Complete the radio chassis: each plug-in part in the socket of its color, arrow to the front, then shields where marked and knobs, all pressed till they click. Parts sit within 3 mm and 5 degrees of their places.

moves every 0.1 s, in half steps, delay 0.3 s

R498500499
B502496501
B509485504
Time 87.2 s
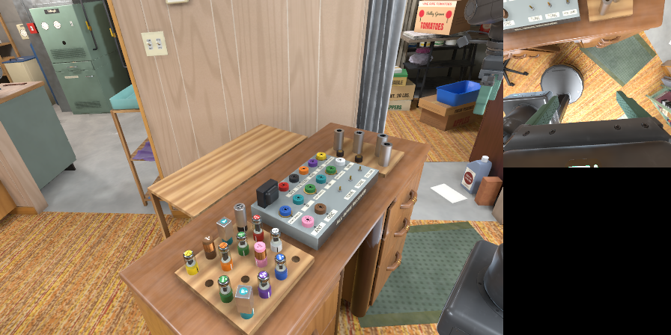C532 R646584440500600500569500572110e624491357

B517472508
B524460511
R501502506 B528453512
B529452512
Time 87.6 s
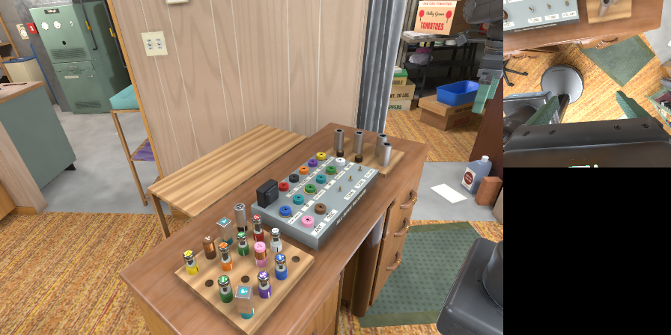C532 R646584444500600500569500572110e625491360

B526457512
B521465510
B513477506
hold
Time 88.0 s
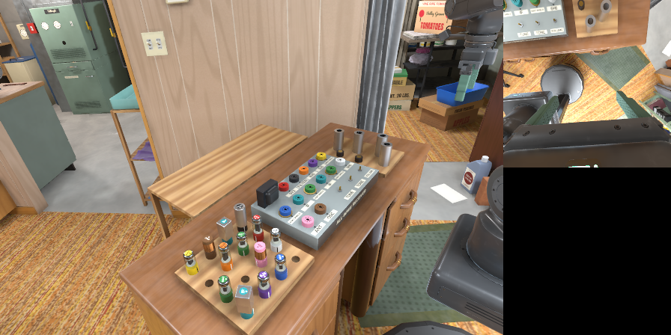C532 R647585468500600500566500575110e629491381

hold
hold
hold
hold
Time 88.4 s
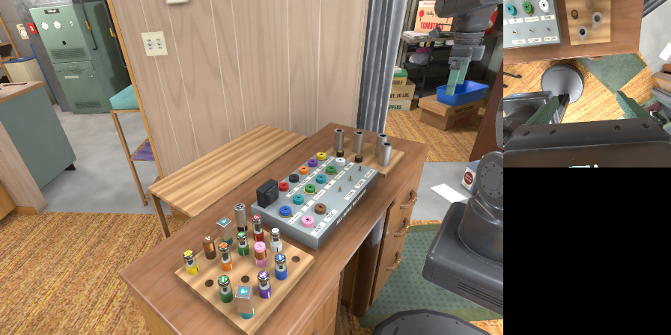C532 R647585477500600500565500576110e631491392

hold
hold
R497500497500500500460
R486502492500500500460
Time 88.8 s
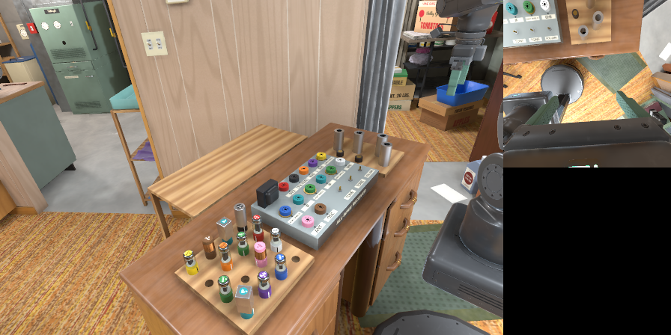C532 R648584476500600500565500576110e631491392

R468506485500500500460
R443512472
R421518465500498500500
R409522457500498500460
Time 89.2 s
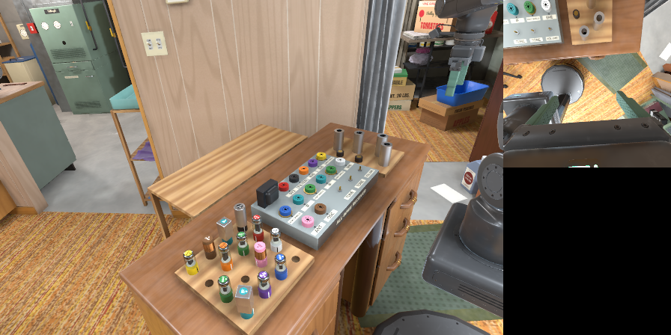C532 R646585476500600500565500576110e630491392

R403524455500498500471
R403524455
R403524455500498503500
R403524455
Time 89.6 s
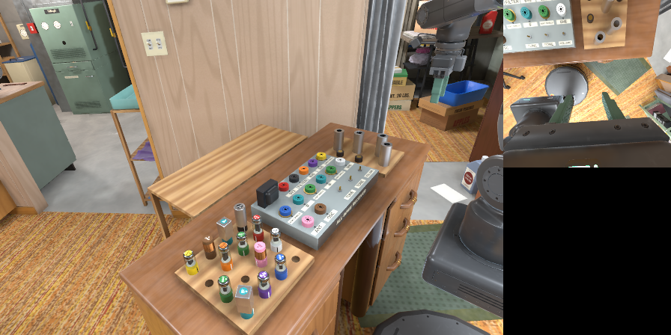C532 R629589468501600500565500576046e629490386

R403524455499498502500
R403522455
R401524457500498500500
R401524457
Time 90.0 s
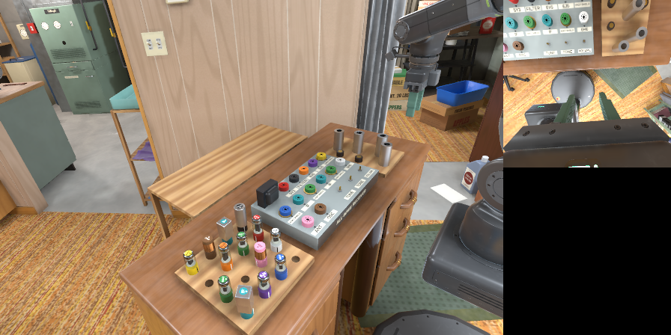C532 R608594459500600500564500577045e628490381

R403524455499498502500
R403524455
R401524457500498503500
R400524458
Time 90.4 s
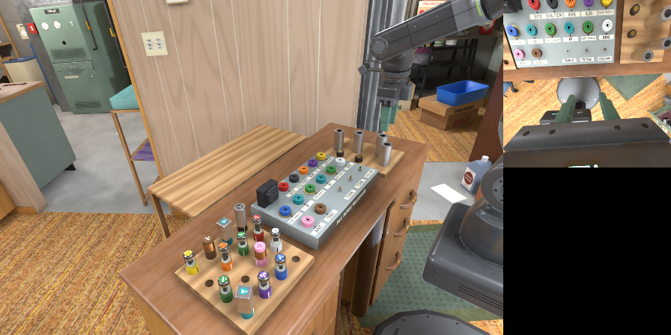C532 R587600449501600500563499578045e626490382

R401524457499498502500
R401524457499498502500
R401524457499498502500
R401524457
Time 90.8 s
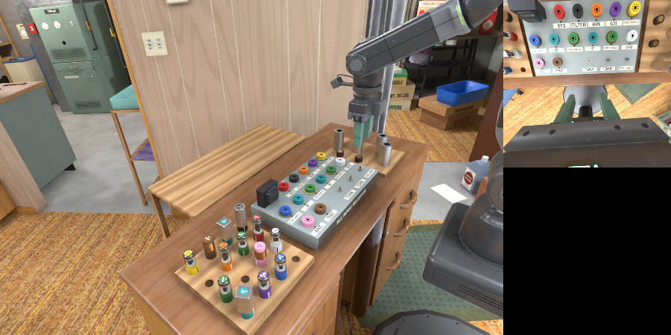C532 R566605440501600500562499579045e618491385

R401524457499498502500
R403524458
R403524458500498503500
R404522457
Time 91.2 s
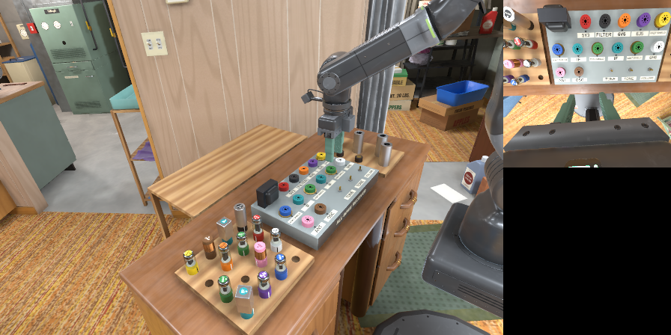C532 R546610431501600500560500580045e606493388

R404522457500498500500
R403524458
R403524458499498502500
R404524457
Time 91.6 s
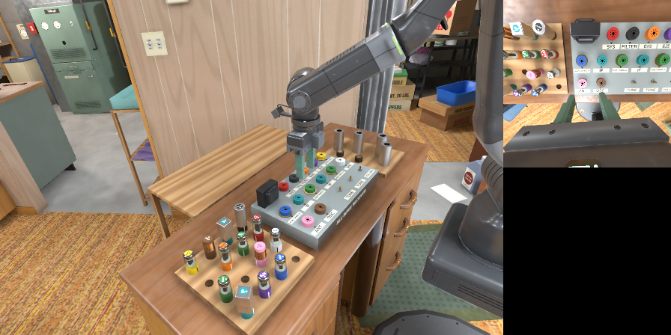C532 R525615421500600500559500580045e591498388

R406522458499498502500
R406522458
R407522456500498503500
R407524456500496503500
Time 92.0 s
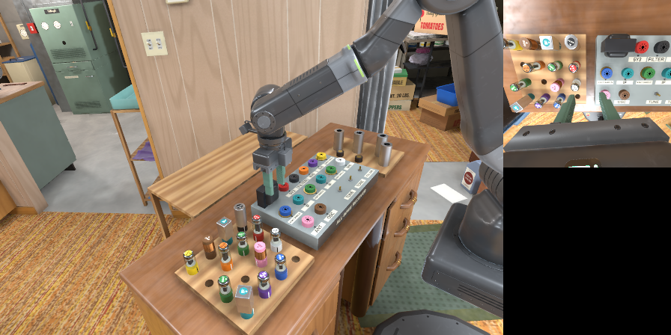C532 R504621412501600500558500581045e575505386

R406522458
R406522458
R406522458500498500500
R407522456
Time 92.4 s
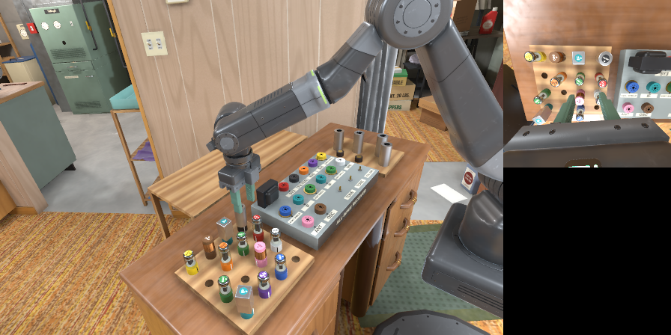C532 R483626403500600500557500582045e560516382

R409524457
R414528460
R425532466
R448534476
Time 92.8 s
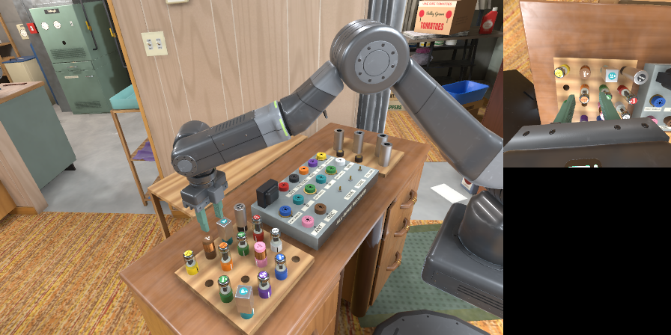C532 R462631393501600500556499583045e546530377

R469532488
R488520496
R498510499
R503502500
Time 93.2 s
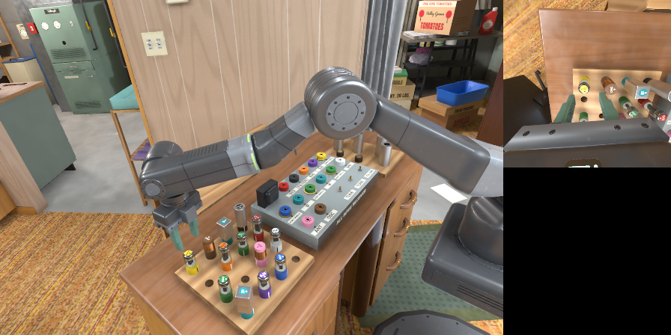C532 R448638387501600500556499583045e535548374

hold
hold
hold
hold
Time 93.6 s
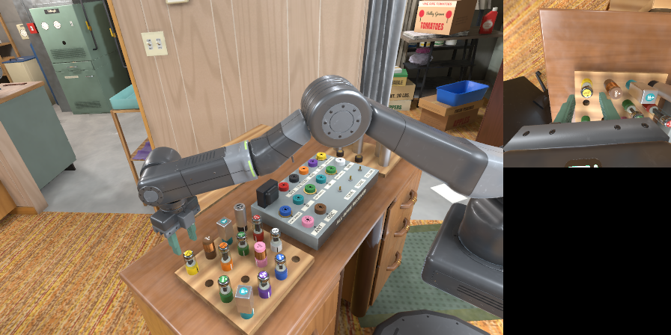C532 R446641387500600500556500583045e533551373

hold
hold
R506496499
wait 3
R503508500
R504520498499498502500
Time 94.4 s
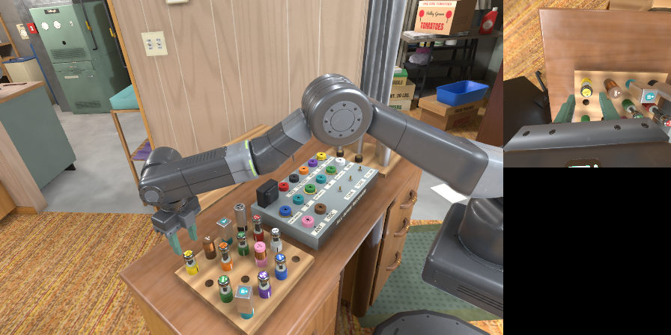C532 R447641387500600500556500583045e533550373

R504534498
R504542498
R503548500
R503544500
R503532500
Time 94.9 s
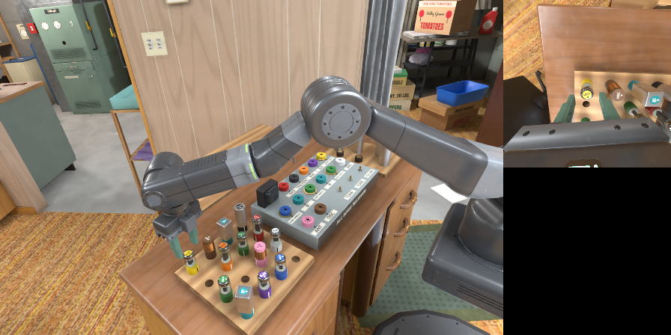C532 R447645386500600500555500583045e533552373

R503518500
hold
R503500500
hold
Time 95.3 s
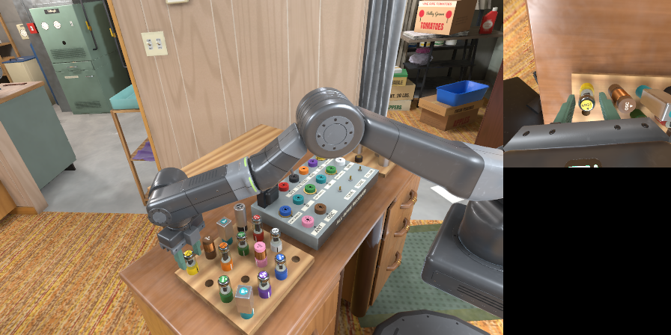C532 R447655386500600500555500583045e531556373

hold
R502498501500500500460
R502498501500500500460
R503498500500500500460
hold
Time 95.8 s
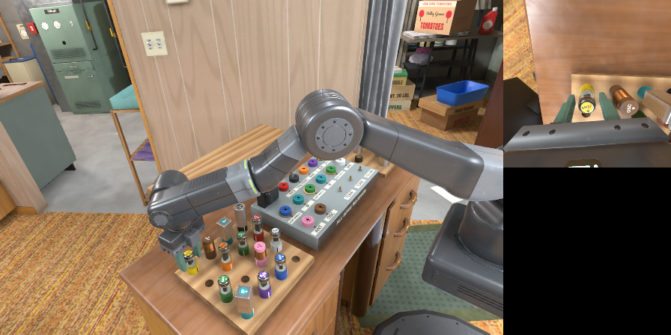C532 R447656386500600500555500583045e530557373

hold
R502498501502500501472
R502494501
R503482500500502500500
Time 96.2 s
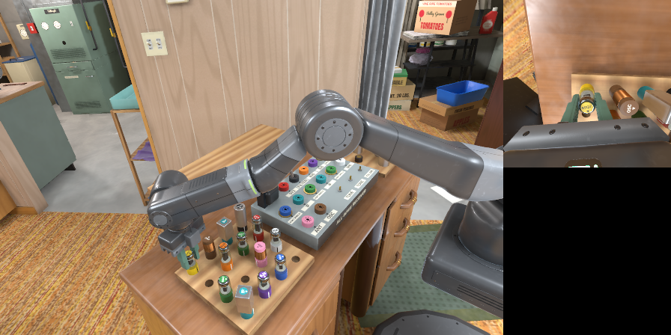C532 R447656386500600500555500583028e530557373

R503464500
R504434501500502500500
R508410506500504500500
R517400517500504500500
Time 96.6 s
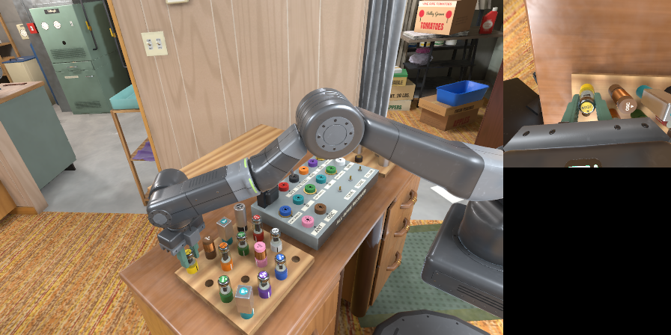C532 R447654386500600500556500583028e531556373

R529404531500504500500
R547422550500506500500
R560444566500506500500
R570466576500506500500
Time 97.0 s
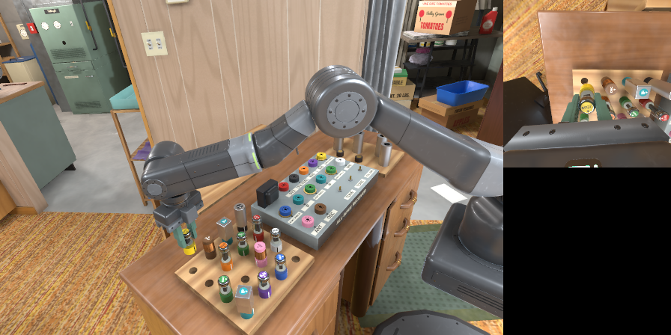C532 R449635388500600500558500582028e535547374

R574484580500506500500
R574494580500506500500
R574496580
R574496580501504498500
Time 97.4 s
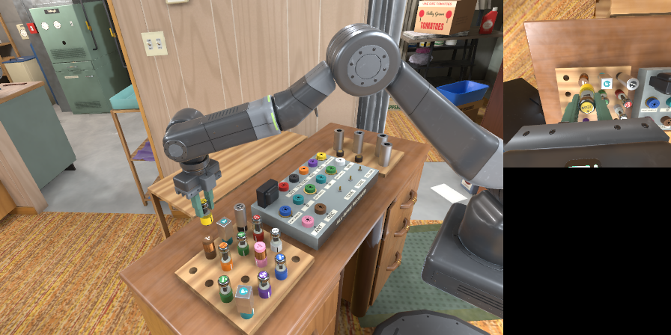C532 R462625403499600500562500579028e544532381

R576494581501506498500
R576494581500506500500
R573494582500506500500
R573496582500506500500
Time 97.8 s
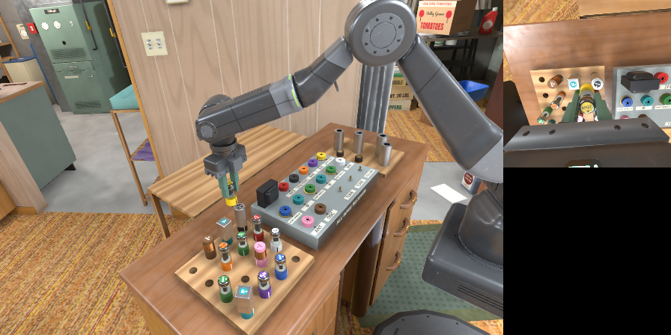C532 R477625420500600500564500577028e553523389

R574496580500506500500
R574496580501506498500
R573496582501506498500
R573496582
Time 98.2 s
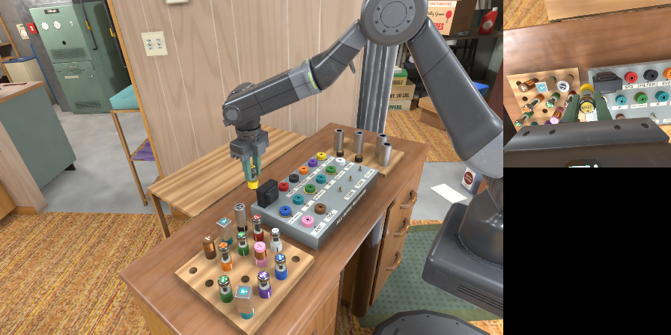C532 R493624438499600500568501574028e561517398

R576494581500504500500
R574496580500506500500
R574496580500506500500
R574496580501506498500
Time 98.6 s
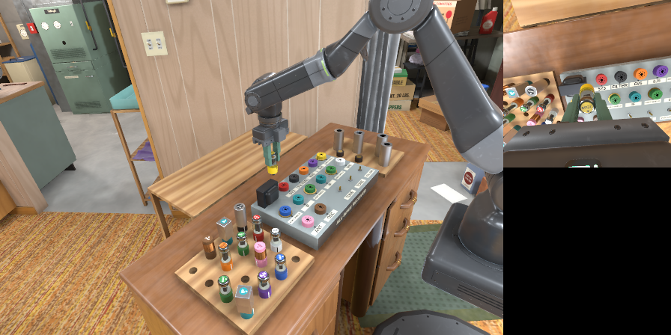C532 R508623455500600500570500571028e568514406

R574494580503506500500
R573496579502506501500
R571496580500506500500
R573496582
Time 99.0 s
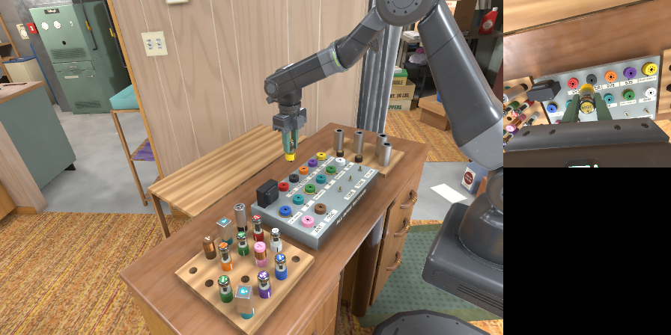C532 R524623473500600500573500568028e575513415

R573498579501504498500
R573504579501506498500
R570514576500506500500
R560534566
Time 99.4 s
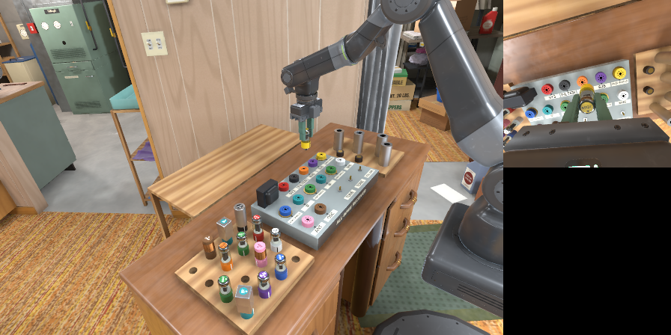C532 R539622490500600500576500566028e582514424

R546552548
R527556527503500500500
R512546510
R503528500
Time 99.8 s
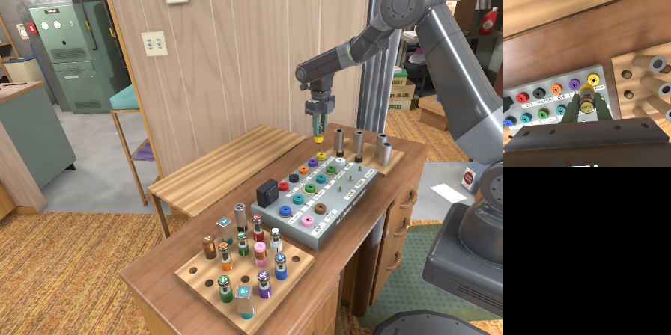C532 R553628506500600499578501563028e586518434

R501514498
hold
hold
hold
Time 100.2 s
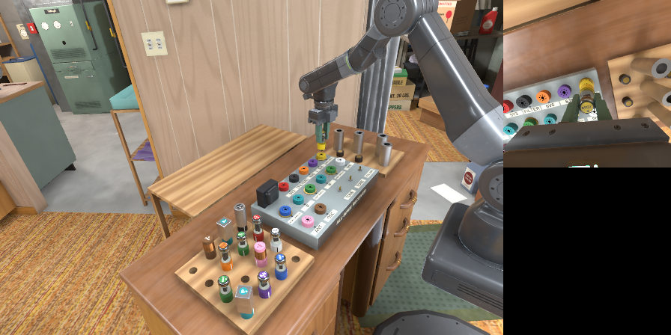C532 R556637508500600500578500563028e585522439

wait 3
R500498497
R498498496
hold
hold
R500498497
hold
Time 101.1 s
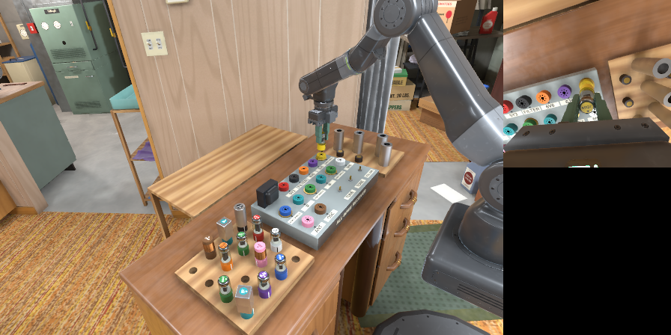C532 R555637508500600500578500563028e585523440

R500500497
R500506497
R501512496
R503514497
R501516498
R501518498
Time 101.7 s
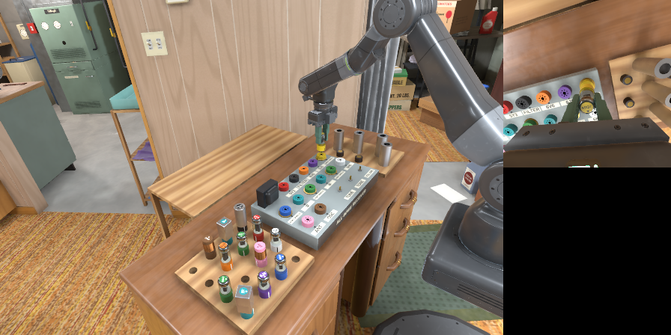C532 R555638508500600500578500563028e585523440

R500518497
R500520497
R500520500
R500522500
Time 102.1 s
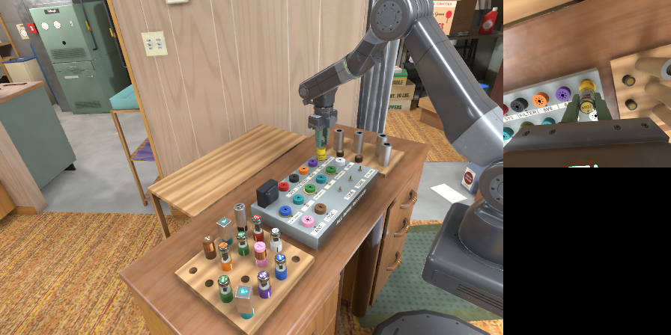C532 R555642508500600500578500563028e584525441

R500526500
R498526499
hold
hold
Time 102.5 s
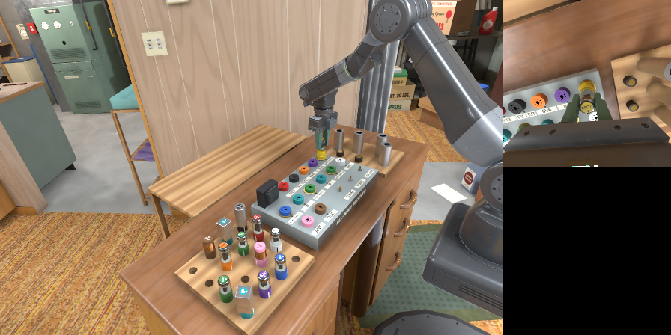C532 R555643508500600500578500563028e583526442

R498516499
R498506499
R498498499
R498494499
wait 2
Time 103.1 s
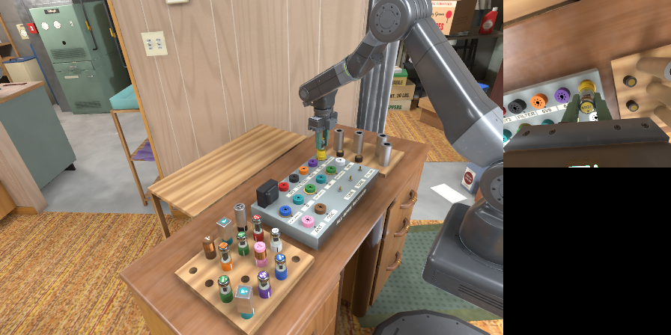C532 R555643508500600500578500563028e583526442

R498494499500500500518
hold
hold
hold
hold
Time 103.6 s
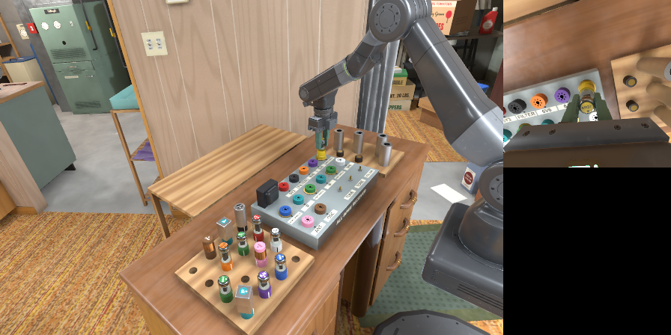C532 R555643508500600500578500563028e583525441

R501498498
R501490498
R501476498
R499452494
R497426488
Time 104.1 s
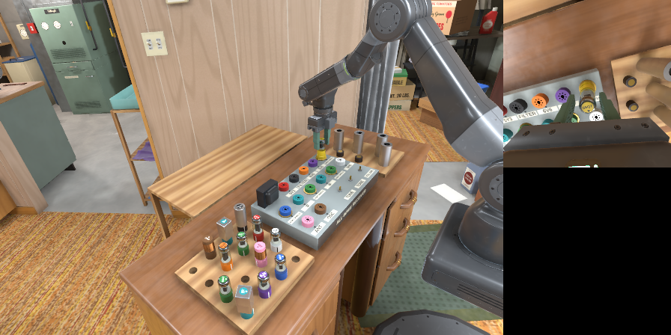C532 R555642508500600500578500563046e583525441

R486430466
R468462431500502500500
R457492407
R452502400500504500500
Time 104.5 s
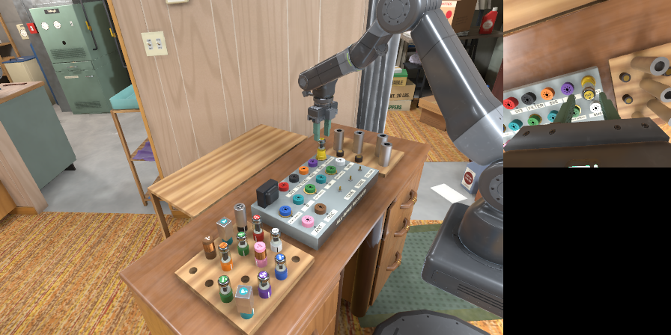C532 R554631506500600500578500563046e586520437

R454504401500506500500
R455506400500508500500
R455506400500508500500
R454506401499506502500
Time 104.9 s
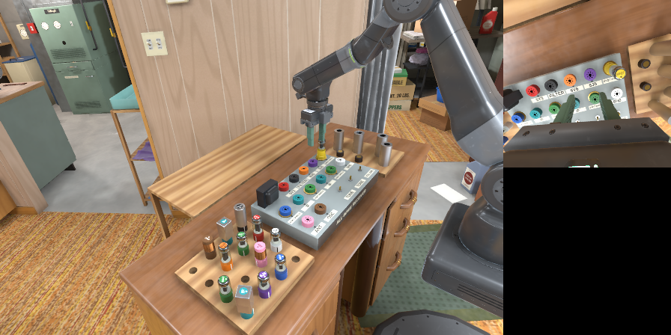C532 R545629487500600500579500561046e584514426

R454506401499506502500
R455506403498508499500
R455506403500508500500
R455506403499508502500
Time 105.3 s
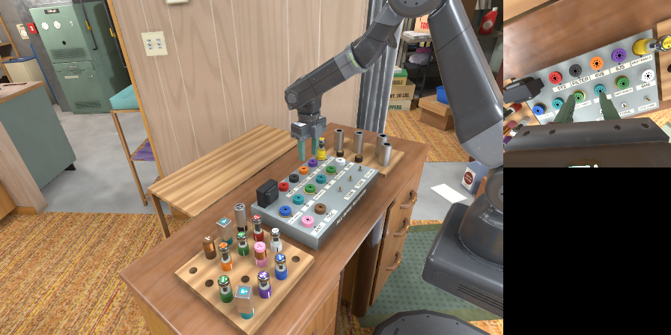C532 R535630466500600501582500557046e580510415

R455506400499508502500
R454506401500508500500
R455506403500506500500
R455506403499506502500
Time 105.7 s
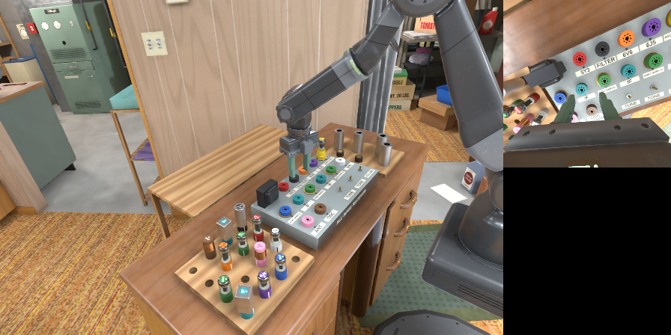C532 R525632445500600500586500552046e577508404

R455504403499506502500
R455504403499506502500
R457506407497506500500
R460508412
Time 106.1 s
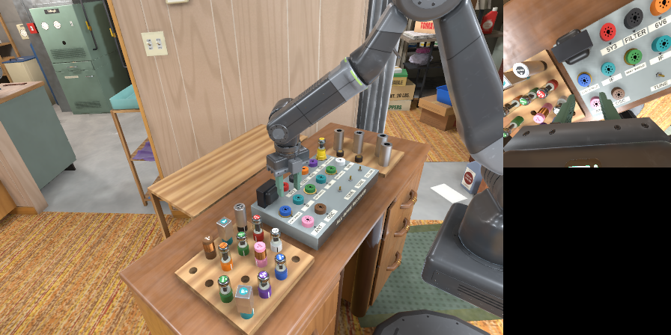C532 R515633424500600501588500547046e572508393

R470516432500502500500
R486530463
R496532489
R501520498
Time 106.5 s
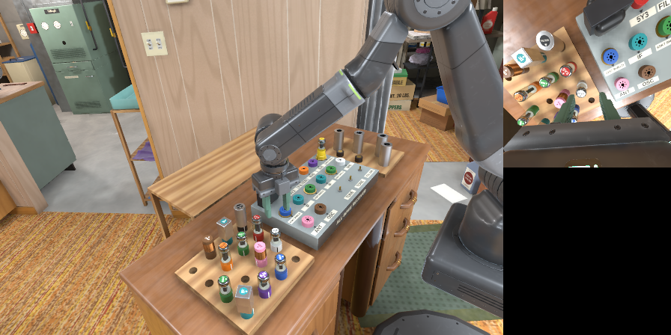C532 R506635405500600500590500544046e568510384

R502506501
R503500500
hold
hold
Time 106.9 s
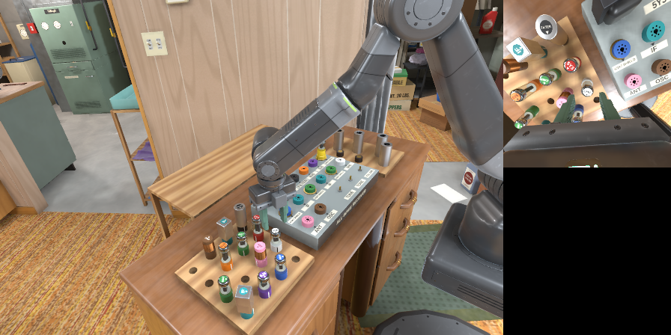C532 R504641402500600500590499544046e563513381

hold
hold
hold
R505498504
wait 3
R502514501
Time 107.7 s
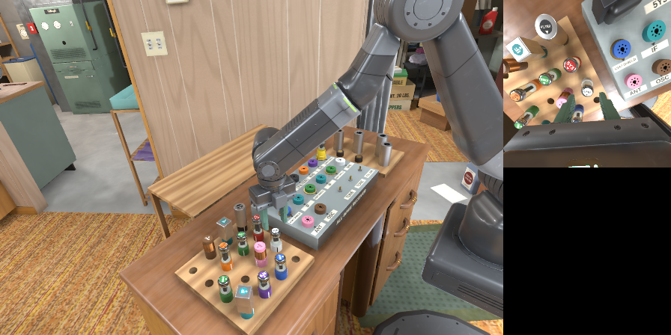C532 R504641402500600500590500544046e563513381

R503534503
R503554503
R502562501
R502552501
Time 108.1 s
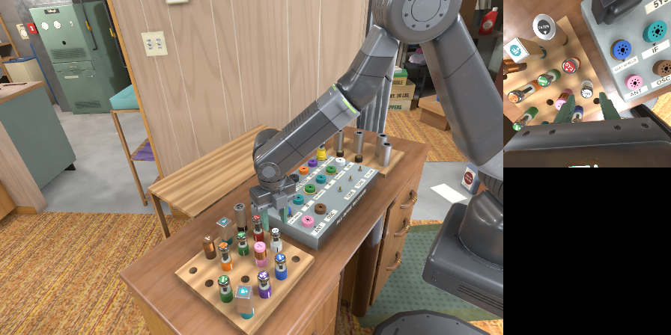C532 R504643402500600500590500544046e562514382

R504530501
R504510501
R503502500
hold
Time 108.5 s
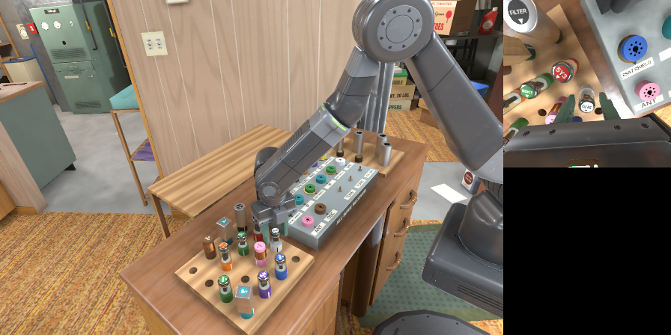C532 R504655403500600500590500544046e555520382

hold
R503498500500500500460
R503498500499500502460
R503498500499500502460
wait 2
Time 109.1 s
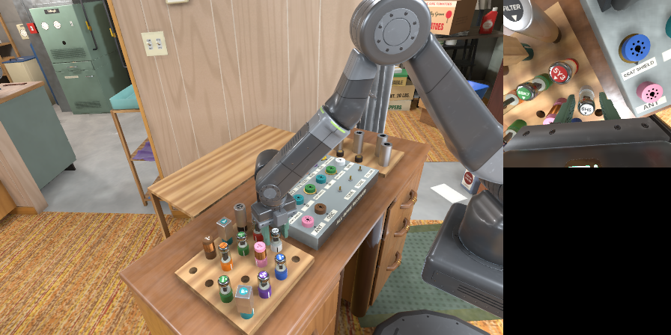C532 R504656402500600500590500544046e554521382

R502498501500500500472
R502496501
R503484500500498500500
R504466501500494500500
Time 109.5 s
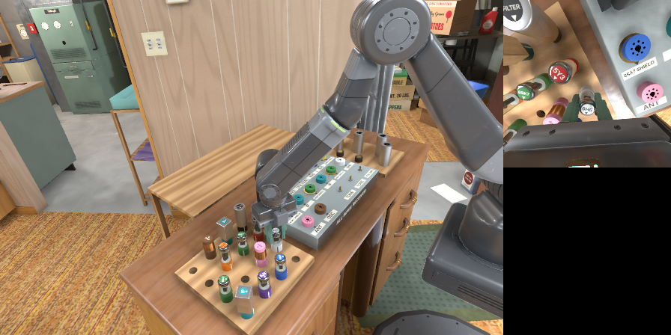C532 R504656402500600500590500544028e554521383

R506438505500490500500
R512418514500488500500
R530424537500484500500
R548446562500482500500
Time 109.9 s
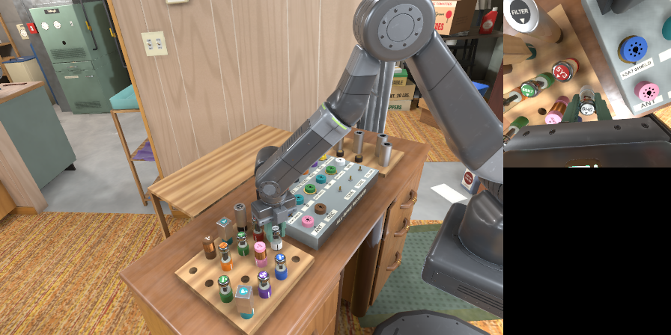C532 R504653403500600500589500546028e556519382

R559470580500482500500
R562486586500482500500
R564492587501480498500
R564492587501480498500
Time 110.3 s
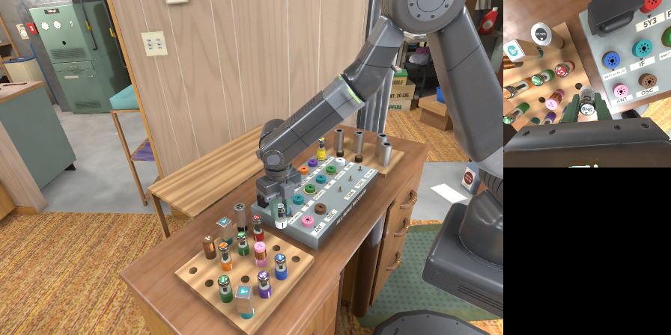C532 R510638410500600500583500555028e567510386

R565492585500482500500
R565492585502482501500
R565492585503480500500
R562492586501480498500
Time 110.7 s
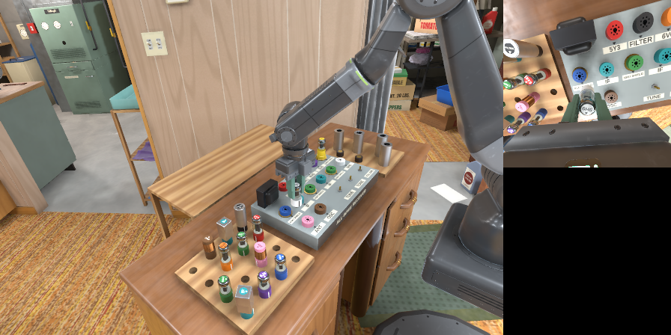C532 R523636429500600499574500567028e574507395

R562494586500482500500
R562494586500482500500
R565492585501480498500
R563492584503480500500
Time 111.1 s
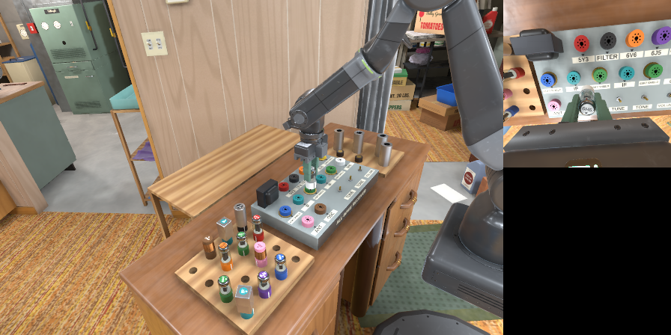C532 R536634447500600500564500577028e580506404

R563492584502480501500
R562492586500482500500
R562492586501484498500
R561494584501484498500
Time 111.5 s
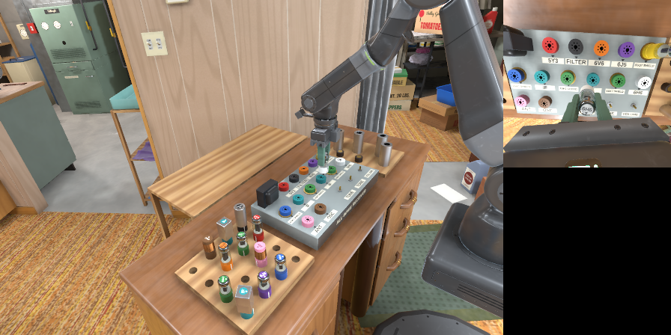C532 R550633466500600500552500585028e586507414

R560496579500488500500
R553502571
R535516546503498500500
R517528521
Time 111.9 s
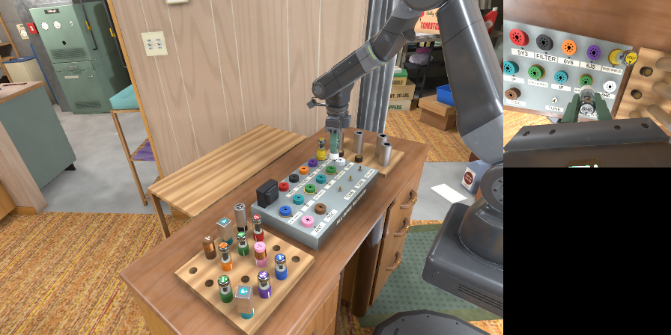C532 R563632484500600499541501591028e591509424

R506524505
R503512500
hold
hold
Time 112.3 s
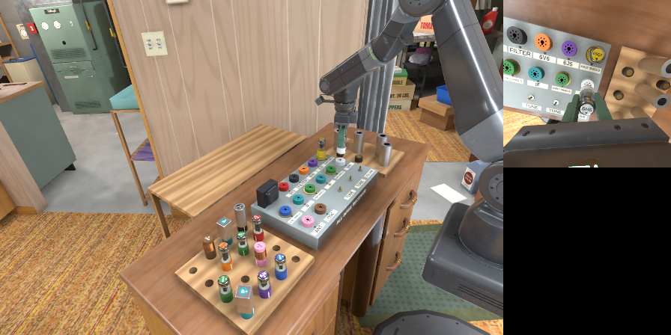C532 R571635495500600500538500592028e593513432

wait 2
R498500496
hold
R498498496
hold
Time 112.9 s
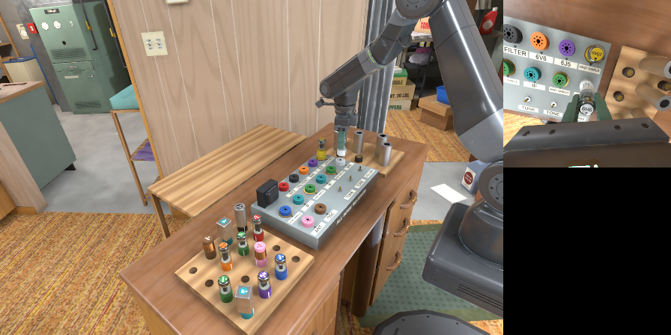C532 R571637496500600500538500592028e593513433

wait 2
R500506500
R497514500
R497516500
R500516497
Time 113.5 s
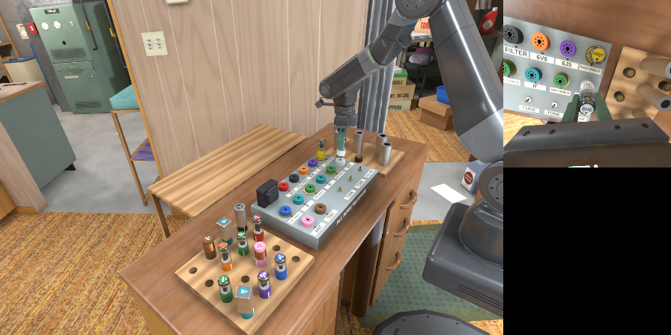C532 R570637495500600500538500592028e593513433

R501516498
R500520500
R500522500
R500520500
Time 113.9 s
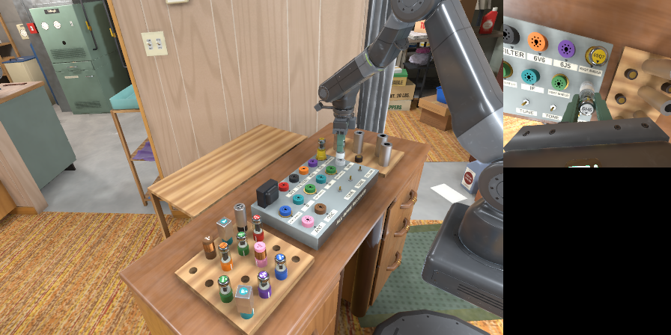C532 R570640495500600500538500592028e592515434

R498522499
R498526499
R498528499
hold
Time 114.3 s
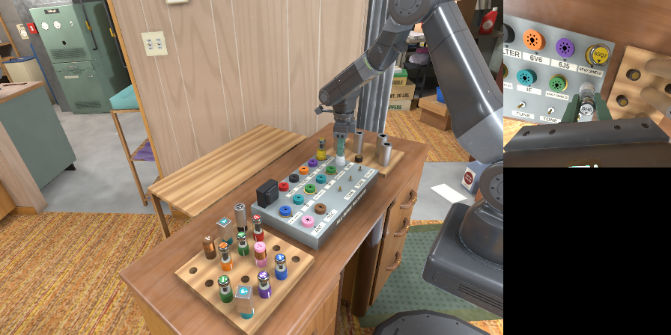C532 R570643495500600500538500592028e591517436

hold
R500516500
R500506500
R498500499
R498496499
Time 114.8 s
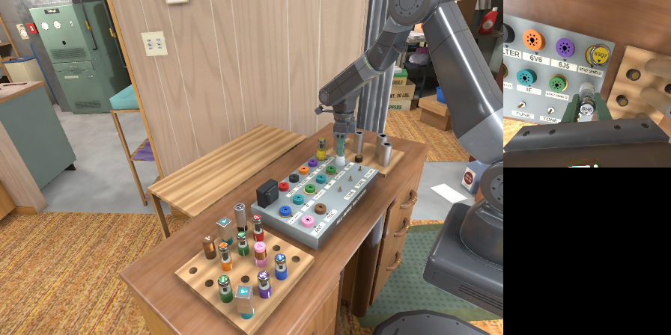C532 R570643495500600500538500592028e590517436

R498494499
hold
hold
R498494499500500500518
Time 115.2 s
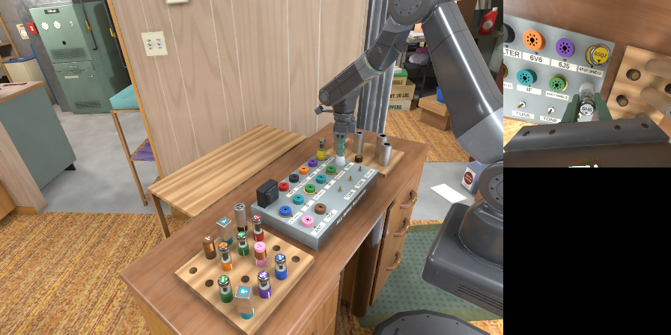C532 R570643495500600500538500592028e591517436

hold
hold
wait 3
R501492498
R501476498
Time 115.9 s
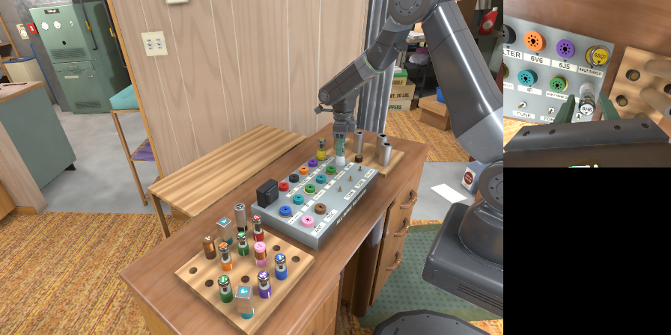C532 R570643496500600500538500592046e591516435

R501452496
R498426490
R484430469
R464460436
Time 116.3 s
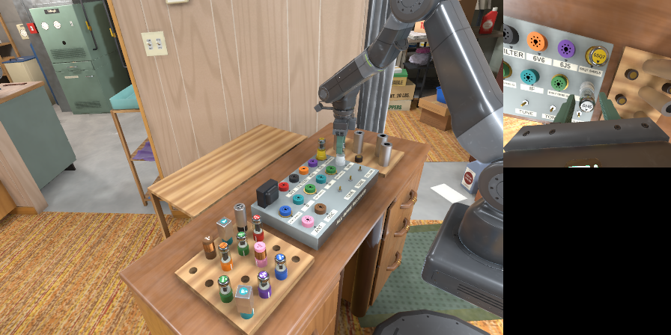C532 R570639495500600500538500592046e591515435

R450490412500496500500
R445502405500494500500
R447504406500492500500
R447504406497492500500
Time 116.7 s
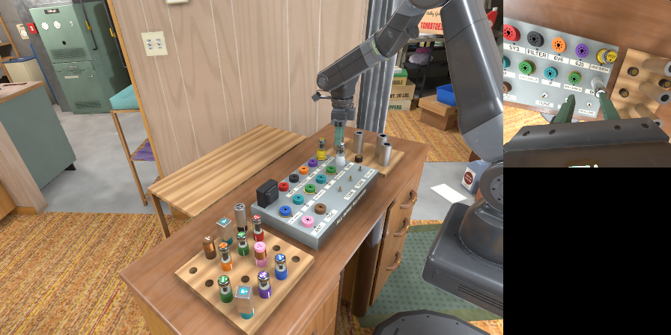C532 R565628486500600500538500592046e594508425

R447504406499490502500
R450506406500490500500
R450506406500490500500
R449504408499490502500
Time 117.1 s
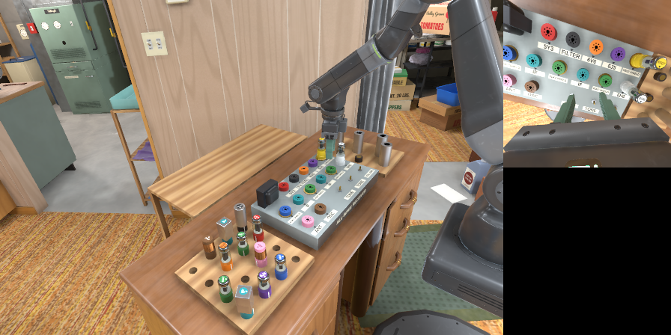C532 R553629467500600500533500595046e590505414

R449504408499490502500
R449504408499490502500
R447504406500492500500
R447504406500492500500
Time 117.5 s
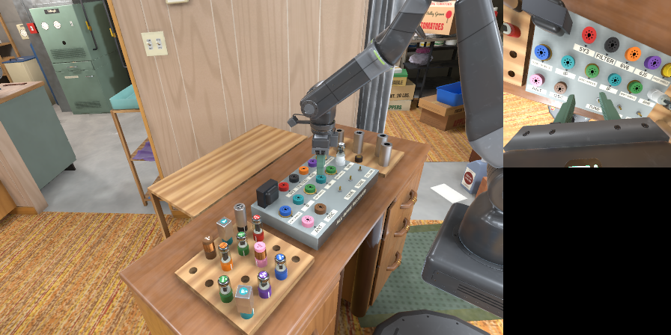C532 R542631447500600500525500597046e586503404

R449504408497490500500
R450504409497490500500
R449504408499490502500
R449504408499490502500
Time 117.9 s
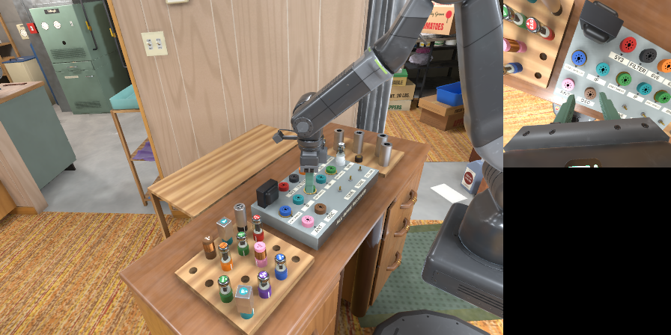C532 R530632427500600501519499598046e581503394

R449504408499490502500
R449506408500490500500
R450506409500490500500
R449504410499490502500
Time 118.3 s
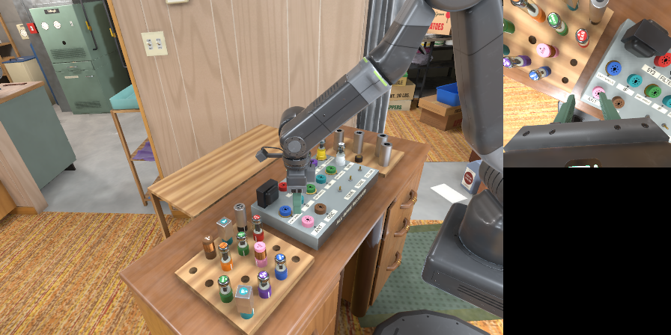C532 R519633407500600500511500599046e576504385

R449504410499490502500
R449504408499492502500
R452504410499494502500
R454506417
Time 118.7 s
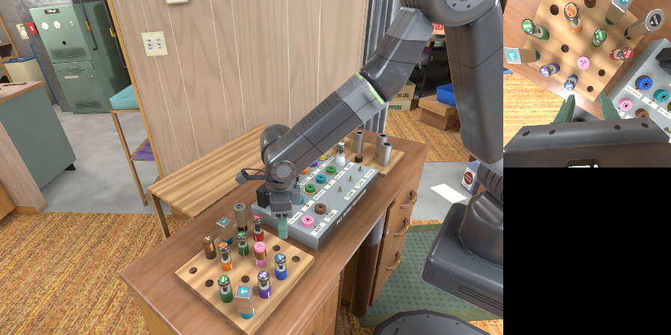C532 R507634387500600500504500600046e570508375

R465514438498498499500
R482530468
R498532490
R503520500
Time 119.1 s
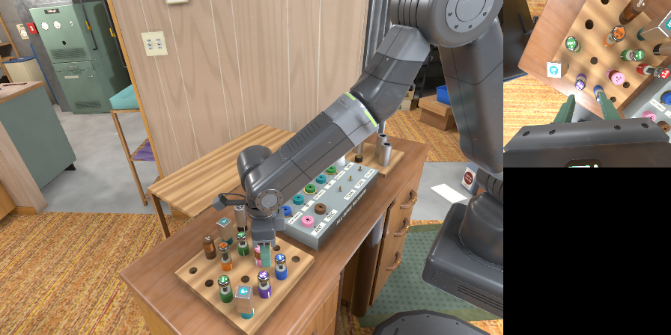C532 R497636368500600500500500600046e565513365

R503506500
hold
hold
R502498501
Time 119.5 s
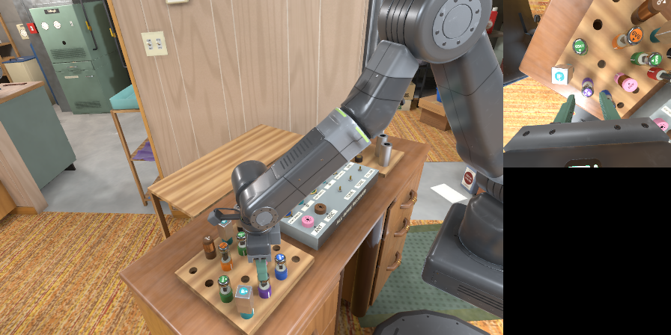C532 R495641366501600500500500600046e560517363

hold
hold
hold
R505500504
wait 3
R502514501
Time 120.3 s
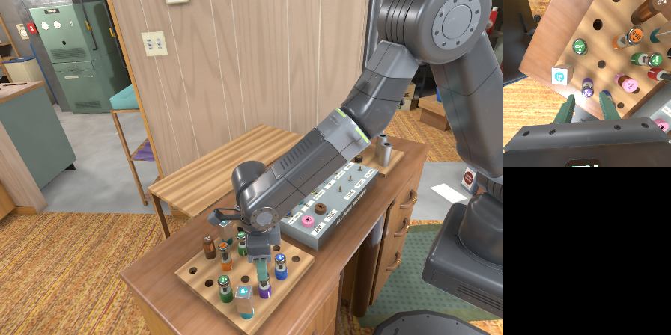C532 R495642366501600500500500600046e560517363

R502532501
R502550501502500501500
R502560501
R502550501
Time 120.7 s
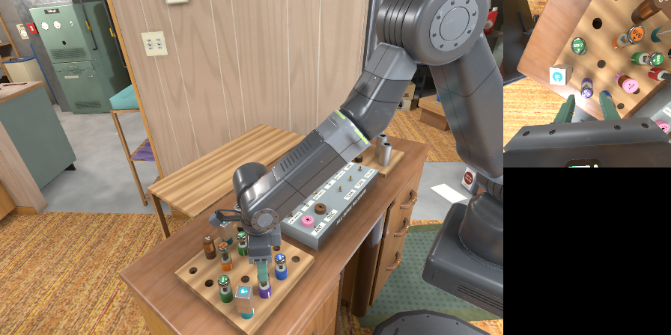C532 R495644366501600500500500600046e560517363

R503530503
R504510501499500502500
R503502500
hold
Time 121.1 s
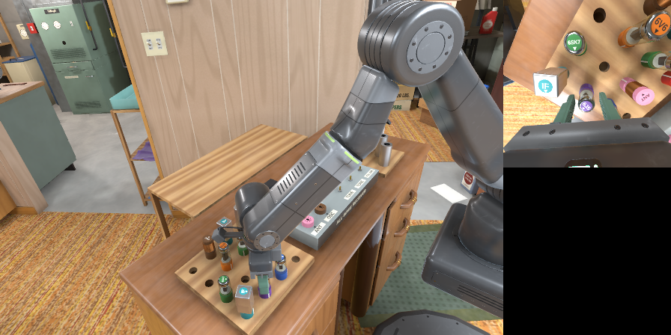C532 R495655367500600500500500600046e553523361

hold
R503498500500500500460
R503498500500500500460
R503498500500500500460
R502498501500500500465
hold
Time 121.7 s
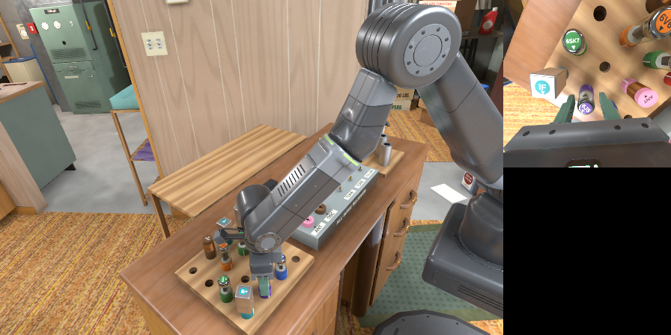C532 R495656367500600500500500600046e553524362

hold
R503490500
R503474500
R503448503500498500500
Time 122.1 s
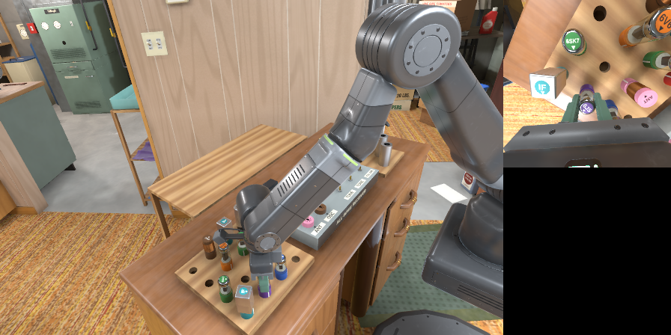C532 R495656367500600500500500600028e553524362

R503420505500496500500
R509402515500496500500
R515400532500496500500
R523416557500494500500
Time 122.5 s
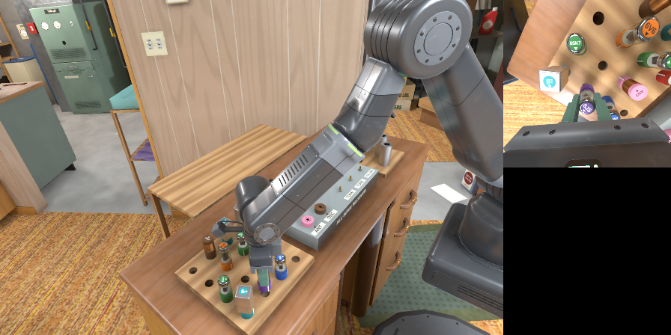C532 R495648367500600500499500600028e556521362

R531440579500494500500
R537466594500494500500
R541488602
R541500605501496498500
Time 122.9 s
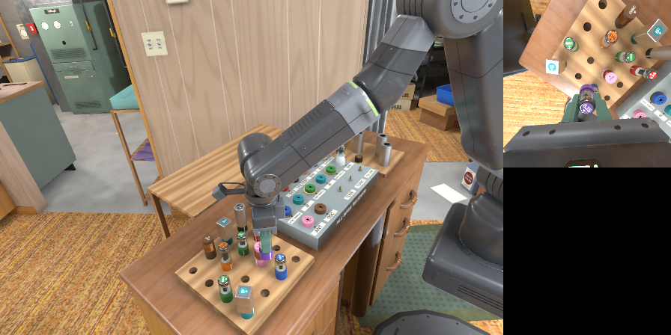C532 R499629376500600500495500600028e567510368

R541502605501494498500
R543504603502494501500
R543504603502494501500
R541502605502494501500
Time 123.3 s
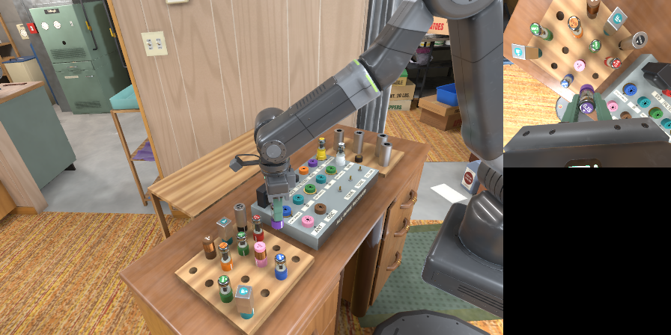C532 R507627398500600499491501600028e573506378

R541502605501494498500
R543502603501496498500
R543504603500496500500
R543504603502494501500
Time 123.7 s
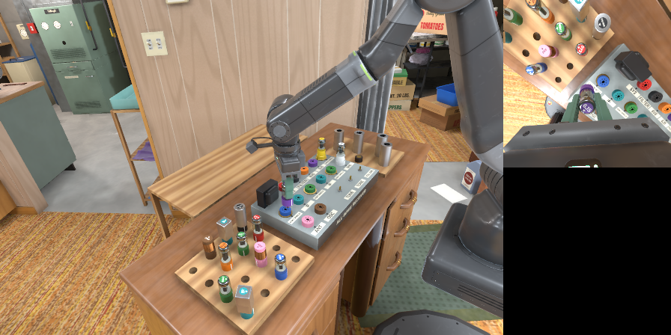C532 R516628420500600500487500599028e576505388

R543502603502494501500
R543502603501494498500
R543502603501494498500
R540502604
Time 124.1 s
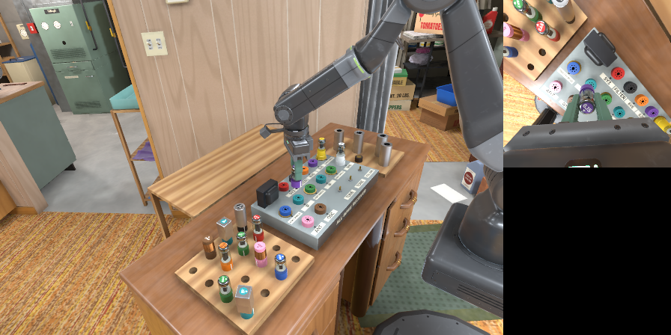C532 R524629443500600500483500599028e577506399

R541502602502496501500
R541504602500494500500
R541504602500494500500
R541506599
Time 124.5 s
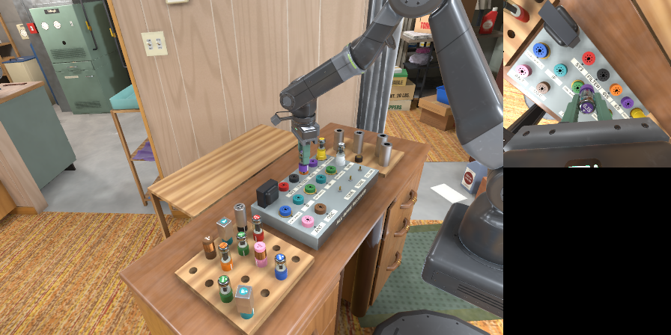C532 R533630465500600500479500598028e579509411

R539512592503498500500
R531520573
R520526549
R510524526
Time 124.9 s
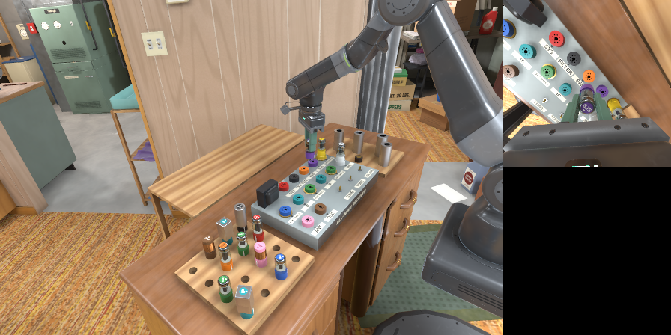C532 R542631487500600499476501597028e581514424

R504516508
R501506498
hold
hold
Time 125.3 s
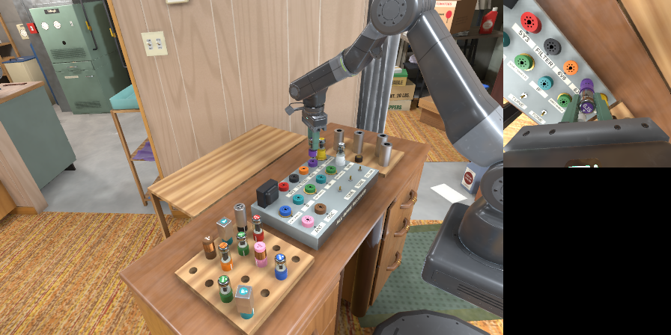C532 R545637497500600500476500597028e580520433

hold
hold
hold
R498498496
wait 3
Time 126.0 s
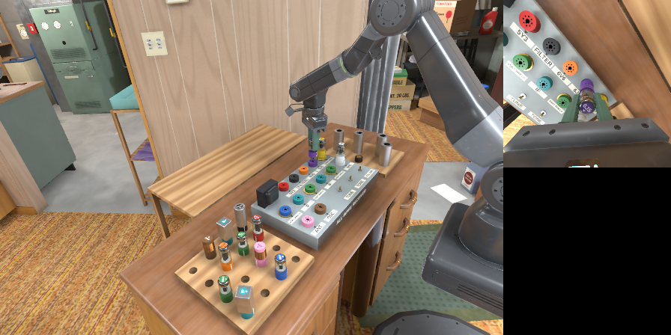C532 R545637497500600500476500597028e580520433

R503506500
R503512500
R503516500
R501514498
R501516498
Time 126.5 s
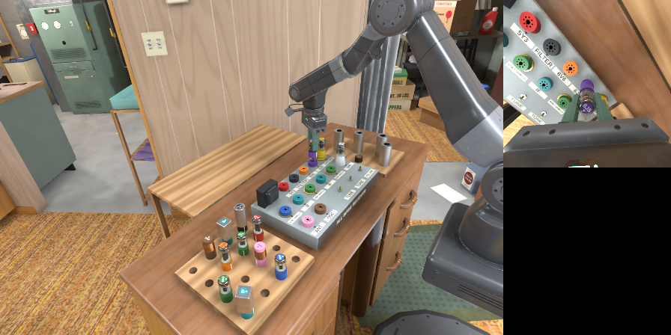C532 R545638496500600500476500597028e580521433

R500518497
R501520498
R501520498
R500522500
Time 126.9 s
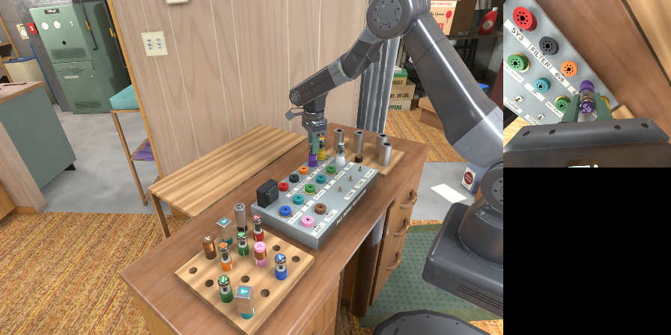C532 R545641496500600500476500597028e579522434

R500526500
hold
hold
R500516497
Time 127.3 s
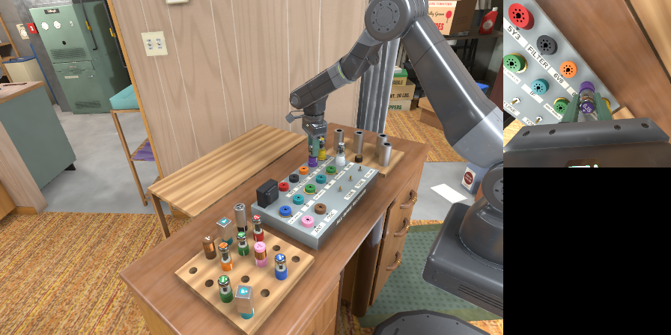C532 R545643496500600500476500597028e578524435

R500506497
R501500498
R500494500
hold
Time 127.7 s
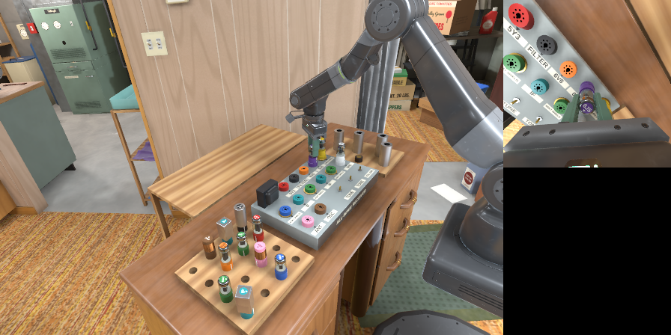C532 R545643496500600500476500597028e578524435

hold
R498494499500500500518
hold
hold
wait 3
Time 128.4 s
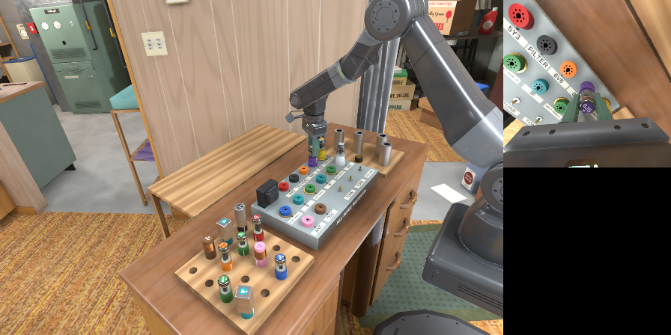C532 R545643496500600500476500597028e578523435

R501496498
R501484498
R503466497
R498440493
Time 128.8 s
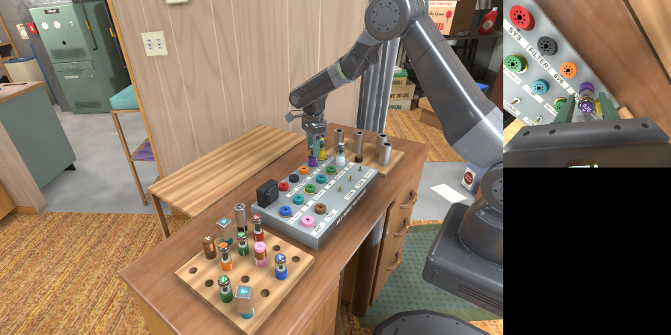C532 R545643496500600500476500597046e578523435

R491422483
R472442455500504500500
R454476427500508500500
R443498411500516500500
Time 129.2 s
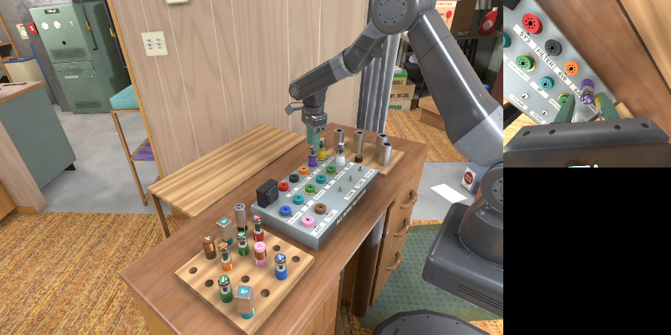C532 R544633496500600500476500597046e581520432

R440502408500522500500
R442504410499528502500
R442504410499532502500
R443504408500534500500
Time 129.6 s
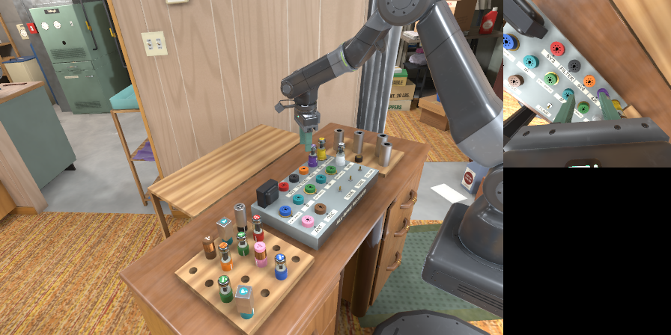C532 R534628480500600500484500599046e579514422

R442504410500534500500
R443504411499534502500
R443504411499536502500
R443504411500536500500
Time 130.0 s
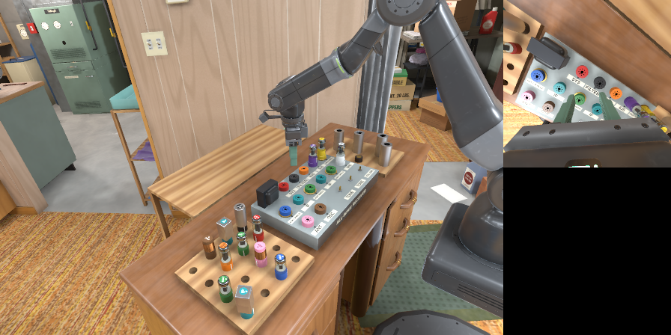C532 R522630461500600501508499600046e574512412

R442504410498534499500
R443502411497534500500
R443502411499534502500
R443504411499534502500
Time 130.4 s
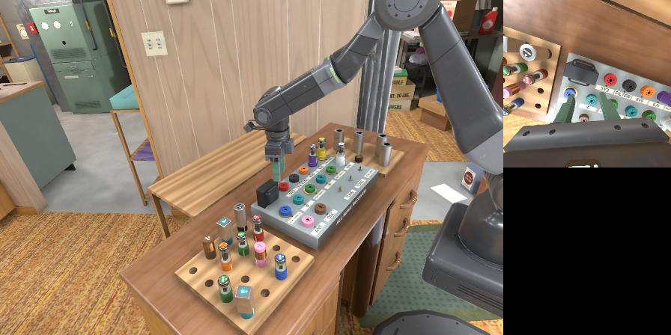C532 R509631442500600501533499594046e569513402

R443504411500534500500
R442504412500532500500
R445504412499528502500
R447506416499518502500
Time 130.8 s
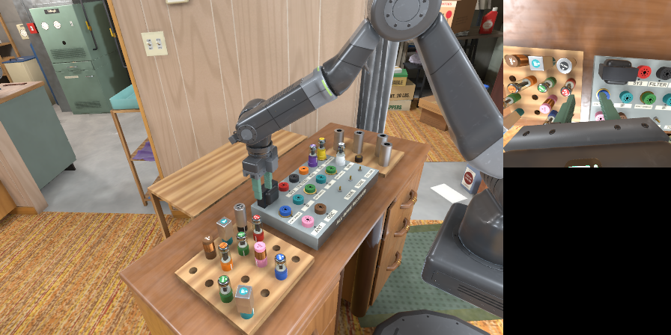C532 R496632423500600500556500583046e563515393

R454508427499510502500
R471522453
R489530481
R500526497
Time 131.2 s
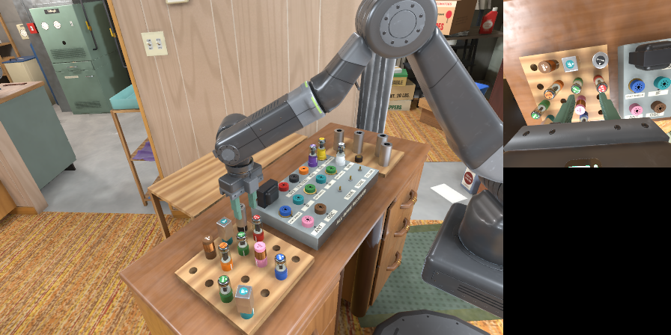C532 R484633404500600500569500572046e557519383

R503512500
hold
R503500500
hold
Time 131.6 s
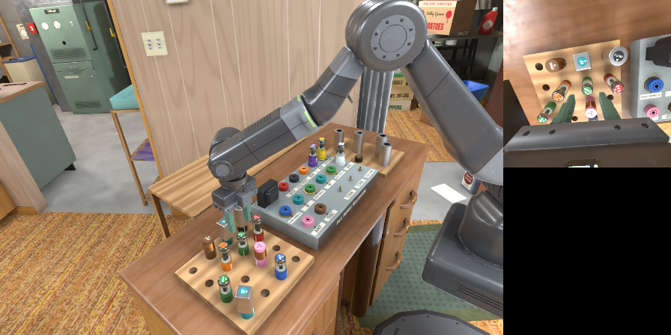C532 R481639400500600500570500571046e552523381

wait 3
R504498501
R505498504
R503496503
hold
hold
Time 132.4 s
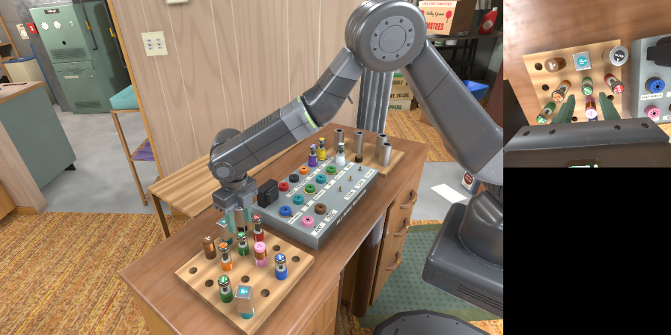C532 R481639400500600500570500571046e552523381

hold
R502510501
R502524501
R502540501
R500550500
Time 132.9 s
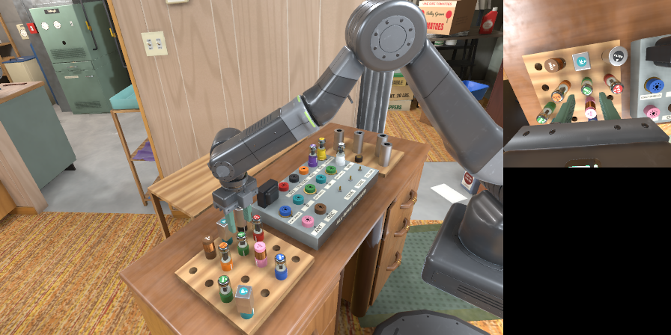C532 R481639400500600500570500571046e552523381

R502554501
R502550501
R503536500
R503520500
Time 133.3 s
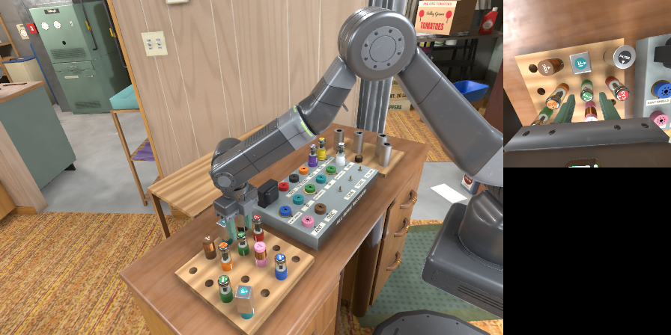C532 R481647401500600500570500571046e548527381

R503508500
hold
hold
hold
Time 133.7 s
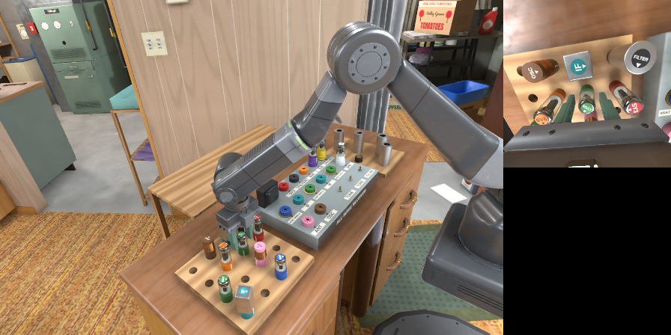C532 R481655401500600500570500571046e545532381

R503496500500500500460
R503498500500500500460
R502498501500500500460
R502498501500500500460
R503498500502500501472
R503498500
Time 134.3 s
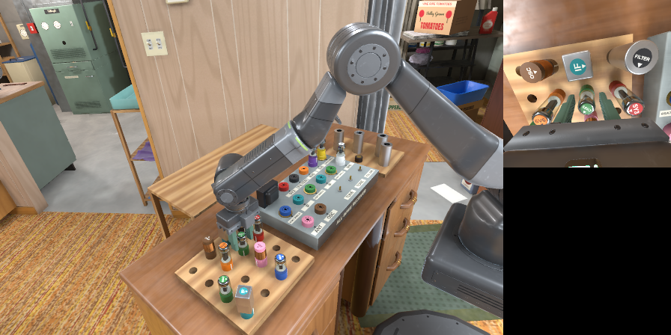C532 R481656401500600500570500571044e545532381

R503490500
R502476501500498500500
R503452500500494500500
R503424500500490500500
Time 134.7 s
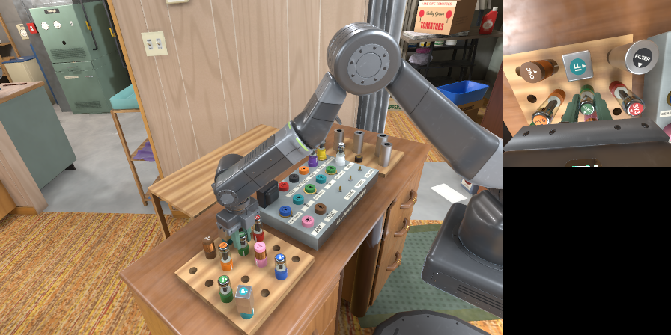C532 R481656401500600500570500571028e545532381

R506404502500486500500
R509396508498482499500
R522410523498482499500
R545434546500482500500
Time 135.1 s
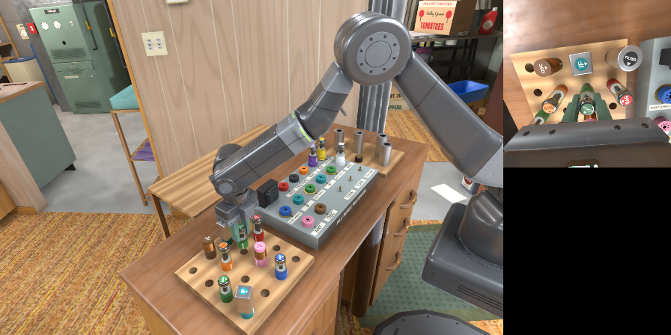C532 R481646401499600500567500574028e549527381

R564464564500482500500
R573488572500482500500
R575502576501482498500
R575504576501482498500
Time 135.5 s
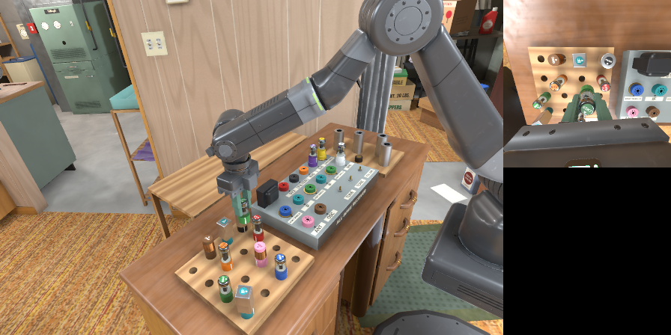C532 R486628406500600500557500582028e559517383

R575502576500482500500
R575502576502482501500
R575504576502482501500
R575504576501482498500
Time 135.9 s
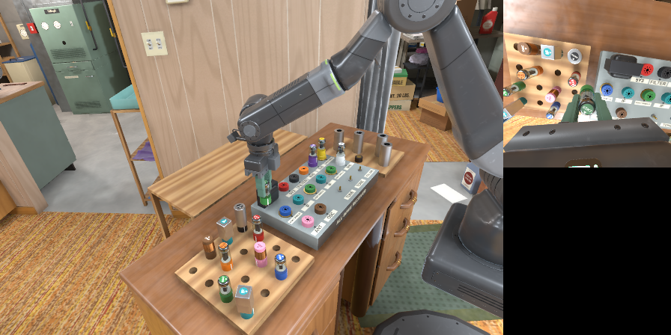C532 R501627422500600500545500589028e567511391

R575504576501482498500
R575504576500482500500
R575504576500482500500
R575502576500482500500
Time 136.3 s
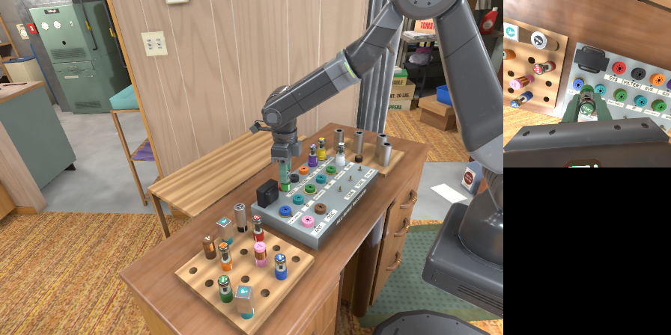C532 R517628438500600500532500595028e574508398

R574502574501482498500
R575504573503482500500
R574504574503482500500
R574504574500484500500
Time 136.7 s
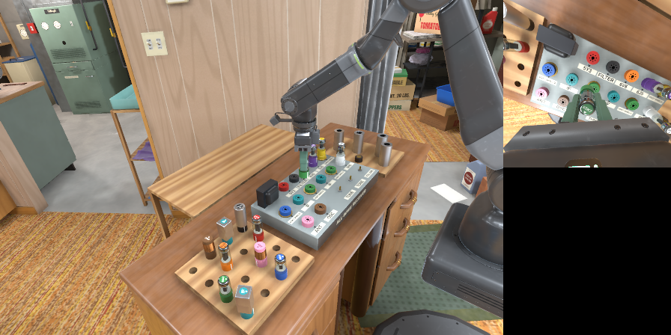C532 R532629454500600499519501598028e580507407

R572506573500488500500
R567508567
R551516551501496498500
R530528529501498498500
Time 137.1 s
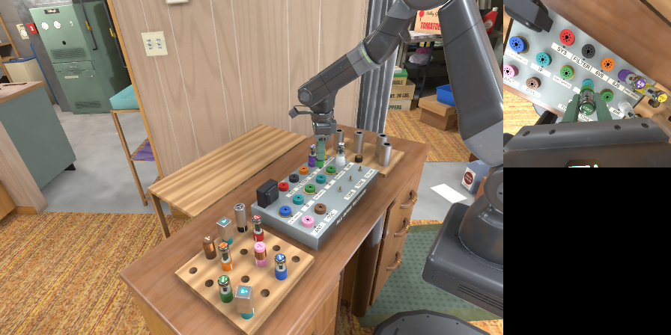C532 R548630471500600500506500600028e586507416

R514530511
R504518501
R501506498
R500500497
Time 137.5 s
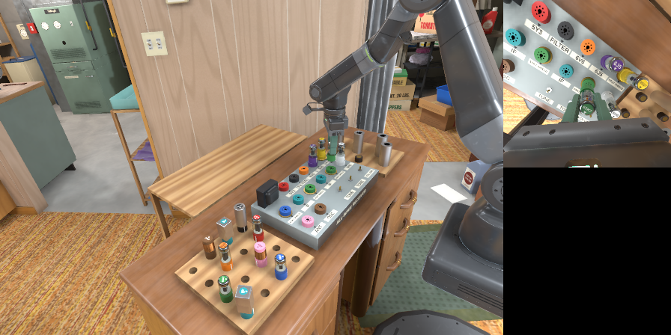C532 R559634482500600500502500600028e589510424

hold
hold
hold
hold
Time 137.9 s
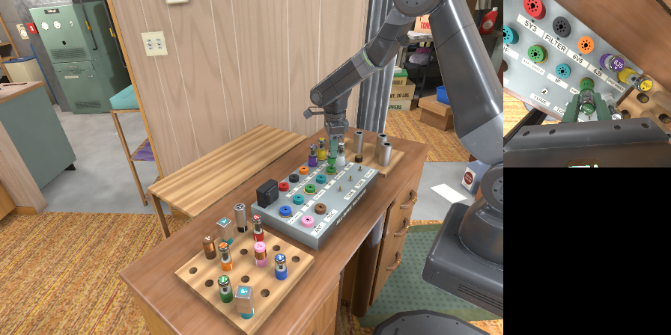C532 R559637482500600500502500600028e588511425

R500500497
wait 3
R500504497
R498510499
R498516499
R500516500
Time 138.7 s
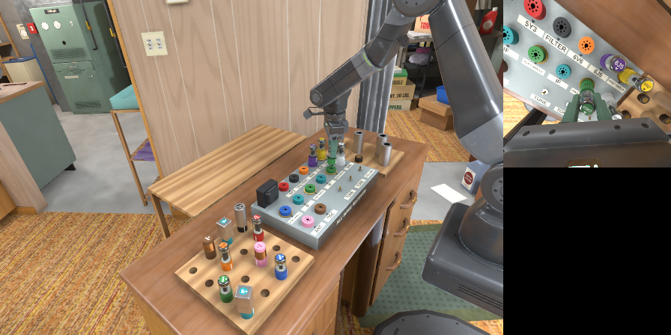C532 R559637482500600500503500600028e588511425

R501518498
R501518498
R501520498
R501520498
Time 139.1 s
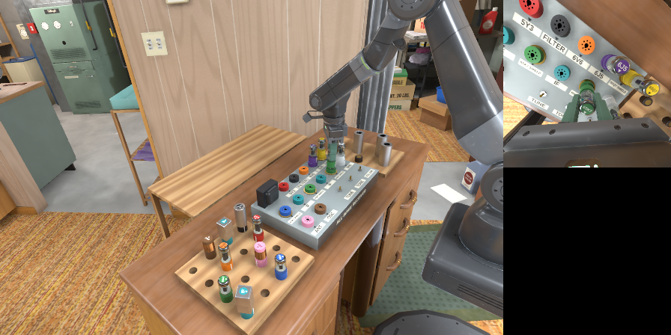C532 R559641482500600500503500600028e586513427

R500522500
R500526500
hold
hold
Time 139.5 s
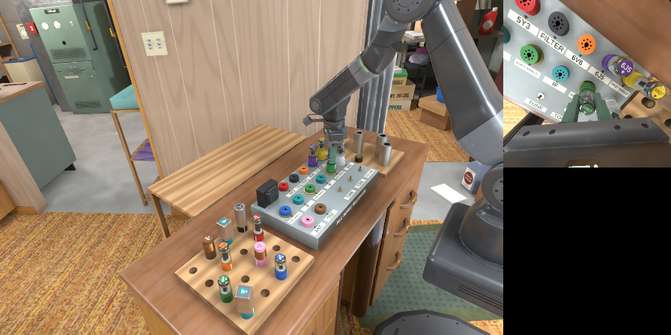C532 R559643482500600500502500600028e585514428

R500516500
R501506498
R501500498
R500494500
hold
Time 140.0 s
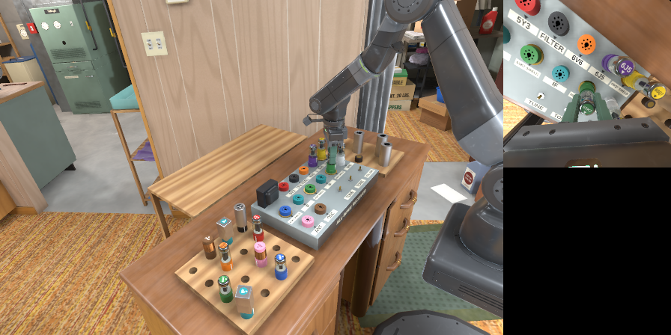C532 R559643482500600500502500600028e585514428

hold
R500494500500500500518
hold
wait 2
R503496497
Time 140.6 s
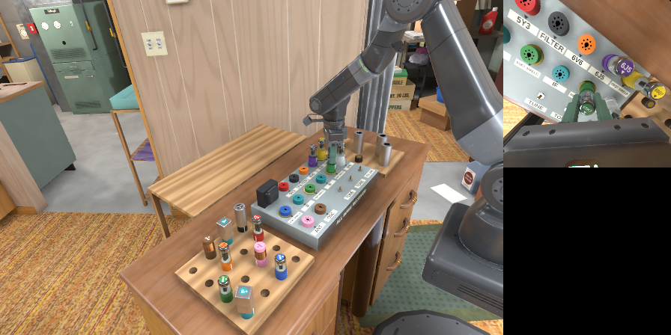C532 R559643482500600500502500600028e585514428

R503484497
R500466497
R495438493
R487420484
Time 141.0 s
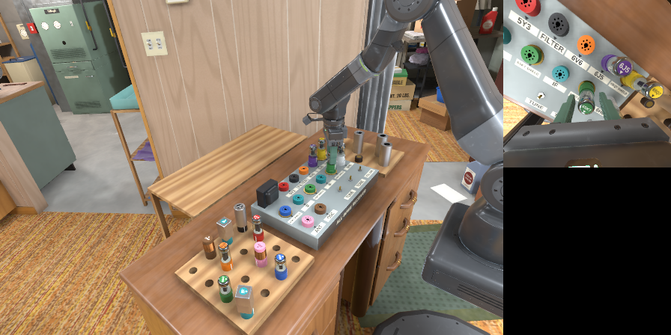C532 R559642482500600500502500600046e586514427

R466432460
R443460437500502500500
R430488424500506500500
R427502421500510500500
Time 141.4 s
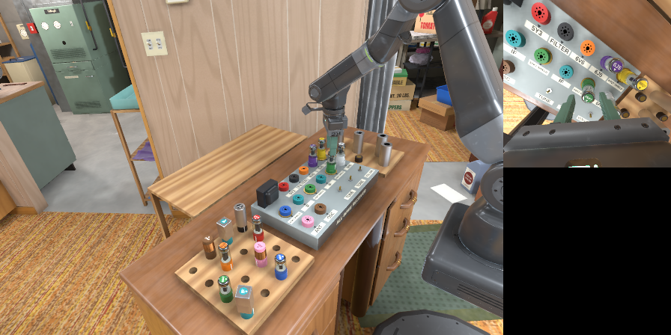C532 R558631481500600500503500600046e590508421

R427508418499512502500
R427508418499514502500
R427508418499514502500
R426506420500512500500
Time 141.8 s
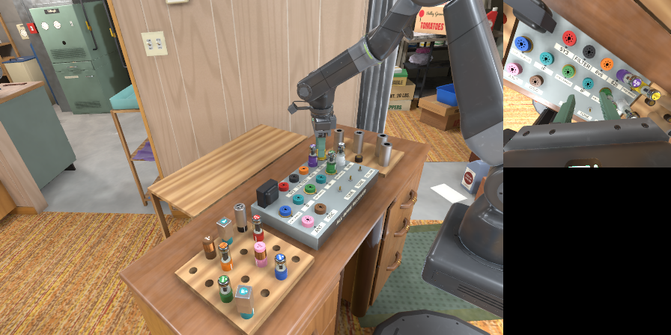C532 R544626466500600501507499600046e586506412

R427508421500512500500
R429508420499514502500
R429506420499514502500
R429506420499514502500
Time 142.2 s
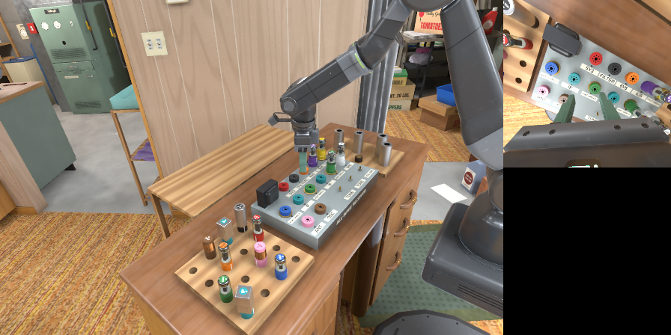C532 R528628449500600500516500599046e579507404

R427508421499514502500
R427508421500514500500
R427508421500512500500
R427506421499512502500
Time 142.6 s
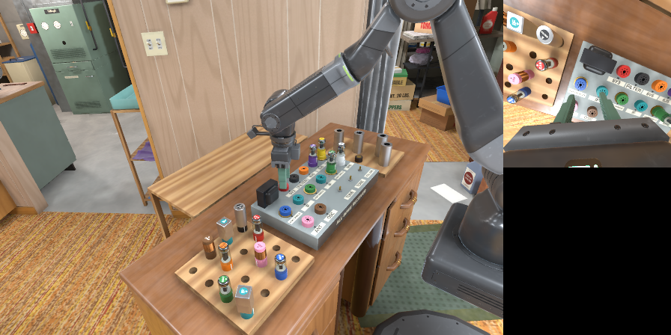C532 R512630432500600500527500596046e571510396

R427506421499514502500
R429508420499514502500
R430508421500512500500
R430506424500510500500
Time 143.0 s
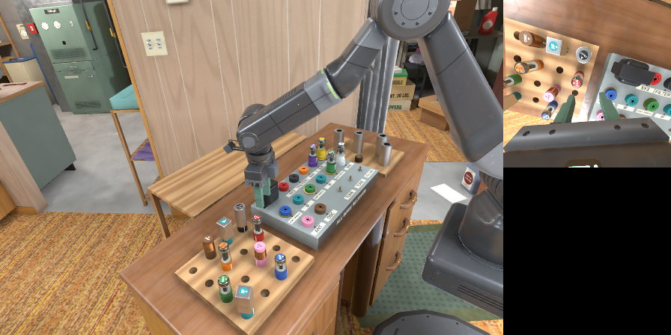C532 R496632415500600500536500593046e562515388

R432510428499508502500
R440514434
R461524456
R483530479
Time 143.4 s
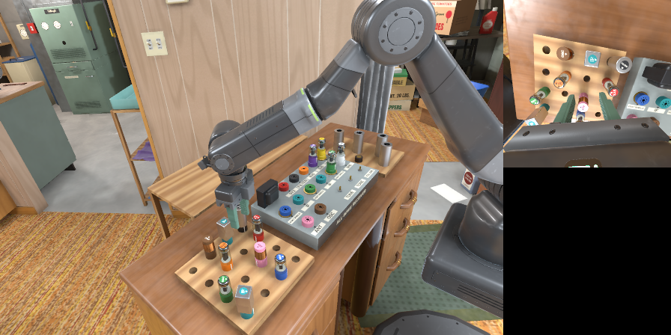C532 R480634398501600501544499590046e553522379

R497524495
R501512498
hold
hold
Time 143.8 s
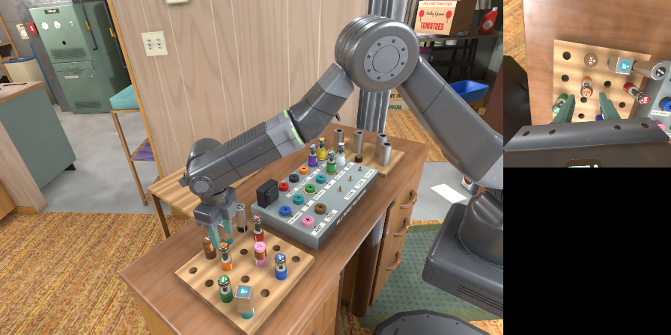C532 R470639388500600500546500589046e547529374

R502498501
hold
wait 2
R504498501
hold
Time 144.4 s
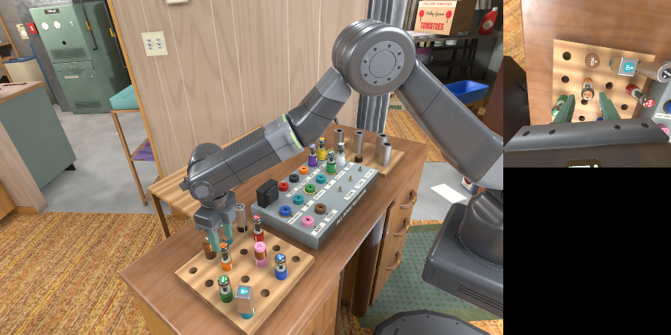C532 R470641388500600500546500589046e546530374

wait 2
R503510503
R503524503
R502540501
R502548501
R502538501
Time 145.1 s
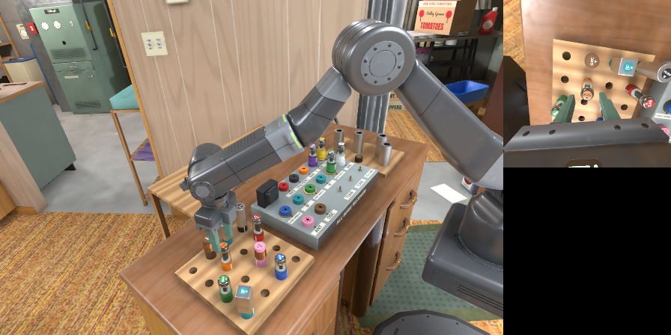C532 R470642388500600500546500589046e546530374

R503522500
R503508500
hold
hold
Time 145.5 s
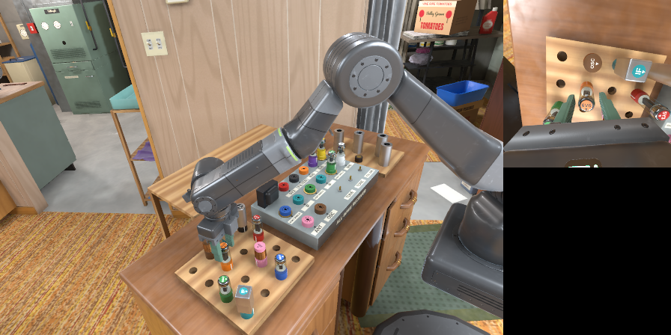C532 R470651388500600500546500589046e542535374

hold
R503498500500500500460
R503498500500500500460
R503498500500500500460
R502498501502500501460
R502498501502500501472
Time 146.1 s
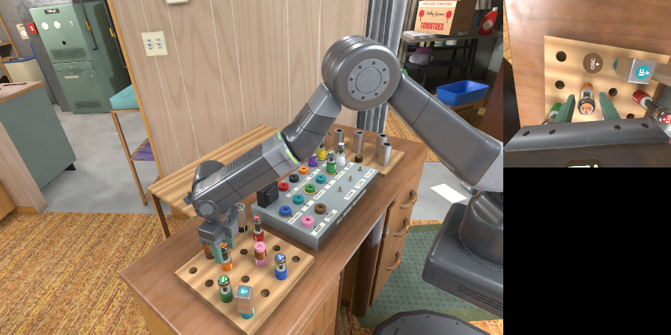C532 R470652388500600500546500589046e542536374

hold
R503490500
R503474500
R504450501500502500500
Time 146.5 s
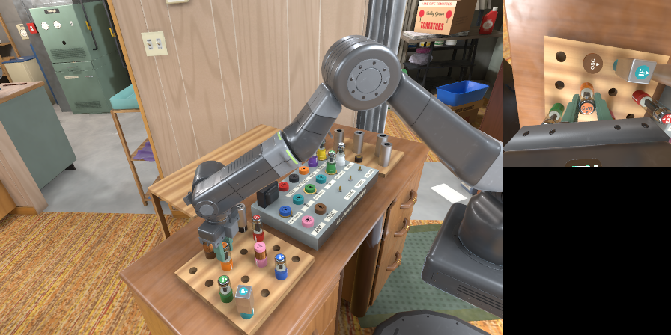C532 R470652388500600501546500589028e542536374

R505422504
R510404513
R518398525
R532412543
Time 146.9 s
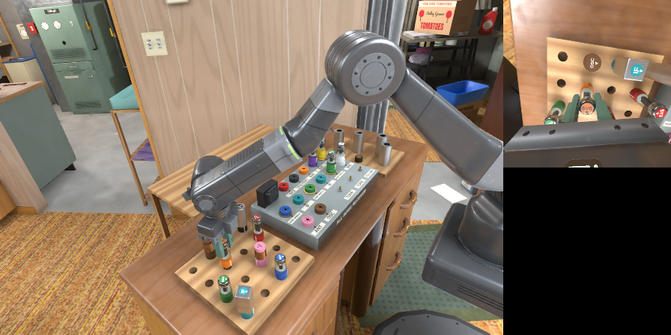C532 R470647388500600501546500589028e544533374

R544432563498502499500
R556456578
R559476586500502500500
R562490588
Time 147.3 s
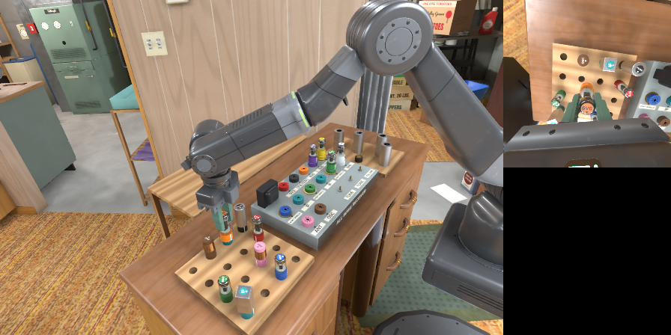C532 R474627393500600501547500588028e553522377

R561494590
R564494590501502498500
R564494590
R561494590
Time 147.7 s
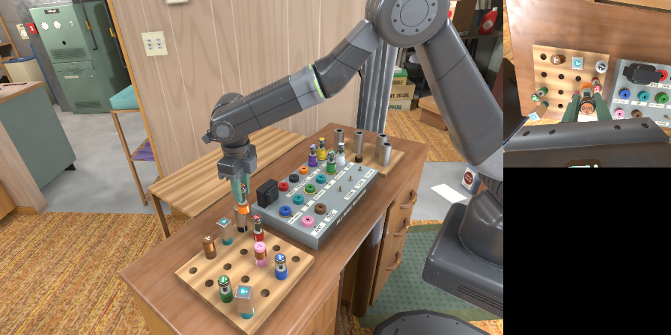C532 R486621411500600500548500588028e561515385

R561496590500502500500
R564496590
R564494590
R561494590502502501500
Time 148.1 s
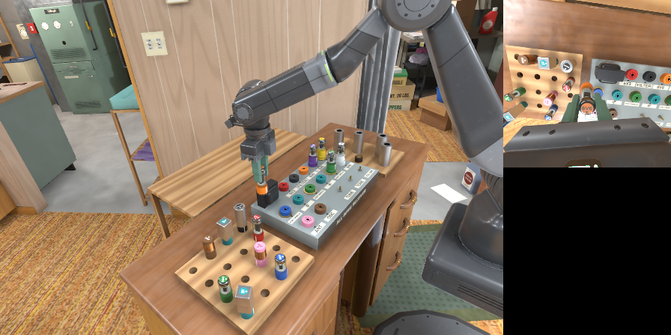C532 R499620431500600500549500587028e568511394

R561496590
R562496588
R562494588501502498500
R562498588
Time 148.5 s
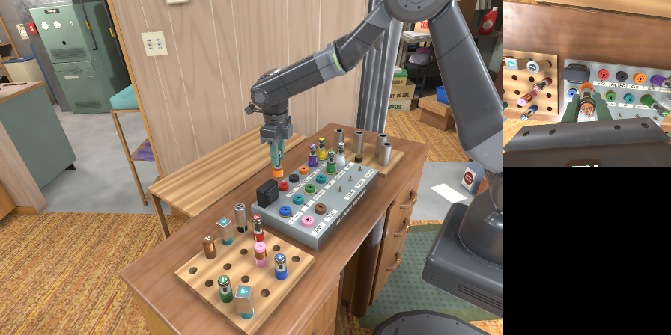C532 R512620450500600500550500587028e574510403

R561508587
R556524581
R546544565
R532554543
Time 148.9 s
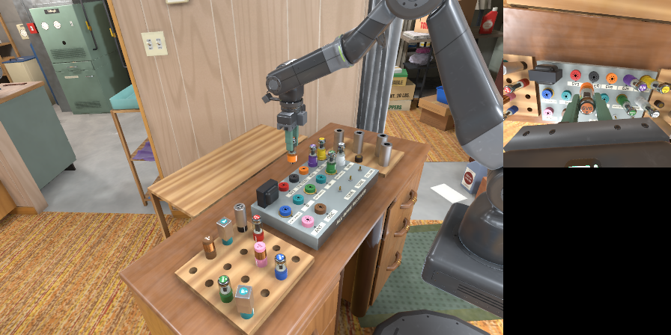C532 R525619469500600500551500586028e578510413

R517552521
R506538505
R503520500
R501506498
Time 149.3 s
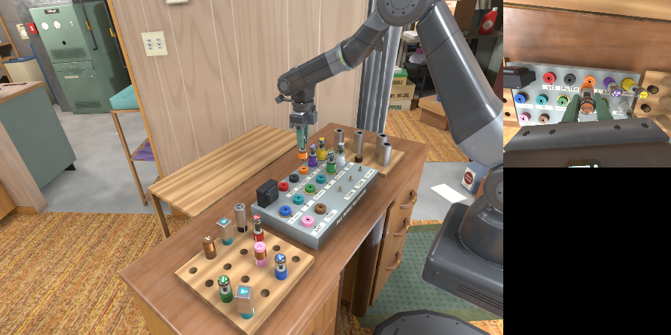C532 R534628484500600500551500586028e579515423

R501500498
hold
hold
hold
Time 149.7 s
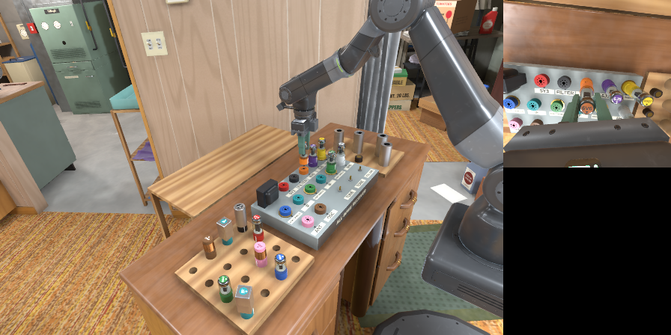C532 R535633485500600500551500586028e577517425

hold
R500498497
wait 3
R501506498500502500500
R500514500
R500516500
R501514498503500500500
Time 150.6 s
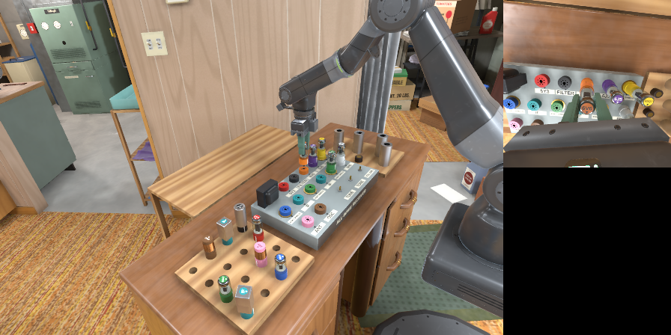C532 R535634485500600500551500586028e577517425

R501516498
R501520498
R500522500
R501520498
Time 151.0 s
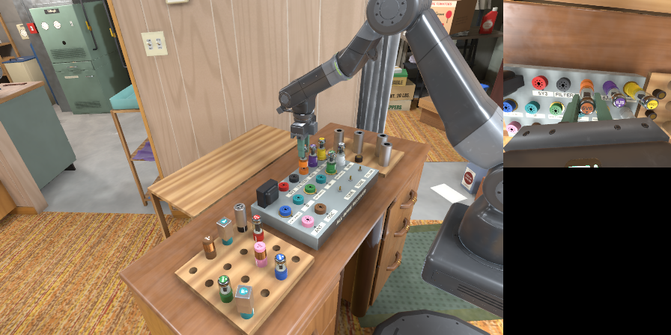C532 R535637485501600501552499586028e576519426

R500520500
R500526500500500500500
hold
hold
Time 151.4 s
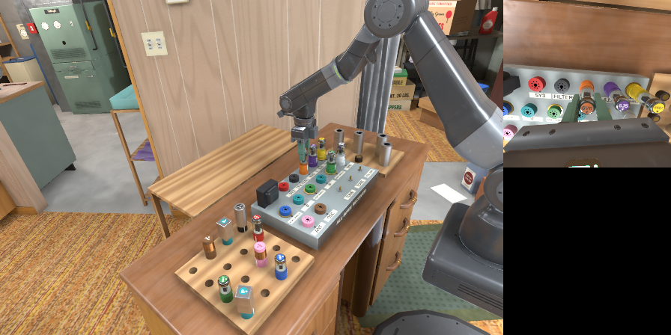C532 R535640484500600501552499586028e574520427

R500516500
R500506500
R500500500
R500494500
hold
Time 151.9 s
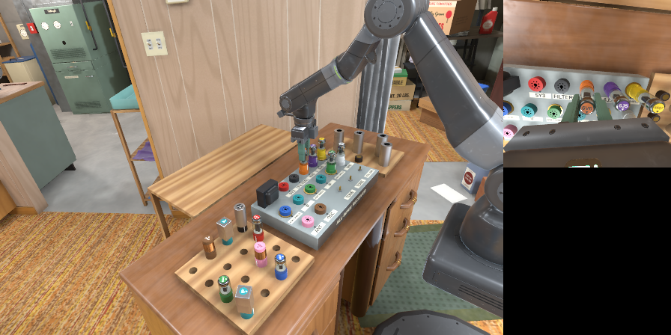C532 R535640485500600501552499586028e574520427

hold
R500494500500500500523
hold
hold
hold
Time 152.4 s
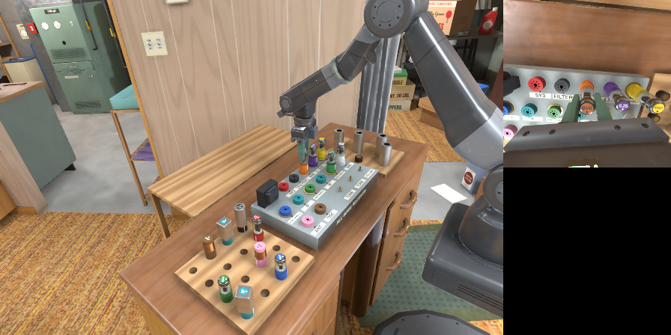C532 R535640485500600501552499586028e575520427

hold
hold
R501490498
R501478498
R500454497
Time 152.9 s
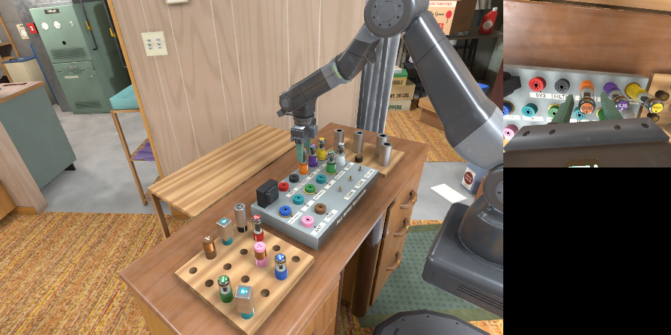C532 R535639485500600501552499586051e575520426

R498428493
R482432475500496500500
R457462448500488500500
R437492429500478500500
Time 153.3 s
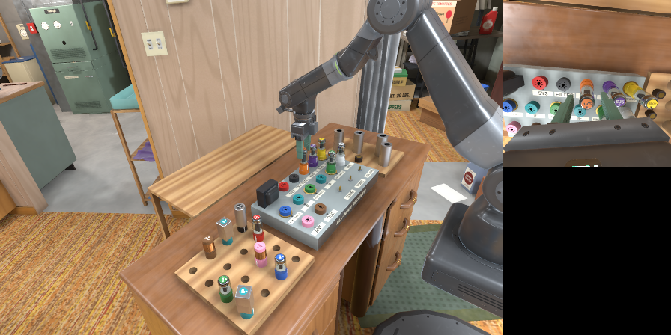C532 R535634485500600501552499586051e576518425

R432504422500470500500
R432508422500464500500
R433508423500460500500
R433508423500460500500
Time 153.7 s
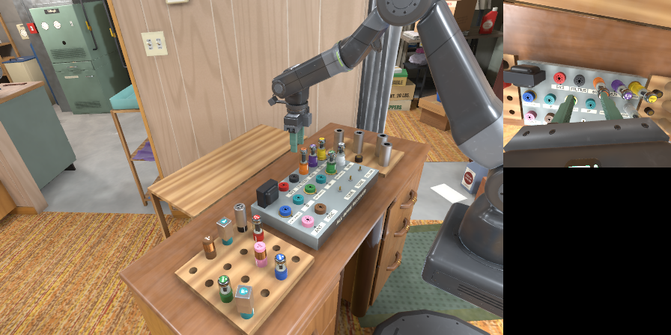C532 R526625475500600501544499590051e576513417

R433508423500462500500
R433508423499462502500
R433508423499460502500
R436508423500460500500
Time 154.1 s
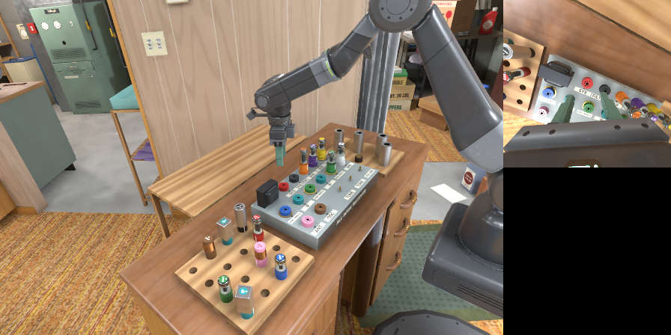C532 R512627459500600501517499598051e569515409

R433506423500462500500
R433506423497462500500
R435508425497462500500
R435508425499460502500
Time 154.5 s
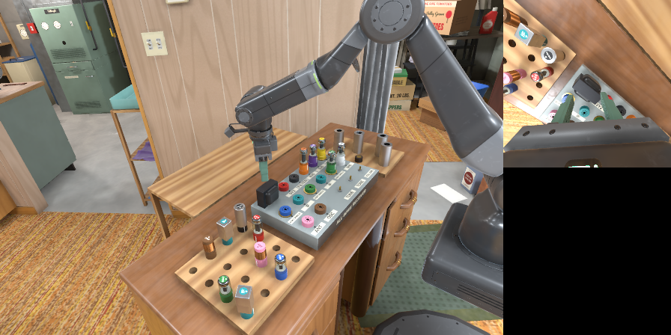C532 R497629442500600501488499599051e562518401

R435508425499460502500
R436508426499462502500
R440510431500462500500
R456518449500462500500
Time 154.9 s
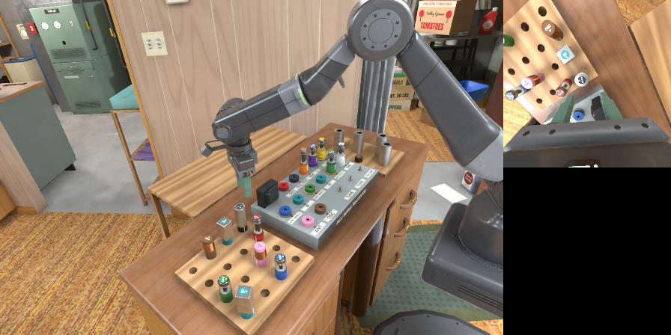C532 R482631426500600500460500592051e554523393

R480530474499462502500
R495530493499468502500
R501518498499478502500
R503506500499488502500
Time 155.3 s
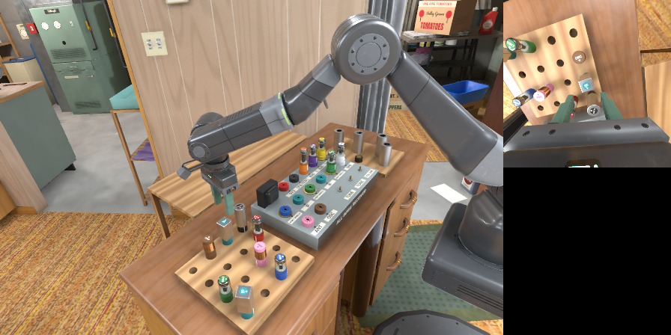C532 R469634412501600501436500577051e546530386

R503500500
hold
hold
hold
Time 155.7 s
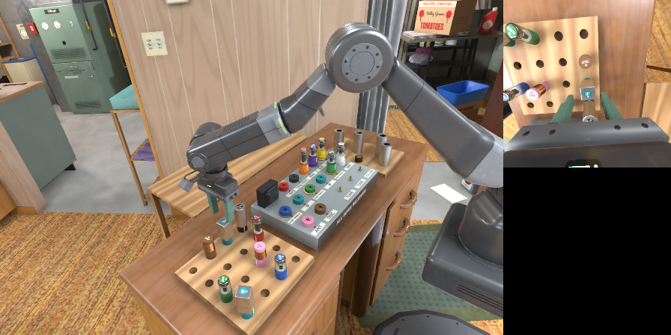C532 R469639411500600500423500564051e545533386

hold
hold
R505498504
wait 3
R503512500
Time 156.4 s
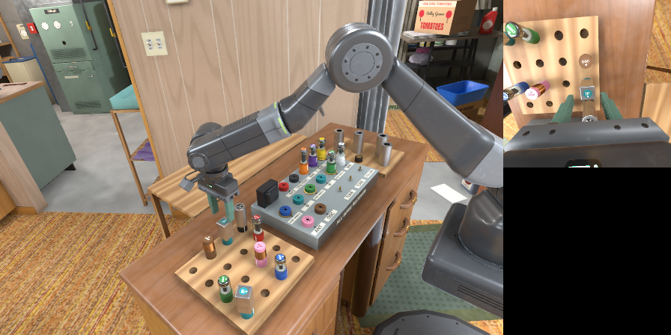C532 R469639411500600499423500564051e545533386

R502530501
R503550503
R503558503
R503548503
R503528500
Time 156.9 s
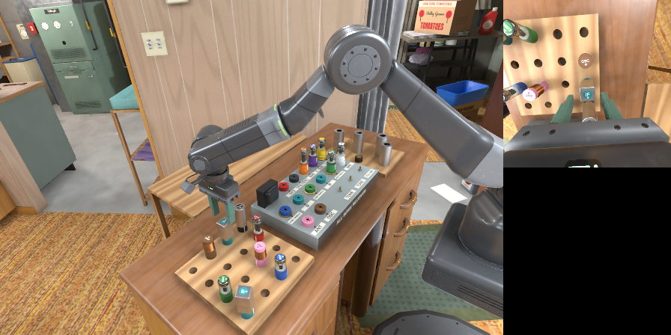C532 R469642411500600499423500564051e544534387

R503510500
hold
hold
hold
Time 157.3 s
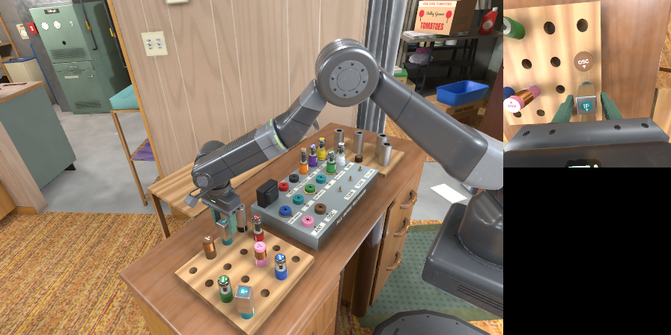C532 R469652412500600499423500564051e540539387

R503498500500500500460
R503498500500500500460
R503498500500500500460
hold
R502498501502500501460
R502498501502500501468
R503498500500500500500
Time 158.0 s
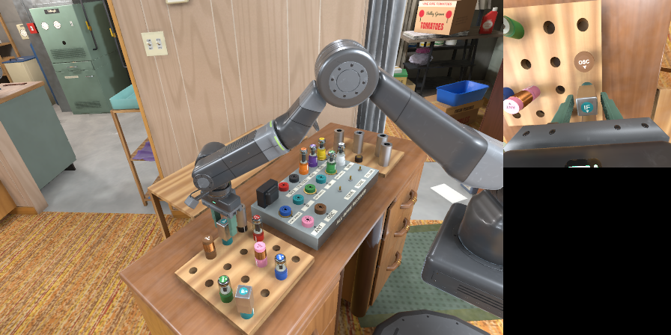C532 R469653412500600499423500564049e540539387

hold
R503490500500502500500
R503476500500506500500
R500450500500516500500
R500420500500526500500
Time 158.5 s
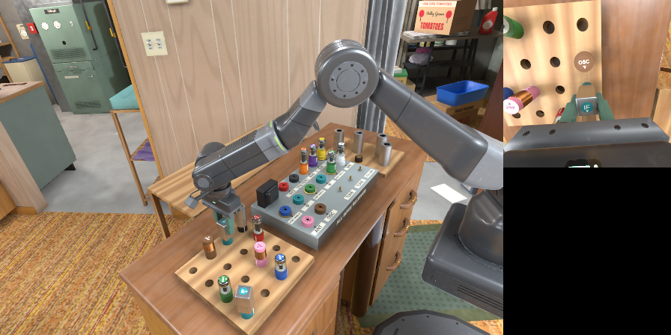C532 R469653412500600500423500564032e540539387

R504400501500532500500
R507394503500536500500
R518396512500538500500
R534402522500538500500
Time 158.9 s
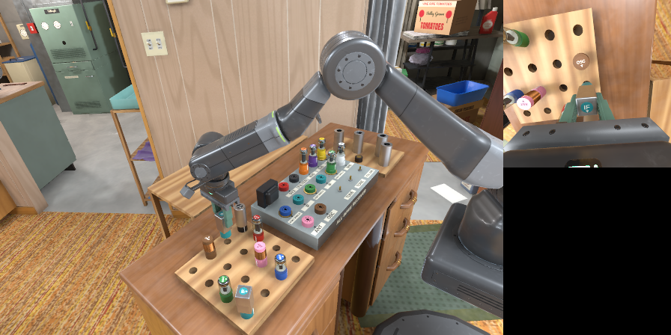C532 R469643412500600500431500572032e543535387

R555424537500538500500
R573452553500538500500
R584480562500538500500
R588498563500538500500
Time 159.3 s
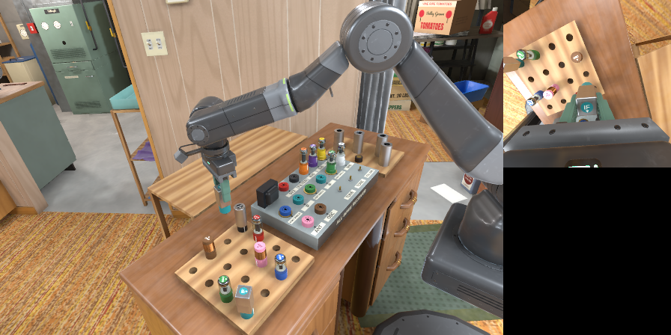C532 R472621414500600500453500588032e552524387

R589510561498536499500
R589512561500536497500
R588512563501538498500
R588512563500538500500
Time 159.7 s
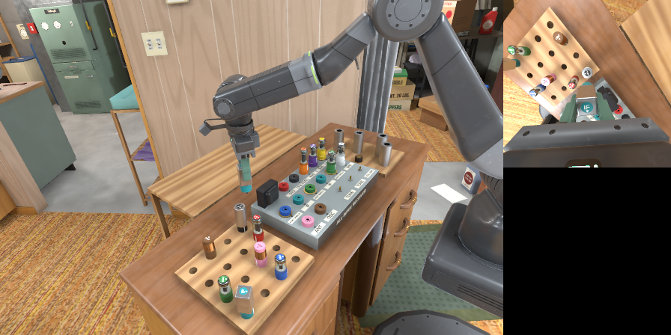C532 R489616426499600500480500598032e564514392

R589510561500538500500
R589510561501538498500
R589512561501536498500
R588512563500536500500
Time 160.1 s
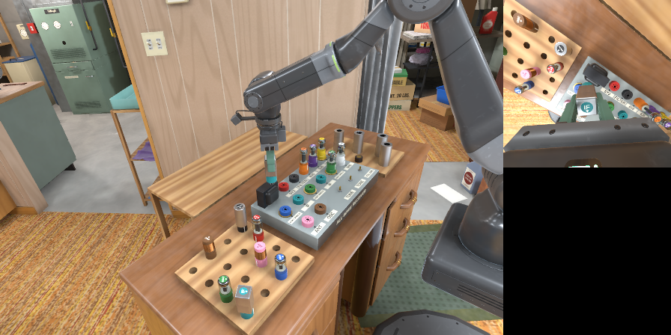C532 R507619440500600500507500600032e573509398

R588512563500538500500
R586516562501538498500
R583522556501536498500
R574530552501536498500
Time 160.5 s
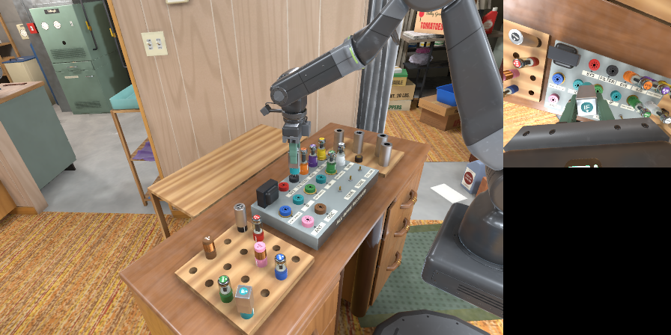C532 R526622453500600499534500594032e581506404

R558536539500530500500
R535540523500518500500
R517534508
R504520501503502500500
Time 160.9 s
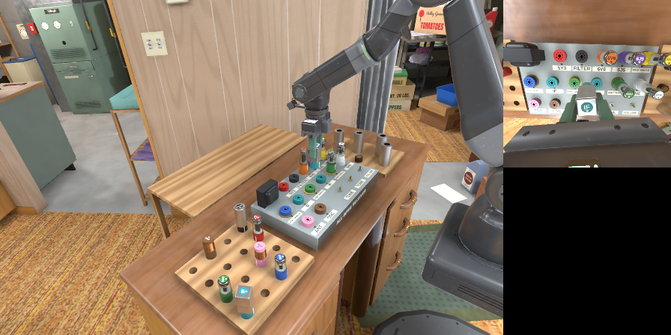C532 R543627466500600500559500581032e586506412

hold
hold
hold
R501500498
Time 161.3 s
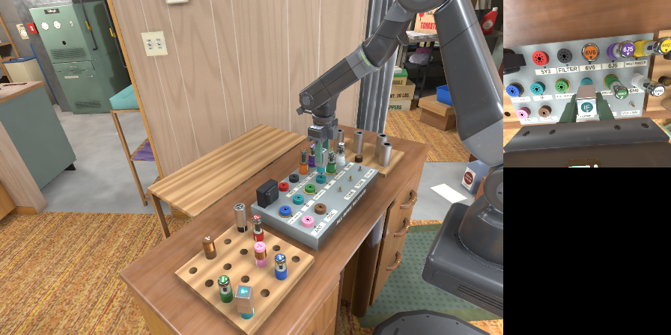C532 R548634469500600500566500575032e585508416

hold
R501502498
R503508497
R504512498
R504514498
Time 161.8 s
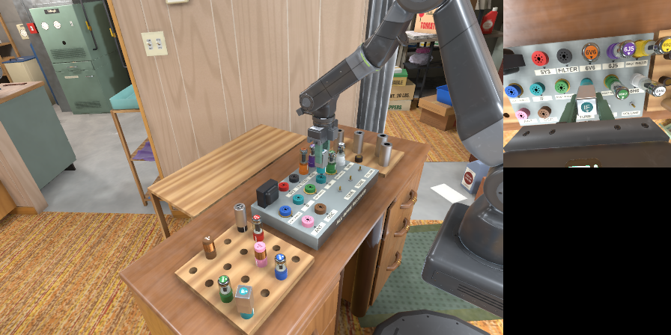C532 R548634469500600500566500575032e584508416

R501516498
R501518498
R503522500500500500500
R503522500
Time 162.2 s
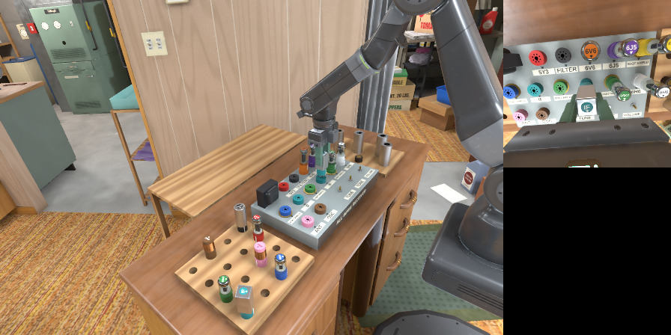C532 R548637469500600500566500575032e583509417

R501518498
R502522501
R502526501
hold
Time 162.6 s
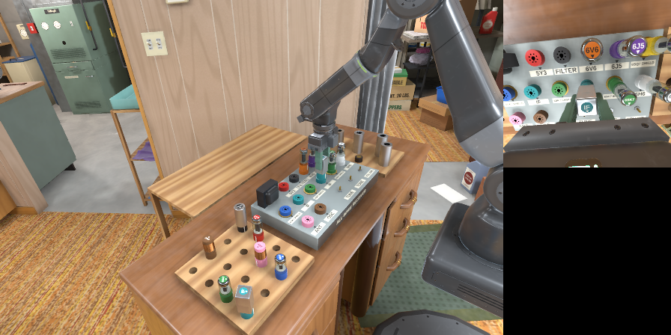C532 R548640468500600500566500576032e582511419

hold
R503514500
R503504500
R503498500
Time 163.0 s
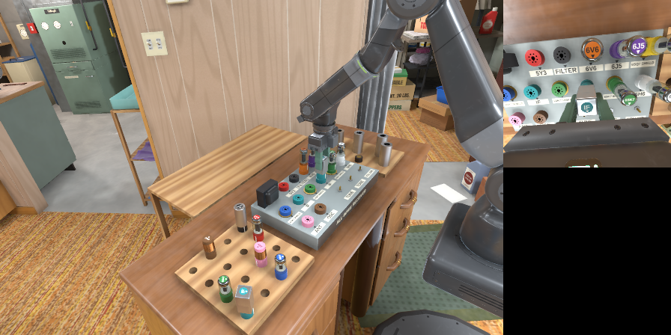C532 R548640468500600500566500576032e581511419

R503494500
hold
hold
R503494500500500500519
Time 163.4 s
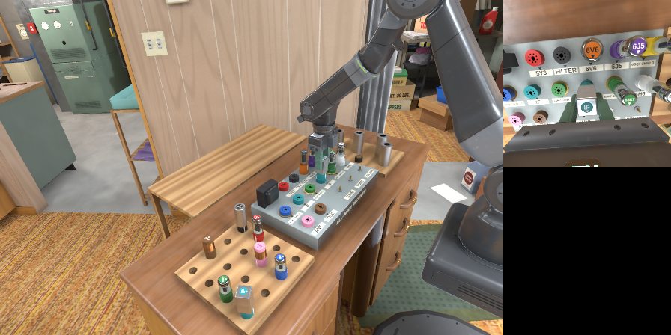C532 R548640468500600500566500576032e582511418

hold
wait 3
R500498500
R500492500
R501476498
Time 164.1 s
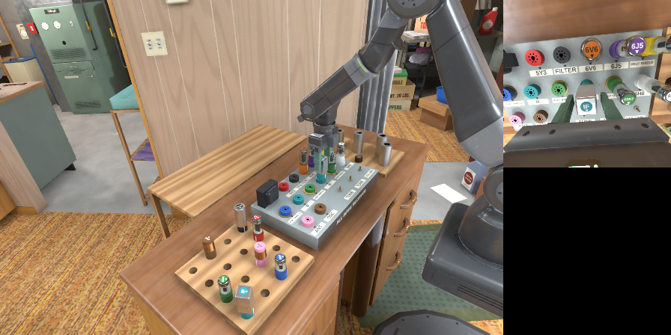C532 R548640469500600500566500576051e582510418

R498452496
R492428494
R471432479
R441464458
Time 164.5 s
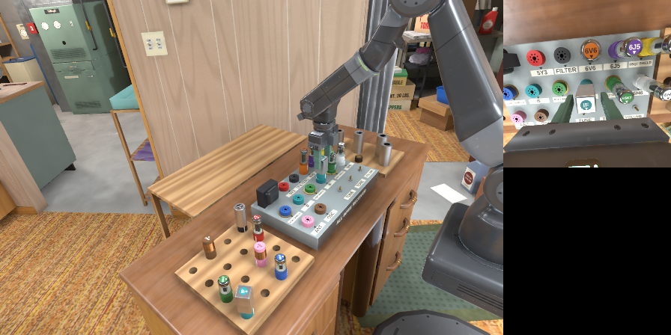C532 R548637469500600500566500576051e583510417

R417496444500498500500
R411508439500494500500
R411510439500494500500
R412510440500494500500
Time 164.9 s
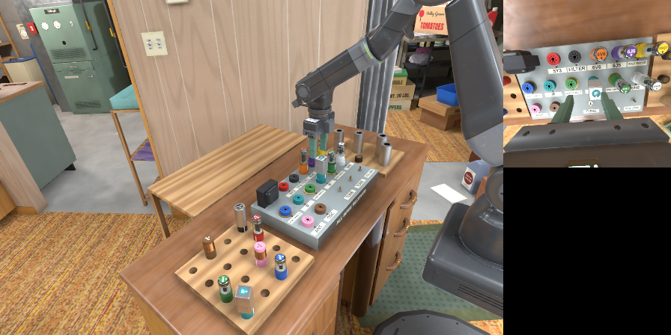C532 R542626464500600500566500576051e586505410

R409510440499492502500
R409510440499492502500
R412510440499492502500
R412510440500492500500
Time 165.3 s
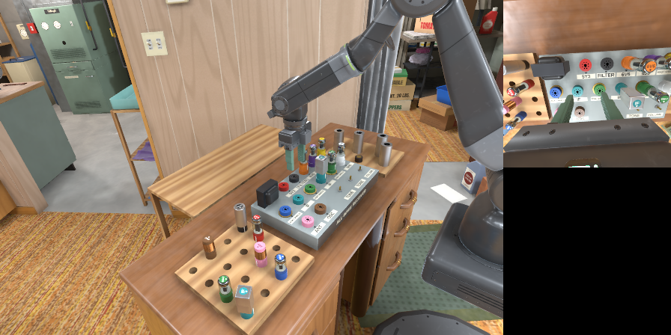C532 R522628451501600501562499578051e576509405

R414510441500494500500
R411510442499494502500
R415510442499494502500
R422512447
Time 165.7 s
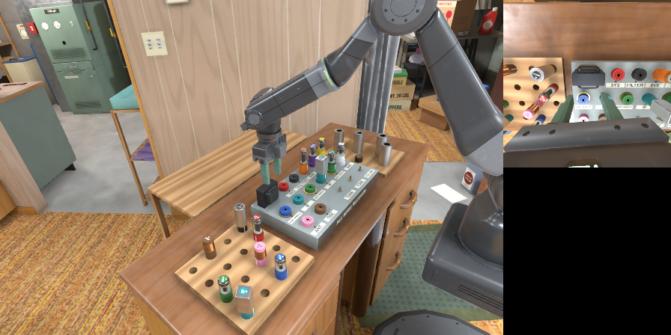C532 R502630439501600500558499582051e565515400

R440518460
R471530479
R492532494
R500520500
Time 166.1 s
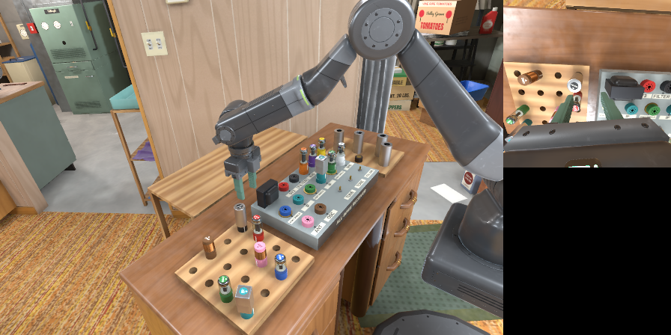C532 R484633426501600500555500584051e554523394

R502506501
R503500500
hold
hold
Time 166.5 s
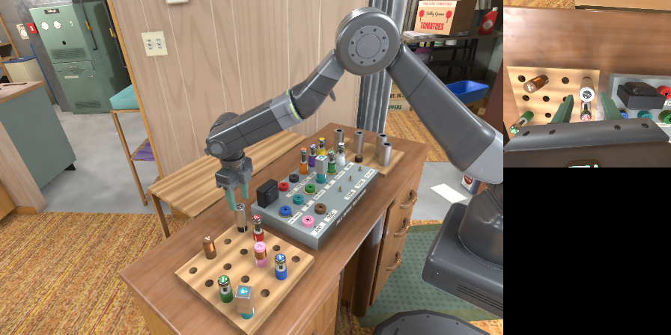C532 R479639424501600500555500584051e550528393

R502510501
R502524501
R502540501
R502548501
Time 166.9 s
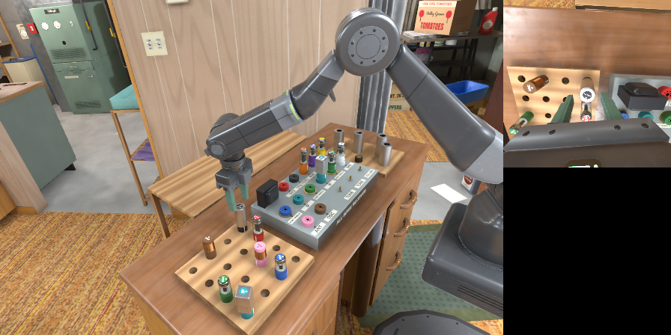C532 R479639423500600500555500584051e550528393

R502538501
R503522500
R503508500
hold
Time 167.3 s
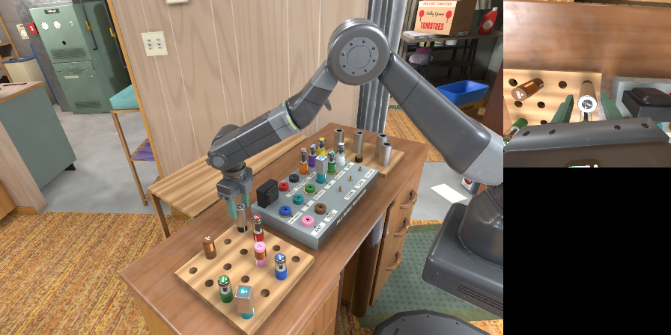C532 R479648424501600500555500584051e546532394

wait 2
R503498500500500500460
R503498500500500500460
R503498500500500500460
R503498500502500501460
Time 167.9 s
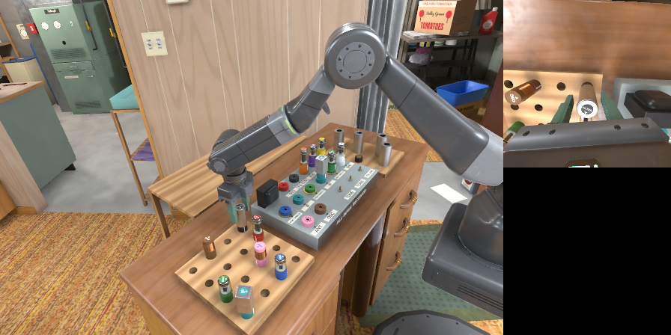C532 R479650424500600500555500584051e545534394

hold
hold
R502490501
R502476501500498500500
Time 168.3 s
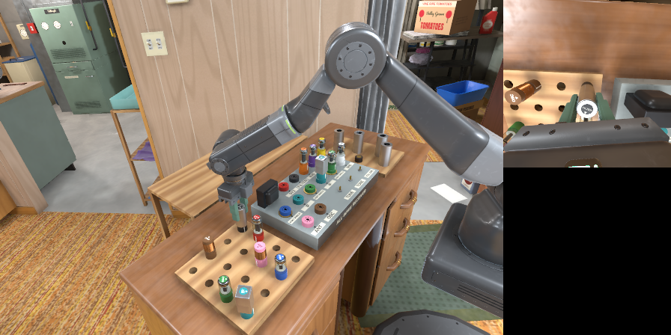C532 R479650424500600500555500584033e545533394

R502450501500494500500
R503420500500492500500
R507400503499490502500
R514394511499486502500
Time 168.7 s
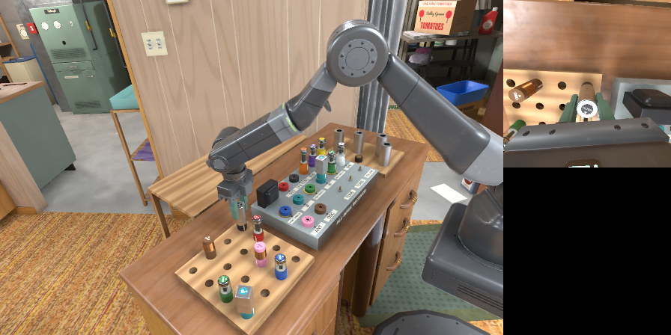C532 R479647424500600500554499584033e546532394

R526402528500486500500
R542418544501486498500
R559442560498486499500
R569470573500486500500
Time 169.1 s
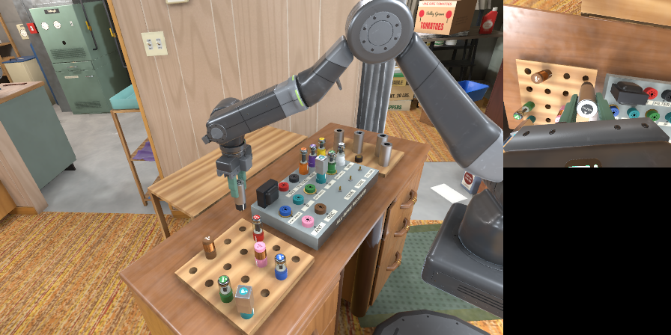C532 R481627425499600500546500589033e554523393

R576492578500486500500
R576502578500486500500
R576504578500486500500
R576506578501486498500
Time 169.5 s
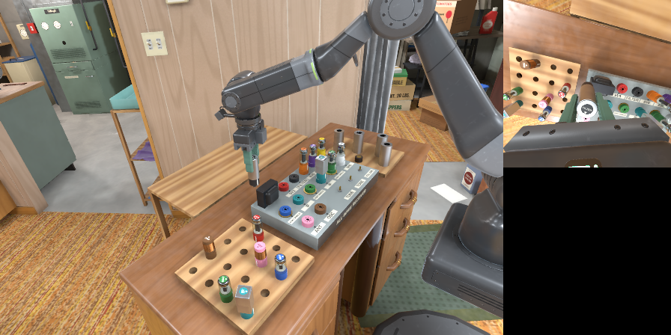C532 R493617439500600500537500593033e564515397

R576508578501486498500
R574512580500486500500
R569522573500490500500
R561538562502494501500
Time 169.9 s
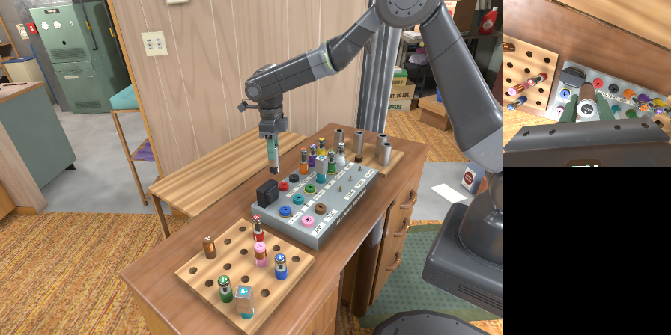C532 R509618456500600500527500596033e571512405

R545548543
R524546524
R509536508501500498500
R503520500
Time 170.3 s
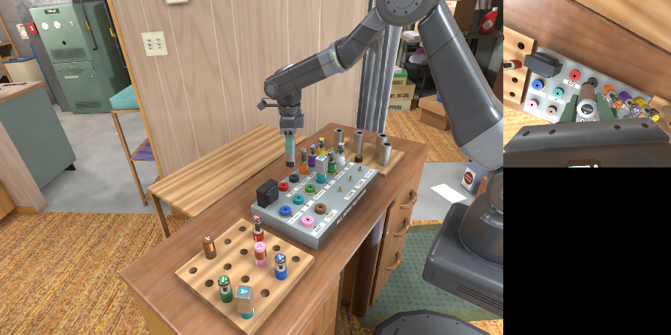C532 R523625471499600500520501598033e575513414

R501506498
hold
hold
hold
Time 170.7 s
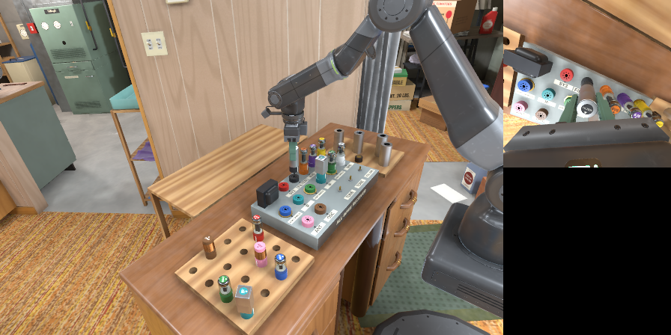C532 R525631473500600500520500598033e573516418

hold
hold
R500500497
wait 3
R503504500
R502510501
R500514500
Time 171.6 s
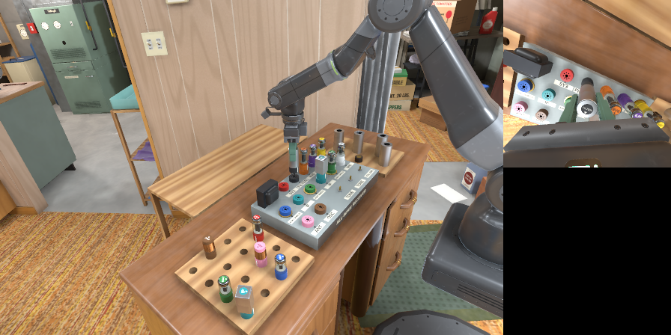C532 R524632473500600500520500598033e573516418

R501514498
R501516498
R501518498
R501520498
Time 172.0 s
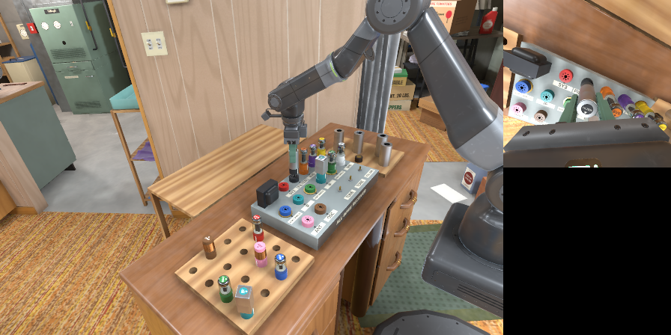C532 R524634473500600500520500598033e572517419

R501520498
R501520498
R501524498
R501526498
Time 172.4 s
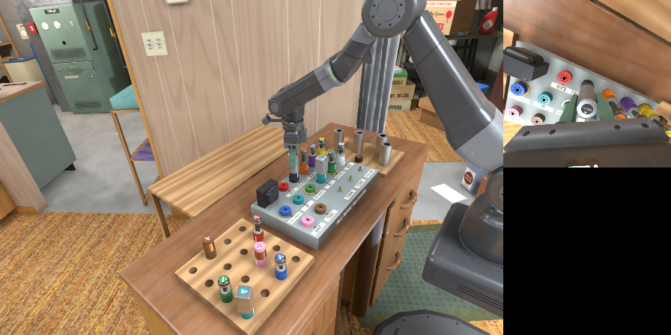C532 R524638473500600500520500598033e571519420

hold
hold
R501514498
R501504498
R501498498
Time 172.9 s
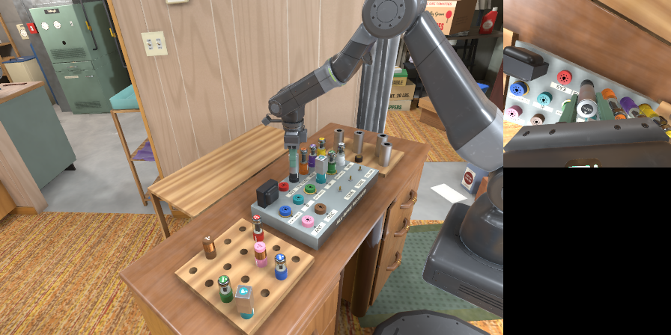C532 R525638473500600500520500598033e570519420

R501494498
hold
hold
R501494498500500500515
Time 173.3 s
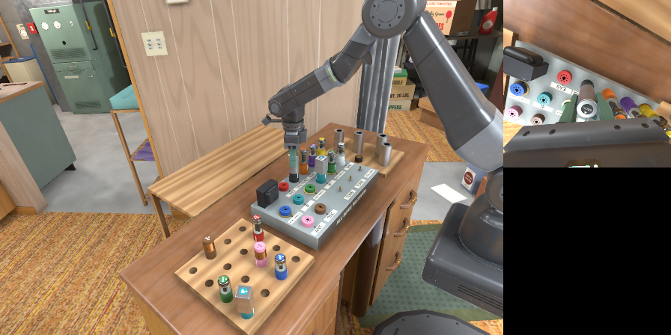C532 R525638473500600500520500598033e571519420

hold
hold
hold
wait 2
R501492498
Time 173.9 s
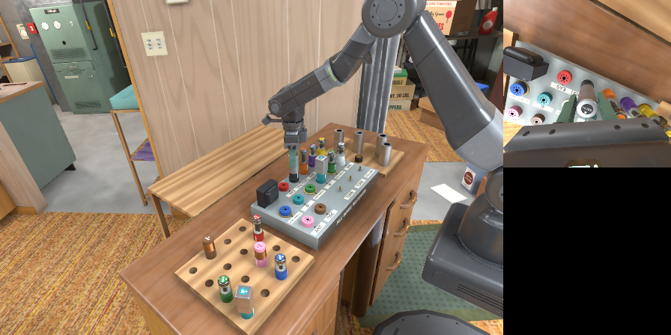C532 R524637473500600500520500598048e571518419

R501476498
R499450494
R496424489
R486424466
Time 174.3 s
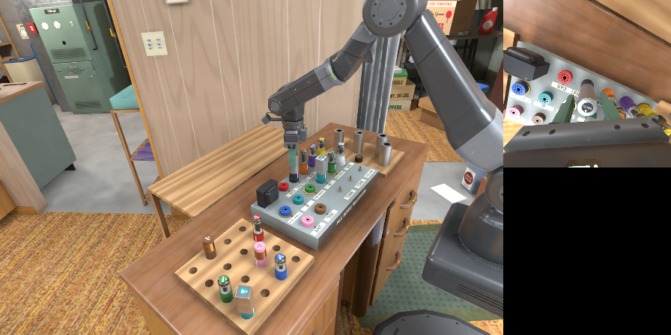C532 R524636473500600500520500598048e571518419

R470452432
R459484408
R454504401500498500500
R454512401
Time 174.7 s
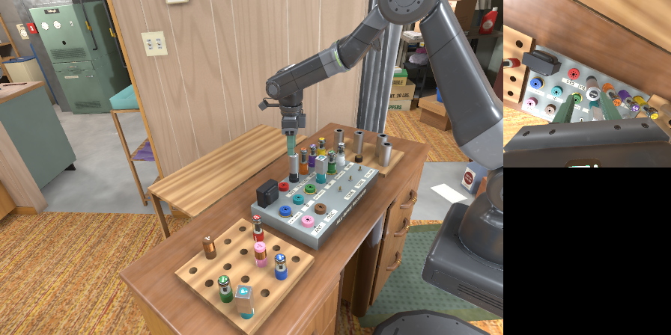C532 R522622468500600500520500598048e576512414

R453514398499498502500
R453514398
R455514400500498500500
R454514401500496500500
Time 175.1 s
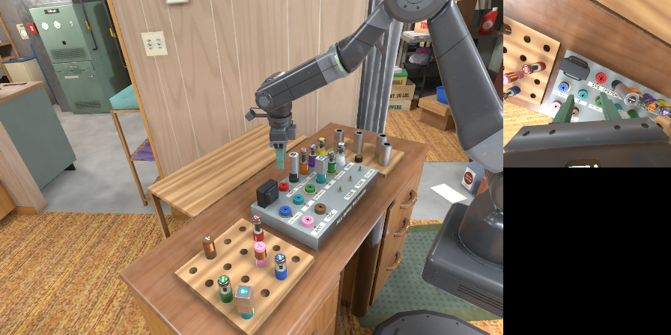C532 R512623447500600501519499598048e573510403

R454514401
R454512401499498502500
R454512401499498502500
R455514400498496499500
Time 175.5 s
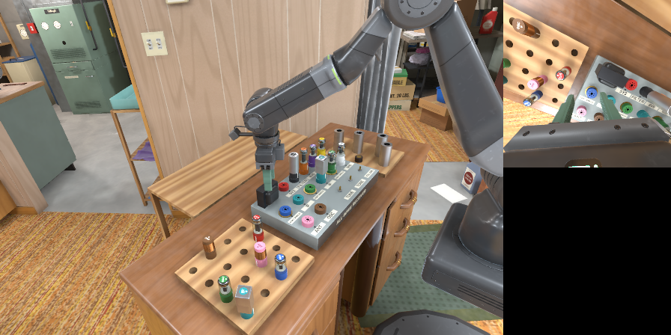C532 R501626425500600501517499599048e568511393

R455514400
R454514401499498502500
R455512403499498502500
R456512401499496502500
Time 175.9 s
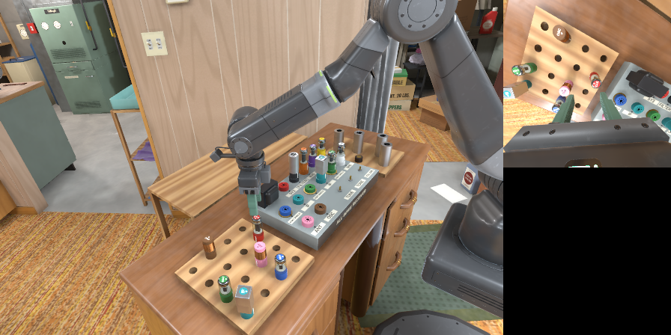C532 R491630404501600500515499599048e562514383

R454512401
R455516405
R459518411
R471522431
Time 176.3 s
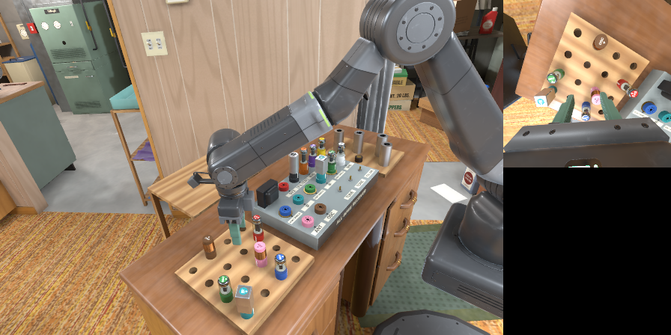C532 R481633382500600500513500599048e556519373

R484530459
R494530485
R500518497
R503508500
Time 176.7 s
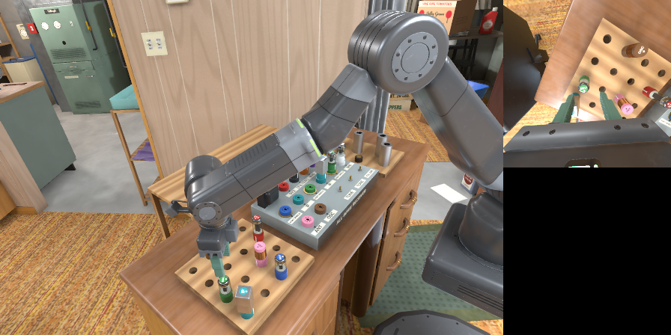C532 R473637365500600500513500599048e550526363

hold
hold
hold
hold
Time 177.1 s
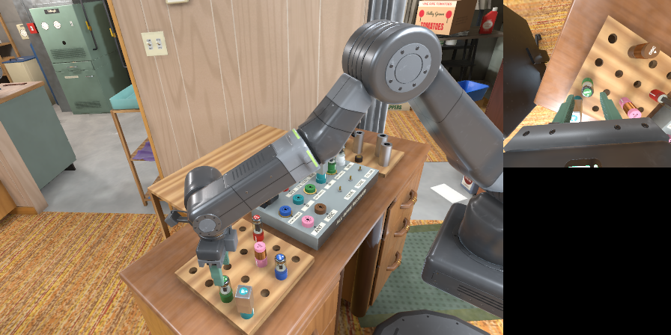C532 R472642364500600500513500599048e548529362

hold
R503496503
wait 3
R502514501
R500532503
R500552503
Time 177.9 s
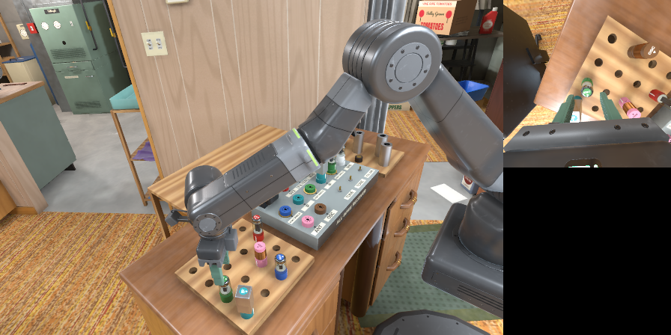C532 R472641365500600500513500599048e548529362

R502560501
R502550501
R503530500
R503510500
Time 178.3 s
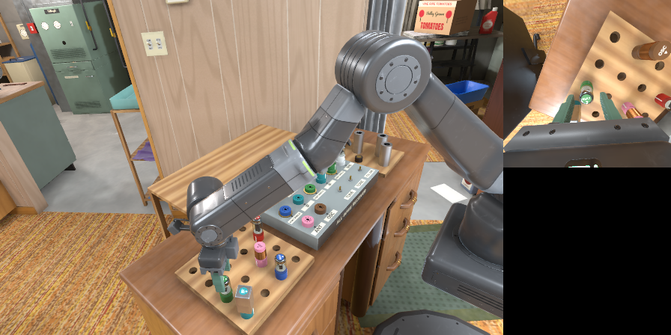C532 R472650365500600500513500599048e546532362

R503502500
hold
hold
R503498500500498500460
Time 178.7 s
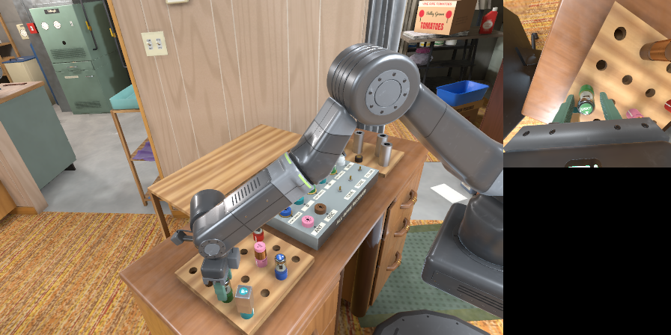C532 R472656365500600500513500599048e543537361

R503498500500498500460
R503498500500500500460
hold
R502498501500500500466
hold
R503494500
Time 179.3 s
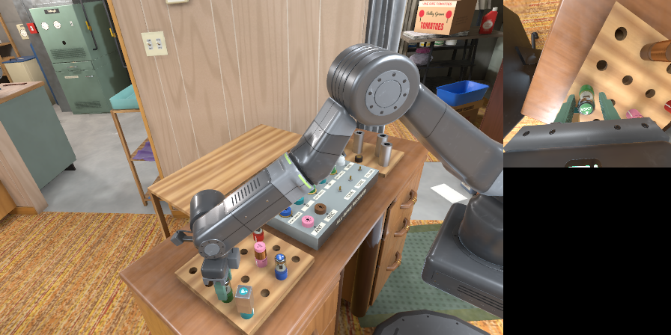C532 R472656365500600500512500599034e543537361

R503482500500502500500
R504466501500504500500
R507440508500508500500
R513416516500512500500
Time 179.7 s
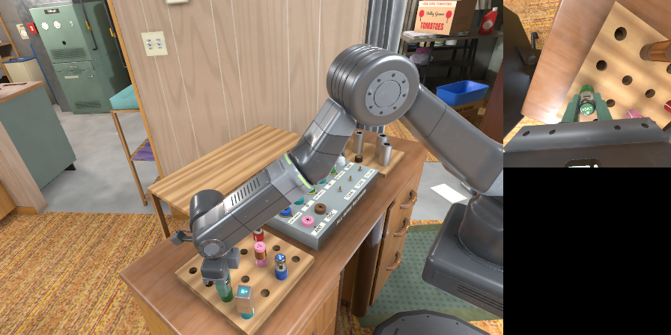C532 R472656365500600500512500599028e543537361

R525412533500516500500
R538422548500518500500
R549446567500518500500
R558468578500518500500
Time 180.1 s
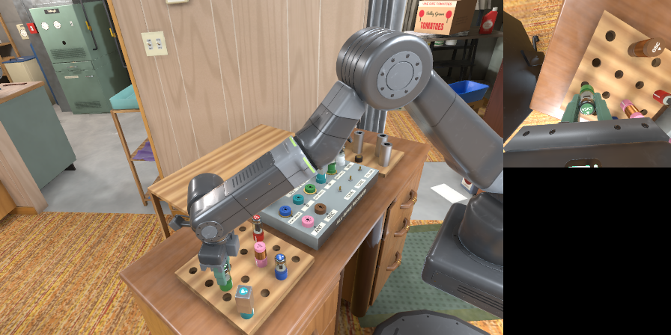C532 R473644367500600500518500598028e547530363

R562486583500520500500
R563492584501518498500
R562496586501518498500
R562498586500518500500
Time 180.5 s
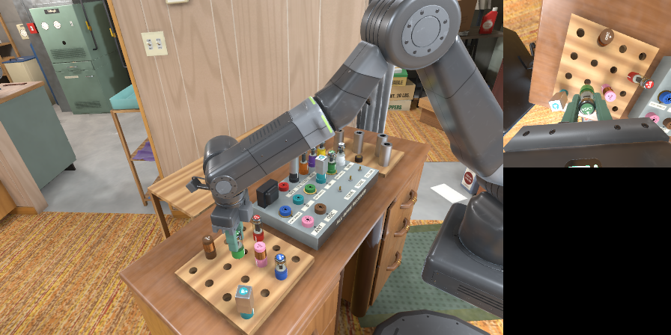C532 R482632380500600500531501595028e557519370

R562498586500518500500
R563498584501518498500
R563498584503518500500
R563498584502518501500
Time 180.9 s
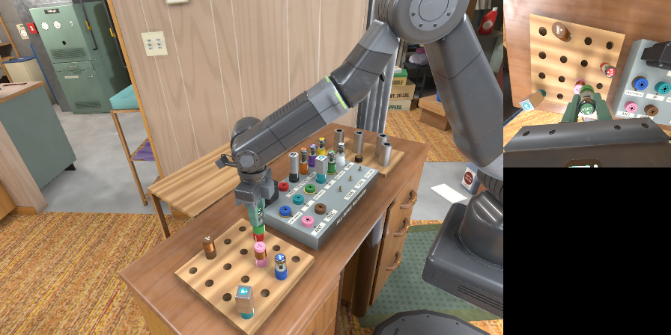C532 R495631398500600499544501590028e564513379

R563496584500518500500
R562496586500520500500
R562498586500520500500
R563500584501518498500
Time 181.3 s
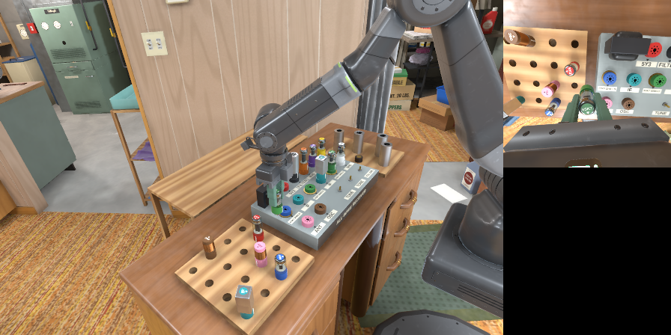C532 R508631416500600500555500583028e570509388

R563498584501516498500
R562498583503514500500
R560504579502510501500
R552512570500506500500
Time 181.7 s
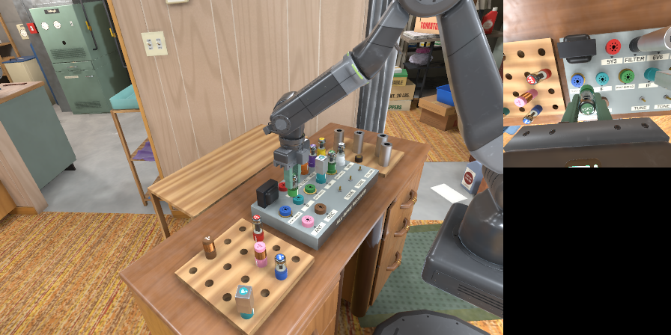C532 R521631435500600499567500574028e575507397

R537520550
R522524530
R513520513
R505512504
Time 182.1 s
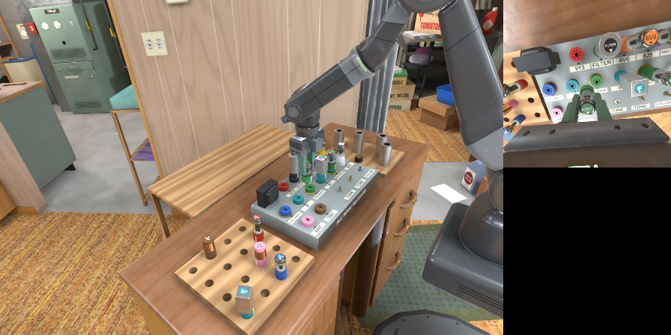C532 R533633452500600500572500569028e579507406

hold
hold
hold
hold
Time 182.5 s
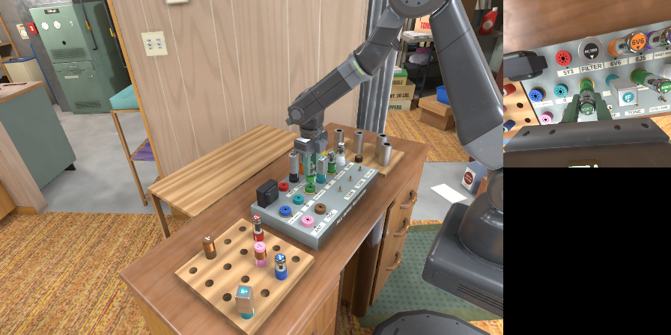C532 R536637456500600500572500569028e578509410

hold
R500498497
R501500496
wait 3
R500504500
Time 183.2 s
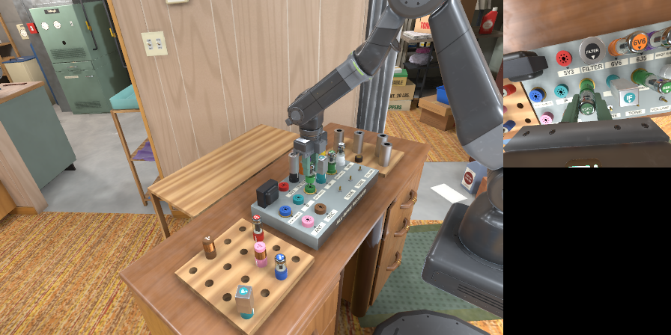C532 R536637456500600500572500569028e578509410

R500512500
R502516501
R503516500
R501516498
R501518498
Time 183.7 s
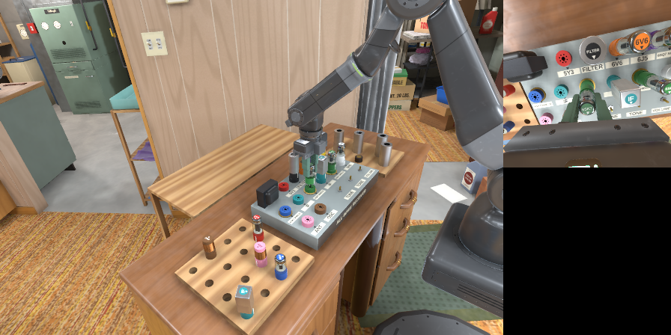C532 R536639456500600500572500569028e577510410

R500520500
R500522500
R500522500
R500526500
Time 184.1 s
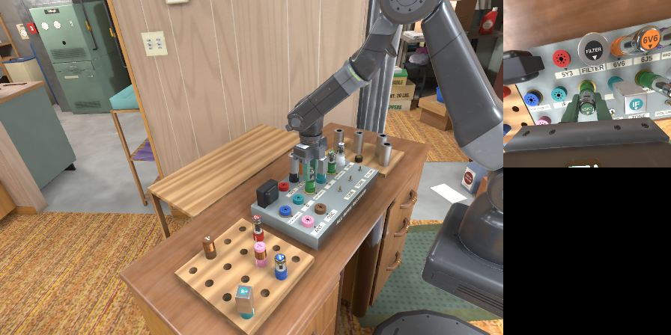C532 R536642456500600500572500569028e575512412

hold
R500528500
hold
hold
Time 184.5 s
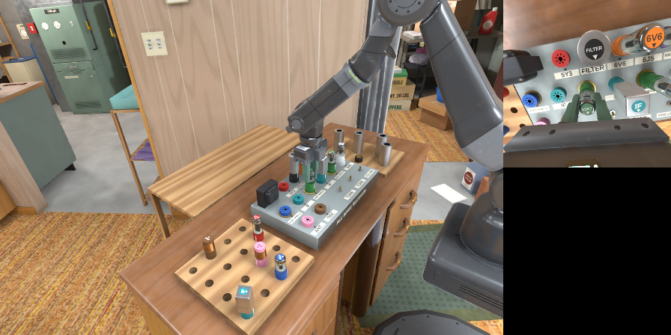C532 R536643456500600500572500569028e574513412

R500516500
R500506500
R500500500
R500496500
R500494500
hold
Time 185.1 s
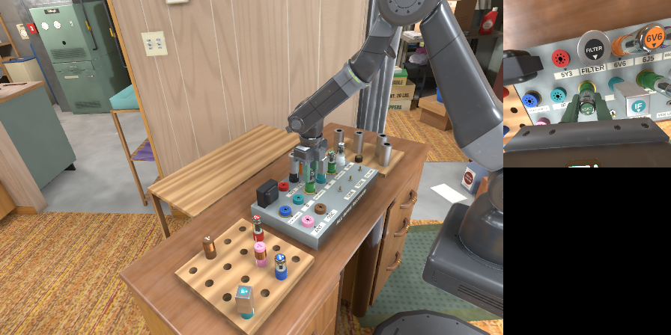C532 R536643456500600500572500569028e574513412

hold
R500494500500502500518
hold
hold
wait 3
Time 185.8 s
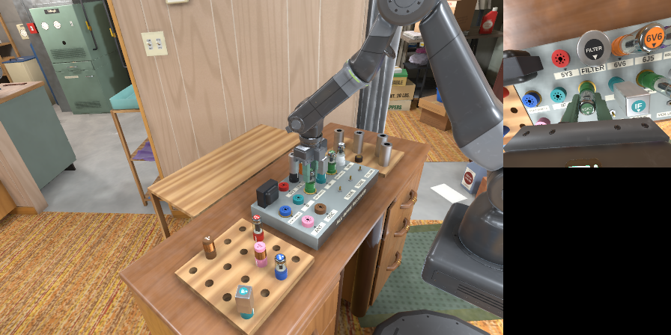C532 R536643456500600500573500569028e575512412

R503492500500500500500
R503476500
R498450496
R493422489
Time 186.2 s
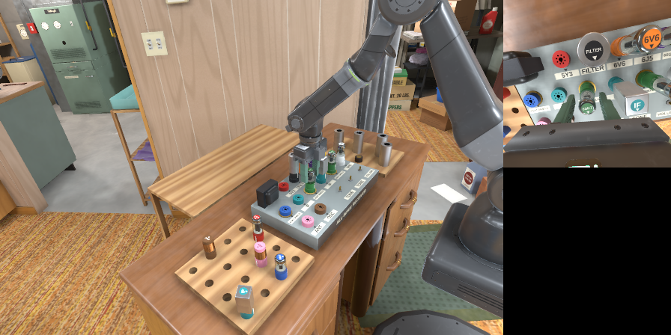C532 R536643456500600500573500568046e575512412

R474426472500502500500
R449456446500506500500
R427490428500514500500
R422508422500524500500
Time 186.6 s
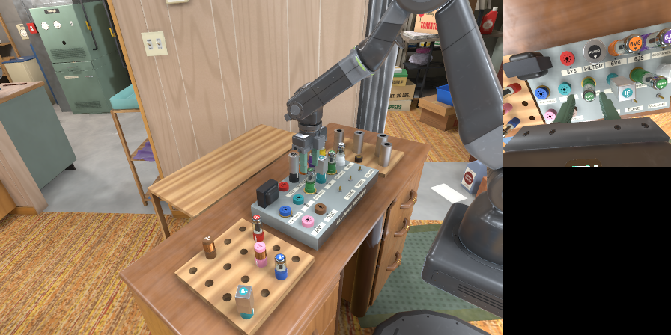C532 R535630454500600500573500568046e580507408

R423516420500530500500
R422516422499532502500
R422518422499534502500
R422518422499534502500
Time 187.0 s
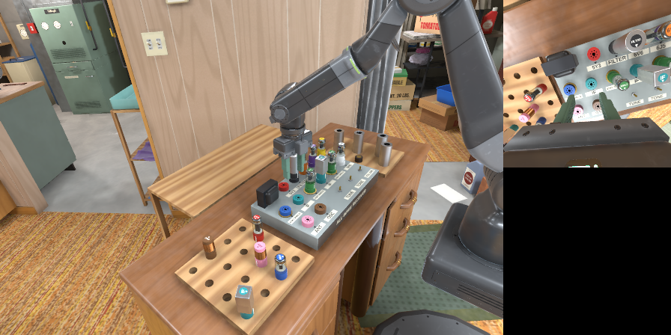C532 R519629439500600501581499558046e576507400

R426518426499534502500
R431520429500532500500
R447526445500526500500
R469534468499514502500
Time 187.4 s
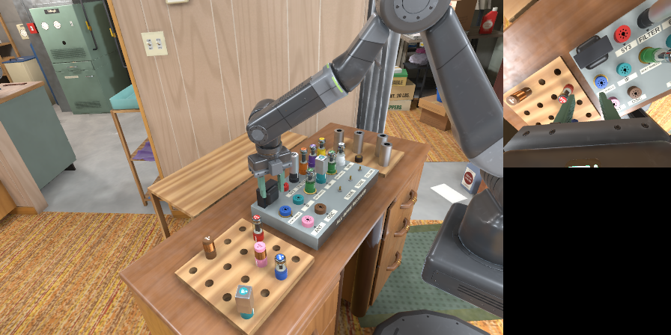C532 R502633423500600500593500536046e566512392

R489530488499506502500
R500518497
R503508500
hold
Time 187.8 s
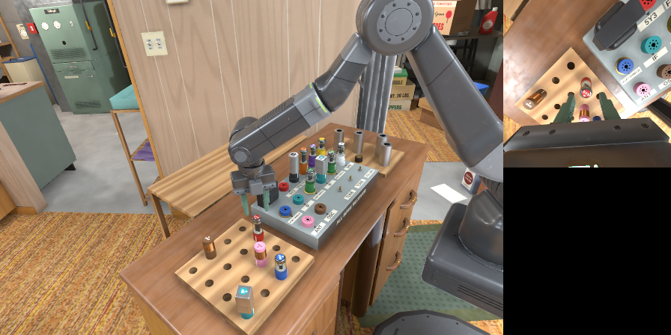C532 R492639413501600500598499521046e557519387

hold
hold
hold
hold
R503498503
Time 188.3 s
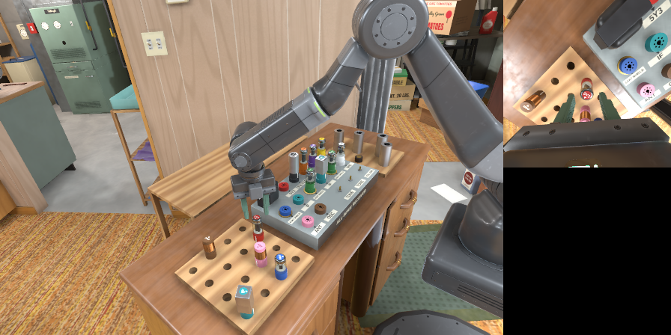C532 R492641413500600500598500521046e556520387

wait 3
R502510501
R502524501
R502540501
R502548501
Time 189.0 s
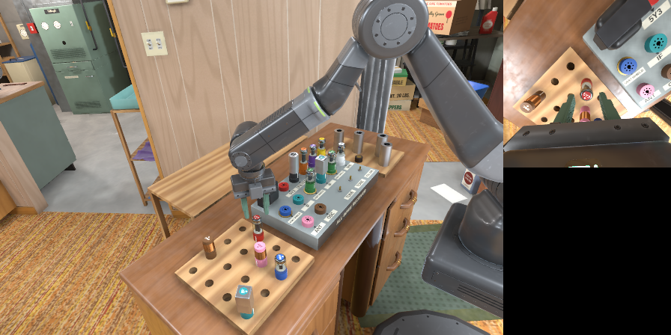C532 R492641413500600500598500521046e556520387

R502538501
R502522501
R503508500
hold
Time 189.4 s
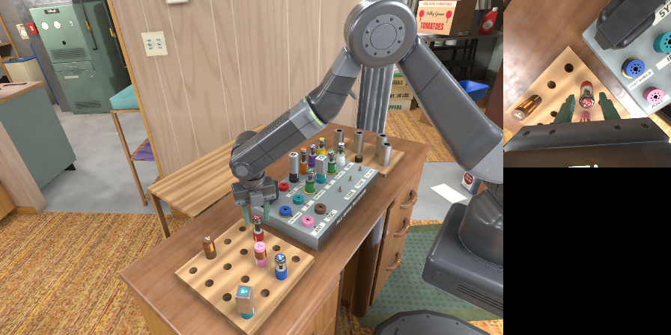C532 R492649413501600500598499521046e552524388

hold
hold
R502498501499500502460
R502498501499500502460
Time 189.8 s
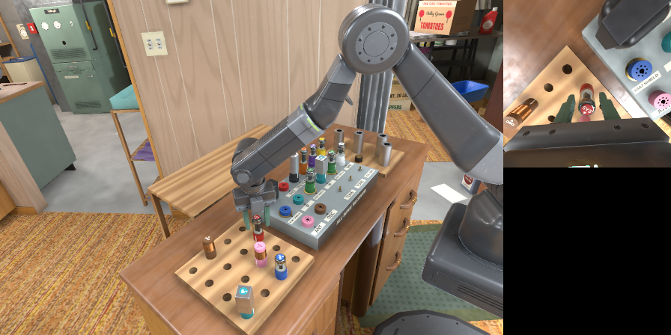C532 R492652413500600500598500521046e550526388

R504498501500500500460
R503498500500500500460
R503498500500500500472
hold
R503490500502498501500
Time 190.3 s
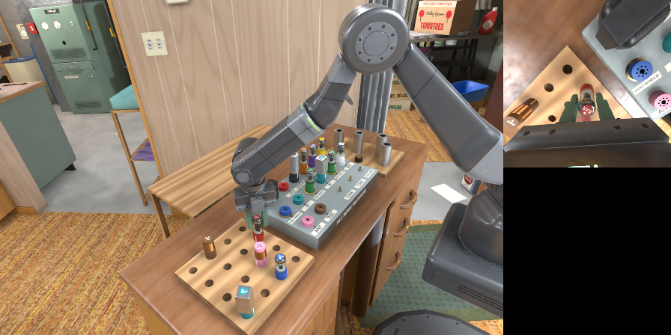C532 R492652413500600500598500521028e550526389

R503478500502490501500
R503458500500480500500
R503432503500470500500
R504414508500464500500
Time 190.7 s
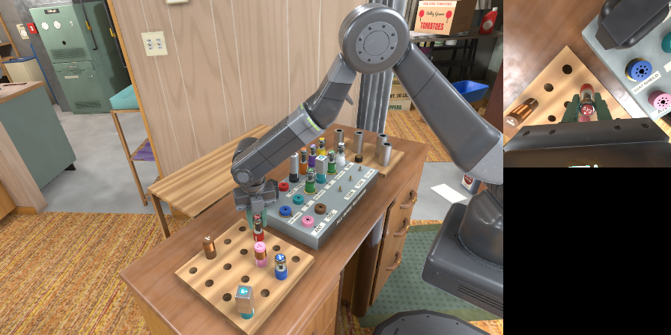C532 R492652413500600500598500521028e551526388

R510410516500462500500
R517416529498462499500
R525424546498462499500
R531438561500462500500
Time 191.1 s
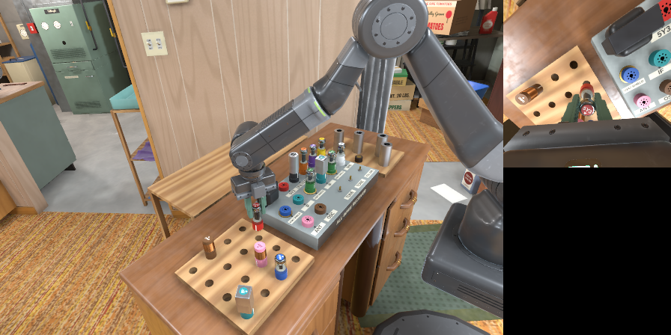C532 R492639414500600500591500541028e557519388

R535456572500462500500
R540470578500462500500
R542480582500462500500
R543486583502460501500
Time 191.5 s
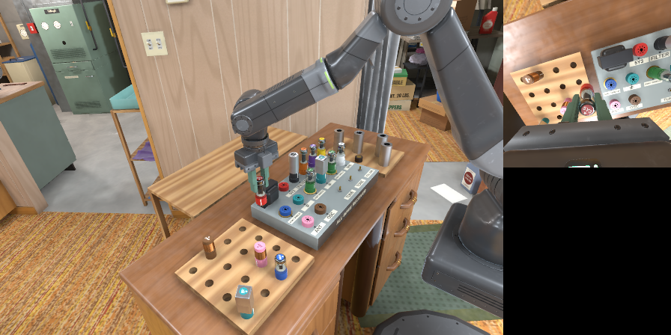C532 R496623423500600500576500565028e566512391

R542490585502460501500
R542500582500462500500
R541516579501462498500
R535536569501462498500
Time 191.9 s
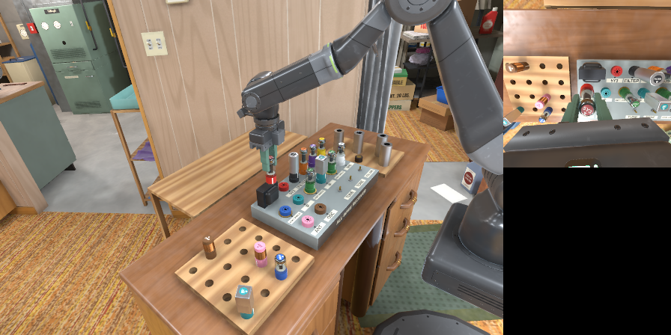C532 R505618440500600499554501584028e571510399

R524552550502462501500
R516558528502462501500
R508550512502464501500
R503534503500474500500
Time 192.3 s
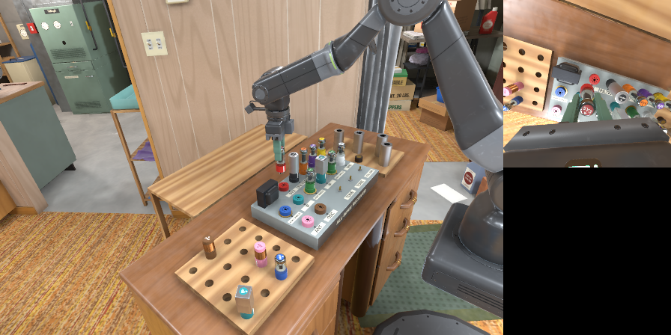C532 R513622457500600499529500596028e572512408

R501518498500486500500
R501506498
hold
hold
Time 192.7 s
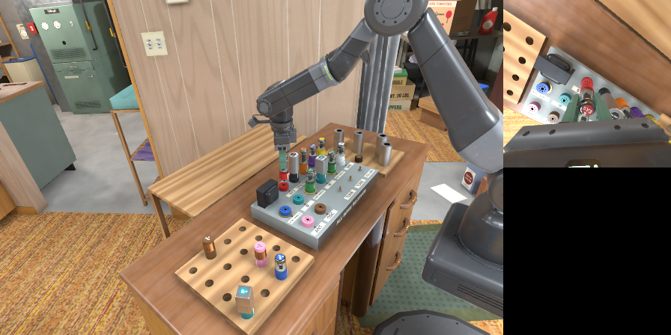C532 R515633461500600500504500600028e569517412

hold
hold
R501498498
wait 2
R498506499502498501500
R496514499503498500500
R497516500
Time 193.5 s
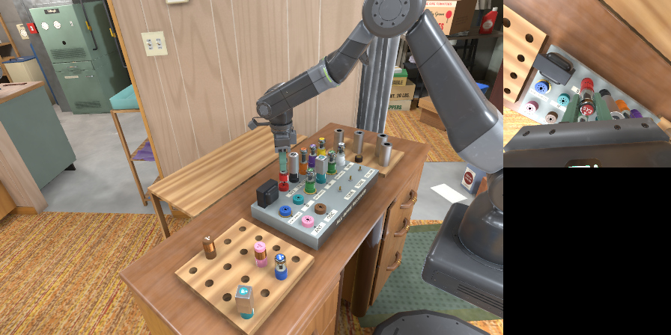C532 R515634461500600500502500600028e568517412

R500514500
R503516500
R503520500
R500522500
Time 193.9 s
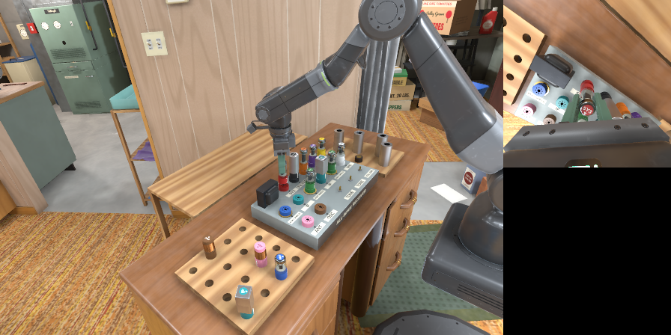C532 R514636461500600501501499600028e567518412

R500520500
R500522500
R500526500
R500528500
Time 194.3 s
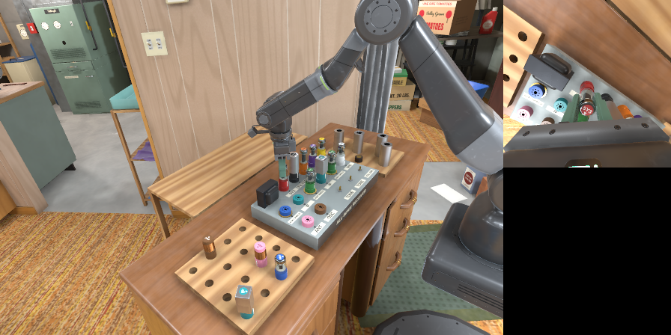C532 R514640461500600501501499600028e565520413

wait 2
R500516500
R500506500
R500500500
R500494500
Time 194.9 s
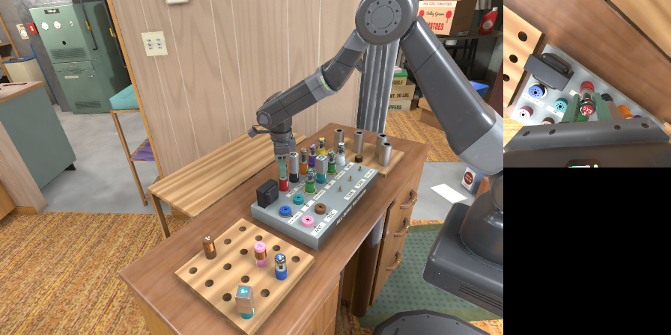C532 R514640461500600501501499600028e565520414

hold
hold
R500494500500500500523
hold
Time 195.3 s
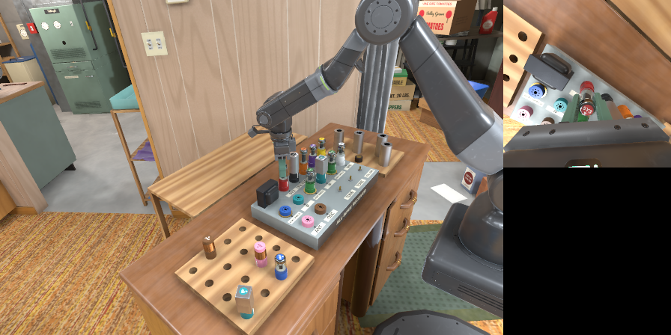C532 R514640461500600501501499600028e565520413

hold
hold
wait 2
R501490498
R501478498
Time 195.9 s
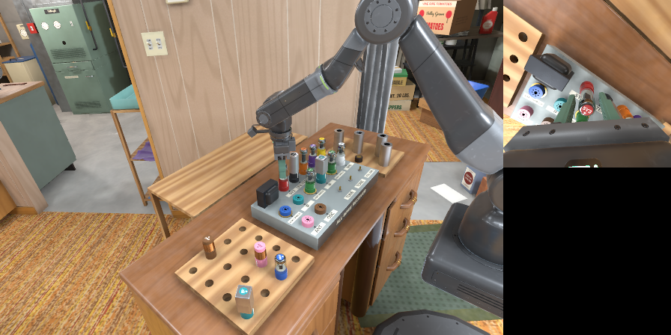C532 R514639461500600501501499600051e565520413

R501454496
R501428493
R494432469
R484464433500502500500
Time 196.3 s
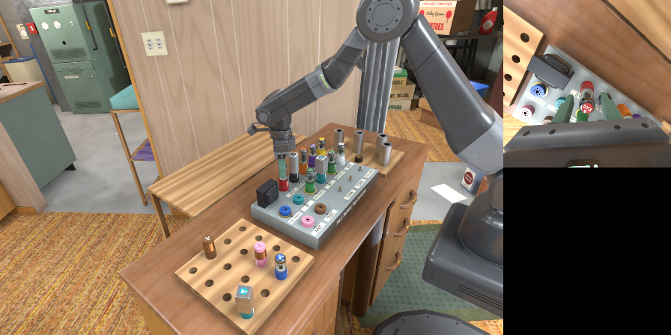C532 R514637461500600501501499600051e566519413

R477494407
R473504399500504500500
R476508399500506500500
R475510400500506500500
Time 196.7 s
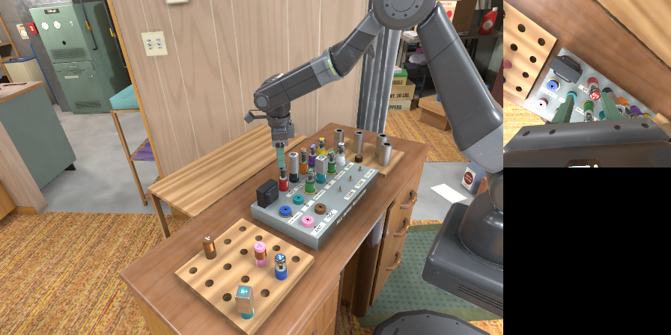C532 R512625454500600501502499600051e571513406

R475510400499506502500
R475510400499506502500
R475508400499506502500
R476508399498506499500
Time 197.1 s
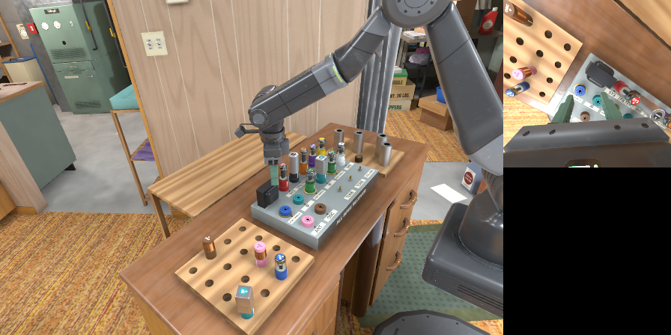C532 R506627433500600501505499600051e569511396

R476510399498506499500
R475510400499506502500
R476508402499506502500
R476508402499506502500
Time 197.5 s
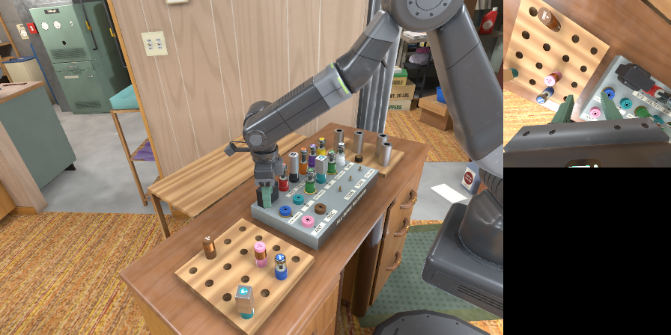C532 R500629411500600501510499600051e566511385

R475510400499506502500
R475508400497506500500
R475508400497506500500
R476508402500506500500
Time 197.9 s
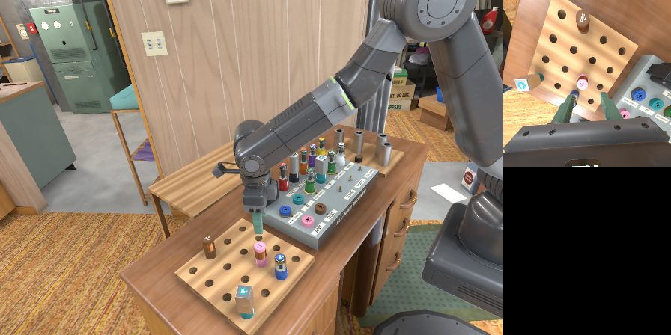C532 R494632390500600501514499599051e564513375

R477510404500506500500
R477512410
R484518433
R495530465
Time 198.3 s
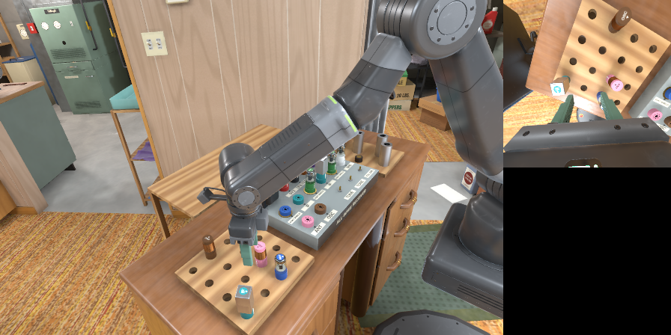C532 R488634368500600500519499598051e560516364

R500530490
R501520498
R502508501
hold
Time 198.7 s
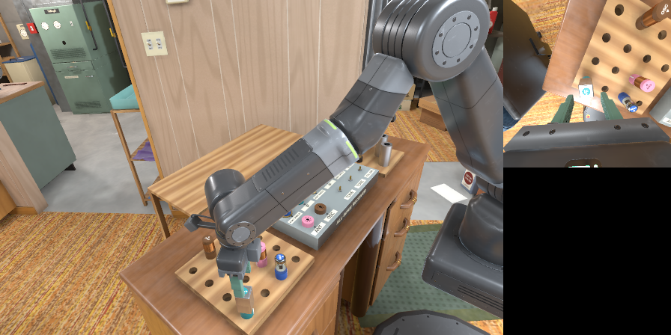C532 R485638354500600500520499598051e557521357

hold
hold
hold
hold
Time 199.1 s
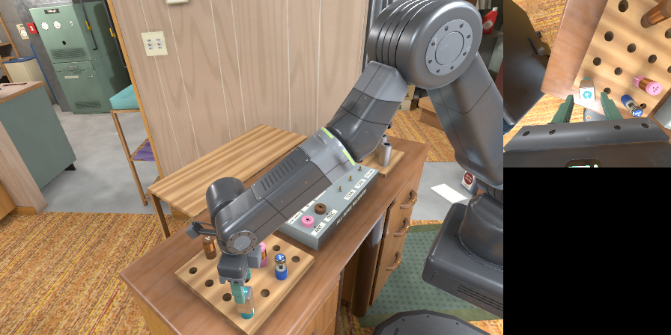C532 R485642354500600500520500598051e555523356

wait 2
R502510501
R500524503500498500500
R499540502
R500548500499498502500
R503538500
R503522500
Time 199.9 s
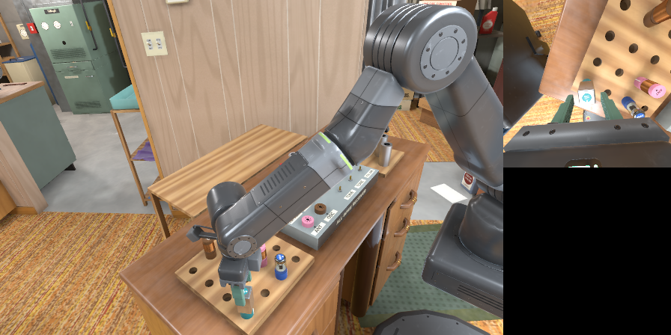C532 R484645354500600500520500598051e554524356

R502508501
hold
hold
hold
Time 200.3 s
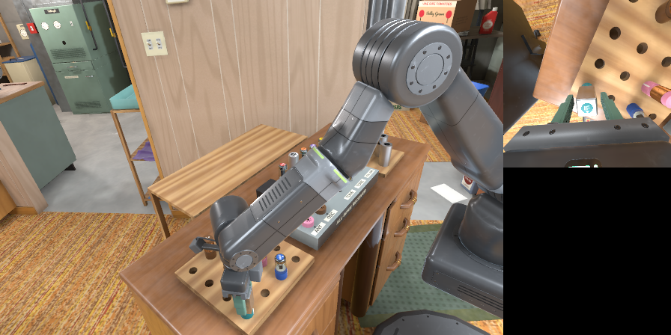C532 R484653354500600500519501598051e550528355

R501498498500500500460
R501498498500500500460
R503498500500500500460
R503498503500500500460
R502498501500500500490
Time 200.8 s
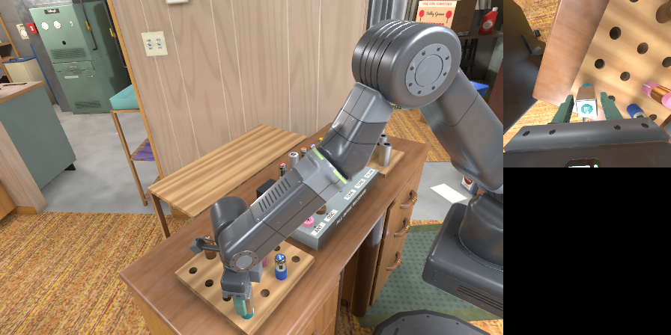C532 R484653354500600500519500598051e550528355

R502498501500500500490
R503490500500500500490
R503474500500502500500
R503450505500506500500
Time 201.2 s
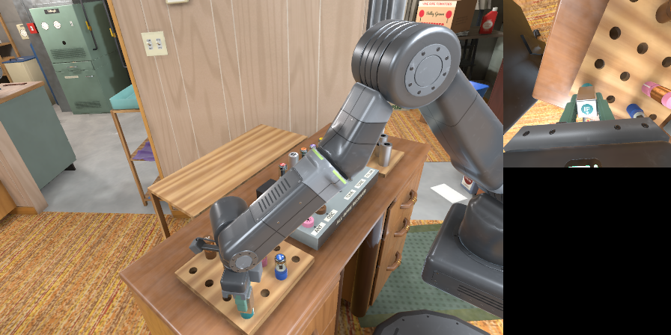C532 R484653354500600500519500598032e550529355

R507420513500510500500
R518408532500514500500
R529414554500516500500
R538436577500518500500
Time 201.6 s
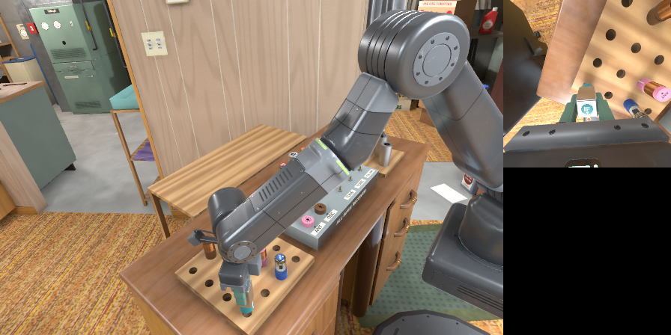C532 R484646355500600500522500598032e552526356

R544462592500518500500
R548482600501516498500
R548494603501516498500
R548498603502518501500
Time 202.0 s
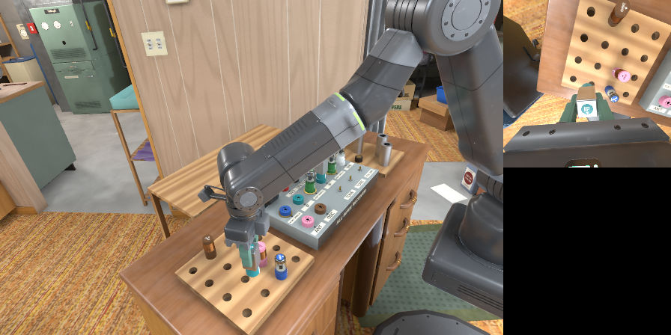C532 R491630367500600499534501594032e563515363

R548498603502518501500
R550498601500518500500
R550498601501518498500
R550498601501516498500
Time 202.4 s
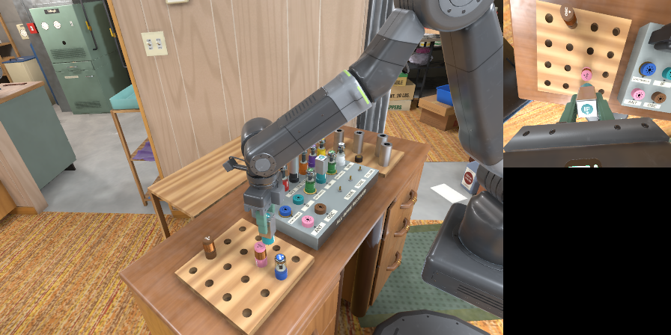C532 R500629389500600500545501589032e568509374

R548496603500516500500
R548496603502516501500
R551498602503516500500
R548502597501512498500
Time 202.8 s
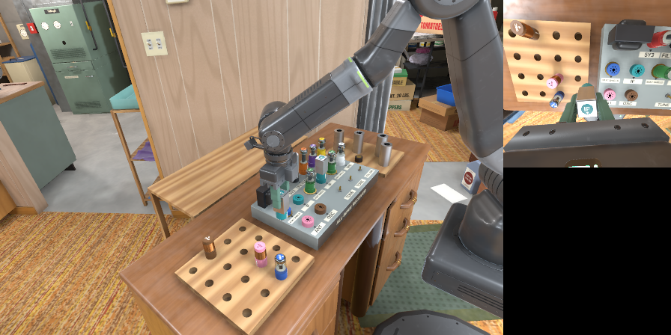C532 R510628411500600499556500583032e573507384

R544506592500508500500
R535516574
R527524550
R514524527
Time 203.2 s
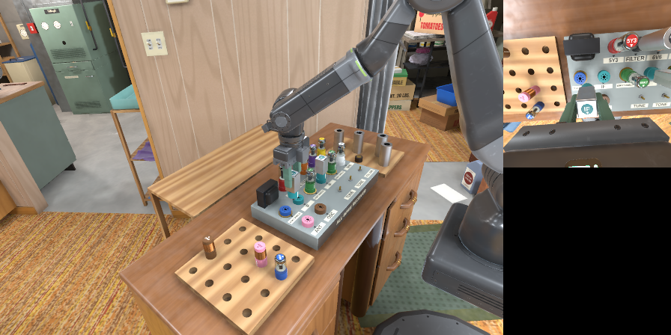C532 R520629433500600500564500577032e576506395

R507514508
R503506500
R501502498
hold
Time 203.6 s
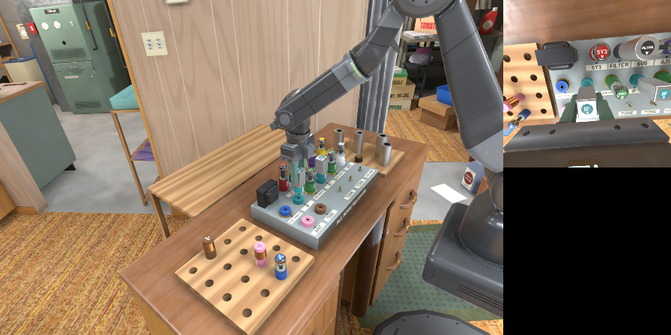C532 R525633443500600500565500576032e576508402

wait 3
R501498498
R500498497
hold
hold
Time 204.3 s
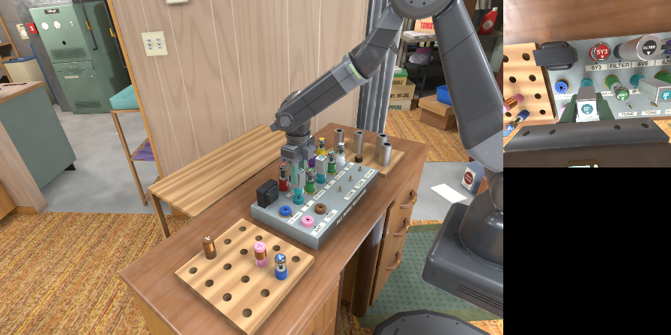C532 R525634443500600500565500576032e575509402

R503498500
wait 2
R501504498500502500500
R500510500
R502514501
R503516500
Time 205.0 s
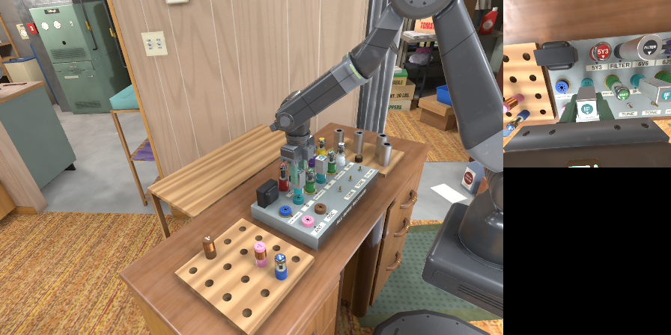C532 R525634442500600500565500576032e575509402

R503518500
R501518498
R503520500
R503520500
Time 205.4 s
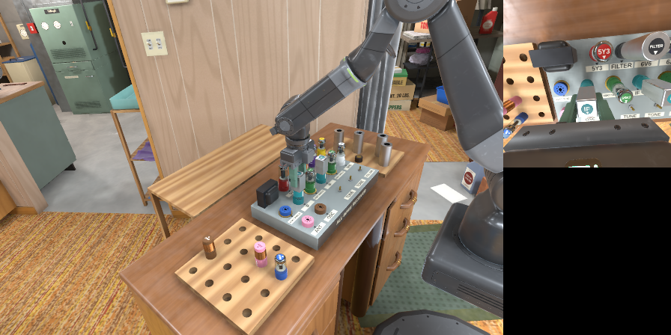C532 R525638442500600500566500575032e573510403

R503520500
R503524500
R503526500
hold
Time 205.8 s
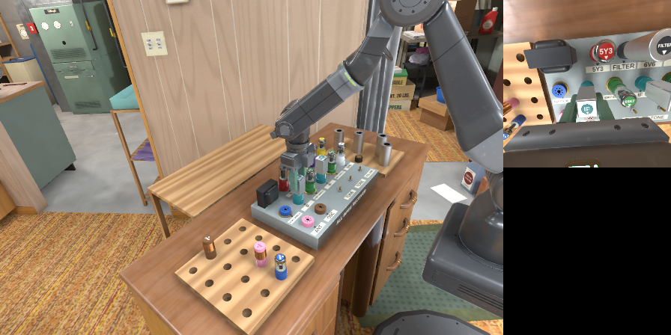C532 R525640442500600500566500576032e571511404

hold
R501514498
R503504500
R503498500
R503494500
hold
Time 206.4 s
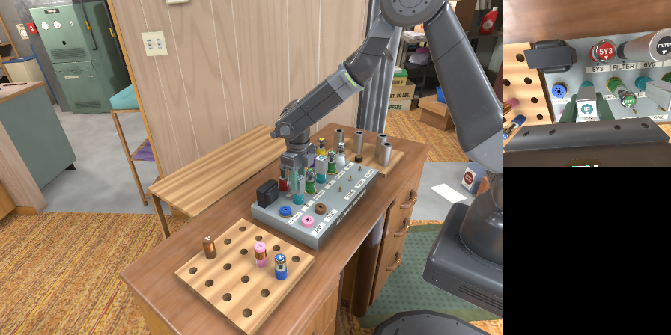C532 R525640442500600500566500576032e571512404

hold
R501494498500500500515
hold
hold
hold
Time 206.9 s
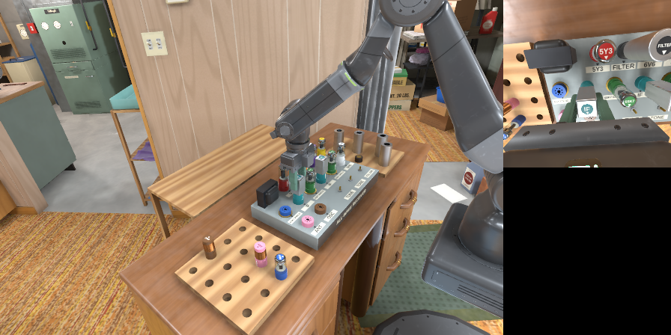C532 R525640442500600500566500575032e571511403

hold
R503500500
R503492500
R503478500
R500454497
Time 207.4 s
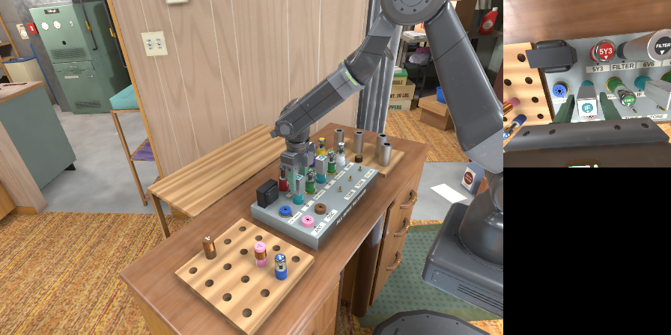C532 R524639442500600500566500576047e572511403

R495428493
R472434480500498500500
R442470461500494500500
R420504446500486500500
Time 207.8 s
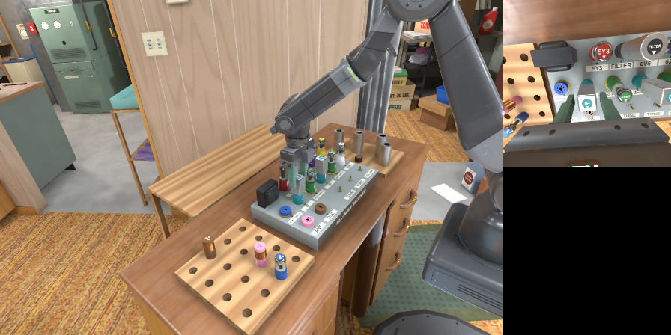C532 R524635442500600500566500575047e574509402

R412516440500476500500
R414518441500468500500
R414518441500466500500
R414518441499464502500
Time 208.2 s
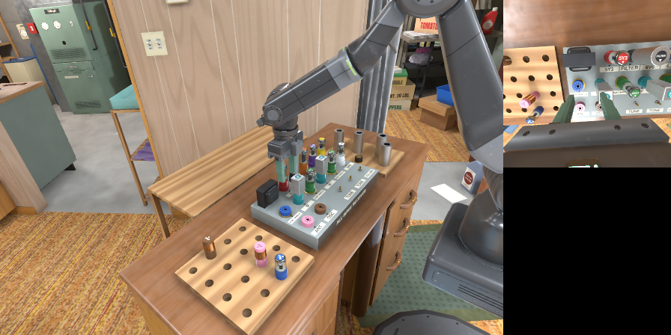C532 R513627435500600500562500579047e573508397

R415518442499464502500
R414516444499464502500
R415516442499464502500
R415518442500464503500
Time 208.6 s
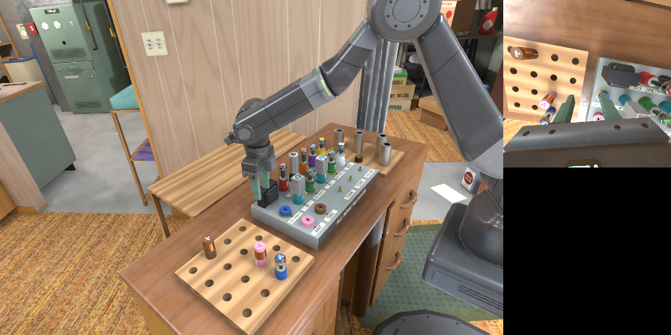C532 R494631422501600500540500592047e561516391

R415518442502464501500
R419518445500466500500
R423518449499468502500
R443524462499476502500
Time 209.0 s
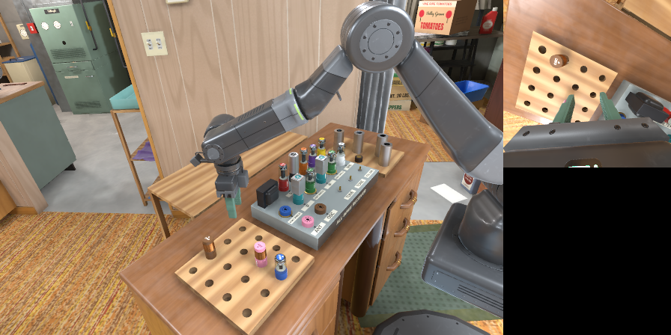C532 R475635410500600500515500599047e550526386

R471532479499486502500
R492530494
R500518500
R503508500502500501500
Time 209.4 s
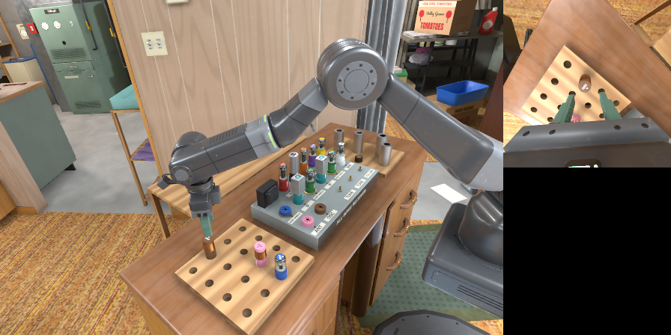C532 R459640399501600500492500600047e540539380

hold
hold
hold
hold
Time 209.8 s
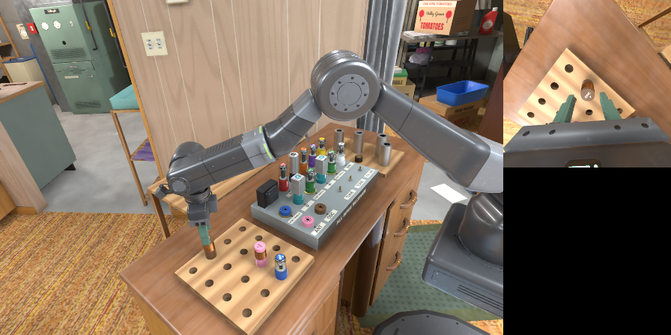C532 R458645398500600500489500599047e538542380

hold
R503496503
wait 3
R502512501
R503526503
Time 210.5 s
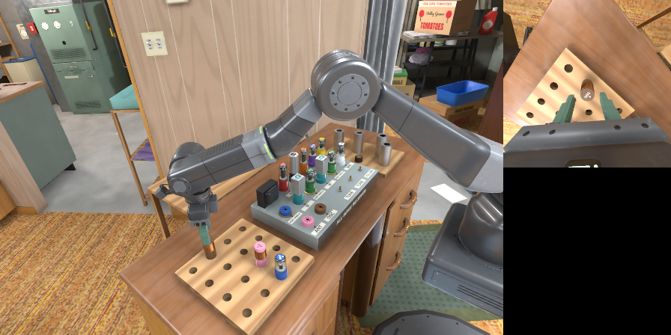C532 R458645399500600500489500599047e538542380

R503540503
R502546501
R502538501
R502522501
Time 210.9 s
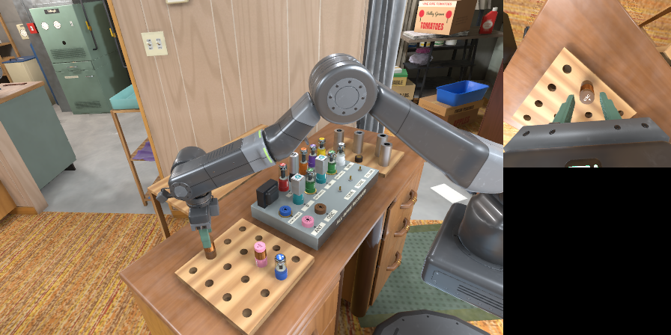C532 R458649399500600500489500599047e537544380

R503508500
R503502500
hold
hold
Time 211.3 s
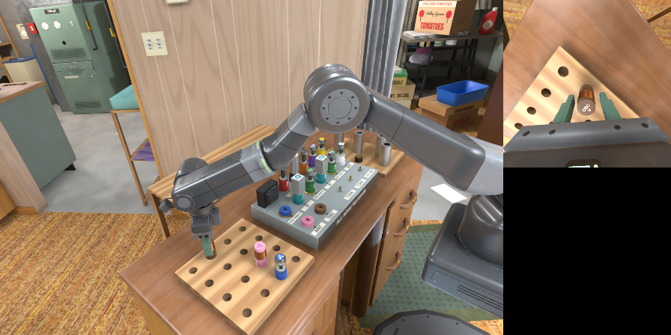C532 R458656399500600500489500599047e535548380

R502498501500500500460
R503498500500500500460
R503498500500500500460
hold
R502498501499500502460
R503498500499500502472
hold
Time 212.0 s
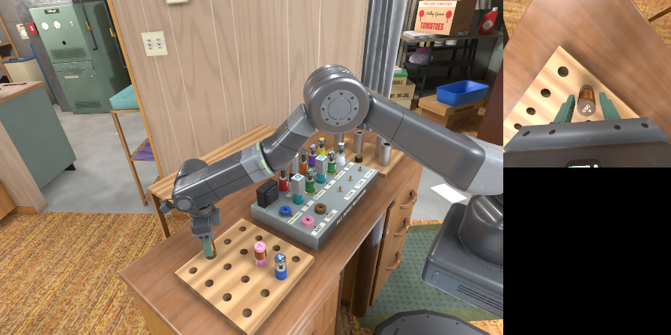C532 R458656399500600500489500599035e534548380

R503498500
R502490501500502500500
R502478501500510500500
R506458502500520500500
R510436503500530500500
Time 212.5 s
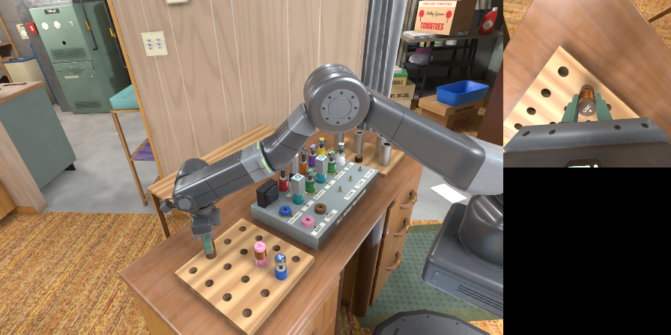C532 R458656399500600500489500599028e534548380

R528428510500536500500
R555442518500538500500
R576462527500540500500
R583478531500540500500
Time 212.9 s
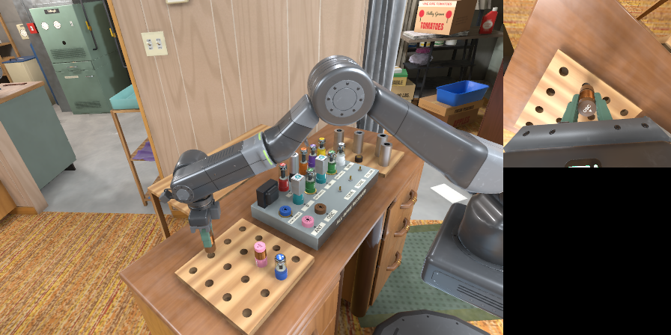C532 R459648399500600500503500600028e537543380

R586486530498538499500
R587488532498538499500
R587488532501540498500
R587488532501540498500
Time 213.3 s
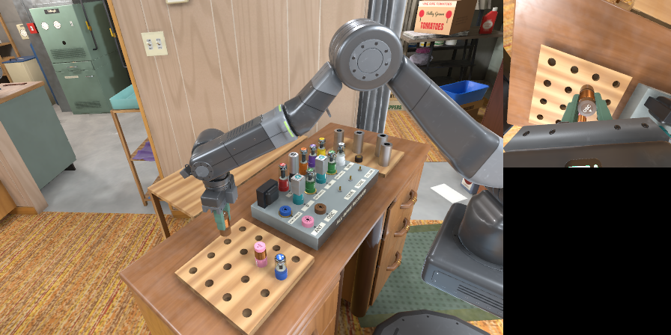C532 R472640405499600500532500595028e547529383

R586488530500538500500
R587488532500538500500
R589488530500538500500
R587488532500538500500
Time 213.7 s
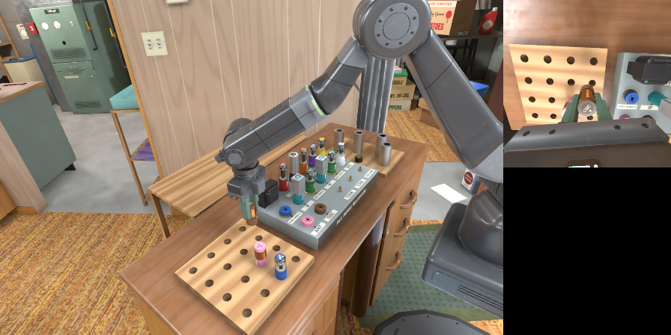C532 R491638411500600500558500582028e557519386

R586488530500538500500
R587488532501540498500
R587488532501540498500
R587488532500538500500
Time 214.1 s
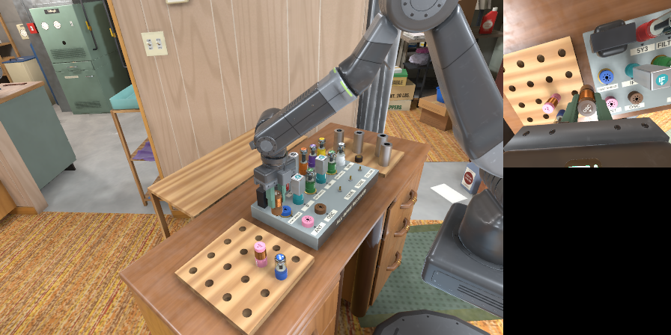C532 R509635418499600500579501562028e568510389

R584492529500538500500
R578498527500540500500
R561508520500538497500
R534522512500536497500
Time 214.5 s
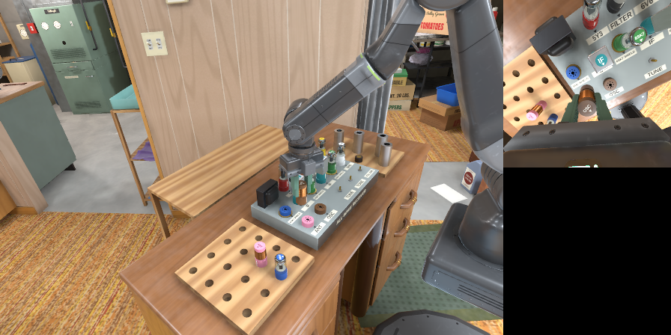C532 R527633425499600500593501537028e579504392

R512526504500528500500
R503518500502516501500
R503508500500508500500
R501502498500502500500
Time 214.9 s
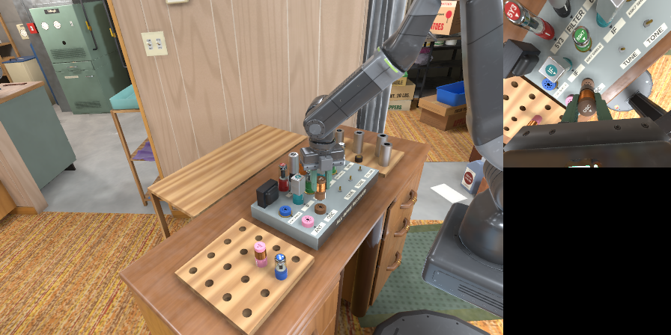C532 R540635429500600500600500509028e583502395

hold
hold
hold
hold
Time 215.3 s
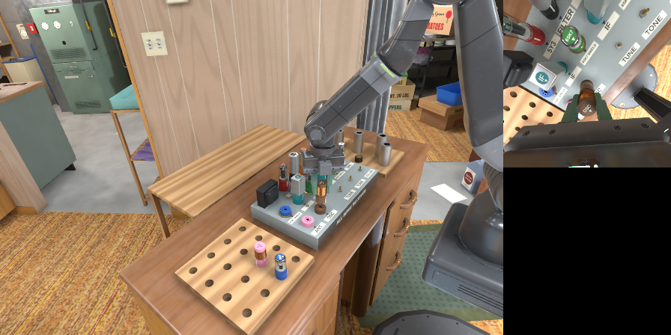C532 R540638429500600500600500501028e581503396

hold
hold
R501498498
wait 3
R502506501
R500512500
R500516500500502500500
R501516498
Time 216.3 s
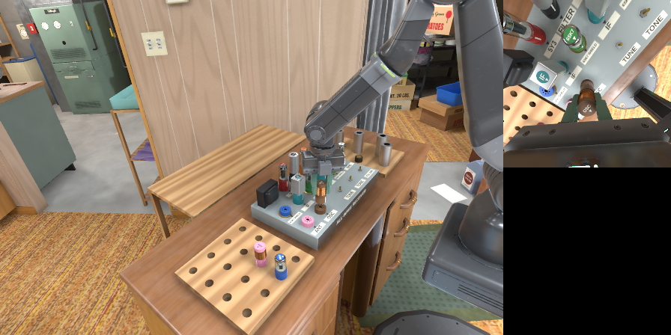C532 R540638429500600500600500501028e581503396

R503518500
R502520501
R502520501
R501520498
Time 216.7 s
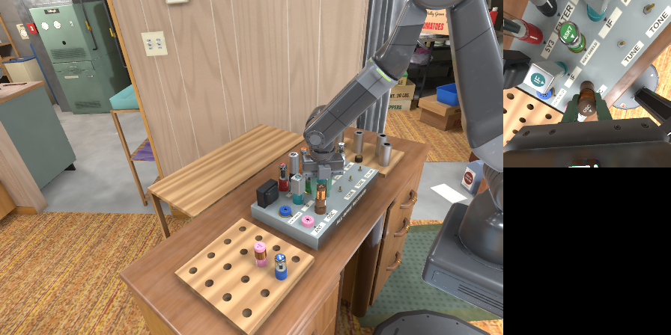C532 R540641429500600500600500500028e579505397

R501524498
R501528498
R500530500
R502528501
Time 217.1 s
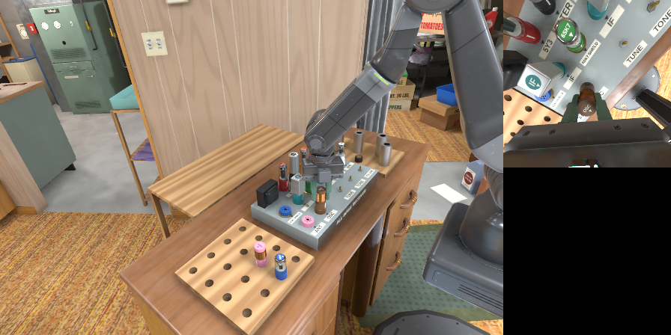C532 R540644429500600501600500500028e577506398

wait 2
R502516501
R502506501
R502500501
R502496501
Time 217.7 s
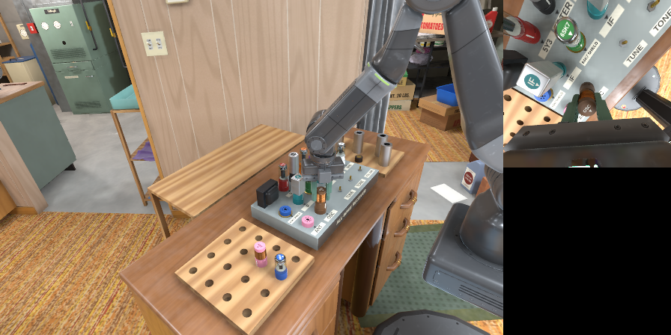C532 R540644429500600501600500500028e576507397

R502494501
hold
hold
R502494501497500500517
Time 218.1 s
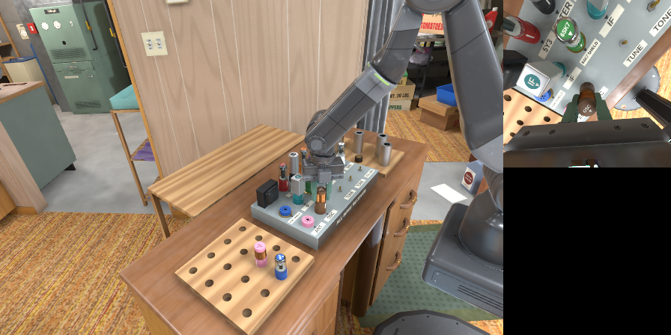C532 R540644429500600501600500500028e577506397

hold
hold
hold
R501492498500500500500
R501480498
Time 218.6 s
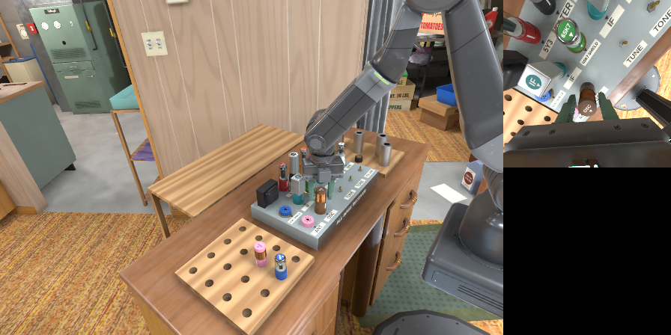C532 R540643429500600500600500500045e577506397

R500456497
R499430494
R488434477500496500500
R468462447500490500500
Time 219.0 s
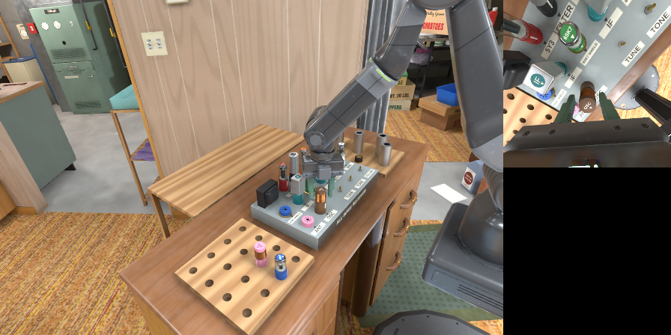C532 R540640429500600500600500500045e579505397

R450492424500482500500
R447506416500472500500
R447510416500464500500
R447512419500462500500
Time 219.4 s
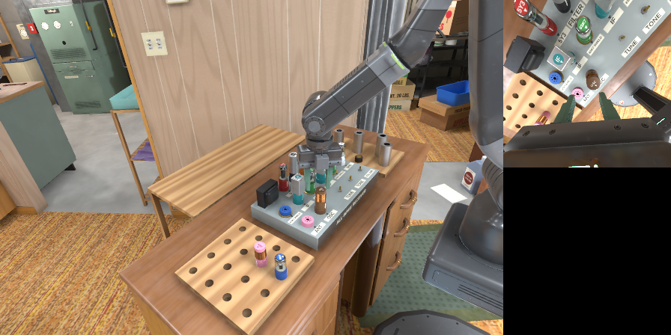C532 R535630422500600500600500505045e586500391

R447512419497462500500
R445510418499462502500
R448510417499462502500
R448512417500462500500
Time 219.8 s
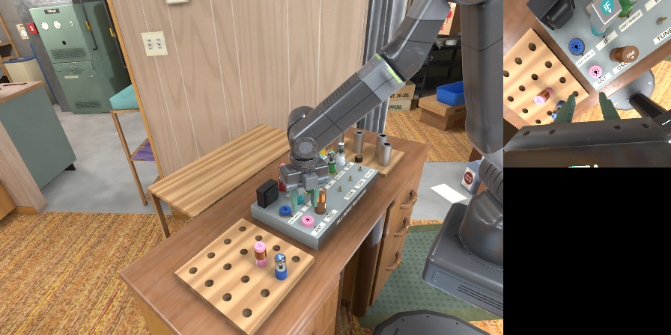C532 R523632404500600501595500531045e580502383

R452518426500462500500
R459528436499462502500
R473536457499464502500
R489540481497468500500
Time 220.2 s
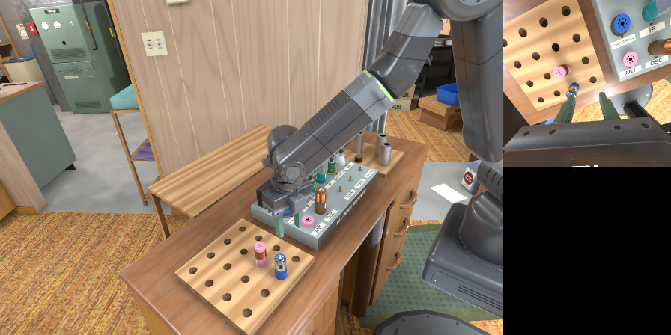C532 R511635386500600501583499556045e573506374

R500534497499476502500
R503520503499488502500
R504506501500496500500
R503500500
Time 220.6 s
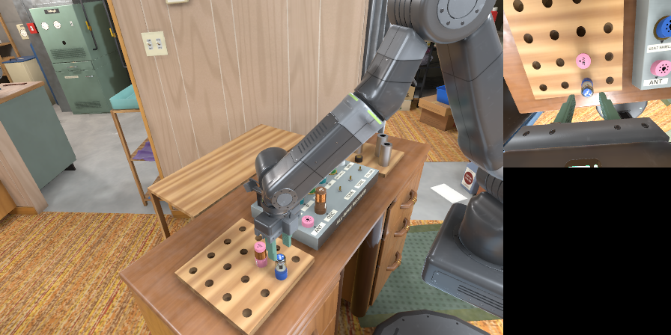C532 R506643379500600500566500575045e565512369

hold
hold
R502498501
hold
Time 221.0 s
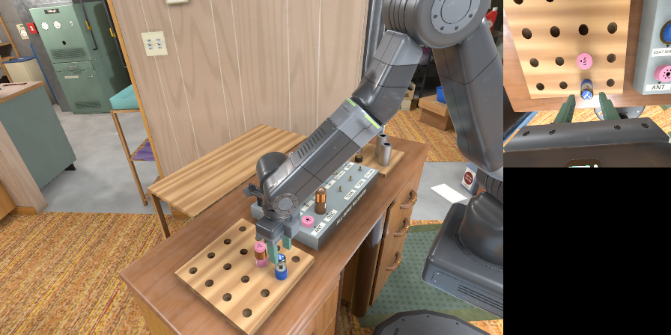C532 R506645379500600500563500578045e563513369

hold
R503498503
hold
R502498501
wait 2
R502512501
R500526500
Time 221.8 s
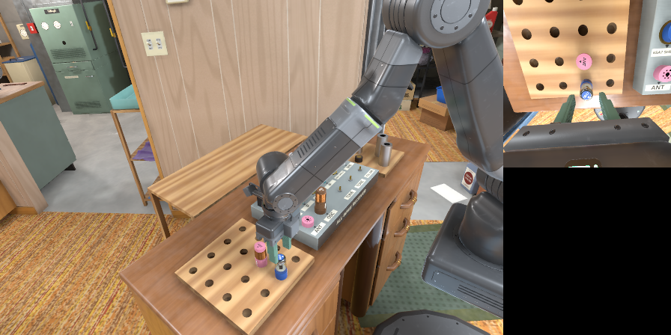C532 R506644379500600500563500578045e563513369

R500540500
R500546500
R502538501
R503524500
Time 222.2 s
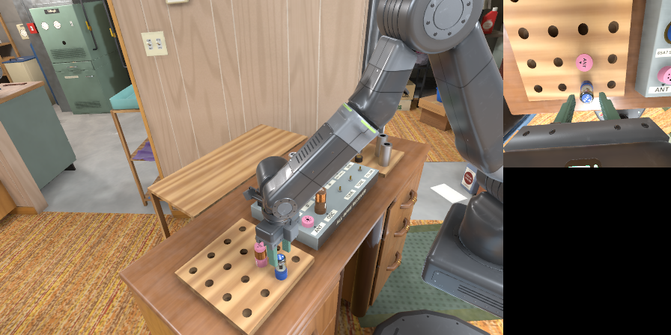C532 R506648379500600500563500578045e561515369

R503510500
hold
hold
hold
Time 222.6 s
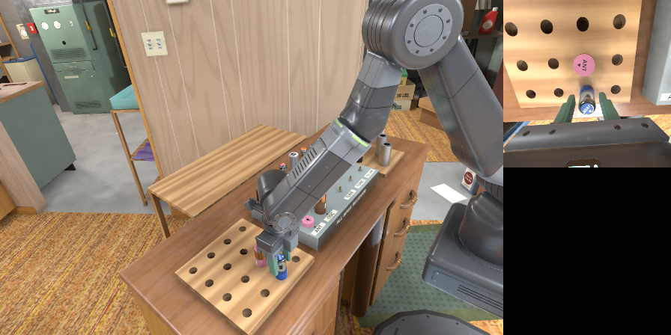C532 R506656379500600500563500578045e556520368

R503498500500500500460
R503498500500500500460
R502498501500500500460
R502498501500500500463
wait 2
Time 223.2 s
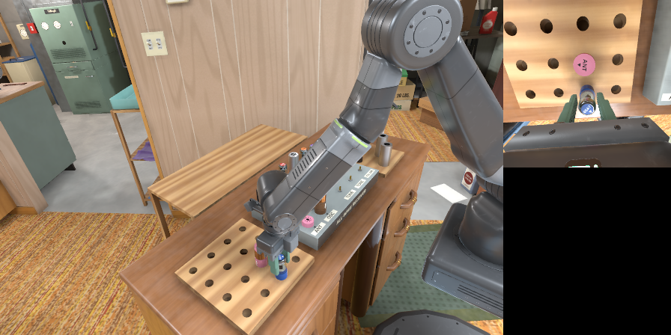C532 R506656379500600500563500578028e556520368

R503490500499502502500
R503476500499508502500
R504450508500518500500
R505426519501528498500
R508422545500534500500
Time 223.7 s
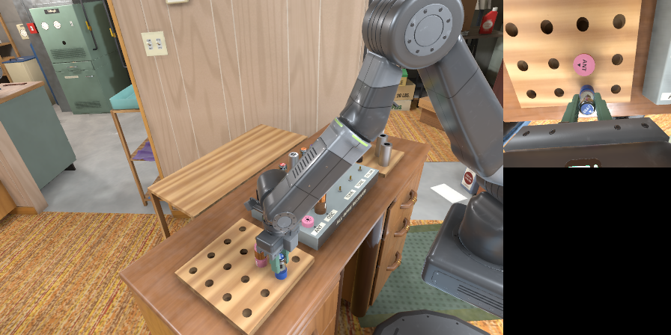C532 R506655379500600499564501577028e556519368

R514442578500536500500
R518462602500538500500
R518474609500538500500
R518478609502538501500
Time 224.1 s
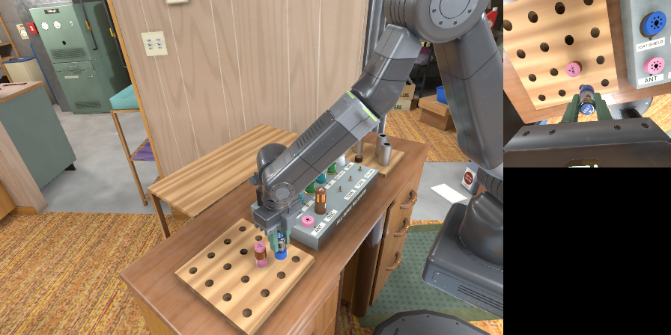C532 R507641386500600500579500561028e565512372

R518478609503536500500
R519480607501536498500
R517484601500538500500
R514498578502534501500
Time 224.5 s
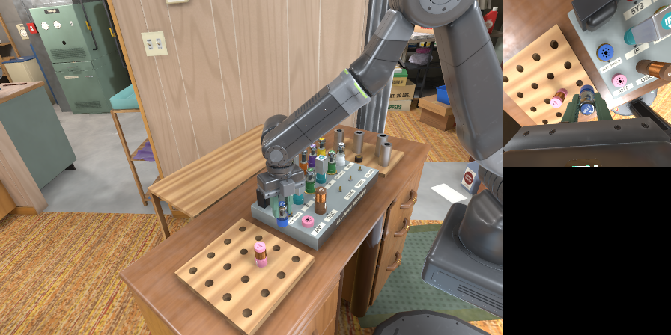C532 R510635409499600500593501537028e569509383

R509516546502528501500
R505524519500520500500
R503518505
R502508501
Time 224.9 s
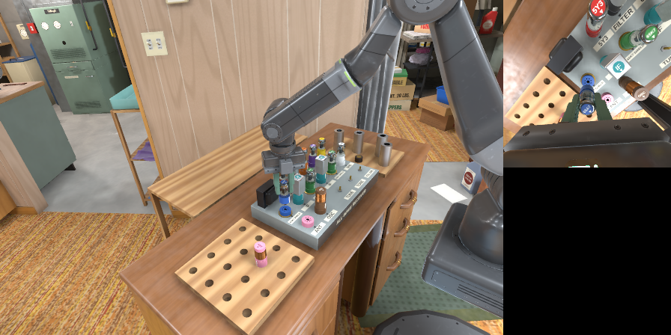C532 R513634428500600500599500512028e570509394

hold
hold
hold
hold
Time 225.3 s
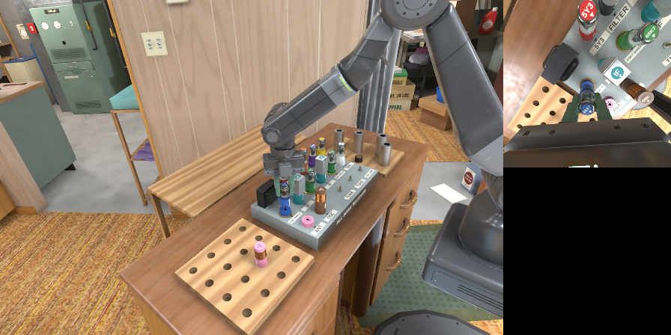C532 R513637429500600500600500506028e568512396

hold
R503498497
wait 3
R502506501
R502512501
R502516501
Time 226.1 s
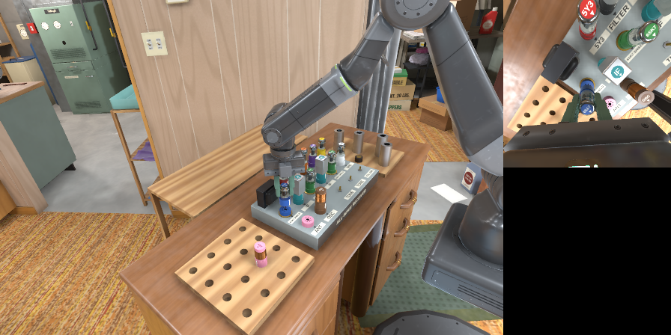C532 R513637429500600500600500506028e568512396

R503516500
R503516500
R503518500
R503520500
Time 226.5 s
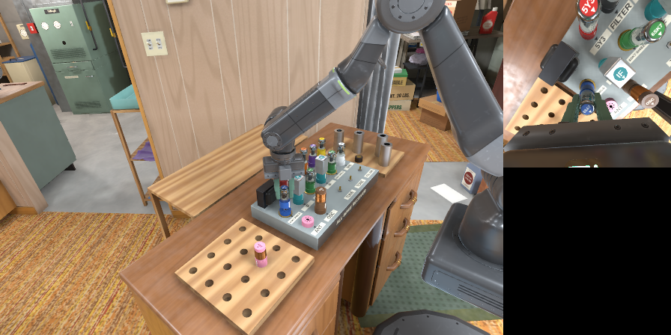C532 R513640429500600500600500506028e567513396

R501520498
R500522500
R500526500
R500528500
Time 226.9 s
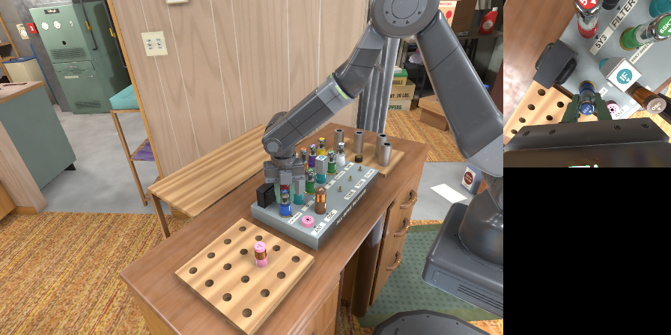C532 R513643429500600500600500506028e565514397

hold
hold
R500516500
R503506500
R503500500
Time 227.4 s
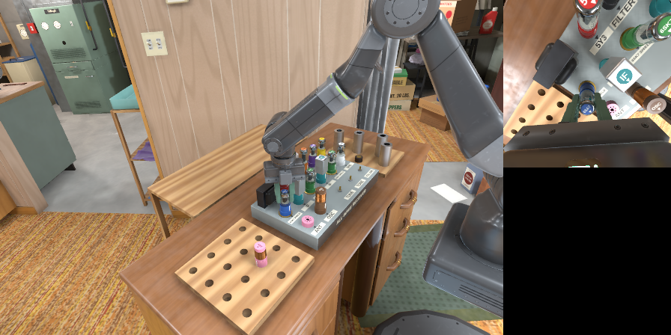C532 R513643429500600500600500506028e564515397

R500496500
R500494500
hold
hold
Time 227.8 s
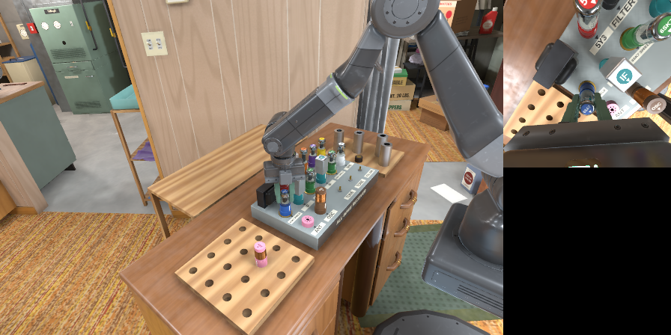C532 R513643429500600500600500506028e565515397

R500494500500500500520
hold
hold
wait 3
R503492500
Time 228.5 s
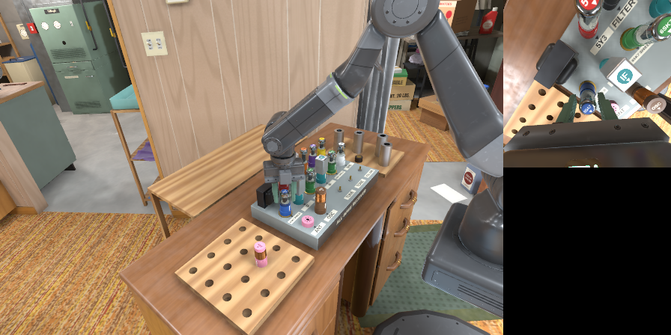C532 R513643429500600500600500506048e565514397

R503478500
R503454497
R499428492
R488436470500502500500
R473474438500506500500
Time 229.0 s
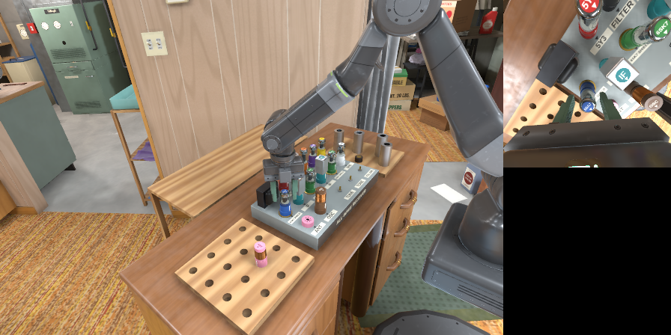C532 R513641429500600500600500506048e566513396

R459508413500510500500
R454522407500516500500
R457524407500522500500
R460526409500526500500
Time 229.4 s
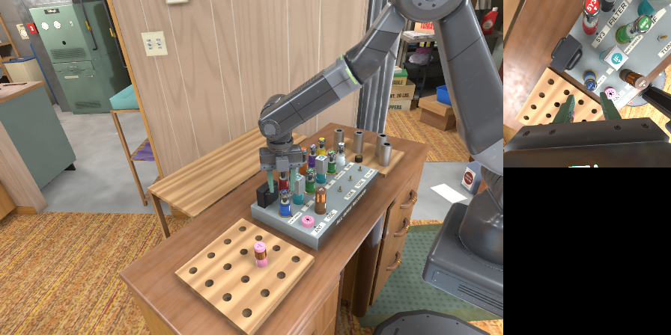C532 R510630423500600500600500504048e571509391

R460526412500524500500
R463526419500518500500
R473528438499512502500
R487534469
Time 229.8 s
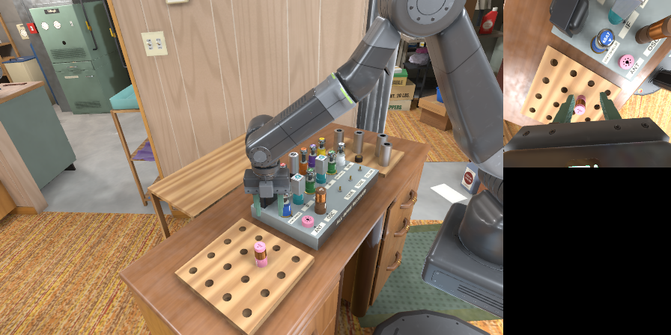C532 R500635403500600500599500488048e564513382

R498534490
R501520498
R503508500
hold
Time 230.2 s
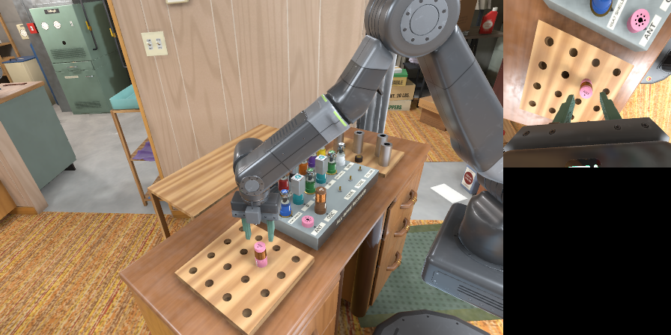C532 R494642390500600500598500479048e558518375

hold
hold
hold
hold
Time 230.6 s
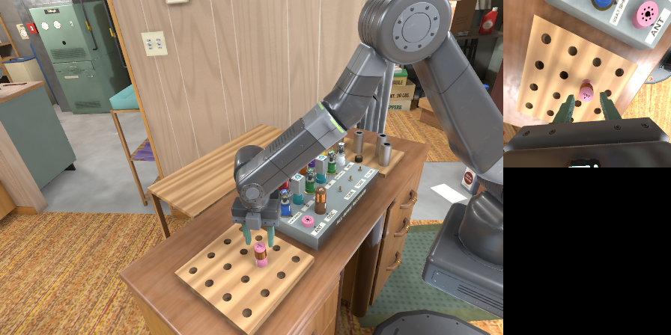C532 R494645389500600500598500479048e556519375

R503496503
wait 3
R502512501
R502526501
R502540501
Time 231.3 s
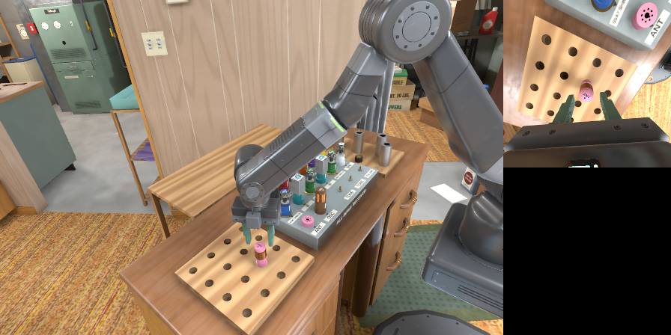C532 R494645390500600500598500479048e556519375

R502548501
R502540501
R502522501
R503508500
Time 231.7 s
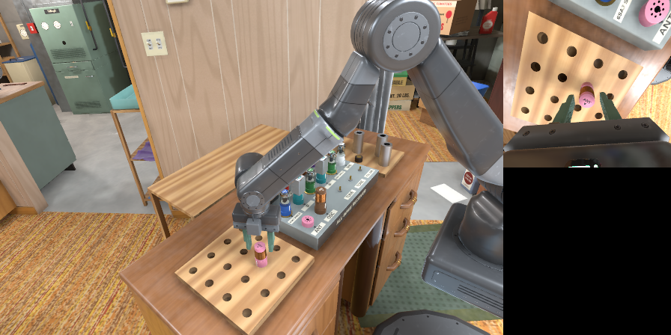C532 R494652390500600500598500479048e553522375

hold
R503498500
hold
R502498501500500500460
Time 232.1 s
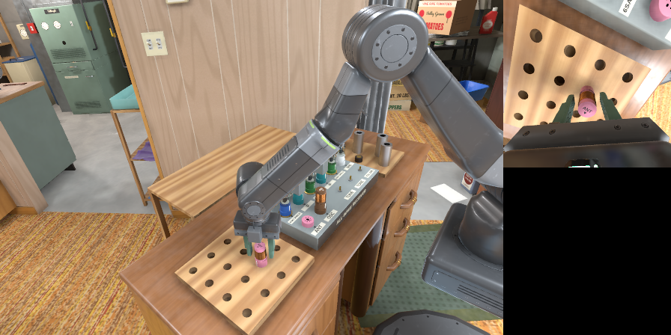C532 R494656390500600500598500479048e550525375

R502498501500500500460
R503498500500500500460
R503498500
R503498500500500500460
R502498501500500500472
hold
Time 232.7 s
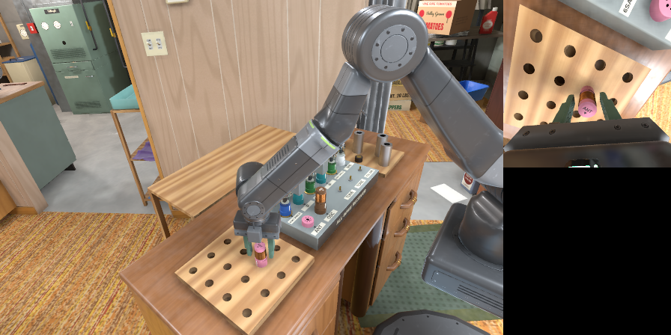C532 R493656390500600500598500479046e550525375

R503492500500492500500
R503482500500484500500
R503468500502474501500
R506456502500464500500
R512452507500460500500
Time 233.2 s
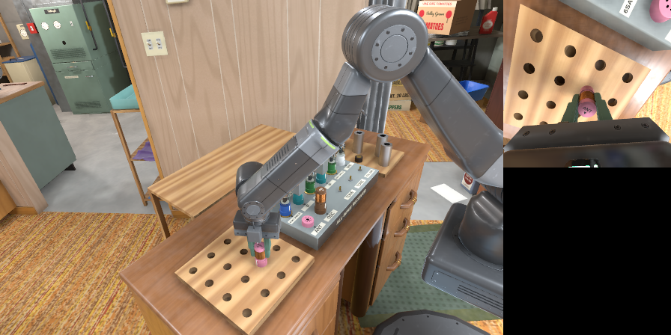C532 R493656390500600500598500481028e550525375

R522456515500460500500
R529464521500462500500
R536470526500462500500
R539476528500460500500
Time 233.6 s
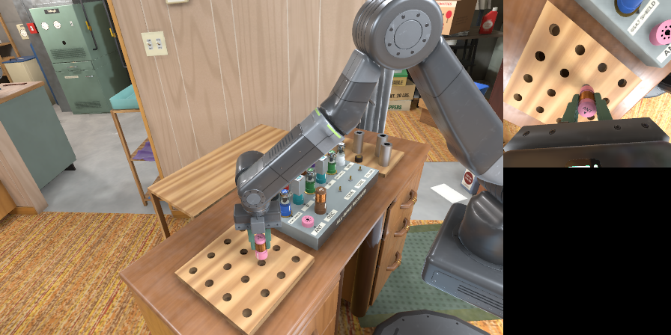C532 R494648391500600500600500505028e555520375

R540480530500460500500
R542484528500460500500
R543486529500462500500
R543484529500462500500
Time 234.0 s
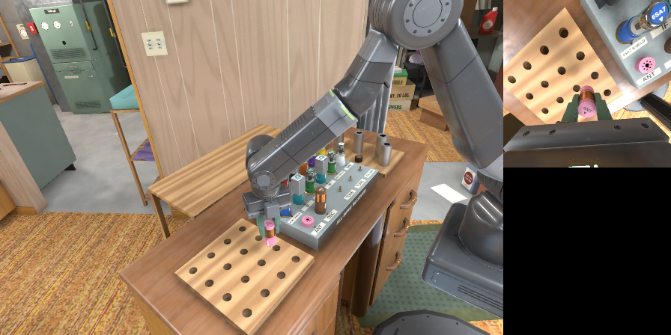C532 R501642396500600500594500534028e562514378

R543484529500460500500
R542484531500460500500
R542484531500460500500
R542484531500462500500
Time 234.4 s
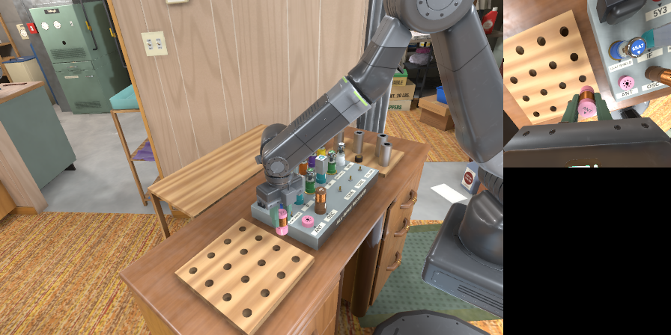C532 R510639402500600500580500560028e567510381

R542484528500462500500
R543486529500460500500
R540488530500460500500
R537498527501460498500
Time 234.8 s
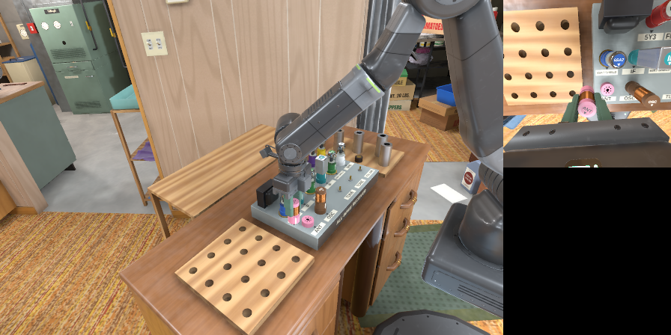C532 R518635409500600500559500580028e574506385

R529510521501460498500
R517518511500462500500
R507518503502464501500
R503514500502470501500
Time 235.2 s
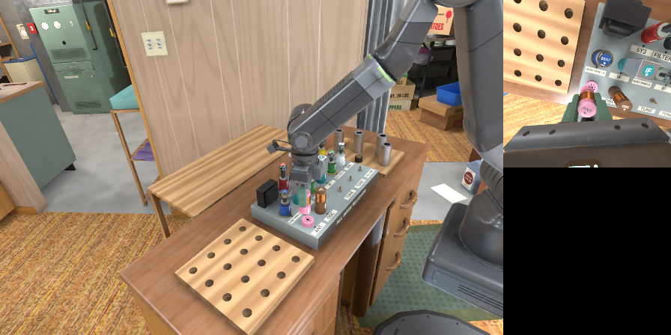C532 R526634415500600500533500594028e579503387

R501506498500480500500
hold
hold
R503500500
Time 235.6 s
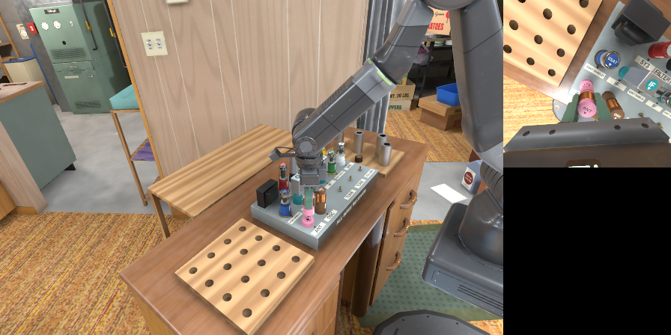C532 R528637416500600500507500600028e577505389

hold
hold
R500504500
R499510502500498500500
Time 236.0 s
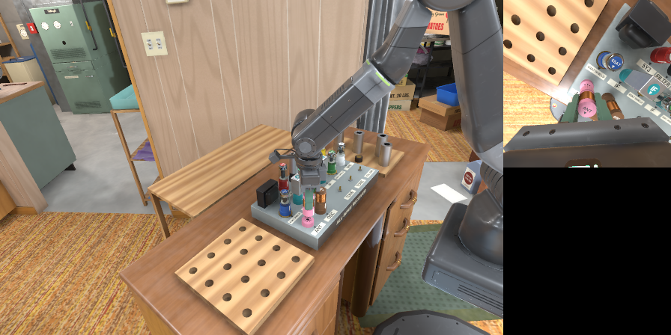C532 R528638416500600500504500600028e577505389

R500514500
R503516500
R503518500
R502520501
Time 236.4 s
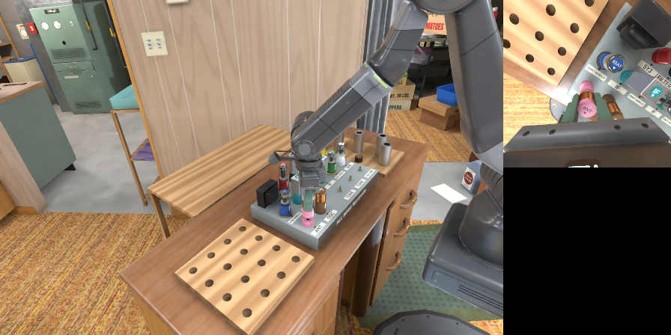C532 R528639416500600500503500600028e575506389

R502520501
R502520501
R503524500
R502528501
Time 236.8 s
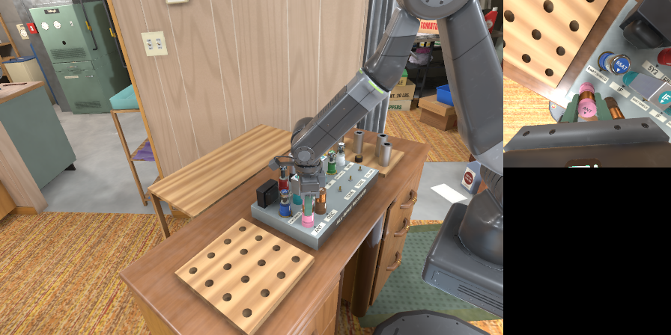C532 R528643416500600500503500600028e572507390

R502528501
hold
hold
R502516501
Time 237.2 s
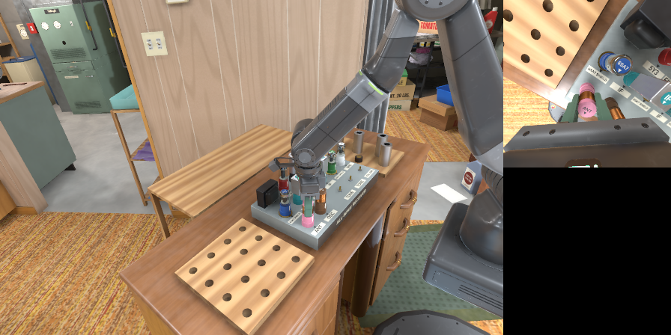C532 R528644416500600500503500600028e571508390

R503506503
R503500503
R502496501
R502494501
hold
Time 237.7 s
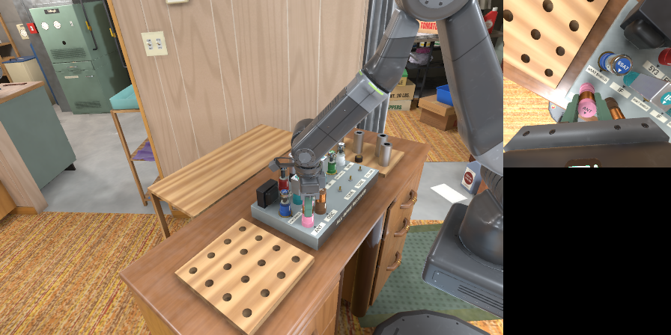C532 R528644416500600500503500600028e572508390

hold
R503494503500500500530
hold
hold
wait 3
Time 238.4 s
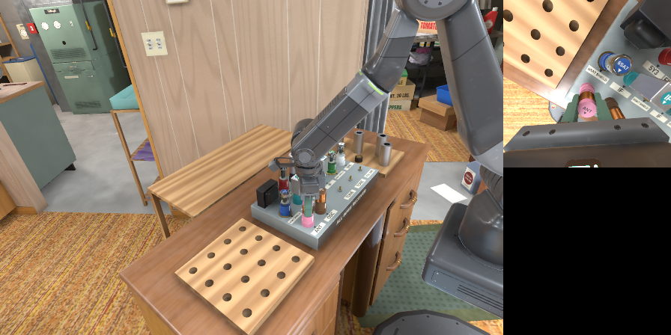C532 R528644416500600500503500600028e572508390

R501492498
R501478498
R504454501
R508428506
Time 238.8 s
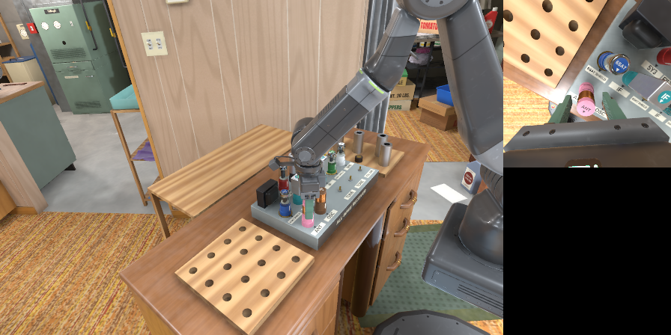C532 R528643416500600500503500600058e572507390

R525430523499502502500
R551460548499504502500
R569488568500506500500
R575500573501510498500
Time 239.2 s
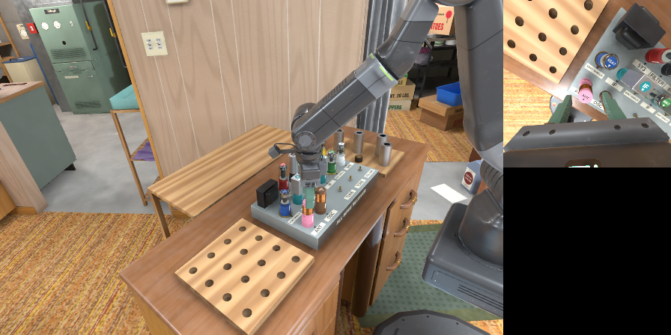C532 R529632417500600500503500600058e579503388

R576504574501516498500
R576506574500518500500
R576504574500520500500
R575504573501520498500
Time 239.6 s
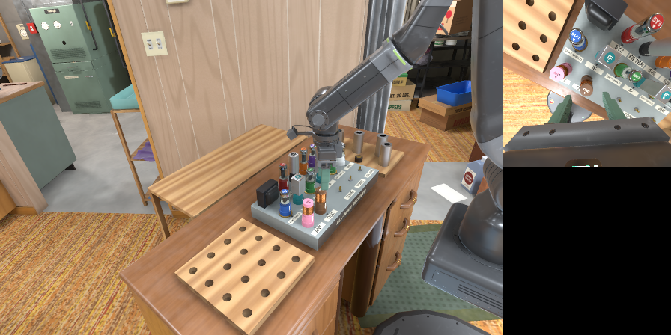C532 R543629431500600500509500600058e589499393

R575504573501520498500
R574504574501520498500
R574504574502520501500
R575506573502520501500
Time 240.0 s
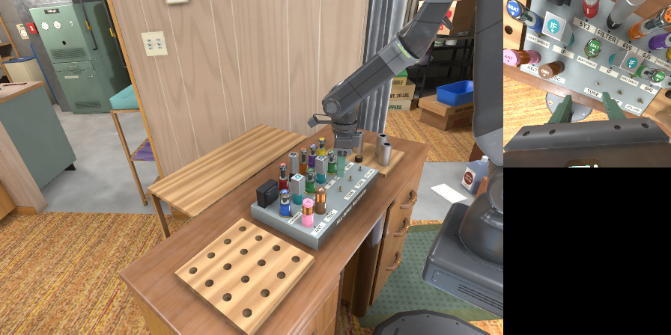C532 R559630447500600499524501597058e594499401

R575506573501520498500
R575504573501520498500
R575504573501520498500
R575504573501520498500
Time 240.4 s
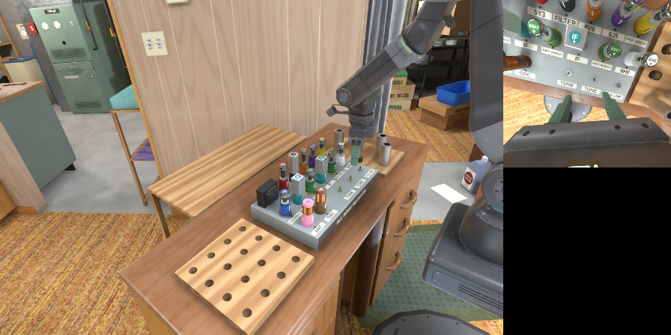C532 R575632463499600500538501592058e599500410

R574504574501520498500
R573504572501522498500
R573506572500520500500
R573504572500518500500
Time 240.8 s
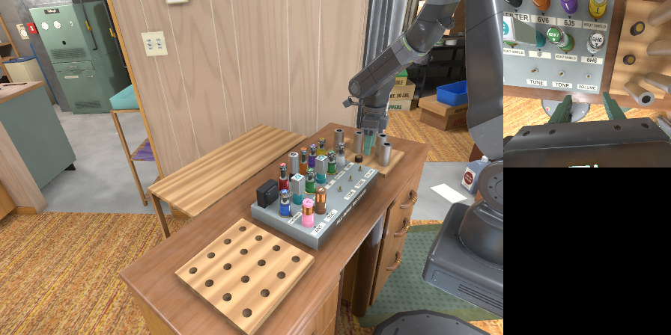C532 R591633479499600500551501586058e604502420

R572504570501514498500
R568506565501508498500
R551516548
R527530524
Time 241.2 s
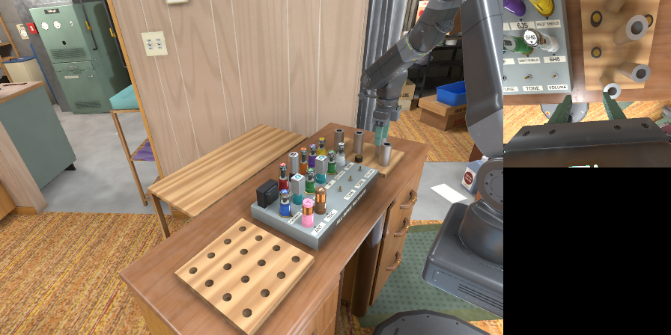C532 R607634495499600499563501577058e611507431

R506530505
R500518497
R500508497
hold
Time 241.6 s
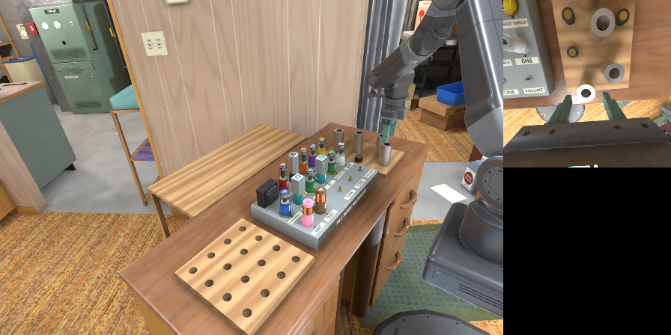C532 R616639504500600499565501576058e615512440

hold
hold
hold
hold
R498498496
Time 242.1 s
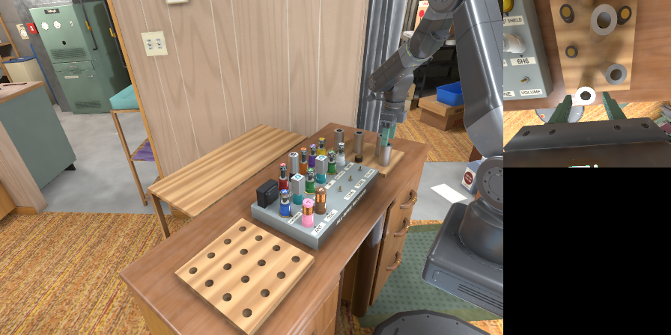C532 R616641504500600500565500576058e614513442

R498498493
hold
R500498497
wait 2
R500510497
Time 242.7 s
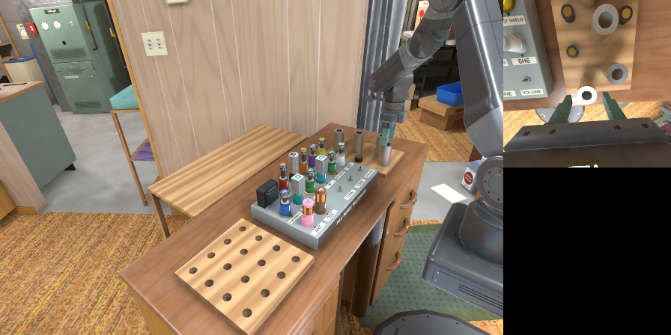C532 R615641504500600500565500576058e614513442

R498524496
R498540496
R498548496
R500538497
R500522497
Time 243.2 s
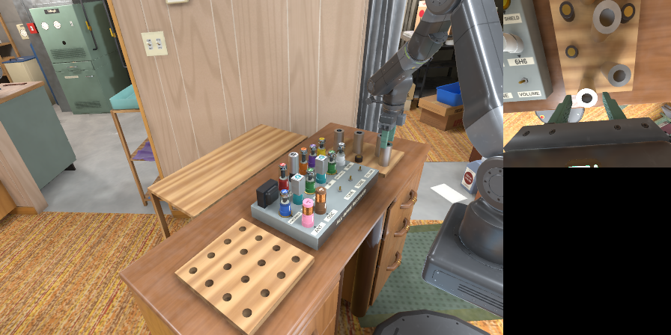C532 R615644504500600500565500576058e614514443

R501508496
hold
hold
hold
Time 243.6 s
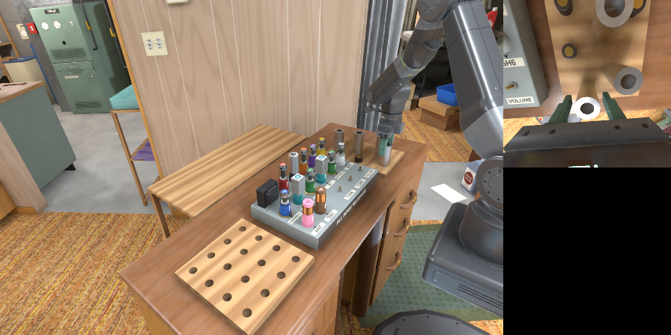C532 R615651504500600500565500576058e612518448

R501498498500502500460
R501498498500502500460
R500500497502500501460
hold
R500498497501500498460
R501498498501500498490
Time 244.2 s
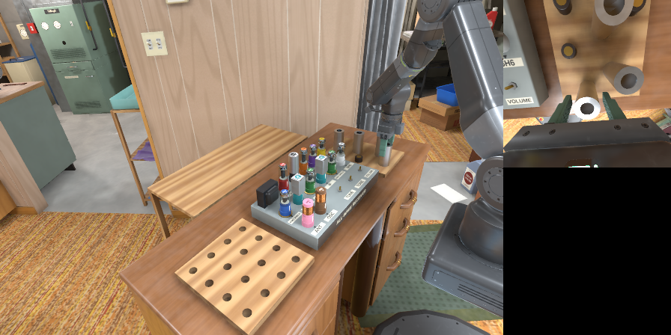C532 R615652504500600500566500576058e613519448

R500490497500500500490
R500474497500502500490
R495448496500506500500
R491420492500510500500
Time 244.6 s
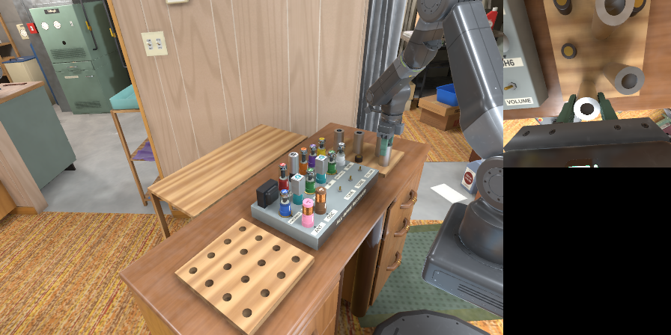C532 R615652504500600500565500576040e612519448

R479406481500514500500
R461406469500516500500
R441422455500516500500
R425442443500516500500
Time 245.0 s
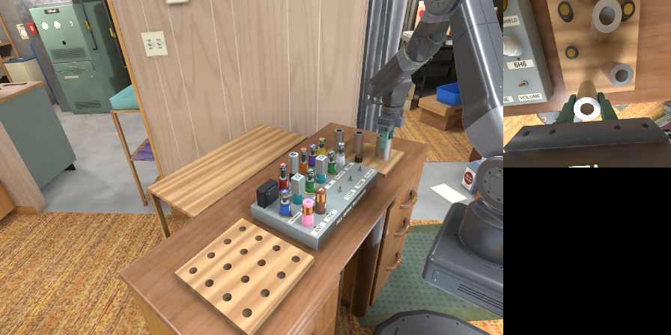C532 R614642503500600500568500573040e613513442

R418462437499516502500
R413474433499516502500
R410480433499518502500
R410482433500518500500
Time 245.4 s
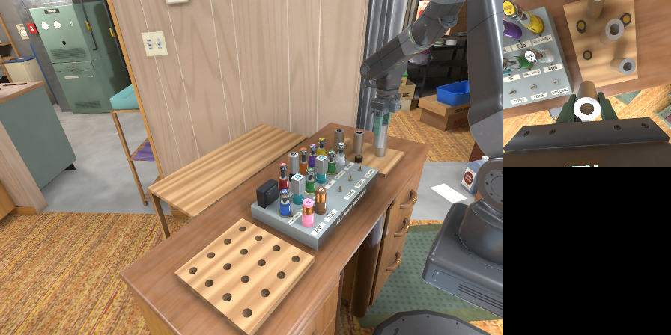C532 R603625494500600501577499564040e611504426

R413482433500516500500
R412482434499516502500
R410482433499516502500
R410482433499518502500
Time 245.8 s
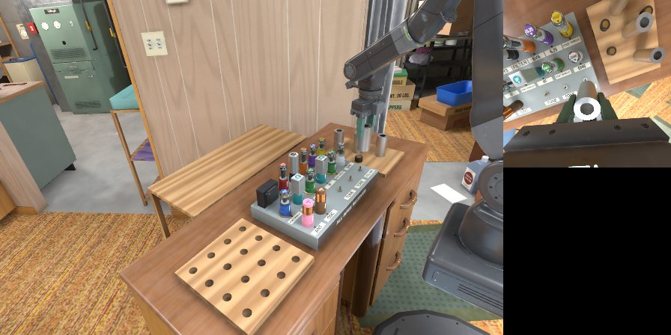C532 R584620481500600501584499554040e606500415

R413482433500518500500
R413480433500516500500
R412480434499516502500
R412482434499518502500
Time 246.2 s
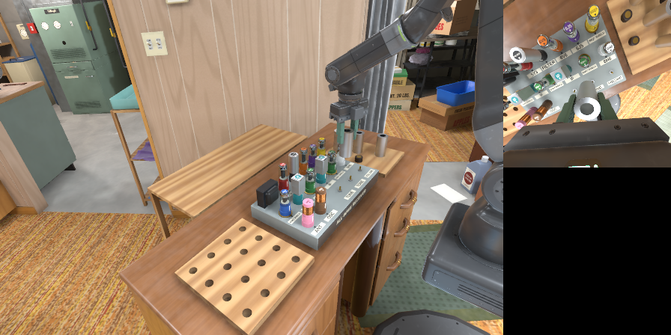C532 R564617466500600500590499543040e601498406

R412482434499518502500
R412482434499516502500
R412482434499516502500
R412486434500514500500
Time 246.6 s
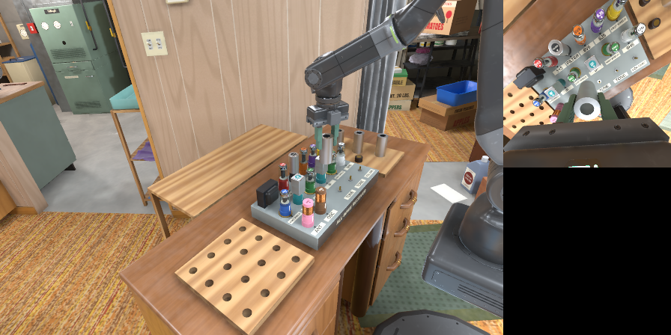C532 R545613452501600500595499531040e596498399

R416498438500512500500
R424516444
R444532458499504502500
R470540476
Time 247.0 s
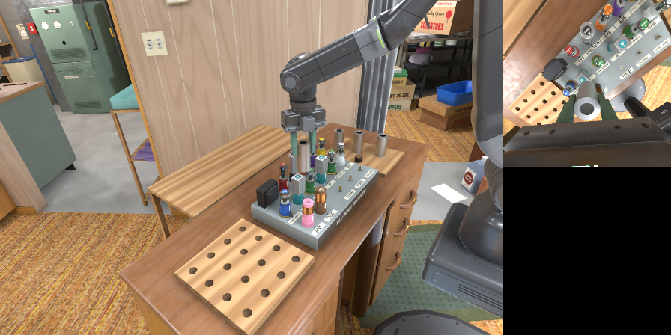C532 R526609438501600500598499519040e589500394

R490536490
R500522497
R503508500
hold
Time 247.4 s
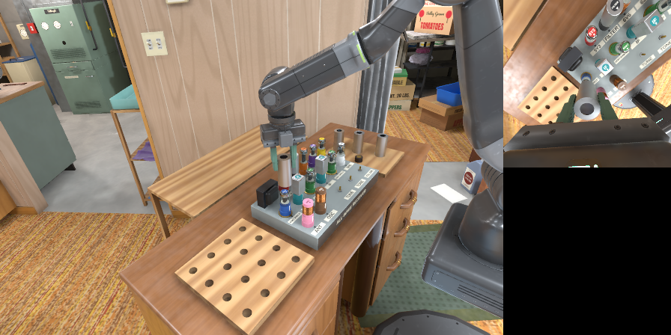C532 R513615429501600500599499515040e579504392

hold
hold
hold
hold
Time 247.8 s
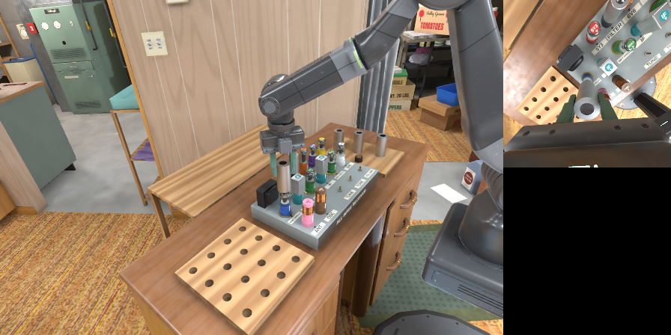C532 R513619429500600500599500516040e578505392

R504498501
R506498502
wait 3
R501510498
R500522500502500501500
R502538501
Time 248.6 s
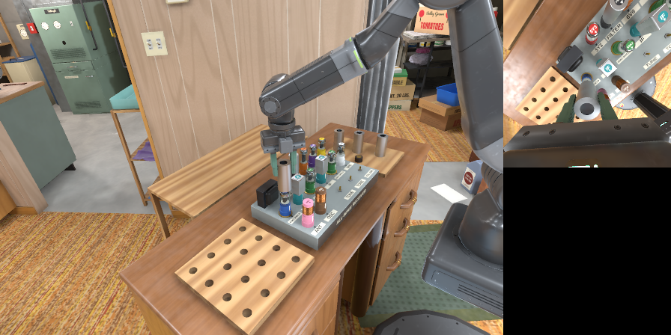C532 R513619429500600500599500516040e578505393

R504546501
R506554499
R503556500499500502500
R503550500
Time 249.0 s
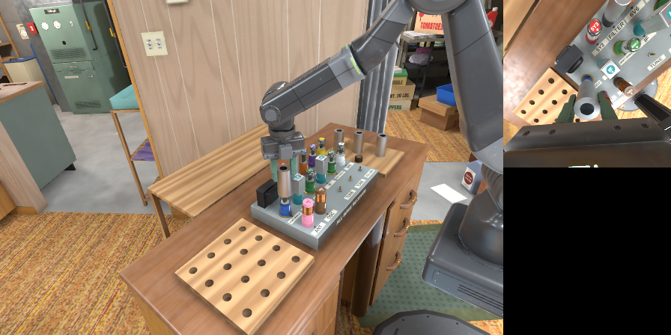C532 R513625429500600501599500516040e576506393

R506536499500500503500
R506522499
R503510500
R500504500499500504500
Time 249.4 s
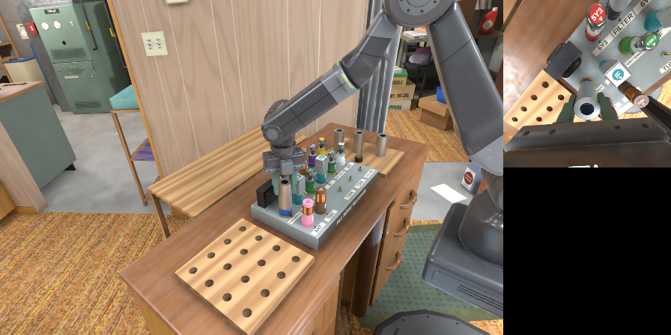C532 R513636429500600500599500516040e569511395

R500500500498500509500
R502500501
R500498503
R500498497
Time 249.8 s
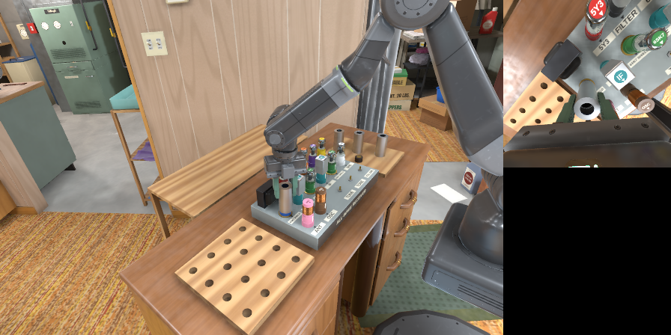C532 R514639429497600500599503515040e568511396

R501498496500500503500
R501500496500500503500
R500502500500500500500
R499506502501500496500
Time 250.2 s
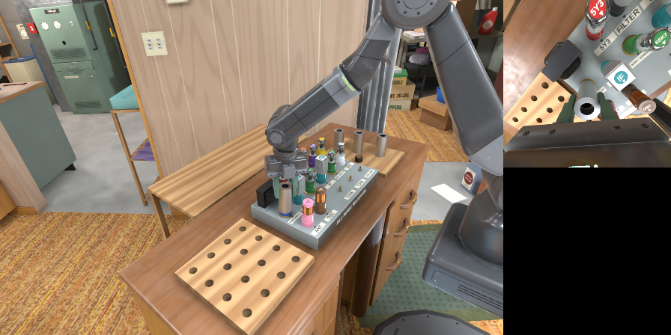C532 R513639429496600499599504516040e569511396

R500508500501500493500
hold
hold
hold
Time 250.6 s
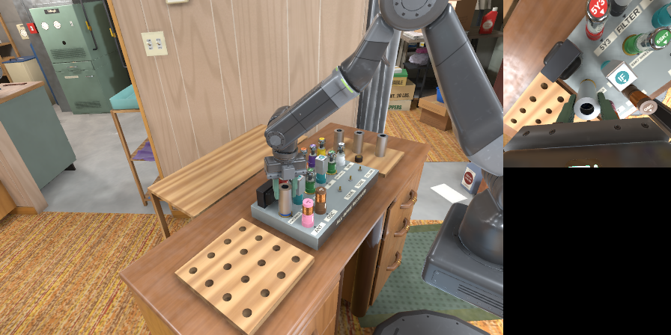C532 R513640429497600500599503516040e568512396

hold
R503506500501500498500
R503512500500500497500
R501518498
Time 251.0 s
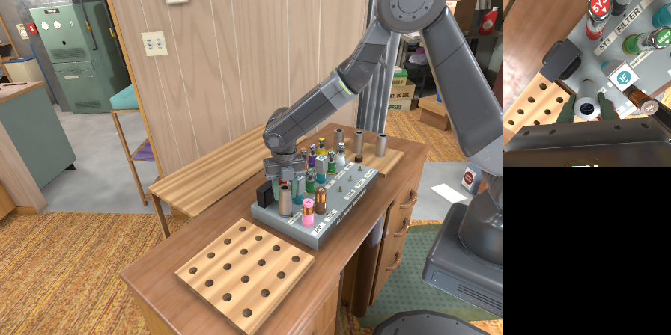C532 R513640429498600500599501516040e567513396

R503522500
R503530500
R502536501
hold
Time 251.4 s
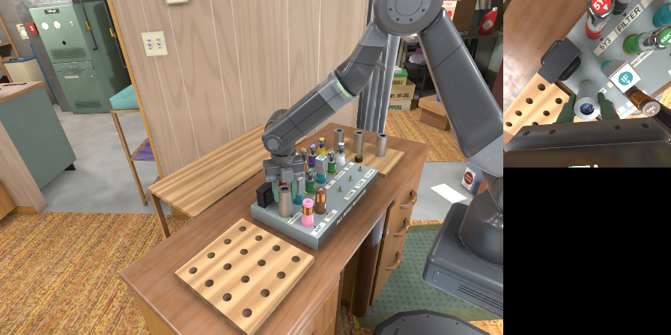C532 R513641429500600500599500516040e565514396

R503522500
R503520500500502500500
hold
hold
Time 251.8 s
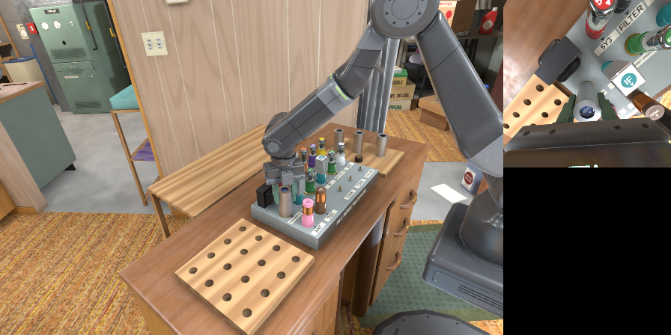C532 R513644429500600500599500516040e564515397

R503512500
R503504500
R503498500
R503496500
R503494500
hold
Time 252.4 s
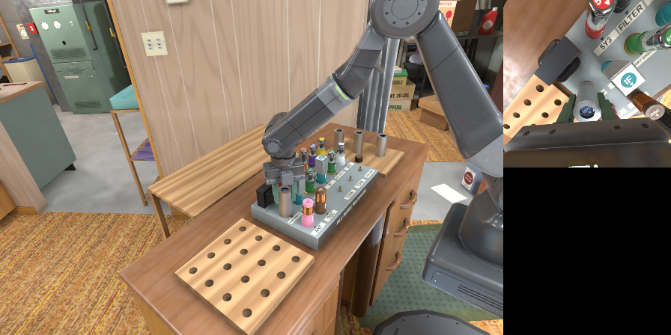C532 R513644429500600500599500516040e564515397

hold
R503494500500500500519
hold
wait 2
R502492501
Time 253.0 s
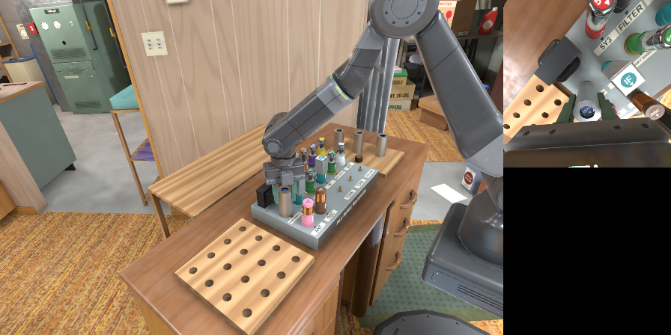C532 R513643429500600500599500516043e565514397

R502478501
R503454500
R503426500
R510412510
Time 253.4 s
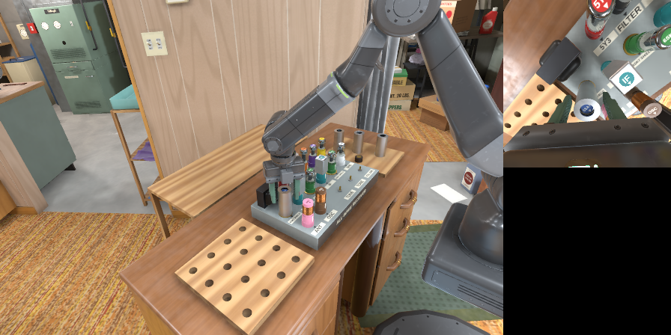C532 R513642429500600500599500516059e565514396

R522414530
R535438556500498500500
R547472576500496500500
R554500587500496500500
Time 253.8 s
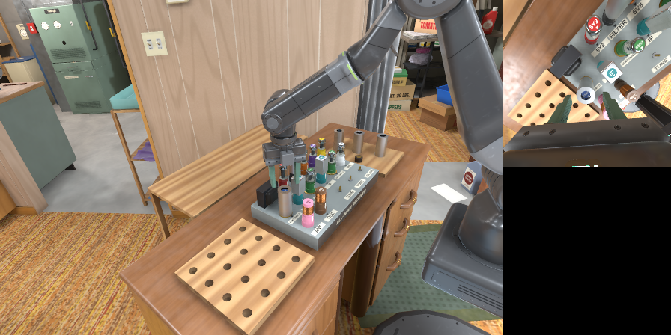C532 R514626431500600500599500515059e573508394

R557510589500496500500
R555512588500496500500
R555512588501496498500
R554512589501494498500
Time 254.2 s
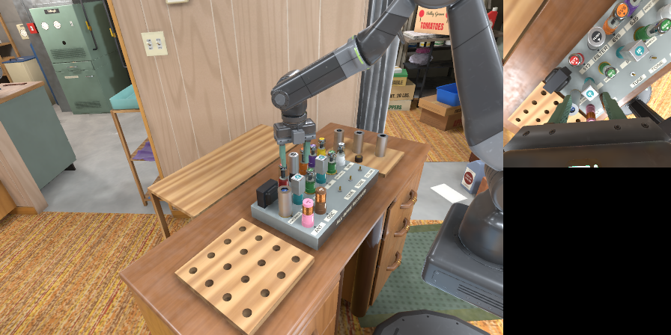C532 R524621447500600500598500518059e580505400

R555512588
R557510589502496501500
R557510589502494501500
R554512589
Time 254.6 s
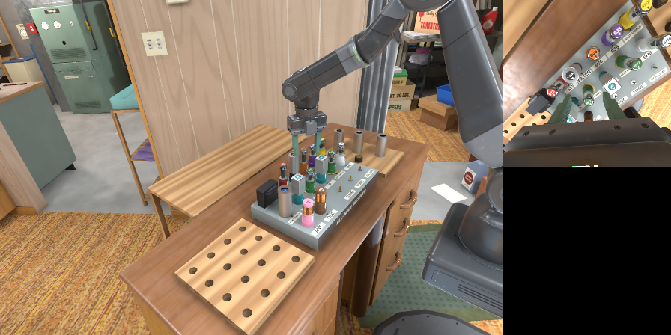C532 R535624467500600500598500522059e582507410

R554512587501496498500
R555512588501494498500
R555510588
R555510588500496500500
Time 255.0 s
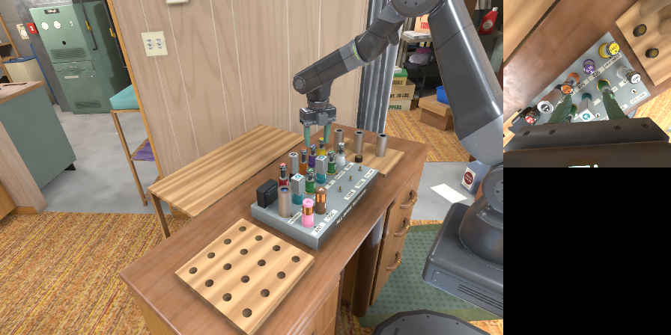C532 R547627486499600500597501525059e585511422

R554512587500494500500
R552512588
R554510587503496500500
R555510588503496500500
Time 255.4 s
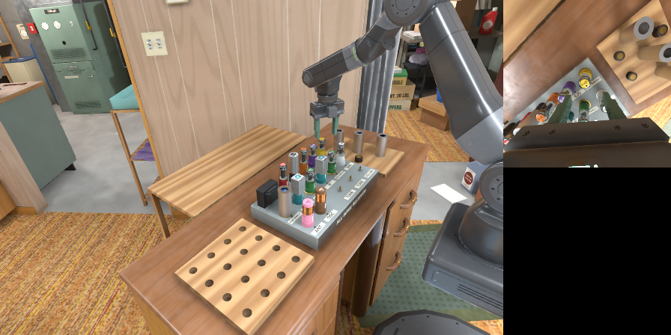C532 R559630505500600499596500528059e588516434

R555510588500496500500
R551514584500496500500
R548516577
R538522558
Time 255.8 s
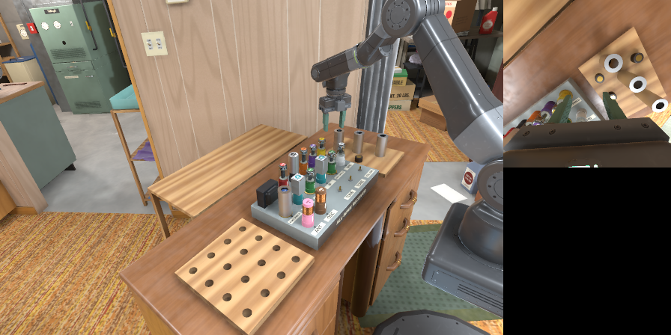C532 R570632525500600500595500532059e592525446

R522530533
R507528511
R502518501
hold
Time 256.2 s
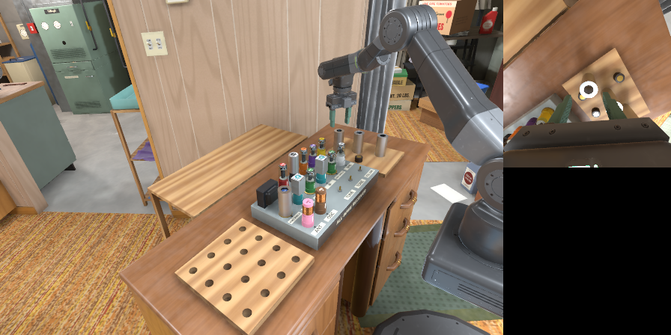C532 R580637540500600499594500533059e596535458

R500500497
hold
hold
hold
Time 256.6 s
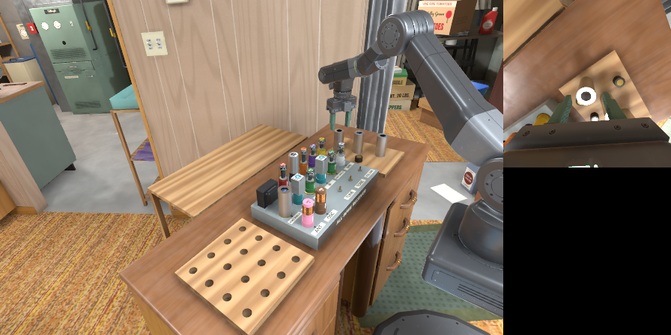C532 R580641541500600500594500533059e596538460

hold
R498498496
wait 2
R501498496
hold
R500498497
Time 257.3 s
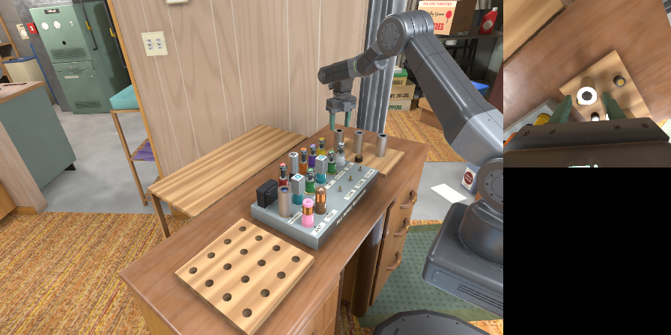C532 R580641541500600500594500533059e596538460

R498510499
R500524497
R500540497
R500546497
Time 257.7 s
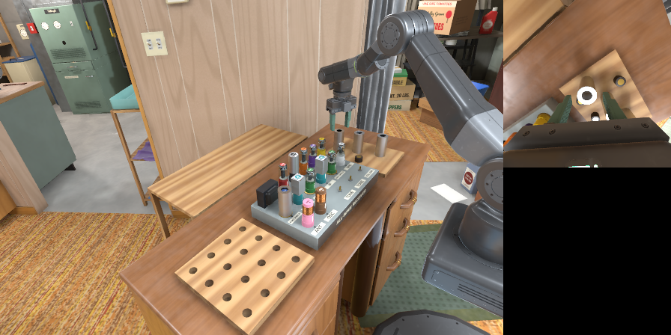C532 R580641540500600500594500533059e596538460

R500538497
R500522497
hold
R500500497
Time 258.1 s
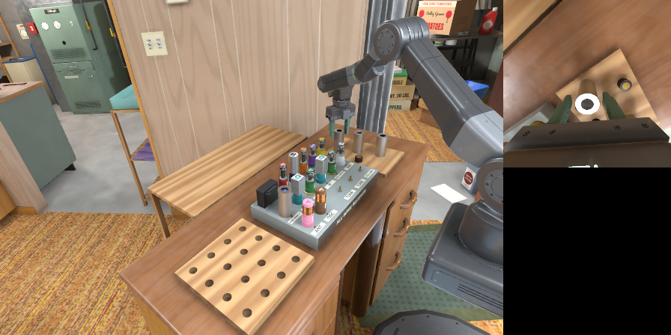C532 R579650540500600500594500533059e595542462

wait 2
R501498498500500500460
R501498498500500500460
R500498497500500500460
hold
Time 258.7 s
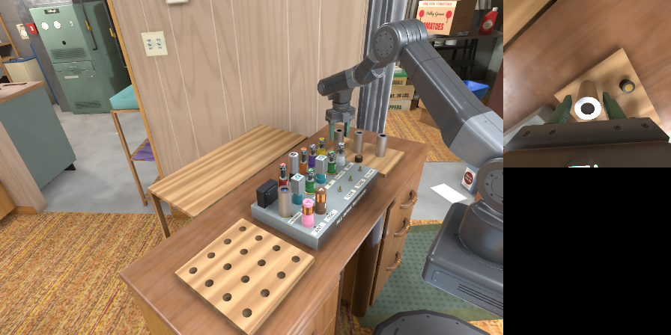C532 R579652540500600500594500533059e594543463

hold
R501498498502500501460
R501498498502500501490
R501498498501500498490
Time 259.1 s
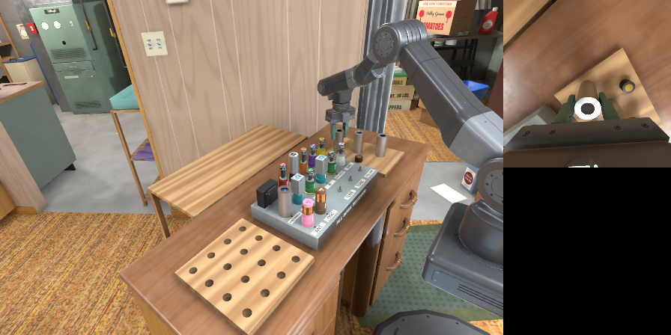C532 R579652540500600500594500533040e594544463

R500490497501500498490
R500476497500500500500
R501450496500502500500
R499424494
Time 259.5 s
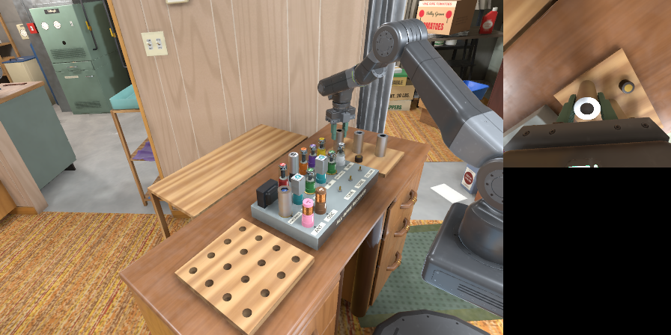C532 R579652540500600500594500533040e594543463

R494404485500504500500
R488400473500506500500
R478410454
R467426435500504500500
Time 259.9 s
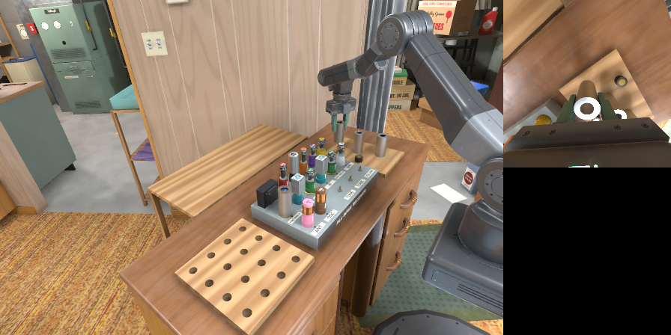C532 R579640540500600501595500532040e595538460

R459448421500506500500
R456468411498506499500
R453482406497504500500
R452486403499504502500
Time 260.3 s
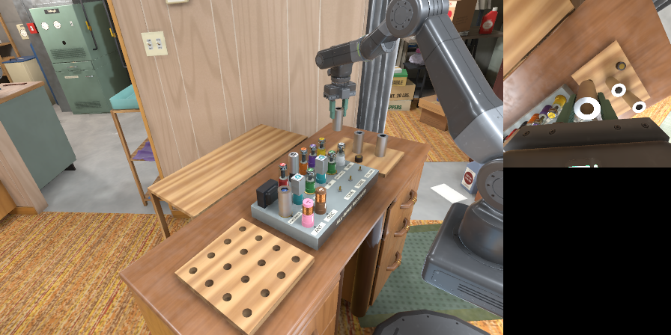C532 R574622529500600501596500528040e596525449

R452488403500506500500
R452488403500506500500
R451488404500504500500
R454488404500504500500
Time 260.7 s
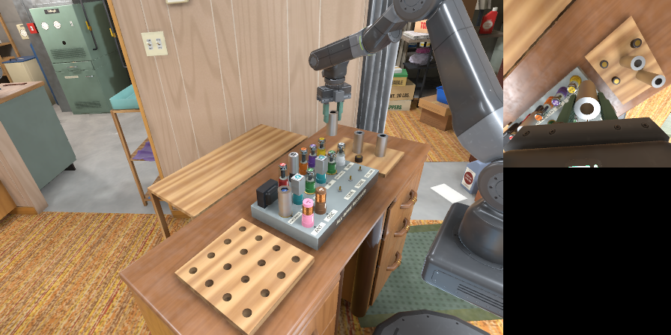C532 R564618509500600501597500524040e594515435

R454488404499506502500
R453488406499506502500
R453488406500504500500
R451490404498504499500
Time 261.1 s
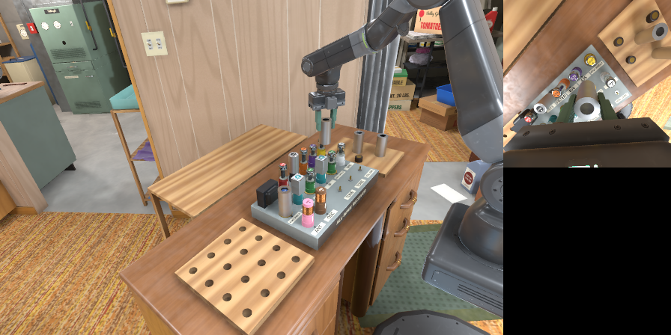C532 R553616489500600501598499521040e592508422

R454494407497504500500
R458500412
R467508430
R476518453
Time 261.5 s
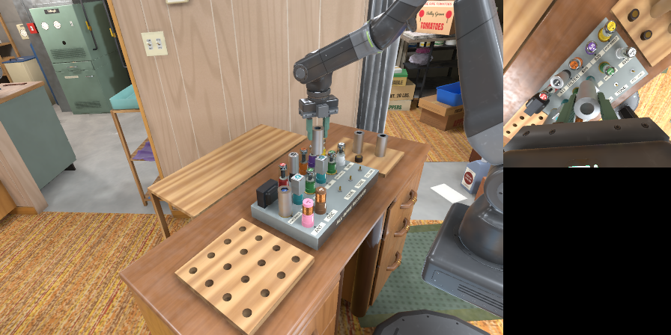C532 R543614469501600501599499517040e590503410

R489522476
R498516490
hold
hold
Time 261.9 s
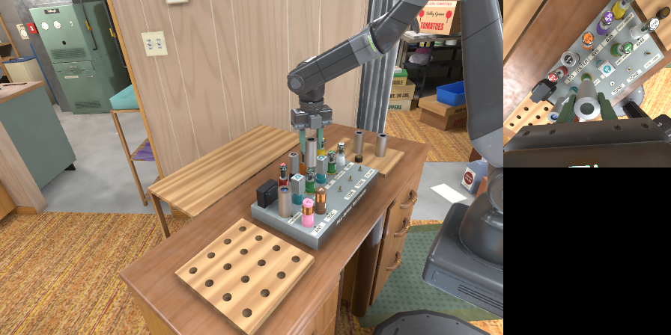C532 R536617456500600500599500517040e588502404

R503500500
hold
hold
hold
hold
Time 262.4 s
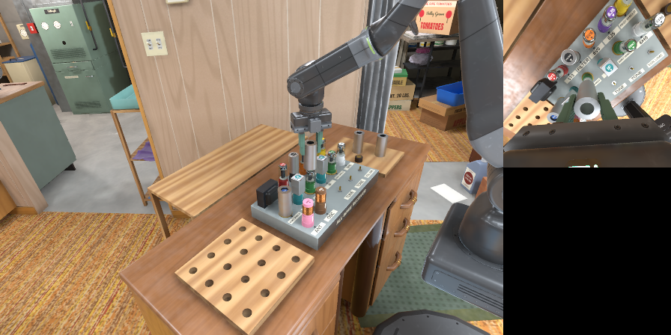C532 R536619455500600500599500517040e587502404

R503498500
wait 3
R503510500
R503522500
R503536500
R504546498502500501500
R504554498
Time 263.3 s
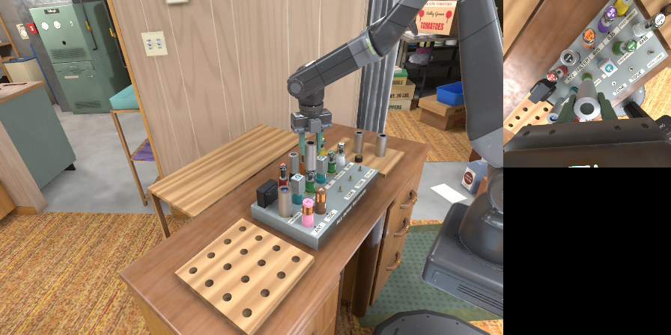C532 R536619456500600500599500517040e587503404

R503556500
R503548500
R504536498
R504522498
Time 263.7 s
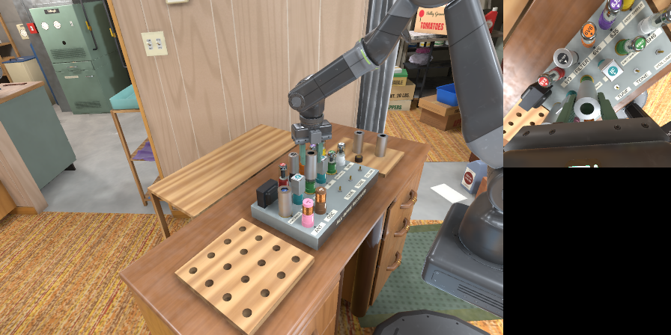C532 R536629456500600500599500517040e582506407

R503512500500500503500
R500504500499500507500
R500500500498500509500
R499500502
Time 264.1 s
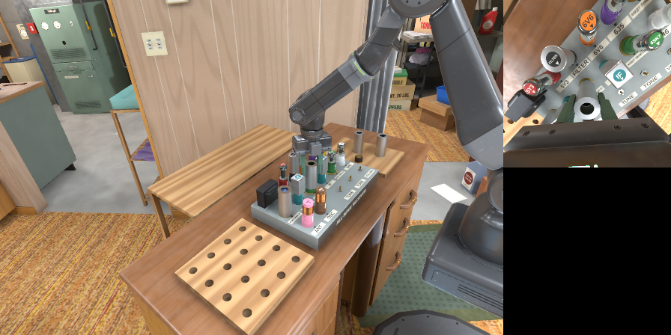C532 R537638456500600500599500517040e578509410

R499498502500500503500
R500498497
R499498494
R500500497
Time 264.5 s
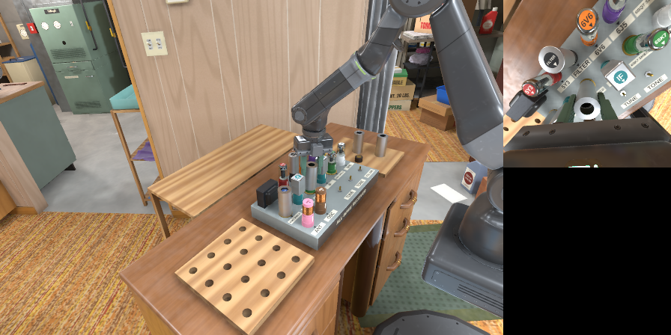C532 R537639456496600499599505516040e579509411

R497502500
R499506502500500497500
R498508499502500494500
R498506499501500496500
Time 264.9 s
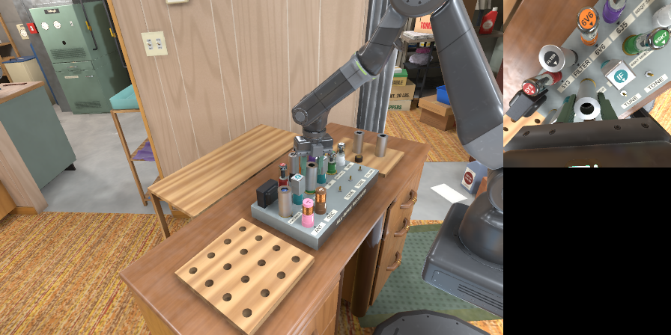C532 R537639455495600500598505517040e579509410

hold
hold
R503498500502500501500
hold
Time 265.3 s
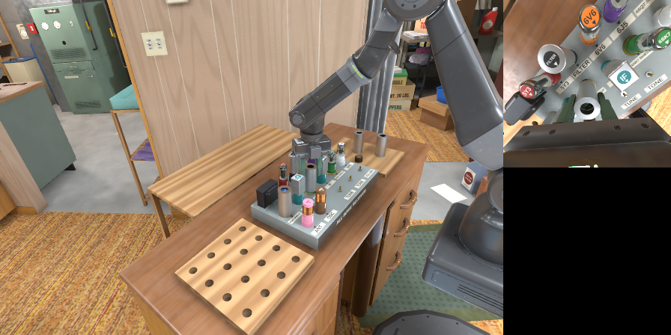C532 R536640456499600500599501517040e577511411

R501498498
R501500498
R501506498
R501512498500500497500
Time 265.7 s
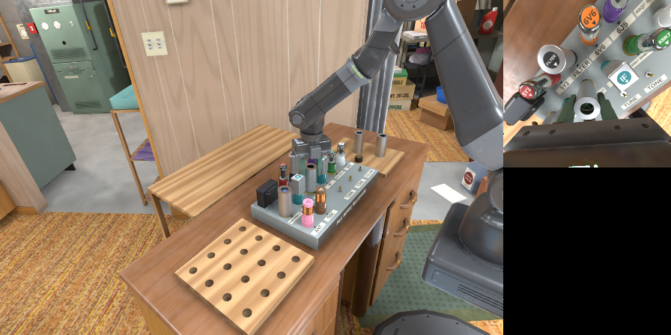C532 R536640456499600500599501517040e577510411

R501516498
R501522498
R503530500
R503534500
R501536498
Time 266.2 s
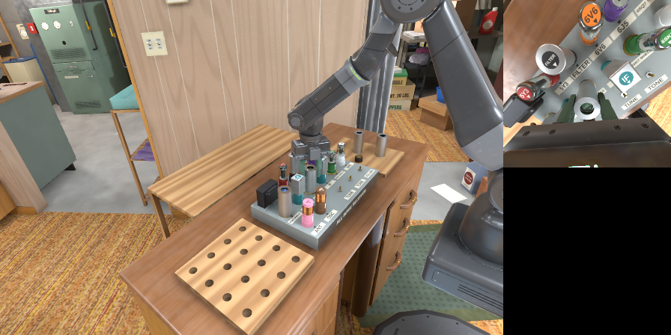C532 R536641456500600500599500517040e575511411

hold
hold
hold
R501514498
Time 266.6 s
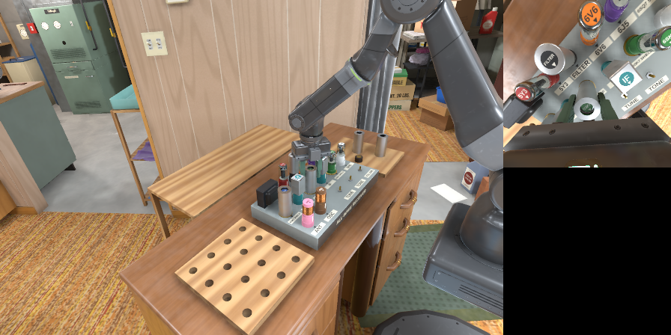C532 R536642456500600501598500517040e575512412

R501504498
R501500498
R501496498
R501494498
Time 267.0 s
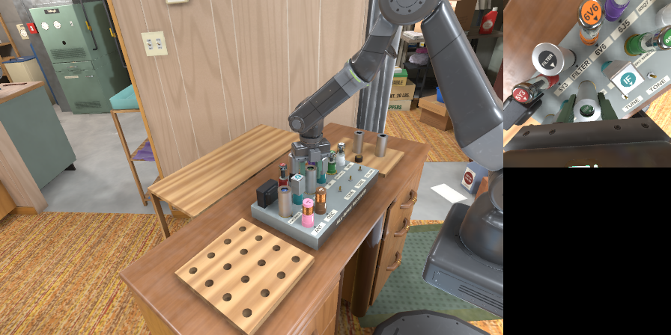C532 R536643456500600501599500517040e575512412

hold
hold
R501494498500500500519
hold
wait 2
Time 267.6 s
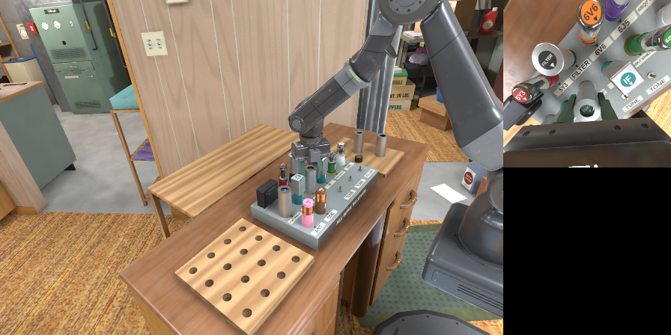C532 R536643456500600501599500517040e575512412

hold
hold
R503494500
R503478500
R501454498
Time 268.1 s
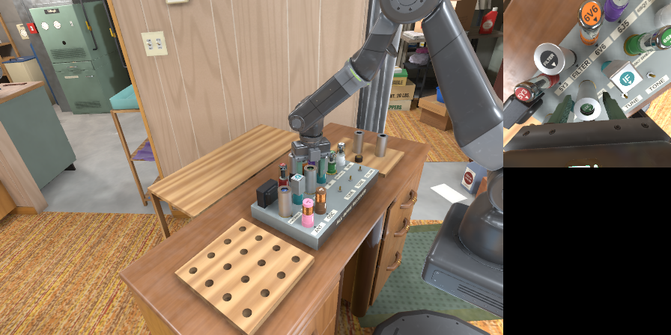C532 R536642456500600501599500517059e575511411

R501426498
R514424514
R537444543
R556476565498498499500
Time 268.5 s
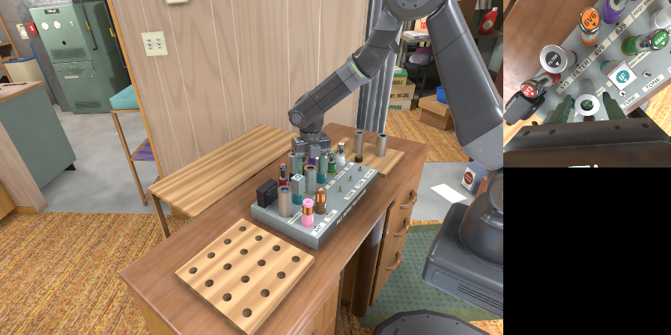C532 R536637456500600501599500517059e578509410

R564496577498496499500
R566508581500496500500
R567510579500494500500
R568510578500494500500
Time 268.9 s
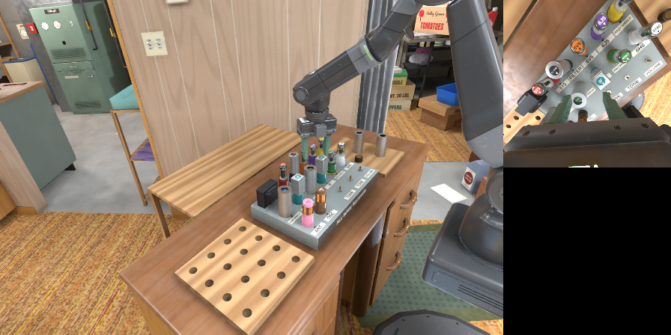C532 R543626463500600500598500517059e586505410

R567510579503494500500
R567510579503494500500
R566510578500494500500
R566510578500494500500
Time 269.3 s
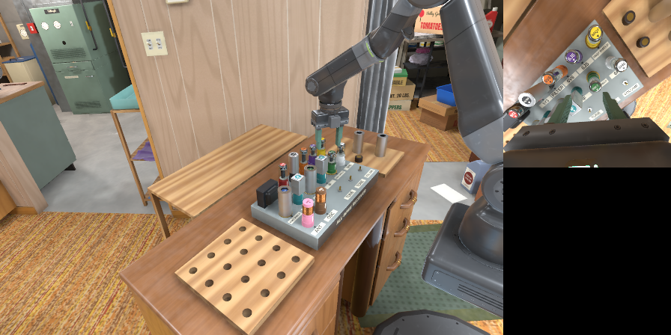C532 R557628481500600500598500521059e590507420

R567510579501492498500
R567508579501492498500
R566508578500494500500
R566510578502494501500
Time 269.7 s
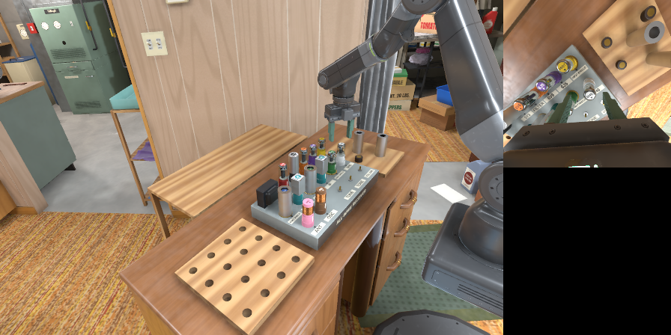C532 R571630498500600500597500526059e595512432

R566510578503494500500
R562510576
R559510570501498498500
R546518552
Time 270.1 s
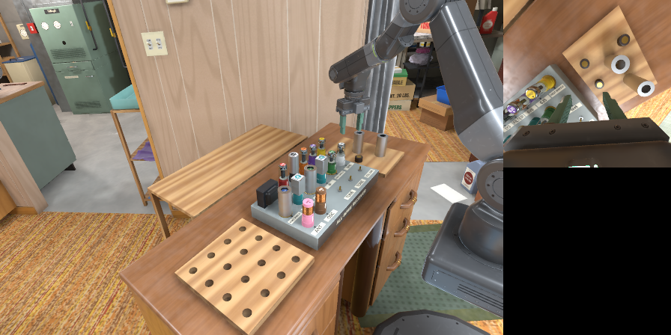C532 R585632516499600500595501531059e600518443

R523530526
R506532505
R501518498
R501506498
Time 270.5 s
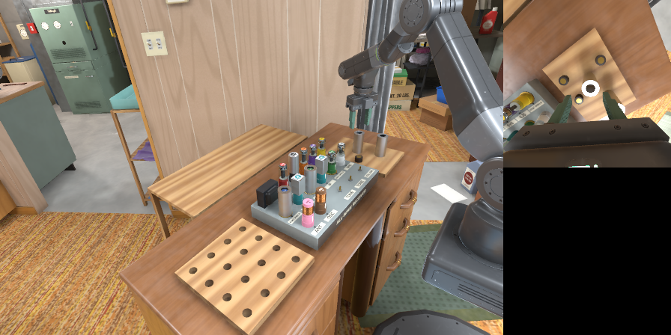C532 R597636531500600500594500533059e605526453

hold
R500500497
hold
hold
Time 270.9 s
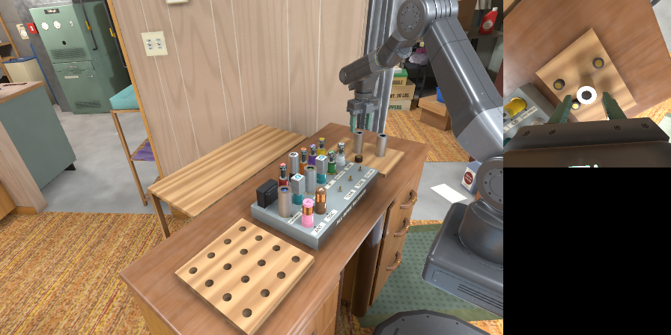C532 R598640532500600500594500533059e605529456

hold
hold
R498498496
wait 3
R500510497
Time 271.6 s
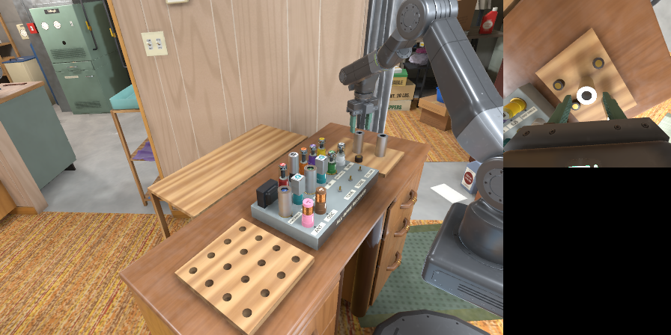C532 R598641532500600501594500533059e605529456

R498524499
R498540499499500502500
R500546497
R501538496
R500522497
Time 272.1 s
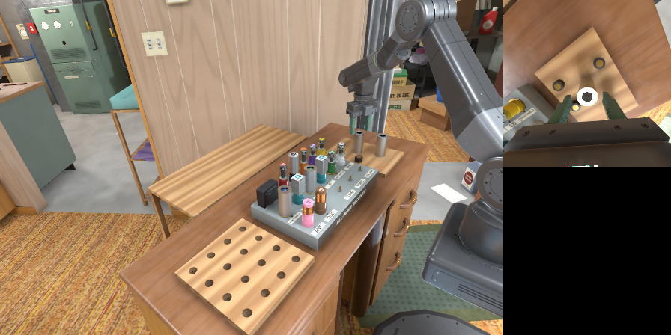C532 R598643532500600500594500533059e605530457

R500508497
hold
hold
R501498498501500498460
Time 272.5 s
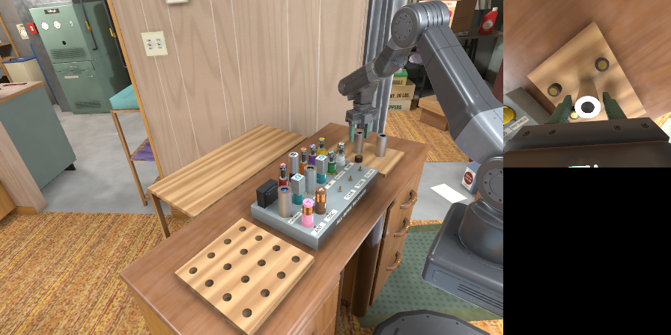C532 R597651532500600500594500533059e604534460

R501498498500500500460
R500498497500500500460
R500498497500500500460
R500498497500500500490
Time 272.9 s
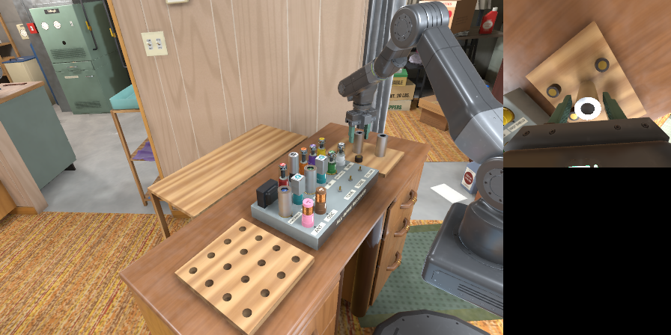C532 R598652532500600500594500533057e604534460

R500498497500500500490
R501496498500500500490
R500484497
R500466497502502501500
R496438492502504501500
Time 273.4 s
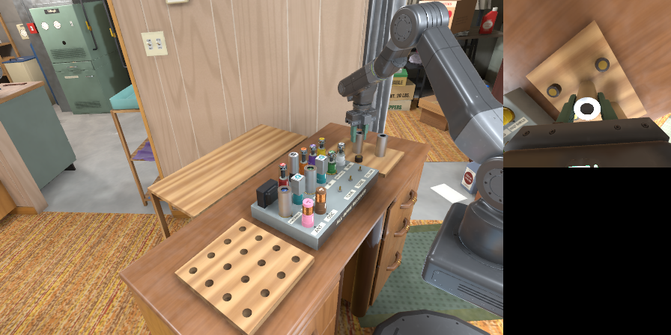C532 R597652532500600500594500533040e604534460

R491414485500506500500
R481406472500506500500
R471412459500506500500
R458426443498508499500
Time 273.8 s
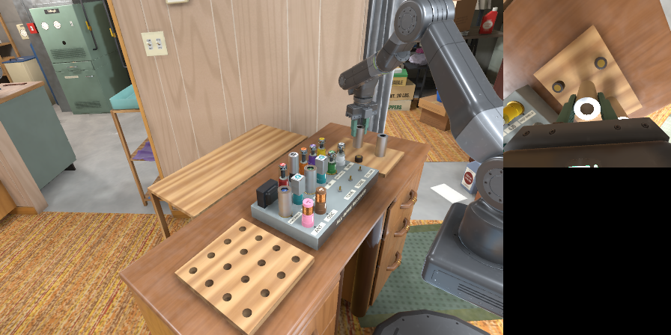C532 R597642531499600500595501531040e605530457

R447442432498508499500
R440458424500508500500
R439470420500508500500
R438474417500508500500
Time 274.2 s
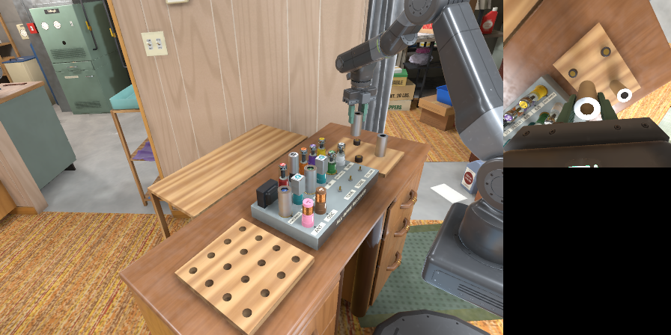C532 R590625522500600500597500526040e604519445

R438476417500508500500
R438476417500506500500
R438478417499506502500
R440484421
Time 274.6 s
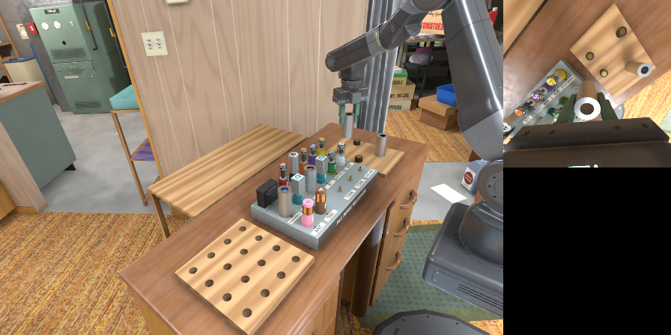C532 R576619505500600501598500520040e600510432

R447492429
R461506446
R478516467
R490516484500502500500
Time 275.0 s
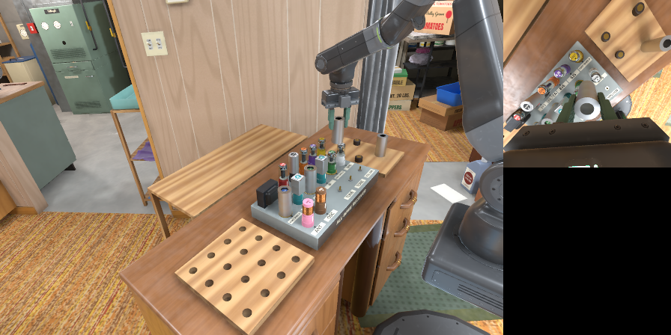C532 R563615488500600501599500517040e597504420

R498510496
R501504498500500500500
hold
hold
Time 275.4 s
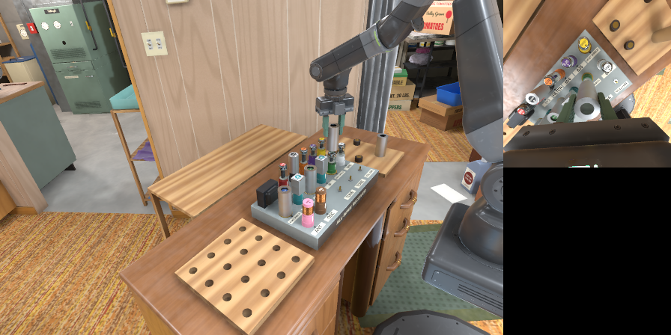C532 R559618482500600500599500516040e595504417

R501508498
R501520498
R501536498
R501546498
R503554500
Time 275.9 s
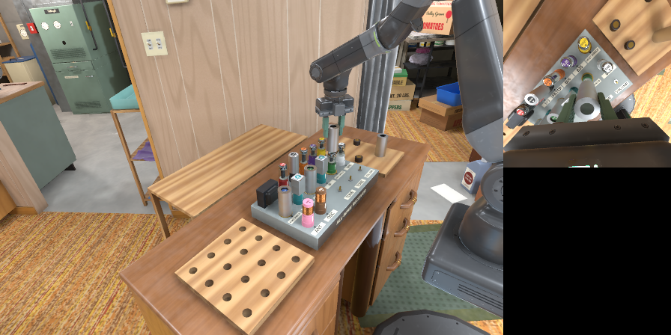C532 R559619482500600500599500516040e594504417

R503556500500500503500
R504548498
R504536498
R504522498
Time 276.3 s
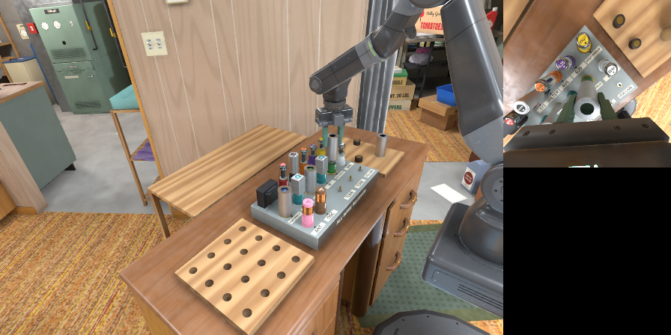C532 R559629482500600500599500516040e591508421

R501512498
R498504499499500504500
R498500499498500509500
R500498500499500507500
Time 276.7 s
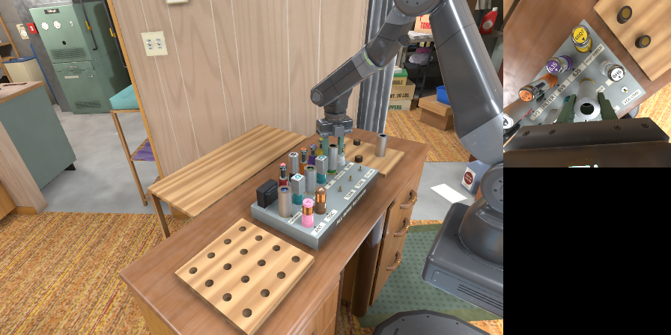C532 R559638482499600500599501516040e588511425

R497498500
R497500497
R497500495
R498500496
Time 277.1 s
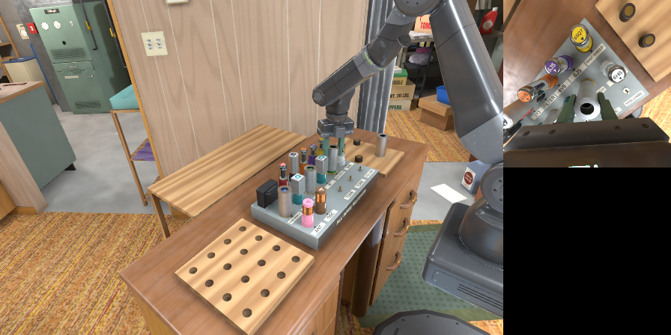C532 R560638482495600499599505516040e589511426

R497502497
R496506499498500499500
R496508499501500496500
R497506497503500497500
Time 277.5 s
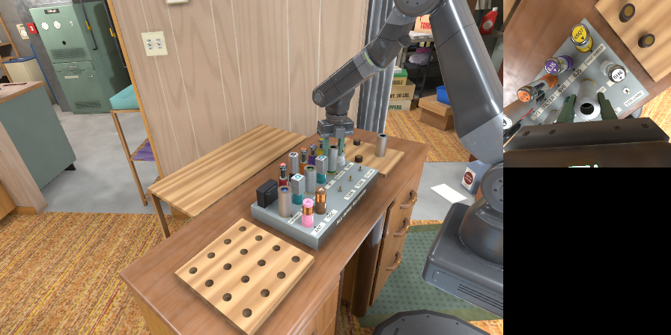C532 R559638482496600500599504516040e588511426

hold
hold
R500506500500500500500
R498514499
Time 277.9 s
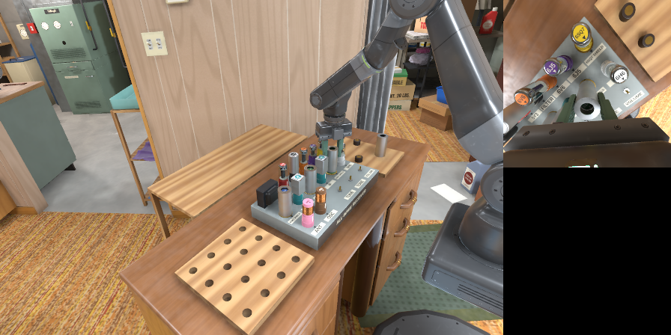C532 R559640482499600500599501516040e587512426

R500518497501500498500
R500522497
R501528498
R501534498
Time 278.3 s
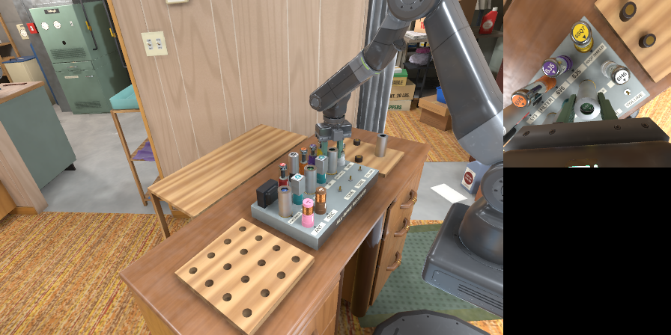C532 R559641482500600500599500516040e586513427

R500534497
hold
hold
R500514497
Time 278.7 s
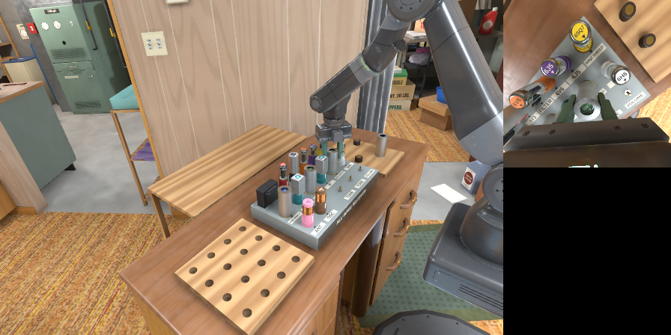C532 R559642482500600501599500516040e585514428

R500504497
R500498497
R500494497
hold
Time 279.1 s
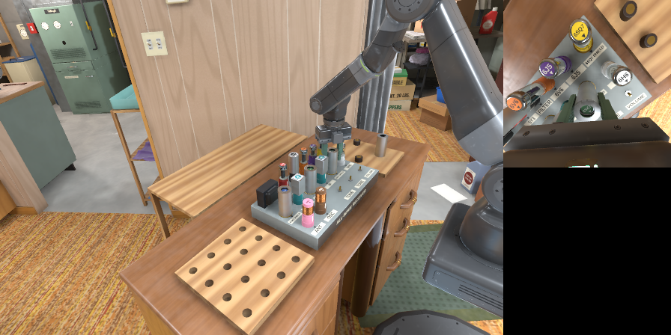C532 R559643482500600501599500516040e585514428

hold
R500494497497500500519
hold
hold
hold
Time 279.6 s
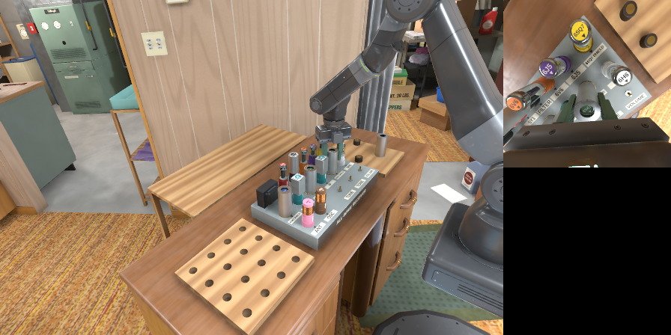C532 R559643482500600501599500516040e585514427

hold
hold
R501492498500500500500
R501476498
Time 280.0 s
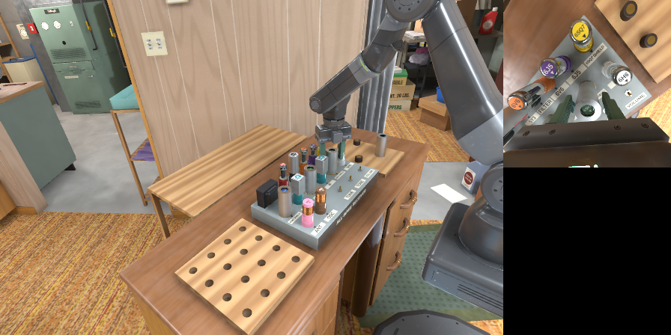C532 R559642482500600500599500516059e586513427

R501450498
R503420500
R524422512
R557452535500498500500
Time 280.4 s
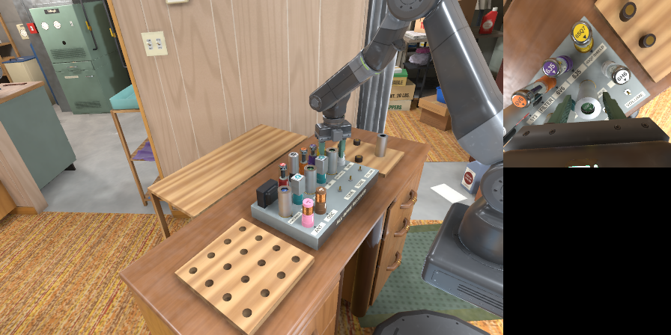C532 R559640482500600500599500516059e587512426

R581486552500496500500
R591506560500494500500
R593514559500490500500
R595516561501488498500
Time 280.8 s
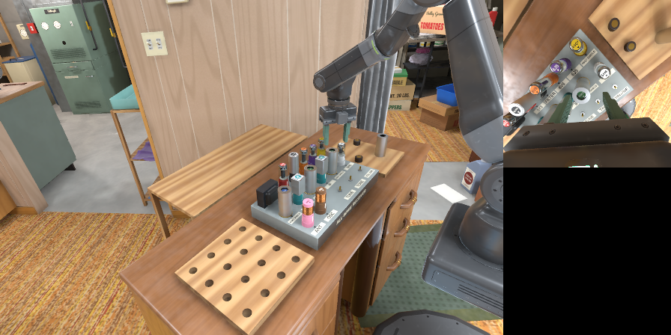C532 R564626486500600500599500517059e594507422

R593514559501488498500
R593514559500490500500
R593514559500490500500
R593514559501490498500
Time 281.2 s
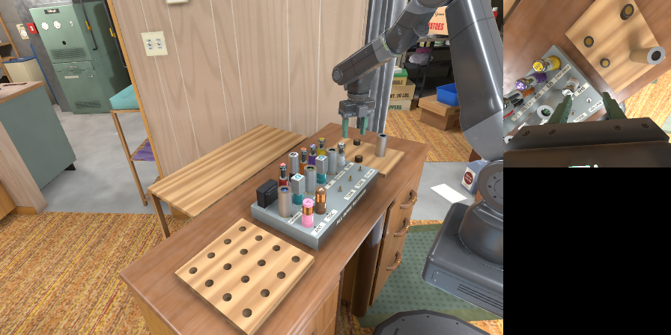C532 R584629499500600500597500523059e602509431

R589514556501492498500
R583516553501494498500
R564522541
R535532520
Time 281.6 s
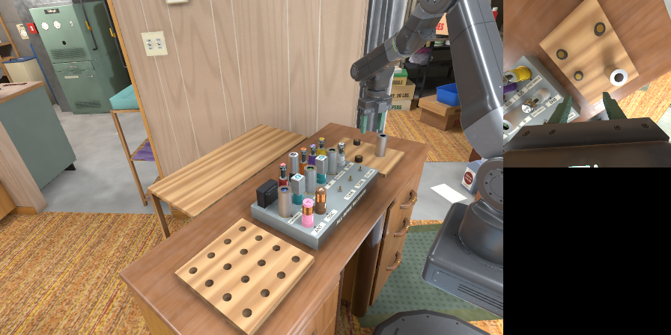C532 R604632512500600500595501531059e610514441

R512532504
R501520498
R500508497
hold
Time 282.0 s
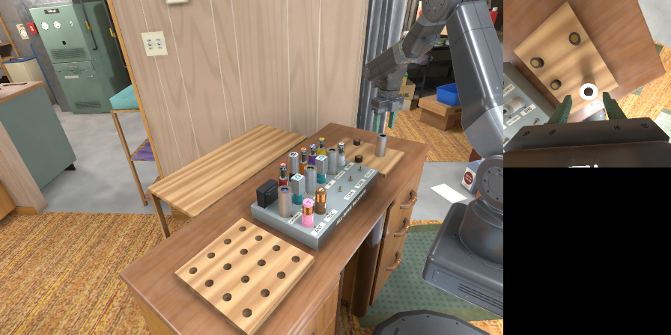C532 R617637521500600500594500533059e615520450

hold
hold
R500510497
R501524498
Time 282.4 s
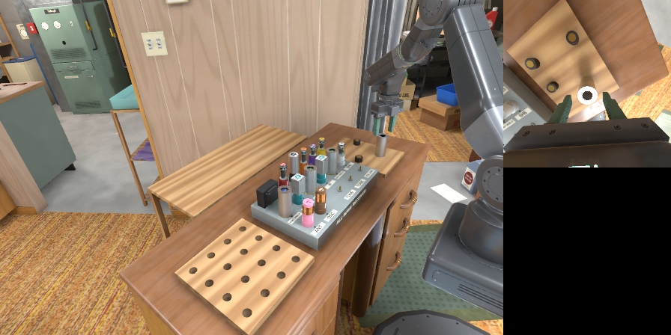C532 R618641521500600500594500533059e615521451

R501540498
R501546498
R500538497
R500522497
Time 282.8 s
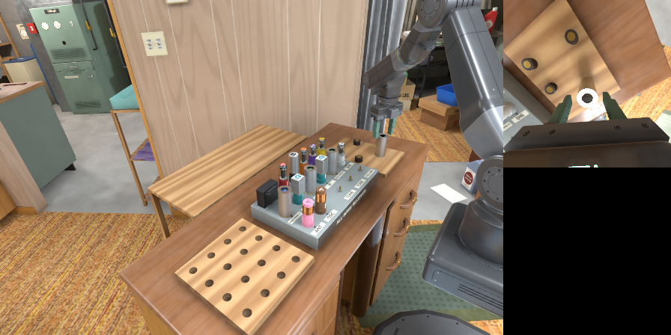C532 R618644522500600500594500533059e615522452

R500508497
hold
R501498498
hold
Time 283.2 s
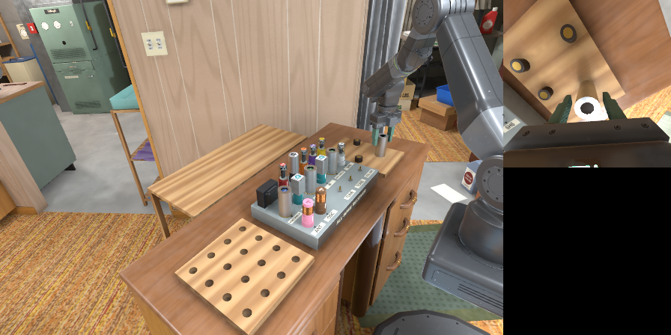C532 R618652521500600500594500533059e614526456

R500498497500500500460
R500498497500500500460
R500498497502500501460
hold
R501498498500500500500
R500498497500500500460
R500496497500500500490
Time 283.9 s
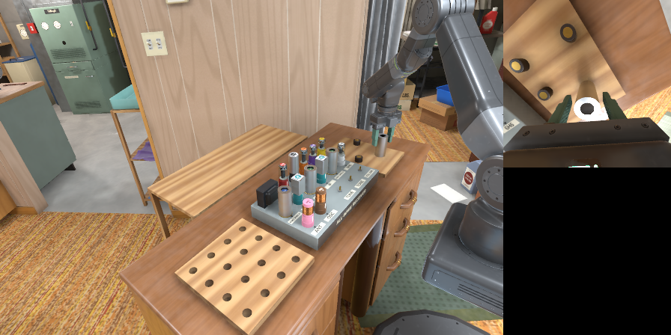C532 R618652521500600500594500533053e614527456

R497482497500502500490
R493464497500502500490
R473442492500504500500
R452426487500506500500
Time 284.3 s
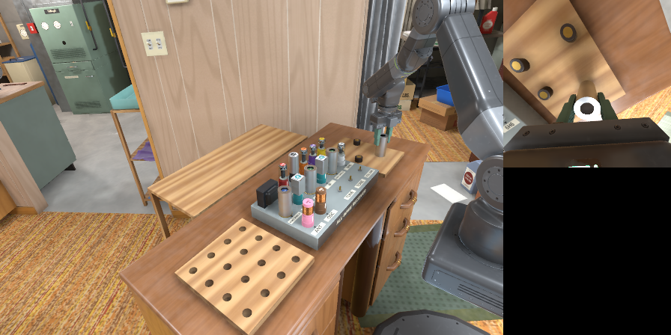C532 R618651521500600500594500533040e614527456

R430426482500508500500
R414436480500508500500
R404446476500508500500
R401452477500510500500
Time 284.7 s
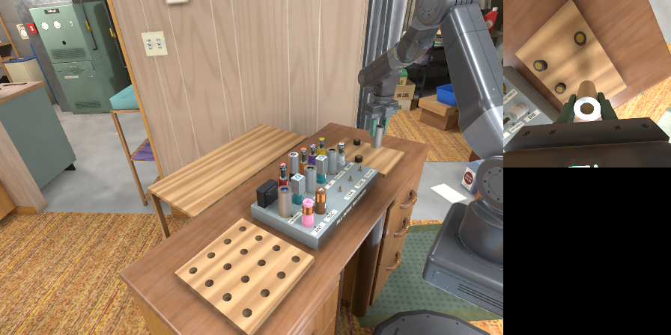C532 R610639520500600500596500529040e612521450

R399454476499510502500
R399454476499510502500
R399454476500508500500
R401458477502508501500
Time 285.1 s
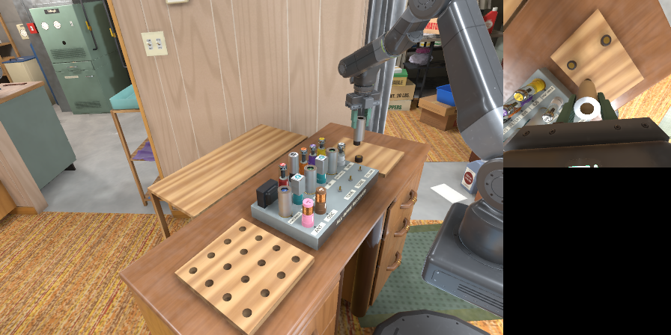C532 R590628516501600500597499523040e604515442

R404464476
R412470478
R434490483
R458510489
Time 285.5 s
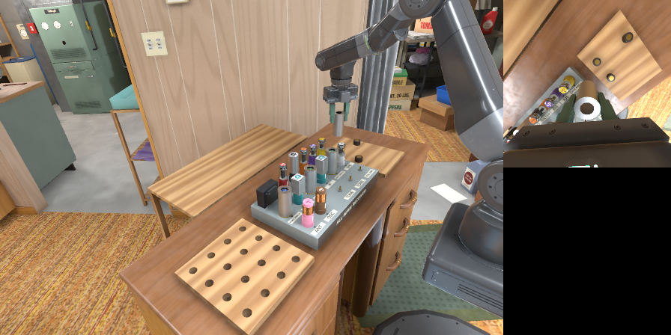C532 R568618511500600501599500517040e596514435

R479514494
R494508498
hold
hold
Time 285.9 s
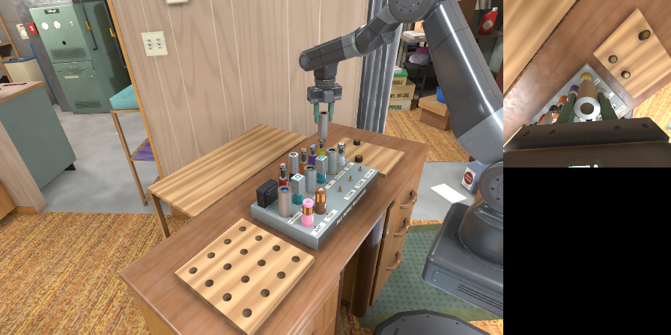C532 R555618508500600500599500517040e590515433

hold
R501510498
R501522498
R501538498498500499500
R501546498
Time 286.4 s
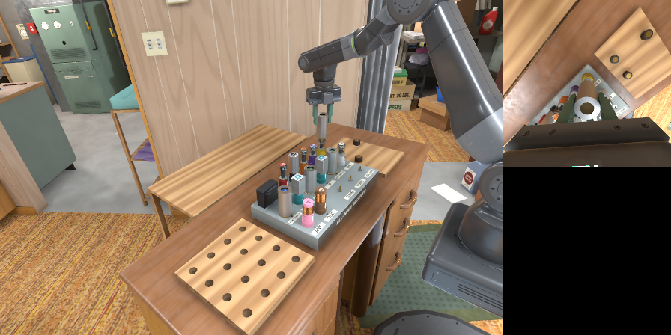C532 R555618508500600501599500517040e589516433

R501554498
R503556497502500501500
R504548498
R504536498500500503500
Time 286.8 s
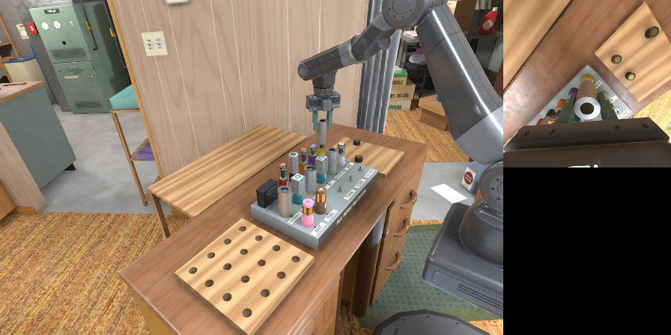C532 R555626508500600500599500517040e587519436

R503522497
R501512498
R500504497499500504500
R498500499498500509500
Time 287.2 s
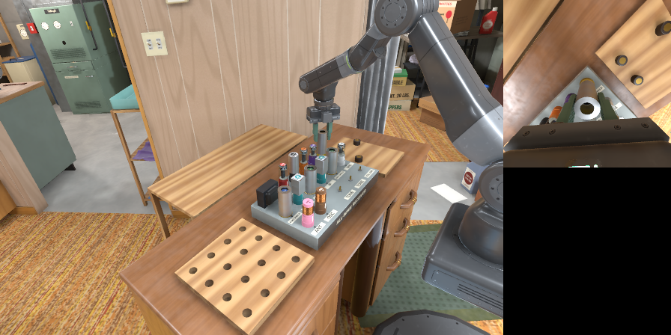C532 R555637508499600500599501517040e585522440

R500498500
R497498500500500503500
R497498497
R498500493
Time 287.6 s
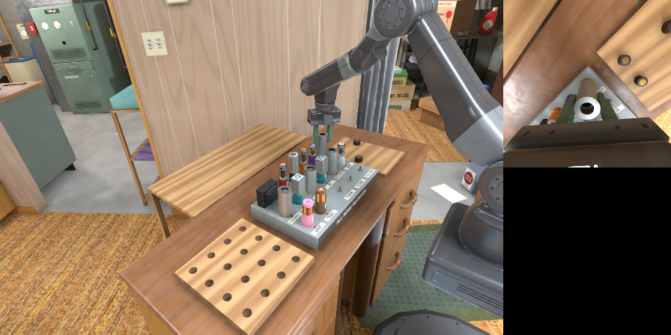C532 R555638508496600499599504517040e586523441

R497500495
R497502497
R496506499500500497500
R497508497502500494500
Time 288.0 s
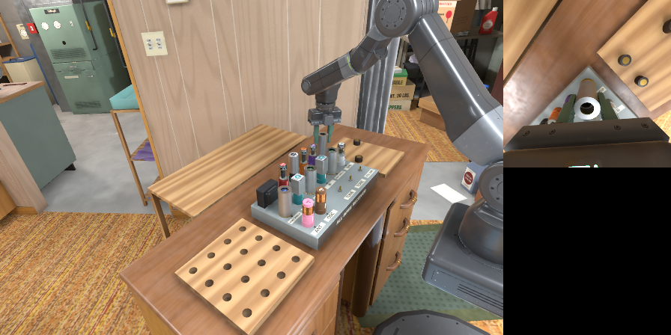C532 R556639508495600499599505516040e586523440

hold
R500500497500500500500
hold
hold
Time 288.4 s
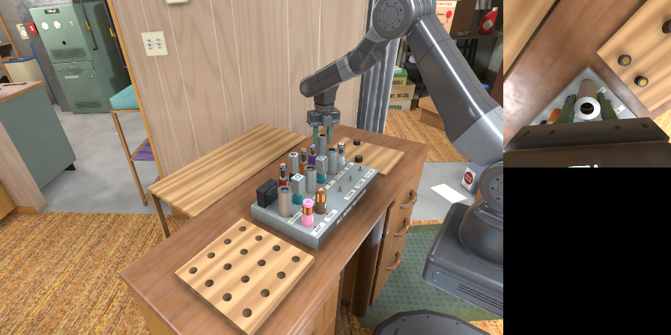C532 R555640508499600500599501517040e584524441

R500506497501500498500
R500512497
R500518497
R501522498
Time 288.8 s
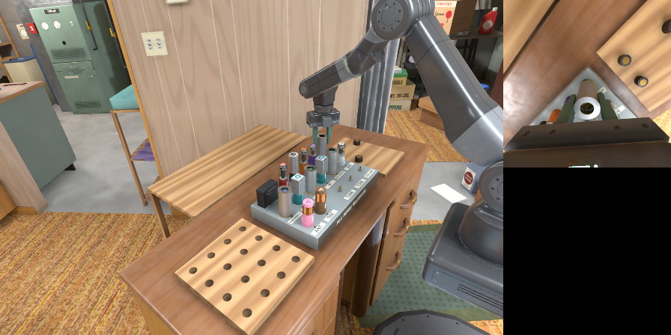C532 R555640508499600500599501516040e584524441

R501530498
R498534499
R498536499
hold
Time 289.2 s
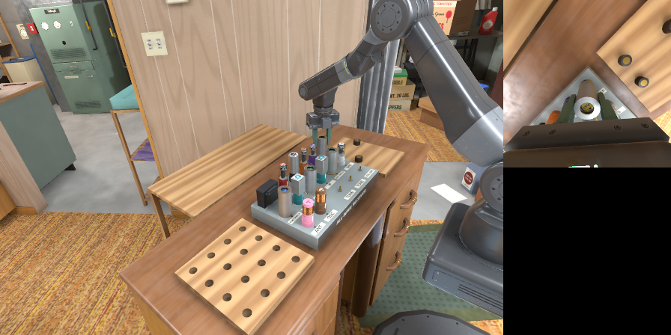C532 R555641508500600500599500517040e583525441

hold
R500520497
R500508497
R500500497
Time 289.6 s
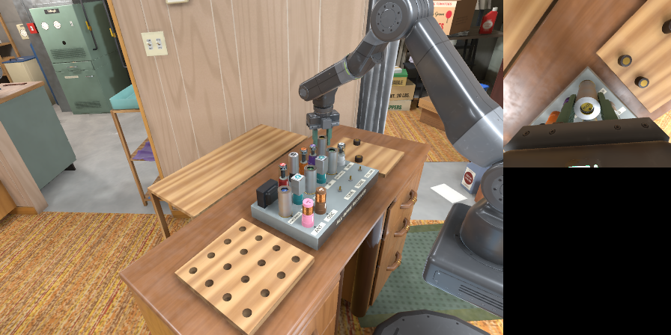C532 R555642508500600501599500516040e583525442

R500494497
hold
hold
R500494497497500500516
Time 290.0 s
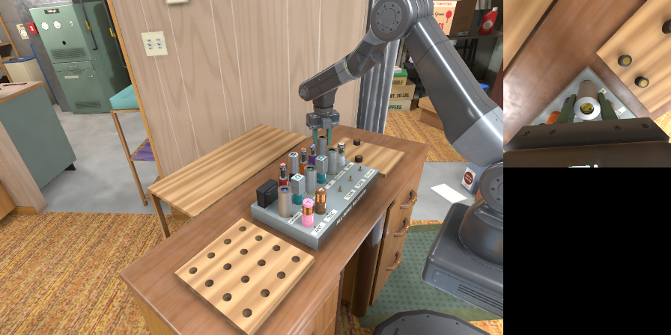C532 R555642508500600501599500516040e584525441

hold
hold
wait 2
R501500498
R501492498
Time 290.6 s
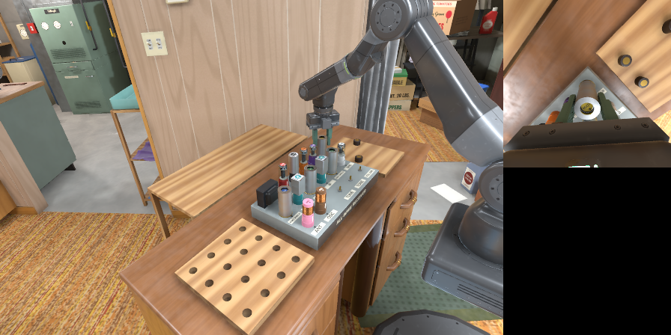C532 R555641508500600501599500516052e584524441

R501478498
R503454500
R507428503
R527432517500498500500
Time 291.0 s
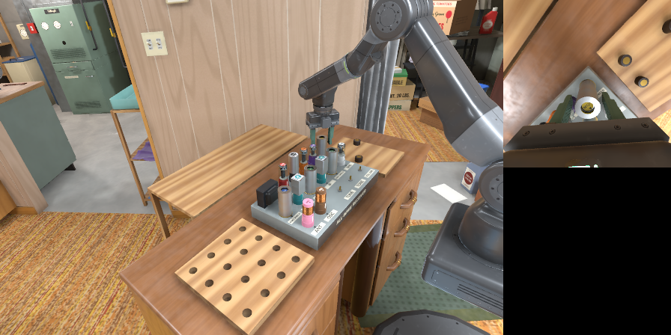C532 R555640508500600500599500516056e584524441

R554466538500494500500
R573506553500488500500
R576530558500480500500
R571548552501474498500
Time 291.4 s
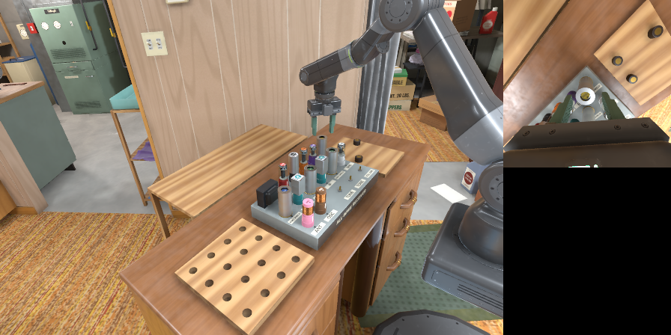C532 R557628510500600500599500517056e588519438

R562566544501470498500
R543578529500472500500
R522584515502474501500
R507576503503480500500
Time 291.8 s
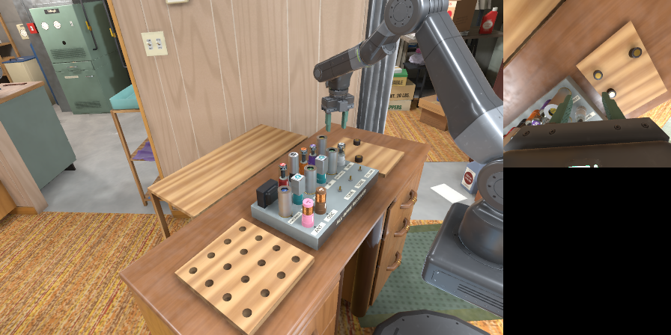C532 R573633522500600500595500530056e594524447

R503560497
R501538496500498500500
R500520497
hold
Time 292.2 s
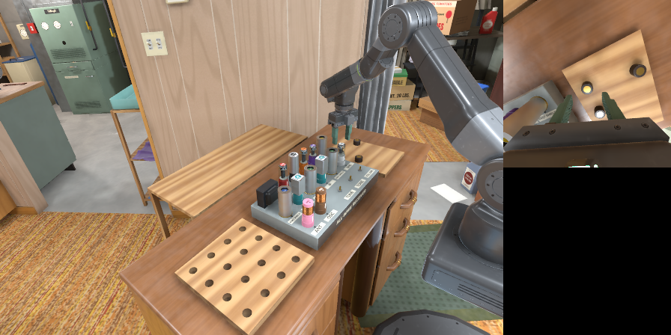C532 R579651526500600500588500548056e594534455

R500500497
hold
hold
hold
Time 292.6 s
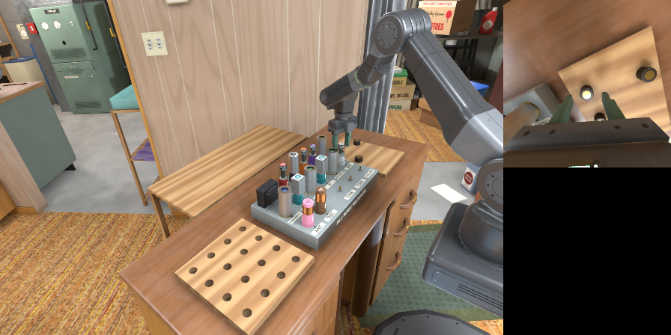C532 R579656526500600500587500549056e593537458

R500508497
R500518497
R500528497
R500530497
R500524497
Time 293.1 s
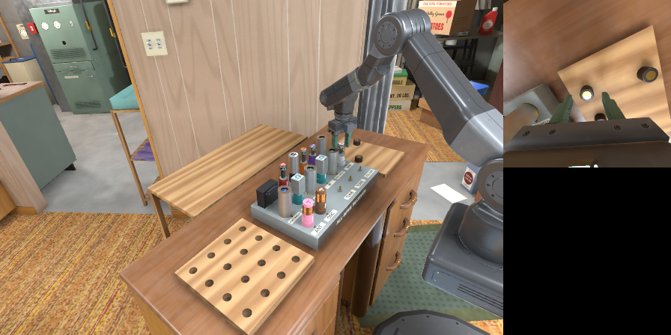C532 R579658526500600500587500548056e593537458

R500514497
R500504497
hold
hold
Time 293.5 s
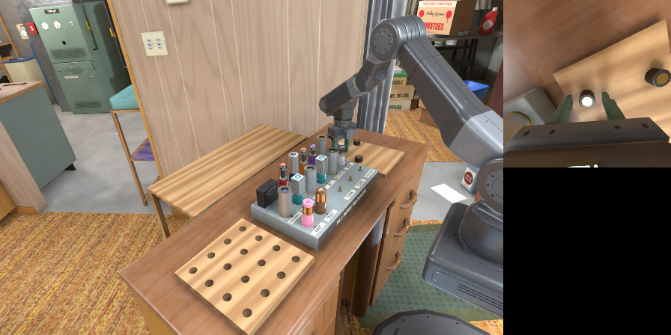C532 R578664526500600500588500548056e592541460

R501498498501500498460
R501498498501500498460
R500498497500500500460
R500498497500500500460
R501498498500500500471
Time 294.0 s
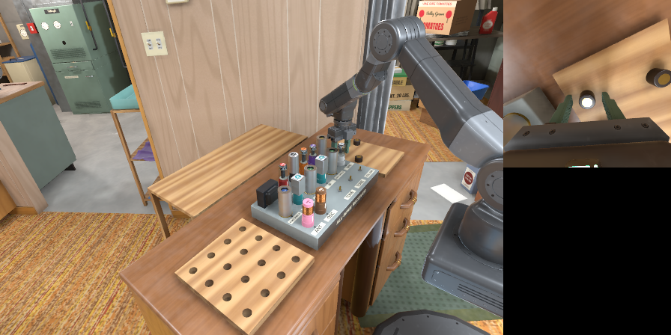C532 R578664526500600500588500548056e591541460

hold
R500490497502498501500
R500476497
R500450497500496500500
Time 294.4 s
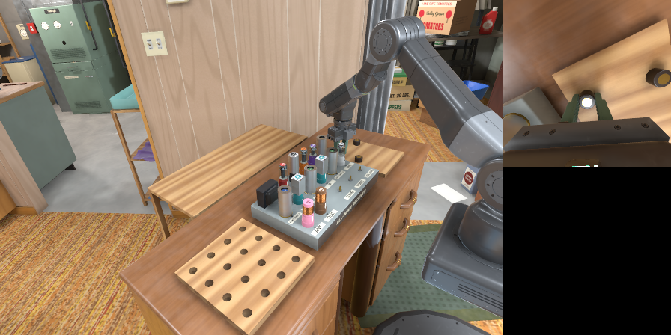C532 R579664526500600500587500548029e591541460

R500420497500494500500
R498400493500490500500
R497394482500488500500
R492402463500488500500
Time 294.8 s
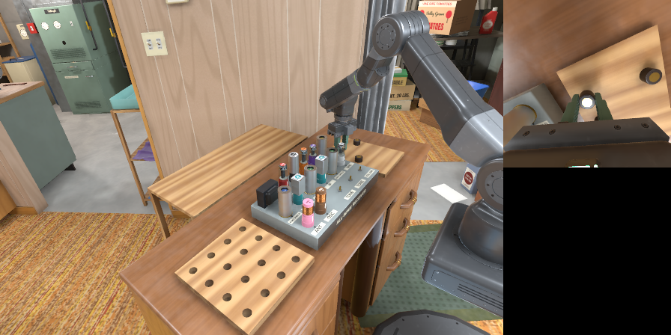C532 R578657526500600500586500550029e592538458

R485414439500490500500
R479438417498488499500
R478466403498488499500
R474486395500488500500
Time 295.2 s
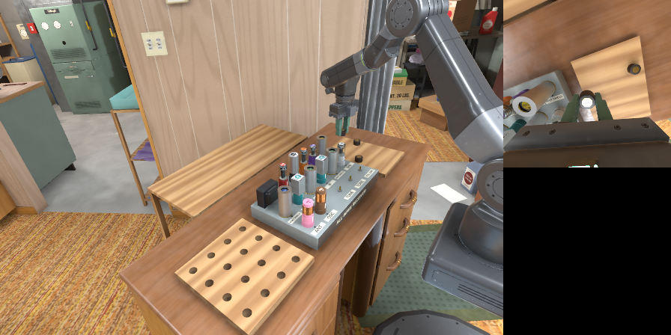C532 R577636521500600501582500557029e595525449

R474494392500488500500
R475498390500488500500
R474500392499488502500
R474500392499488502500
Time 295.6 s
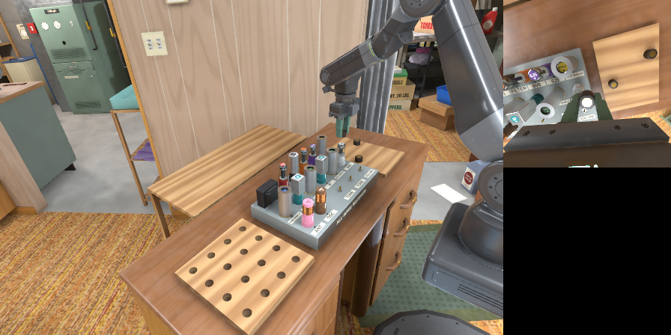C532 R572629500500600501576499564029e596513434

R474500392498490499500
R475508393498490499500
R476520396500490500500
R480538410499492502500
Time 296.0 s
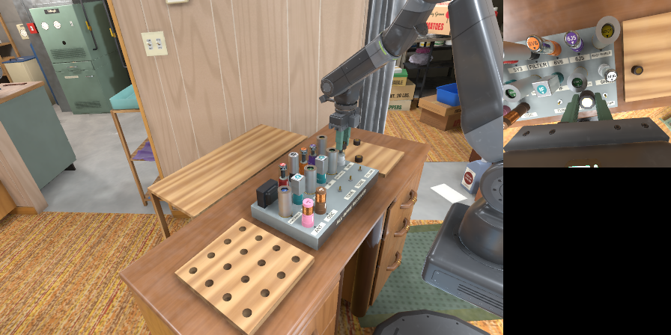C532 R566630477500600501571500571029e595505420

R485560432499494502500
R491568457
R496558479
R499540492
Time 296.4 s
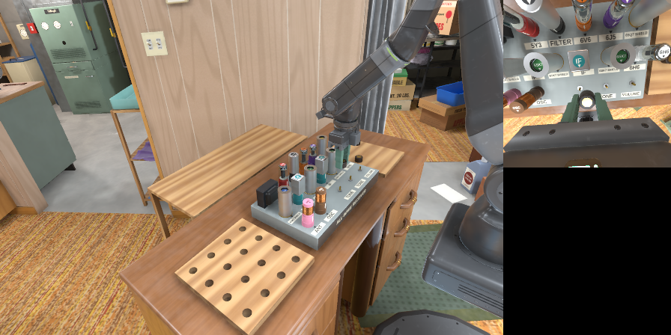C532 R561636457500600500566500575029e592502410

R501522498
hold
R503500500
hold
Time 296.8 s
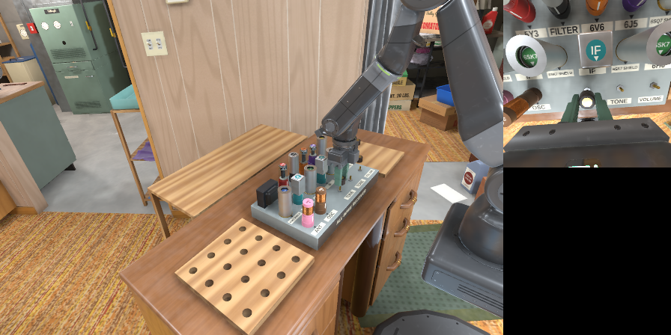C532 R560647453500600500565500576029e584507413

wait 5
R503500500
hold
hold
hold
R501506498
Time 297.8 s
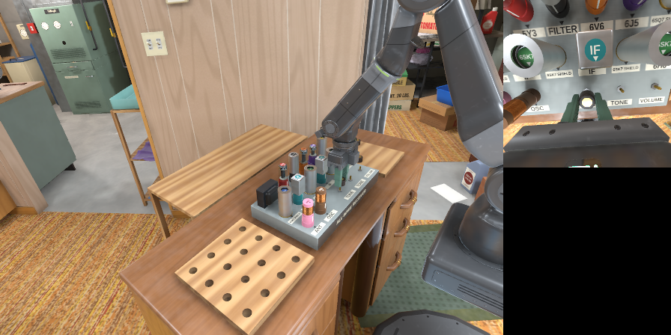C532 R561648453500600500565500576029e583508414

R501512498
R500516500
R501514498
R501514498
R501518498
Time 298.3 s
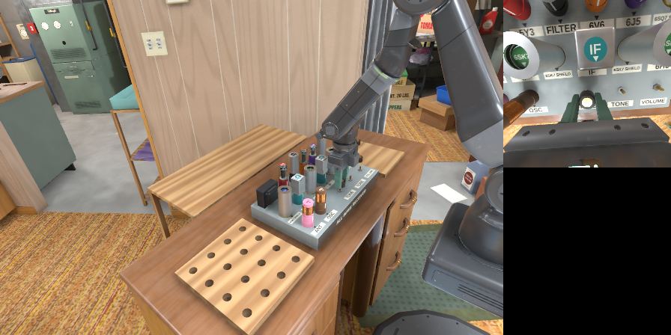C532 R561650453500600500565500576029e582509415

R501520498
R503522500
R503526500
R503532500
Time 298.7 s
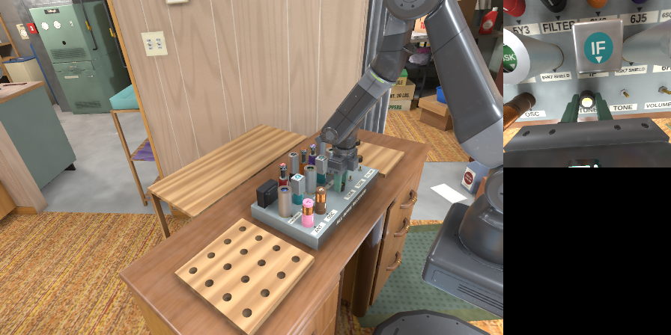C532 R560653453500600500565500576029e580511417

R503532500
hold
hold
hold
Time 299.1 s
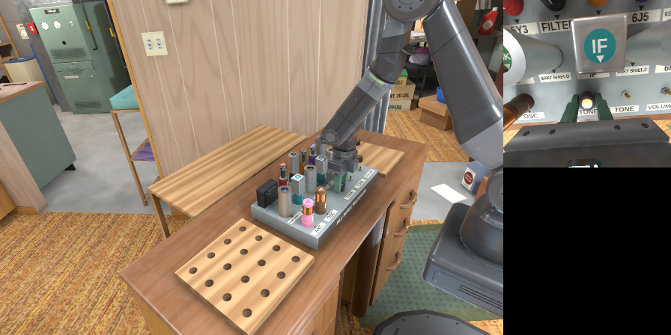C532 R560654453499600501565500576030e579512418

R503512500
R503504500
R503498500
R503496500
R503494500
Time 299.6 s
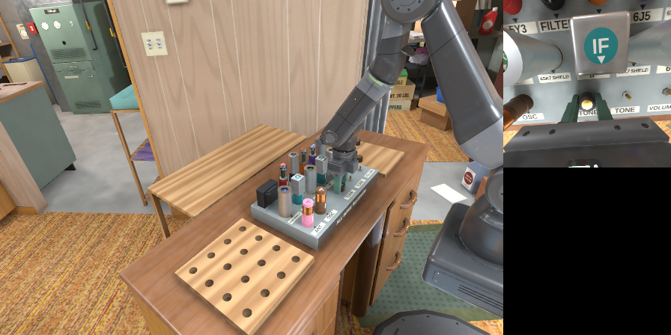C532 R560655453499600500565500576029e579512418

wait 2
R503494500500500497518
hold
R503494500500500500500
hold
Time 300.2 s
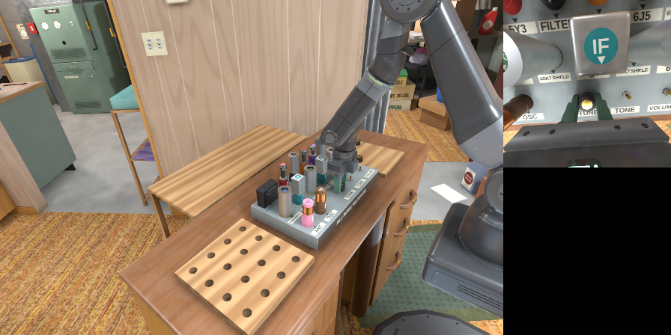C532 R560655453500600500565500576029e579512418

hold
hold
R500492500
R500478500
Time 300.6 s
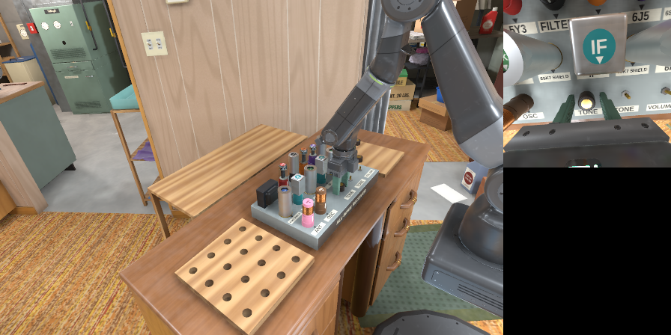C532 R561654453500600500565500576047e579512418

R503452503
R508424509
R517410524
R528414545
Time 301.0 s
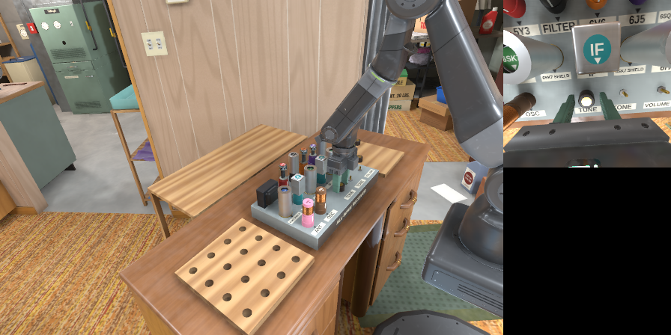C532 R560651453500600500565500576047e580511416

R539436567
R546462583
R551484592
R555496595
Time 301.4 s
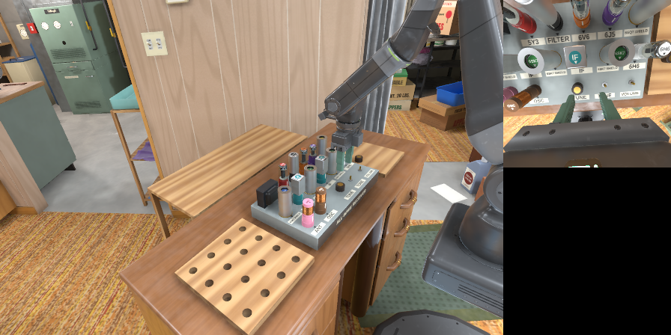C532 R565633460500600500565500576047e593502411

R555502595
R555504595
R555506595
R553510594
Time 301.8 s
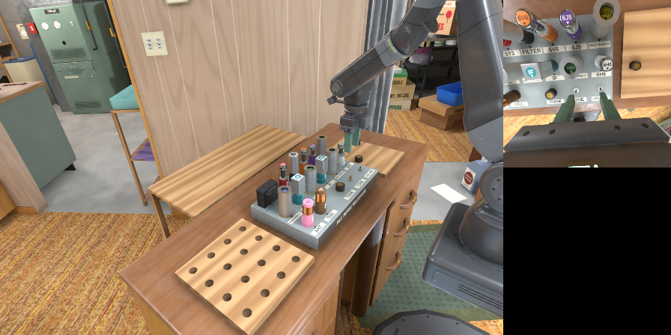C532 R576630480500600500565500576047e598504419

R549528586
R544552576
R533572558
R522584536
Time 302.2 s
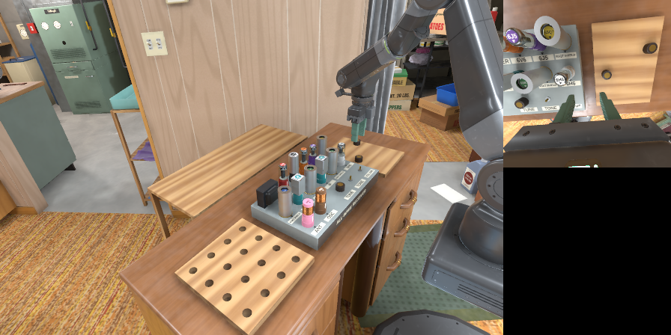C532 R587632501500600500565500576047e602510433

R510578516
R503562505
R501540498
R500520497
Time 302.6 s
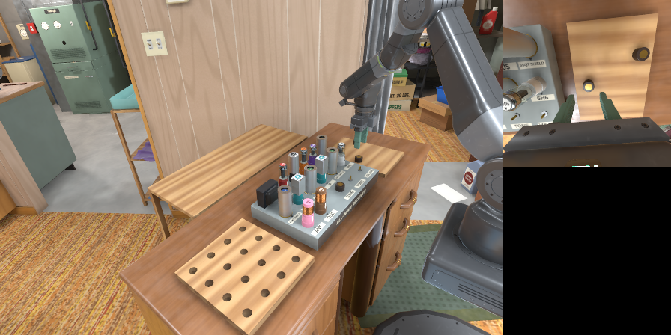C532 R594649512500600499565500576047e602521447

R500506497
hold
hold
R500498497
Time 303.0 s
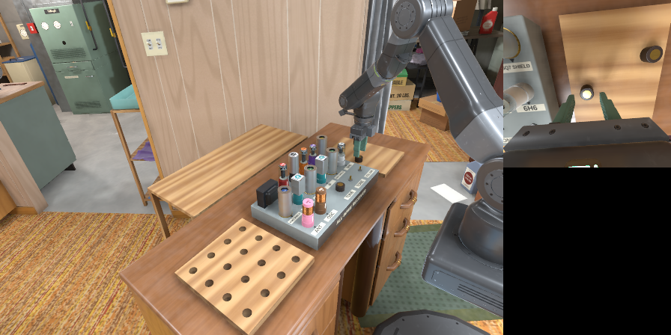C532 R594656513500600500565500576047e600527452

hold
R498498496
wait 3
R500506497
R500516497
R500528497
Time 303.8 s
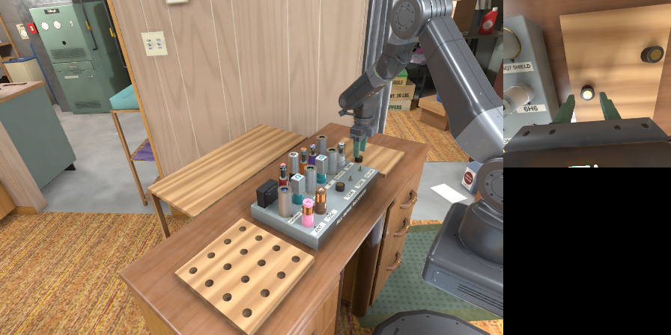C532 R593657512500600500565500576047e600527452

R500534497
R498526499
R498514499
hold
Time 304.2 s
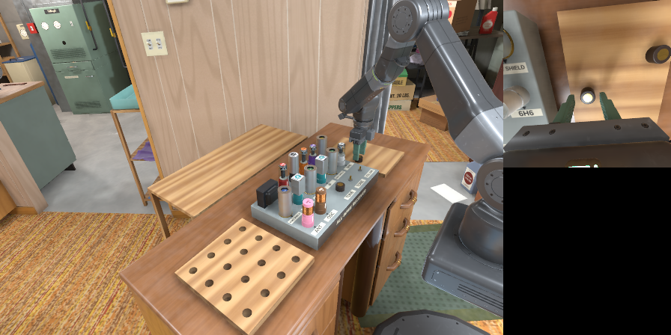C532 R593661512500600500565500576047e599529454

hold
R501498498
hold
hold
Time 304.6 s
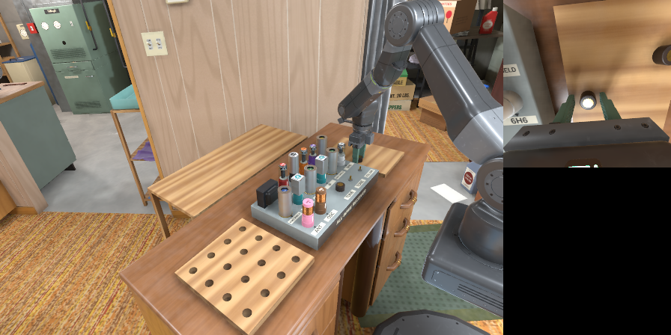C532 R593664512500600500565500576047e598532456

R500498497
R500498497500500500460
R500498497500500500460
R500498497500500500460
hold
R501498498500500500460
hold
R500490497
R500476497
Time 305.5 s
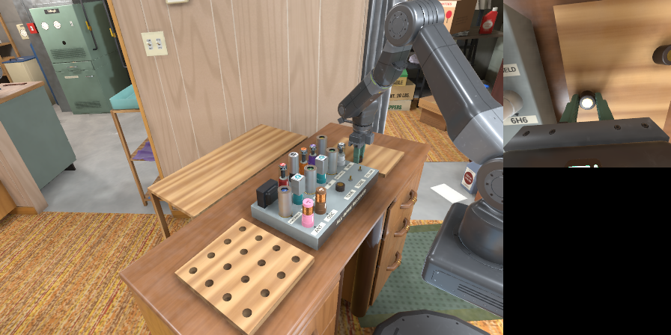C532 R593664512500600500565500576029e598532456

R500452497
R499426494
R494408485
R488404470
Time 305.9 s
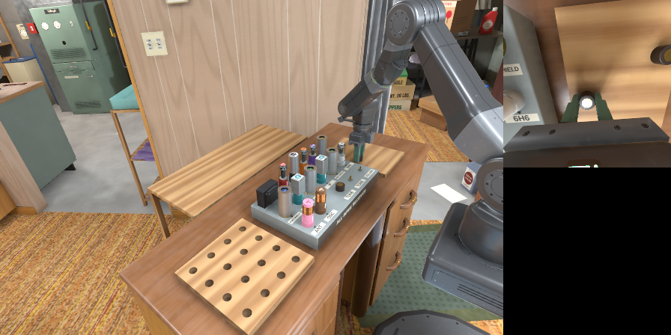C532 R593662512500600500565500576029e599530455

R479420450
R468444428
R460472412
R458494405
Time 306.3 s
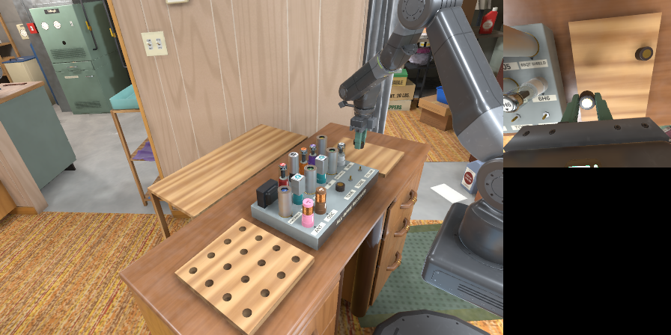C532 R592645509500600500565500576029e601519445

R457510404
R457514404
R459518408
R462522416
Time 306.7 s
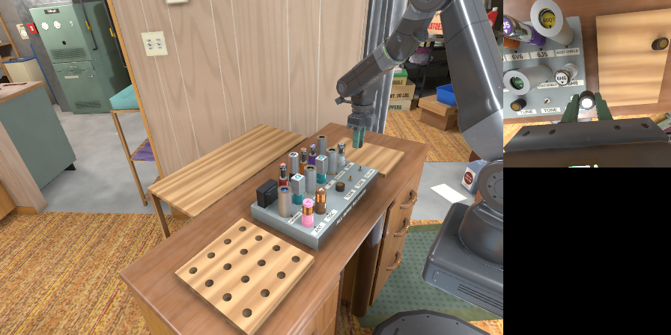C532 R584638492500600500565500576029e599510432

R471528433
R482530455
R492528475
R498518490
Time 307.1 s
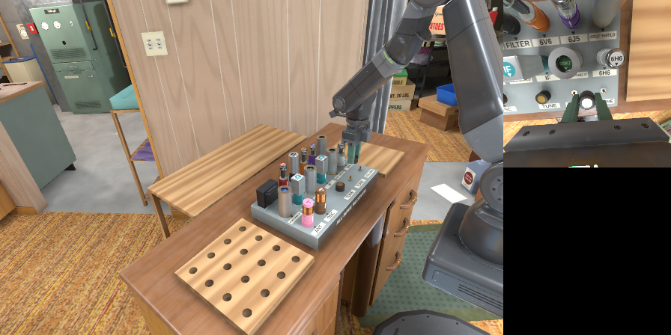C532 R575642473500600500565500576029e594507423

R500508497
hold
hold
hold
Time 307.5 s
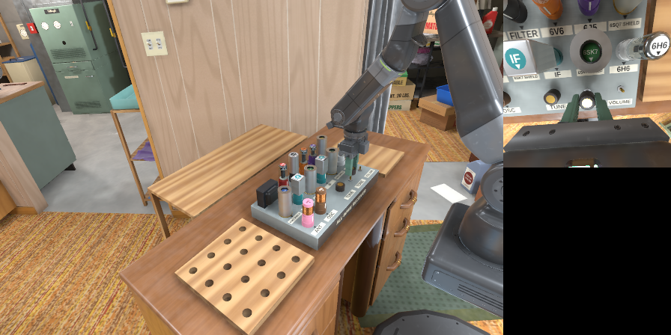C532 R572648467500600500565500576029e590509423

hold
hold
R503498500
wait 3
R501506498
R501512498
R501516498
R501516498
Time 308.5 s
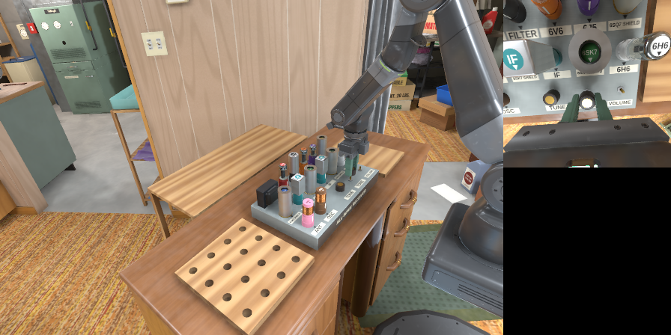C532 R572648467500600500565500576029e590509423

R501516498
R501514498
R501518498
R501522498
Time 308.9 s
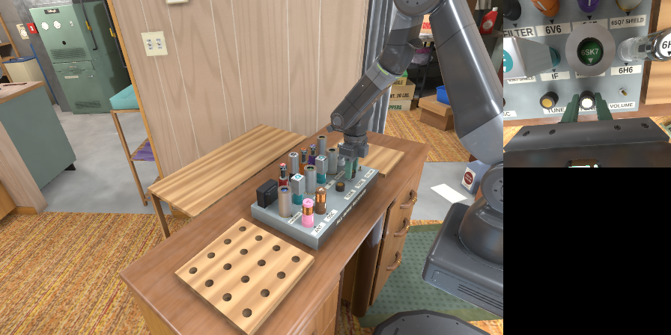C532 R573651467500600500565500576029e588511425

R501528498
R501534498
hold
hold
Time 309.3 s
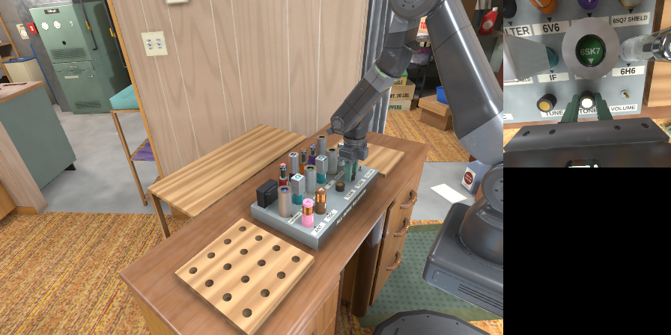C532 R572653467500600500565500576029e586513427

hold
R503512500
R503504500
R503498500
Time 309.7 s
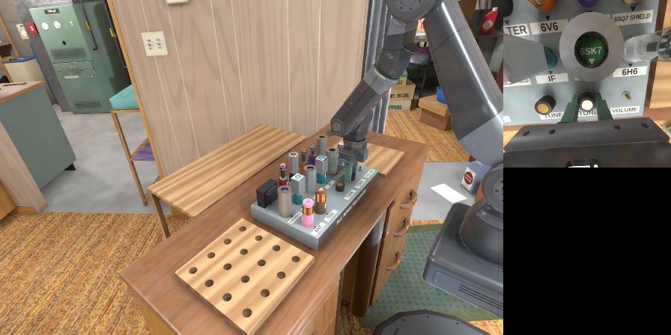C532 R572655467500600500565500576029e586514428

R501496498
R501494498
hold
hold
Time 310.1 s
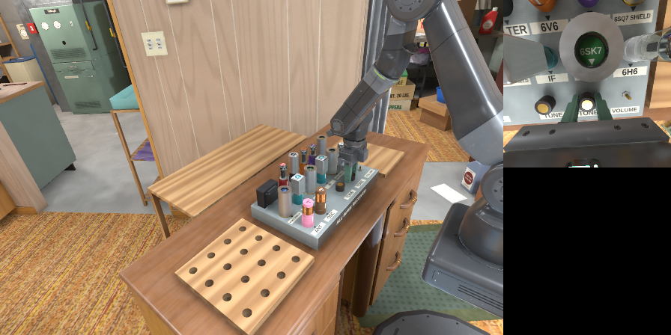C532 R572655467500600500565500576029e586513427

R503494500500500500519
hold
hold
hold
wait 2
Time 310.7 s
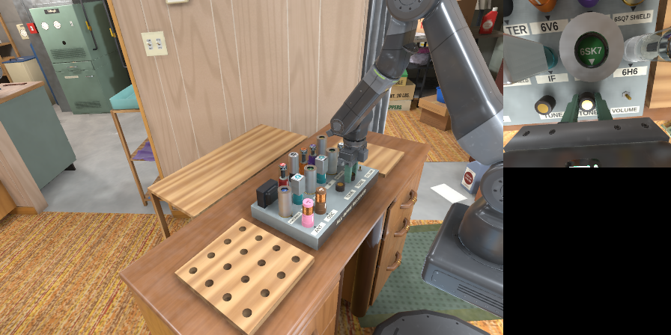C532 R572655467500600500565500576034e586513427

R500492497
R501476498
R503450503
R505422509
R512410527
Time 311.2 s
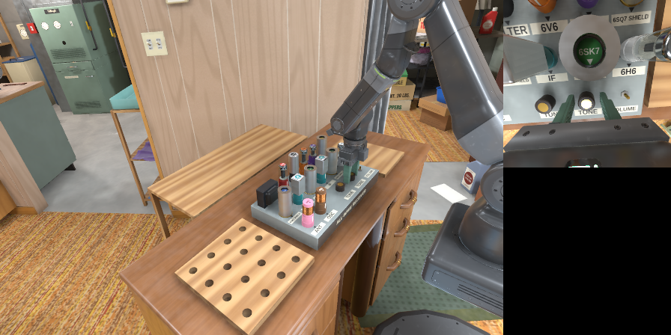C532 R573654467500600500565500576048e587513427

R522416553
R529440579
R535470594
R537492601
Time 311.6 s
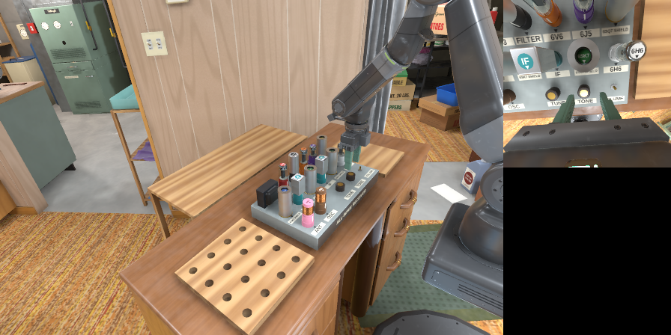C532 R574639470500600500565500576048e595505420

R540502604
R540506604
R540508604
R538508602
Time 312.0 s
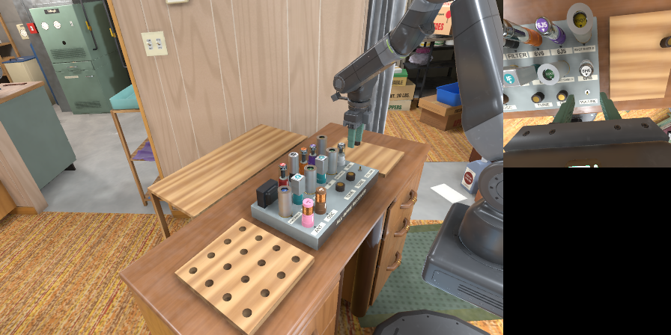C532 R580631490500600500565500576048e600507427

R538508602
R538508602
R538510602
R536520598
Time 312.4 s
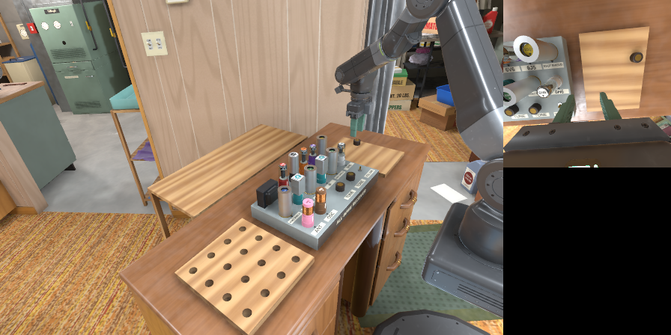C532 R589633512500600499565501576048e602516441

R535536594
R528556577
R520574552
R510576529
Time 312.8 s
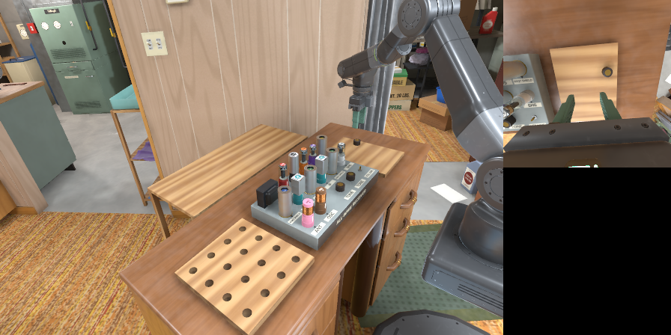C532 R597636535500600499565500576048e605529456

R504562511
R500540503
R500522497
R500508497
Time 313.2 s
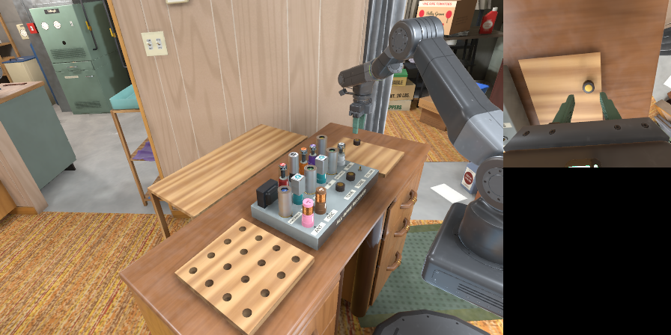C532 R602650548500600499565501576048e606545468

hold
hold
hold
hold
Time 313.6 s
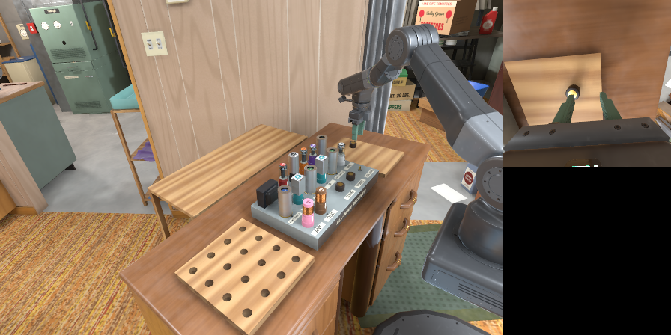C532 R602657548500600500565500576048e606548469

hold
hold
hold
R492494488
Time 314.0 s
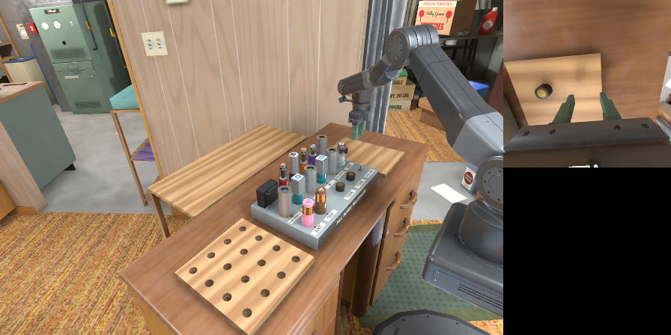C532 R602657548500600500565500576048e606548469

R482490481
R468484469
R457482458
R451484453
R454492455500498500500
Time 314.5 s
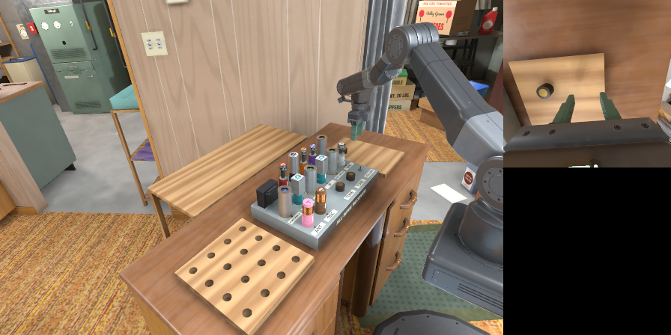C532 R600656546500600500565500576048e605547468

R467506468
R481516482
R493516492
R498506496
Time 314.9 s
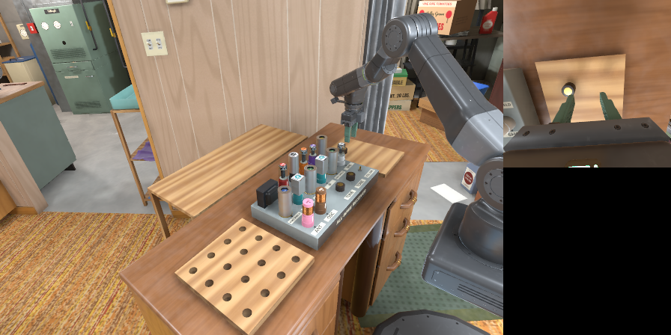C532 R590653538500600500565500576048e600540463

R500500497
hold
hold
R495500491
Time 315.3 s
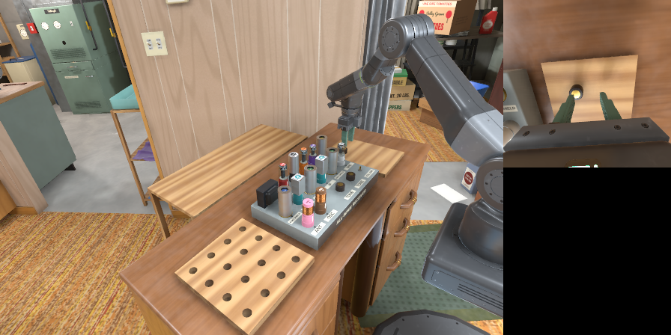C532 R588656535500600500565500576048e598541463

R487500484
R481502479
R478506480
R486520486
R495532493
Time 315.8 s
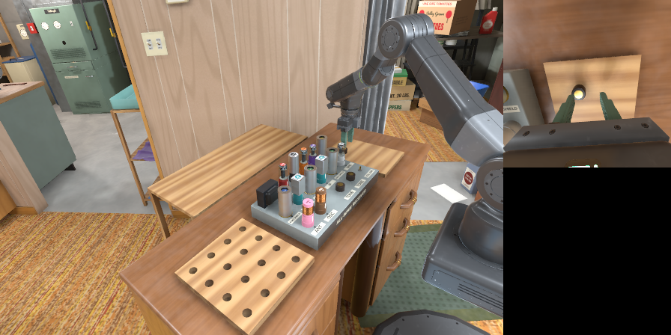C532 R586657534500600500565500576048e597540462

R501532496
R500520497
R500510497
hold
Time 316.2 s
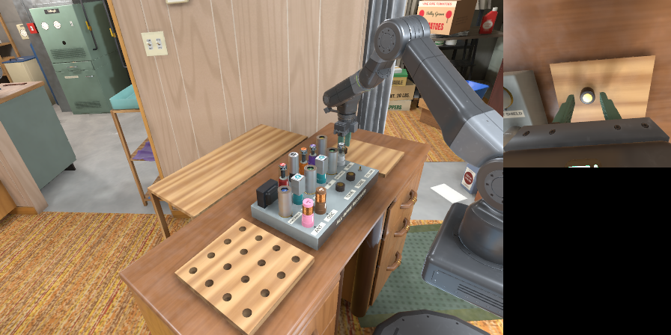C532 R583661531500600500565500576048e595542462

hold
hold
R501496498500500500460
R501496498500500500460
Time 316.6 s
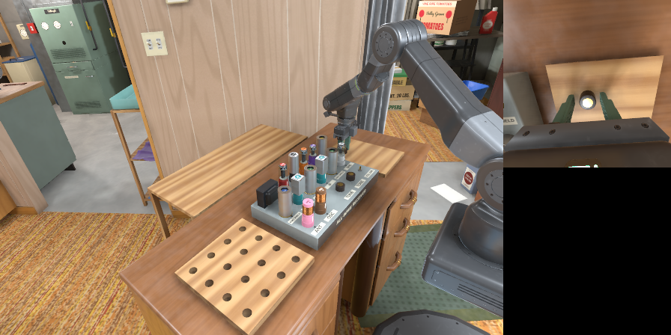C532 R583664531500600500565500576048e594544463

R500498497500500500460
hold
R500498497500500500460
hold
R501490498
R501478496
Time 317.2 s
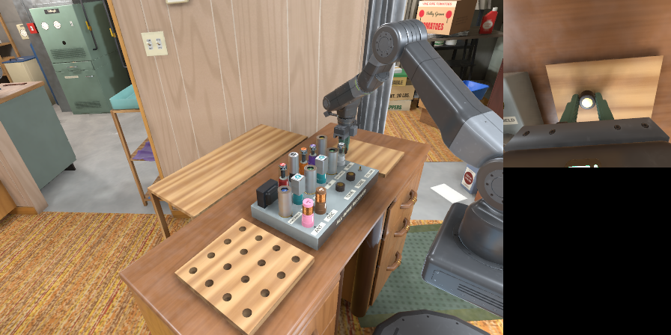C532 R583664531500600500565500576029e594544463

R500458487
R501434473
R501424454
R503430436
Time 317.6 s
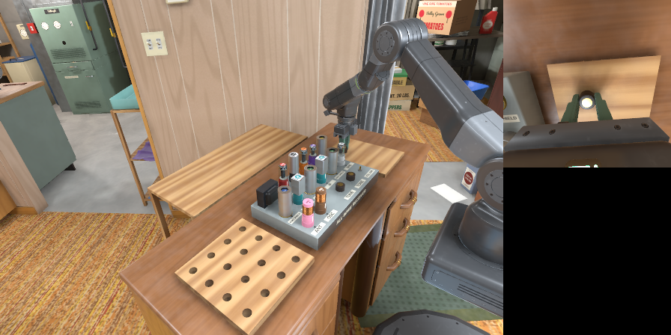C532 R583662531500600500565500576028e595542462

R503444420
R502454412500502500500
R503462407
R504466406
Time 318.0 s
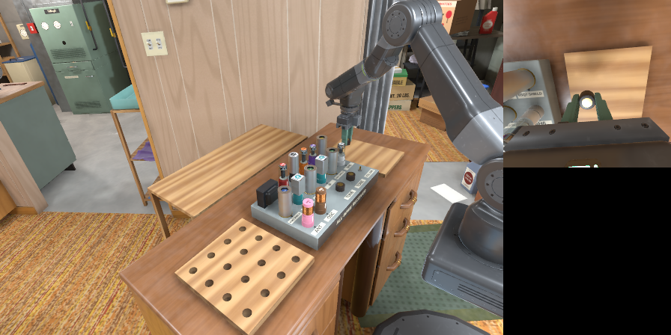C532 R584648523500600500565500576028e597529453

R504472403
R502478402
R501498409
R503524423
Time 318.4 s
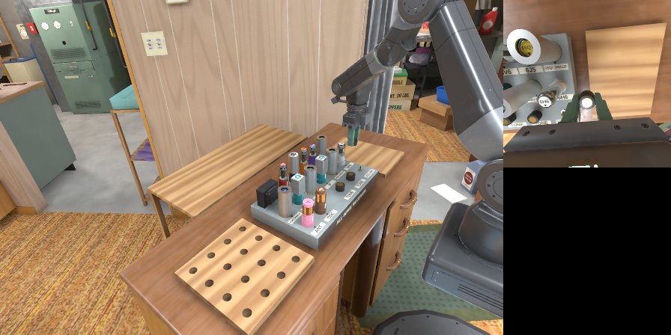C532 R584640504500600501565500576028e599516439

R503542446
R501544473
R500534490
R501520498
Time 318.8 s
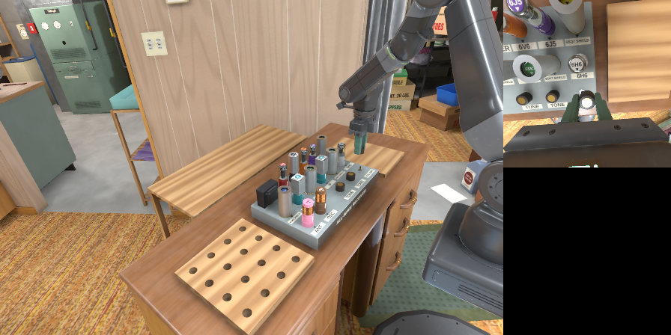C532 R585640485500600500565500576028e599509429

R501508498
R501500498
hold
hold
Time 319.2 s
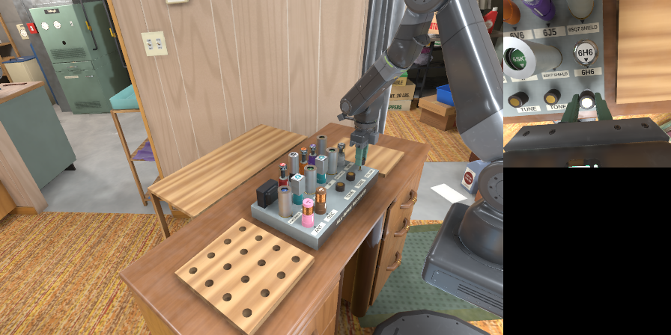C532 R585648481500600500565500576028e596511432

hold
R501504498
R501512498
R501516498
R501516498
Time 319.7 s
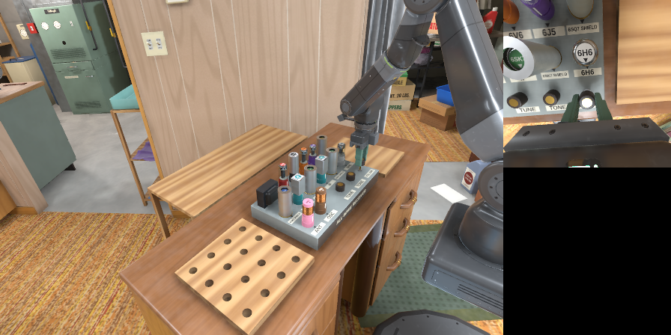C532 R585648481500600500565500576028e596511432

R500514497
R500514497
R501518498
R501522498
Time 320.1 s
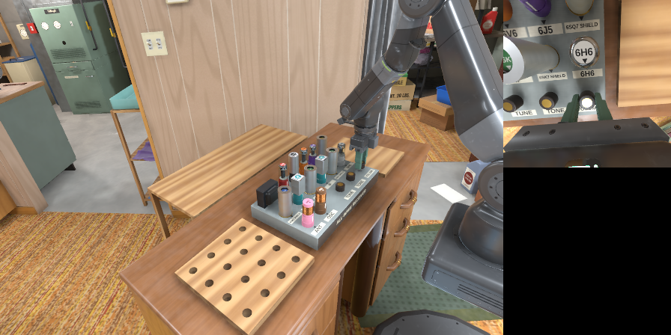C532 R585651481500600500565500576028e595513434

R501526498
R501532498
R501532498
hold
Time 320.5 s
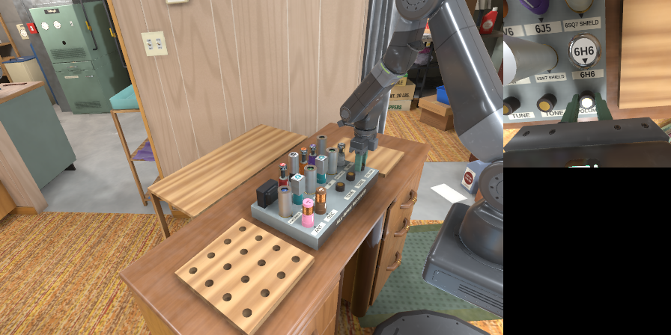C532 R585653481500600500565500576029e594515436

hold
hold
R501514498
R501502498
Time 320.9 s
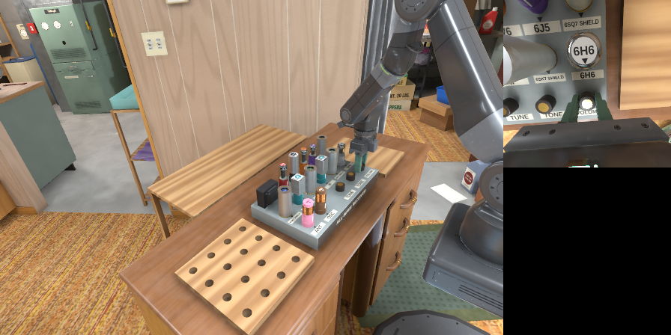C532 R585654481499600501565500576029e594515436

R501496498
R501492498
hold
hold
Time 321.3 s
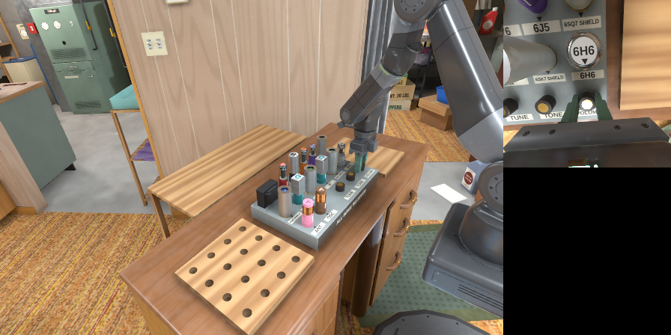C532 R585654481500600500565500576028e594515436

R501492498500500500522
hold
hold
hold
R500500497
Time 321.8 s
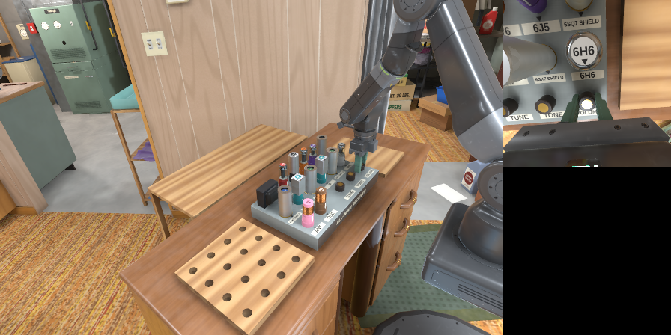C532 R585654481500600500566500576032e594515436

hold
R500492497
R501478498
R501454498
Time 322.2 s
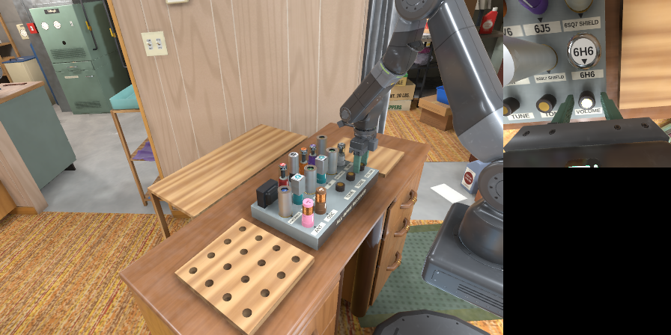C532 R585654481500600500565500576050e594515435

R501428498
R500408497
R501400498
R509400505
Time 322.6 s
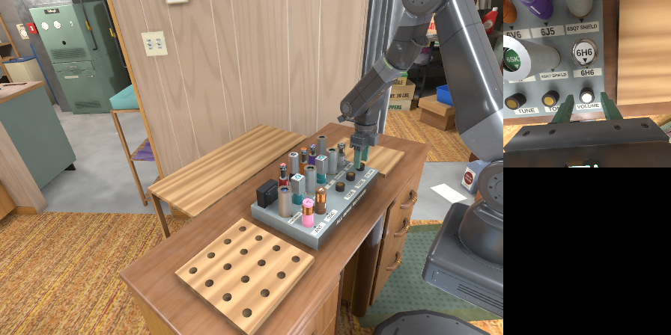C532 R585647481500600500565500576050e596512432

R522406515
R537418530502500501500
R553436545505500504500
R565452557508500509500
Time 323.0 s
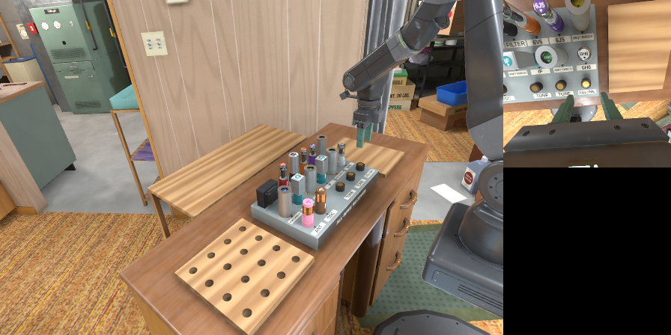C532 R586626482500600500565500576050e604503420

R570462563513500516500
R567468564518500519500
R563472558519500521500
R554476551516500518500
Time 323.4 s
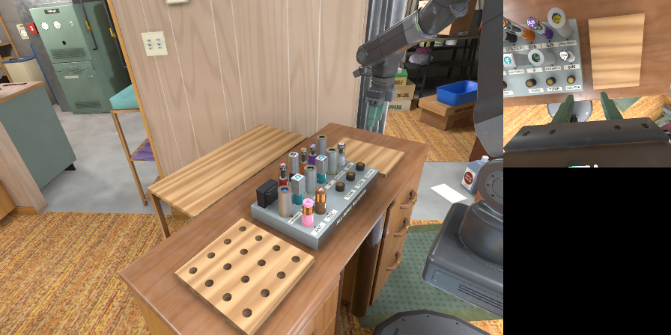C532 R598613493495600505565500576050e613499417

R543482539511500512500
R527488524506500505500
R514494511
R505496504
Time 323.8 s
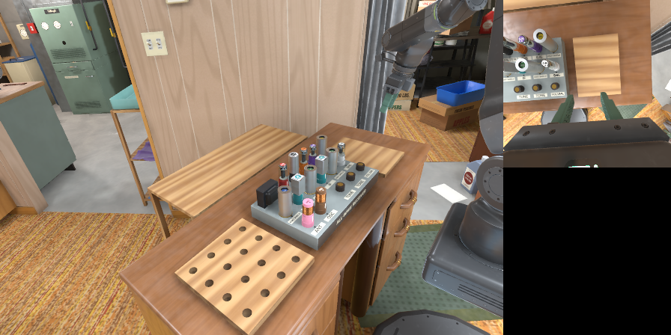C532 R610607505481597516565500576050e621498418

hold
R500498497
hold
hold
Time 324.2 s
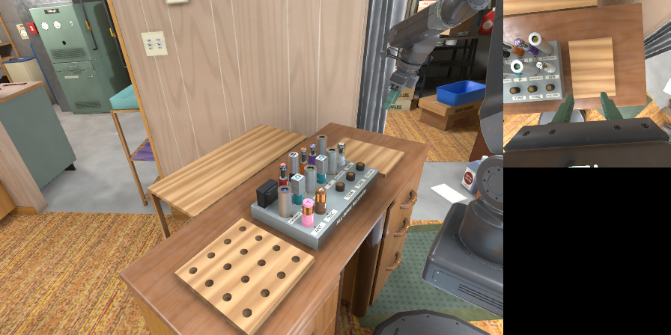C532 R613606508479596518565500576050e623499419

hold
hold
hold
hold
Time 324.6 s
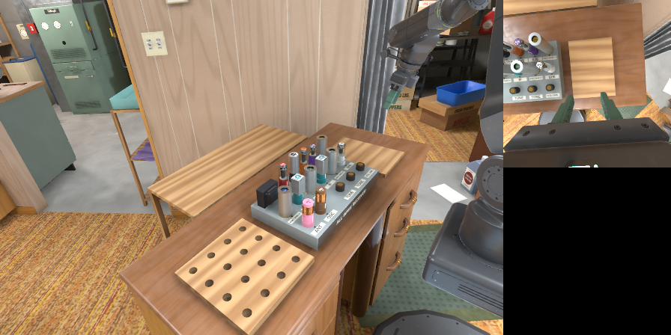C532 R613606508479596518565500576050e623499419

hold
hold
hold
hold
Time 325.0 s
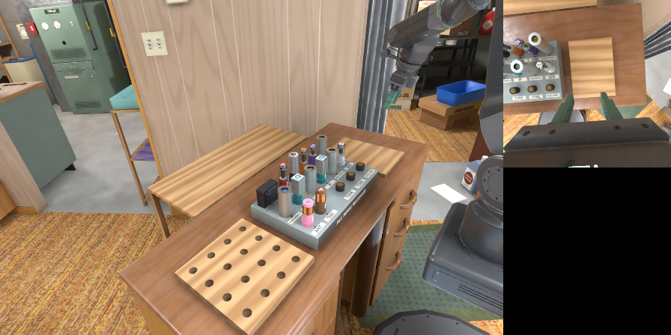C532 R613606508480596518565500576050e623499419

done
